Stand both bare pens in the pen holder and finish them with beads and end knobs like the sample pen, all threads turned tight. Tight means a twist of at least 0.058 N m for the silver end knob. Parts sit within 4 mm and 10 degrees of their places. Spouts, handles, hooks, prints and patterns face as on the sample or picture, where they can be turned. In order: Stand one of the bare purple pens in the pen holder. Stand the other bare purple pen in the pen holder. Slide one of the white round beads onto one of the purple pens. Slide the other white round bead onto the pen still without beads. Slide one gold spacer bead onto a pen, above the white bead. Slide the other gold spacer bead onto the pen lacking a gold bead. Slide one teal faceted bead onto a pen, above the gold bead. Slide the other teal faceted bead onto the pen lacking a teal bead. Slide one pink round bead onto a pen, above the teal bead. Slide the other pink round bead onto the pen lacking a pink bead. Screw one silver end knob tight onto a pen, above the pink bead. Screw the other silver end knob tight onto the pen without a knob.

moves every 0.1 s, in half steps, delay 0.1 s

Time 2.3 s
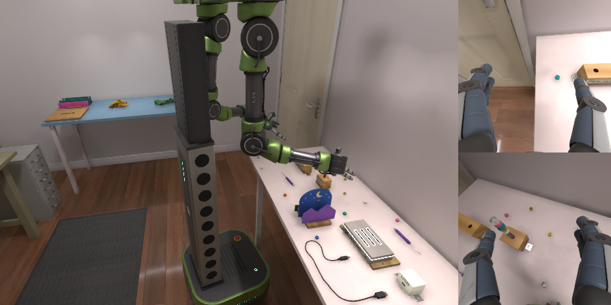C530 R620681512559562551565502424126t500425646i512574647m488574647e516623479 L571681624580556522515517403126t500575645i512426647m488426647e465621570

R498498499 L498498499
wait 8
R496500500t500501500i500499500m500499500 L497498501
R489500499497496501500t500509500i500491500m500491500 L495490509
R479500497492490502500t500512500i500488500m500488500 L492480518
R462500498486484504500t500511500i500489500m500489500 L486464533
R449502502481478506500t500510499i500490499m500490499 L480452544
R435508510477470505500t500511500i500489500m500489500 L476432555
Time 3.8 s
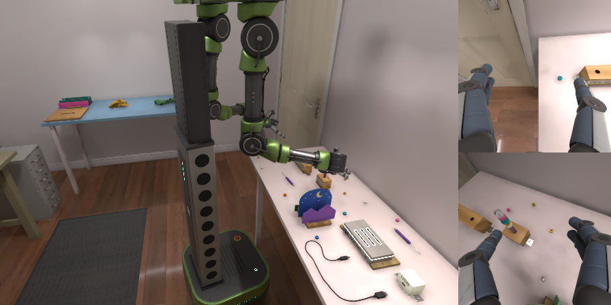C530 R616682512555565552569499428106t500438646i512561647m488561647e515623479 L569678627580556522515517403126t500575645i512426647m488426647e466621570

R427514517471466507500t500511500i500489500m500489500 L473420561
R419522526468464508500t500512500i500488500m500488500 L474410563
R418526533468464508500t500511497i500489496m500489496 L473408561
R418530542470462509500t500511492i500489491m500489491 L475416555
R418534546470462509500t500513485i500487485m500487485 L477428547
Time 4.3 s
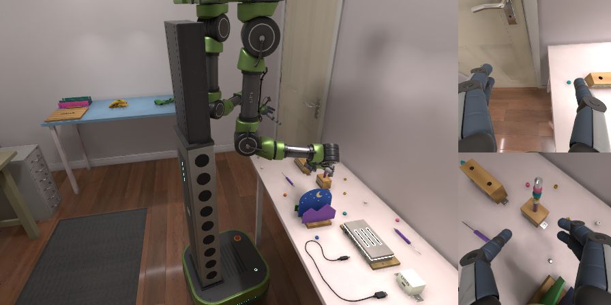C530 R600686517539579548585489448070t500456644i512543645m488543645e509622479 L564660640580556522515517403126t500575645i512426647m488426647e470622572

R422534551470462509500t500512487i500489488m500489488 L478448536
R425536550470464509500t500511491i500489492m500489492 L483464527
R434536550470464509500t500510496i500490497m500490497 L488480514
R442538548470464509500t500510499i500489499m500489499
R449536547470462509500t500503499i500498499m500498499 L497496501
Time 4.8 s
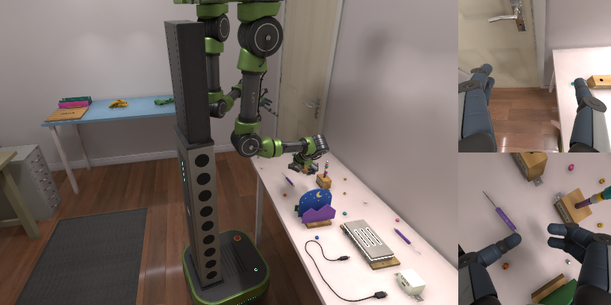C530 R584694527522590537596486475034t500473629i512525631m488525631e508622476 L561651647580556522515517403126t500575645i512426647m488426647e473622575

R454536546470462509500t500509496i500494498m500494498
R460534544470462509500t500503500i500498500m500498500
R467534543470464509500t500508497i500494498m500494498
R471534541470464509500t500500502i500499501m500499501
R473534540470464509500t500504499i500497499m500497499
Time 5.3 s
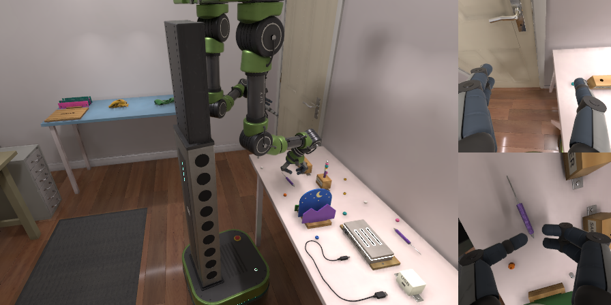C530 R575702537509598520599490505018t500483627i512518629m488518629e518623479 L561651647580556522515517403126t500575645i512426647m488426647e473622575

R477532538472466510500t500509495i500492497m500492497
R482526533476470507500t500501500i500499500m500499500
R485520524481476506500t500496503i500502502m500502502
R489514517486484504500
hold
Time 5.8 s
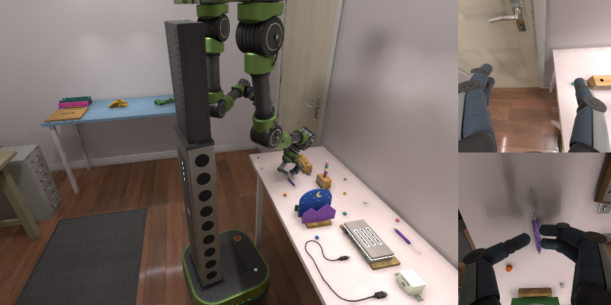C530 R571708544501600502596498528015t500484628i512516629m488516629e529621490 L561651647580556522515517403126t500575645i512426647m488426647e473622575

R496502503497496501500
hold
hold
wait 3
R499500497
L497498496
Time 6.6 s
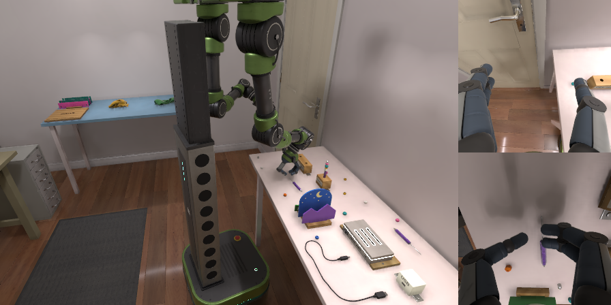C530 R571709544500600500595500531018t500482629i512517630m488517630e531621492 L561651647580556522515517403126t500575645i512426647m488426647e473622575

hold
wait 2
R505498487
R513498473
R525498454
R533500445
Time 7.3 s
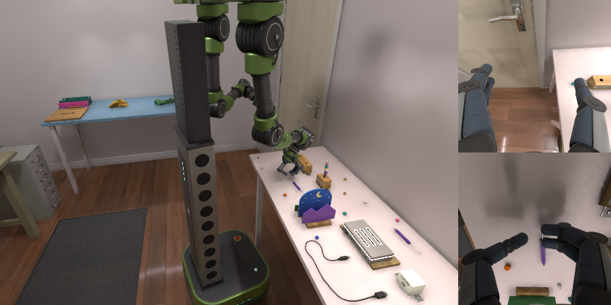C530 R571709543500600500595500531018t500482629i512517630m488517630e531621491 L561651647580556522515517403126t500575645i512426647m488426647e473622575

R533500448
R528500458499500502500
R516500475
hold
hold
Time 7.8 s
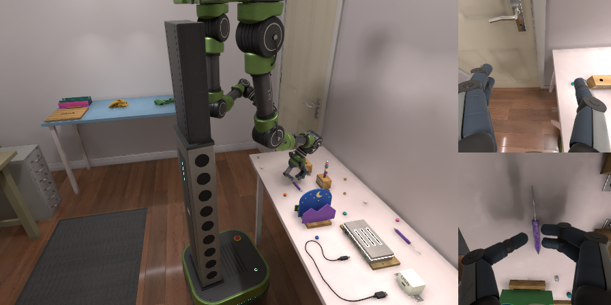C530 R578709533499600500595501531018t500482629i512517630m488517630e532621489 L561651647580556522515517403126t500575645i512426647m488426647e473622575

L498498499
hold
hold
R501512498501500498500
R501526498
R501534498
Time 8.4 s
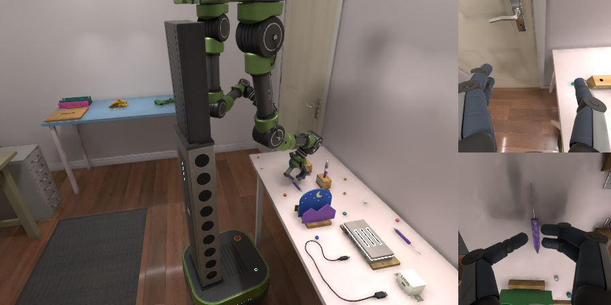C530 R578710533500600500595500531018t500482629i512517630m488517630e532621489 L561651647580556522515517403126t500575645i512426647m488426647e473622575

R500534500
R500530500
R498526499
R499518497
hold
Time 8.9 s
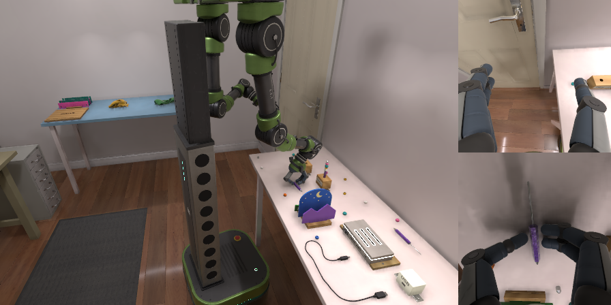C530 R578717533500600500595500531018t500482629i512517630m488517630e535620492 L561651647580556522515517403126t500575645i512426647m488426647e473622575

hold
hold
R498498499
hold
hold
R498502499
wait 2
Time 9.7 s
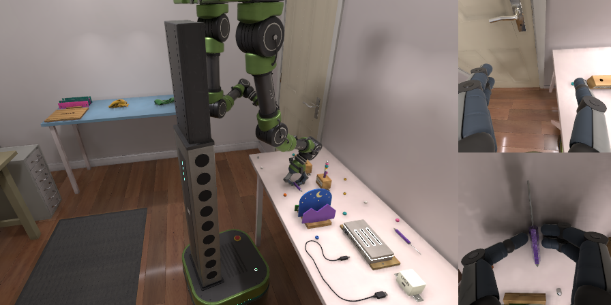C530 R578718533500600500595500531018t500482629i512517630m488517630e535620492 L561651647580556522515517403126t500575645i512426647m488426647e473622575

R500502500
hold
Rt500499501
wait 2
Rt500504500i500495500m500495500
hold
Ri500495500m500495500
Rt500504501i500495500m500495500
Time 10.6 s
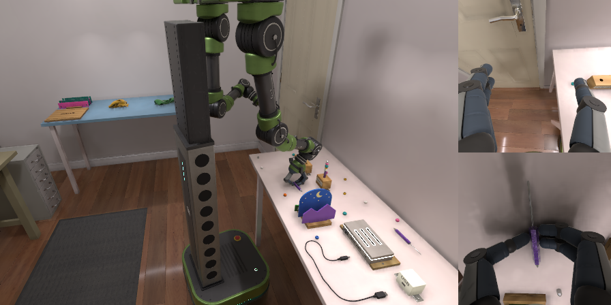C530 R578718533500600500595500531011t500485629i512513630m488513630e536620492 L561651647580556522515517403126t500575645i512426647m488426647e473622575

Rt500501501i500495500m500495500
Ri500500499m500500499
Rt500502498i500499498m500499498
hold
Rt500503498i500497499m500497499
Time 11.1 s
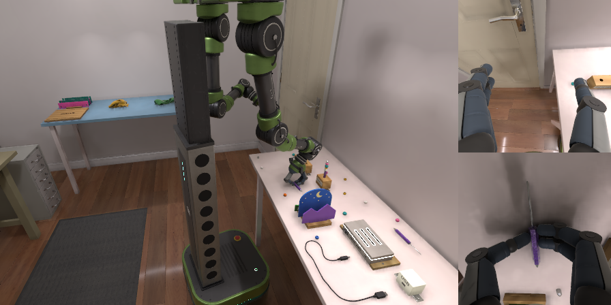C530 R578718533500600500595500531009t500486629i512512630m488512630e536620492 L561651647580556522515517403126t500575645i512426647m488426647e473622575

Rt500503499
hold
hold
R499486497501502498500
R499472497
R501460498509508496500
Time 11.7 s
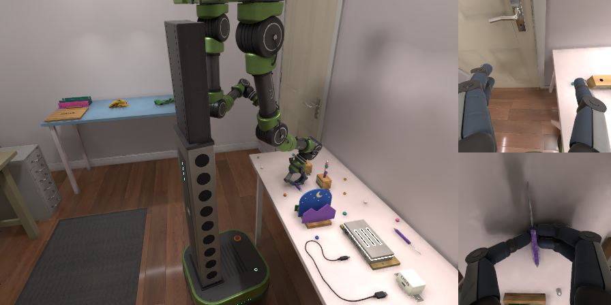C530 R578717533500600500595499530006t500487628i512511630m488511630e535620492 L561651647580556522515517403126t500575645i512426647m488426647e473622575

R504456500517512494500i500498499m500498499
R507456499525518491500t500503499i500497499m500497499
R511452501529520489500
R512450500533524486500i500496498m500496498
R513448501535526485500t500504499
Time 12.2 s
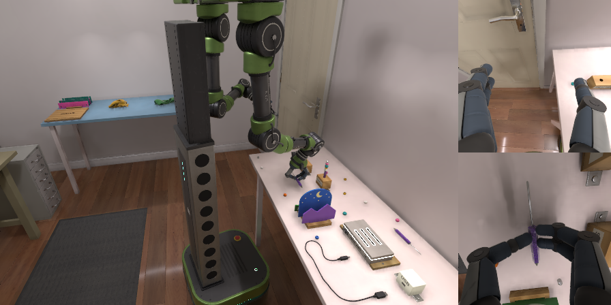C530 R580708534507599514598491519005t500488628i512510630m488510630e527622485 L561651647580556522515517403126t500575645i512426647m488426647e473622575

R513446501535526485500t500505498i500495498m500495498
R514446503535526485500i500495497m500495497
R514446503536526484500i500494497m500494497
R514446503536528484500
R512446502536528484500
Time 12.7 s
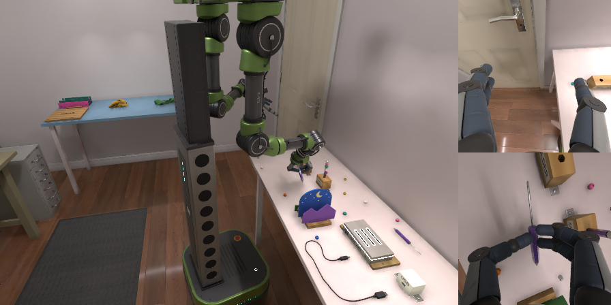C530 R584697535522590536597478496004t500489628i512510631m488510631e514623477 L561651647580556522515517403126t500575645i512426647m488426647e473622575

R512446502536528484500
R512446502536528484500
R514446503536528484500
R514446503536526484500
R514446503536526484500
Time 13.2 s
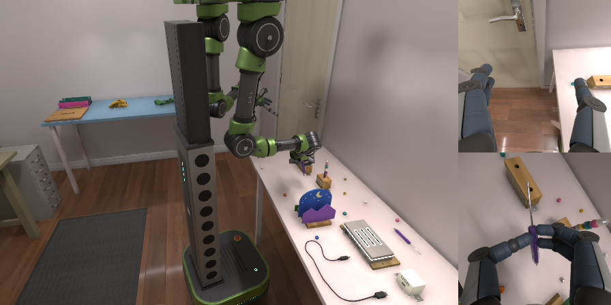C530 R587685536541575552591471470004t500489628i512510631m488510631e502621473 L561651647580556522515517403126t500575645i512426647m488426647e473622575

R514444503536526484500
R511444504536528484500
R511444504535528483500
R513446505535528483500
R516444504535528483500
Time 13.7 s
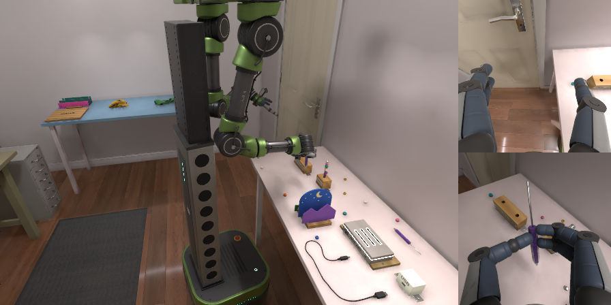C530 R591673537560554559579472445004t500489628i512510631m488510631e492618471 L561651647580556522515517403126t500575645i512426647m488426647e473622575

R518444505536528484500
R519442506536528484500
R522440510536526481500
R524440511536526481500
R526438510536528481500
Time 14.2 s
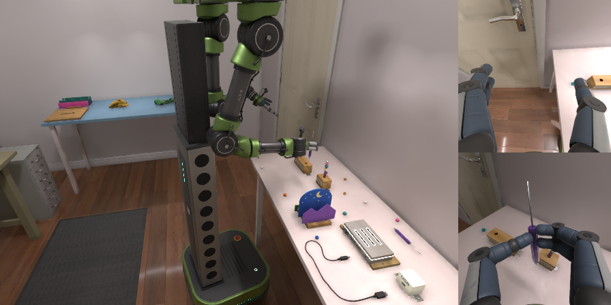C530 R596660539577531556563480425004t500489628i512510631m488510631e485616468 L561651647580556522515517403126t500575645i512426647m488426647e473622575

R531436510535528483500
R534436512535526483500
R533440511532524483500
R528448511527522485500
R521460507520516488500t500504499i500494496m500494496
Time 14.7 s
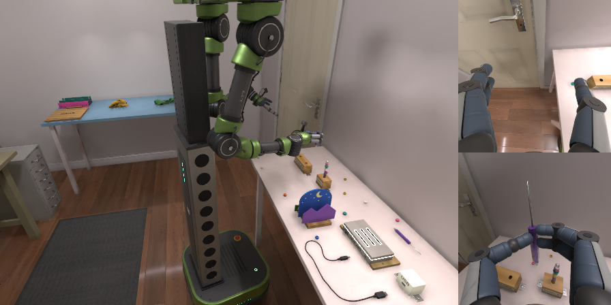C530 R603646541589508545545494411004t500489628i512510631m488510631e487616464 L561651647580556522515517403126t500575645i512426647m488426647e473622575

R511470504516512491500
hold
R501492498
hold
hold
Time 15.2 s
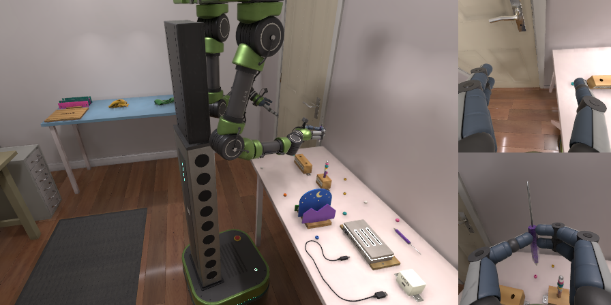C530 R605642542592500539539500408004t500489628i512510631m488510631e490616462 L561651647580556522515517403126t500575645i512426647m488426647e473622575

hold
B498500504
B494500517
B487499535
B481498552
B476498562
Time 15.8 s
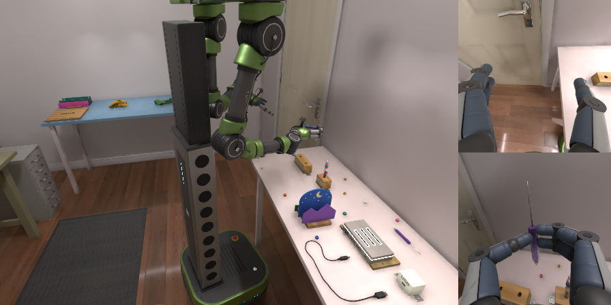C530 R602642549589500545545500411004t500489628i512510631m488510631e490616461 L550651650578556528522517404126t500575645i512426647m488426647e469622574

B474498567
R496498498 B475498566
B478498559
B484499545
B490500527
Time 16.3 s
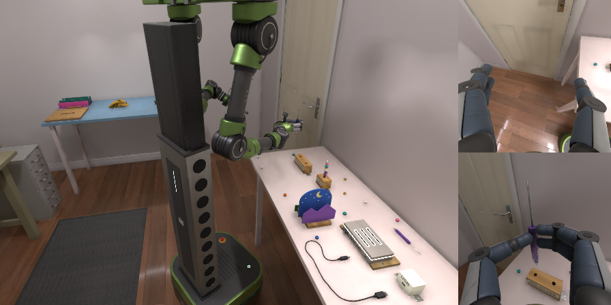C530 R580641569577499564564500423004t500489628i512510631m488510631e493616459 L508651656570556544542517411126t500575645i512426647m488426647e447622564

hold
hold
hold
hold
hold
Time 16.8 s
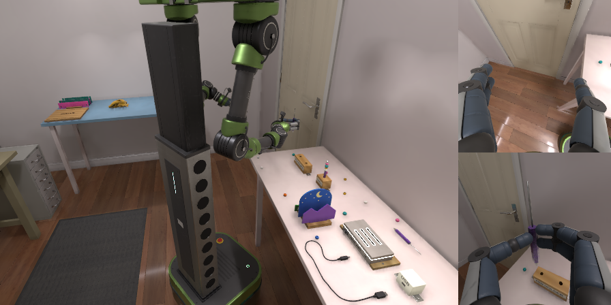C530 R578642572575500566566500425004t500489628i512510631m488510631e494616459 L503651657569556546545517412126t500575645i512426647m488426647e442622561

hold
R497500496 L497500496
R499508497e500510500 L499508497e500510500
R500522500e500524500 L500522500e500524500
R500540500t500503499i500493495m500493495e500540500 L500540500e500540500
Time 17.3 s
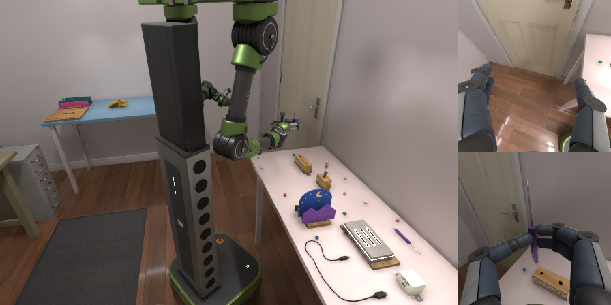C530 R578642571575499566566500425004t500489628i512510631m488510631e494617459 L503652656569556546545517412126t500575645i512426647m488426647e442623561

R500554500e502550501 L500552500e500550500
R498566499e503554504 L498564499e500554500
R499562497e502554501 L499562497e500554500
R499556497e500554500 L499558497e500554500
R499550497e500554500 L499552497e500554500
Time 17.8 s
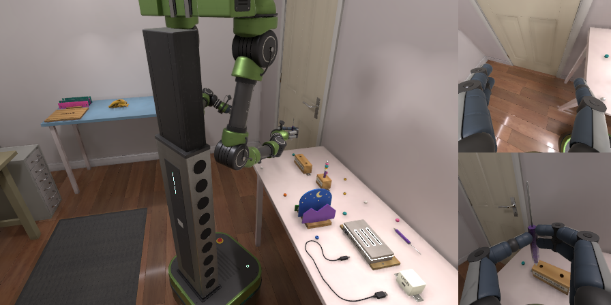C530 R578654572575500566566500425004t500488629i512510630m488510630e494627459 L503664657569556546545517412126t500575645i512426647m488426647e442632561

R498552499e500554500 L498550499e500554500
R498552499e500554500 L498550499e500554500
R498554499e500554500 L498552499e500554500
R499552497e500554500 L498552499e500554500
R499550497e500554500 L499552497e500554500
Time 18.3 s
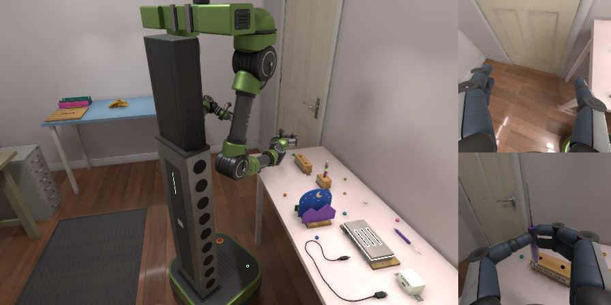C530 R578666572575500566566500425004t500488629i512510630m488510630e494638459 L503675657569556546545517412126t500575645i512426647m488426647e442644561

R499552497e500554500 L499552497e500554500
R500552500e500554500 L501552498e500554500
R500548500e500554500 L500548500e500554500
R500534500e499548497 L500536500e501550503
R498518499e497532496 Le500532500
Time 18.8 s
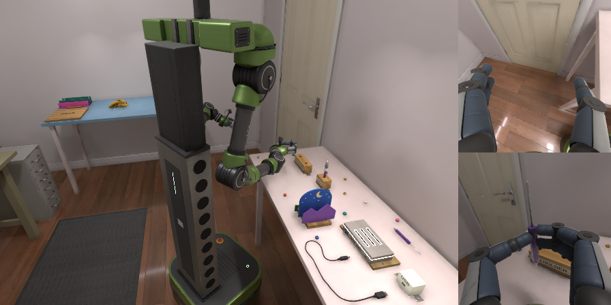C530 R578677572575500566566500425004t500488629i512510630m488510630e494649459 L503686657569556546545517412126t500575645i512426647m488426647e442655561

L498506499
hold
hold
R499502497
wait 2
R504502514
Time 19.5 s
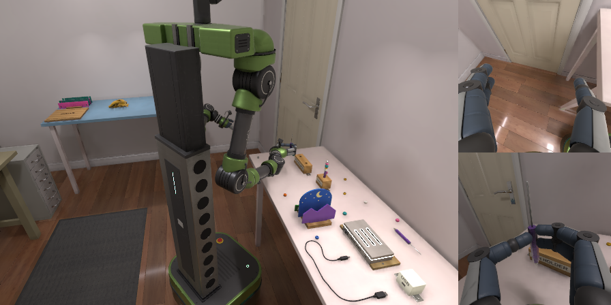C530 R578678572575500566566500425004t500488629i512510630m488510630e494653459 L503688657569556546545517412126t500575645i512426647m488426647e442659561

R511504529
R536508547
R563514555
R584518555499502502500
R588522551
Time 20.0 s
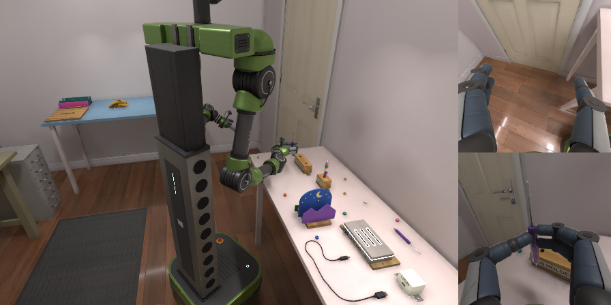C530 R583680578575499566566500425004t500488629i512510630m488510630e499656465 L503688657569556546545517412126t500575645i512426647m488426647e442659561

R573520538
R554516527
R529508514
hold
R503500499
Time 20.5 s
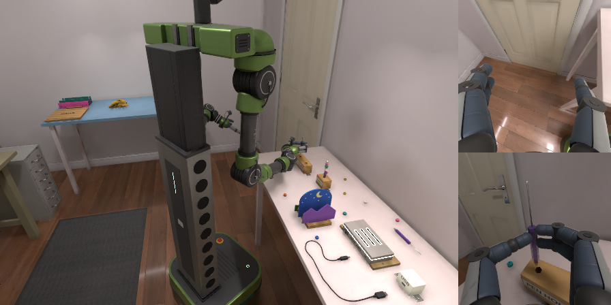C530 R598684586576500565565500424004t500488629i512510630m488510630e509659477 L503688657569556546545517412126t500575645i512426647m488426647e442659561

hold
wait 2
R498506499498504499500
R498512499497508501500
R499520497496510503500
R499522497496510503500
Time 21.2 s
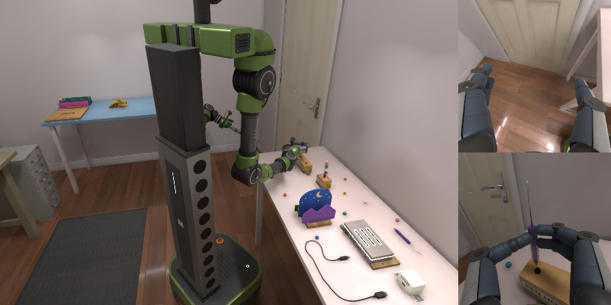C530 R598685586577501564564500423004t500488629i512510630m488510630e509659478 L503688657569556546545517412126t500575645i512426647m488426647e442659561

R499522497
R498520499
R498522499500502500500
R498522499
R499524497
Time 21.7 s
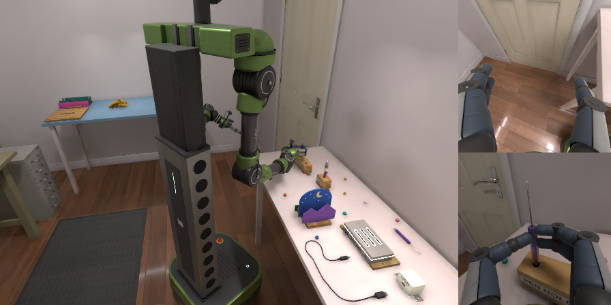C530 R598690586580503560560499420004t500488629i512510630m488510630e510659478 L503688657569556546545517412126t500575645i512426647m488426647e442659561

R499528497
R501530498
R501532498
R500532500
R501530498
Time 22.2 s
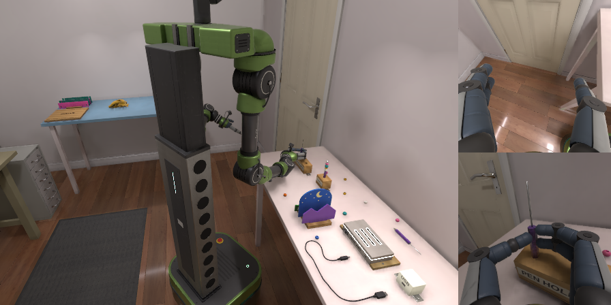C530 R598695586580502560560499420004t500488629i512510630m488509630e511659480 L503688657569556546545517412126t500575645i512426647m488426647e442659561

R500522500
hold
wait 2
R503504499t500503499i500496497m500495497
Rt500501500i500498499m500498499
Rt500499500i500501500m500501500
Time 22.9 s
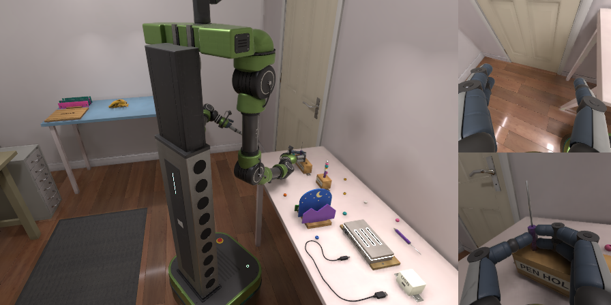C530 R598699586580502560560499420004t500488628i512510630m488509630e513659481 L503688657569556546545517412126t500575645i512426647m488426647e442659561

Rt500498500i500502500m500502500
Rt500496500i500504500m500504500
Rt500495500i500505500m500505500
Rt500494501i500506500m500506500
Rt500494501
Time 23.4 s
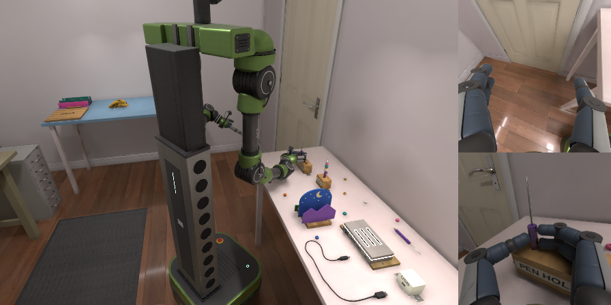C530 R598700586580503560560499420012t500484628i512513630m488513630e513659481 L503688657569556546545517412126t500575645i512426647m488426647e442659561

Rt500498501
Rt500501500
Rt500502500
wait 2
R492488493
R483474489
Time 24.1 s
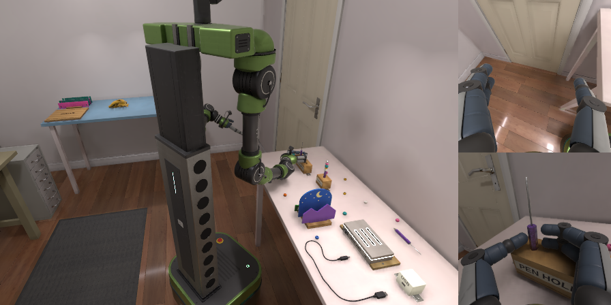C530 R598700586580503560560499420019t500482629i512517630m488517630e513659481 L503688657569556546545517412126t500575645i512426647m488426647e442659561

R474460486495502502500
R467450486489506503500
R464446487486512504500
R464444487484516505500
R468448487486516504500
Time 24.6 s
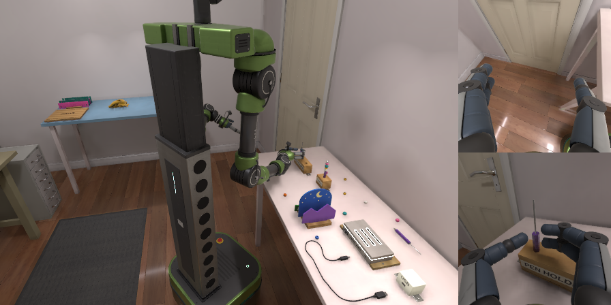C530 R593692584582507557558496419018t500482629i512517630m488517630e507659474 L503688657569556546545517412126t500575645i512426647m488426647e442659561

R475454487486514504500
R480464487489510503500
R485468485491510504500
R485472485491510504500
R487472486491512504500
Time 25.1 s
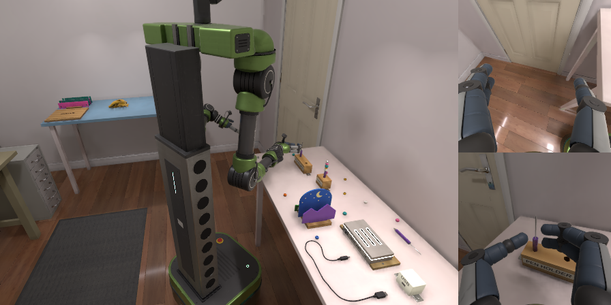C530 R588684581586515548550489414018t500482629i512517630m488517630e505657467 L503688657569556546545517412126t500575645i512426647m488426647e442659561

R487470482489514503500
R488466475488516505500
R492460461485522506500
R496454445484530509500
R505454428481536510500
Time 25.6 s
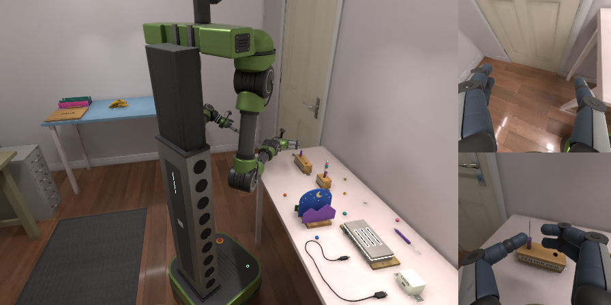C530 R586677577590521538542484411018t500482629i512517630m488517630e505656463 L503688657569556546545517412126t500575645i512426647m488426647e442659561

R517456411482542513500
R529466397483544514500
R541476388486546513500
R551484382490546515500
R557490379492546514500
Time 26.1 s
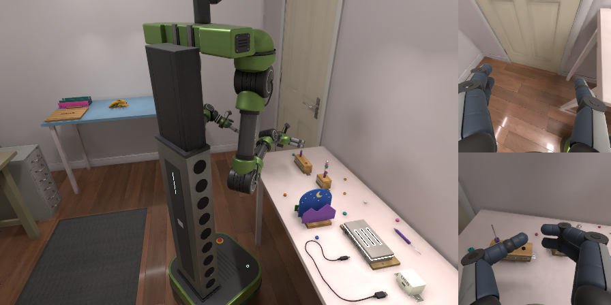C530 R589670559594533509518475405018t500482629i512517630m488517630e504655459 L503688657569556546545517412126t500575645i512426647m488426647e442659561

R558494377497544514500
R561496376499544515500
R561496376503544515500
R563494377506546515500
R560494378510546515500
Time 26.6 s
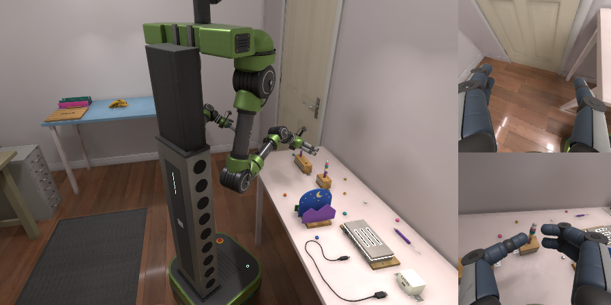C530 R602668532588543478490472404018t500482629i512517630m488517630e497655462 L503688657569556546545517412126t500575645i512426647m488426647e442659561

R559496380512544516500
R560496382515544515500
R560494382516542516500
R559494384519542515500
R558494386521540516500
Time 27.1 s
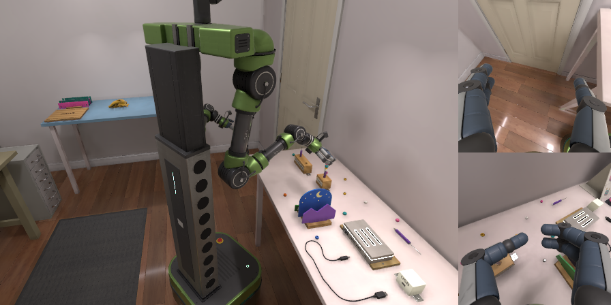C530 R614668507571555457462478410018t500482629i512517630m488517630e496657473 L503688657569556546545517412126t500575645i512426647m488426647e442659561

R556494389524540515500
R555494391526538514500
R552494394526538514500
R551494395526536514500
R551498398527536513500
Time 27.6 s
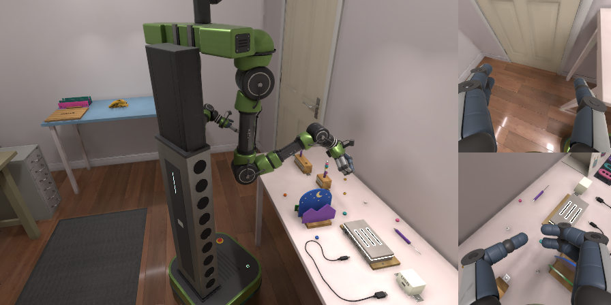C530 R626667483550571451440488421018t500482629i512517630m488517630e509659483 L503688657569556546545517412126t500575645i512426647m488426647e442659561

R552502401529536514500
R553512404531534515500
R555520407531534515500
R557532413532532513500
R560540416532532513500
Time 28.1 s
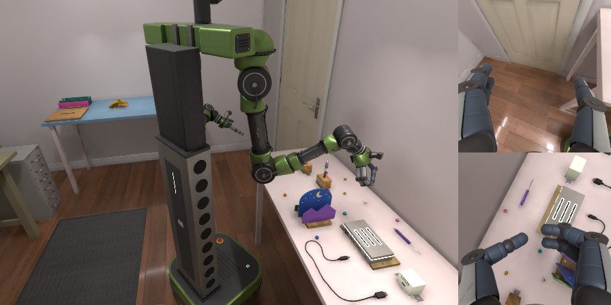C530 R637669462530585457422495437018t500482629i512517630m488517630e529659483 L503688657569556546545517412126t500575645i512426647m488426647e442659561

R562554420533532511500
R565566424533532511500
R567582432533532511500
R569592440533530511500
R568600446531528510500
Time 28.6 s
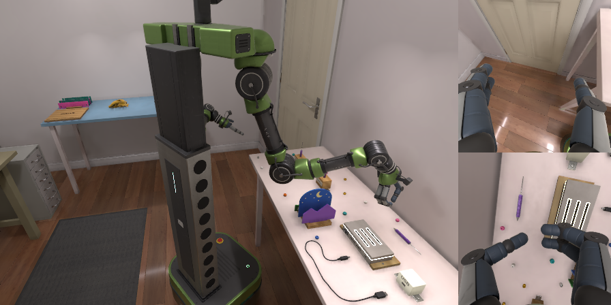C530 R650682446512596474410500457018t500482629i512517630m488517630e548653475 L503688657569556546545517412126t500575645i512426647m488426647e442659561

R568604451529526509500
R562600459526522507500
R556590465522520505500
R542568473519516503500
R528548481512512502500
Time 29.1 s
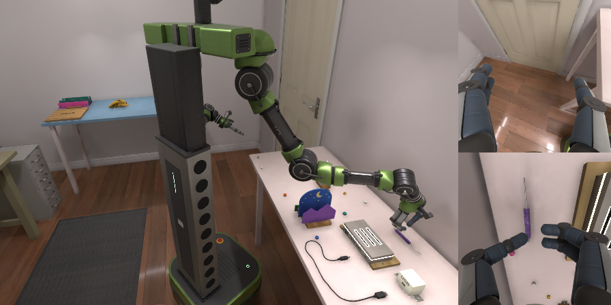C530 R664703436502600494403500475018t500482629i512517630m488517630e565643466 L503688656569556546545517412126t500575645i512426647m488426647e442659561

R515526490
R505512496503502499500
hold
hold
hold
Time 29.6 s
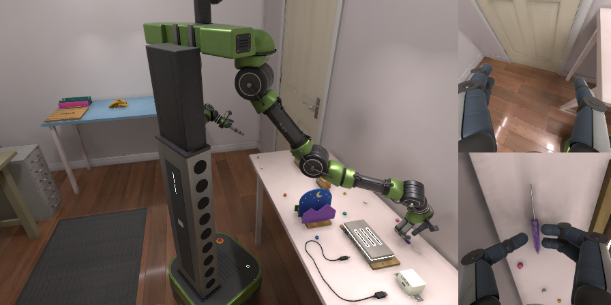C530 R668710434500600500402500480018t500482629i512517630m488517630e572637462 L503688657569556546545517412126t500575645i512426647m488426647e442659561

hold
hold
R496496503
hold
R496496503
R496496503
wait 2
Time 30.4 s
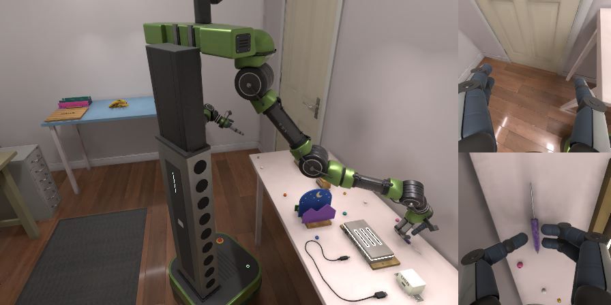C530 R668710434500600500402500480018t500482629i512517630m488517630e572638462 L503688657569556546545517412126t500575645i512426647m488426647e442659561

hold
R498510499
R498524499
R498532499
R498532499
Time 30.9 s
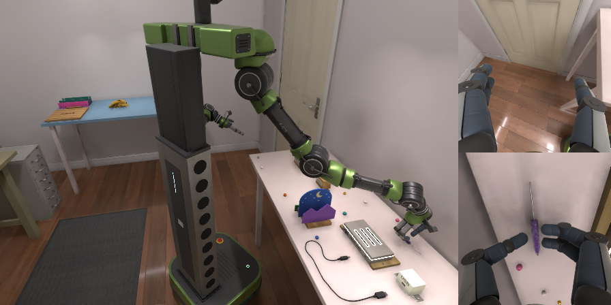C530 R668712434500600500402500480018t500482629i512517630m488517630e572637462 L503688657569556546545517412126t500575645i512426647m488426647e442659561

R498528499
R497524501
R497516501
hold
hold
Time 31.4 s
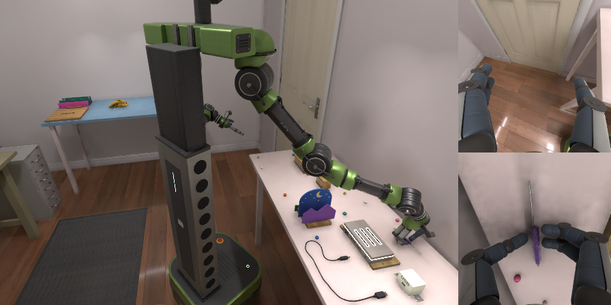C530 R668718434500600500402500480018t500482629i512517630m488517630e574635461 L503688657569556546545517412126t500575645i512426647m488426647e442659561

hold
Rt500503500i500496500m500496500
Rt500504500i500495500
Rm500495500
Rt500504500i500495500m500495500
Rt500504500i500495500m500495500
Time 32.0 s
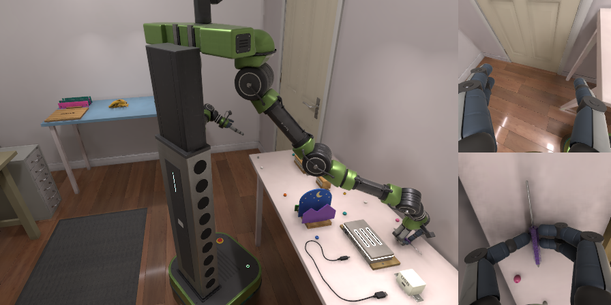C530 R668718434500600500402500480010t500485629i512513630m488513630e574635461 L503688657569556546545517412126t500575645i512426647m488426647e442659561

Rt500499501i500498500m500501500
Rt500501499i500499499m500499499
Rt500503498i500499498m500498498
Rt500504498i500498499m500497499
Ri500498499
hold
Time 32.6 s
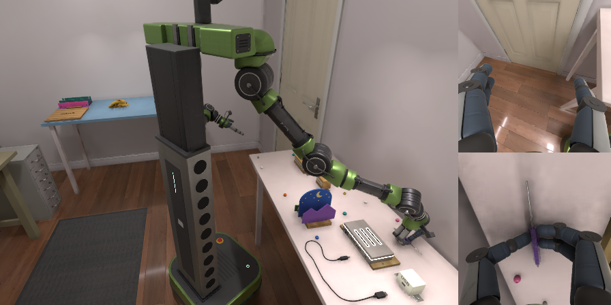C530 R668718434500600500402500480008t500487629i512512630m488512630e574635461 L503688657569556546545517412126t500575645i512426647m488426647e442659561

hold
R497484501
R494470503497498501500
R484452512491494500500
R471440523485488499500i500498499m500498499
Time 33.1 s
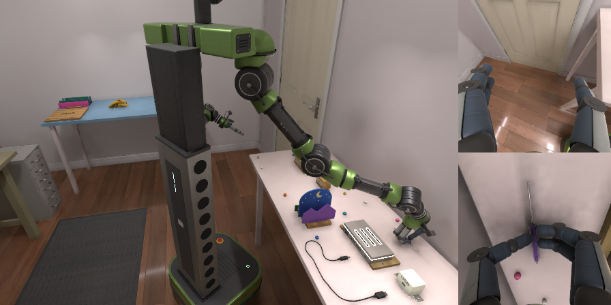C530 R668716434500600499402500479004t500489628i512510630m488510630e573636461 L503688656569556546545517412126t500575645i512426647m488426647e442659561

R457426536477480496500t500502499i500498499m500498499
R446416544472474496500t500501502i500498501m500498501
R437408552469470494500t500502502i500497501m500496501
R432402554468468496500t500503502i500497501
R431400556466466495500t500504501i500496501m500496501
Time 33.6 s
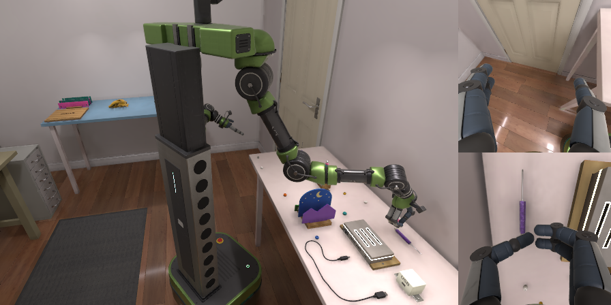C530 R659699442505598482407498464000t500491629i512508630m488507630e559648470 L503688657569556546545517412126t500575645i512426647m488426647e442659561

R434406553469468494500t500502499i500499499m500499499
R455436537480478496500t500504497i500496498m500496498
Rt500507496i500494497m500494497
R494490503497496501500i500495498
Rt500502500i500499500m500498500
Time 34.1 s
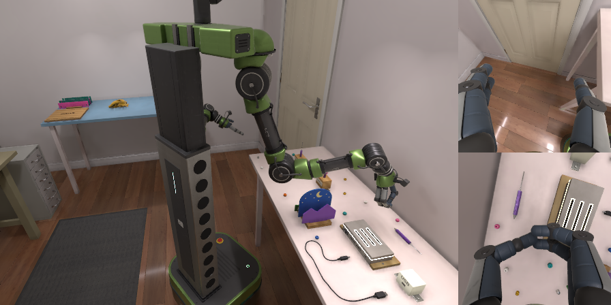C530 R649685450513594467414494449000t500496628i512503629m488503630e546654478 L503688657569556546545517412126t500575645i512426647m488426647e442659561

Rt500500501m500500501
hold
Ri500499500m500500499
hold
Rm500499499
hold
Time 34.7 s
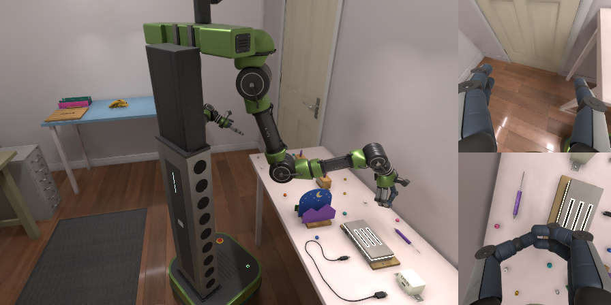C530 R649685450512594467414493449000t500495629i512504630m488504631e546654477 L503688657569556546545517412126t500575645i512426647m488426647e442659561

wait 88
R501504498503504499500t500500499i500499500m500500499
R506514494507508499500t500495500i500504500m500504500
R519530483513512501500t500489500i500510500m500510500
R532544470518516501500t500488500i500513500m500513500
R547556460524522502500t500491500
R556564451528526504500
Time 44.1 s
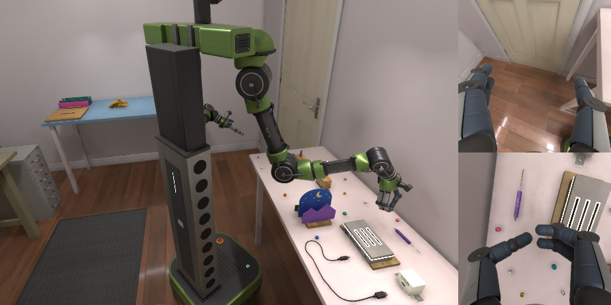C530 R652689448510596472411496454009t500486629i512512630m488512630e549653476 L503688657569556546545517412126t500575645i512426647m488426647e442659561

R559566450529526505500
R557566449529526505500
R550560454527524506500
R542552461522522505500
R532538472516516504500
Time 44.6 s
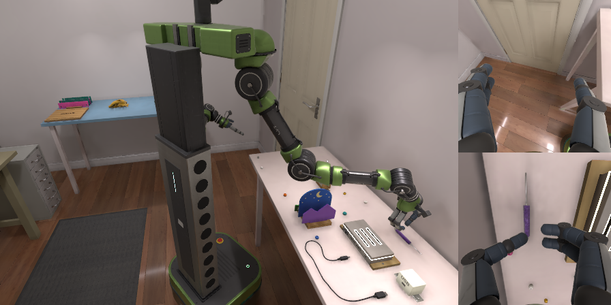C530 R664704438502600492404500471019t500481629i512517631m488518630e564644467 L503688657569556546545517412126t500575645i512426647m488426647e442659561

R521528482511510501500
R510514490
R503506495503502499500
hold
hold
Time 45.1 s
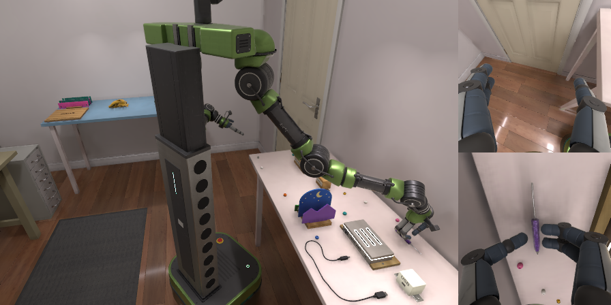C530 R669710434500600500402500478019t500481629i512517631m488518630e573637462 L503688656569556546545517412126t500575645i512426647m488426647e442659561

hold
R496510500
R495522502500502500500
R495532502
R495530502
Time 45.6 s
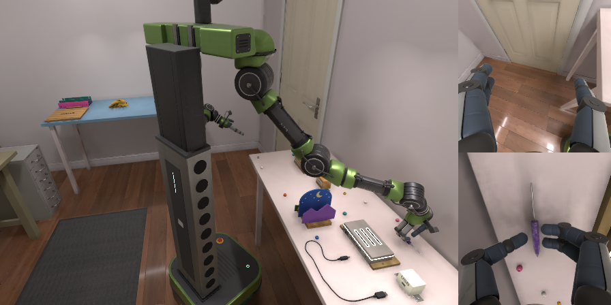C530 R669712434500600500402500479019t500481629i512517631m488518630e573636461 L503688657569556546545517412126t500575645i512426647m488426647e442659561

R497528501
R496524500
R497516501
hold
hold
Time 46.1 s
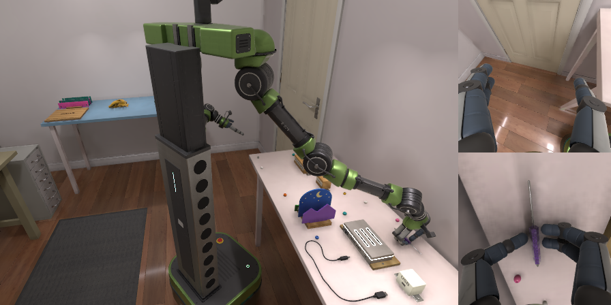C530 R669718434500600500402500479019t500482629i512517631m488518630e575635461 L503688657569556546545517412126t500575645i512426647m488426647e442659561

hold
Rt500503501i500496500m500496500
Rt500504501i500495500m500495500
Rt500504501i500495500
Rt500505500i500495500m500495500
Rt500505500i500495500m500495500
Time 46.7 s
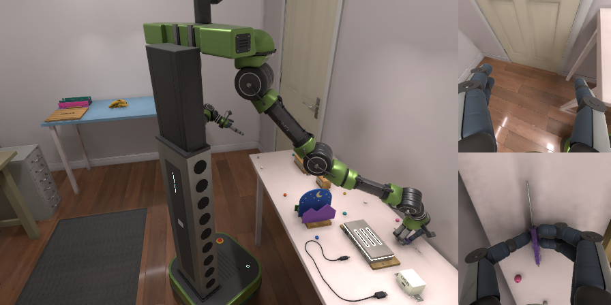C530 R669718434500600500402500479010t500486629i512513631m488513630e575634461 L503688657569556546545517412126t500575645i512426647m488426647e442659561

Rt500501500i500499500m500500501
Rt500502498i500498498m500499498
Rt500503498m500498498
Rt500504498i500497498m500497498
Rm500497499
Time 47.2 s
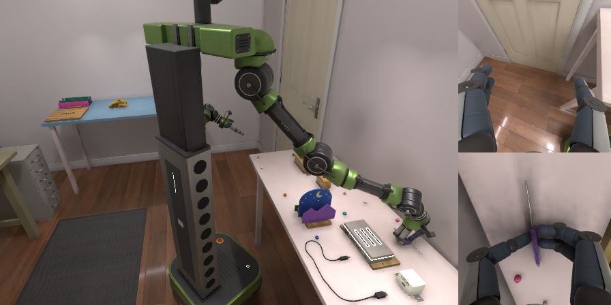C530 R669718434500600500402500479008t500487629i512512630m488512630e575634461 L503688657569556546545517412126t500575645i512426647m488426647e442659561

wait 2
R496494500
R497490501
R498484499
R498478499
R497474501
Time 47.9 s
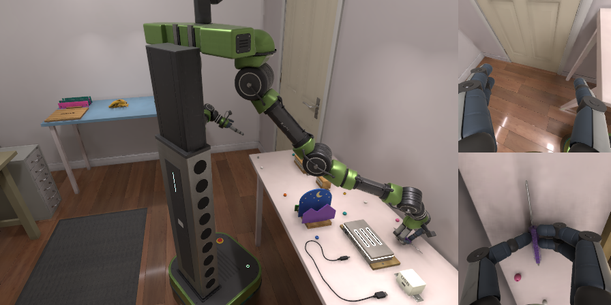C530 R669717434500600500402500479007t500487629i512512630m488512630e575635461 L503688656569556546545517412126t500575645i512426647m488426647e442659561

R497476501
R497482501
hold
hold
hold
R495480502496498498500
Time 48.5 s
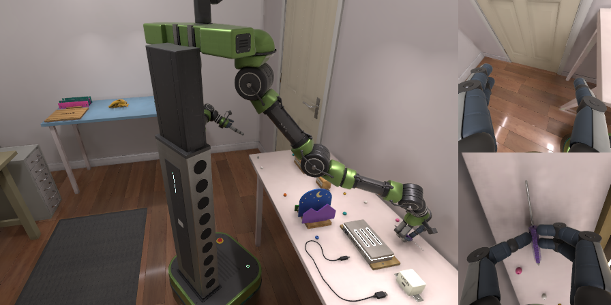C530 R668714434500600500402500479007t500487629i512512630m488512630e573636461 L503688657569556546545517412126t500575645i512426647m488426647e442659561

R491462504493496496500
R485436510485490494500
R476414514479486493500
R469390519471480491500
R463376521467478489500
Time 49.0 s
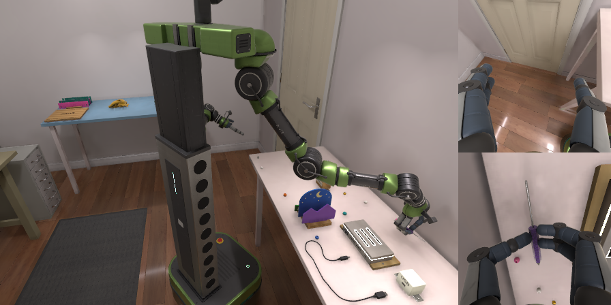C530 R666703435504600491404501473007t500488629i512512630m488512630e567642465 L503688657569556546545517412126t500575645i512426647m488426647e442659561

R461370524463476489500
R459370525463476489500
R459380532463474489500
R457392536463474489500
R457410545462472490500
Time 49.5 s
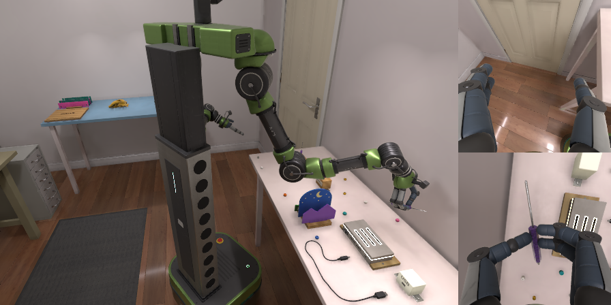C530 R659676441516593467410500456007t500488629i512512630m488512630e555650473 L503688657569556546545517412126t500575645i512426647m488426647e442659561

R457424549460472490500
R456440556462472490500
R457452558463472489500
R455466565465472490500
R455476569465470490500
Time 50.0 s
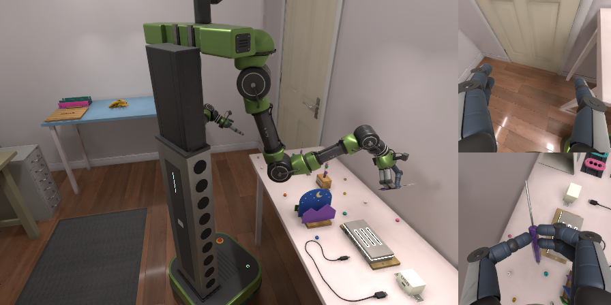C530 R650662451532579448421492440007t500488629i512512630m488512630e544655480 L503688657569556546545517412126t500575645i512426647m488426647e442659561

R454486575465470490500
R452494579465468490500
R452502583465468490500
R451508585467466489500
R449512588469464490500
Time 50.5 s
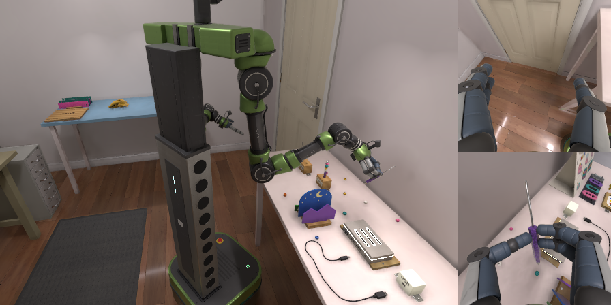C530 R641660468551560439435480427007t500488629i512512630m488512630e526659485 L503688657569556546545517412126t500575645i512426647m488426647e442659561

R448514590471464491500
R447514592471462491500
R448514595473462492500
R446514598475460491500
R445514600477458492500
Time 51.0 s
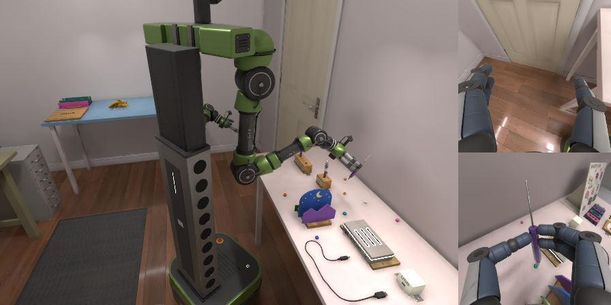C530 R631662488570543444454467418007t500488629i512512630m488512630e506659482 L503688657569556546545517412126t500575645i512426647m488426647e442659561

R442514601482456492500
R441514602483456493500
R440514604488454493500
R440514606489454494500
R440514609494452494500
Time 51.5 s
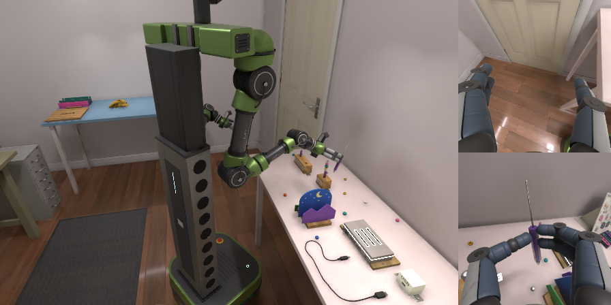C530 R619665510587532464480457412007t500488629i512512630m488512630e495656473 L503688657569556546545517412126t500575645i512426647m488426647e442659561

R440514609498452495500
R440514609503452495500
R441514607507452495500
R445514604511452497500
R450518600515452497500
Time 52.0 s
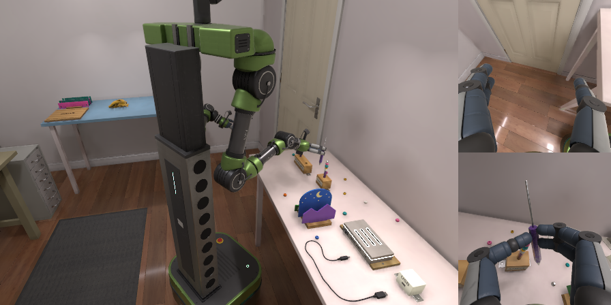C530 R607668534596528496509457410007t500488629i512512630m488512630e492654463 L503688657569556546545517412126t500575645i512426647m488426647e442659561

R456520592520454497500
R464522585524456497500
R473526574527458497500
R482528566529460498500
R492532557531462497500
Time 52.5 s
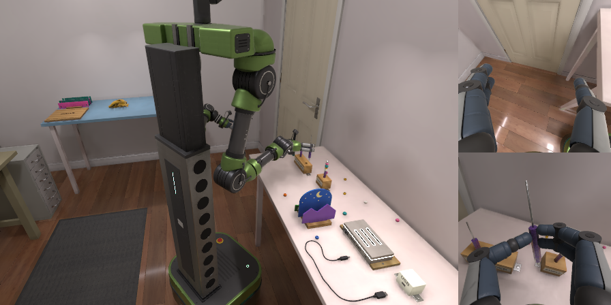C530 R599673554592524531537469412007t500488629i512511630m488512630e492653461 L503688657569556546545517412126t500575645i512426647m488426647e442659561

R498532549534466496500
R505536541534468496500
R509534533537470495500
R513528526534474496500
R514524517530480496500
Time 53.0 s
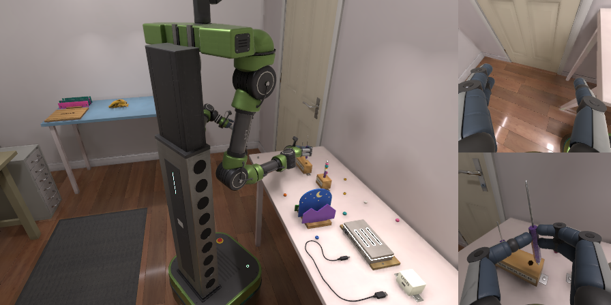C530 R599680565582511556557489419007t500488629i512511630m488512630e494655468 L503688657569556546545517412126t500575645i512426647m488426647e442659561

R511520513524484497500
R510518508520486497500
R507510504
hold
R500500500503498499500
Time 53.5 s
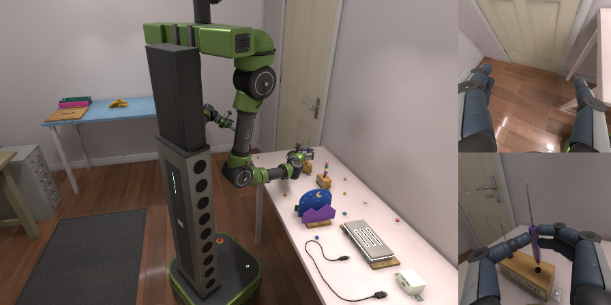C530 R601684567576500565565499424007t500488629i512511630m488512630e500658475 L503688657569556546545517412126t500575645i512426647m488426647e442659561

hold
hold
hold
R498504499499504502500
R498510499499508506500
R498514499500512509500
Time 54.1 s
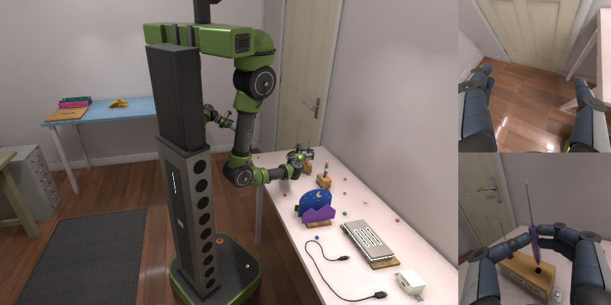C530 R601684567576500565565500424007t500488629i512511630m488512630e500658475 L503688657569556546545517412126t500575645i512426647m488426647e442659561

R500516500500512509500
R500520500499510506500
R498522499
R498522499
R499522497
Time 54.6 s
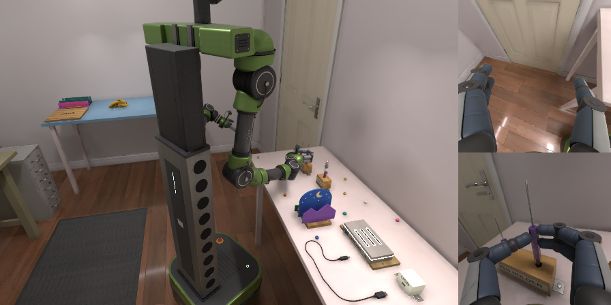C530 R601689567580505560560503420007t500488629i512511630m488512630e500658474 L503688657569556546545517412126t500575645i512426647m488426647e442659561

R499524497
R499528497
R498530499
R498534499
R498534499
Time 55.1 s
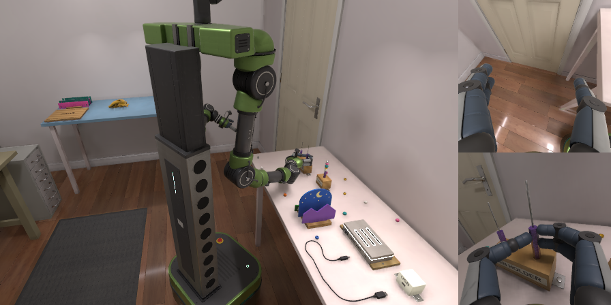C530 R601694567580504560559503420007t500488629i512511630m488512630e502658475 L503688657569556546545517412126t500575645i512426647m488426647e442659561

R499530497
R499520497
hold
hold
hold
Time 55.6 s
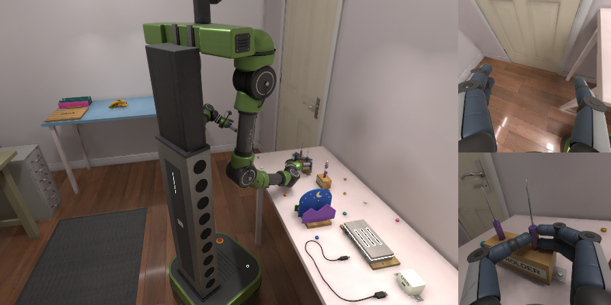C530 R601699567580504560560502420006t500488629i512511630m488511630e504658476 L503688657569556546545517412126t500575645i512426647m488426647e442659561

hold
Rt500501500i500499500m500499500
Rt500499500i500500501m500499500
Rt500498500i500502500m500502500
Rt500497500i500503500m500503500
Rt500496500i500505500m500505500
R500498500t500496500
Ri500503500m500503500
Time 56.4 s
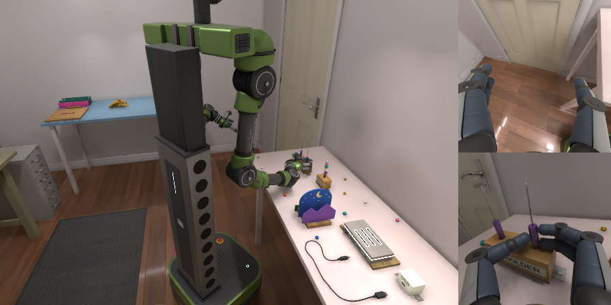C530 R601700567580505560560502420012t500485629i512514631m488514630e504658476 L503688657569556546545517412126t500575645i512426647m488426647e442659561

Rt500498500i500502500
hold
hold
hold
hold
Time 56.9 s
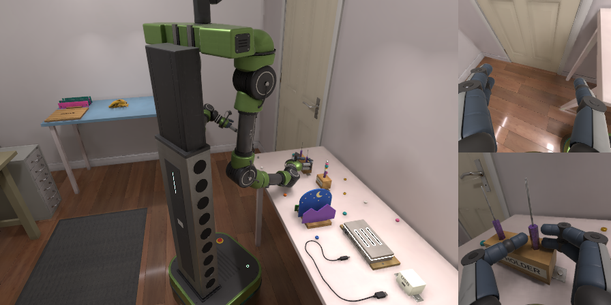C530 R601700567580505560560502420019t500482629i512517631m488517630e504658476 L503688657569556546545517412126t500575645i512426647m488426647e442659561

hold
R499500497
hold
hold
R499498497
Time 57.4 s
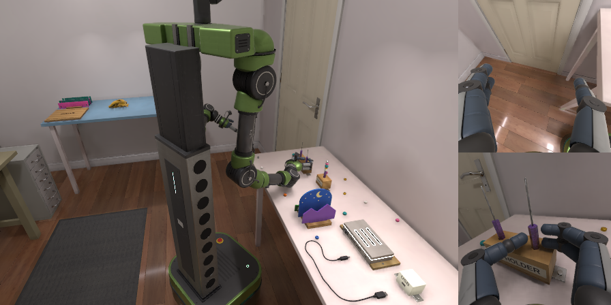C530 R601700567580505560560502420019t500481629i512517631m488517630e504658476 L503688657569556546545517412126t500575645i512426647m488426647e442659561

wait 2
R490488492
R483478489500498500500
R471474486495496502500
R463476489487490502500
R448484494478484502500
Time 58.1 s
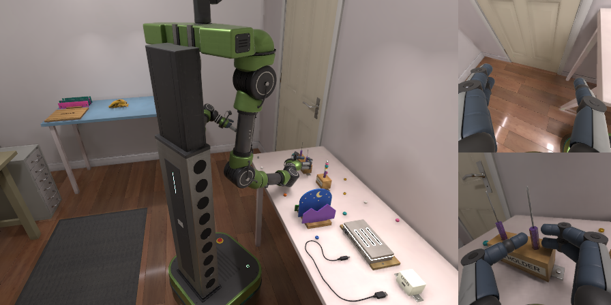C530 R599697566580505560560502420019t500481629i512517631m488517630e501658474 L503688657569556546545517412126t500575645i512426647m488426647e442659561

R437490498471478502500
R424494502468474505500
R415496501465472506500
R408496502463472505500
R402496503463472505500
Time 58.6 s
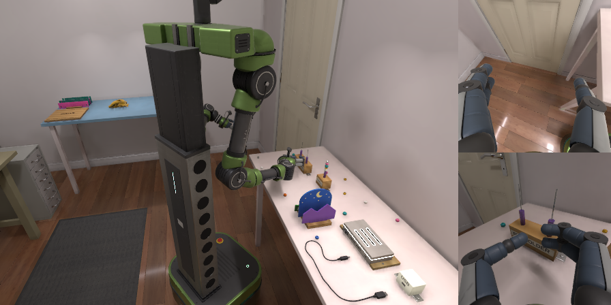C530 R586695566569520569572489431019t500481629i512517631m488517630e492655468 L503688657569556546545517412126t500575645i512426647m488426647e442659561

R400498504462472507500
R394500506462472507500
R391506507462472507500
R390512510463470505500
R390524510462470507500
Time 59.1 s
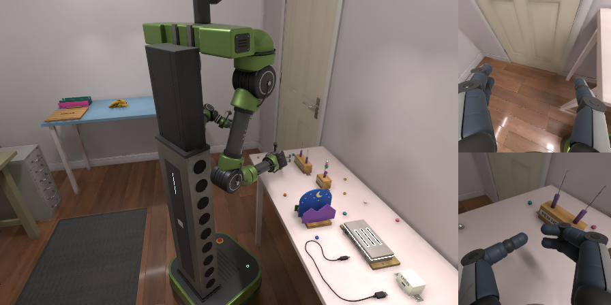C530 R564696567554543573584476452019t500481629i512517631m488517630e490652457 L503688657569556546545517412126t500575645i512426647m488426647e442659561

R393532512465470506500
R402538512467474507500
R415540510472478505500
R432536508479482505500
R449528506484486505500
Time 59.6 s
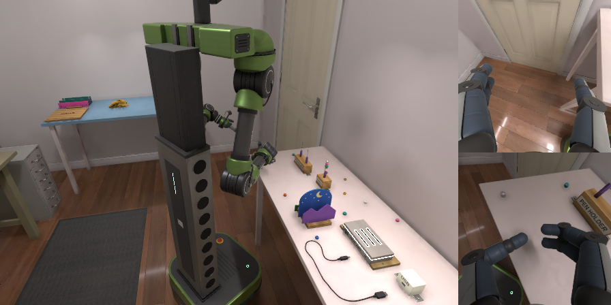C530 R541703570537563568593470477019t500481629i512517631m488517630e499652451 L503688657569556546545517412126t500575645i512426647m488426647e442659561

R469518503
hold
hold
hold
hold
Rt500507506i500496504m500491503
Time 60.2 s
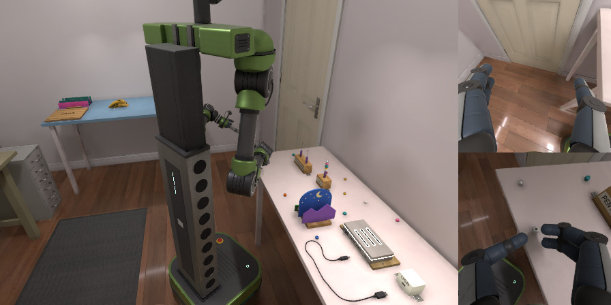C530 R535707571532568566594471484019t500481629i512517631m488517630e503653451 L503688657569556546545517412126t500575645i512426647m488426647e442659561

Rt500510506i500511506
Rt500510506i500513506m500492503
Rt500509505i500515505m500499504
Rt500503506i500511504m500502505
Rt500498507i500508504m500504505
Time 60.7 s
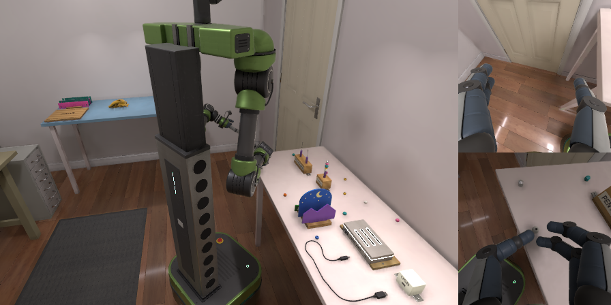C530 R535707571532568566594471484010t500492637i512529638m488509635e503653451 L503688657569556546545517412126t500575645i512426647m488426647e442659561

Rt500494507i500507504m500504505
Ri500507503m500505505
Ri500507503m500505505
Ri500507503m500505505
Ri500507503m500505504
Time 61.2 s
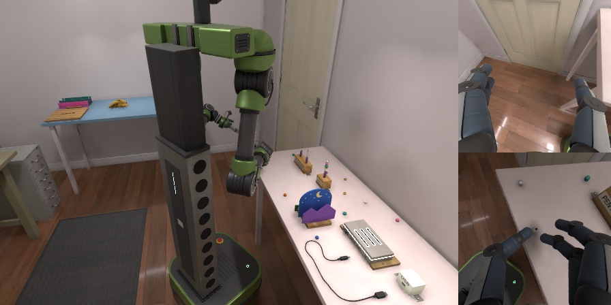C530 R535707571532568566594471484024t500487646i512541644m488517643e503653451 L503688657569556546545517412126t500575645i512426647m488426647e442659561

Ri500506502m500503502
hold
hold
R504508505
R508518511500498500500
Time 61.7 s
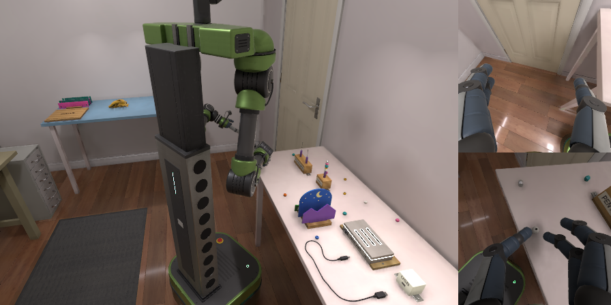C530 R535707571532568566594471484031t500487646i512549647m488521647e503653451 L503688657569556546545517412126t500575645i512426647m488426647e442659561

R509526516
R507526516
R507524513
R505520512
R503514506
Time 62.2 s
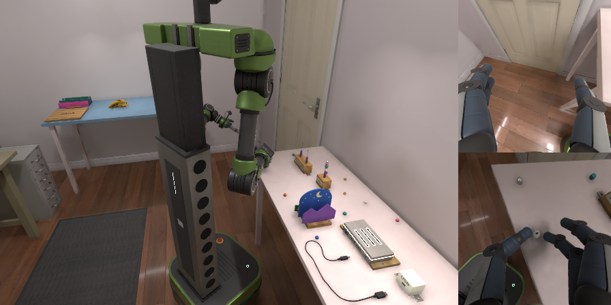C530 R537712574531568566595471485031t500487646i512549647m488521647e504654455 L503688657569556546545517412126t500575645i512426647m488426647e442659561

R501508503
R500502500
hold
Rt500500499
Rt500499500
Rt500499500
R501498498t500498501
hold
Rt500498501
R498498499t500498501
hold
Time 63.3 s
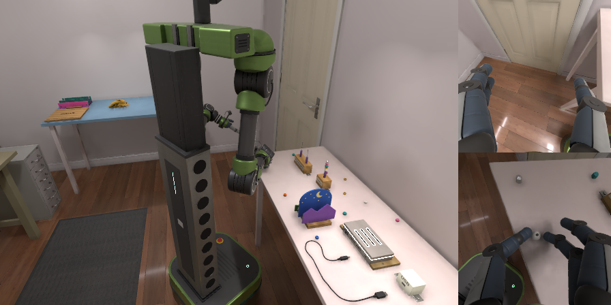C530 R537713575531568566595471485031t500487646i512549647m488521647e505655457 L503688657569556546545517412126t500575645i512426647m488426647e442659561

Rt500499501
Rt500500501
Rt500501500m500497501
Rt500502499
Rt500502498
Rm500496500
Rt500499500m500495499
Rm500495499
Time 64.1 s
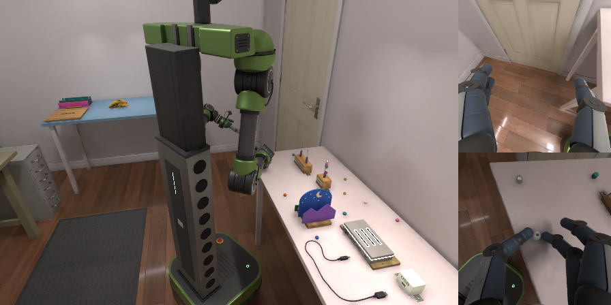C530 R537713575531568566595471485027t500489645i512549647m488517648e505655456 L503688657569556546545517412126t500575645i512426647m488426647e442659561

Rm500495499
Rm500495499
hold
Rt500500501m500496500
Rm500496500
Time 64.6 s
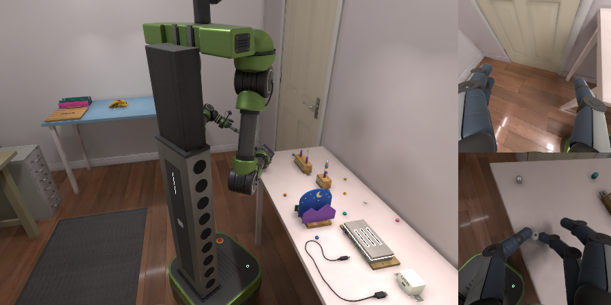C530 R537713575531568566595471485026t500487645i512549647m488512647e505655456 L503688657569556546545517412126t500575645i512426647m488426647e442659561

Rt500501500m500496499
Rt500502499m500495498
Rt500503498m500497498
hold
R500492500
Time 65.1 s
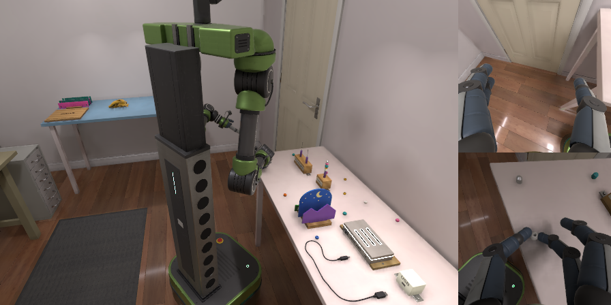C530 R537713575531568566595471485026t500487646i512549647m488511647e505655456 L503688657569556546545517412126t500575645i512426647m488426647e442659561

R503478499
R511466501500506500500
R522462505502516501500
R540458510502528501500
R553456515503536499500
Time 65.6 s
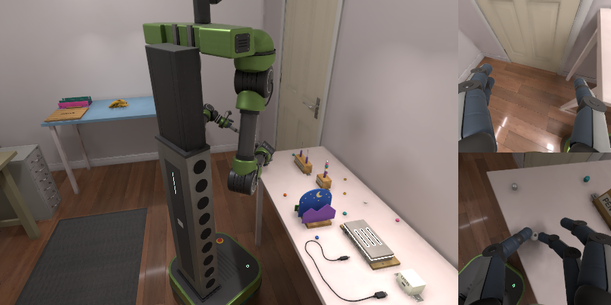C530 R539708575534568564594471480026t500487645i512549647m488512647e504655456 L503688657569556546545517412126t500575645i512426647m488426647e442659561

R566450518503542499500
R574444520502546501500
R582438520502548501500
R586432522500550500500
R590428522500550500500
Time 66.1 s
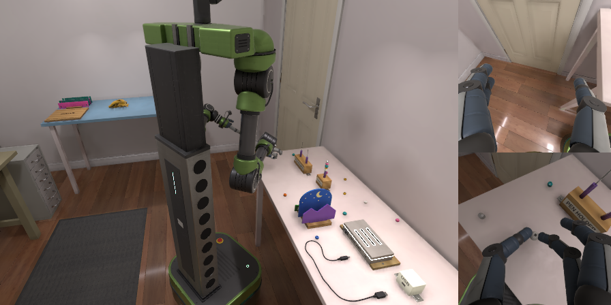C530 R555697579552568551583472452026t500487645i512549647m488512647e506656461 L503688657569556546545517412126t500575645i512426647m488426647e442659561

R597424523500548500500
R601422524500548500500
R605422526498548499500
R601430524498546499500
R596440521498542499500
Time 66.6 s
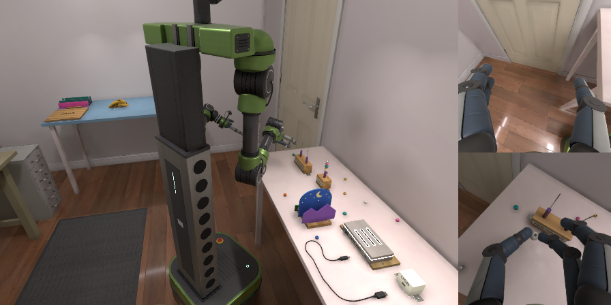C530 R576681584567568530561472426026t500487645i512549647m488512647e512659477 L503688657569556546545517412126t500575645i512426647m488426647e442659561

R580458517498534499500
R562472511498526499500
R540486506498518499500
hold
R507498499
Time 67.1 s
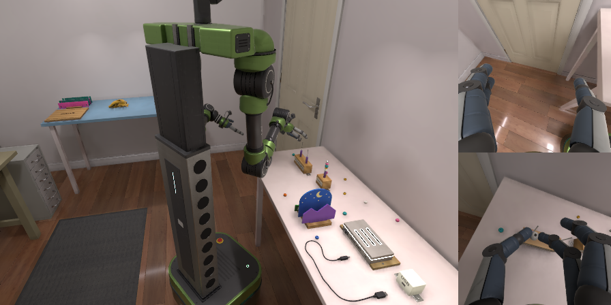C530 R591674587571569514544471415026t500487645i512549647m488512647e520659492 L503688657569556546545517412126t500575645i512426647m488426647e442659561

hold
hold
R513500498
R524502497
R531504497
R529506498
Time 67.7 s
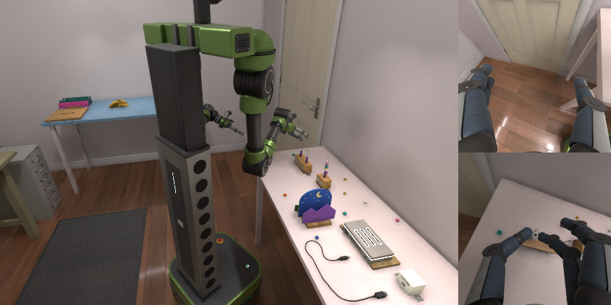C530 R593674587572568513543471415026t500487645i512549647m488512647e521659493 L503688657569556546545517412126t500575645i512426647m488426647e442659561

R518510496
R508514498
R501522498
R499528497
R499534497
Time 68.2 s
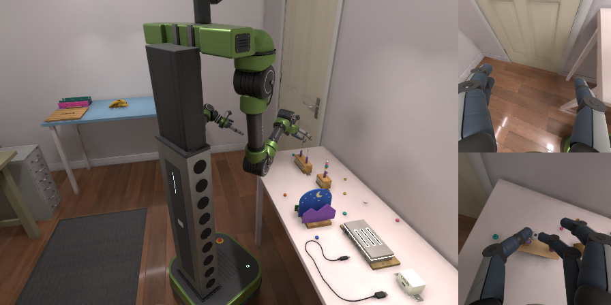C530 R597677587572569513543471415026t500487645i512549647m488512647e522659494 L503688657569556546545517412126t500575645i512426647m488426647e442659561

R499538497
R498542499
R496542498
R496540498
R497534496
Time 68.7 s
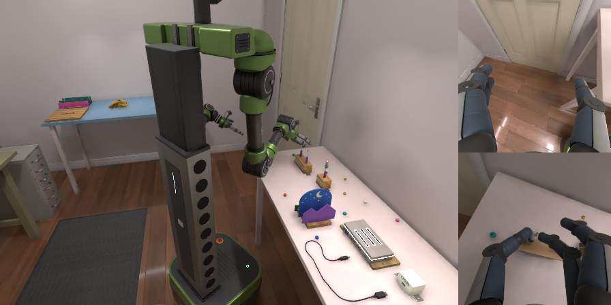C530 R597685587572568513543471415026t500487645i512549647m488512647e520659492 L503688657569556546545517412126t500575645i512426647m488426647e442659561

R499524497
hold
hold
hold
hold
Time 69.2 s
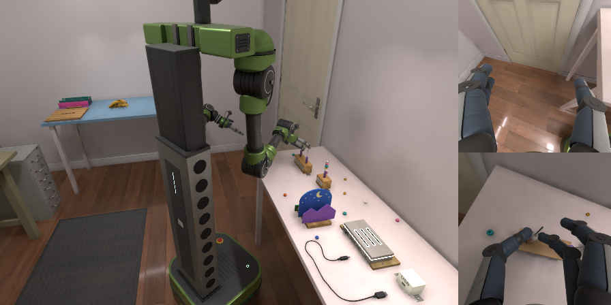C530 R597690587572568513543471415026t500487645i512549647m488512647e520659491 L503688657569556546545517412126t500575645i512426647m488426647e442659561

Rt500500501m500503500
hold
hold
Rt500501500m500503499
Rm500503500
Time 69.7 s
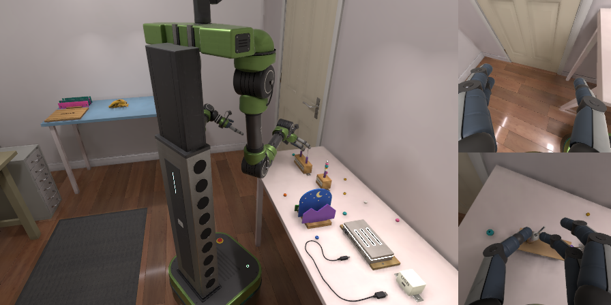C530 R597690587572568513544471415027t500487646i512549647m488514647e520659491 L503688657569556546545517412126t500575645i512426647m488426647e442659561

Rm500504500
Rm500505501
Rm500504500
hold
hold
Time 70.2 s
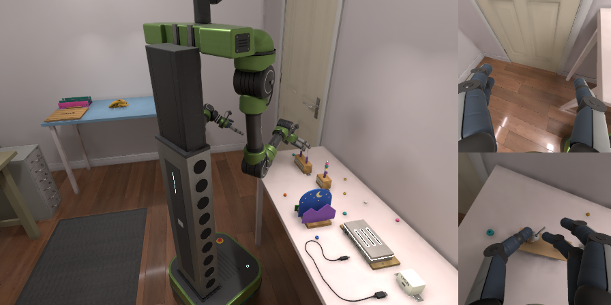C530 R597690587572568513544471415029t500488646i512549647m488520647e520659491 L503688657569556546545517412126t500575645i512426647m488426647e442659561

R488490498m500501500
R477480496
R467466493499502502500
R465454490496504503500
R462436482493508508500
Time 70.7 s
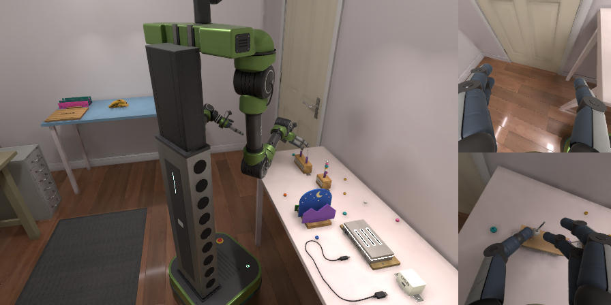C530 R593687586571569513543471415030t500488646i512549647m488521646e519659490 L503688657569556546545517412126t500575645i512426647m488426647e442659561

R461420472489510512500
R465402456487516516500
R470396438484520516500
R486404417484522516500
R504422397483524514500
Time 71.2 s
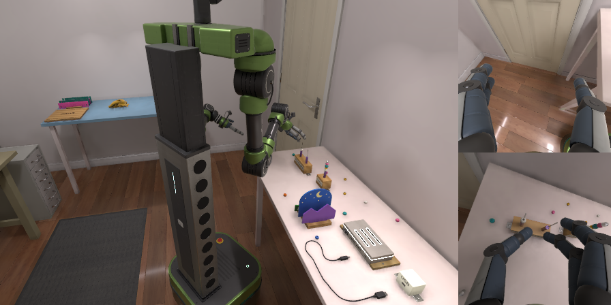C530 R586669578565576500538468413030t500488646i512549647m488521646e520659493 L503688657569556546545517412126t500575645i512426647m488426647e442659561

R527450385487522511500
R546474379490520506500
R560498378492518502500
R568512380493516501500
R572522382494514499500
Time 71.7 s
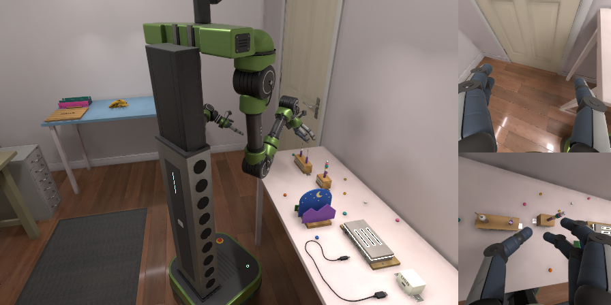C530 R593661554560579485527463411030t500488646i512549647m488521646e521659491 L503688657569556546545517412126t500575645i512426647m488426647e442659561

R572524385496514495500
R572526386498514495500
R572526386499514493500
R570526385500512491500
R572526386501512489500
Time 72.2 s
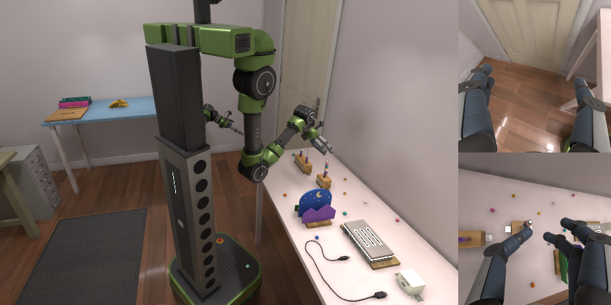C530 R609667530560577478518461410030t500488646i512549647m488521646e517660485 L503688657569556546545517412126t500575645i512426647m488426647e442659561

R572530389504512489500
R574538395505512487500
R576550403505512487500
R579562411506510485500
R582576426506510485500
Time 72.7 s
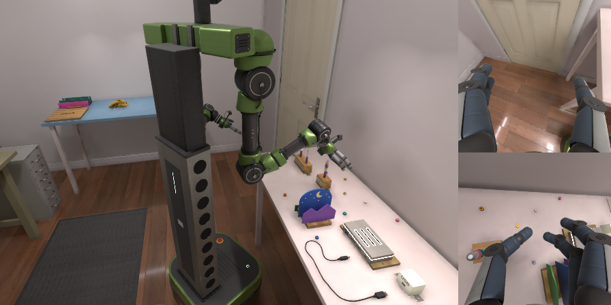C530 R625675507564573475507463407030t500488646i512549647m488521646e513659484 L503688657569556546545517412126t500575645i512426647m488426647e442659561

R581586440508510486500
R580596457508508486500
R577602472508508486500
R569600487507506488500
R557592497505504491500
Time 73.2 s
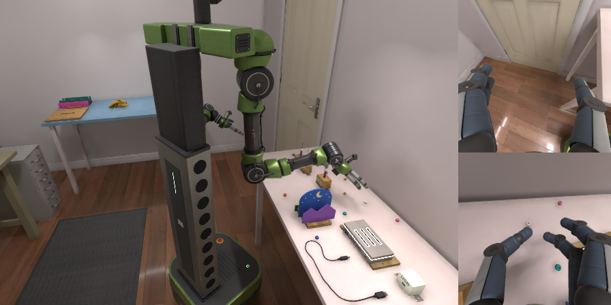C530 R642694496569568475497468405030t500488646i512549647m488521646e517660485 L503688657569556546545517412126t500575645i512426647m488426647e442659561

R542570503504502493500
R528550504
R516526504502500496500
R506512501
hold
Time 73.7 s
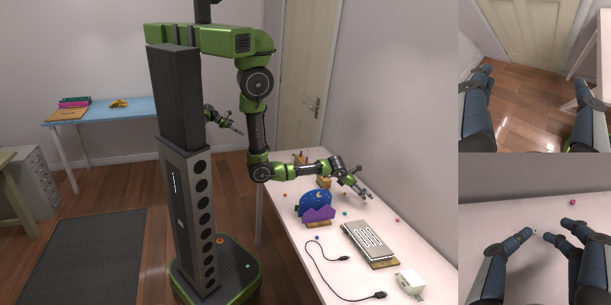C530 R650707496571566475494470405030t500488646i512549647m488521646e523659485 L503688657569556546545517412126t500575645i512426647m488426647e442659561

hold
hold
R504508497502500501500
R509520496502502501500
R513526493
R513528493
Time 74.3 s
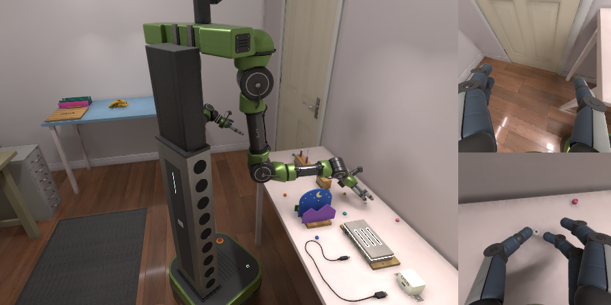C530 R651709496571566475494471405030t500488646i512549647m488521646e525659485 L503688657569556546545517412126t500575645i512426647m488426647e442659561

R511524492
R510520494
R506512497
R503506499
hold
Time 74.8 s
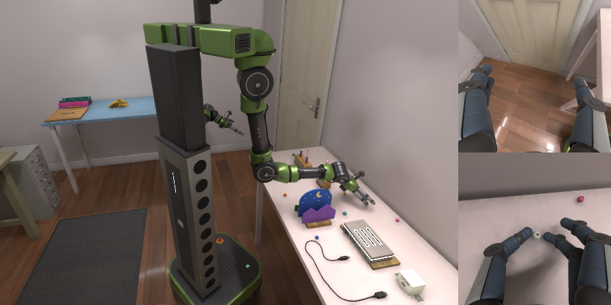C530 R654713495571566475494471405030t500488646i512549647m488521646e528659485 L503688657569556546545517412126t500575645i512426647m488426647e442659561

Rt500499499
Rt500498499
Rt500497499
Rt500497500
R498496499
Rt500499502
Rt500503501
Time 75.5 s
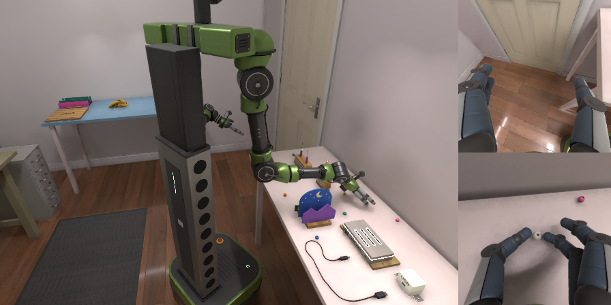C530 R654713495571566475494471405032t500486645i512549647m488521646e528659485 L503688657569556546545517412126t500575645i512426647m488426647e442659561

Rt500503501
hold
hold
Rt500499500m500497501
hold
hold
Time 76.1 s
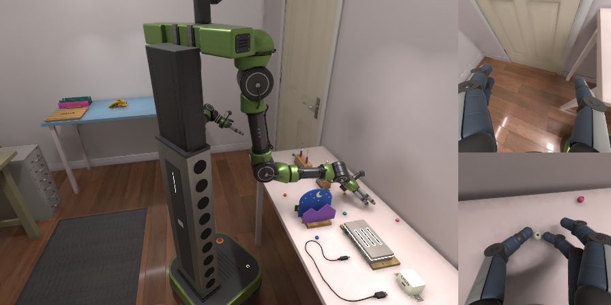C530 R654713495571566475494471405029t500488646i512549647m488520647e528659485 L503688657569556546545517412126t500575645i512426647m488426647e442659561

Rm500496500
Rm500496500
Rm500496500
Rm500495499
hold
hold
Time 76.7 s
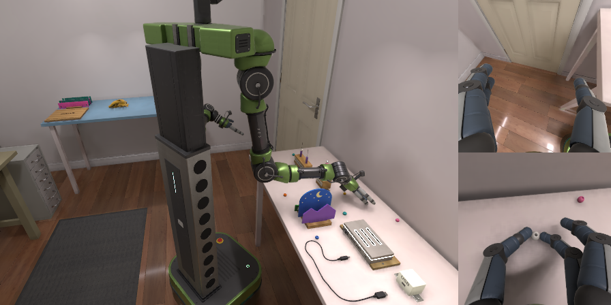C530 R654713495571566475494471405027t500487646i512549647m488514647e528659485 L503688657569556546545517412126t500575645i512426647m488426647e442659561

R498484499t500501499m500495499
R496470503502500501500t500501498
R492450514505500503500m500495499
R486440526508498507500t500502499
R477422542513496509500t500503499m500495498
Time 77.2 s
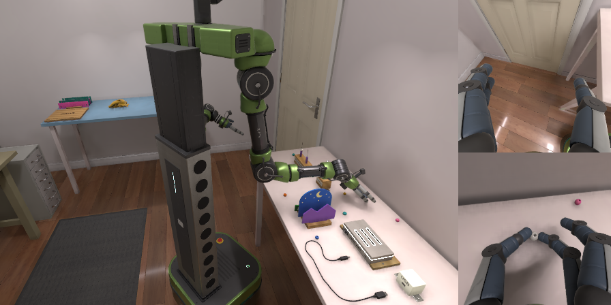C530 R654709496570567476494471404026t500487645i512549647m488512647e527659485 L503688657569556546545517412126t500575645i512426647m488426647e442659561

R469408556517496511500t500504500
R461400567519494511500
R454398575518492510500
R449406581517490507500
R441412586513488505500
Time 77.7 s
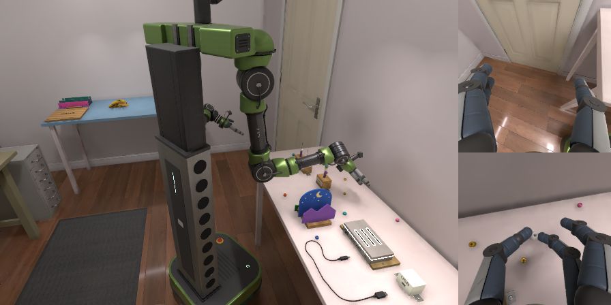C530 R647691508566574486499482402025t500488646i512549647m488511647e525659486 L503688657569556546545517412126t500575645i512426647m488426647e442659561

R437424591511488504500
R430432594509486500500
R425444598505484498500
R421456603502480496500
R418466603500480496500
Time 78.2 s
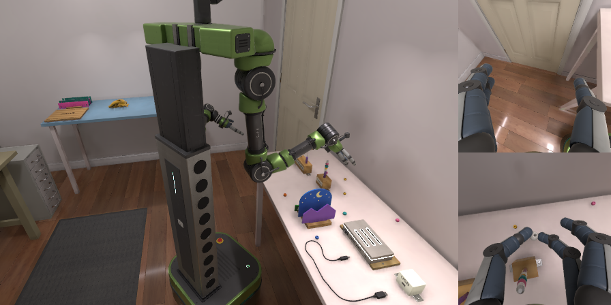C530 R634675528565576498509490401025t500488646i512549647m488511647e521659486 L503688657569556546545517412126t500575645i512426647m488426647e442659561

R415474604498478495500
R412482602496478491500
R410488601492474489500
R407494599491472488500
R407500595486472488500
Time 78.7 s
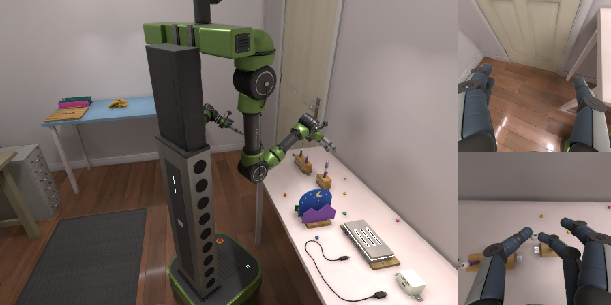C530 R616670550569572506523486404025t500488646i512549647m488511647e516660484 L503688657569556546545517412126t500575645i512426647m488426647e442659561

R410508581484472487500
R419516565483474489500
R435522540487478491500
R452522521490484492500
R473516508
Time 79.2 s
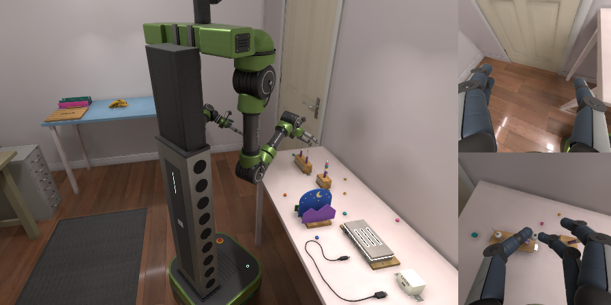C530 R598672567573567512539473412025t500488646i512549647m488511647e513659482 L503688657569556546545517412126t500575645i512426647m488426647e442659561

hold
R496502498
hold
hold
hold
R511502497
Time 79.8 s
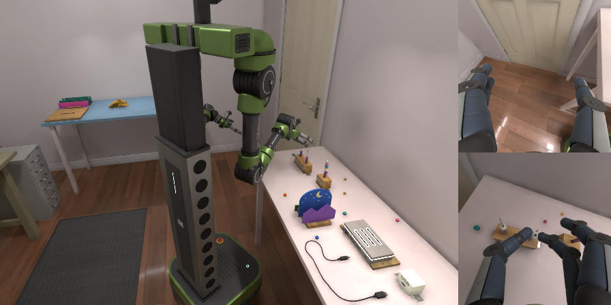C530 R595674568574566514542470414025t500488646i512549647m488511647e512659480 L503688657569556546545517412126t500575645i512426647m488426647e442659561

R522504494
R530506491
R525508491
R516512495
R506516497
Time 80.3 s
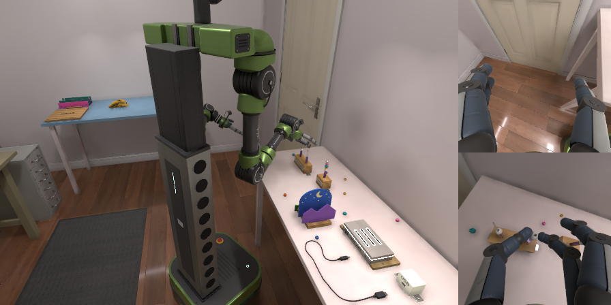C530 R599675567574566514542470414025t500488646i512549647m488511647e513659481 L503688657569556546545517412126t500575645i512426647m488426647e442659561

R501522498
R499530497
R499536497
R499540497
R498542499
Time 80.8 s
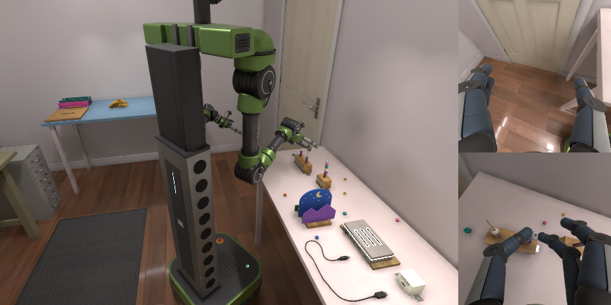C530 R600680567574566514542470414025t500488646i512549647m488511647e512659480 L503688657569556546545517412126t500575645i512426647m488426647e442659561

R498540499
R496538498
R496534498
R498522499
hold
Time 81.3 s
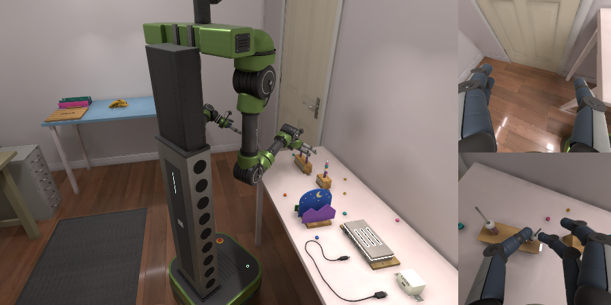C530 R600689567574566513542470414025t500488646i512549647m488511647e511659479 L503688657569556546545517412126t500575645i512426647m488426647e442659561

R499502497
hold
hold
Rt500500499m500503500
hold
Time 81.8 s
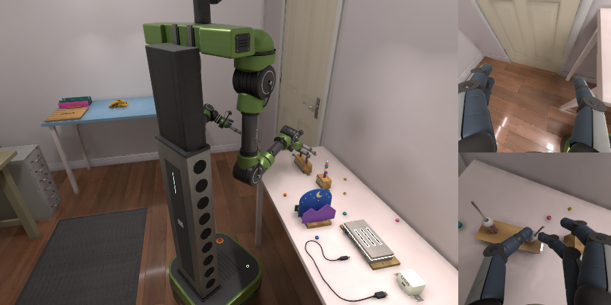C530 R600690567574566514542470414025t500488646i512549647m488512647e511659478 L503688657569556546545517412126t500575645i512426647m488426647e442659561

Rm500503500
Rm500503499
Rm500503499
Rt500500501m500504500
Rm500505501
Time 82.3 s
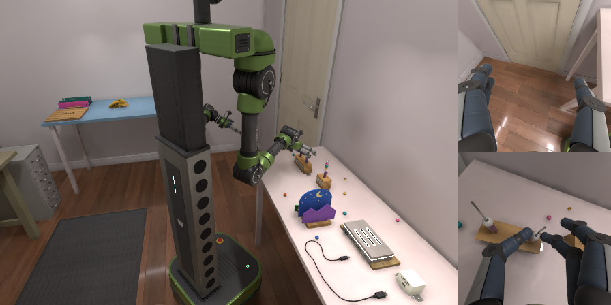C530 R600690567574566514542470414028t500488645i512549647m488516646e511659478 L503688657569556546545517412126t500575645i512426647m488426647e442659561

Rm500505501
hold
hold
Rm500502500
R494494499t500480495i500492495m500514488
R485486499t500479484i500488491m500510484
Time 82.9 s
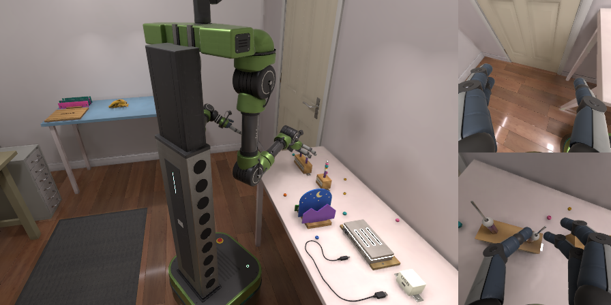C530 R600690567574566514542470414031t500488646i512549647m488522647e511659478 L503688657569556546545517412126t500575645i512426647m488426647e442659561

R474474497501500503500i500487487m500507486
R470464497503500506500t500496489i500488488m500497493
R471450495508502514500t500506496i500489493m500492498
R476438494514504521500t500509499i500490497m500488500
R485428490516508529500t500511500i500490499m500495500
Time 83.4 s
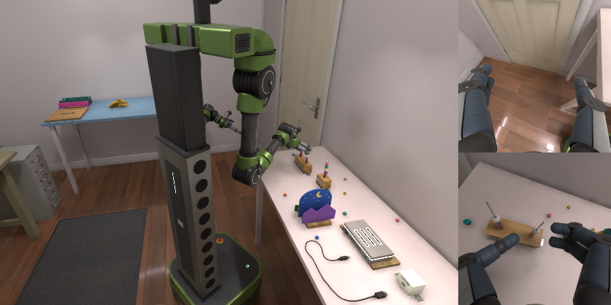C530 R595685567572568515543473414041t500470630i512530632m488527631e510659477 L503688657569556546545517412126t500575645i512426647m488426647e442659561

R494422485517510535500t500505499i500494499m500495499
R506426481517514539500t500504499i500494499
R521432475516516541500i500499499
R540446469514520542500t500505498i500497499m500496499
R562462461510522540500t500501500i500499500m500499500
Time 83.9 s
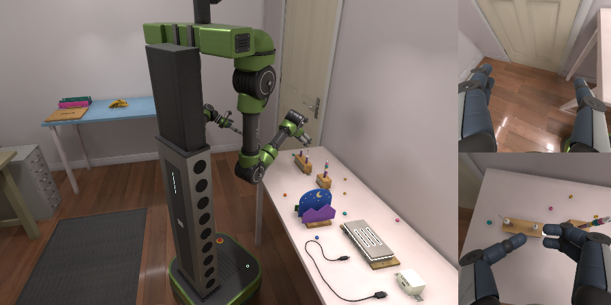C530 R594670564554582519540495408022t500480629i512520630m488519630e514659483 L503688657569556546545517412126t500575645i512426647m488426647e442659561

R583482457507526538500t500504498i500496499m500497499
R599502452505528537500t500499502i500499501m500501501
R606522453504532534500
R602536456501534532500
R592548461500536530500t500499500
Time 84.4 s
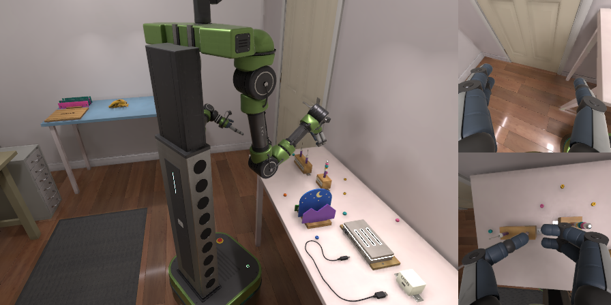C530 R611667556533593516521510403018t500482629i512518630m488517631e530658492 L503688657569556546545517412126t500575645i512426647m488426647e442659561

R579554468499538527500
R568560476498540524500
R561564481497540521500
R554566484497542519500
R548568488497542519500
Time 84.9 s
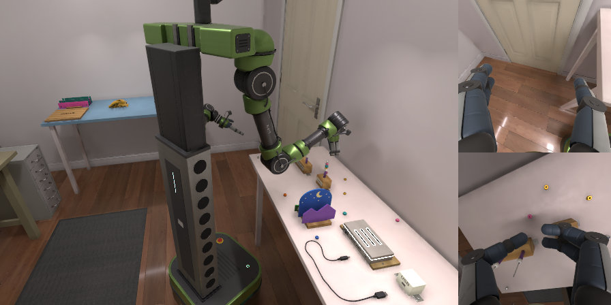C530 R628679549516598509491510401019t500481629i512518631m488518631e542655495 L503688657569556546545517412126t500575645i512426647m488426647e442659561

R541570488496544516500
R540568490497544514500
R535568490496544511500
R534564491497546510500
R534562491498546508500
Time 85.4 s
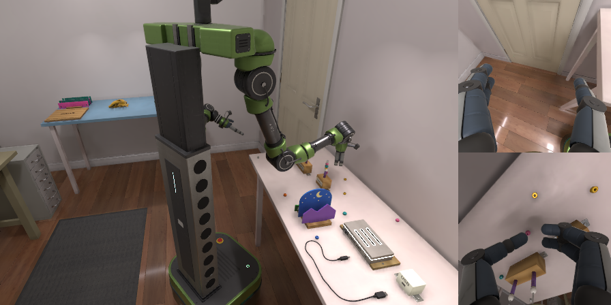C530 R637694547505600503460505409019t500481629i512518631m488518631e548653497 L503688657569556546545517412126t500575645i512426647m488426647e442659561

R532560492499546506500
R529554493498542504500
R524546493499536502500
R519538494499530502500
R516528495500524500500
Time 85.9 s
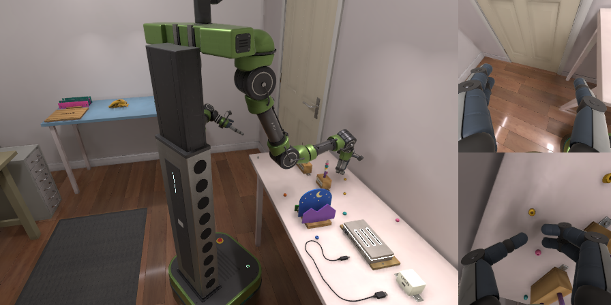C530 R644707545500600501433500426019t500481629i512518631m488518631e552651499 L503688657569556546545517412126t500575645i512426647m488426647e442659561

R511518497500518500500
R505510498
hold
hold
hold
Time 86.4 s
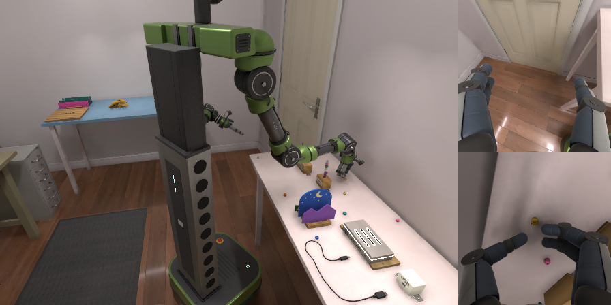C530 R647711545500600501424500435019t500481629i512518631m488518631e553650500 L503688657569556546545517412126t500575645i512426647m488426647e442659561

R502508492498500499500
R505518487
R508526482
R510526482
R509524484
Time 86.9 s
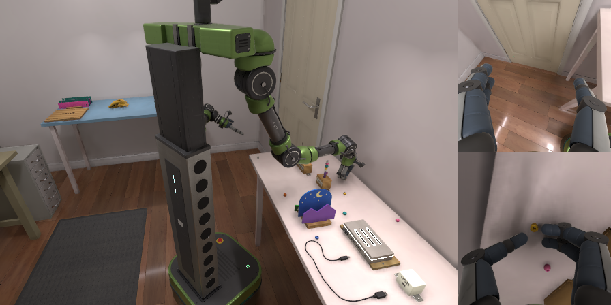C530 R648715543500600500424500435019t500481629i512518631m488518631e554650500 L503688657569556546545517412126t500575645i512426647m488426647e442659561

R509520487
R505512491
R502506496
hold
hold
hold
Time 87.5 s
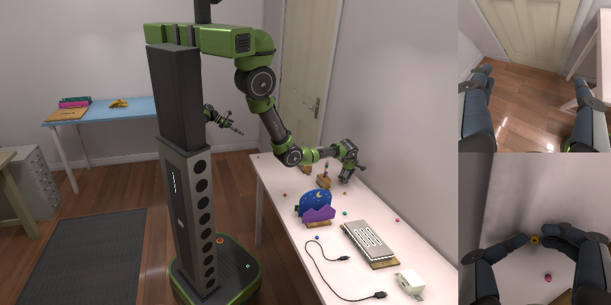C530 R649718541500600500424500435019t500482629i512518631m488518631e556649499 L503688657569556546545517412126t500575645i512426647m488426647e442659561

Rt500504501i500495500m500495500
hold
Rt500504501i500495500m500495500
Rt500505500i500495500m500495500
Rt500502499i500498499m500498499
Rt500502499i500499499m500498499
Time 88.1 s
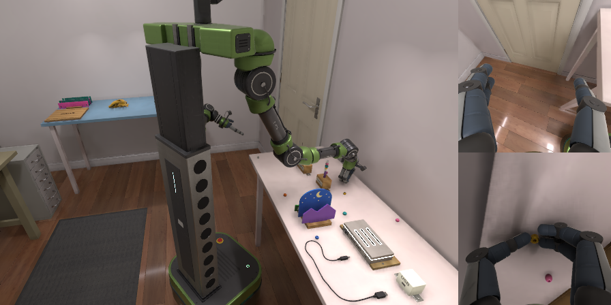C530 R649718541500600500424500435009t500487629i512512631m488512631e556649499 L503688657569556546545517412126t500575645i512426647m488426647e442659561

Rt500502499i500499499m500497499
hold
hold
R496486498i500499500
R495472502
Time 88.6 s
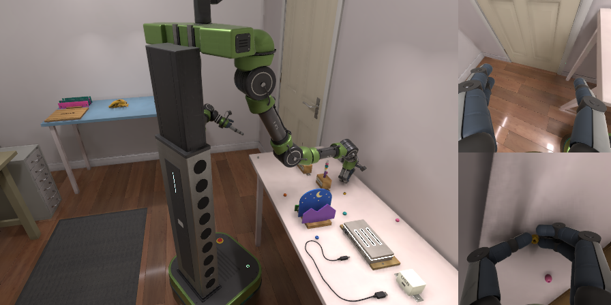C530 R649718541500600500424500435006t500488629i512511630m488511631e556649499 L503688657569556546545517412126t500575645i512426647m488426647e442659561

R484456512500498500500
R471448523500494500500
R454436538500488500500
R441426550500484500500
R432416558500482500500
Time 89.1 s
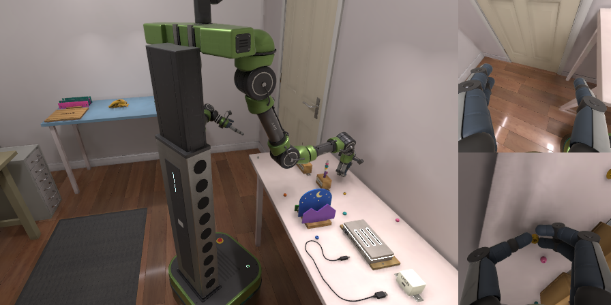C530 R644708545500600500427500432006t500488629i512510630m488511631e552651499 L503688657569556546545517412126t500575645i512426647m488426647e442659561

R425412562499480502500
R421412564499480502500
R420412566499480502500
R420414566500480500500
R420416568502480501500
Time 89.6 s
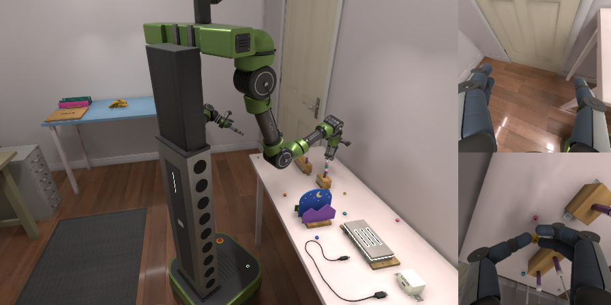C530 R628690559500600499438500422006t500488629i512510630m488511631e545653501 L503688657569556546545517412126t500575645i512426647m488426647e442659561

R416422570502480501500
R411430570501480503500
R407448574499480502500
R404468575499482502500
R410494569500484500500
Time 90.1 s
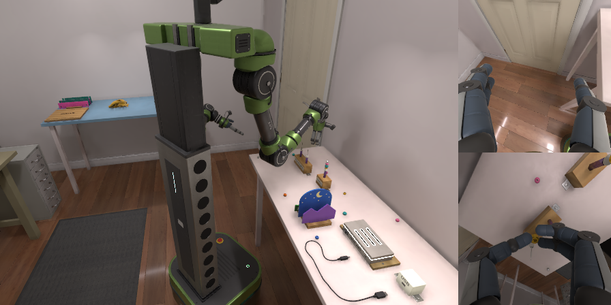C530 R610676574500600499450500414006t500488629i512510630m488511631e541653506 L503688657569556546545517412126t500575645i512426647m488426647e442659561

R420512559502488501500
R438522541502490501500
R458522527
R476516514
hold
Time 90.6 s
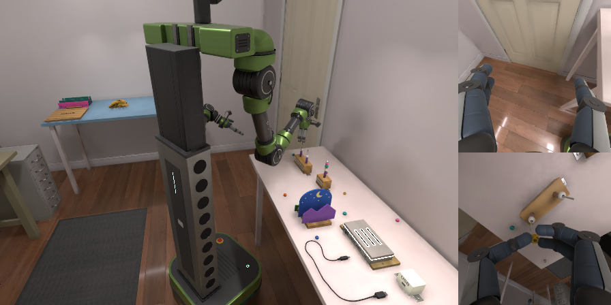C530 R596678585500600499457499410006t500488629i512510630m488511631e536654508 L503688657569556546545517412126t500575645i512426647m488426647e442659561

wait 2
R499498497
hold
Rt500501500m500497498
R501500498
R508502498
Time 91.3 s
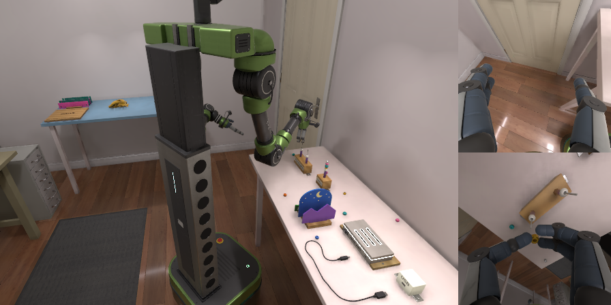C530 R595679585500600500457500410006t500488629i512510630m488511631e536654508 L503688657569556546545517412126t500575645i512426647m488426647e442659561

R518504496
R520508497
R515510497
R508514498
R502516496
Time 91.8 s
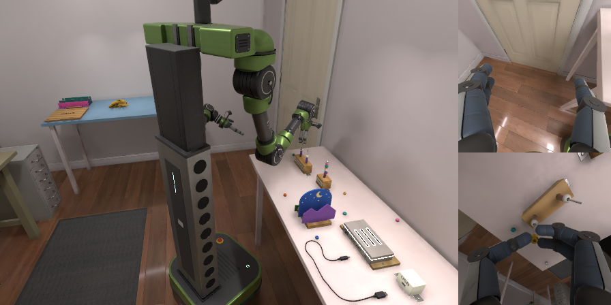C530 R598681585500600500457500410006t500487629i512510630m488511631e537654508 L503688657569556546545517412126t500575645i512426647m488426647e442659561

R499524497
R499530497
R498536499
R498536499
R496536498
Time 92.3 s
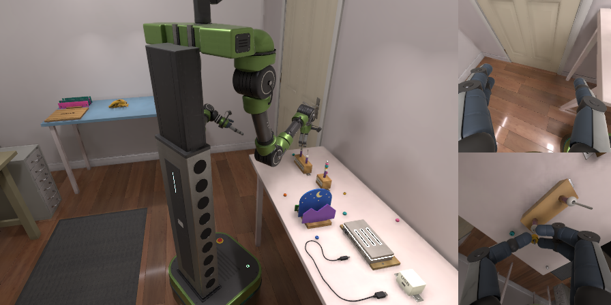C530 R599687585500600500457500410006t500487629i512510630m488511631e536654507 L503688657569556546545517412126t500575645i512426647m488426647e442659561

R496532498
R497522496
hold
hold
hold
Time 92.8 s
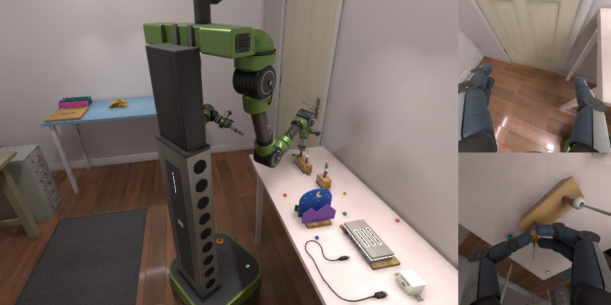C530 R598692585500600500457500410006t500487629i512510630m488511631e535655506 L503688657569556546545517412126t500575645i512426647m488426647e442659561

hold
Rm500498499
Rt500501500m500499500
Rt500499500i500501500m500501500
Rt500497500i500503500m500503500
Rt500496500i500505500m500504500
Rt500495500i500506500m500505500
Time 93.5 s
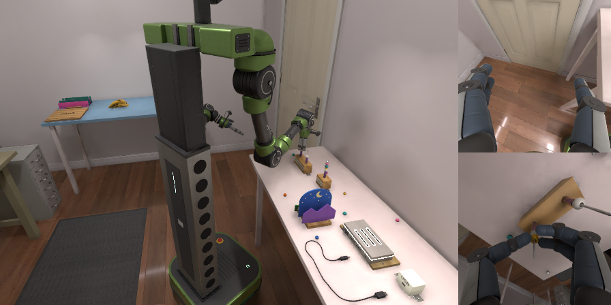C530 R598692585500600500457500410008t500486630i512511630m488512631e535655506 L503688657569556546545517412126t500575645i512426647m488426647e442659561

hold
Ri500503501
hold
hold
Ri500501500
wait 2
R500484500
R500470500
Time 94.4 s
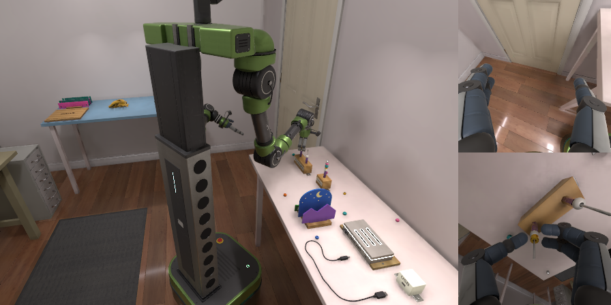C530 R598692585500600500457500410019t500481630i512517631m488517631e535655506 L503688657569556546545517412126t500575645i512426647m488426647e442659561

R500454500
R499448497
R503444495
R511446492
R531452481500502500500
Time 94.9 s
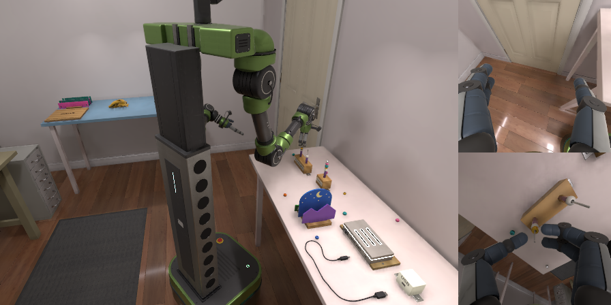C530 R599683585500600500457500410019t500481630i512518631m488517631e536654507 L503688657569556546545517412126t500575645i512426647m488426647e442659561

R553460465500504500500
R567468436500508500500
R575476409500510500500
R573484387500510500500
R569490378500510500500
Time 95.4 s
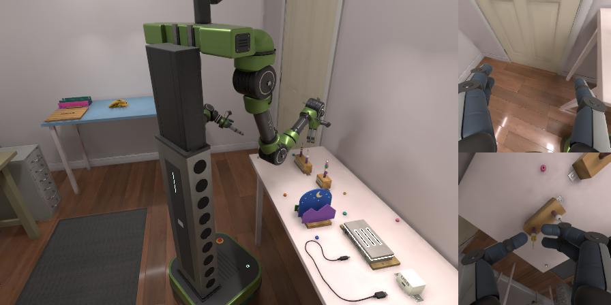C530 R609675576500600500453500412019t500481630i512518631m488517631e541653507 L503688657569556546545517412126t500575645i512426647m488426647e442659561

R566494376500512500500
R562496374498512499500
R560502373498512499500
R559510372498512499500
R555526375500514500500
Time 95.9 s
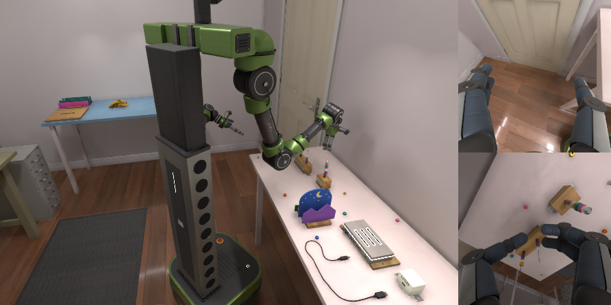C530 R624674550500600500446500416019t500481630i512518631m488517631e544654499 L503688657569556546545517412126t500575645i512426647m488426647e442659561

R549544378500514500500
R538566389500514500500
R528586399498514499500
R517602416498514499500
R508612431498512499500
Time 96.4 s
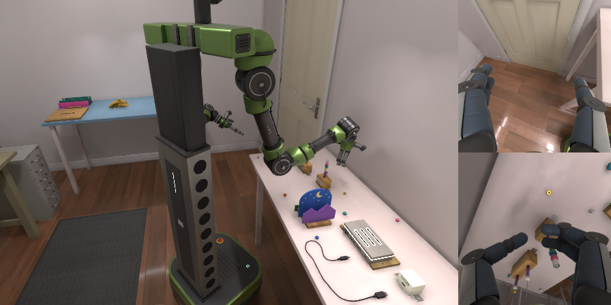C530 R634685525500600500438500422019t500481630i512518631m488517631e543655491 L503688657569556546545517412126t500575645i512426647m488426647e442659561

R498612449500510500500
R493604462500508500500
R494582474501506498500
R494558483499506497500
R496532491
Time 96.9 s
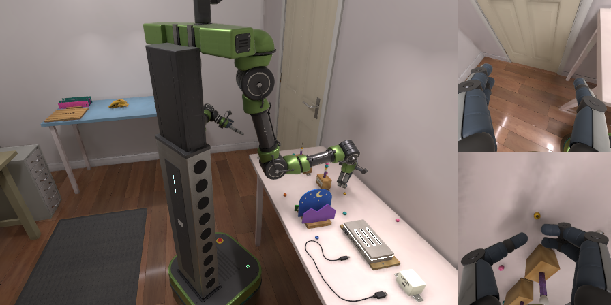C530 R634707514499600500432500426019t500481630i512518631m488517631e538657488 L503688657569556546545517412126t500575645i512426647m488426647e442659561

hold
R498502499
R498498499
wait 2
R503508495
R506520489
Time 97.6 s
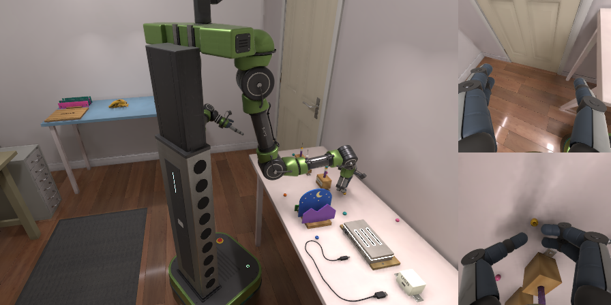C530 R634711513500600500431500427019t500481630i512518631m488517631e536657487 L503688657569556546545517412126t500575645i512426647m488426647e442659561

R509526487502500501500
R509528487
R511524488
R508522489
R507514492
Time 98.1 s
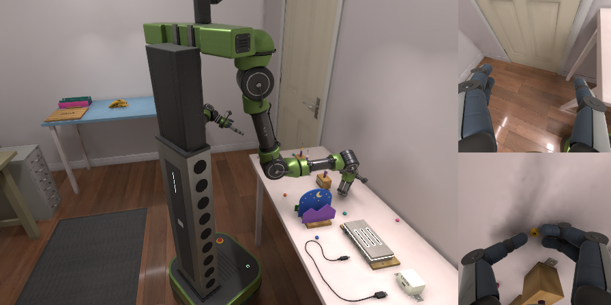C530 R636716511499600500431500427019t500481630i512518631m488517631e538657487 L503688657569556546545517412126t500575645i512426647m488426647e442659561

hold
hold
hold
Rt500505500i500495500m500494499
hold
Ri500495500
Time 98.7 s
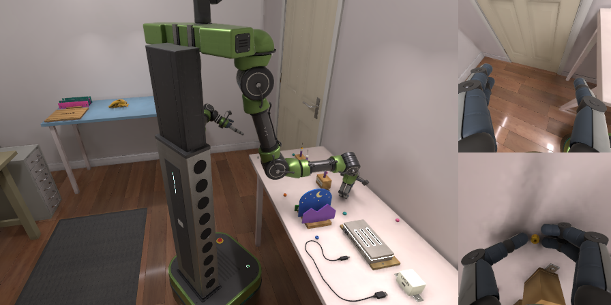C530 R637718510500600500431500427017t500482629i512517631m488516631e539656487 L503688657569556546545517412126t500575645i512426647m488426647e442659561

Rt500504500i500495500m500496500
Rt500501499i500499499m500499499
Rt500501499
Rt500502499i500499499m500498499
Rt500502500i500499500
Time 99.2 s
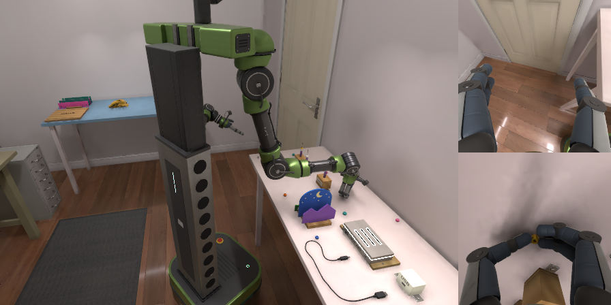C530 R637718510500600500431500427007t500487628i512512630m488512630e539656487 L503688657569556546545517412126t500575645i512426647m488426647e442659561

R498498499
hold
hold
R498484499
R499468502500498500500
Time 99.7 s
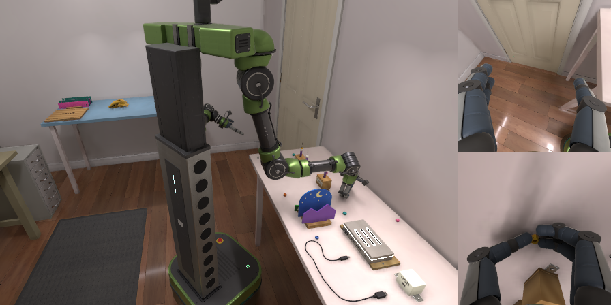C530 R637718510500600500431500427006t500488629i512511630m488512630e539656487 L503688657569556546545517412126t500575645i512426647m488426647e442659561

R498446508500494500500
R495428518500490500500
R492404527500484500500
R490386538500480500500
R486374547500476500500
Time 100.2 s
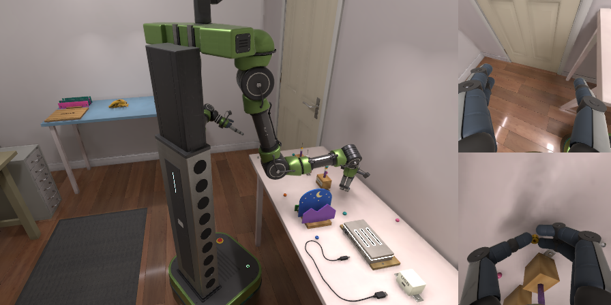C530 R636707513500600500435500424006t500488629i512511630m488512630e540656488 L503688657569556546545517412126t500575645i512426647m488426647e442659561

R480374557500474500500
R470380568500472500500
R460392581500474500500
R446412594502476501500
R436436604502478501500
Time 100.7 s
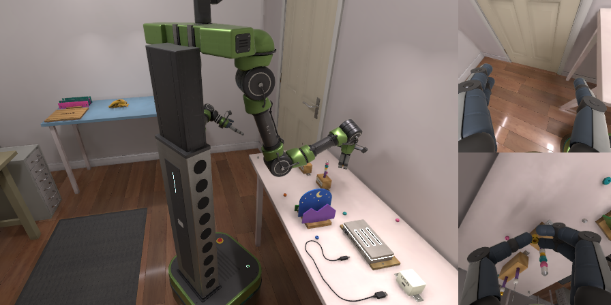C530 R632682525501600500450500413006t500488629i512511630m488512630e544655491 L503688657569556546545517412126t500575645i512426647m488426647e442659561

R425464612501480503500
R420486613499484502500
R412502611500486500500
R410512606500490500500
R411518592502492501500
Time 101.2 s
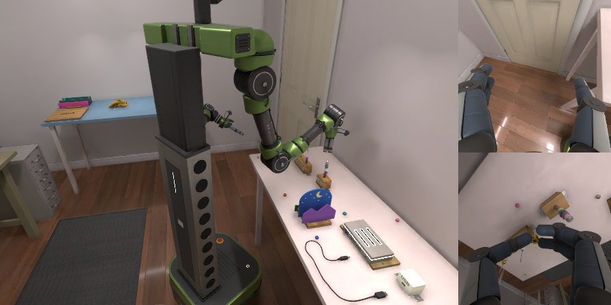C530 R617674548500600499463499407006t500488629i512511630m488512630e541655497 L503688657569556546545517412126t500575645i512426647m488426647e442659561

R416522577502494501500
R432520556
R450516537
R472510519
hold
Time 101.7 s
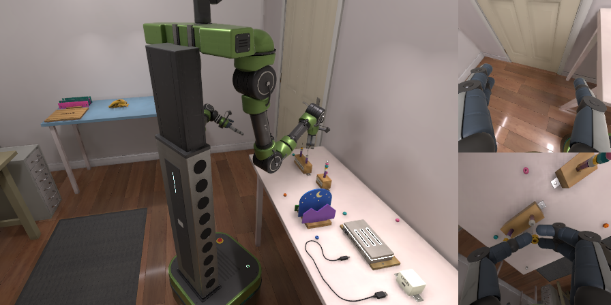C530 R601678564500600500467500406006t500488629i512511630m488512630e533657498 L503688657569556546545517412126t500575645i512426647m488426647e442659561

hold
R499500497
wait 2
R506504497
R512508495
R514512496
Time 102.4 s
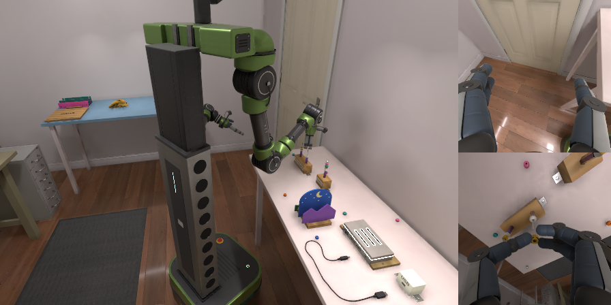C530 R600679565500600500467500406006t500488629i512511630m488512630e532657498 L503688657569556546545517412126t500575645i512426647m488426647e442659561

R509514496
R504516497
R501518498
R500524500
R498530499
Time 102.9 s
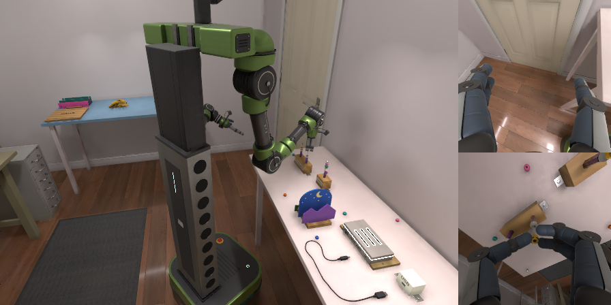C530 R602682565500600500467500406006t500488629i512511630m488512630e533657498 L503688657569556546545517412126t500575645i512426647m488426647e442659561

R498536499
R498536499
R498534499
R498530499
R498520499
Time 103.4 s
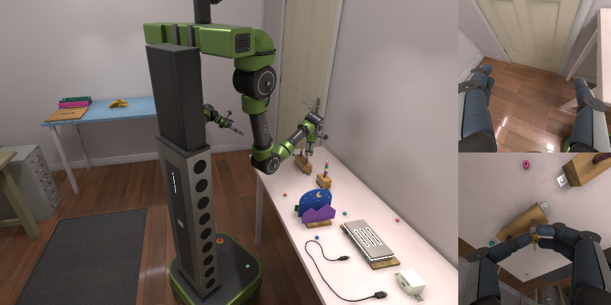C530 R602689565500600500467500406006t500488629i512511630m488512630e531657497 L503688657569556546545517412126t500575645i512426647m488426647e442659561

hold
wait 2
Rt500501500
Rt500501500m500499500
Rt500499500i500501500m500501500
Rt500498500i500503500m500502500
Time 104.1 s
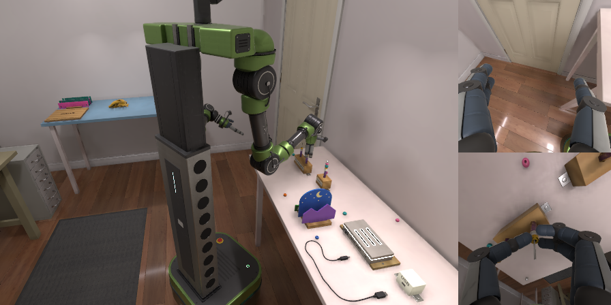C530 R602692565500600500467500406006t500488629i512511630m488512630e530658496 L503688657569556546545517412126t500575645i512426647m488426647e442659561

Rt500496500i500504500m500504500
Rt500495500i500505500m500505500
hold
hold
Ri500502501
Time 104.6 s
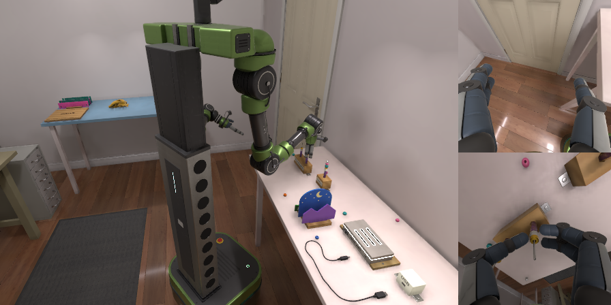C530 R602692565500600500467500406018t500482629i512516630m488517631e530658496 L503688657569556546545517412126t500575645i512426647m488426647e442659561

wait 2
R500484500
R500468500
R500452500
R499446497
R500442496
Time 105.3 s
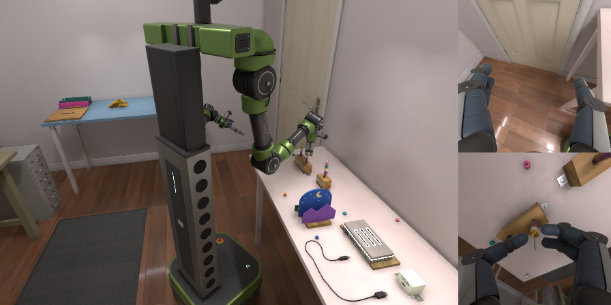C530 R602687566500600500467500406018t500482629i512517631m488517631e531657497 L503688657569556546545517412126t500575645i512426647m488426647e442659561

R504442489497502501500
R512442470492506498500
R520444447487510495500
R526456416481514494500
R531470389477516492500
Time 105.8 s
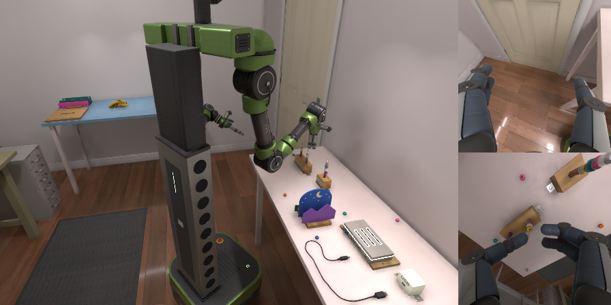C530 R604675560502600496463497407018t500482629i512517631m488517631e535656499 L503688657569556546545517412126t500575645i512426647m488426647e442659561

R532482371474516490500
R531490364473516487500
R529496363471516486500
R530500362471516486500
R529504363472516485500
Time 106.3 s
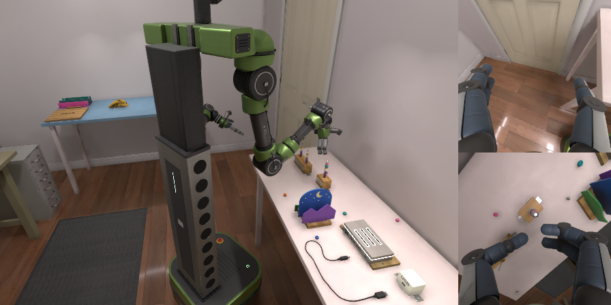C530 R611672533508597477452483414018t500482629i512517631m488517631e533657494 L503688657569556546545517412126t500575645i512426647m488426647e442659561

R529512363471514482500
R526526366469514481500
R524542369469514478500
R522562377470516476500
R519580387469516474500
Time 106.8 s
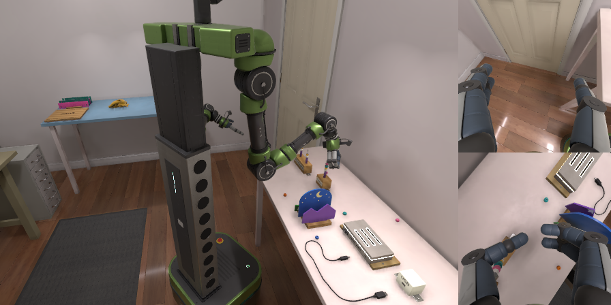C530 R617677504516588456440473425018t500482629i512517631m488517631e526659488 L503688657569556546545517412126t500575645i512426647m488426647e442659561

R516596399469514474500
R511606413471512475500
R508610431475510475500
R504604447479508477500
R502584462483506481500
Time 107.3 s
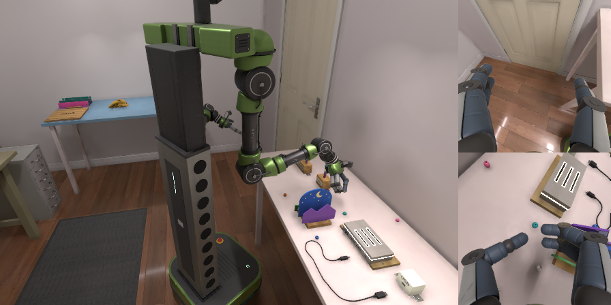C530 R621697484525574437428471437018t500482629i512517631m488517631e513659483 L503688657569556546545517412126t500575645i512426647m488426647e442659561

R502560476489504487500
R501534487
R498516495
R499504497499500497500
R498500499
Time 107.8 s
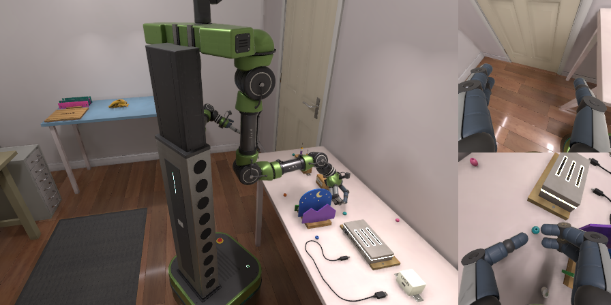C530 R621707480528568432424472441018t500482629i512517631m488517631e510659483 L503688657569556546545517412126t500575645i512426647m488426647e442659561

hold
hold
Rt500507506i500496504m500491503
Rt500510506i500511506
Rt500510506i500513506m500494504
Rt500509505i500515506m500500505
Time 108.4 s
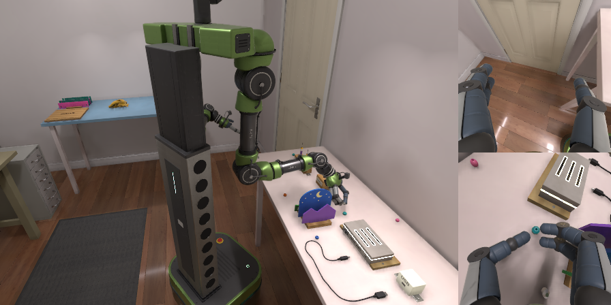C530 R621707480528567432424472441011t500487634i512518634m488512633e509659482 L503688657569556546545517412126t500575645i512426647m488426647e442659561

Rt500503506i500511504m500503505
Rt500498507i500509504m500505505
Rt500494506i500508503m500505505
Rt500495504i500507503m500506505
Ri500507503m500506505
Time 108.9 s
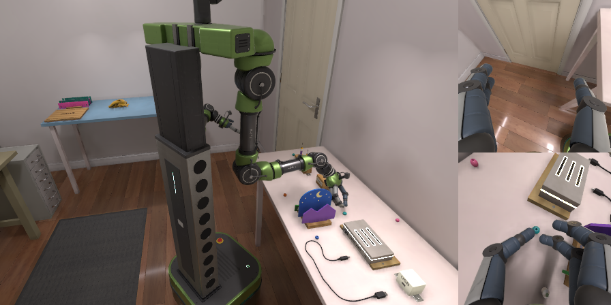C530 R621707480528567432424472441018t500490643i512537642m488515641e509659482 L503688657569556546545517412126t500575645i512426647m488426647e442659561

Ri500507503m500506504
Ri500507503
Ri500506502
hold
hold
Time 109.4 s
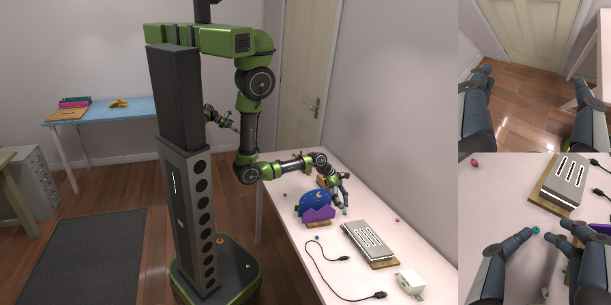C530 R621707480528567432424472441031t500488645i512549647m488523646e509659482 L503688657569556546545517412126t500575645i512426647m488426647e442659561

R502510492
R505520487
R506526481
R505526482
R504524484
R503522486
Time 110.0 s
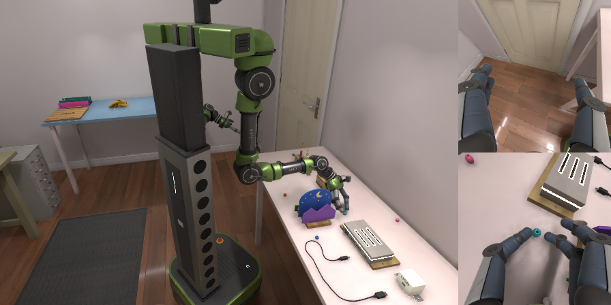C530 R622710477528567432424472441031t500488645i512549647m488523646e510659483 L503688657569556546545517412126t500575645i512426647m488426647e442659561

R503516490
R501508494
hold
R499500497502502501500t500499501
Rt500498501
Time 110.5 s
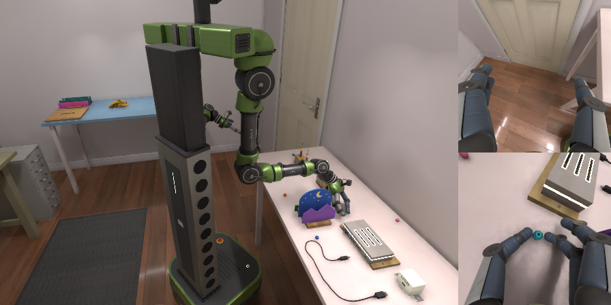C530 R623714476528567432424473441031t500488645i512549647m488523646e511659483 L503688657569556546545517412126t500575645i512426647m488426647e442659561

Rt500498502
R498500499500500500500t500497502
Rm500497501
Rt500496501
hold
Rt500495500m500496500
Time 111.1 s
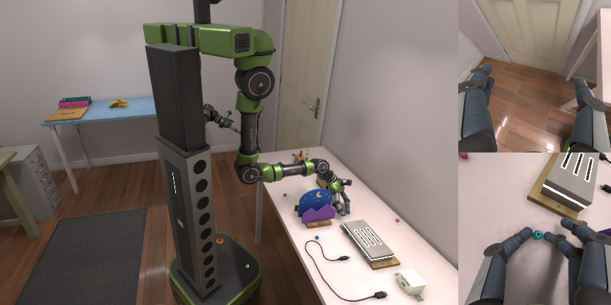C530 R623713476528568432424473442030t500488646i512549647m488521647e511659483 L503688657569556546545517412126t500575645i512426647m488426647e442659561

Rt500496500m500495500
Rt500497500
Rm500497499
Rt500499501m500497499
Rt500500501m500496499
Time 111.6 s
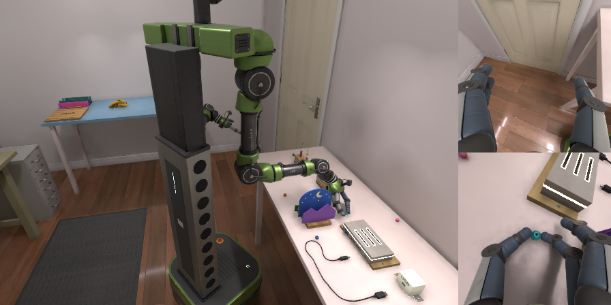C530 R623713476528568432424473442029t500487645i512549647m488516647e511659483 L503688657569556546545517412126t500575645i512426647m488426647e442659561

Rt500501501m500495498
Rt500501501m500494498
Rt500502501
Rm500495499
Rt500502500
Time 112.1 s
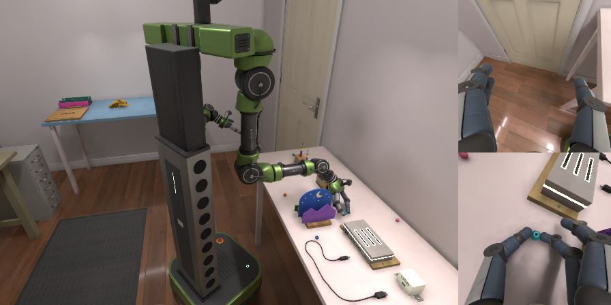C530 R623713476528568432424473442027t500488646i512549647m488515646e511659483 L503688657569556546545517412126t500575645i512426647m488426647e442659561

Rt500502498m500496499
R499494497t500499499m500495499
R499478497t500498499
R500458504501494503500t500498499m500495498
R502438513499488506500t500501498
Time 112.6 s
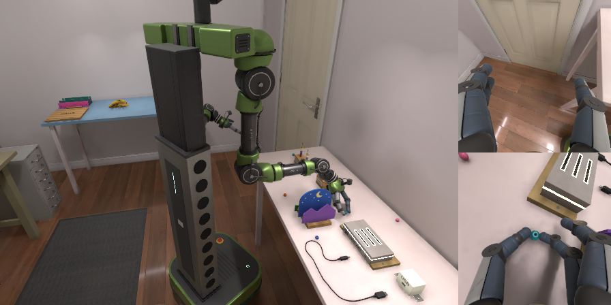C530 R623712476528568432424473442029t500485646i512549647m488514647e511659483 L503688657569556546545517412126t500575645i512426647m488426647e442659561

R504418525498478512500t500504498m500498499
R507398538498470517500t500507499m500501500
R510384549498464520500t500504500m500502500
R508376557500462521500t500503501m500502500
R505378566502460522500
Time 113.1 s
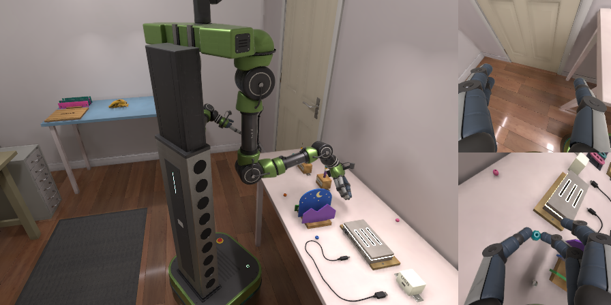C530 R625693483533570437439465429028t500488645i512549647m488516647e512659483 L503688657569556546545517412126t500575645i512426647m488426647e442659561

R499384577503458520500t500499500m500497500
R493398592504456518500t500499499m500496500
R484412603504456518500
R478432615505456516500m500495499
R472448622507456513500t500502499m500495498
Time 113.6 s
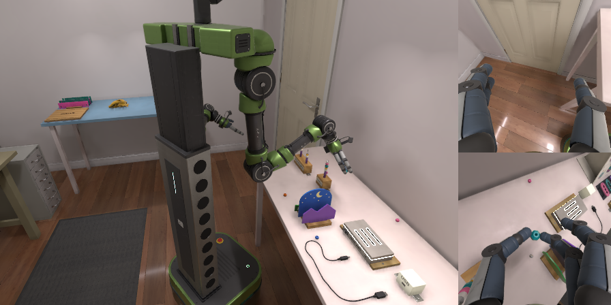C530 R624670502541576450469460414029t500486645i512549647m488515647e522659487 L503688657569556546545517412126t500575645i512426647m488426647e442659561

R468466629508460511500t500503499
R463480630509462509500
R461490634510464508500
R459498633511464504500
R459498633511466501500
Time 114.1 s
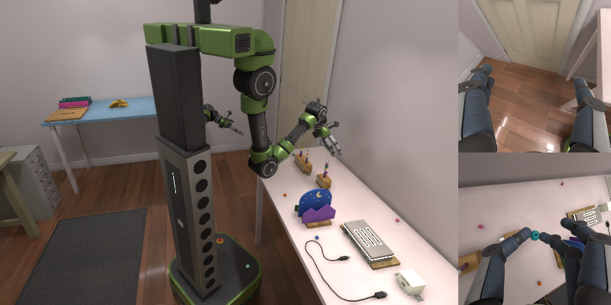C530 R617665530548581467499463407028t500486645i512549647m488514647e528658492 L503688657569556546545517412126t500575645i512426647m488426647e442659561

R457500632512466500500
R457498632511466497500
R458500630512466495500
R455504628514464492500
R450510625513464489500
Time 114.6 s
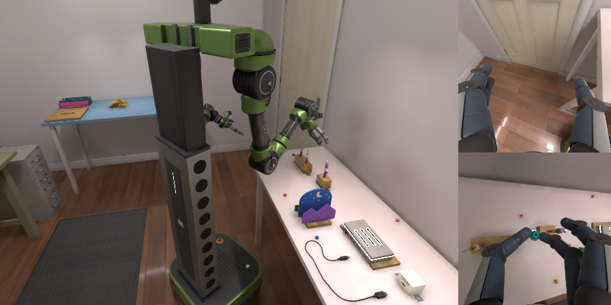C530 R609665558555582486521470407028t500486645i512549647m488514647e529658497 L503688657569556546545517412126t500575645i512426647m488426647e442659561

R443518617515462485500
R440526606515460481500
R438534584514462478500
R442536560513466477500
R453534536509474480500
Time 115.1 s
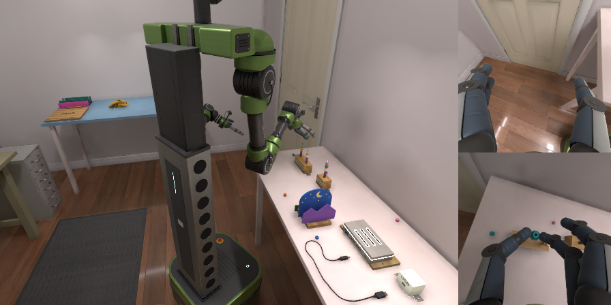C530 R597669582566575510543474413028t500486645i512549647m488514647e524658497 L503688657569556546545517412126t500575645i512426647m488426647e442659561

R464528519507480483500
R477520508506488489500
R487510502
hold
hold
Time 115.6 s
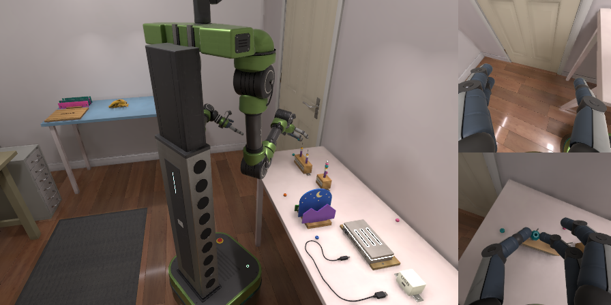C530 R591674587571567521550473418028t500486645i512549647m488514647e519659490 L503688657569556546545517412126t500575645i512426647m488426647e442659561

hold
R511502497
R523504496
R531506497
R529506498
R520508497
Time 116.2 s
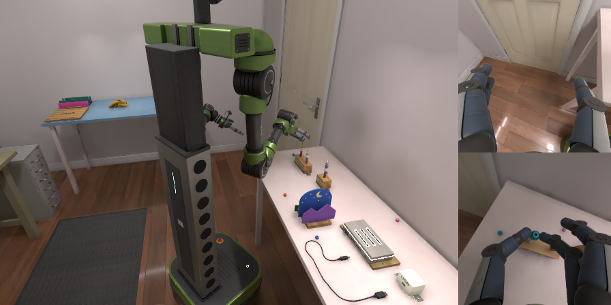C530 R595675586571568521550473418028t500486645i512549647m488514647e520659491 L503688657569556546545517412126t500575645i512426647m488426647e442659561

R510512499
R503516499
R499522497
R499526497
R499534497
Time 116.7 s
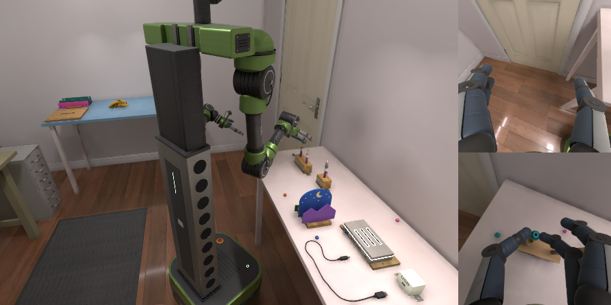C530 R597678586571568521550473418028t500486645i512549647m488514647e520659491 L503688657569556546545517412126t500575645i512426647m488426647e442659561

R498534499
R496532498
R496520498
hold
hold
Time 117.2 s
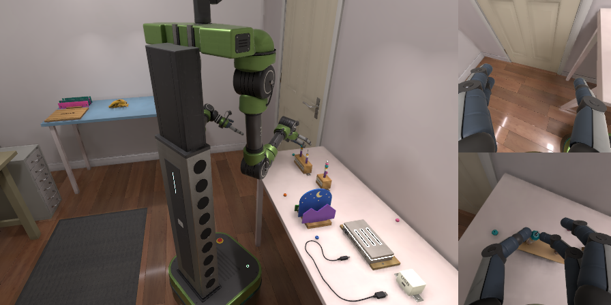C530 R597685586571568521550473418028t500486645i512549647m488514647e519659490 L503688657569556546545517412126t500575645i512426647m488426647e442659561

hold
Rt500502500m500503499
Rt500503500
Rt500503501m500503499
Rt500503501m500503500
Rm500504500
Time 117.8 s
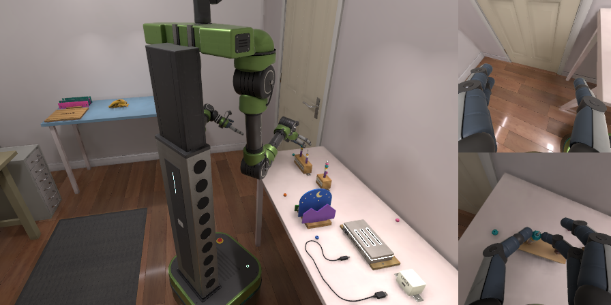C530 R597685586571568521550473418028t500488646i512549647m488517646e519659489 L503688657569556546545517412126t500575645i512426647m488426647e442659561

Rt500501499m500505500
R499500497t500498499m500504501
Rt500497499m500502501
Rt500497499
Rt500499499
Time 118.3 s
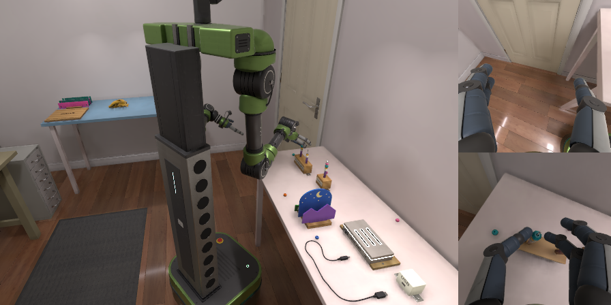C530 R597685586571568521550473418032t500487646i512549647m488523647e519659489 L503688657569556546545517412126t500575645i512426647m488426647e442659561

Rt500501500
hold
hold
R490490497
R480482496
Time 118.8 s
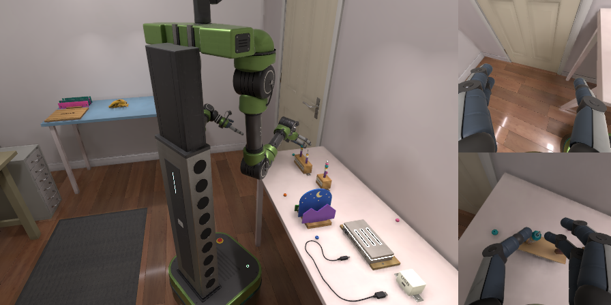C530 R597685586571568521550473418032t500487645i512549647m488523647e519659489 L503688657569556546545517412126t500575645i512426647m488426647e442659561

R468470496500498500500
R462464502
R458458518499494497500
R455460537500492496500
R458476568500488496500
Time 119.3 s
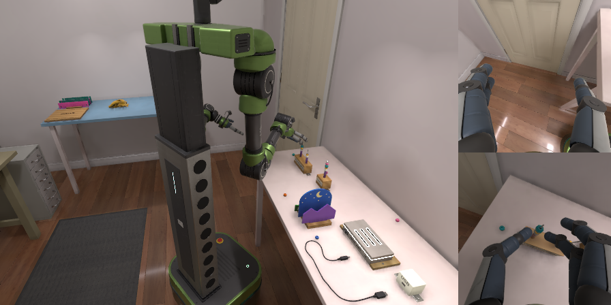C530 R590678588571567522552473419031t500487645i512549647m488523647e518659488 L503688657569556546545517412126t500575645i512426647m488426647e442659561

R466502591501488498500
R479542596501490498500
R491574582501492498500
R502600558501494498500
R509608537
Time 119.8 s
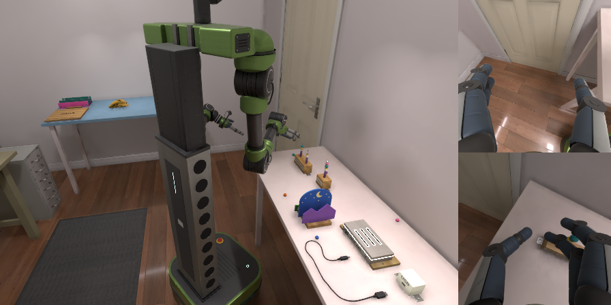C530 R584684606570566527556471422031t500487645i512549647m488523647e521658498 L503688657569556546545517412126t500575645i512426647m488426647e442659561

R512602520
R512588511500498500500
R511570506
R508556502
R505534498
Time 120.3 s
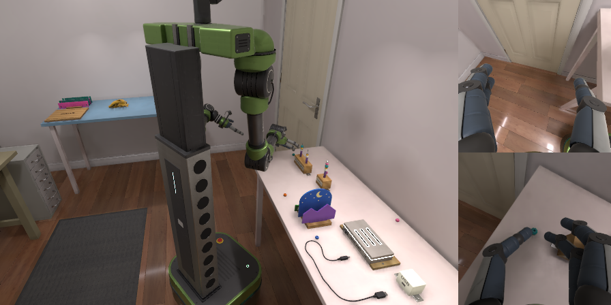C530 R587704610570565528558471423031t500487645i512549647m488523647e523658502 L503688657569556546545517412126t500575645i512426647m488426647e442659561

hold
hold
hold
R505508503503498499500
R512518507
R516526509
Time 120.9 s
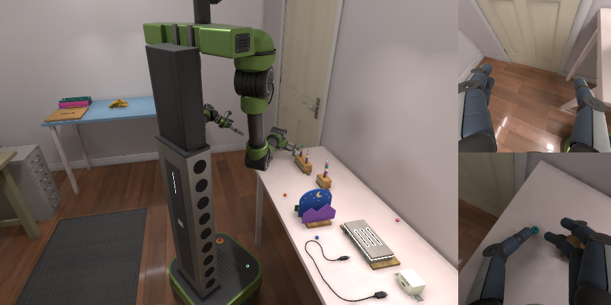C530 R588707610570565529558471424031t500487645i512549647m488523647e524657502 L503688657569556546545517412126t500575645i512426647m488426647e442659561

R517526507
R515524506
R514522503
hold
hold
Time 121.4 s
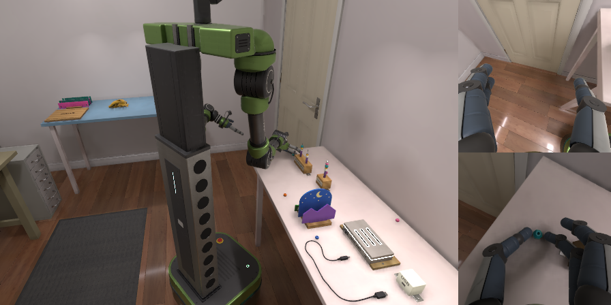C530 R591713612570565530558472424031t500487645i512549647m488523647e526657505 L503688657569556546545517412126t500575645i512426647m488426647e442659561

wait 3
R498498499
hold
hold
Rt500500501
hold
hold
R501498498t500499500m500497500
Rt500499499
Rt500498499m500496500
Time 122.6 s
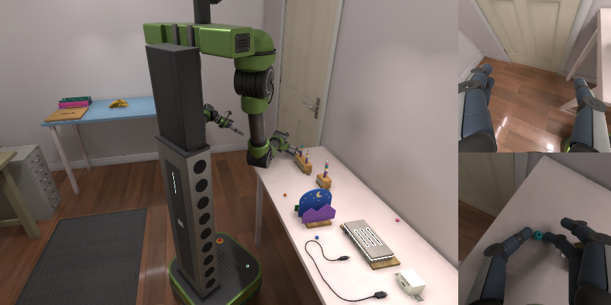C530 R591713613570565530558472424031t500488646i512549647m488522647e526657506 L503688657569556546545517412126t500575645i512426647m488426647e442659561

R499498497t500500499m500496500
Rm500496500
Rt500501500m500496500
hold
Rm500497500
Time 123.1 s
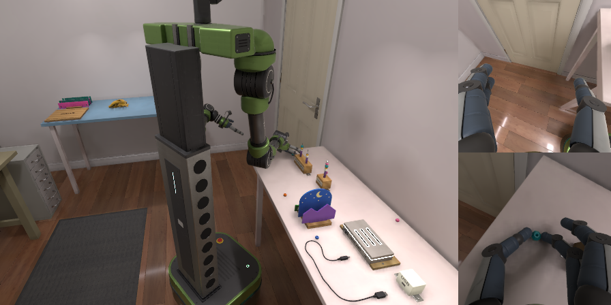C530 R592713612570565530558472424029t500487645i512549647m488517647e526657506 L503688657569556546545517412126t500575645i512426647m488426647e442659561

Rt500501501m500496499
Rm500494498
Rt500502501m500494498
Rt500503500
Rt500504498
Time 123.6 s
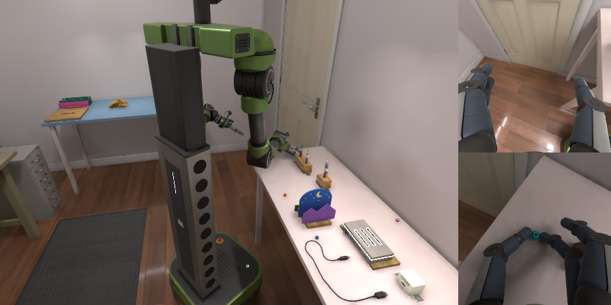C530 R591713612570565530558472424028t500487647i512549647m488514647e526657506 L503688657569556546545517412126t500575645i512426647m488426647e442659561

Rt500503498
R499492497
R499478497
R499458497
R499440497
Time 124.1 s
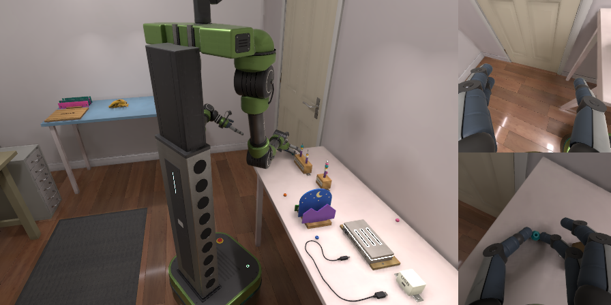C530 R591711612570565530558472424027t500487646i512549647m488515647e526657505 L503688657569556546545517412126t500575645i512426647m488426647e442659561

R498418495
R497396489
R496380482
R497370473
R498372458
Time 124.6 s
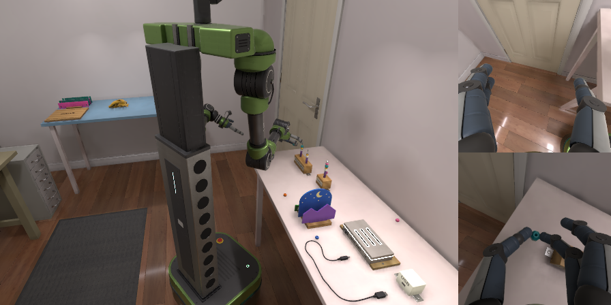C530 R591692611570565530558472424027t500487646i512549647m488515647e525657503 L503688657569556546545517412126t500575645i512426647m488426647e442659561

R500380438
R502402412
R504430388
R508460374
R510486366
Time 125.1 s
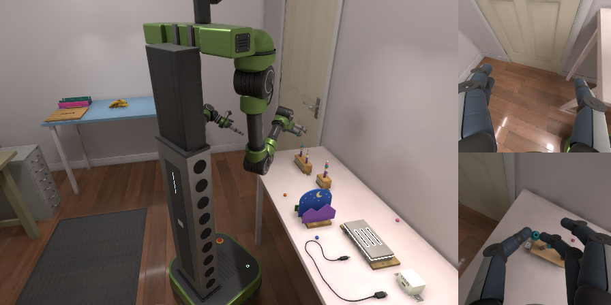C530 R591671595570565530559472424027t500487646i512549647m488515647e522659496 L503688657569556546545517412126t500575645i512426647m488426647e442659561

R510506369
R511516380
R511522406
R512524433
R510522462
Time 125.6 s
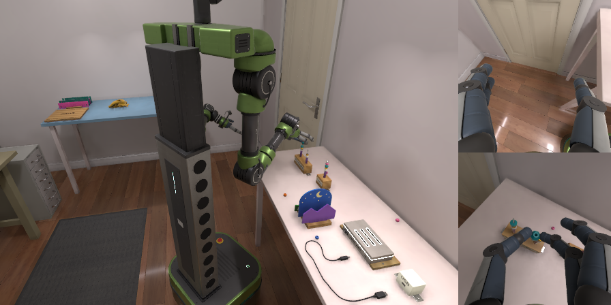C530 R594672570570565530559472424027t500487646i512549647m488515647e512659479 L503688657569556546545517412126t500575645i512426647m488426647e442659561

hold
R501504494
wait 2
R508500498
R520500497
R526502498
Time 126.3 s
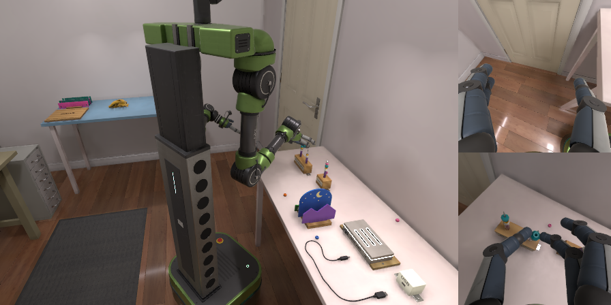C530 R595675567570565530558472424027t500487646i512549647m488515647e509659477 L503688657569556546545517412126t500575645i512426647m488426647e442659561

R524504497
R515508497
R505512498
R501518498
R498522499
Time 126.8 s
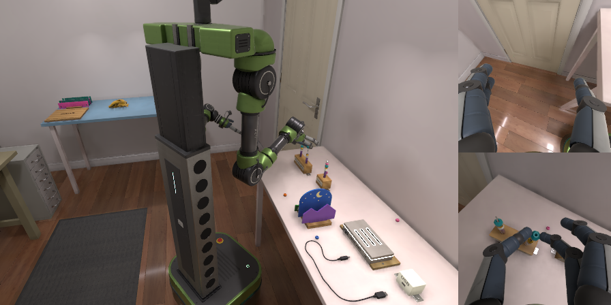C530 R599676567570565530558472424027t500487646i512549647m488515647e510659479 L503688657569556546545517412126t500575645i512426647m488426647e442659561

R498528499
R498532499
R498532499
R498528499
R498520499
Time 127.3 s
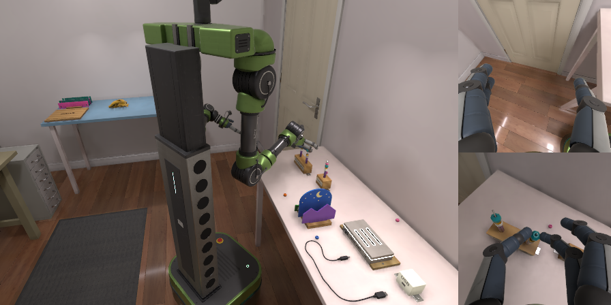C530 R599682567570565530558472424027t500487646i512549647m488515647e509659478 L503688657569556546545517412126t500575645i512426647m488426647e442659561

hold
hold
hold
hold
Rt500501499m500503499
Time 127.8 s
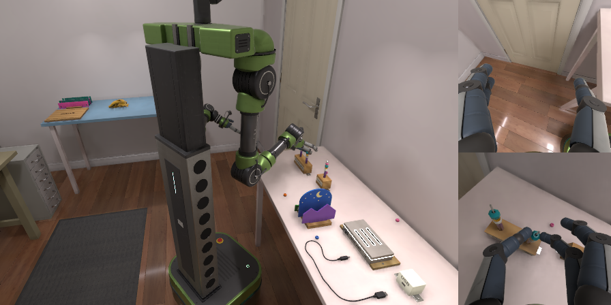C530 R599685567570565530558472424027t500487646i512549647m488515647e509659478 L503688657569556546545517412126t500575645i512426647m488426647e442659561

hold
Rm500503499
Rm500504500
Rt500501499m500505501
Rm500503501
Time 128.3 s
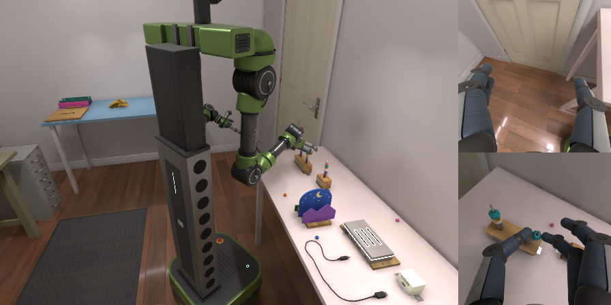C530 R599685567570565530558472424029t500488645i512549647m488518646e509659478 L503688657569556546545517412126t500575645i512426647m488426647e442659561

Rt500501500
Rt500501501
hold
Rt500501501
Rt500500501
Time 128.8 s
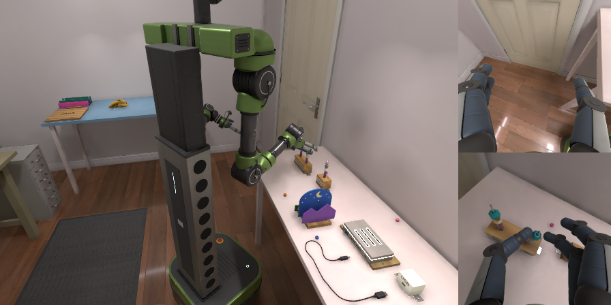C530 R599685567570565530558472424030t500488646i512549647m488522647e509659478 L503688657569556546545517412126t500575645i512426647m488426647e442659561

hold
Rt500500499
Rt500499499
Rt500497499
Rt500498499
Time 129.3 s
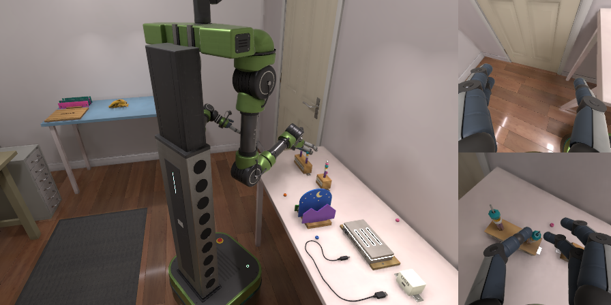C530 R599685567570565530558472424031t500487646i512549647m488522647e509659478 L503688657569556546545517412126t500575645i512426647m488426647e442659561

Rt500500499
R496496498t500502500m500501500
R487488495
R478478490
R473464483499502502500
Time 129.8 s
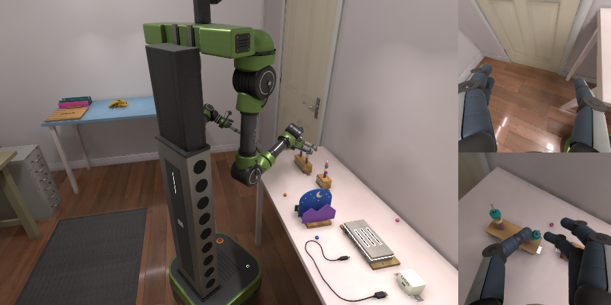C530 R598684567570565530558472424031t500487645i512549647m488522647e509659478 L503688657569556546545517412126t500575645i512426647m488426647e442659561

R477452471499504502500
R487438449499510506500
R503430428496514507500
R522434405495518509500
R542446391494518511500
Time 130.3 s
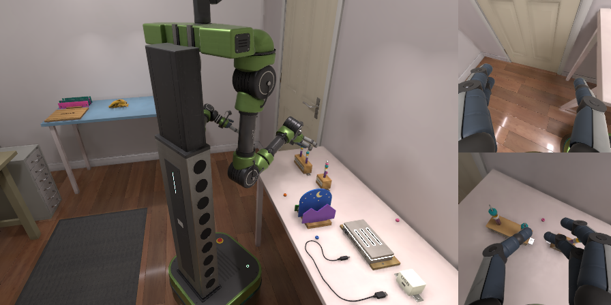C530 R595672557569568525555473421031t500487645i512549647m488522647e506659475 L503688657569556546545517412126t500575645i512426647m488426647e442659561

R558466381494520511500
R568484380493520508500
R577500380494520506500
R581510382493518505500
R582516383494518503500
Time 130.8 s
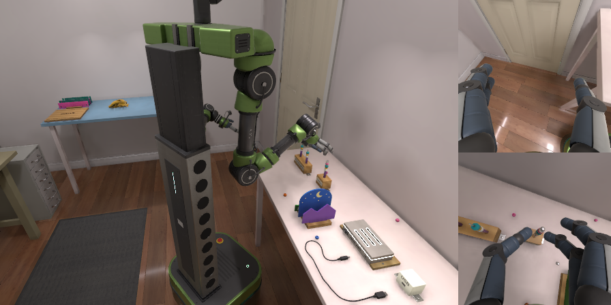C530 R609668533567573513545473415031t500487645i512549647m488522647e506659480 L503688657569556546545517412126t500575645i512426647m488426647e442659561

R583518386494516503500
R583520386496516503500
R583520386496516503500
R581520385496516500500
R583518386496516500500
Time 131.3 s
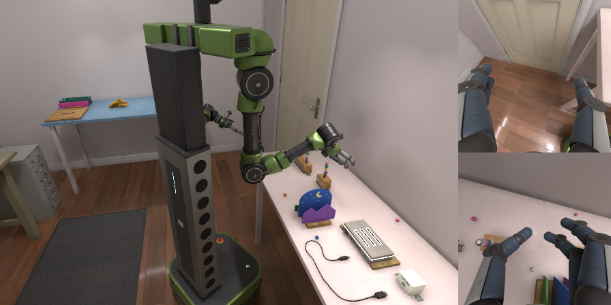C530 R626672509566575503536471411031t500487645i512549647m488522647e516660484 L503688657569556546545517412126t500575645i512426647m488426647e442659561

R582520388496516500500
R584524389496516498500
R582536392497516496500
R584546398498516495500
R582560408499516493500
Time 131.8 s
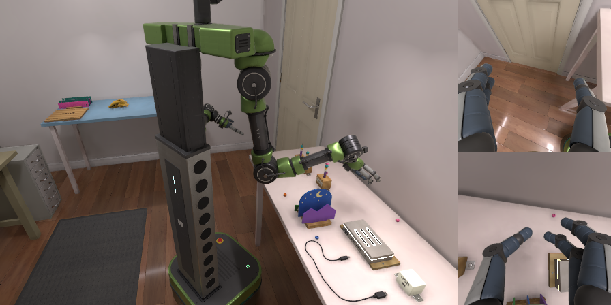C530 R645678485567574494526469408031t500487645i512549647m488522647e529659483 L503688657569556546545517412126t500575645i512426647m488426647e442659561

R582570417499518490500
R580584430500518488500
R576592441501518487500
R565594456503516486500
R554588468503516486500
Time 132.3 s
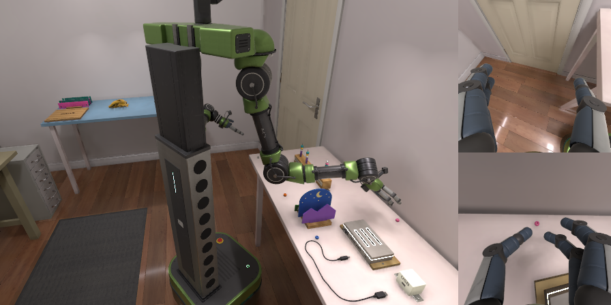C530 R662694468571569486512468406031t500487645i512549647m488522647e540656479 L503688657569556546545517412126t500575645i512426647m488426647e442659561

R538572480502512488500
R526552489503508490500
R514528496
hold
R500502500
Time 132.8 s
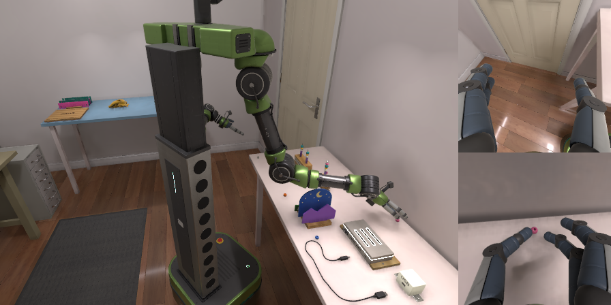C530 R670707464574565482504470405031t500487645i512549647m488522647e545654477 L503688657569556546545517412126t500575645i512426647m488426647e442659561

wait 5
R497496501
hold
hold
hold
R504508500
R512518500
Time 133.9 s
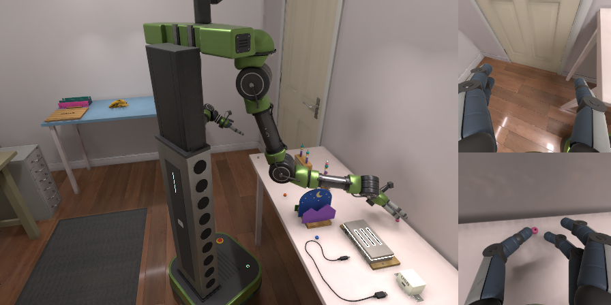C530 R670707465574565482504470405031t500487645i512549647m488522647e546654477 L503688657569556546545517412126t500575645i512426647m488426647e442659561

R517524498499500497500
R518524496
R514524496
R514520496
hold
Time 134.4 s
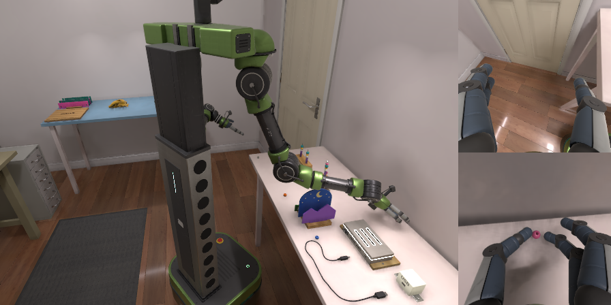C530 R674712464575564482503470405031t500487645i512549647m488522647e550653476 L503688657569556546545517412126t500575645i512426647m488426647e442659561

hold
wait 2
Rm500497501
hold
hold
Rt500499501m500496500
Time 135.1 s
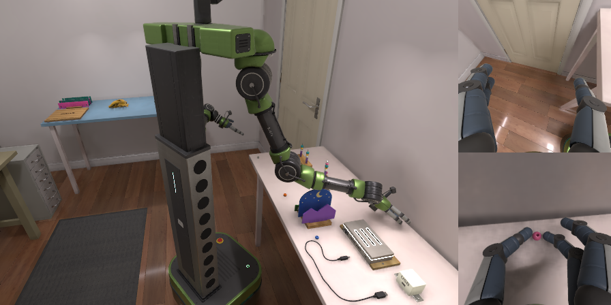C530 R674713464575564482503470405030t500488645i512549647m488520648e551652476 L503688657569556546545517412126t500575645i512426647m488426647e442659561

Rm500495500
Rm500495499
Rm500495499
Rt500499500m500495499
Rt500499499
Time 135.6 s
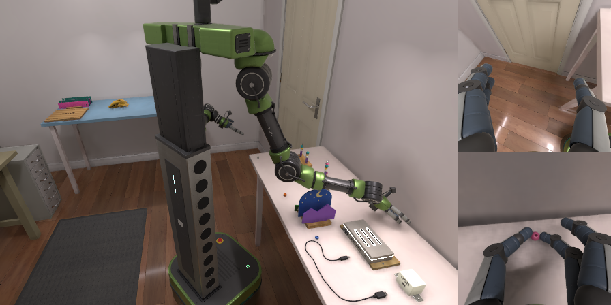C530 R674713464575564482503470405027t500488646i512549647m488514647e551652476 L503688657569556546545517412126t500575645i512426647m488426647e442659561

Rm500495499
Rm500495499
Rm500494498
Rt500502500m500494498
Rt500503500
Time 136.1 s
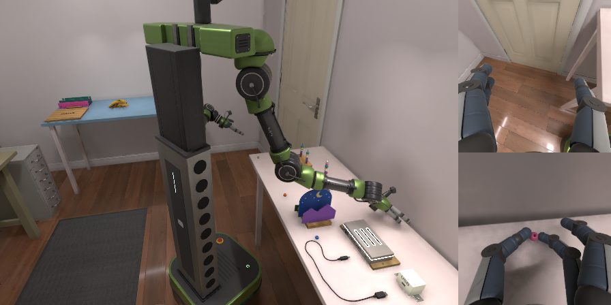C530 R674713464575564482503469405027t500486645i512549647m488512647e551652476 L503688657569556546545517412126t500575645i512426647m488426647e442659561

Rt500504500m500495498
R498496499t500504500
R497484501t500504500
R494470506502500501500t500504499m500496498
R481458522504496502500t500505498
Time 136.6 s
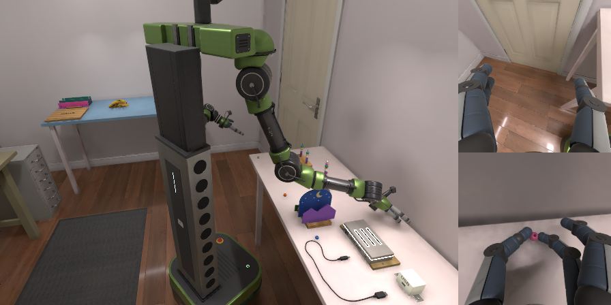C530 R674712464575564482503470405026t500487647i512549647m488511647e551652476 L503688657569556546545517412126t500575645i512426647m488426647e442659561

R466450541505490503500t500503498
R447444562508486502500t500501498
R437436577510482503500t500499499m500494498
R429432589510480503500
R426430594510478503500
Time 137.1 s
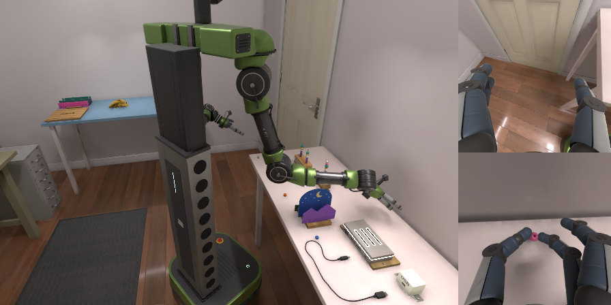C530 R666701475574566492512474404026t500487645i512549647m488511646e543655479 L503688657569556546545517412126t500575645i512426647m488426647e442659561

R425428596511478501500
R424430597509476500500
R424430597507476499500
R423434599505476498500
R423438599505478498500
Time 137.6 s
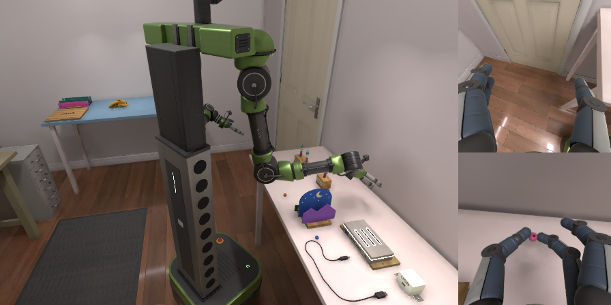C530 R650687496574567508528480406027t500486645i512549647m488510646e530658483 L503688657569556546545517412126t500575645i512426647m488426647e442659561

R422442601505478498500
R419446602504480497500
R418450603501480498500
R418456603499480497500
R417460605499480497500
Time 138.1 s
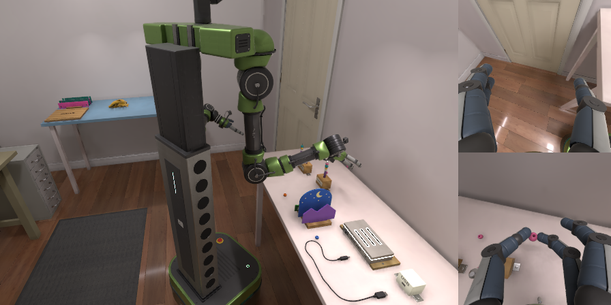C530 R633675518573566520541481411027t500486645i512549647m488510646e518659485 L503688657569556546545517412126t500575645i512426647m488426647e442659561

R414466606499480497500
R413472608499480497500
R413480608497480496500
R413488608496480495500
R412500607494478494500
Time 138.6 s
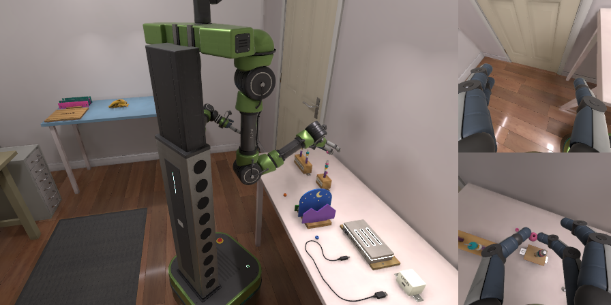C530 R615669542571565528553479418027t500486645i512549647m488510646e510659482 L503688657569556546545517412126t500575645i512426647m488426647e442659561

R414510603491478495500
R421520594491478495500
R432526579491480495500
R447526560493484496500
R462522541495488497500
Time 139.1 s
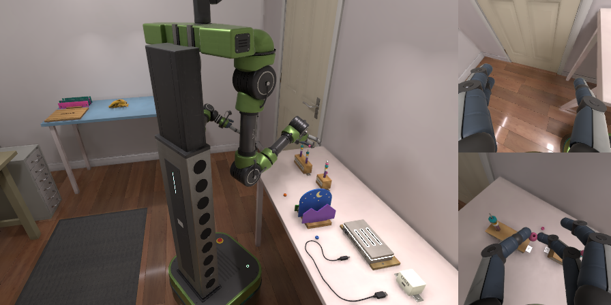C530 R599672562569564534563471428027t500486645i512549647m488510646e508659479 L503688657569556546545517412126t500575645i512426647m488426647e442659561

R479512522
R491506509
R497502501500498500500
hold
hold
hold
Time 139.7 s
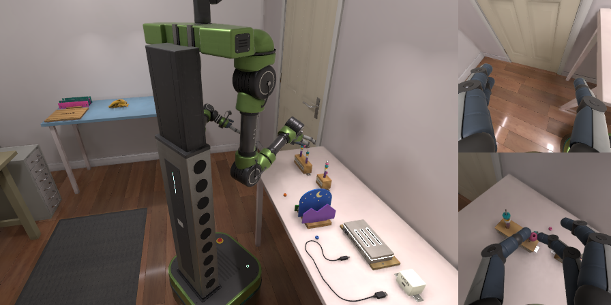C530 R595675566568564536566469431027t500486645i512549647m488510646e509659478 L503688657569556546545517412126t500575645i512426647m488426647e442659561

hold
hold
R499498497
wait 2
R502500496
R511500497
R520502497
R524502497
R524504497
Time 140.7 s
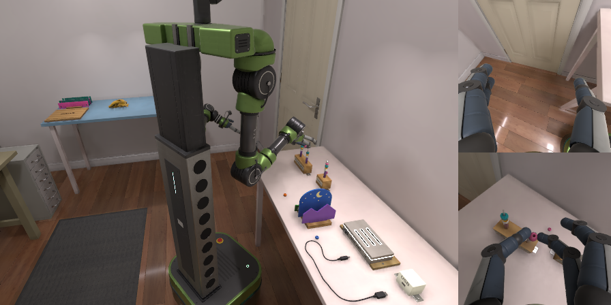C530 R597675566568564536566469431027t500486645i512549647m488510646e509659479 L503688657569556546545517412126t500575645i512426647m488426647e442659561

R515508497
R508512498
R501516498
R500520500
R500524500
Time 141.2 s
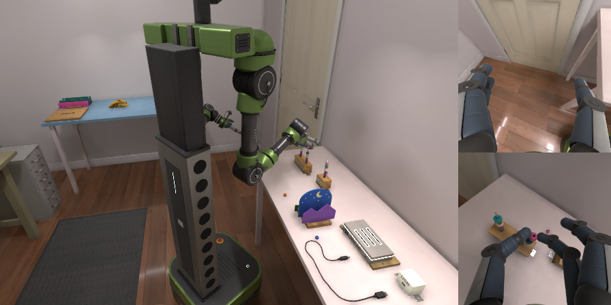C530 R600677566568564536566469431027t500486645i512549647m488510646e511659480 L503688657569556546545517412126t500575645i512426647m488426647e442659561

R500524500
R498518499
hold
hold
hold
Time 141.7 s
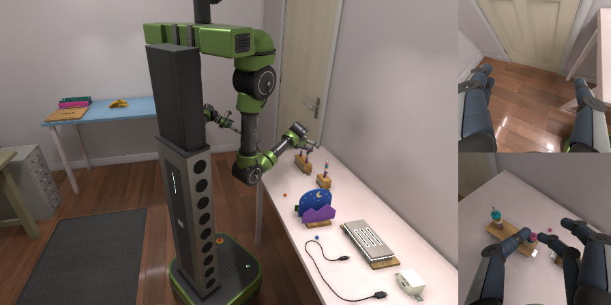C530 R600681566568564536566469431027t500486645i512549647m488510646e510659479 L503688657569556546545517412126t500575645i512426647m488426647e442659561

Rt500503500m500503500
Rt500504500
Rm500503499
Rt500504500m500503499
Rt500504499m500503499
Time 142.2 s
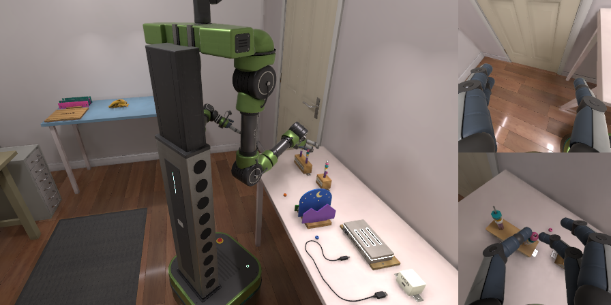C530 R600681566568564536566469431027t500487646i512549647m488513646e510659479 L503688657569556546545517412126t500575645i512426647m488426647e442659561

Rm500504500
Rt500502498m500505501
Rt500500498
Rt500499499
Rt500499499
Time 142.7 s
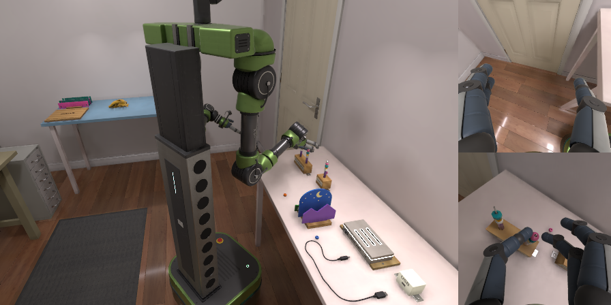C530 R600681567568564536566469431029t500488645i512549647m488519646e510659479 L503688657569556546545517412126t500575645i512426647m488426647e442659561

hold
Rt500501500
Rt500502501
Rt500503501
Rt500503501
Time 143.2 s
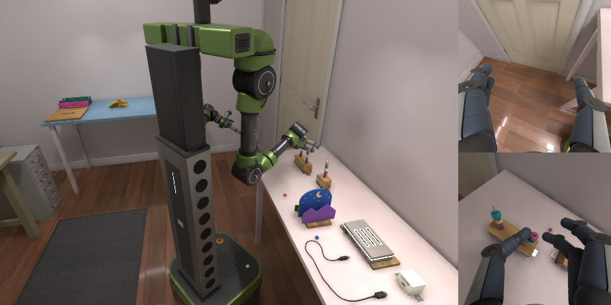C530 R600681566568564536566469431031t500486645i512549647m488519646e510659479 L503688657569556546545517412126t500575645i512426647m488426647e442659561

R495494497t500504500
R486486492
R479472488t500503498
R480460482499500502500t500502497
R494442478497502505500t500500498
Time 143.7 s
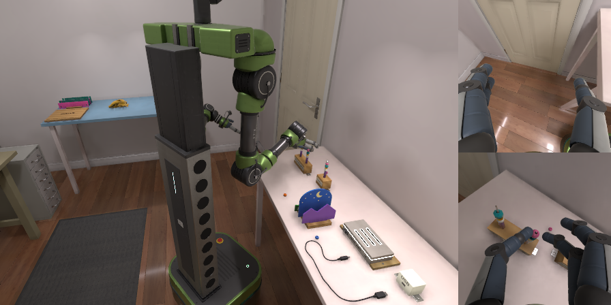C530 R598680566568564536566469431028t500489646i512549647m488519646e509659478 L503688657569556546545517412126t500575645i512426647m488426647e442659561

R512422474495504509500t500498500m500501500
R536410467495506513500t500497501
R562410459493508517500m500501500
R582438454491508520500t500499501m500501500
R600482455489508519500
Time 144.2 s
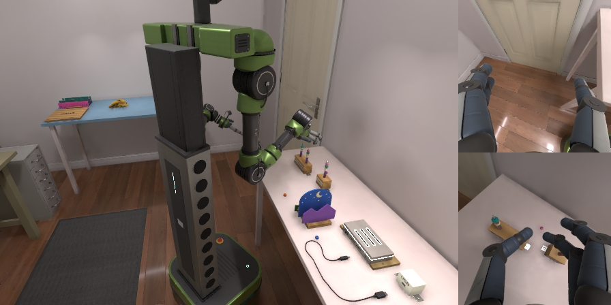C530 R602664560564570533566472430029t500488645i512549647m488520646e516660484 L503688657569556546545517412126t500575645i512426647m488426647e442659561

R604532461491506516500
R595572472493506512500
R573600483494506511500
R549616497495504509500
R526624507496504507500
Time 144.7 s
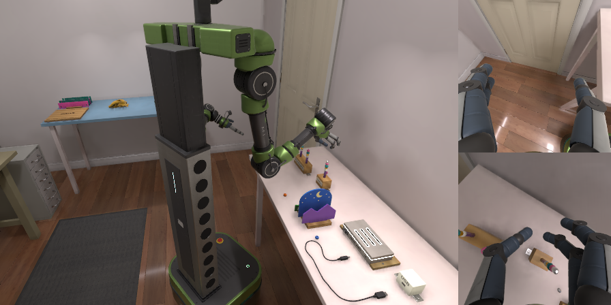C530 R622671553556579525566476429030t500488646i512549647m488521646e531658492 L503688657569556546545517412126t500575645i512426647m488426647e442659561

R508628514
R495624518498502504500
R488612518498502504500
R486590517
R485566515
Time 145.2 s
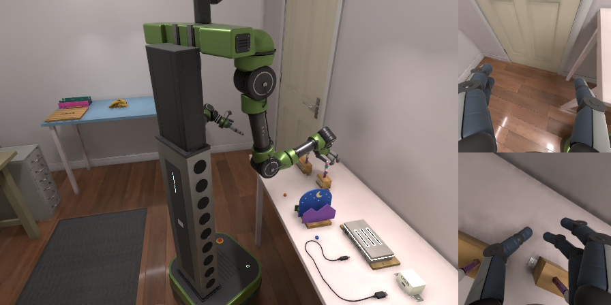C530 R625697556553582522565477428030t500488646i512549647m488521646e530658492 L503688657569556546545517412126t500575645i512426647m488426647e442659561

R489542508
hold
hold
hold
hold
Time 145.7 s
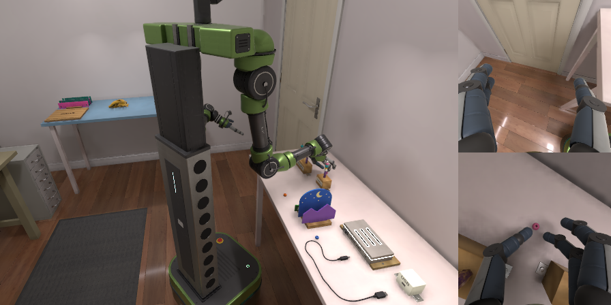C530 R623707557553582522565477428030t500488646i512549647m488521646e529658491 L503688657569556546545517412126t500575645i512426647m488426647e442659561

R505508503
R512518507
R516526509
R516526509
R515524506
R513520505
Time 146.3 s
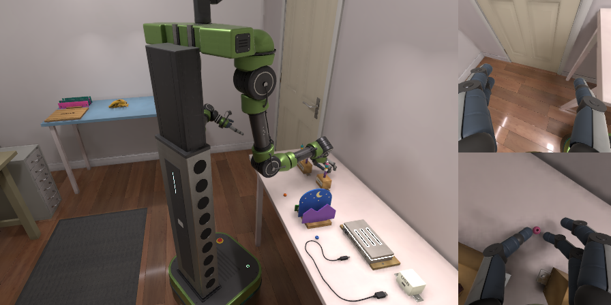C530 R625711559553582522565477428030t500488646i512549647m488521646e531658493 L503688657569556546545517412126t500575645i512426647m488426647e442659561

R508514502
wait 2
Rt500499500
Rt500498500
hold
Rt500497501
R498498499t500497502
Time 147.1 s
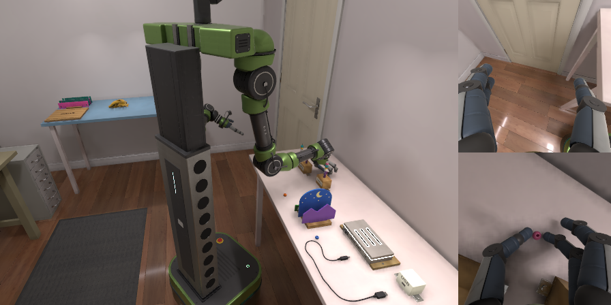C530 R627713560553582522565477428030t500488645i512549647m488521646e533657494 L503688657569556546545517412126t500575645i512426647m488426647e442659561

R498496499
Rt500497502
hold
Rt500499500
Rt500500499
Rt500501499
Rt500502499m500497501
Rt500501499
hold
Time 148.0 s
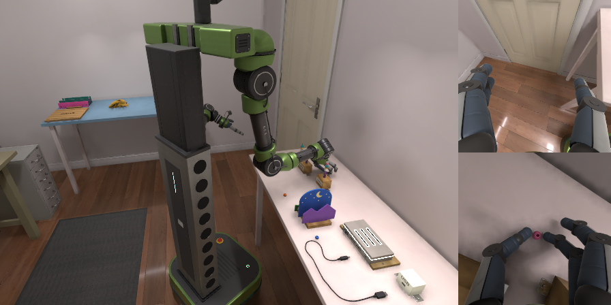C530 R627713560553582522565477428030t500487645i512549647m488521647e533657494 L503688657569556546545517412126t500575645i512426647m488426647e442659561

Rt500500501m500497500
Rt500500501m500496500
Rm500496500
Rm500496500
Rm500496499
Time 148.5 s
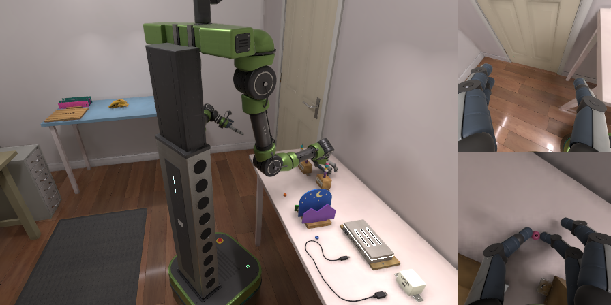C530 R627713560553582522565477428027t500488646i512549647m488515647e533657494 L503688657569556546545517412126t500575645i512426647m488426647e442659561

hold
Rm500495499
Rt500500499m500495499
Rm500495499
hold
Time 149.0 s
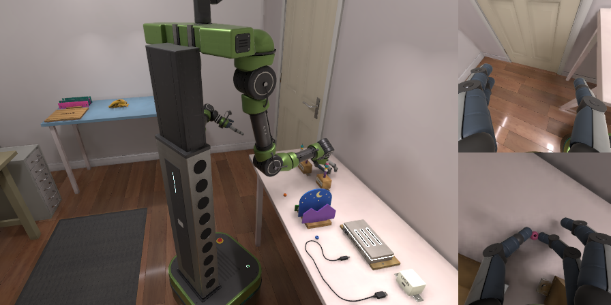C530 R627713560553582522565477428026t500487646i512549647m488511647e533657494 L503688657569556546545517412126t500575645i512426647m488426647e442659561

Rt500501499
Rt500503499
R498492499
R499478497
R499460493499500502500
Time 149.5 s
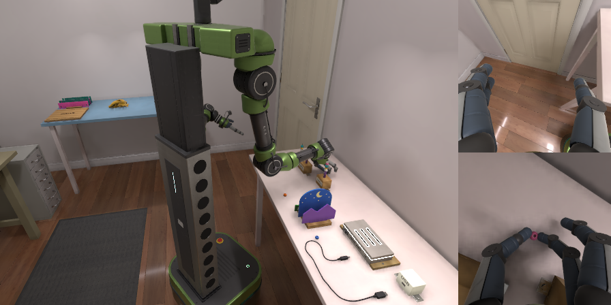C530 R627713560553582522565477428026t500487645i512549647m488511647e533657494 L503688657569556546545517412126t500575645i512426647m488426647e442659561

R501442487
R500422479496500503500
R496402470494498503500
R484388466494492503500
R466384463494486503500
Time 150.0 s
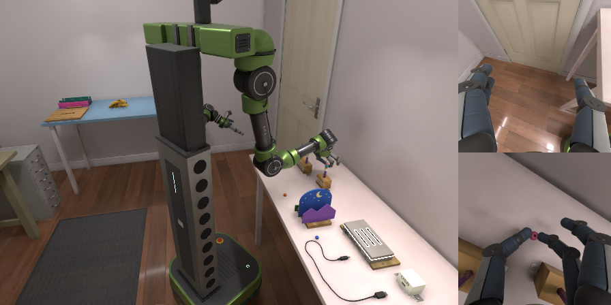C530 R627698556551583520566477429026t500487645i512549647m488511647e533657493 L503688657569556546545517412126t500575645i512426647m488426647e442659561

R436398467495480504500
R406424476498476504500
R382462490499476502500
R369494501502476501500
R365520513502476501500
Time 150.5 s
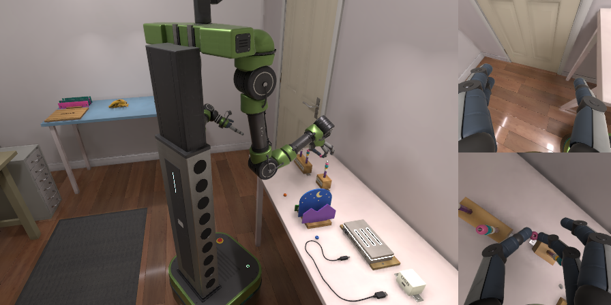C530 R611681551547585526576476440026t500487645i512549647m488511647e527659490 L503688657569556546545517412126t500575645i512426647m488426647e442659561

R369536519502476501500
R374548529503476499500
R383556538504472500500
R399560547507470499500
R419560551507468499500
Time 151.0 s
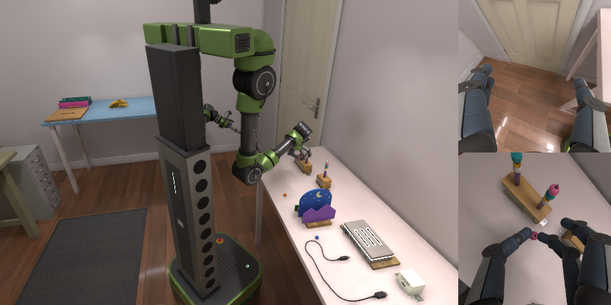C530 R584690557541584535586477454026t500487645i512549647m488511647e510659480 L503688657569556546545517412126t500575645i512426647m488426647e442659561

R443554551505472498500
R463542542505476498500
R480528528504484500500
hold
hold
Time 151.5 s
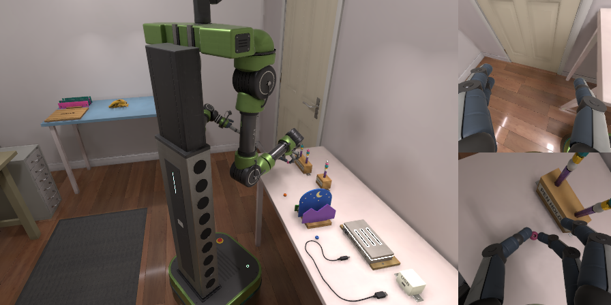C530 R574699567535582545592477469026t500487645i512549647m488511647e508659477 L503688657569556546545517412126t500575645i512426647m488426647e442659561

hold
hold
R500496500 L499496497
R500488500e502488501 L498488499e500488500
R500474500e502474501 L498474499e500474500
R499458497e500458500 L498458499e500458500
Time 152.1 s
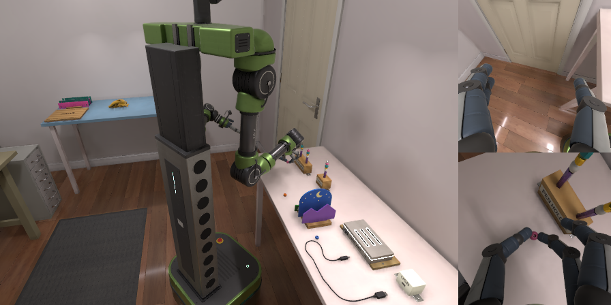C530 R574699567534582546593478470026t500487645i512549647m488511647e508659477 L503687657569556546545517412126t500575645i512426647m488426647e442659561

R499444497e500450500 L499444497e500450500
R499434497e502446501 L499432497e500446500
R498436499e502446501 L499434497e500446500
R498440499e502446501 L498440499e499446502
R498446499e500446500 L498446499e500446500
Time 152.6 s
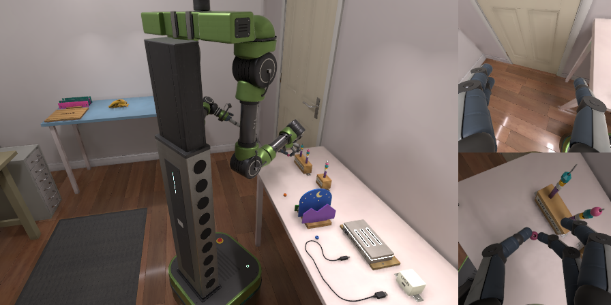C530 R574687567535582546593478470026t500487645i512549647m488511647e508649478 L503675657569556546545517412126t500575645i512426647m488426647e442649561

R499446497e500446500 L498446499e500446500
R499446497e500446500 L499446497e500446500
R499446497e500446500 L499446497e500446500
R498442499e500446500 L499444497e500446500
R498444499e500446500 L499446497e500446500
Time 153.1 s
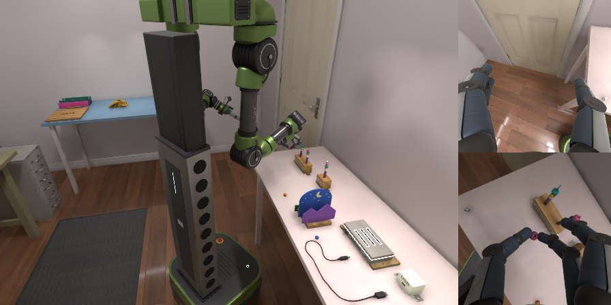C530 R574675567535582546593478470026t500487645i512549647m488511647e508637478 L503664657569556546545517412126t500575645i512426647m488426647e442638562

R498446499e500446500 L498446499e500446500
R499446497e500446500 L498446499e500446500
R499446497e500446500 L498444499e500446500
R499448497e500446500 L499448497e500446500
R499456497e500446500 L499456497e500446500
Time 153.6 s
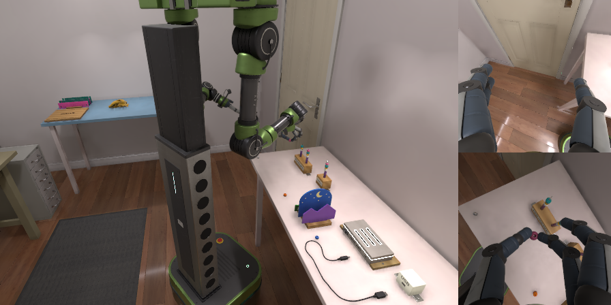C530 R574664567535582546593478470026t500487645i512549647m488511647e508626478 L503652657569556546545517412126t500575645i512426647m488426647e442626562

R499470497e500458500 L499470497e500458500
hold
R498494499
hold
hold
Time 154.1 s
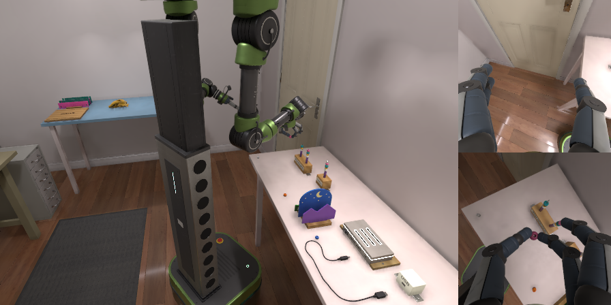C530 R574659567534582546593478470026t500487645i512549647m488511647e508618477 L503648657569556546545517412126t500575645i512426647m488426647e442619561

hold
R507504504500496500500
R517514511500492500500
R531526522500484500500
R543538533498478499500
R558546543498472499500
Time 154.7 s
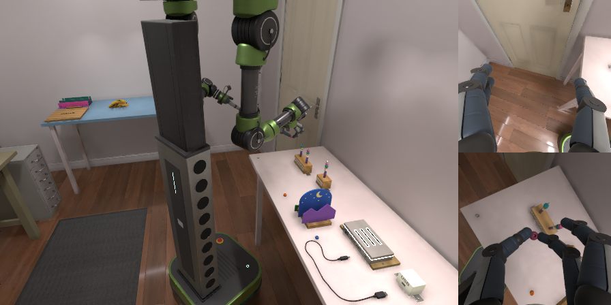C530 R576661569533582547594478474026t500487645i512549647m488511647e511619480 L503647657569556546545517412126t500575645i512426647m488426647e442619561

R567552548501468498500
R566548546500470500500
R559540542500474500500
R544528531500480500500
R531518522501486498500
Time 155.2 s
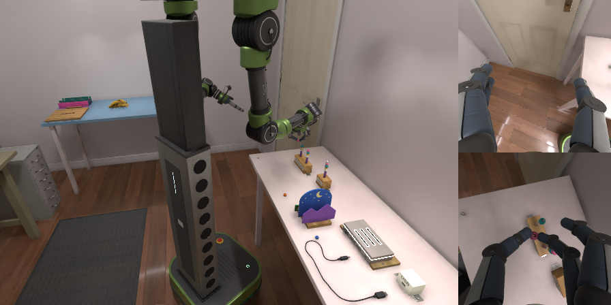C530 R589671579522582553597477494026t500487645i512549647m488511647e527618494 L503647657569556546545517412126t500575645i512426647m488426647e442619561

R517508511
hold
hold
hold
R508500507
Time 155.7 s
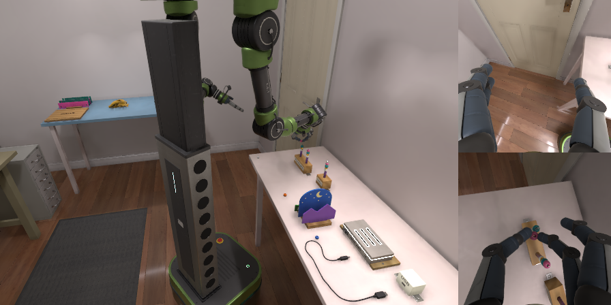C530 R593674582520582554597477500026t500487645i512549647m488511647e532616498 L503647657569556546545517412126t500575645i512426647m488426647e442619561

R516504513
R520504518
R518506517
R512508511
R506512506
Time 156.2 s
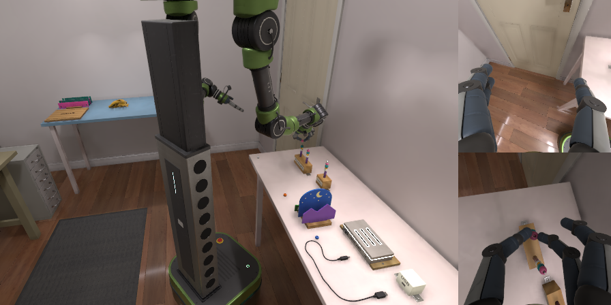C530 R596675585520582554597477500026t500487645i512549647m488511647e536615500 L503647657569556546545517412126t500575645i512426647m488426647e442619561

R500516500
R496520498
R496522500
R496524500
R497518501
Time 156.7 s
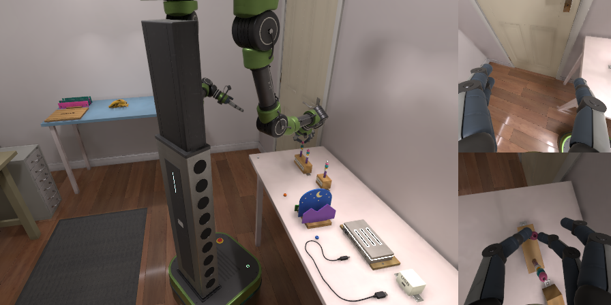C530 R597679586520582554597477500026t500487645i512549647m488511647e537615502 L503647657569556546545517412126t500575645i512426647m488426647e442619561

hold
hold
hold
Rt500501501m500503500
hold
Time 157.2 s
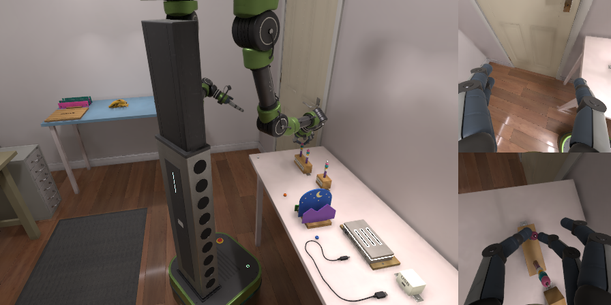C530 R597681586520582554597477500026t500487645i512549647m488511647e537615502 L503647657569556546545517412126t500575645i512426647m488426647e442619561

hold
Rt500501500m500503499
hold
Rt500501499m500503500
Rt500500498m500505500
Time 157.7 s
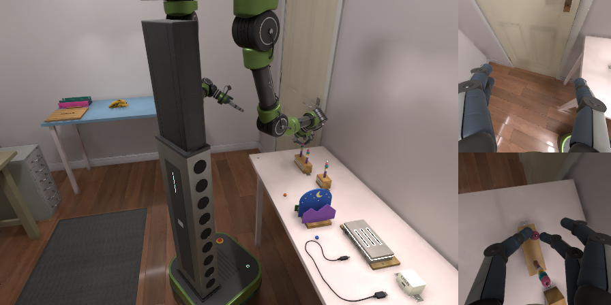C530 R597681586520582554597477500027t500488646i512549647m488515646e537615502 L503647657569556546545517412126t500575645i512426647m488426647e442619561

Rt500499499m500505501
Rt500498499
Rt500499500
Rt500500501m500501500
hold
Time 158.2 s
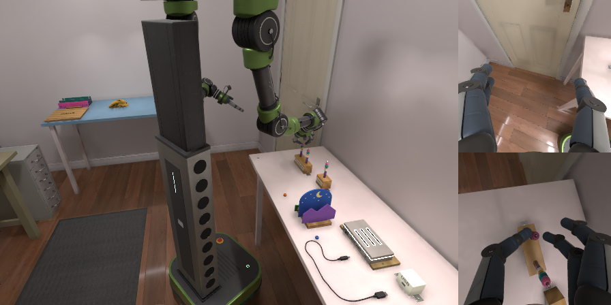C530 R597681586520582554597477500031t500487644i512549647m488520647e537615502 L503647657569556546545517412126t500575645i512426647m488426647e442619561

hold
R493488487t500480496i500492496m500515489
R489480478498498499500t500480484i500488491m500511484
R485472469498496495500i500487488
R483470468497490489500t500496489i500488488m500498493
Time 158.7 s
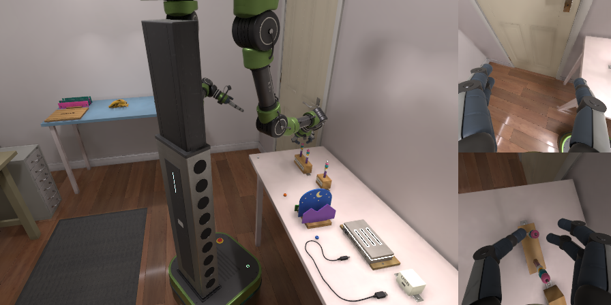C530 R596680585520582554597477500044t500474641i512541643m488528638e536615501 L503647657569556546545517412126t500575645i512426647m488426647e442619561

R485470469497484480500t500506496i500489492m500492497
R487472470494476474500t500509499i500490496m500489499
R489474466492470468500t500511500i500491499m500494500
R492476464491468467500t500505500i500495500m500495500
R494482458491466467500t500504500i500495500m500496500
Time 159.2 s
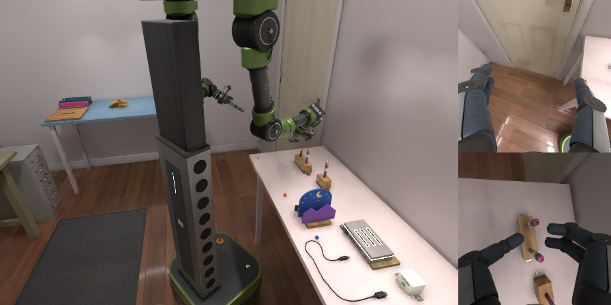C530 R594674578524580554592463513028t500477630i512524631m488521631e529617496 L503647657569556546545517412126t500575645i512426647m488426647e442619561

R497486455490464469500t500501500i500499500m500499500
R498492449489462471500t500504498i500497499m500498499
R500496445488462473500t500501500i500497500m500499500
R502502442487460474500t500503499i500498499m500498499
R503506440485460473500t500499500i500498500m500499500
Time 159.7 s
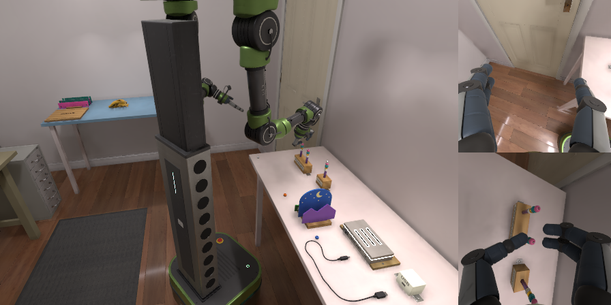C530 R593671569528579555575446539020t500482629i512520630m488518630e523618491 L503647657569556546545517412126t500575645i512426647m488426647e442619561

R507510438484460475500t500499500
R507512438483460477500
R508512436484458480500
R507512438483458481500
R508512436482458483500
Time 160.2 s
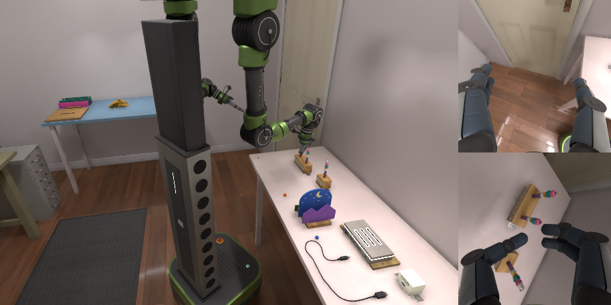C530 R594673556525580555549441564019t500481629i512518630m488517630e519619487 L503647657569556546545517412126t500575645i512426647m488426647e442619561

R507512438480458482500
R507510438479458484500
R506510439479458484500
R507512438479458488500
R507516438479458488500
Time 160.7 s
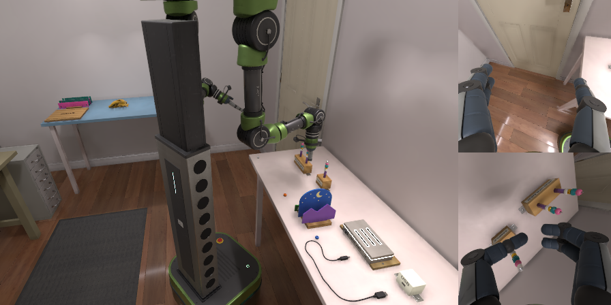C530 R596676543518585550519447583019t500481629i512518630m488517630e516619484 L503647657569556546545517412126t500575645i512426647m488426647e442619561

R510520437476458489500
R510526437475458491500
R511534435474458493500
R510540432474458493500
R512548429473458494500
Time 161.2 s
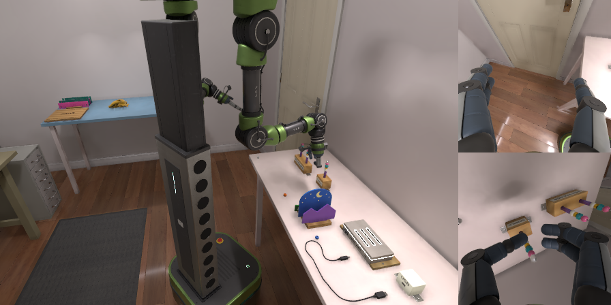C530 R598681529510591540488462591019t500481629i512518630m488517630e514619483 L503647657569556546545517412126t500575645i512426647m488426647e442619561

R513554427473460494500
R515562426471460495500
R516568425470462497500
R516576425470462497500
R516578425470462500500
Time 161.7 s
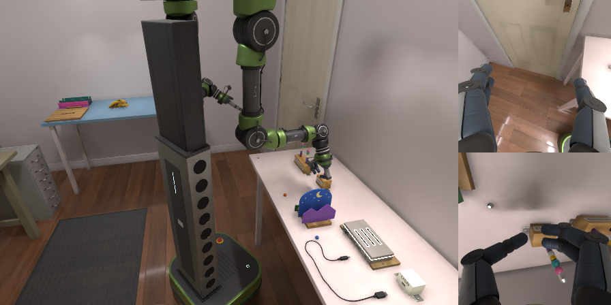C530 R601693514503597523459481589019t500481629i512518630m488517630e514619484 L503647657569556546545517412126t500575645i512426647m488426647e442619561

R516574429471464498500
R515566435473470499500
R509552450479476500500 L498498499
R506536464486484501500
R504520480491490500500
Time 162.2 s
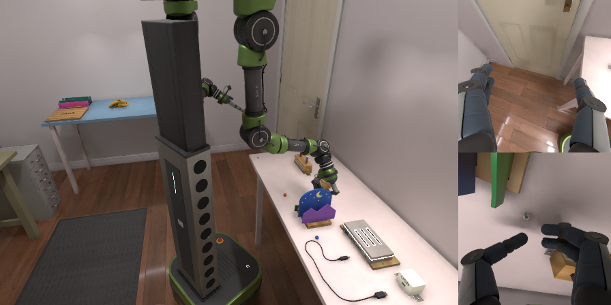C530 R604708499500600503438497579019t500481629i512518630m488517630e518619485 L503647657569556546545517412126t500575645i512426647m488426647e442619561

hold
hold
hold
hold
R490510497
R485520494503502499500
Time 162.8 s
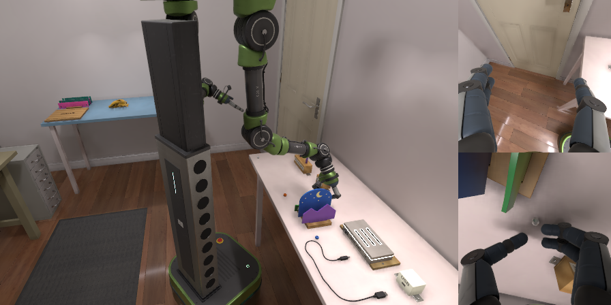C530 R605711497500600499435500576019t500481629i512518630m488517630e519619486 L503647657569556546545517412126t500575645i512426647m488426647e442619561

R481528489
R483526489
R485526490
R487522491
R490514492
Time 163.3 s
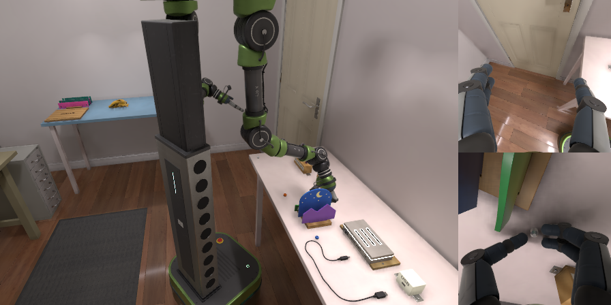C530 R602716495500600500435500576019t500481629i512518630m488517630e518619485 L503647657569556546545517412126t500575645i512426647m488426647e442619561

hold
hold
hold
Rt500504500i500496500m500496500
R500500500i500495500
Rt500504500i500495500m500495500
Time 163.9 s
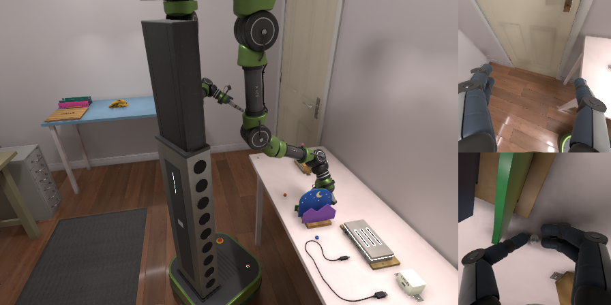C530 R601718494500600500435500576015t500483629i512516630m488515630e518619485 L503647657569556546545517412126t500575645i512426647m488426647e442619561

Rt500504500i500495500m500495500
Rt500500501i500499500m500500501
Rt500502499i500499499m500499499
Rt500501499
Rt500502499i500499500m500498499
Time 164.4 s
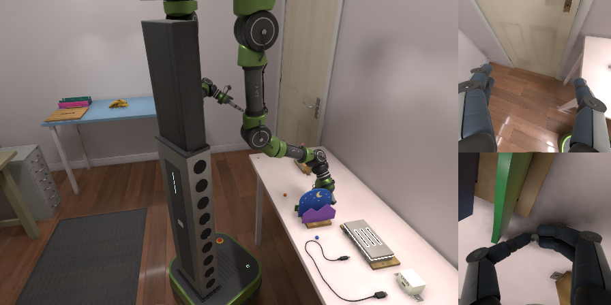C530 R601718494500600500435500576008t500487629i512512630m488512630e518619485 L503647657569556546545517412126t500575645i512426647m488426647e442619561

hold
hold
R498484499
R500470500498498499500
R508456507496490500500
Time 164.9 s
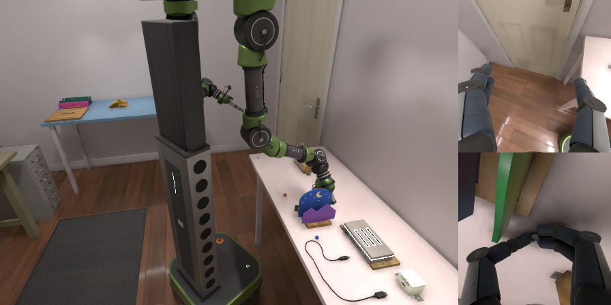C530 R601717494500600500435500576007t500487629i512511630m488512630e518619485 L503647657569556546545517412126t500575645i512426647m488426647e442619561

R516448516495482502500
R526440523492472502500
R534432530492464502500
R538426535492458502500
R539424537494456503500
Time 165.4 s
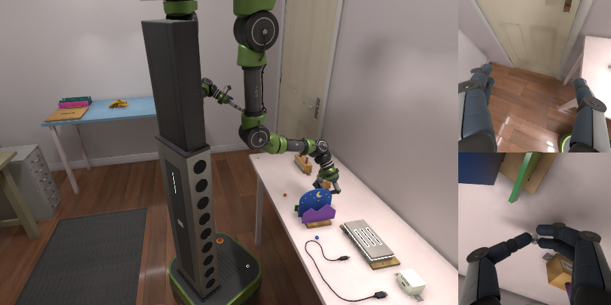C530 R606705498499600495423503564007t500487629i512511630m488512630e517619485 L503647657569556546545517412126t500575645i512426647m488426647e442619561

R541422538496454503500
R544422540498454504500
R549422540501454503500
R550424541503454504500
R555426546504454502500
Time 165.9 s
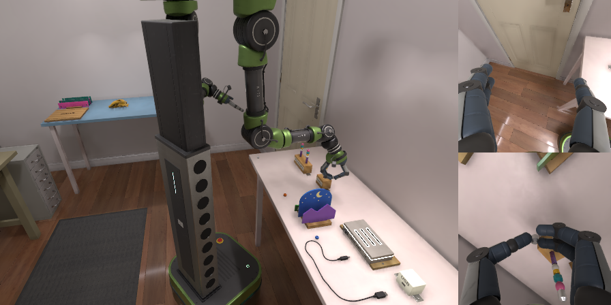C530 R615689507499600493406502535007t500487629i512511630m488512630e520619486 L503647657569556546545517412126t500575645i512426647m488426647e442619561

R559424551505452503500
R564426553506454501500
R567428553509454500500
R563440548509458500500
R554454539509464500500
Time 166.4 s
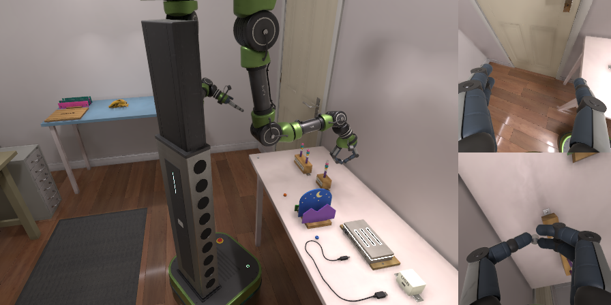C530 R629674518500600496400500502007t500487629i512511630m488512630e529618489 L503647657569556546545517412126t500575645i512426647m488426647e442619561

R540472527507472499500
R527484517505480498500
R514492508
hold
hold
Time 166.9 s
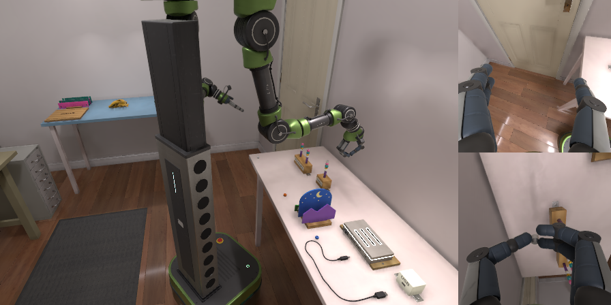C530 R636669523500600500401500485007t500487629i512511630m488512630e537616492 L503647657569556546545517412126t500575645i512426647m488426647e442619561

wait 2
B501505500
B502515499
B504527498
B506538497
B508547496
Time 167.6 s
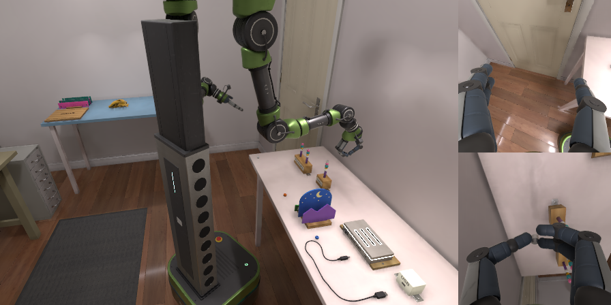C530 R634669526500600501401500485007t500487629i512511630m488512630e534616496 L501647660568556546545518412126t500575645i512426647m488426647e440619566

B509555496
B510560495
B511564495
B511566495
B511566495
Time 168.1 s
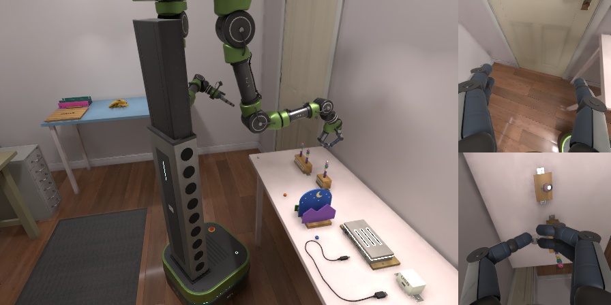C530 R618669549500600500401500486007t500487629i512511630m488512630e519616520 L488647685569556545544517412126t500575645i512426647m488426647e425619591

B511564495
B510561495
B509556496
B508548496
B506539497
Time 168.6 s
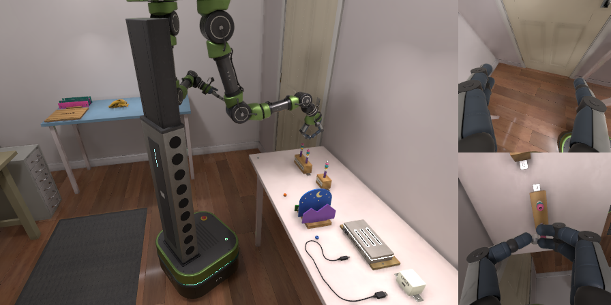C530 R602669575500600500401500488007t500487629i512511630m488512630e502616547 L473648713570556544542517411126t500575645i512426647m488426647e410619620

B504529498
B503518499
hold
hold
hold
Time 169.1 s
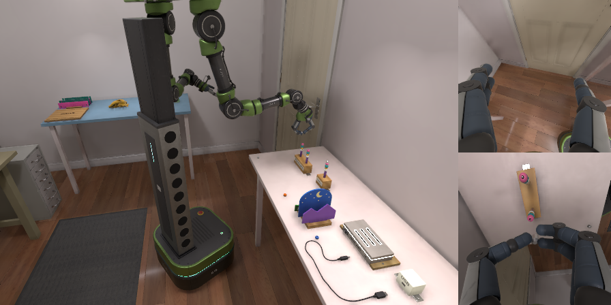C530 R595668586501600500401501489007t500487629i512511630m488512630e495616558 L468647725571556543541517411126t500575645i512426647m488426647e403619631

hold
hold
hold
R494506506
R496520507t500500501m500497499
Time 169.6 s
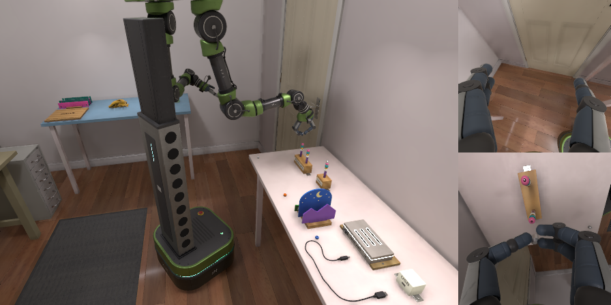C530 R596669585500600500401500489007t500487629i512511630m488512630e495616558 L468647724570556543541517411126t500575645i512426647m488426647e404619631

R497536505
R497546505
R496544503t500502499i500499500
R496536503
R496520503
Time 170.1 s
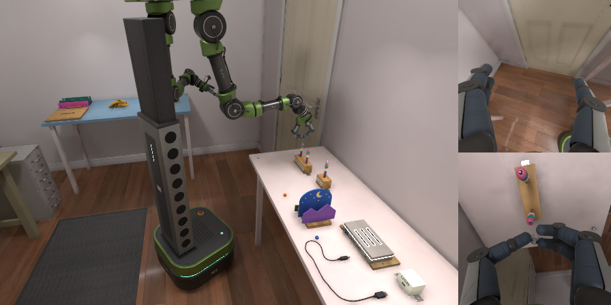C530 R595676587500600500401500489007t500487630i512511630m488511630e495616558 L468647724570556543541517411126t500575645i512426647m488426647e404619631

hold
hold
hold
hold
R506504489
R511506481
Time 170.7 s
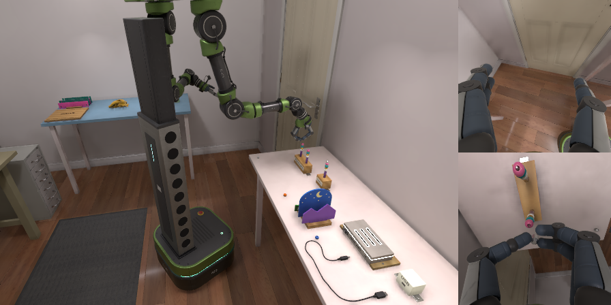C530 R595679587500600500401500489006t500487629i512510630m488511630e495616558 L468647724570556543541517411126t500575645i512426647m488426647e404619631

R514508478
R511506481
R506508489
R501510494
R498512499
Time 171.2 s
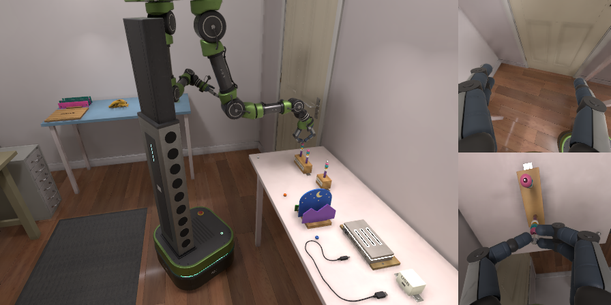C530 R597680584500600500401500489006t500487629i512510630m488511630e497616558 L468647724570556543541517411126t500575645i512426647m488426647e404619631

R498510499
R497508501
hold
hold
hold
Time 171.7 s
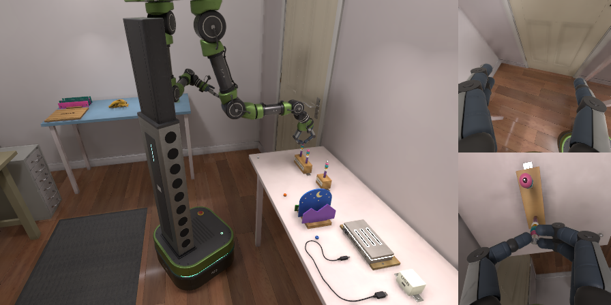C530 R597682584500600500401500489006t500487629i512510630m488511630e497616558 L468647724570556543541517411126t500575645i512426647m488426647e404619631

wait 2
R496500498500538500500
R494500499499578502500
R494500499500612500500
R495498502498626499500
R496498503498632499500
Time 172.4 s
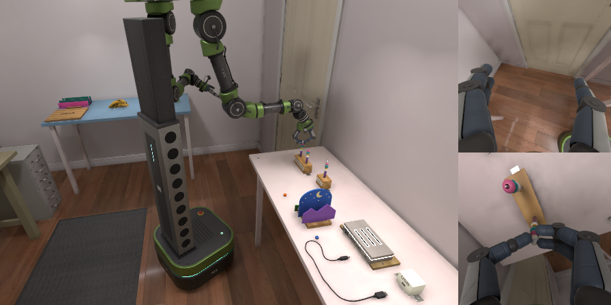C530 R597682584499600500403499523006t500487629i512510630m488511630e499615560 L468647724570556543541517411126t500575645i512426647m488426647e404619631

R498498504498634499500
R499500502498634499500
R498500504498634499500
R498498504498634499500
R500498504500634500500
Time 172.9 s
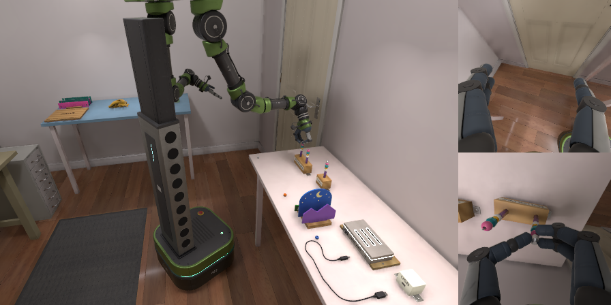C530 R596683584500600500464500593006t500487629i512510630m488511630e511609567 L468647724570556543541517411126t500575645i512426647m488426647e404619631

R501498503500634500500
R501498503502634501500
R502498501502634501500
R502498501502634501500
R502498501504634502500
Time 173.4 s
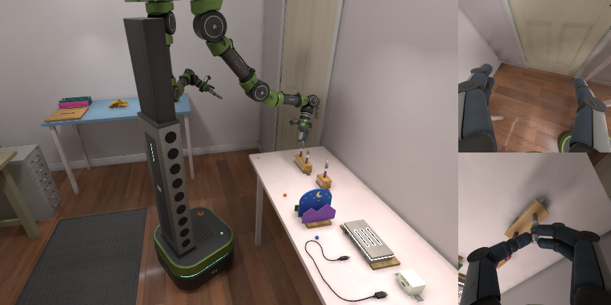C530 R596683586501600499557500582006t500488629i512510630m488511630e529598572 L468647724570556543541517411126t500575645i512426647m488426647e404619631

R503498499504636502500
R503498499504636500500
R503498499503636499500
R504498500503634499500
R504498500504634500500
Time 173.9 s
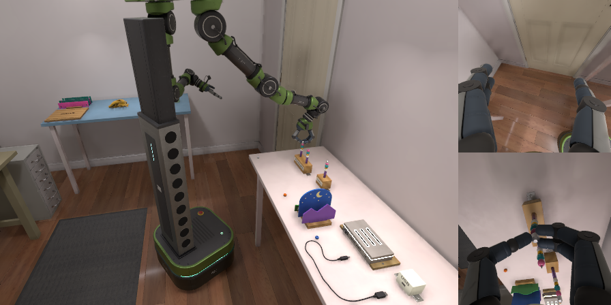C530 R597683586501600498600499499006t500488629i512510630m488511630e537593567 L468647724570556543541517411126t500575645i512426647m488426647e404619631

R504498497505634498500t500502499m500499500
R502498496504636497500
R503498495504636497500
R502498496504636497500
R503498495504634497500
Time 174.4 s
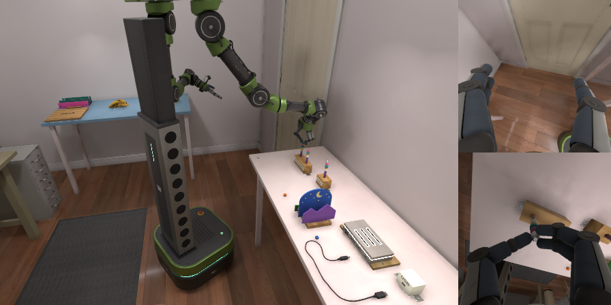C530 R598683585500600498555499417005t500488629i512510630m488510630e525603559 L468647724570556543541517411126t500575645i512426647m488426647e404619631

R501498494502634496500
R501498494502634496500
R499498493502636496500
R499498493502634496500
R498498495502630496500
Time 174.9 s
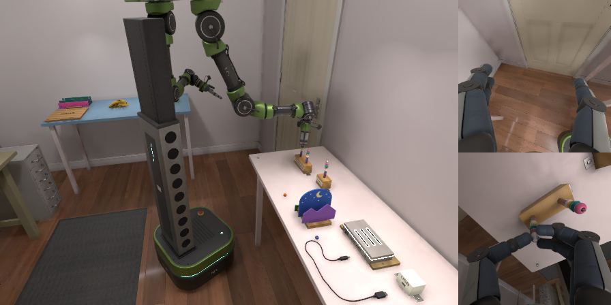C530 R598683584499600499462498408005t500487629i512510630m488510630e507613556 L468647724570556543541517411126t500575645i512426647m488426647e404619631

R500496496503600495500
R501496498501558494500
hold
hold
R500498496
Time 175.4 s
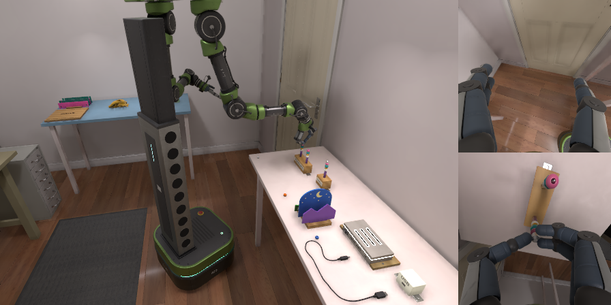C530 R598682584500600500414500449005t500488629i512510630m488511631e499615557 L468647724570556543541517411126t500575645i512426647m488426647e404619631

hold
R498498499t500501500
R499500506500500500500t500501500m500499500
R498502512500488500500t500499500i500501500m500501500
R496502511500450500500t500497500i500503500m500503500
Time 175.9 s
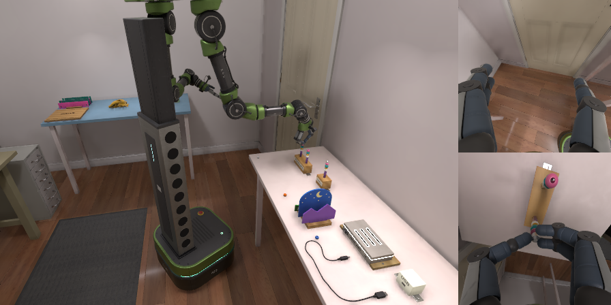C530 R598682584500600500414500449006t500487629i512510630m488511631e498615557 L468647724570556543541517411126t500575645i512426647m488426647e404619631

R495500509500410500500i500504500m500504500
R496498503500382500500i500504500
R497498501502372501500
R497498501502368501500
R497496501502366501500
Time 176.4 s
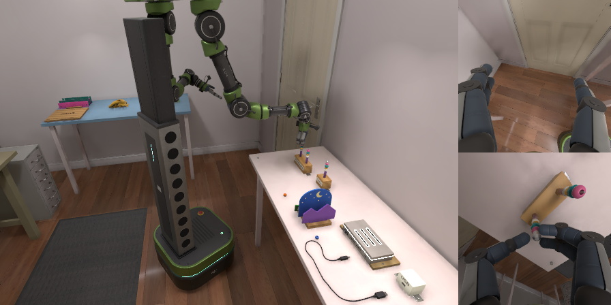C530 R597683586500600499457499410013t500485629i512514630m488514631e505613557 L468647724571556543541517411126t500575645i512426647m488426647e404619631

R497496501503366499500
R498496499502366501500t500499500
R496498498502366501500
R496496498499366502500
R495496497499366502500
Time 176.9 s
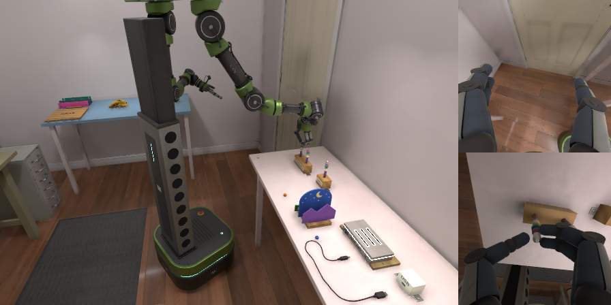C530 R597683586501600499551499414014t500484629i512515630m488515631e522605559 L468647724570556543541517411126t500575645i512426647m488426647e404619631

R496496498499366502500
R496496500499366502500
R496496498499368502500
R496496498499368502500
R496498498499368502500
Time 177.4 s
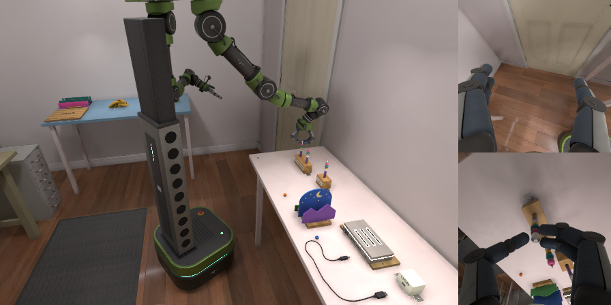C530 R597683585501600500600499495014t500484629i512515630m488515631e535594566 L468647724570556543541517411126t500575645i512426647m488426647e404619631

R496498498499366502500
R496498498499366502500
R499498497500366500500
R499496497500366500500
R499498497498366499500
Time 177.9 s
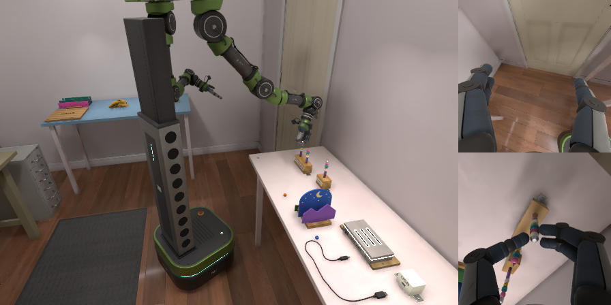C530 R597683585500600500560500580014t500484629i512515630m488515631e531597572 L468647724570556543541517411126t500575645i512426647m488426647e404619631

R498498499498366499500
R499498497498366499500
R498498499498366499500
R498498499498368499500
R498498499500368500500
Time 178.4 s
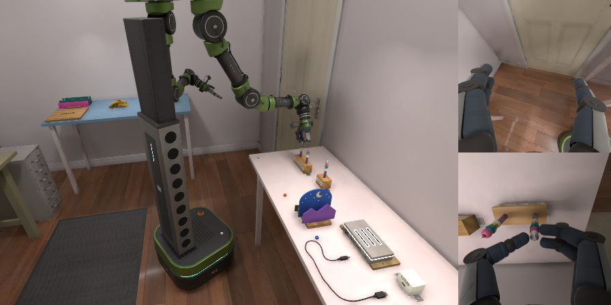C530 R597683585500600500467500594014t500484629i512515630m488515631e514608568 L468647724570556543541517411126t500575645i512426647m488426647e404619631

R500498500500368500500
R500498500501368498500
R500500500501370498500
R500498500502380496500
R501498498500414496500
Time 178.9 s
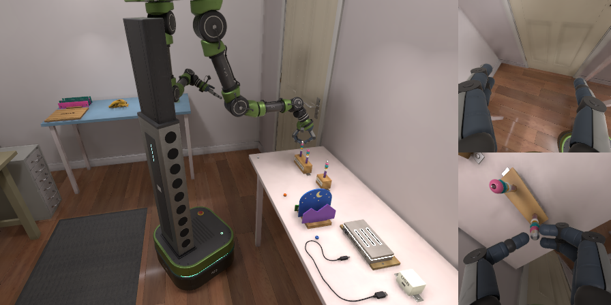C530 R597683586499600500404499526014t500484629i512515630m488515631e500615561 L468647724571556543541517411126t500575645i512426647m488426647e404619631

R501498498500452496500
hold
hold
R498498499
hold
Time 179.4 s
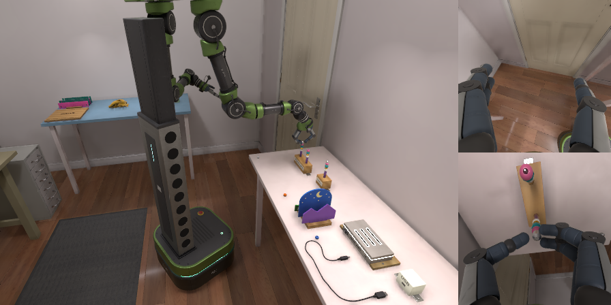C530 R598683586501600500401501488014t500484629i512515630m488515631e498615559 L468647724570556543541517411126t500575645i512426647m488426647e404619631

R498498499t500505500i500495500m500495500
hold
Rt500505500m500495500
Rt500505500i500495500m500495500
Rt500499500i500501500m500495500
Rt500501500i500499500m500497500
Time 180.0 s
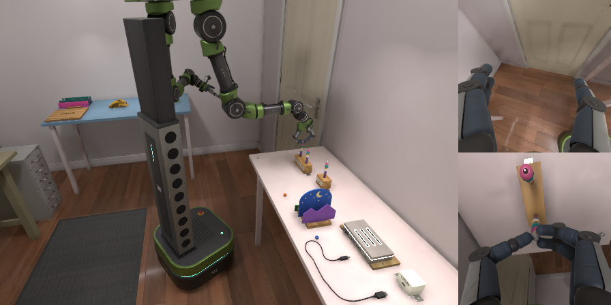C530 R598683586501600500401501488004t500489630i512511631m488509631e498615559 L468647724570556543541517411126t500575645i512426647m488426647e404619631

Rt500503498i500498499m500500499
Rt500505497i500496498m500500498
Rt500503498i500497499m500500499
hold
R498498499500518500500t500503499i500497499m500499500
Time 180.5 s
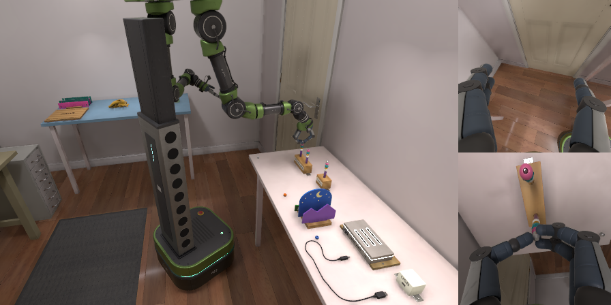C530 R598683586501600500401501488002t500490629i512510631m488508630e498615559 L468647724570556543541517411126t500575645i512426647m488426647e404619631

R496500498499556502500i500496498m500498499
R496500498502592501500
R497498496500618500500t500503498
R500498496501628498500t500504498i500496498
R500498496498634499500m500498499
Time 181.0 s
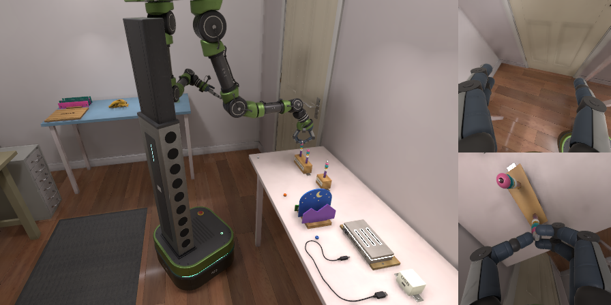C530 R597683585499600500405499530001t500490629i512510630m488507630e500615561 L468647724570556543541517411126t500575645i512426647m488426647e404619631

R497498496498634499500t500505498i500495498m500497499
R496498498498634499500
R495498497498634499500
R495498497500634500500t500505497m500497498
R495498497500634500500
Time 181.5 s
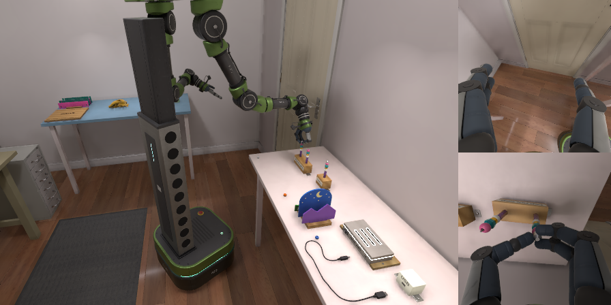C530 R597683585501600500471500596000t500491629i512510630m488506630e514608569 L468647724570556543541517411126t500575645i512426647m488426647e404619631

R494498499500634500500
R496496500499634502500
R496496500499634502500
R496496500501632503500
R495498502500632500500
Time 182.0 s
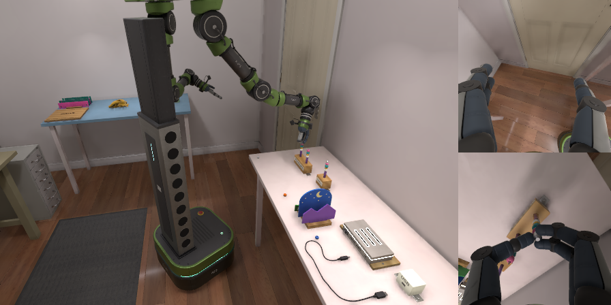C530 R596683585501600500564500577000t500491629i512510630m488506629e530597572 L468647724570556543541517411126t500575645i512426647m488426647e404619631

R496496503500634500500
R497496501500634500500
R497496501502634501500
R497498501503634499500
R498498504503634499500
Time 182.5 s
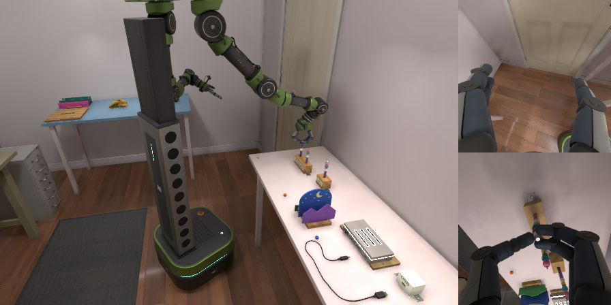C530 R596683586501600499600499491000t500491629i512510630m488506629e535595566 L468647724570556543541517411126t500575645i512426647m488426647e404619631

R498498504502634501500
R498498504502632501500
R499498502502634501500
R499498502501634498500
R500498500501634498500
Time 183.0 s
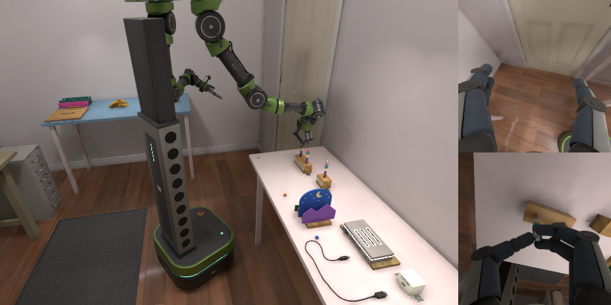C530 R596683587500600499548499412000t500491629i512510630m488506629e522605559 L468647724570556543541517411126t500575645i512426647m488426647e404619631

R501498498501632498500
R501498498501632498500
R501498498501632498500
R501498498501632498500
R501498498501620498500
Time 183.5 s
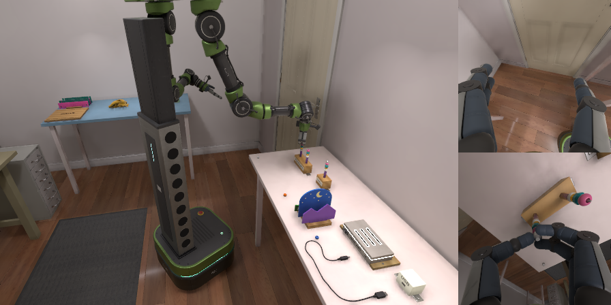C530 R597683586500600499454499411000t500491629i512510630m488506629e505613557 L468647724570556543541517411126t500575645i512426647m488426647e404619631

R500498500501582498500
hold
R499498502501514498500t500503498i500496498m500498499
Ri500497499m500499500
R498498499
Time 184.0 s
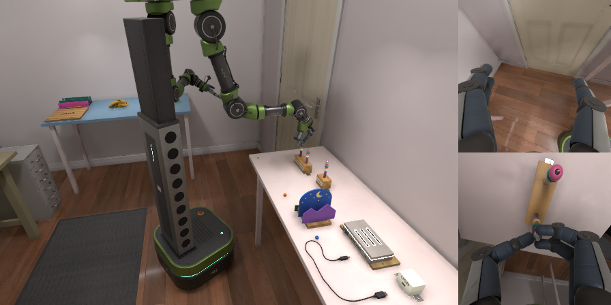C530 R598683586500600500414500449000t500491629i512510630m488506629e499615557 L468647724570556543541517411126t500575645i512426647m488426647e404619631

hold
Rt500502499i500497499m500500499
R496498498t500498500i500501499m500504500
R495498497500474500500t500494501i500504500m500507501
R494500499499434502500t500494501i500504500m500508501
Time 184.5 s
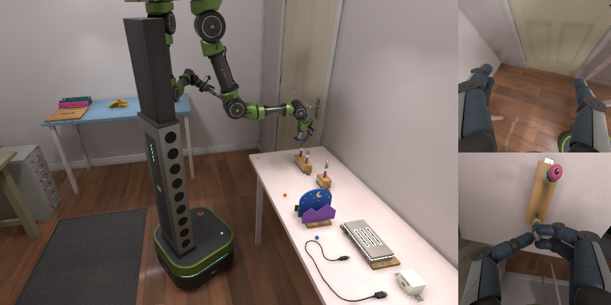C530 R597683586500600500414500449001t500490629i512511631m488507630e499615557 L468647724570556543541517411126t500575645i512426647m488426647e404619631

R496500500500396500500t500495500i500504500m500507501
R497498501500376500500m500503500
R499498502501368498500i500501500
R500496500501366498500
R498496499502366501500
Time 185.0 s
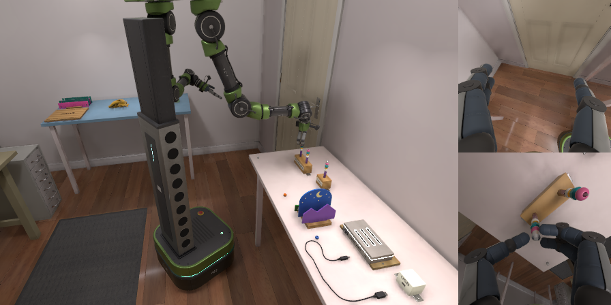C530 R597683586500600499464499407014t500484629i512515631m488515631e506613557 L468647724571556543541517411126t500575645i512426647m488426647e404619631

R496496498502366501500
R496496500501366503500
R496498500502366501500
R496496498499368502500
R495498497499368502500
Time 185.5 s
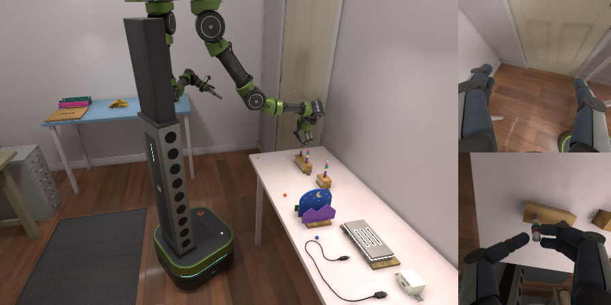C530 R596683586501600500558499419014t500484629i512515631m488515631e524604559 L468647724570556543541517411126t500575645i512426647m488426647e404619631

R496496498499368502500
R496496498499366502500
R496496498499366502500
R496496498499366502500
R496496498500368500500
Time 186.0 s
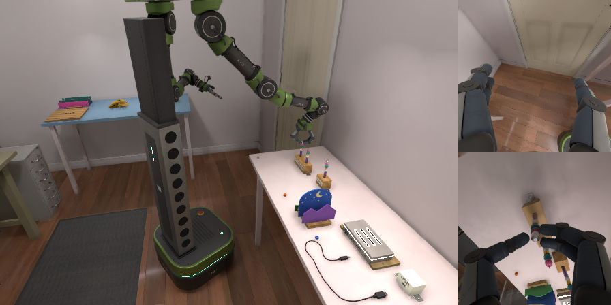C530 R596683585501600500600499502014t500484629i512515631m488515631e536594567 L468647724570556543541517411126t500575645i512426647m488426647e404619631

R496496498500368500500
R496498498500366500500
R499498497497366501500
R499498497497366501500
R499498497498368499500
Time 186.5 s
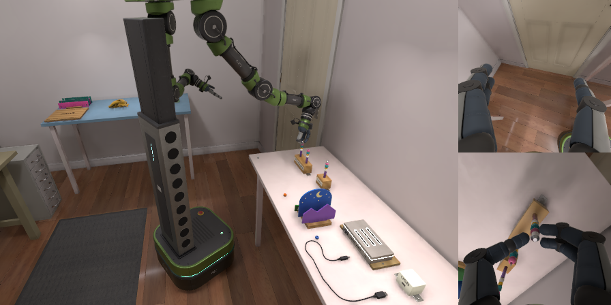C530 R597683585500600501554499584014t500484629i512515631m488515631e529598572 L468647724570556543541517411126t500575645i512426647m488426647e404619631

R499498497498366499500
R498498499498366499500
R498498499498366499500
R498498499498368499500
R498500499500368500500
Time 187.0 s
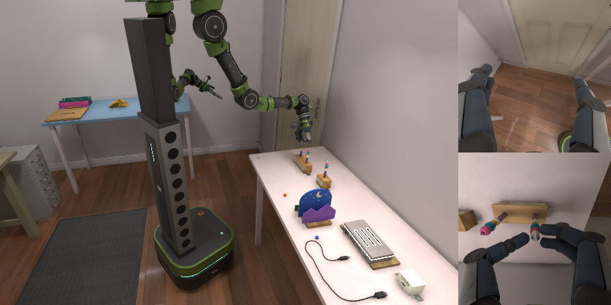C530 R597683585500600500460500592014t500484629i512515631m488515631e512609568 L468647724570556543541517411126t500575645i512426647m488426647e404619631

R500500500500368500500
R500498500501368498500
R500498500501372498500
R501498498502392496500
R503498499500430496500
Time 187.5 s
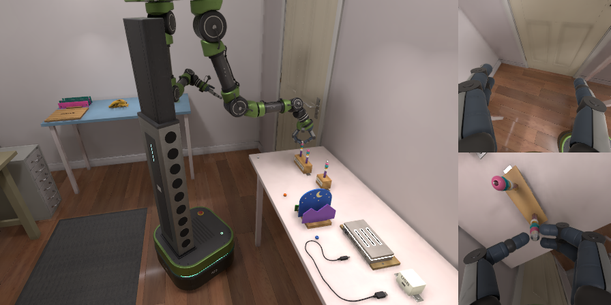C530 R597683586499600500402499520014t500484629i512515631m488515631e499615561 L468647724571556543541517411126t500575645i512426647m488426647e404619631

hold
hold
R498498499
hold
hold
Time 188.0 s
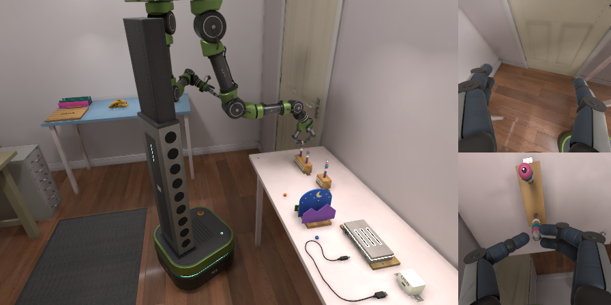C530 R597683586501600500401501489014t500484629i512515631m488515631e497615559 L468647724570556543541517411126t500575645i512426647m488426647e404619631

hold
R496498498
hold
R496500498
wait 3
R500498500t500502500i500497500m500497500
R501498498t500505500i500495500m500495500
R503498499i500495500m500495500
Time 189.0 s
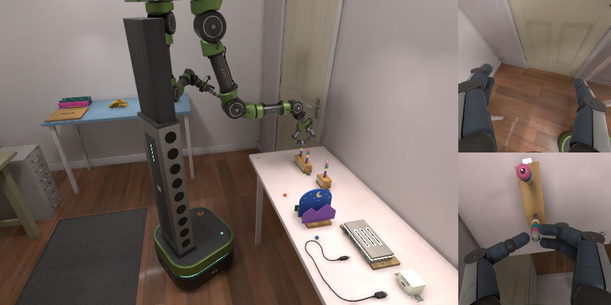C530 R597683586501600500401501489012t500485629i512514631m488514631e497616559 L468647724570556543541517411126t500575645i512426647m488426647e404619631

R501498498502506501500t500505500i500495500m500495500
R498498499502538501500t500505500i500495500m500495500
R497498496499576502500t500499500i500495500m500495500
R497500496500610500500t500501499i500499499m500499499
R497498496498626499500t500503498i500499498m500499498
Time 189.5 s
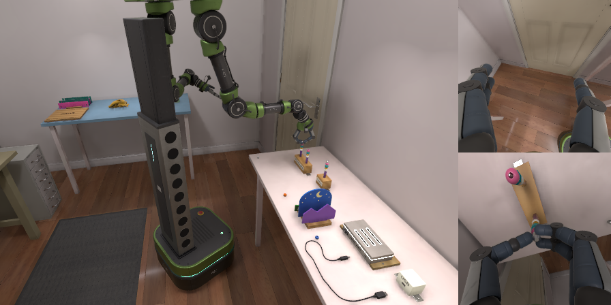C530 R597683585499600500401499515002t500488630i512508631m488508631e498615560 L468647724570556543541517411126t500575645i512426647m488426647e404619631

R497498496499632497500t500506497i500498498m500498498
R499498497498634499500t500506497i500497498m500497498
R499498497498634499500
R496496498500634500500i500496498m500496498
R495496497500634500500
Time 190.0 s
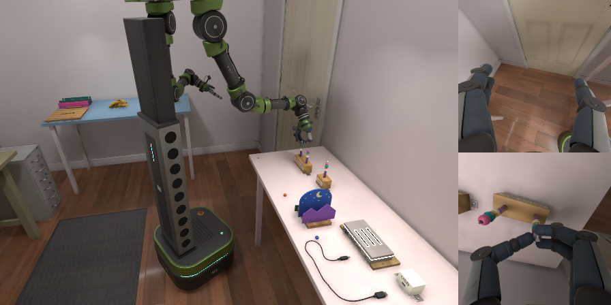C530 R597683585500600500456500590000t500491629i512508630m488508630e510610567 L468647724570556543541517411126t500575645i512426647m488426647e404619631

R495496497500634500500
R495496497500634500500
R494496499499632502500
R495496502499632502500
R495496502499632502500
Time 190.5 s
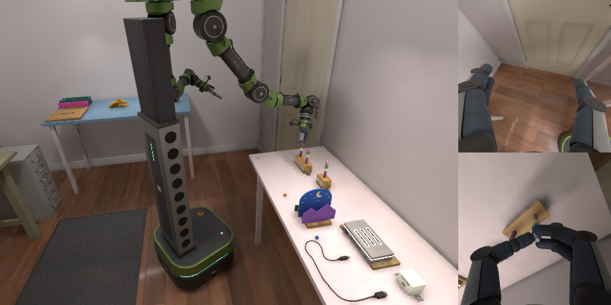C530 R596683585501600500550499587000t500491629i512508630m488508630e526600571 L468647724570556543541517411126t500575645i512426647m488426647e404619631

R495496502500634500500
R496496500500634500500
R496498500500634500500
R497496501502632501500
R498498504502634501500
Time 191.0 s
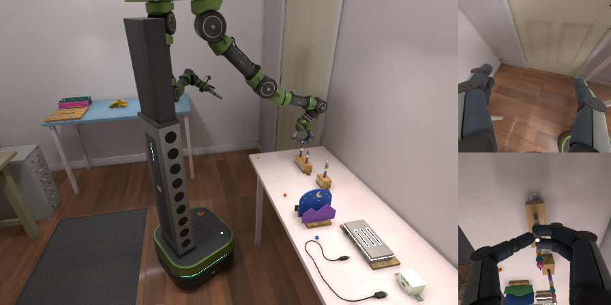C530 R596683586501600499600499508000t500491629i512508630m488508630e535594568 L468647724570556543541517411126t500575645i512426647m488426647e404619631

R498498504502634501500
R498498504502634501500
R499498502503632499500
R499498502501632498500
R499498502501634498500
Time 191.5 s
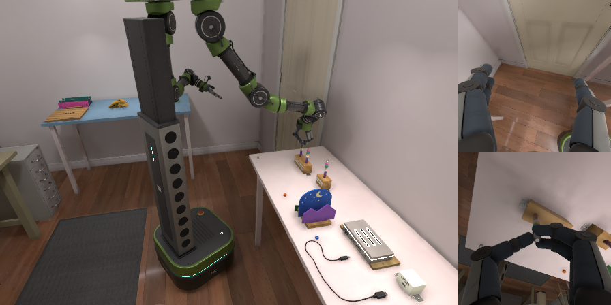C530 R597683586500600499562499422000t500491629i512507630m488508630e527602560 L468647724570556543541517411126t500575645i512426647m488426647e404619631

R500498500500634500500
R500498500503634499500
R501498498503632499500
R500498500501632498500
R501498498501632498500
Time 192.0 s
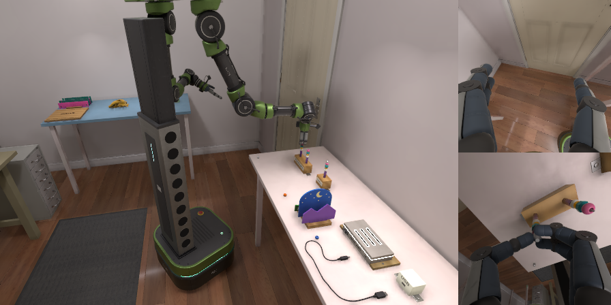C530 R597683586499600499470499405000t500491629i512507630m488508630e509612557 L468647724570556543541517411126t500575645i512426647m488426647e404619631

R501498498501628498500
R501496498502598496500
R500496500502556496500
hold
hold
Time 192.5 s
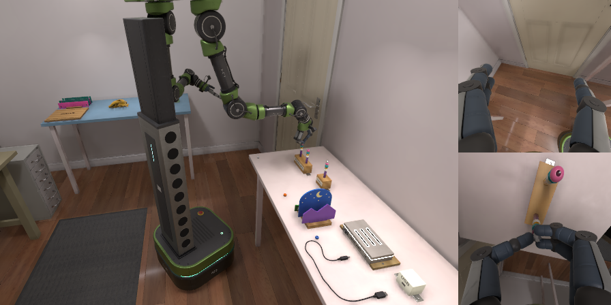C530 R598683586500600500415500448000t500491629i512507630m488508630e499615557 L468647724570556543541517411126t500575645i512426647m488426647e404619631

Rt500503498i500498499m500497499
hold
Rt500503499m500498499
Rt500500499i500501499m500500499
R496498498500488500500t500496500i500505500m500504500
R496500500499452502500t500493500i500507500m500506500
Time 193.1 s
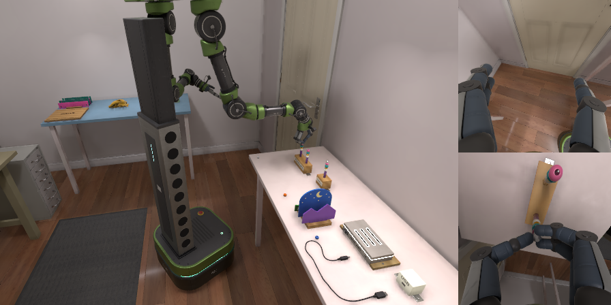C530 R597683586501600500414501448001t500490629i512508630m488509630e499615557 L468647724570556543541517411126t500575645i512426647m488426647e404619631

R496500500499412502500t500494501i500507501m500506500
R496498500500382500500i500505501m500505500
R497498501501368498500
R497496501503362499500i500500501m500501500
R497496501502360501500i500499500
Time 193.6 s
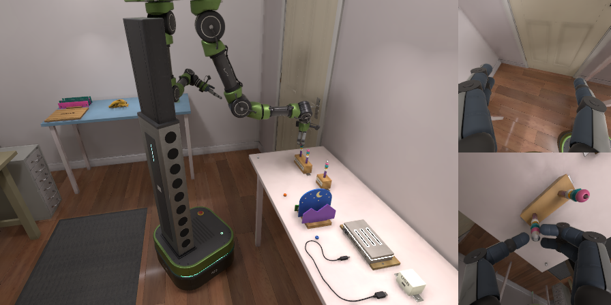C530 R597683586500600499467499406015t500484630i512516631m488516630e505613557 L468647724571556543541517411126t500575645i512426647m488426647e404619631

R498496499502360501500m500499500
R498498499502360501500
R496498498500360500500
R495496497499360502500
R495496497499360502500
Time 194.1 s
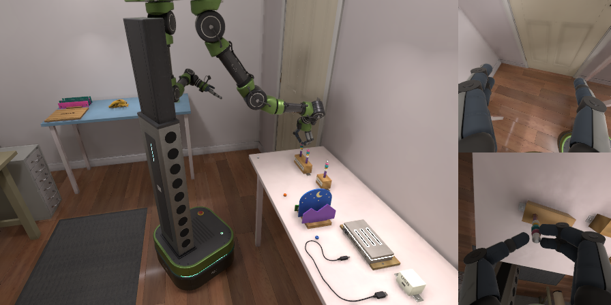C530 R597683586501600500564499423014t500484630i512515631m488515630e523604559 L468647724570556543541517411126t500575645i512426647m488426647e404619631

R496496498499360502500
R496496498499360502500
R496496498499360502500
R496496498499360502500
R496496498499360502500
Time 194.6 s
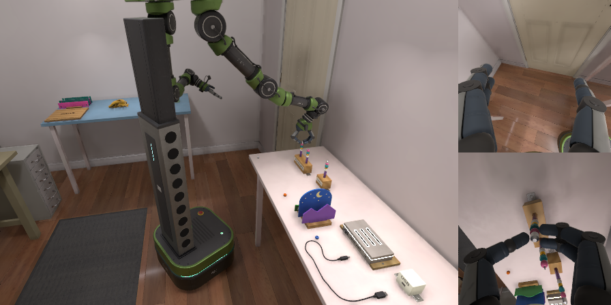C530 R596683585501600500599499515014t500484630i512515631m488515630e536594567 L468647724570556543541517411126t500575645i512426647m488426647e404619631

R496498498499360502500
R496498498500360500500
R499498497498360499500
R499498497498360499500
R499498497498360499500
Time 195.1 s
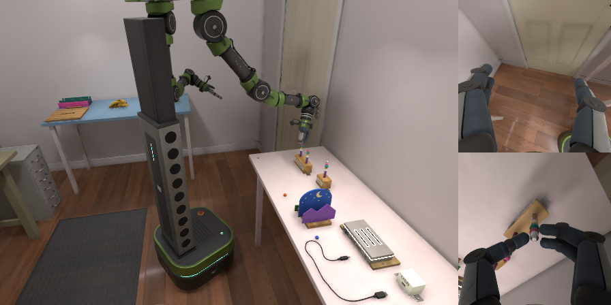C530 R597683585500600501539499592014t500484630i512515631m488515630e528599572 L468647724570556543541517411126t500575645i512426647m488426647e404619631

R499498497498368499500
R498498499498406499500
R496498498498450499500
R498498499
hold
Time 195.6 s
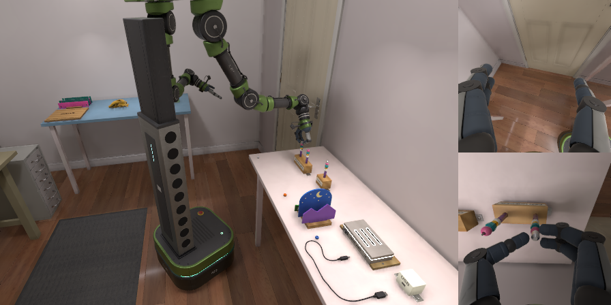C530 R597683585500600500469500595014t500484630i512515631m488515630e514608569 L468647724571556543541517411126t500575645i512426647m488426647e404619631

hold
hold
R497500496t500505500i500495500m500495500
hold
Rt500505500i500495500m500495500
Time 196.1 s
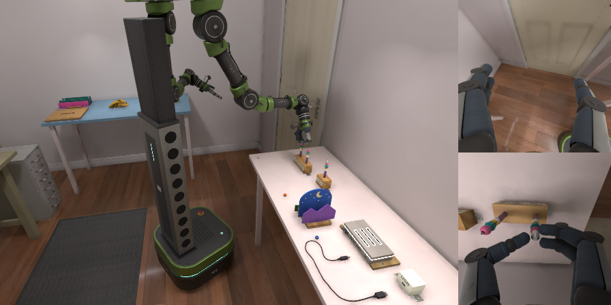C530 R597683585500600500468500595010t500486630i512513631m488513630e513608569 L468647724570556543541517411126t500575645i512426647m488426647e404619631

R499500497500508500500t500505500i500495500m500495500
R496500498500546500500t500500499i500499500m500495500
R496500498500590500500m500495500
R496498500500622500500t500502499i500498499m500500499
R496498500500636500500t500505498i500497498m500501499
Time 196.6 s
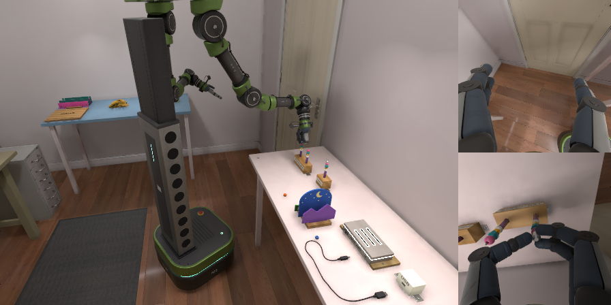C530 R597683585500600500498500600003t500488629i512510631m488506631e517606570 L468647724571556543541517411126t500575645i512426647m488426647e404619631

R496496500500638500500t500507497i500495498m500500499
R494496499500640500500m500498498
R494496499499640502500
R495496502499640502500m500497499
R496496503502640501500m500497499
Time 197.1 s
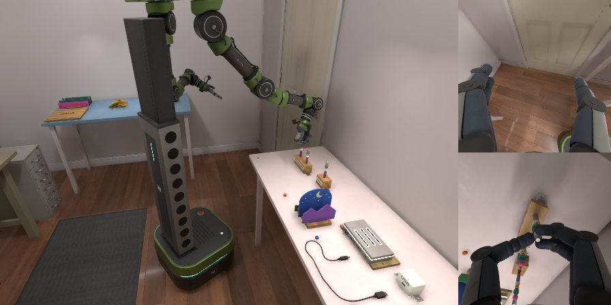C530 R596684585501600500584499554000t500491628i512509631m488507630e533595571 L468647724570556543541517411126t500575645i512426647m488426647e404619631

R496496503502640501500
R496496503502640501500
R499496502502640501500
R499498502500640500500
R499498502500640500500
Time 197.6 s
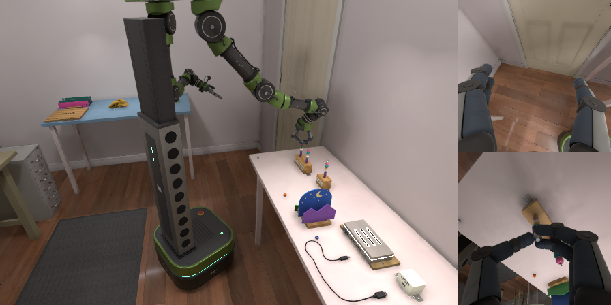C530 R596683586501600499590499456000t500491628i512509631m488507630e533597564 L468647724570556543541517411126t500575645i512426647m488426647e404619631

R498496504502638501500
R499496502503640499500
R500498500501640498500
R500498500501640498500
R500498500501640498500
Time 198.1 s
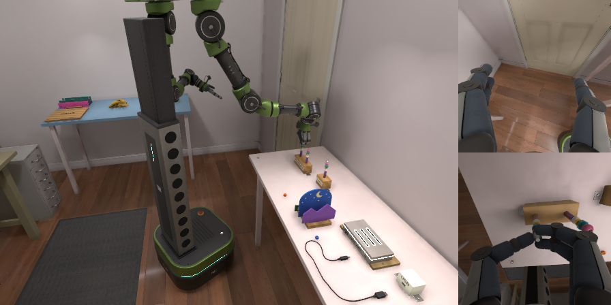C530 R597683586500600499510499400000t500491628i512508631m488507630e517608558 L468647724570556543541517411126t500575645i512426647m488426647e404619631

R500498500501638498500
R501498498501634498500
R501498498501628498500
R501496498500594496500
R500496500500554496500
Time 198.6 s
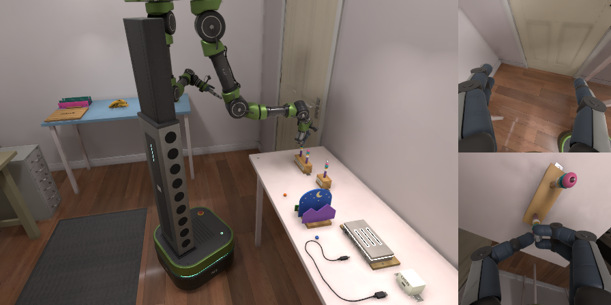C530 R597683586499600500423499437000t500491628i512507630m488507630e501615557 L468647724570556543541517411126t500575645i512426647m488426647e404619631

hold
R498498499
hold
hold
R496498498t500504498
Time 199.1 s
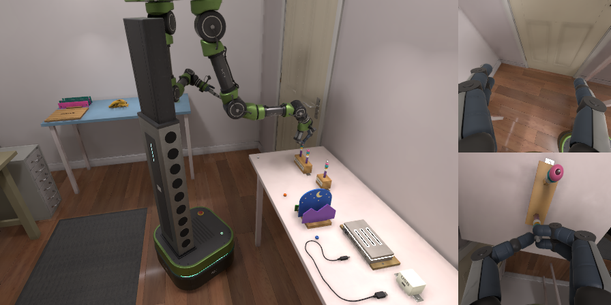C530 R598683586501600500414501449000t500492628i512506630m488508630e499615557 L468647724570556543541517411126t500575645i512426647m488426647e404619631

R495498497500494500500t500500499i500502499m500500499
R495498497499460502500t500495501i500507501m500505500
R494498499499422502500t500493501i500508501m500507500
R496498500500388500500t500493501i500508501m500507501
R497498501502370501500i500506500m500505500
R499498502503362499500t500498500i500502500m500502500
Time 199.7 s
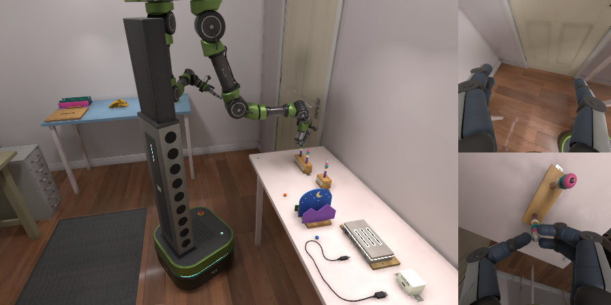C530 R597683586500600499437499422011t500485629i512513631m488514630e502614557 L468647724571556543541517411126t500575645i512426647m488426647e404619631

R499498502502358501500
R497498501502358501500i500499500m500499500
R496496498502358501500
R495496497502358501500
R495496497500358500500
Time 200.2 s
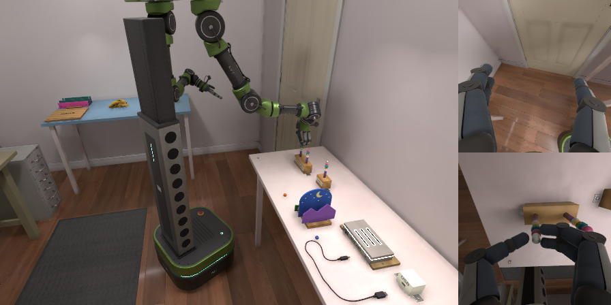C530 R597684586501600499534499406015t500483629i512515630m488515630e519607558 L468647724570556543541517411126t500575645i512426647m488426647e404619631

R495496497499358502500
R496496498499358502500
R496496498499358502500
R496496498499358502500
R496496498499358502500
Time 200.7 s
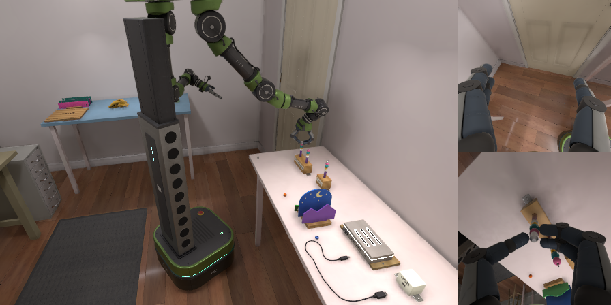C530 R596684586501600500598499481014t500483629i512515630m488515630e534595565 L468647724570556543541517411126t500575645i512426647m488426647e404619631

R496496498499358502500
R496498498497358501500
R497498496498358499500
R499498497498358499500
R499498497498358499500
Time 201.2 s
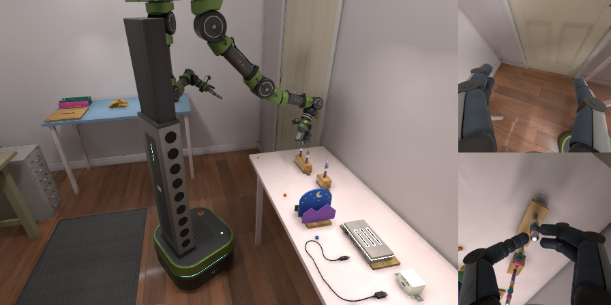C530 R597683585500600500566499575014t500483629i512515630m488515630e532596572 L468647724570556543541517411126t500575645i512426647m488426647e404619631

R499498497498358499500
R499498497498360499500
R498498499498360499500
R500498500498358499500
R500498500500358500500
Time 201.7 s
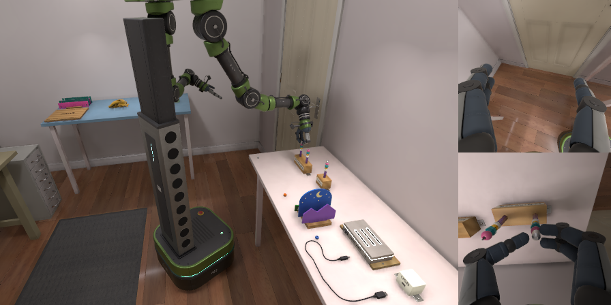C530 R597683585500600500469500595014t500483629i512515630m488515630e514608569 L468647724570556543541517411126t500575645i512426647m488426647e404619631

R500498500500358500500
R498498499501364498500
R500498500501370498500
R500498500502392496500
R503498499500432496500
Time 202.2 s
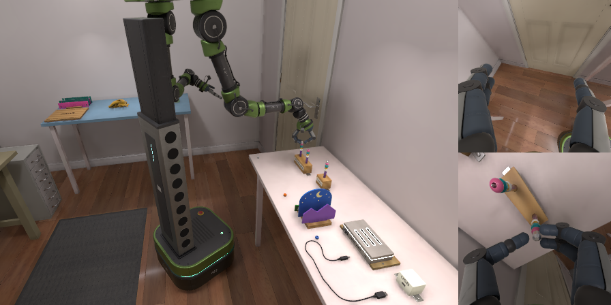C530 R597683586499600500403499524014t500483629i512515630m488515630e500615561 L468647724571556543541517411126t500575645i512426647m488426647e404619631

hold
hold
hold
hold
Rt500505500i500495500m500495500
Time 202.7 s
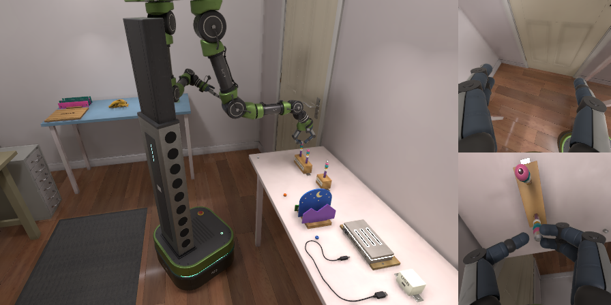C530 R598683586501600500400501494014t500483629i512515630m488515630e498615559 L468647724570556543541517411126t500575645i512426647m488426647e404619631

hold
Rt500505500i500495500m500495500
Rt500505500i500495500m500495500
Rt500505500i500495500m500495500
Rt500501500i500499500m500499500
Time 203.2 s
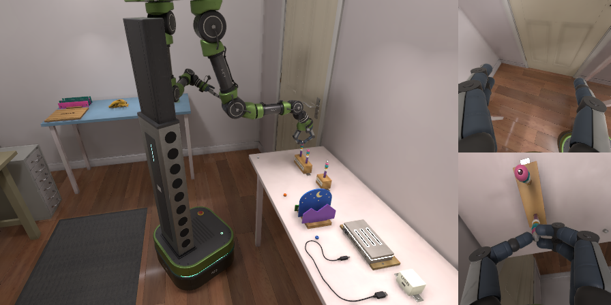C530 R598683586501600500400501494003t500489630i512509631m488509631e498615559 L468647724570556543541517411126t500575645i512426647m488426647e404619631

Rt500502498i500499499m500499499
Rt500504496i500497497m500498497
Rt500505496m500496497
Rm500497498
R498498499500518500500t500505497i500496498m500496498
R496498498502554501500m500496499
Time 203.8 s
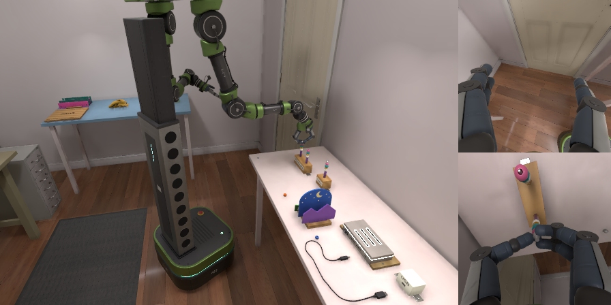C530 R598683586501600500400501494001t500491628i512509630m488508630e498615559 L468647724570556543541517411126t500575645i512426647m488426647e404619631

R496498498502592501500
R497498496500616500500t500504498i500497499m500497499
R499498497498628499500t500502499i500498499m500498499
R499498497498632499500
R497496496498634499500t500503499i500498499
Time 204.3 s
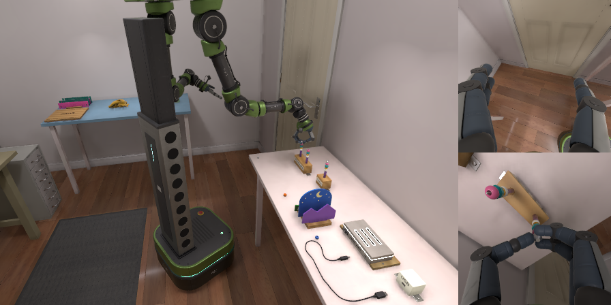C530 R597683585499600500415499552000t500491628i512507630m488508630e503614563 L468647724570556543541517411126t500575645i512426647m488426647e404619631

R495496497498634499500t500504498
R495496497498634499500m500496498
R494498499500634500500
R496496500500634500500t500504498i500499500m500495498
R496496500500634500500
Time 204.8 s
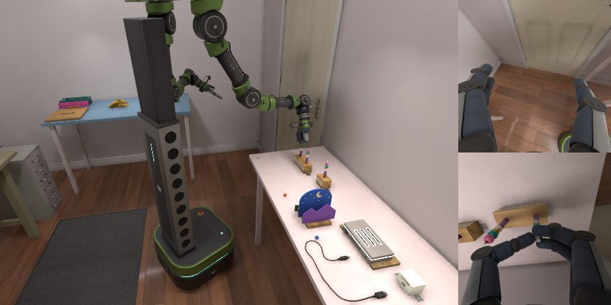C530 R597684585501600500496500600000t500492628i512505629m488509630e518606570 L468647724570556543541517411126t500575645i512426647m488426647e404619631

R496496500499632502500
R496496500499632502500
R495496502502632501500
R495496502502634501500
R495496502502634501500
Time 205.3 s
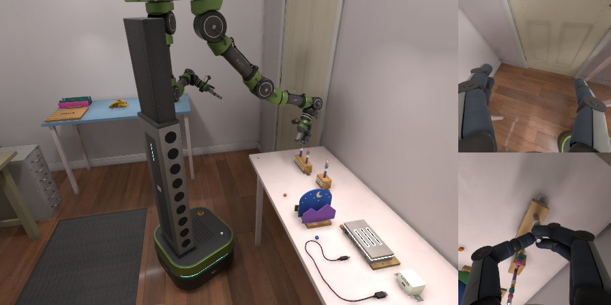C530 R596683585501600500580500560000t500492628i512504629m488508631e533595571 L468647724570556543541517411126t500575645i512426647m488426647e404619631

R497496501500634500500t500503499m500496498
R499496502500634500500
R498498504500634500500t500504498m500495498
R498498504502634501500m500495497
R499498502503634499500
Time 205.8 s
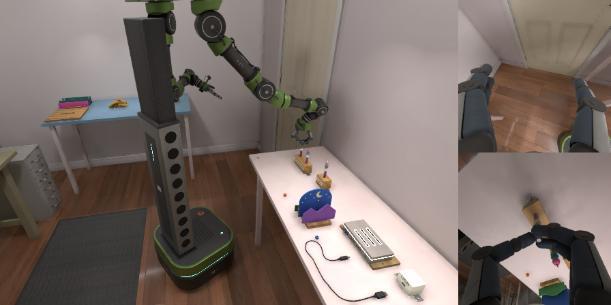C530 R596683586501600499594499467000t500492628i512504629m488509631e533597564 L468647724570556543541517411126t500575645i512426647m488426647e404619631

R499498502503634499500i500499499
R500498500501634498500m500494497
R502498501501632498500
R503498499501632498500
R501498498501634498500
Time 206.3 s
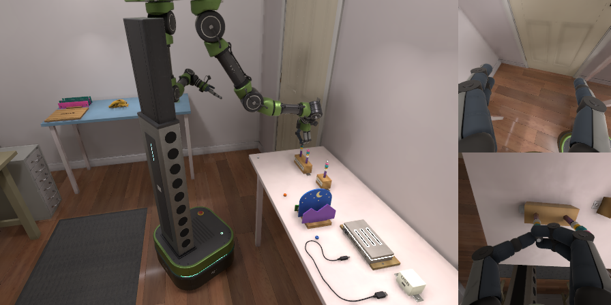C530 R596683587500600499526499403000t500493628i512504628m488508631e517608558 L468647724570556543541517411126t500575645i512426647m488426647e404619631

R501498498501634498500
R501498498500622496500
R501498498500582496500
hold
Rt500504498
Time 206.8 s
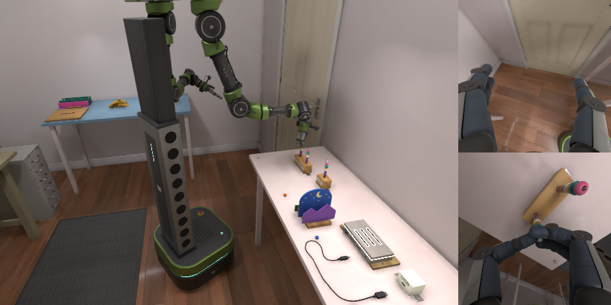C530 R597683587499600500441500419000t500494628i512501627m488508631e503614557 L468647724570556543541517411126t500575645i512426647m488426647e404619631

hold
R496498498
R496498498500502500500i500501502
R497498496500528500500
R497498496500564500500m500494497
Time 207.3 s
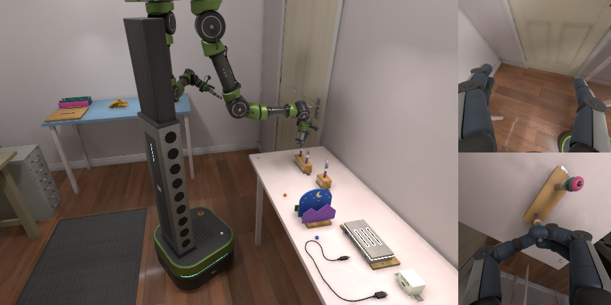C530 R597683587500600500436500423000t500494628i512501627m488508631e502614557 L468647724570556543541517411126t500575645i512426647m488426647e404619631

R499498497501570498500
R498498499501548498500
hold
hold
R498498499498502499500
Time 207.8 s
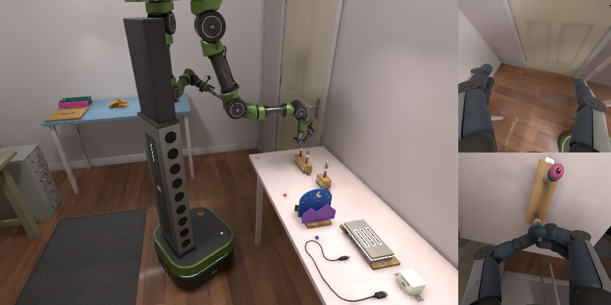C530 R597683586500600500414500448000t500494628i512500627m488508631e499615557 L468647724570556543541517411126t500575645i512426647m488426647e404619631

hold
hold
hold
R495498497
R495498497500494500500t500499500i500506502m500498498
R495500497500460500500t500493501i500512503m500504499
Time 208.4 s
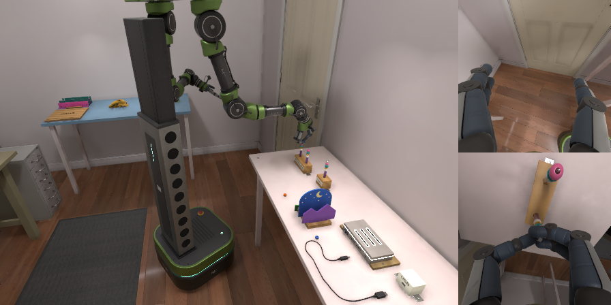C530 R597683586500600500414500449000t500494628i512500628m488508631e499615557 L468647724570556543541517411126t500575645i512426647m488426647e404619631

R495500497500422500500t500490501i500514503m500507499
R494498499500388500500t500492501i500515503m500506499
R496498500500372500500i500513503m500505500
R496496500503364499500i500512503m500505500
R498496499503362499500i500504501m500502500
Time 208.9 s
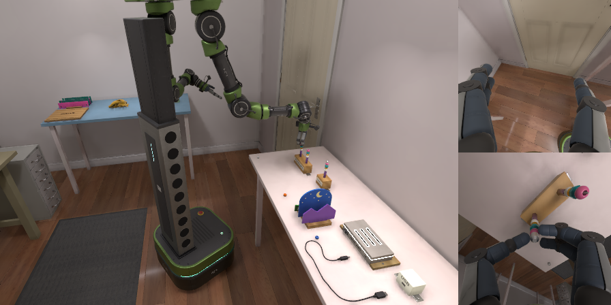C530 R596684586500600498462498408014t500484629i512515630m488515630e504614557 L468647724570556543541517411126t500575645i512426647m488426647e404619631

R497496501504362502500i500499500m500499500
R498498499502362501500i500497500
R497496501501362503500i500497500
R496496500499362502500
R496496498499364502500
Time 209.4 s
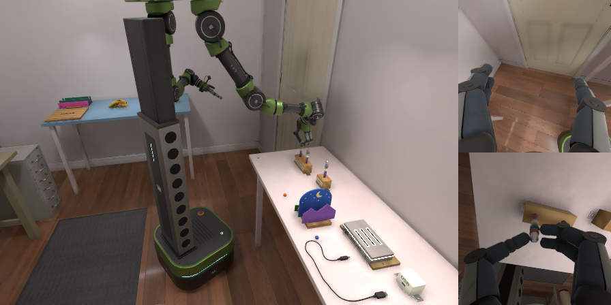C530 R596684586501600499558499419014t500484629i512516631m488515630e522605559 L468647724570556543541517411126t500575645i512426647m488426647e404619631

R495496497501366503500
R495496497501400503500
R496496500501442503500
hold
hold
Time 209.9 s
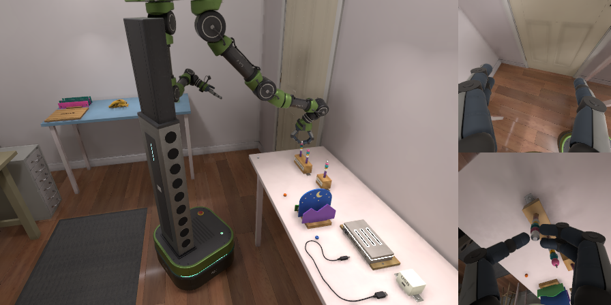C530 R596683586500600500598500480014t500484629i512515631m488515630e534596565 L468647724570556543541517411126t500575645i512426647m488426647e404619631

hold
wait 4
R497496501
hold
hold
R498498499
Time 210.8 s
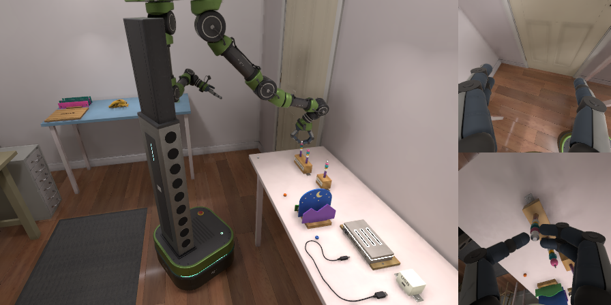C530 R596683586500600500598500480014t500484629i512515631m488515630e535595565 L468647724570556543541517411126t500575645i512426647m488426647e404619631

hold
hold
Rt500505500i500495500m500495500
R496498498
Rt500505500i500495500m500495500
Rt500505500i500495500m500495500
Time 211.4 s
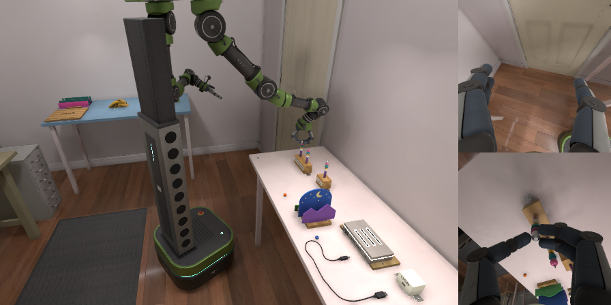C530 R596683586500600500598500480007t500487629i512512631m488512630e535595565 L468647724570556543541517411126t500575645i512426647m488426647e404619631

Rt500499500i500500499m500495500
Rt500501500i500499499m500500501
Rt500502498i500498498m500499499
Rt500505497i500496498m500499498
hold
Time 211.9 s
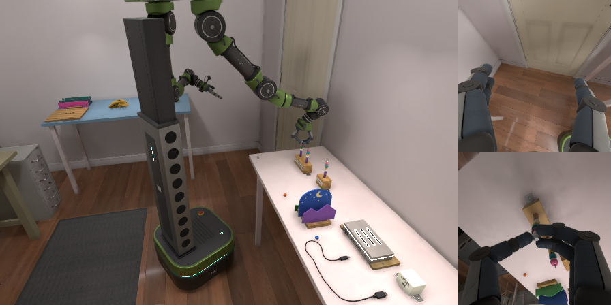C530 R596683586500600500598500480003t500489630i512510631m488509631e535595565 L468647724570556543541517411126t500575645i512426647m488426647e404619631

hold
R497498501501518498500i500497499
R497498501499560497500
R499498502500602500500
R499498502500628500500
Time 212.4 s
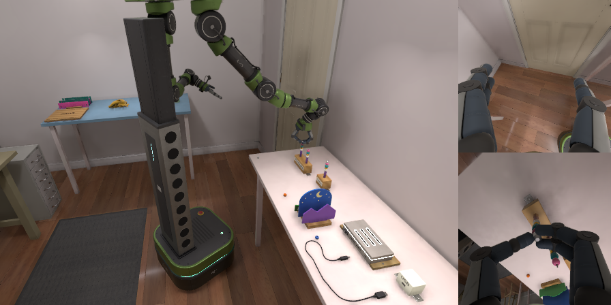C530 R596683586500600500595500470001t500491628i512509630m488508630e533596564 L468647724570556543541517411126t500575645i512426647m488426647e404619631

R501498503502638501500m500498499
R499498502501640498500t500504498m500497499
R502496501501640498500i500497499
R500496500501640498500t500504498m500496498
R501498498501642498500t500504498
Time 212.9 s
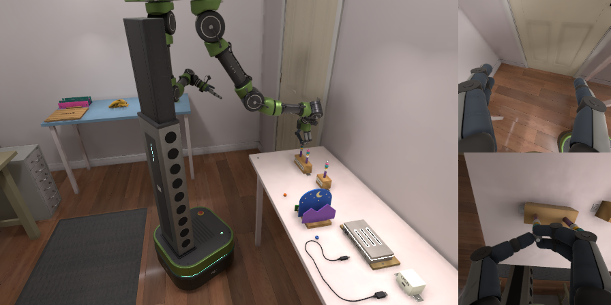C530 R597683587500600499529499404000t500491628i512506629m488509630e518607558 L468647724570556543541517411126t500575645i512426647m488426647e404619631

R501498498501642498500i500499499m500495498
R501498498501624498500t500504498
R500496500502580496500
R500496500502538496500
R498498499m500494497
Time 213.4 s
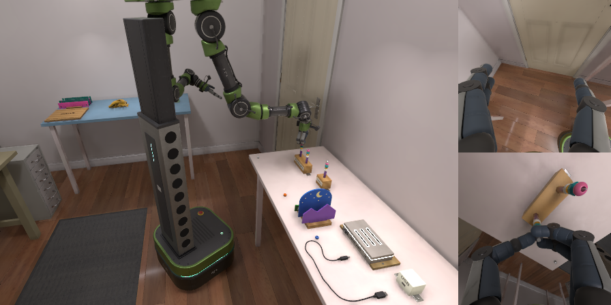C530 R597683587499600500441500420000t500493628i512504628m488510631e503614557 L468647724570556543541517411126t500575645i512426647m488426647e404619631

hold
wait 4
R497498496
hold
hold
hold
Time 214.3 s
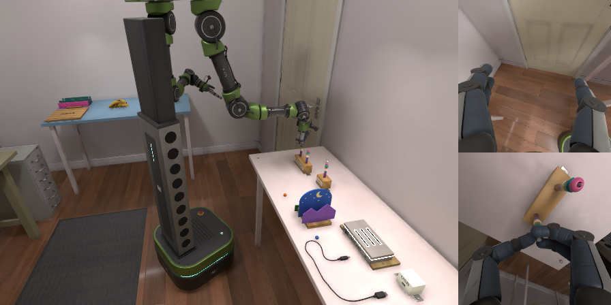C530 R597683586500600500437500422000t500493628i512504628m488509631e502614557 L468647724570556543541517411126t500575645i512426647m488426647e404619631

R497498496500540500500
R497498496500572500500
R499496497500570500500
R498496499
hold
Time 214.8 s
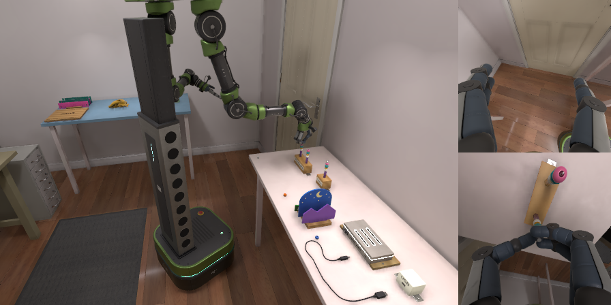C530 R598683586500600500416500446000t500493628i512503628m488509631e499615557 L468647724570556543541517411126t500575645i512426647m488426647e404619631

hold
hold
hold
Rt500499500i500505502m500498498
Rt500493501i500511503m500504499
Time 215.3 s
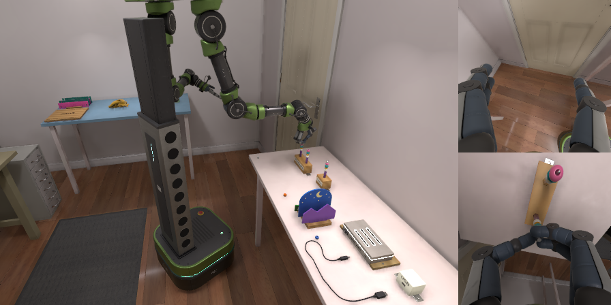C530 R598683586500600500414500448000t500493628i512503628m488509631e499615557 L468647724570556543541517411126t500575645i512426647m488426647e404619631

Rt500488502i500515503m500508500
Rt500489501i500515502m500508499
Ri500512502m500507500
Ri500505501m500503500
Ri500501500
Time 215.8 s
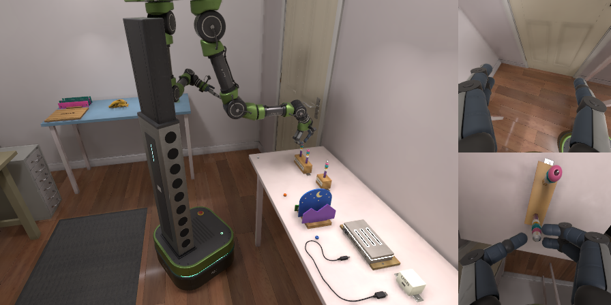C530 R597683586500600500414500449022t500480629i512519631m488519631e499615557 L468647724571556543541517411126t500575645i512426647m488426647e404619631

Ri500499500
hold
hold
R498484499
R497474501497498501500
R494472503494490503500
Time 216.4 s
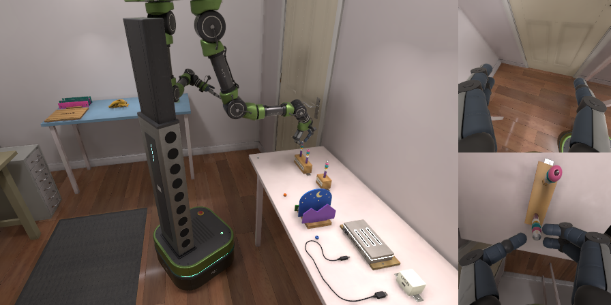C530 R598682586500600500414500449022t500480629i512519631m488519631e499615557 L468647724570556543541517411126t500575645i512426647m488426647e404619631

R491480509490480506500
R488488514484470507500
R488494518483464511500
R485496519481458510500
R485496519481456510500
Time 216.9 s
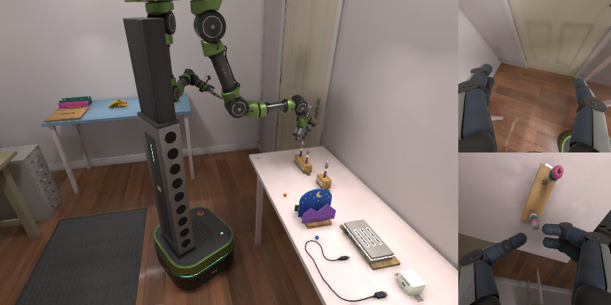C530 R596679588496599490425490435022t500480629i512519631m488519631e501615559 L468647724570556543541517411126t500575645i512426647m488426647e404619631

R483498518484456509500
R481498517484454507500
R480500516487454507500
R478502515487454507500
R476504514488454505500
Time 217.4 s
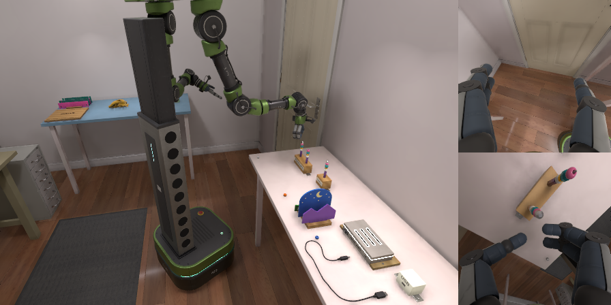C530 R592679592496597476451478416022t500480629i512519631m488519631e504613562 L468647724570556543541517411126t500575645i512426647m488426647e404619631

R474506513488454505500
R471508511489452503500
R468510512489452503500
R467510509492452502500
R466510511492452502500
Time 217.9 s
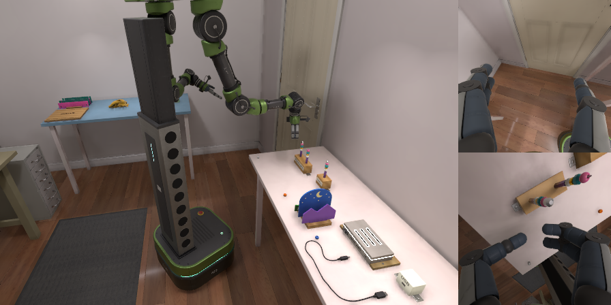C530 R587681595503595468483469406022t500480629i512519631m488519631e503613563 L468647724570556543541517411126t500575645i512426647m488426647e404619631

R467510509495452502500
R467512509493452501500
R466512509495452502500
R466512509496452500500
R466512509496452500500
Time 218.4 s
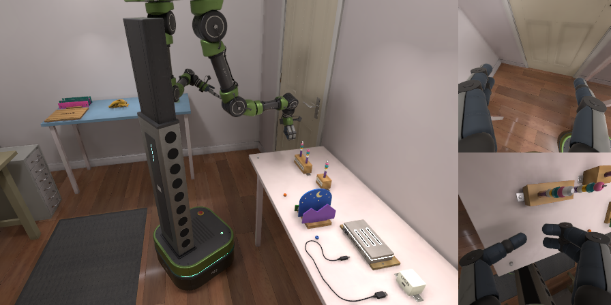C530 R580683597514593466517464408022t500480629i512519631m488519631e498615563 L468647724570556543541517411126t500575645i512426647m488426647e404619631

R466512509496452500500
R468510508496452500500
R467512507496452500500
R468512508496452498500
R467512507498452499500
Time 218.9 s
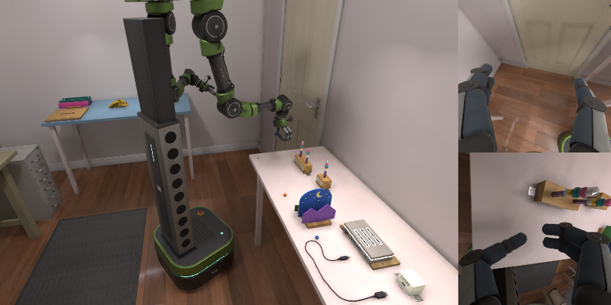C530 R574686599526592470548461421022t500480629i512519631m488519631e493616561 L468647724570556543541517411126t500575645i512426647m488426647e404619631

R467512507498452499500
R468510508498452499500
R468512508498452499500
R469510506498452499500
R469512506498452499500
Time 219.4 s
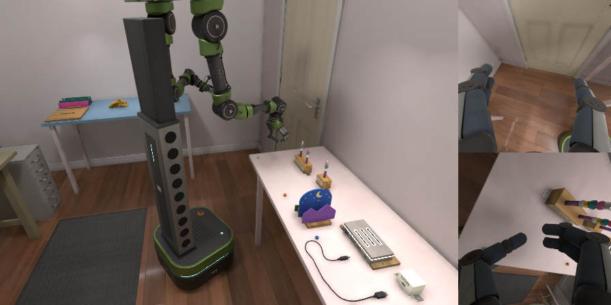C530 R568688601536591480572459443022t500480629i512519631m488519631e487618559 L468647724570556543541517411126t500575645i512426647m488426647e404619631

R469510506496452498500
R469512506496452498500
R468512505498452499500
R469512506497452501500
R472512505497452501500
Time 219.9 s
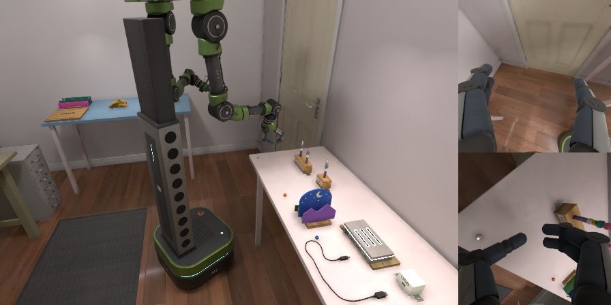C530 R561691603542590493586458473022t500480629i512519631m488519631e482618557 L468647724570556543541517411126t500575645i512426647m488426647e404619631

R472514505496452500500
R473514503496452500500
R474514502496452500500
R477514501496452503500
R478516499496452503500
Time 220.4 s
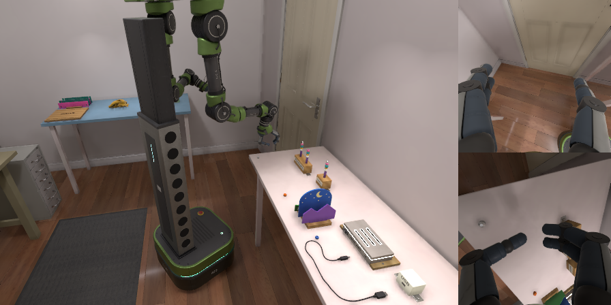C530 R556694604542590505590457506022t500480629i512519631m488519631e479619555 L468647724570556543541517411126t500575645i512426647m488426647e404619631

R479516500495452502500
R479518500495452502500
R480518498494452503500
R480518498494452503500
R480518498491452504500
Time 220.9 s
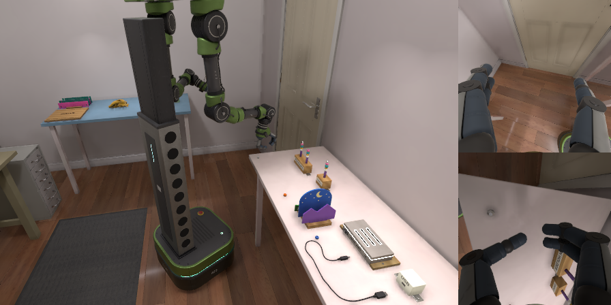C530 R552698605537592516583460539022t500480629i512519631m488519631e477619554 L468647724570556543541517411126t500575645i512426647m488426647e404619631

R482516499491452504500
R482516499490454506500
R482516499490454506500
R482518499488454505500
R480518498487454507500
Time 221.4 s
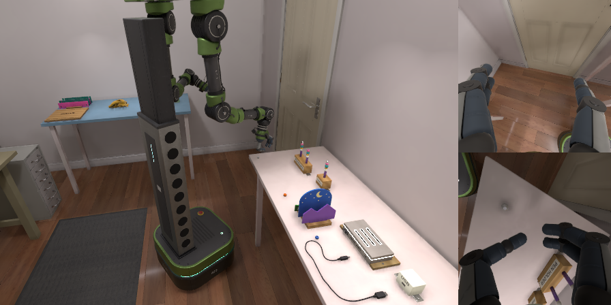C530 R548702605527594521566466568022t500480629i512519631m488519631e478619555 L468647724570556543541517411126t500575645i512426647m488426647e404619631

R480518498485454506500
R481518501484454507500
R481518501484456509500
R481518501484456509500
R481518501483456511500
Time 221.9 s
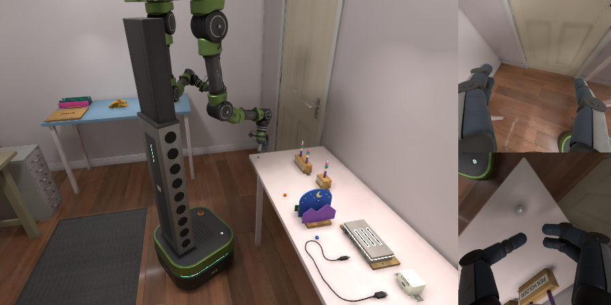C530 R544706605515597517540478589022t500480629i512519631m488519631e481618558 L468647724570556543541517411126t500575645i512426647m488426647e404619631

R481518501481458510500
R483516502481462510500
R487510499484474507500
hold
hold
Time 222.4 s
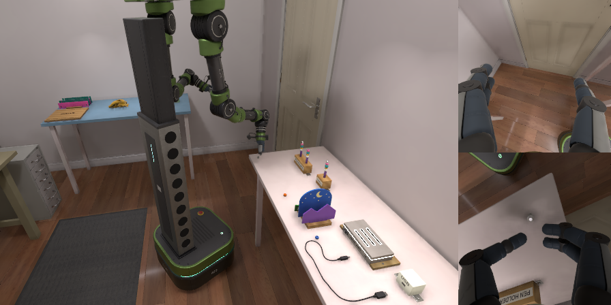C530 R540710606505600507516492598022t500480629i512519631m488519631e484618562 L468647724570556543541517411126t500575645i512426647m488426647e404619631

R498500499500498500500
hold
hold
R496502498496494503500
R494506499493486505500
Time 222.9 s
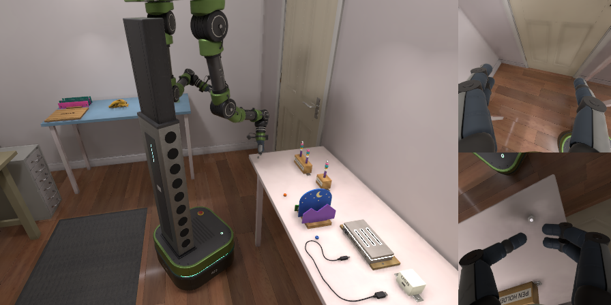C530 R540710606505600507515493599022t500480629i512519631m488519631e485618563 L468647724571556543541517411126t500575645i512426647m488426647e404619631

R491508500490480506500
R490508501488480505500
R493506501
hold
hold
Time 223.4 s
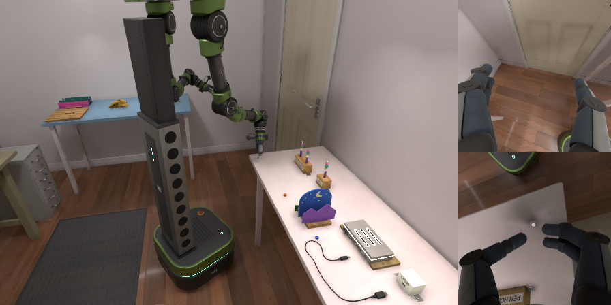C530 R538711606501600500503500600022t500480629i512519631m488519631e487617566 L468647724570556543541517411126t500575645i512426647m488426647e404619631

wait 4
R500500500
hold
R501500498
hold
hold
R495508497499498502500
R489518496
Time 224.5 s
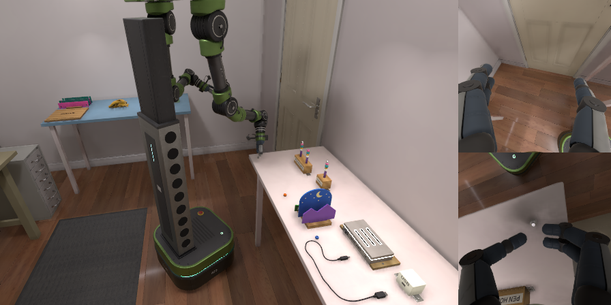C530 R539712606501600500503500600022t500480629i512519631m488519631e487617566 L468647724571556543541517411126t500575645i512426647m488426647e404619631

R483524498
R483526498
R485524499
R485522499
hold
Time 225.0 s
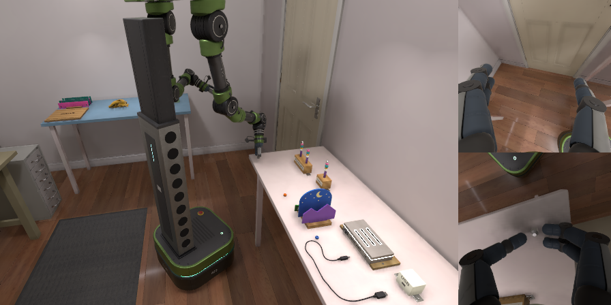C530 R536716606500600499502501600022t500480629i512519631m488519631e488616567 L468647724570556543541517411126t500575645i512426647m488426647e404619631

R494506499
hold
hold
Rt500504501i500496500m500496500
Ri500495500m500495500
Rt500505500i500495500m500495500
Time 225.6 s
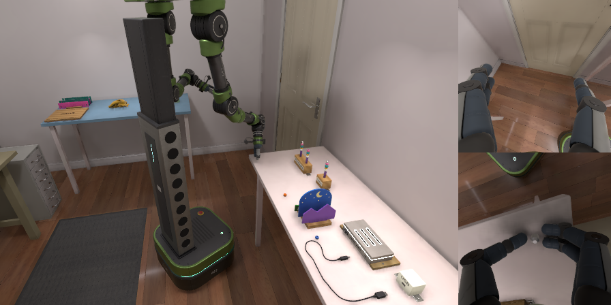C530 R535718606500600499502501600019t500482629i512517631m488518631e488616568 L468647724571556543541517411126t500575645i512426647m488426647e404619631

Rt500505500i500495500m500495500
Rt500505500i500495500m500495500
Rt500501499i500499499m500499499
Rt500502499i500498499m500498499
Rt500502499m500498499
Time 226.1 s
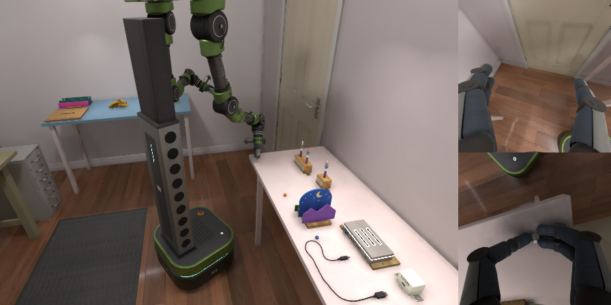C530 R535718606500600499502501600008t500487629i512512630m488512631e488616568 L468647724571556543541517411126t500575645i512426647m488426647e404619631

hold
Ri500499500
hold
hold
R499484497
R502470496502496501500
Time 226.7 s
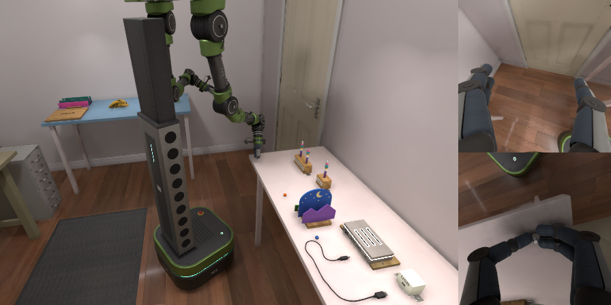C530 R535718606500600500502500600006t500488629i512510630m488512631e488616568 L468647724571556543541517411126t500575645i512426647m488426647e404619631

R510458490503488499500
R520452484503478499500
R530446478501468498500
R538440473502460496500
R545436468502456496500
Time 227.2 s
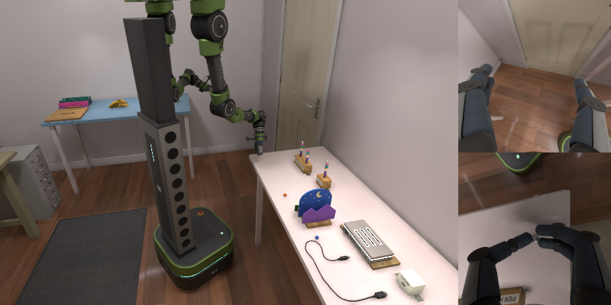C530 R538710604500600501492499600006t500488629i512510630m488512631e484618562 L468647724571556543541517411126t500575645i512426647m488426647e404619631

R548432467502452496500
R549430465501452498500
R549432465501450498500
R551432464502452496500
R553434461500452496500
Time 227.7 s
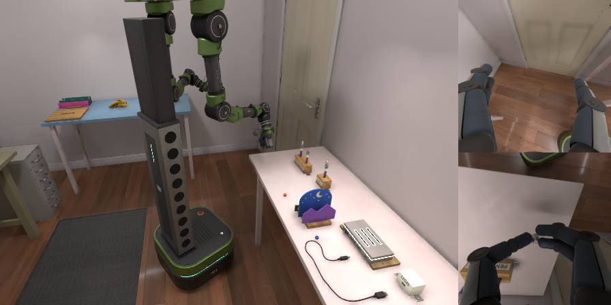C530 R548696597501600503459498591006t500488629i512510630m488512631e478619555 L468647724571556543541517411126t500575645i512426647m488426647e404619631

R559436459500452496500
R565440456499450497500
R573442454499450497500
R583446449499450497500
R590452444497452496500
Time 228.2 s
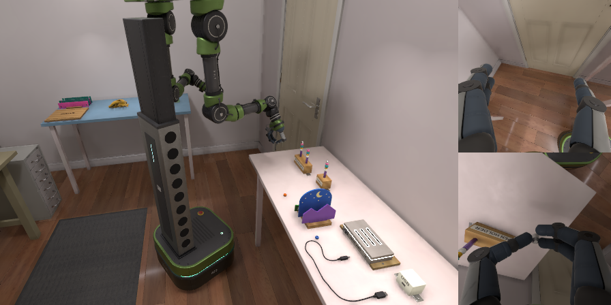C530 R561683589501600504429498571006t500488629i512510630m488512631e475619553 L468647724571556543541517411126t500575645i512426647m488426647e404619631

R599460440496452498500
R603470438496452498500
R604480439496450498500
R598492442496450498500
R591502450496452498500
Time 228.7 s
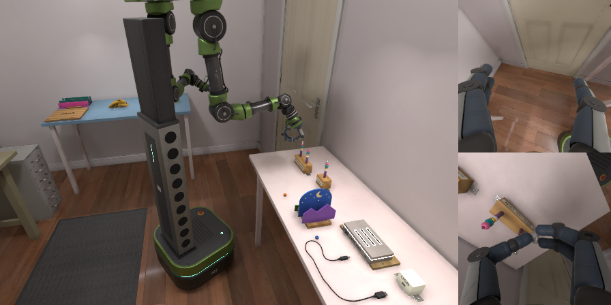C530 R582675577501600503409500541006t500488629i512510630m488512631e483618555 L468647724571556543541517411126t500575645i512426647m488426647e404619632

R577512460497456501500
R560518469497462501500
R544518478497470501500
R528516486498478499500
R514510492
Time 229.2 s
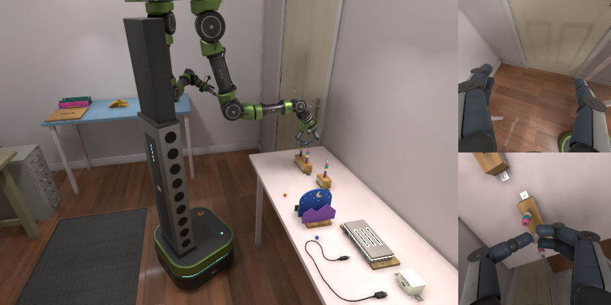C530 R598677568499600500401499511006t500488629i512510630m488512631e496616555 L468647724570556543541517411126t500575645i512426647m488426647e404619631

hold
hold
R498498499
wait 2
R500502491500498500500
R501504485
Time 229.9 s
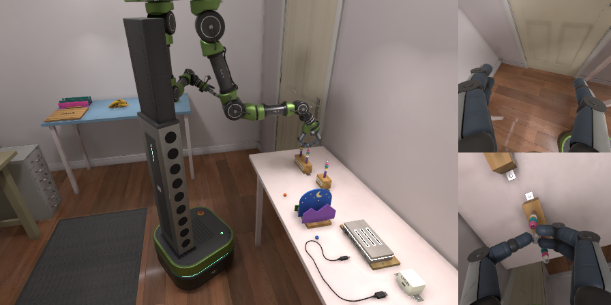C530 R600679567500600500400500506006t500488629i512510630m488512631e497616555 L468647724570556543541517411126t500575645i512426647m488426647e404619631

R501506482
R501506485
R500508491
R500508496
R498510499
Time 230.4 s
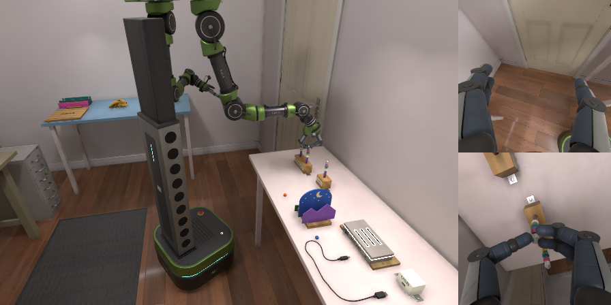C530 R601680565500600500400500505006t500488629i512510630m488512631e498616555 L468647724570556543541517411126t500575645i512426647m488426647e404619631

R497508501
R497506501
hold
R498500499
hold
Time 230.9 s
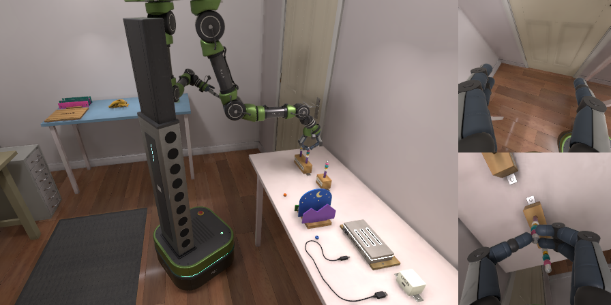C530 R601682565500600500400500505006t500488629i512510630m488512631e498616555 L468647724570556543541517411126t500575645i512426647m488426647e404619631

hold
R496498500500540500500
R496498500500580500500
R495498502500614500500
R496498503498626499500
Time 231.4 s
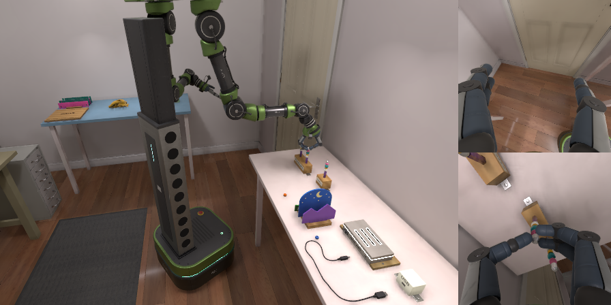C530 R600682565499600501405499531006t500488629i512510630m488512631e499615555 L468647724570556543541517411126t500575645i512426647m488426647e404619631

R496498503498632499500
R498498504498634499500
R498498504498634499500t500501500m500497499
R500498504497634501500
R500498504497634501500
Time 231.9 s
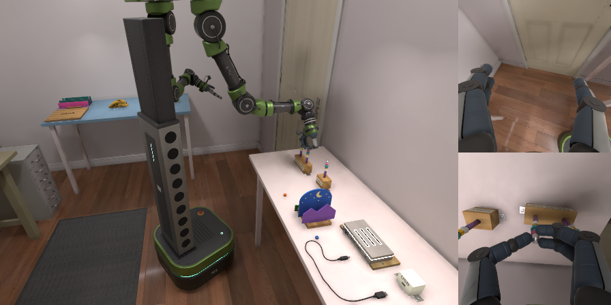C530 R600682566500600501471499596006t500488629i512510630m488512631e510611561 L468647724570556543541517411126t500575645i512426647m488426647e404619631

R500498504499634502500
R501498503499634502500
R501498503502634501500
R501496503502634501500
R501498503502634501500
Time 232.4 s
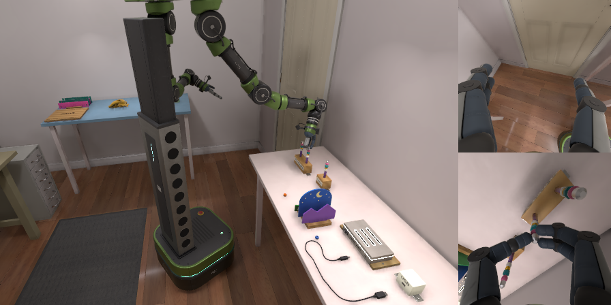C530 R600682567501600500563500578006t500488629i512510630m488512631e529600564 L468647724570556543541517411126t500575645i512426647m488426647e404619631

R502498501502634501500
R503498499502634501500
R503496499502634501500
R503498499503636499500
R503498499503636499500
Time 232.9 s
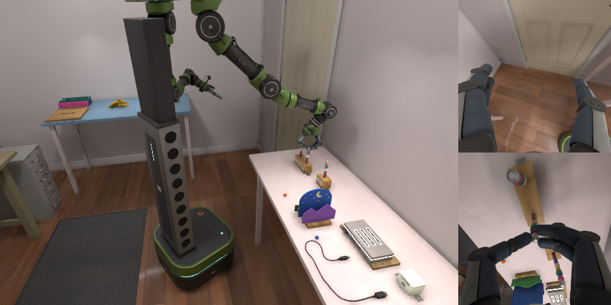C530 R601682567500600498600500492006t500488629i512510630m488511631e539592559 L468647724570556543541517411126t500575645i512426647m488426647e404619631

R503498499503636499500t500502499i500499500
R502498496503634499500
R502498496503634499500
R502498496502634496500
R500498496502636496500
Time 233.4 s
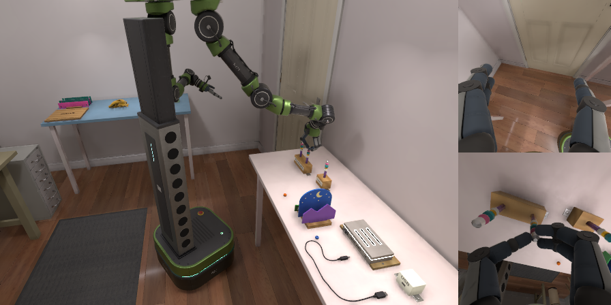C530 R602682566499600498549499413005t500488629i512509630m488510630e530600552 L468647724570556543541517411126t500575645i512426647m488426647e404619631

R498498495502636496500
R498498495502634496500
R497498494501634498500
R497498494501634498500
R496498495501632498500
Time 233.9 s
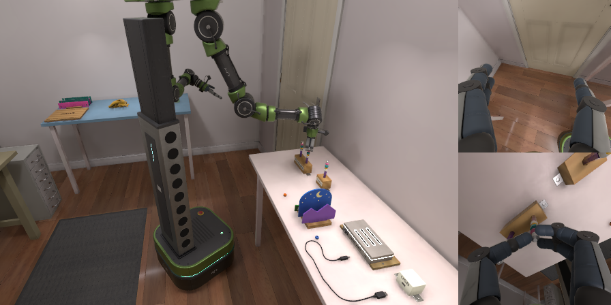C530 R602682565499600499455499411005t500488629i512509630m488510630e511611551 L468647724570556543541517411126t500575645i512426647m488426647e404619631

R496498495499628497500
R496498498500598496500
R498498499500558496500
hold
hold
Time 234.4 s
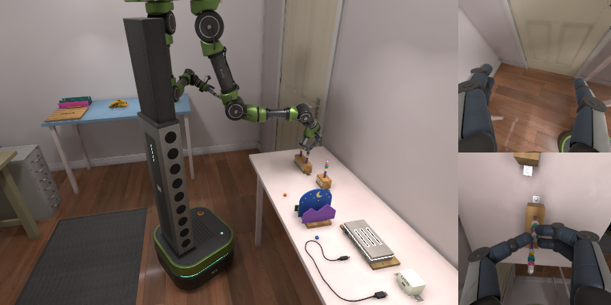C530 R601682565500600500407500463005t500488629i512509630m488511630e499615553 L468647724570556543541517411126t500575645i512426647m488426647e404619631

hold
hold
R499500506m500499500
R497502514500492500500t500501500
R497502514502458501500t500499500i500501500m500501500
R495502509501418503500t500497500i500503500m500503500
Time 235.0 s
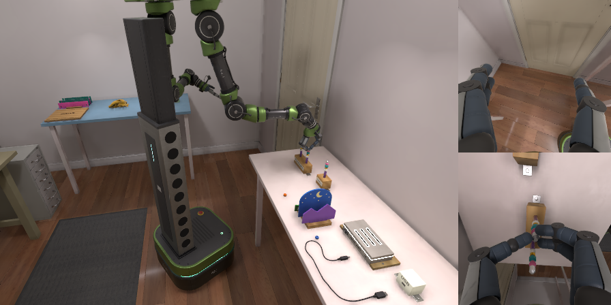C530 R601682566500600500407500464005t500488629i512509630m488511631e499615553 L468647724570556543541517411126t500575645i512426647m488426647e404619631

R496500503502386501500t500496500i500504500m500504500
R496498503503372499500i500504500
R499496502503368499500i500503500
R497496501503366499500
R497496501503366499500
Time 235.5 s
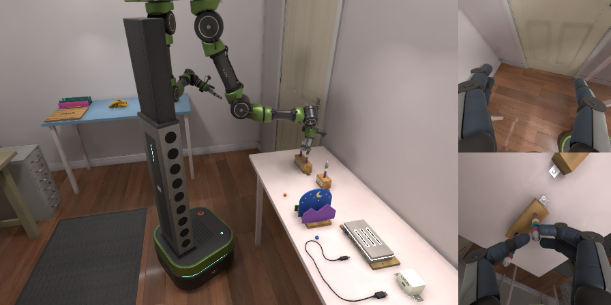C530 R600683567499600499456499410013t500484629i512513630m488515631e508613551 L468647724570556543541517411126t500575645i512426647m488426647e404619631

R496498500502366501500i500501501
R496498500502366501500
R496496500502366501500
R496496498502366501500
R496496498500366500500
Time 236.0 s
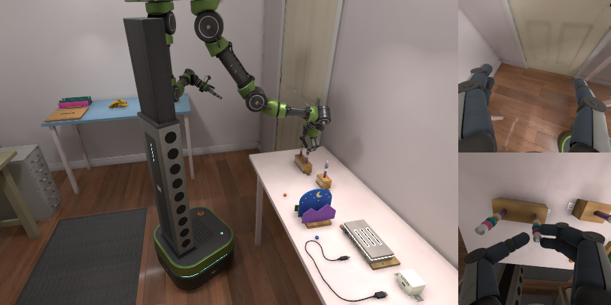C530 R600683567500600500550500414014t500484629i512515631m488515631e526603552 L468647724570556543541517411126t500575645i512426647m488426647e404619631

R496496500500366500500
R496496500500368500500
R496496500499368502500
R496496498499368502500
R496496498499366502500
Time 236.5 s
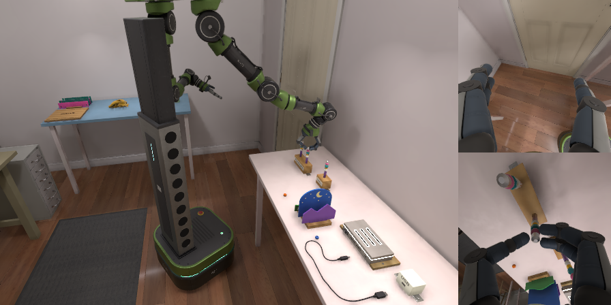C530 R600683567501600500600499493014t500484629i512515631m488515631e538594558 L468647724570556543541517411126t500575645i512426647m488426647e404619631

R496498498500366500500
R496498498500366500500
R499498497500366500500
R499498497498366499500
R499498497498366499500
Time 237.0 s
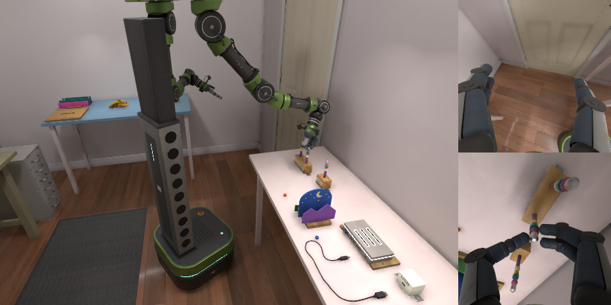C530 R600683566500600501561499579014t500484629i512515631m488515631e531599563 L468647724570556543541517411126t500575645i512426647m488426647e404619631

R499498497498366499500
R498498499500366500500
R498498499500368500500
R498498499500368500500
R498498499499368497500
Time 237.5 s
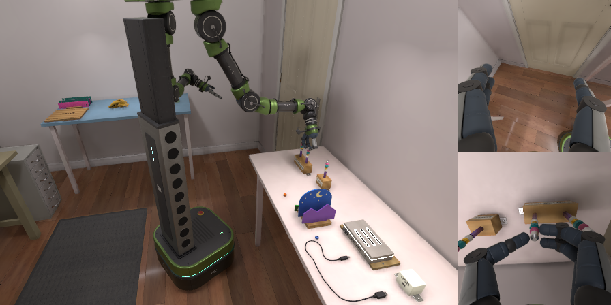C530 R601683566499600501469499595014t500484629i512515631m488515631e513609562 L468647724570556543541517411126t500575645i512426647m488426647e404619631

R500498500499366497500
R500498500501370498500
R500498500501376498500
R501498498502406496500
R501498498500446496500
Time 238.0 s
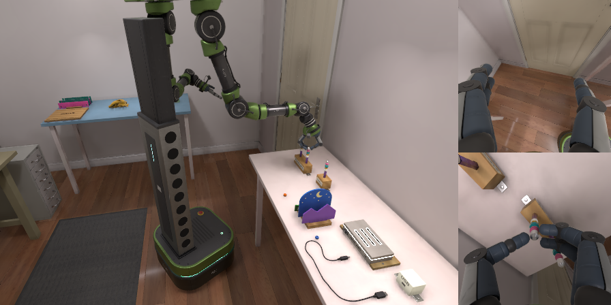C530 R601683567498600500404498529014t500484629i512515631m488515631e501615556 L468647724571556543541517411126t500575645i512426647m488426647e404619631

hold
hold
hold
hold
hold
hold
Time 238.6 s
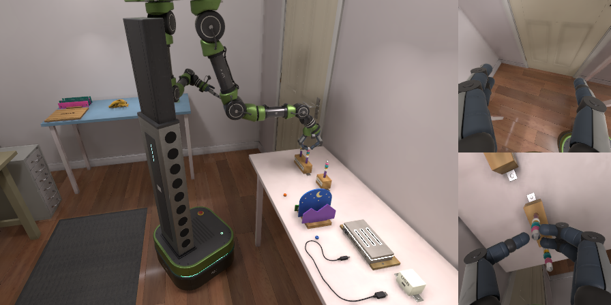C530 R601683567500600500400500506014t500484629i512515631m488515631e499615555 L468647724570556543541517411126t500575645i512426647m488426647e404619631

R496498500
hold
R496498500
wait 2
R499500497t500505500i500495500m500495500
R501502498
Rt500505500i500495500m500495500
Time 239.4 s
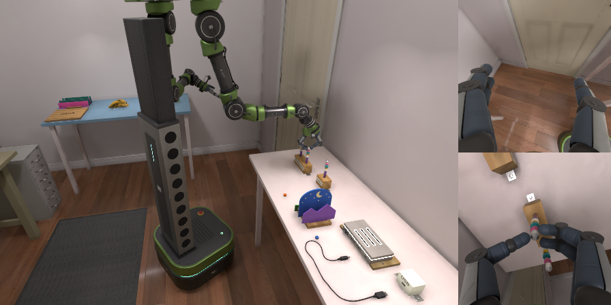C530 R601683567500600500400500506009t500486630i512513631m488513631e498616555 L468647724570556543541517411126t500575645i512426647m488426647e404619631

R501500498500506500500t500505500i500494500m500495500
R499500497502538501500t500499500i500500499m500495500
R497500496502576501500t500499500i500500499m500495500
R496500495500610500500t500503498i500497498m500500499
R497498496497626501500t500506497i500496499m500500499
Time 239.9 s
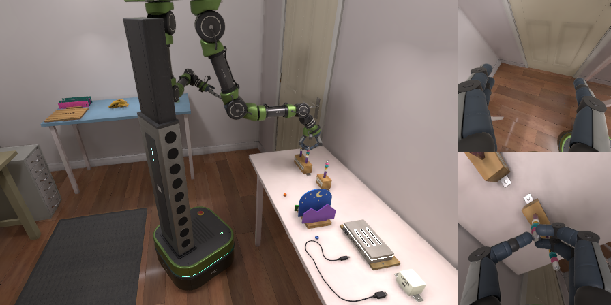C530 R601683566499600501405499531003t500488630i512510631m488506631e500615556 L468647724570556543541517411126t500575645i512426647m488426647e404619631

R497498496498632499500t500507496i500495498m500499498
R499496497498634499500
R496496498498634499500m500497498
R496496498498634499500i500495498
R494496499497634501500t500504498
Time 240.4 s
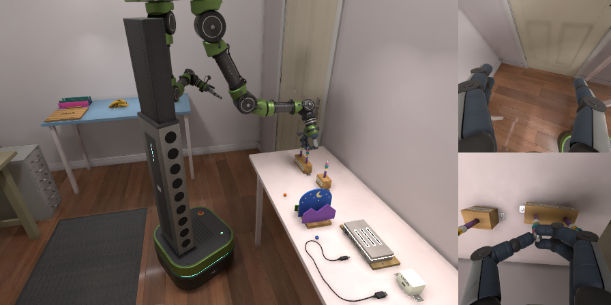C530 R600683566500600501471499596000t500491628i512509631m488507630e511610561 L468647724570556543541517411126t500575645i512426647m488426647e404619631

R494496499499634502500
R494496499499634502500
R496498500499632502500
R495496502499632502500
R495496502499632502500
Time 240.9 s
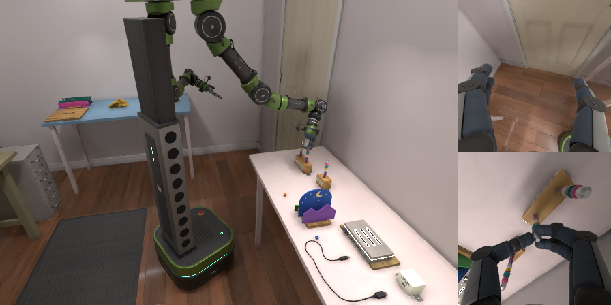C530 R600683566500600500563500578000t500491628i512508630m488507630e529600563 L468647724570556543541517411126t500575645i512426647m488426647e404619631

R495496502500634500500
R497496501500634500500
R497496501500634500500
R498496504500634500500
R498498504500634500500
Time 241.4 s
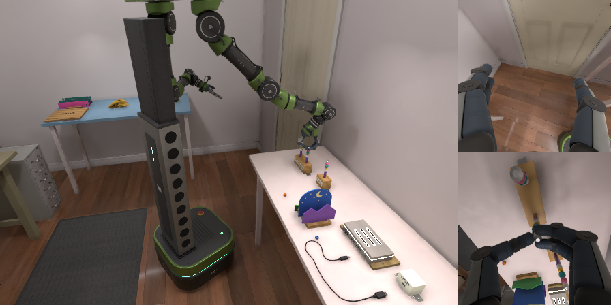C530 R600683567500600500600500491000t500491628i512508631m488507630e537594558 L468647724570556543541517411126t500575645i512426647m488426647e404619631

R498498504502634501500
R498498504502634501500
R497498501502634501500
R499498502500634500500
R500498500500632500500
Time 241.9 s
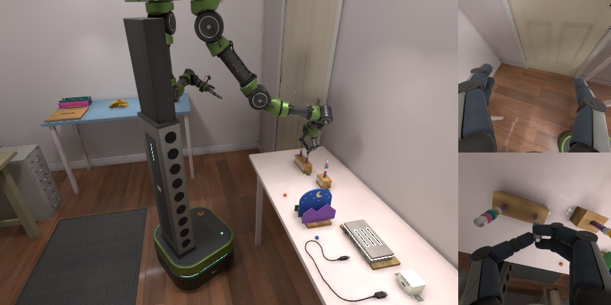C530 R600683567500600499548500412000t500491628i512508631m488507630e527602552 L468647724570556543541517411126t500575645i512426647m488426647e404619631

R499498502501632498500
R500498500501634498500
R500496500501634498500
R501498498500634500500
R499498497498632499500
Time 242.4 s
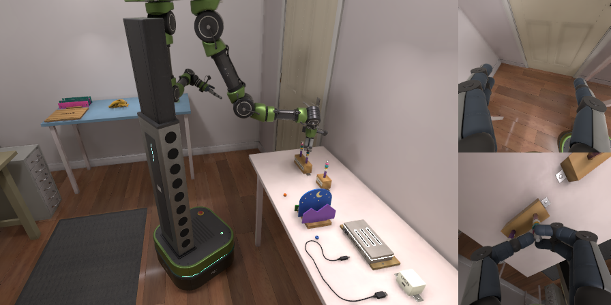C530 R601683567499600500454499411000t500491628i512508631m488507630e509612551 L468647724570556543541517411126t500575645i512426647m488426647e404619631

R501498498499628497500
R501496498500598496500
R502496501500556496500
R500498500501522498500i500496498m500498499
Rt500503499i500497499
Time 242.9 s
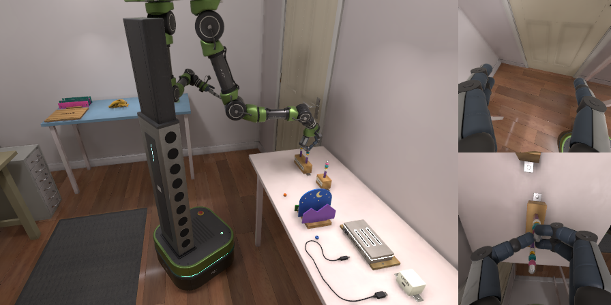C530 R601683567500600500407500463000t500491628i512508631m488507630e499615553 L468647724570556543541517411126t500575645i512426647m488426647e404619631

hold
Rm500499499
Ri500497498
R496498500t500501499i500499499m500500499
R496498500500496500500t500497500i500503499m500504500
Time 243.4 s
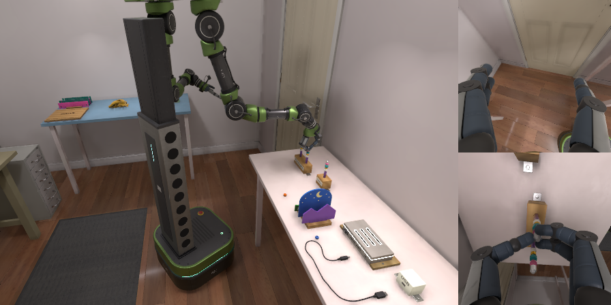C530 R601683567500600500407500464000t500491629i512509631m488508630e499615553 L468647724570556543541517411126t500575645i512426647m488426647e404619631

R494498499500466500500t500494501i500506500m500507501
R496498500500426500500t500493501m500507501
R496498500500392500500i500505500m500506500
R497498501500374500500t500498500i500502500m500503500
R497498501503368499500m500501500
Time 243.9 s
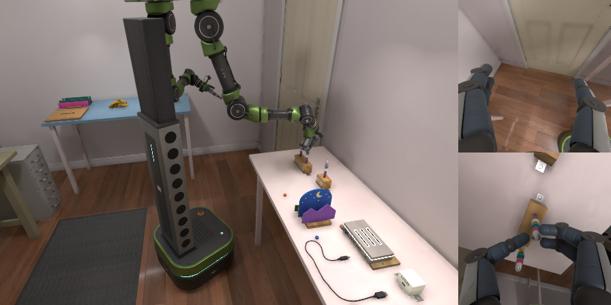C530 R600683567499600499429499429014t500484630i512515630m488515630e502615552 L468647724571556543541517411126t500575645i512426647m488426647e404619631

R499498502503366499500m500499500
R497498501503366499500
R498498499502366501500
R496496498502366501500
R496496500502366501500
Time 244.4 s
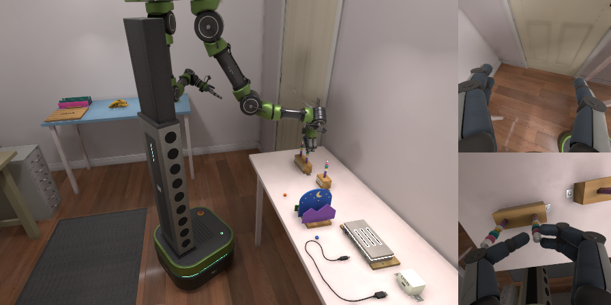C530 R600683567500600499519499402014t500484630i512515630m488515630e517608551 L468647724570556543541517411126t500575645i512426647m488426647e404619631

R494496499502368501500
R496496500500368500500
R496496500499368502500
R496496498499366502500
R496496498499366502500
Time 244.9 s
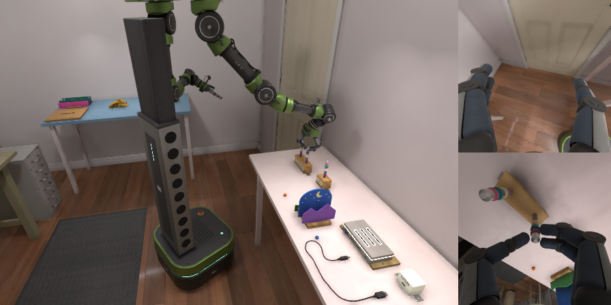C530 R600683567501600500592499461014t500484630i512515630m488515630e534597554 L468647724570556543541517411126t500575645i512426647m488426647e404619631

R496496498502366501500
R496496498500366500500
R496498498500366500500
R496498498500366500500
R498498499500368500500
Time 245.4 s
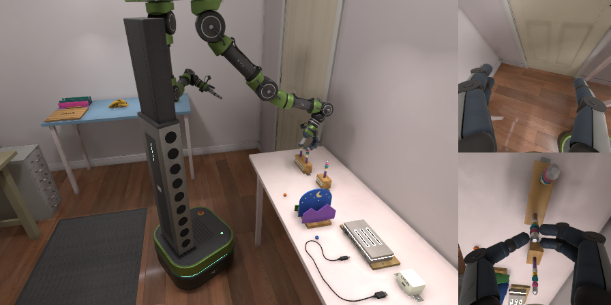C530 R600683566500600501584499555014t500484630i512515630m488515630e536595561 L468647724570556543541517411126t500575645i512426647m488426647e404619631

R498498499497368501500
R498498499498366499500
R499498497498366499500
R498498499500366500500
R499498497498368499500
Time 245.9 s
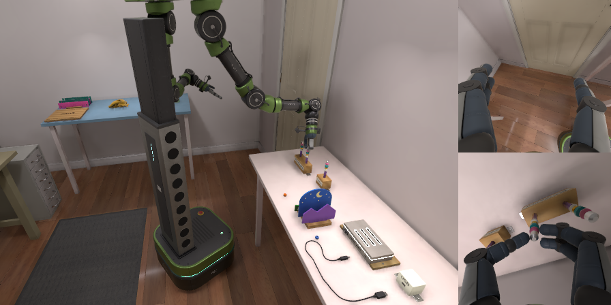C530 R601683566499600501502499600014t500484630i512515630m488515630e521605563 L468647724570556543541517411126t500575645i512426647m488426647e404619631

R498498499501368498500
R498498499501366498500
R500498500501366498500
R500498500499370497500
R499498502501374498500
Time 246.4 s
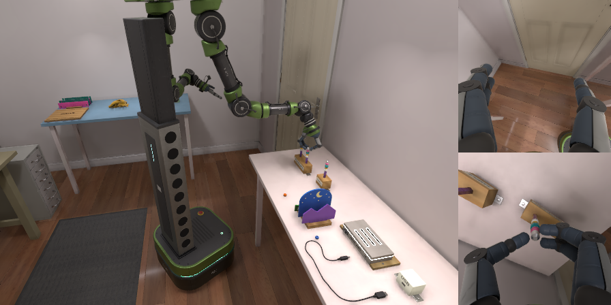C530 R601683566498600500418499557014t500484630i512515630m488515630e505613558 L468647724570556543541517411126t500575645i512426647m488426647e404619631

R500498500500398496500
R501498498500438496500
hold
R499498497500492500500
R498498499
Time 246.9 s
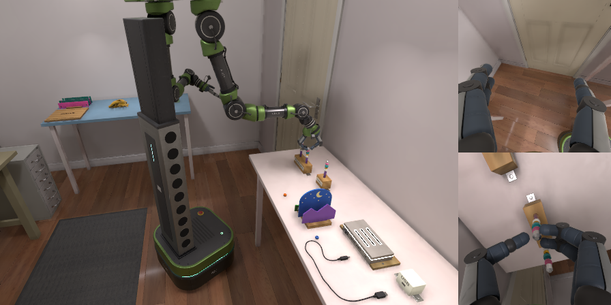C530 R601683566500600500400500506014t500484630i512515630m488515630e498615555 L468647724570556543541517411126t500575645i512426647m488426647e404619631

hold
hold
Rt500505500i500496500m500496500
R500500500i500495500
Rt500505500i500495500m500495500
R500500500500508500500t500505500i500495500m500495500
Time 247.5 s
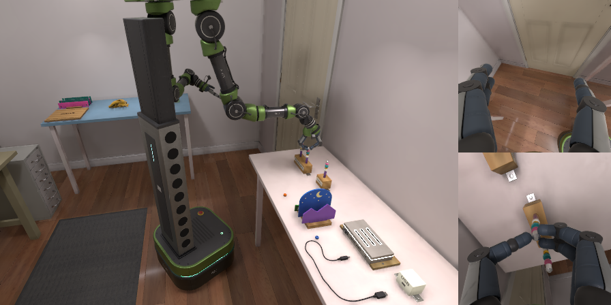C530 R601683567500600500400500505007t500488630i512512631m488512630e499615555 L468647724570556543541517411126t500575645i512426647m488426647e404619631

R499498497500540500500t500501500i500499500m500495500
R497498496500578500500m500495500
R497498496500610500500t500502499i500499499m500501500
R497498496498626499500t500504498i500497499m500500499
R497498496498632499500t500506497i500495498m500498498
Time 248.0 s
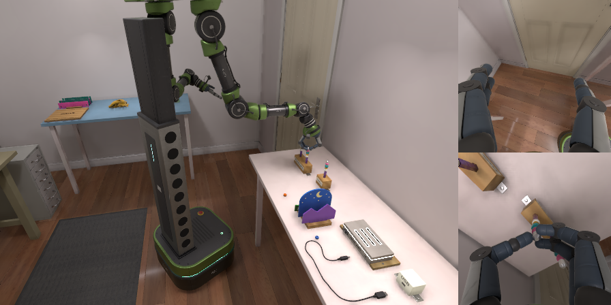C530 R601683566499600500412499548002t500490630i512511631m488508631e501615557 L468647724570556543541517411126t500575645i512426647m488426647e404619631

R497498496498634499500t500506497m500496498
R496498498498634499500t500505497
R496498498498634499500i500495497
R494496499498634499500
R494496499499634502500
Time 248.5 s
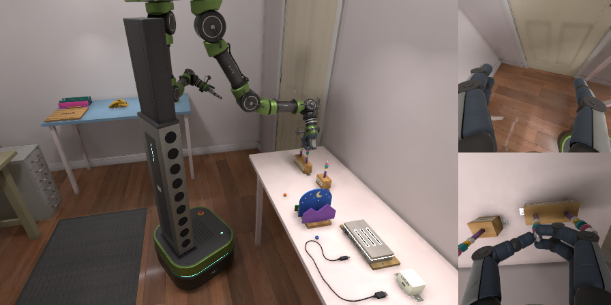C530 R600683566500600500490500600000t500492629i512510630m488506630e515609562 L468647724570556543541517411126t500575645i512426647m488426647e404619631

R494496499499634502500
R496496500499634502500
R495496502499632502500
R495496502500632500500
R495496502500632500500
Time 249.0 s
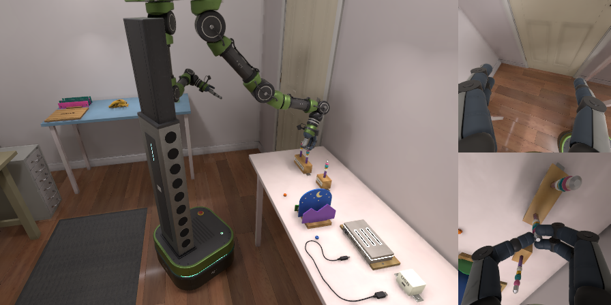C530 R600683566500600500577500564000t500492629i512510630m488506629e532597563 L468647724570556543541517411126t500575645i512426647m488426647e404619631

R496496500500634500500
R497496501500634500500
R498496504502634501500
R498498504502634501500
R498498504502634501500
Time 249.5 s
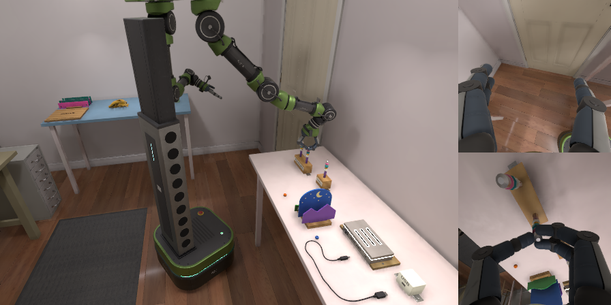C530 R600683567500600500596499472000t500492629i512510630m488506629e537594557 L468647724570556543541517411126t500575645i512426647m488426647e404619631

R498498504500634500500
R499498502500634500500
R499498502500634500500
R499496502503634499500
R499496502503632499500
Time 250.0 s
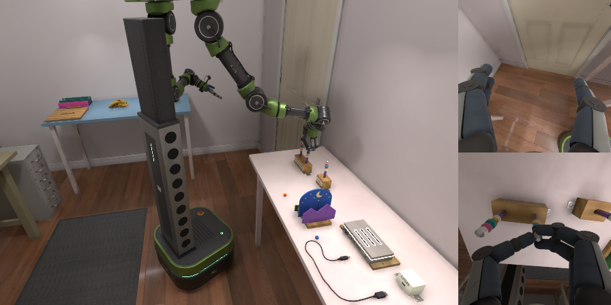C530 R600683567500600499530499405000t500492629i512510630m488506629e524604551 L468647724570556543541517411126t500575645i512426647m488426647e404619631

R500498500501632498500
R501498498500632500500
R499498497500634500500
R499498497498632499500
R501498498499628497500
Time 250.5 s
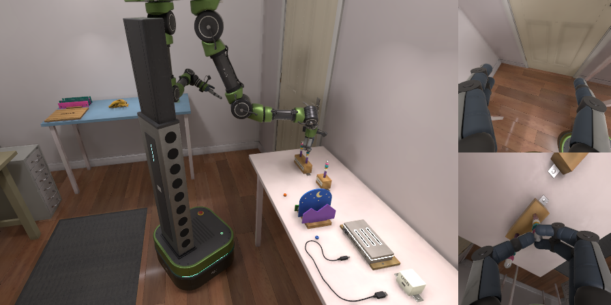C530 R601683567498600500438499422000t500492629i512510630m488506629e507613552 L468647724570556543541517411126t500575645i512426647m488426647e404619631

R502496501500598496500
R502496501502558496500
Rt500504498i500494497m500499500
Rt500502499i500495498m500500501
hold
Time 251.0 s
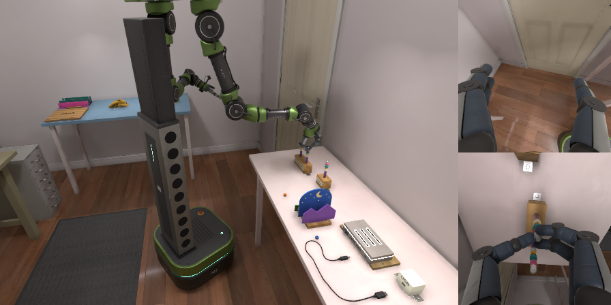C530 R601683567500600501406500465000t500492629i512509630m488506630e499615553 L468647724570556543541517411126t500575645i512426647m488426647e404619631

Rm500499500
Ri500496498
R496500500t500501500i500499500m500500499
R496500500500494500500t500499500i500501500m500501500
R494500499500462500500t500498500i500502500m500503500
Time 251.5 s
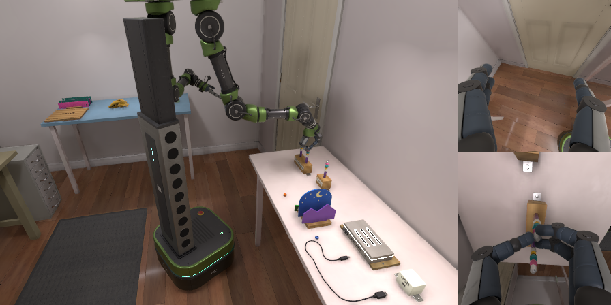C530 R601683567500600500406500465000t500491630i512510631m488506630e499615553 L468647724570556543541517411126t500575645i512426647m488426647e404619631

R496498500500422500500t500497499i500503499m500504500
R496498500500388500500t500496499i500504499m500505500
R497498501500372500500t500495500i500506500m500508501
R499498502503364499500
R499498502503362499500i500501500m500503500
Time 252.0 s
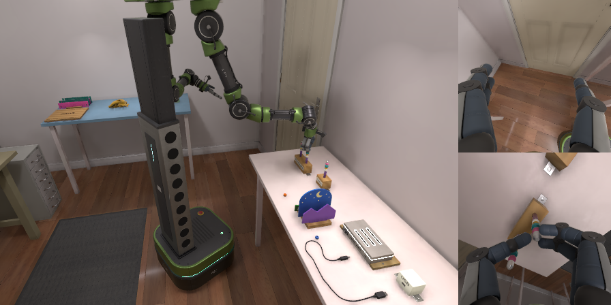C530 R600683567499600499446499416011t500486629i512516630m488513631e504614552 L468647724571556543541517411126t500575645i512426647m488426647e404619631

R497496501503360499500i500499500
R496496498502360501500t500499500
R496496498502360501500
R496496498502360501500
R496496500502360501500
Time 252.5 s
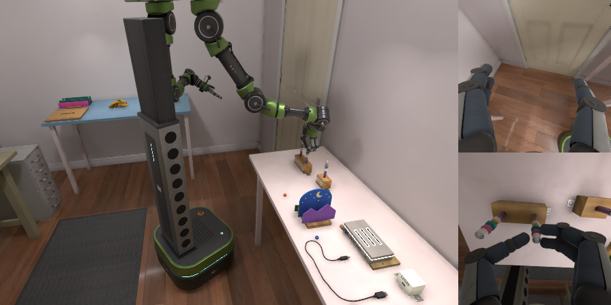C530 R600683567500600499544499410014t500484629i512515630m488515630e522605551 L468647724570556543541517411126t500575645i512426647m488426647e404619631

R494496499502362501500
R494496499499362502500
R495496497499362502500
R496496498499360502500
R498496499500360500500
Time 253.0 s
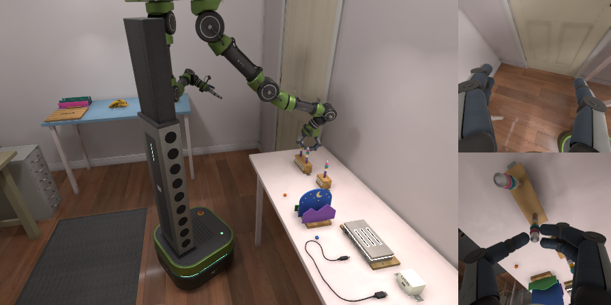C530 R600683566500600500599500490014t500484629i512515630m488515630e537594556 L468647724570556543541517411126t500575645i512426647m488426647e404619631

R496498498500360500500
R496498498500362500500
R496498498500362500500
R498498499498362499500
R499498497498360499500
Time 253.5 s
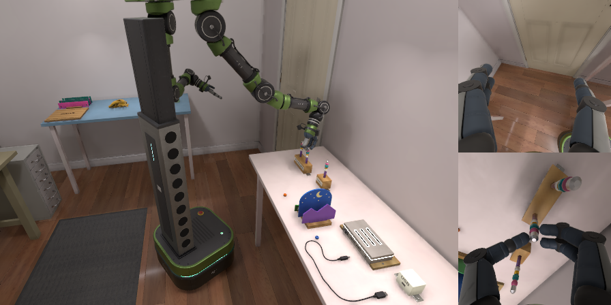C530 R600683566500600501561499579014t500484629i512515630m488515630e532598563 L468647724570556543541517411126t500575645i512426647m488426647e404619631

R499498497498362499500
R499496497497392501500
R496498498498438499500
R498498499498476499500
hold
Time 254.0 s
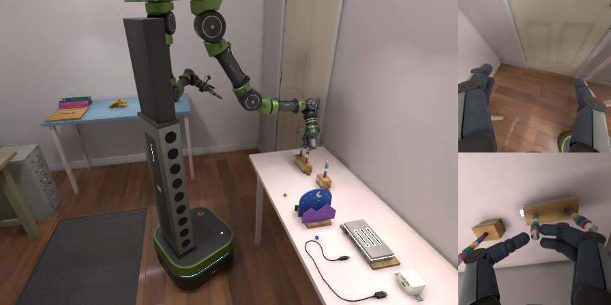C530 R600683566500600500488500599014t500484629i512515630m488515630e517607563 L468647724570556543541517411126t500575645i512426647m488426647e404619631

hold
hold
hold
R496498498t500501500i500499500m500499500
Rt500505500i500495500m500495500
R496498498
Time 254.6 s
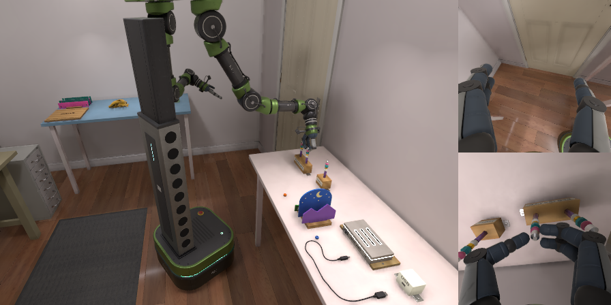C530 R601683566500600500487500599014t500484629i512515630m488515630e517608562 L468647724570556543541517411126t500575645i512426647m488426647e404619631

R496498498500508500500t500505500i500495500m500495500
R496498498500546500500t500505500i500495500m500495500
R496498500500588500500t500499500i500501500m500495500
R496498500500622500500i500501500m500495500
R496498500500636500500t500502499i500498499m500500499
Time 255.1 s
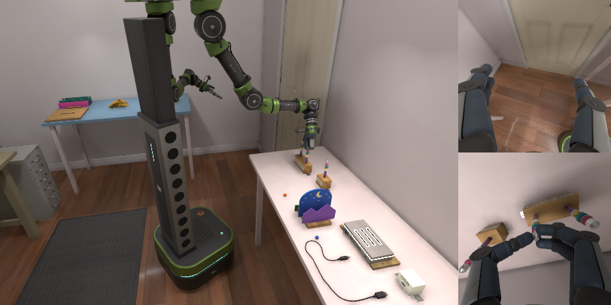C530 R600683566500600500508500600003t500489630i512511631m488508631e520606563 L468647724571556543541517411126t500575645i512426647m488426647e404619631

R496498500500638500500t500506497i500496498m500499498
R493496501499638502500t500507497i500494498m500499498
R493496501499638502500i500495498m500498498
R495494502499640502500
R496494503500640500500m500497499
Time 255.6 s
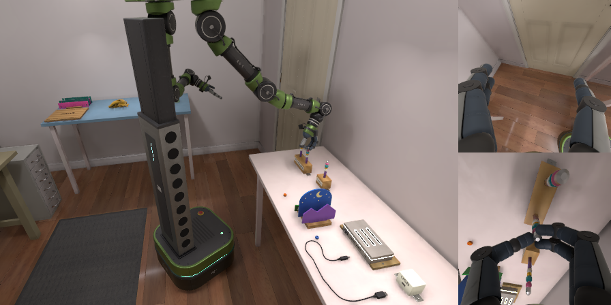C530 R599684566500600500588500547000t500491629i512510631m488506629e535595562 L468647724570556543541517411126t500575645i512426647m488426647e404619631

R496496503500640500500m500498499
R498496504500640500500i500495497
R498496504502640501500
R499498502502640501500
R499498502503638499500
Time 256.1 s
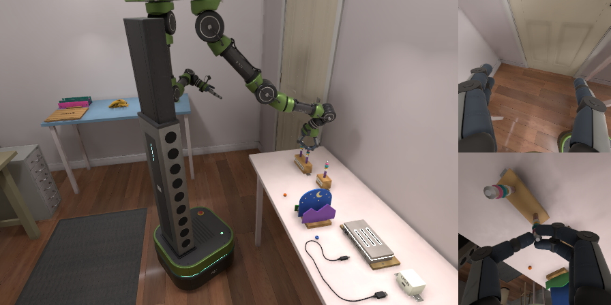C530 R600683567500600499586499449000t500491629i512510630m488506629e533597554 L468647724570556543541517411126t500575645i512426647m488426647e404619631

R499498502500638500500
R499498502500638500500
R499498502500640500500
R500498500501640498500
R501496498501640498500
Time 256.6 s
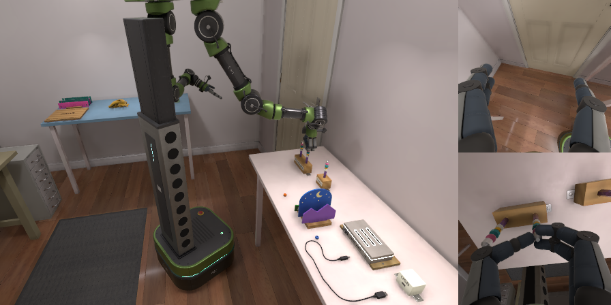C530 R600683567499600499502499400000t500491629i512509630m488506629e517608551 L468647724570556543541517411126t500575645i512426647m488426647e404619631

R501498498501638498500
R501498498499634497500
R501498498499628497500
R501496498499594497500
R500496500499554497500
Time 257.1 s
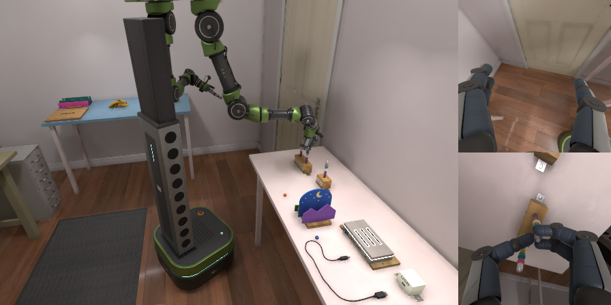C530 R601683567499600500417499444000t500492629i512507629m488506629e501615553 L468647724570556543541517411126t500575645i512426647m488426647e404619631

hold
hold
hold
hold
Ri500498500
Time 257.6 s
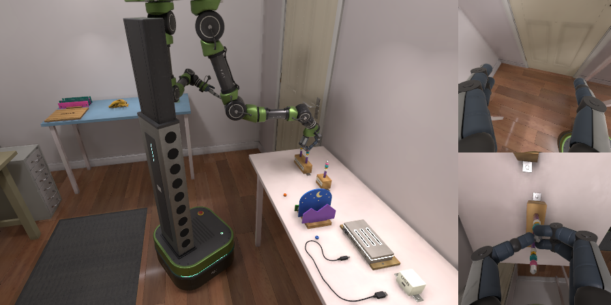C530 R601683567500600500406500465000t500492629i512507629m488507630e499615554 L468647724570556543541517411126t500575645i512426647m488426647e404619631

R494498499500494500500t500500499i500502500m500501500
R494498499500460500500t500495501i500506501m500506501
R494498499500422500500t500493501i500507501m500507501
R496498500502388501500t500493501i500507501m500507501
R497498501502370501500t500496500m500505500
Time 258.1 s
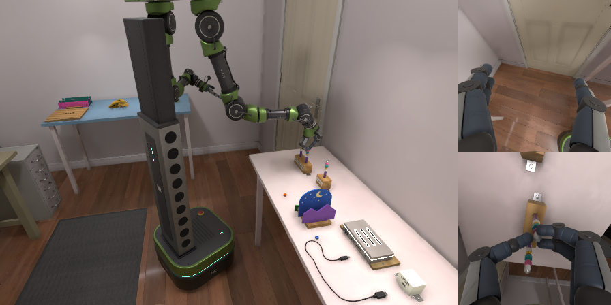C530 R600683567499600499414499448007t500488629i512512630m488511630e500615553 L468647724570556543541517411126t500575645i512426647m488426647e404619631

R499498502503360499500i500502500m500502500
R499498502503358499500
R497496501503358499500
R496496500502358501500
R496496498502358501500
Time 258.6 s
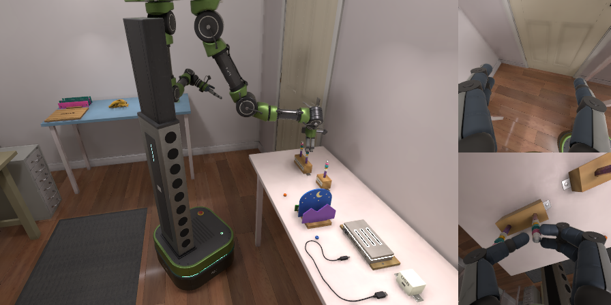C530 R600683567500600499496499400015t500484629i512516631m488515630e515609551 L468647724570556543541517411126t500575645i512426647m488426647e404619631

R496496498502358501500
R496496498502358501500
R494496499501358503500
R494496499499358502500
R496496500499358502500
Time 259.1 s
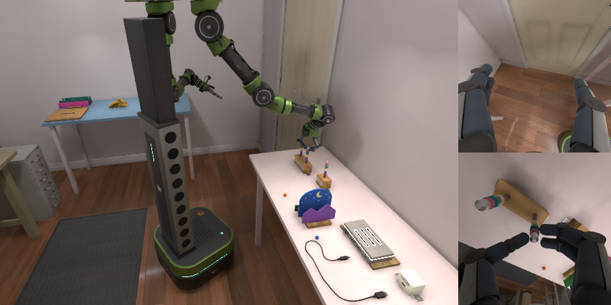C530 R600683567501600500584500446015t500484629i512515631m488515630e533598554 L468647724570556543541517411126t500575645i512426647m488426647e404619631

R496496498500358500500
R496496498500358500500
R496498498500358500500
R496498498500358500500
R499498497500358500500
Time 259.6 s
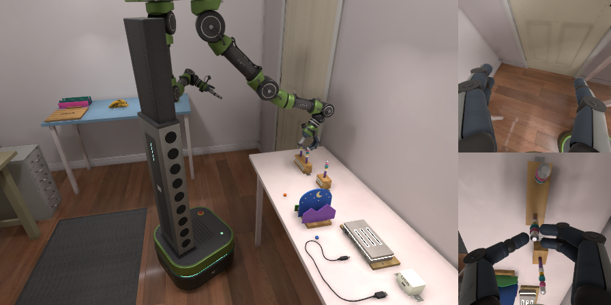C530 R600683566500600501589499545015t500484629i512515631m488515630e536595561 L468647724570556543541517411126t500575645i512426647m488426647e404619631

R499498497498358499500
R499498497498358499500
R498498499498358499500
R498498499498358499500
R498498499498358499500
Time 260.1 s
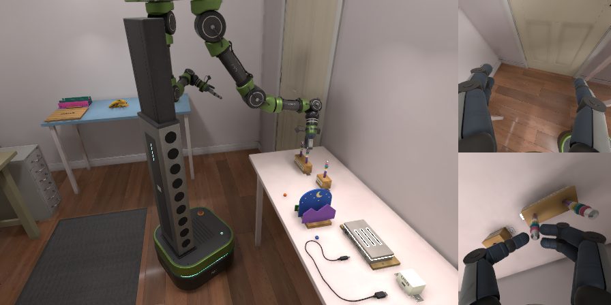C530 R600683566499600501507499600015t500484629i512515631m488515630e520606563 L468647724570556543541517411126t500575645i512426647m488426647e404619631

R498498499499358497500
R500498500501358498500
R500498500501364498500
R500498500501370498500
R500498500502392496500
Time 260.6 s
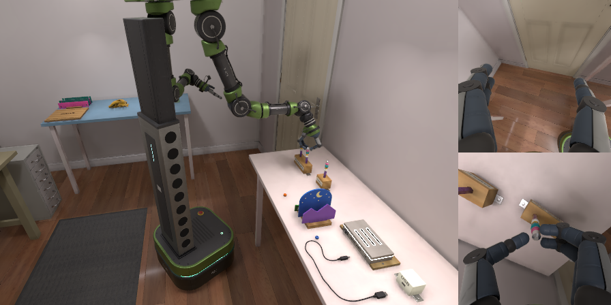C530 R600683566499600500418499557015t500484629i512515631m488515630e503614558 L468647724570556543541517411126t500575645i512426647m488426647e404619631

R501498498500432496500
R501498498
hold
hold
hold
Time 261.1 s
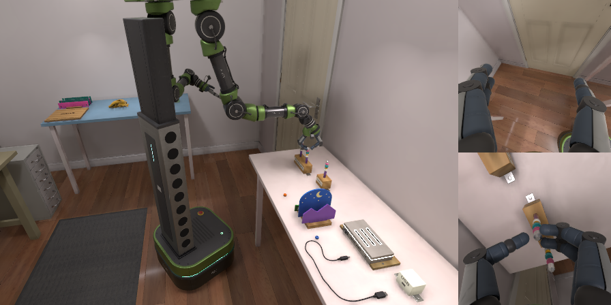C530 R601683567500600500401500511015t500484629i512515631m488515630e499615555 L468647724570556543541517411126t500575645i512426647m488426647e404619631

R498500499t500503500i500497500m500497500
R499500497502500501500t500505500i500495500m500495500
Ri500495500m500495500
R499500497500506500500t500505500i500495500m500495500
R498500499499538502500t500505500i500495500m500495500
R496500498499578502500t500500501i500495500m500498500
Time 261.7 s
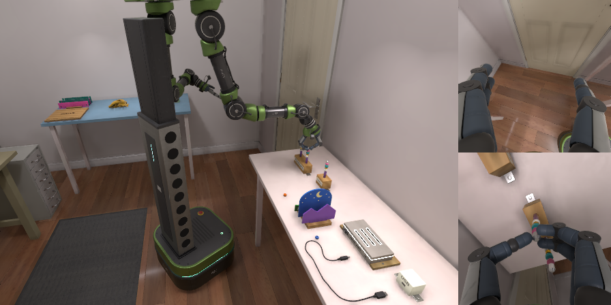C530 R601683566500600500401500512005t500489629i512511631m488511631e499615555 L468647724570556543541517411126t500575645i512426647m488426647e404619631

R496498498500610500500t500501499i500499499m500499499
R497498496498626499500t500503497i500499498m500498498
R497498496498630499500t500506496i500498498m500497498
R497498496498634499500t500505497
R496496498498634499500i500498499m500496498
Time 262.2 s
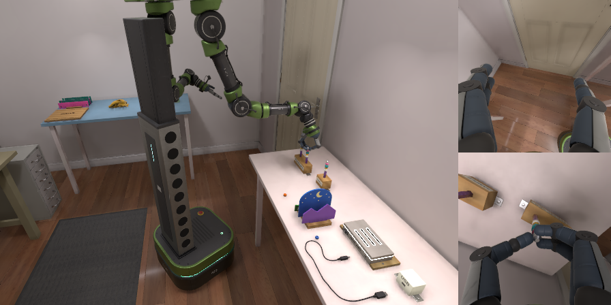C530 R601684566499600501434499575001t500491629i512508630m488509630e506613559 L468647724570556543541517411126t500575645i512426647m488426647e404619631

R495496497498634499500t500504498i500498499
R494496499497634501500t500504498
R496496500499634502500
R496496500499634502500
R495496502499632502500
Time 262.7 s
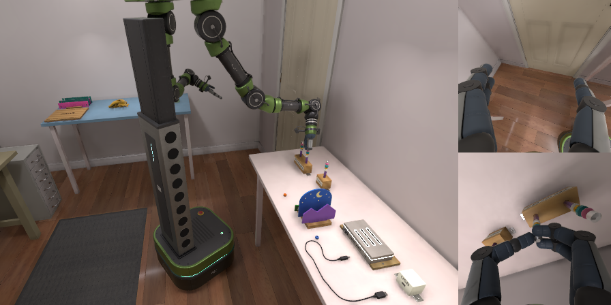C530 R600684566500600500525500597000t500492628i512505629m488509630e523604563 L468647724570556543541517411126t500575645i512426647m488426647e404619631

R495496502499632502500
R495496502500634500500
R496496503500634500500
R498496504500634500500
R500496504502634501500
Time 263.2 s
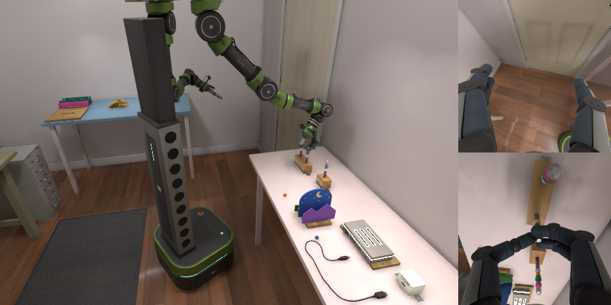C530 R599684566500600499594500534000t500492628i512504628m488509630e536594561 L468647724570556543541517411126t500575645i512426647m488426647e404619631

R500496504503634499500t500504498i500501501m500494498
R501496503503634499500
R501496503501634498500
R501498503501634498500
R501498503501636498500
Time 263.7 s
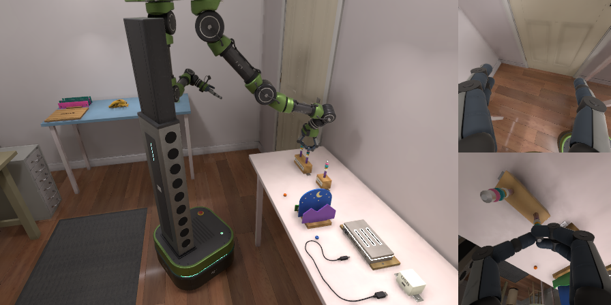C530 R600683567499600499581500442000t500493628i512504628m488509631e533598554 L468647724570556543541517411126t500575645i512426647m488426647e404619631

R502498501502636496500i500500501
R504498502502636496500
R502498501502634496500
R503498499502634496500t500504498m500494497
R501498498500634496500i500501500
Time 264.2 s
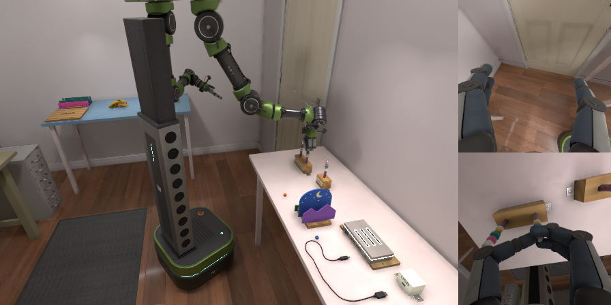C530 R600683567498600499497499400000t500494628i512502628m488508631e516609551 L468647724570556543541517411126t500575645i512426647m488426647e404619631

R501498498499632497500
R501496498500600496500
R501496498500558496500t500503499i500502501
hold
Rt500503499
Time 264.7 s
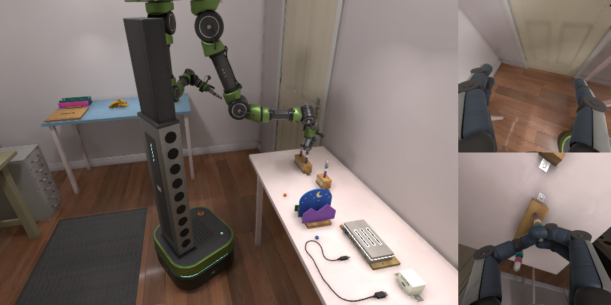C530 R601683567498600500426499433000t500495627i512500627m488507631e503614552 L468647724570556543541517411126t500575645i512426647m488426647e404619631

Rm500494497
Ri500501501
R498498499499514497500
R497498496498550499500
R499498497499572497500
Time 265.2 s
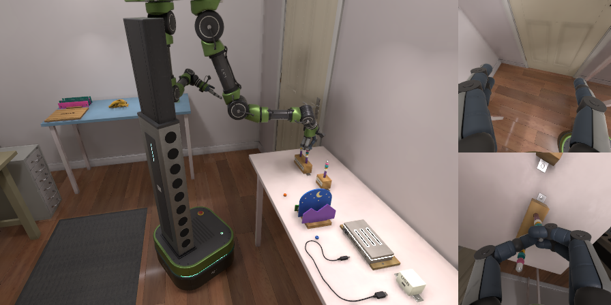C530 R601683567499600500423499436000t500495628i512500627m488507631e502614552 L468647724570556543541517411126t500575645i512426647m488426647e404619631

R499498497501560498500
Rt500504498
hold
hold
Rm500494497
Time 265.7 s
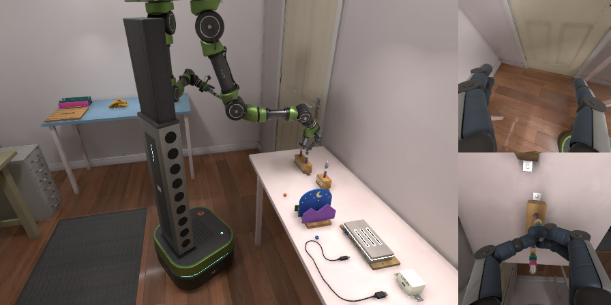C530 R601683567499600500407500464000t500495628i512500627m488507631e499615553 L468647724570556543541517411126t500575645i512426647m488426647e404619631

hold
Rt500500499i500504502m500497498
Rt500493501i500512503m500504499
Rt500486501i500517503m500510499
Rt500486502i500518504m500510499
Rt500491501i500518505m500508499
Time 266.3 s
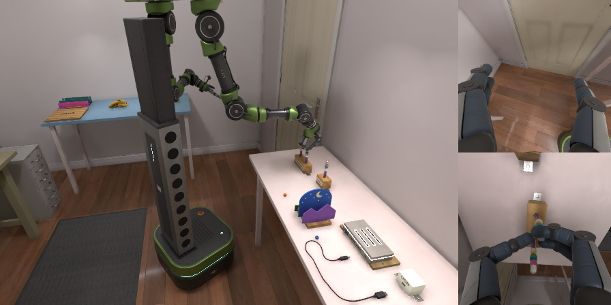C530 R602683567500600500407500464007t500486629i512506626m488514631e499615553 L468647724570556543541517411126t500575645i512426647m488426647e404619631

Ri500518506m500506499
Ri500518506
Ri500518506
Ri500505502m500499500
Ri500495499m500498500
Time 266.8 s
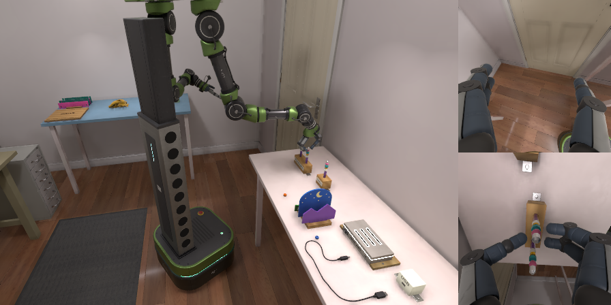C530 R601683567500600500407500464026t500480630i512526632m488521630e499615553 L468647724571556543541517411126t500575645i512426647m488426647e404619631

Ri500493498
Ri500494499
Rm500499500
hold
R496492498
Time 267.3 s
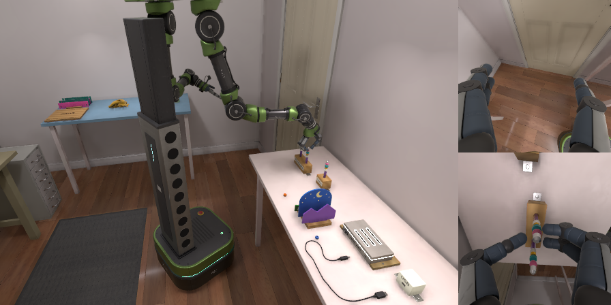C530 R601683567500600500407500464022t500480630i512519631m488519630e499615553 L468647724570556543541517411126t500575645i512426647m488426647e404619631

R496482498
R490468497
R477458496
R456450492
R433444488
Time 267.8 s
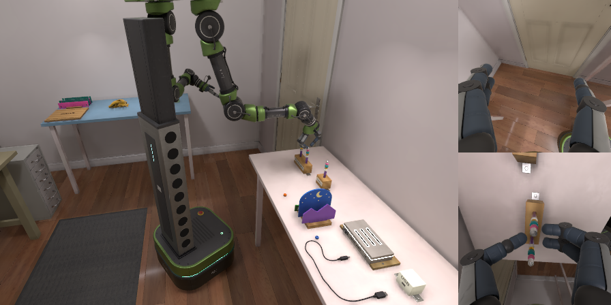C530 R599678567500600500407500464021t500480630i512519631m488519630e498616553 L468647724570556543541517411126t500575645i512426647m488426647e404619631

R416444486
R411450488
R417460489
R435472494
R456484497
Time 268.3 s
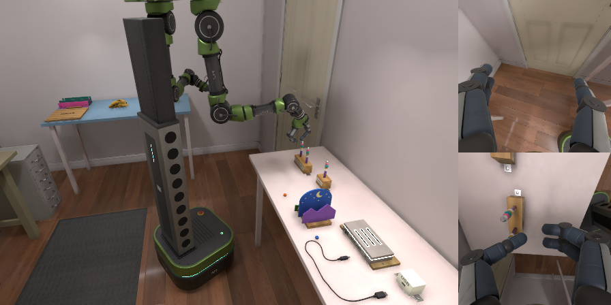C530 R583668564500600500407500464021t500480630i512519631m488519630e482619552 L468647724571556543541517411126t500575645i512426647m488426647e404619631

R477492501
R491496500
hold
hold
hold
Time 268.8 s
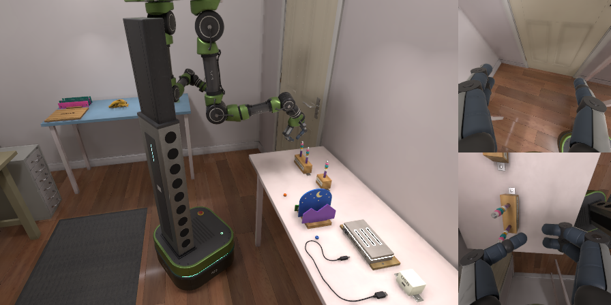C530 R579667564500600500407500464021t500480630i512519631m488519630e477619552 L468647724570556543541517411126t500575645i512426647m488426647e404619632

hold
hold
hold
hold
hold
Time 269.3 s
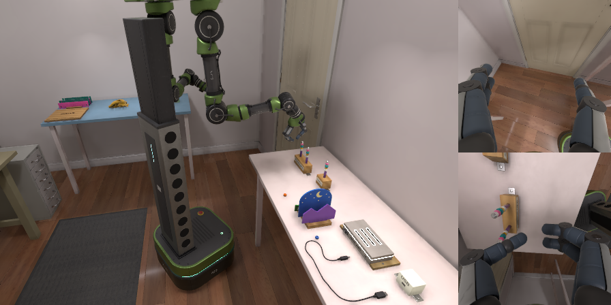C530 R579666564500600500407500464021t500480630i512519631m488519630e477619552 L468647724570556543541517411126t500575645i512426647m488426647e404619631

hold
hold
hold
hold
hold
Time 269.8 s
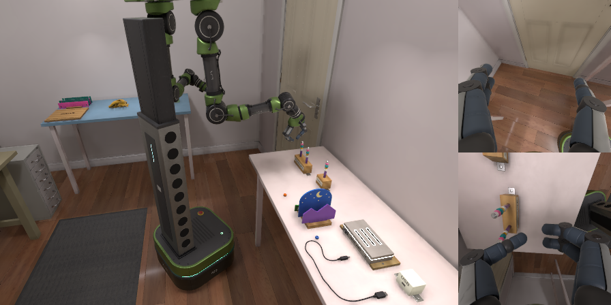C530 R579666564500600500407500464021t500480630i512519631m488519630e477619552 L468647724570556543541517411126t500575645i512426647m488426647e404619631

done
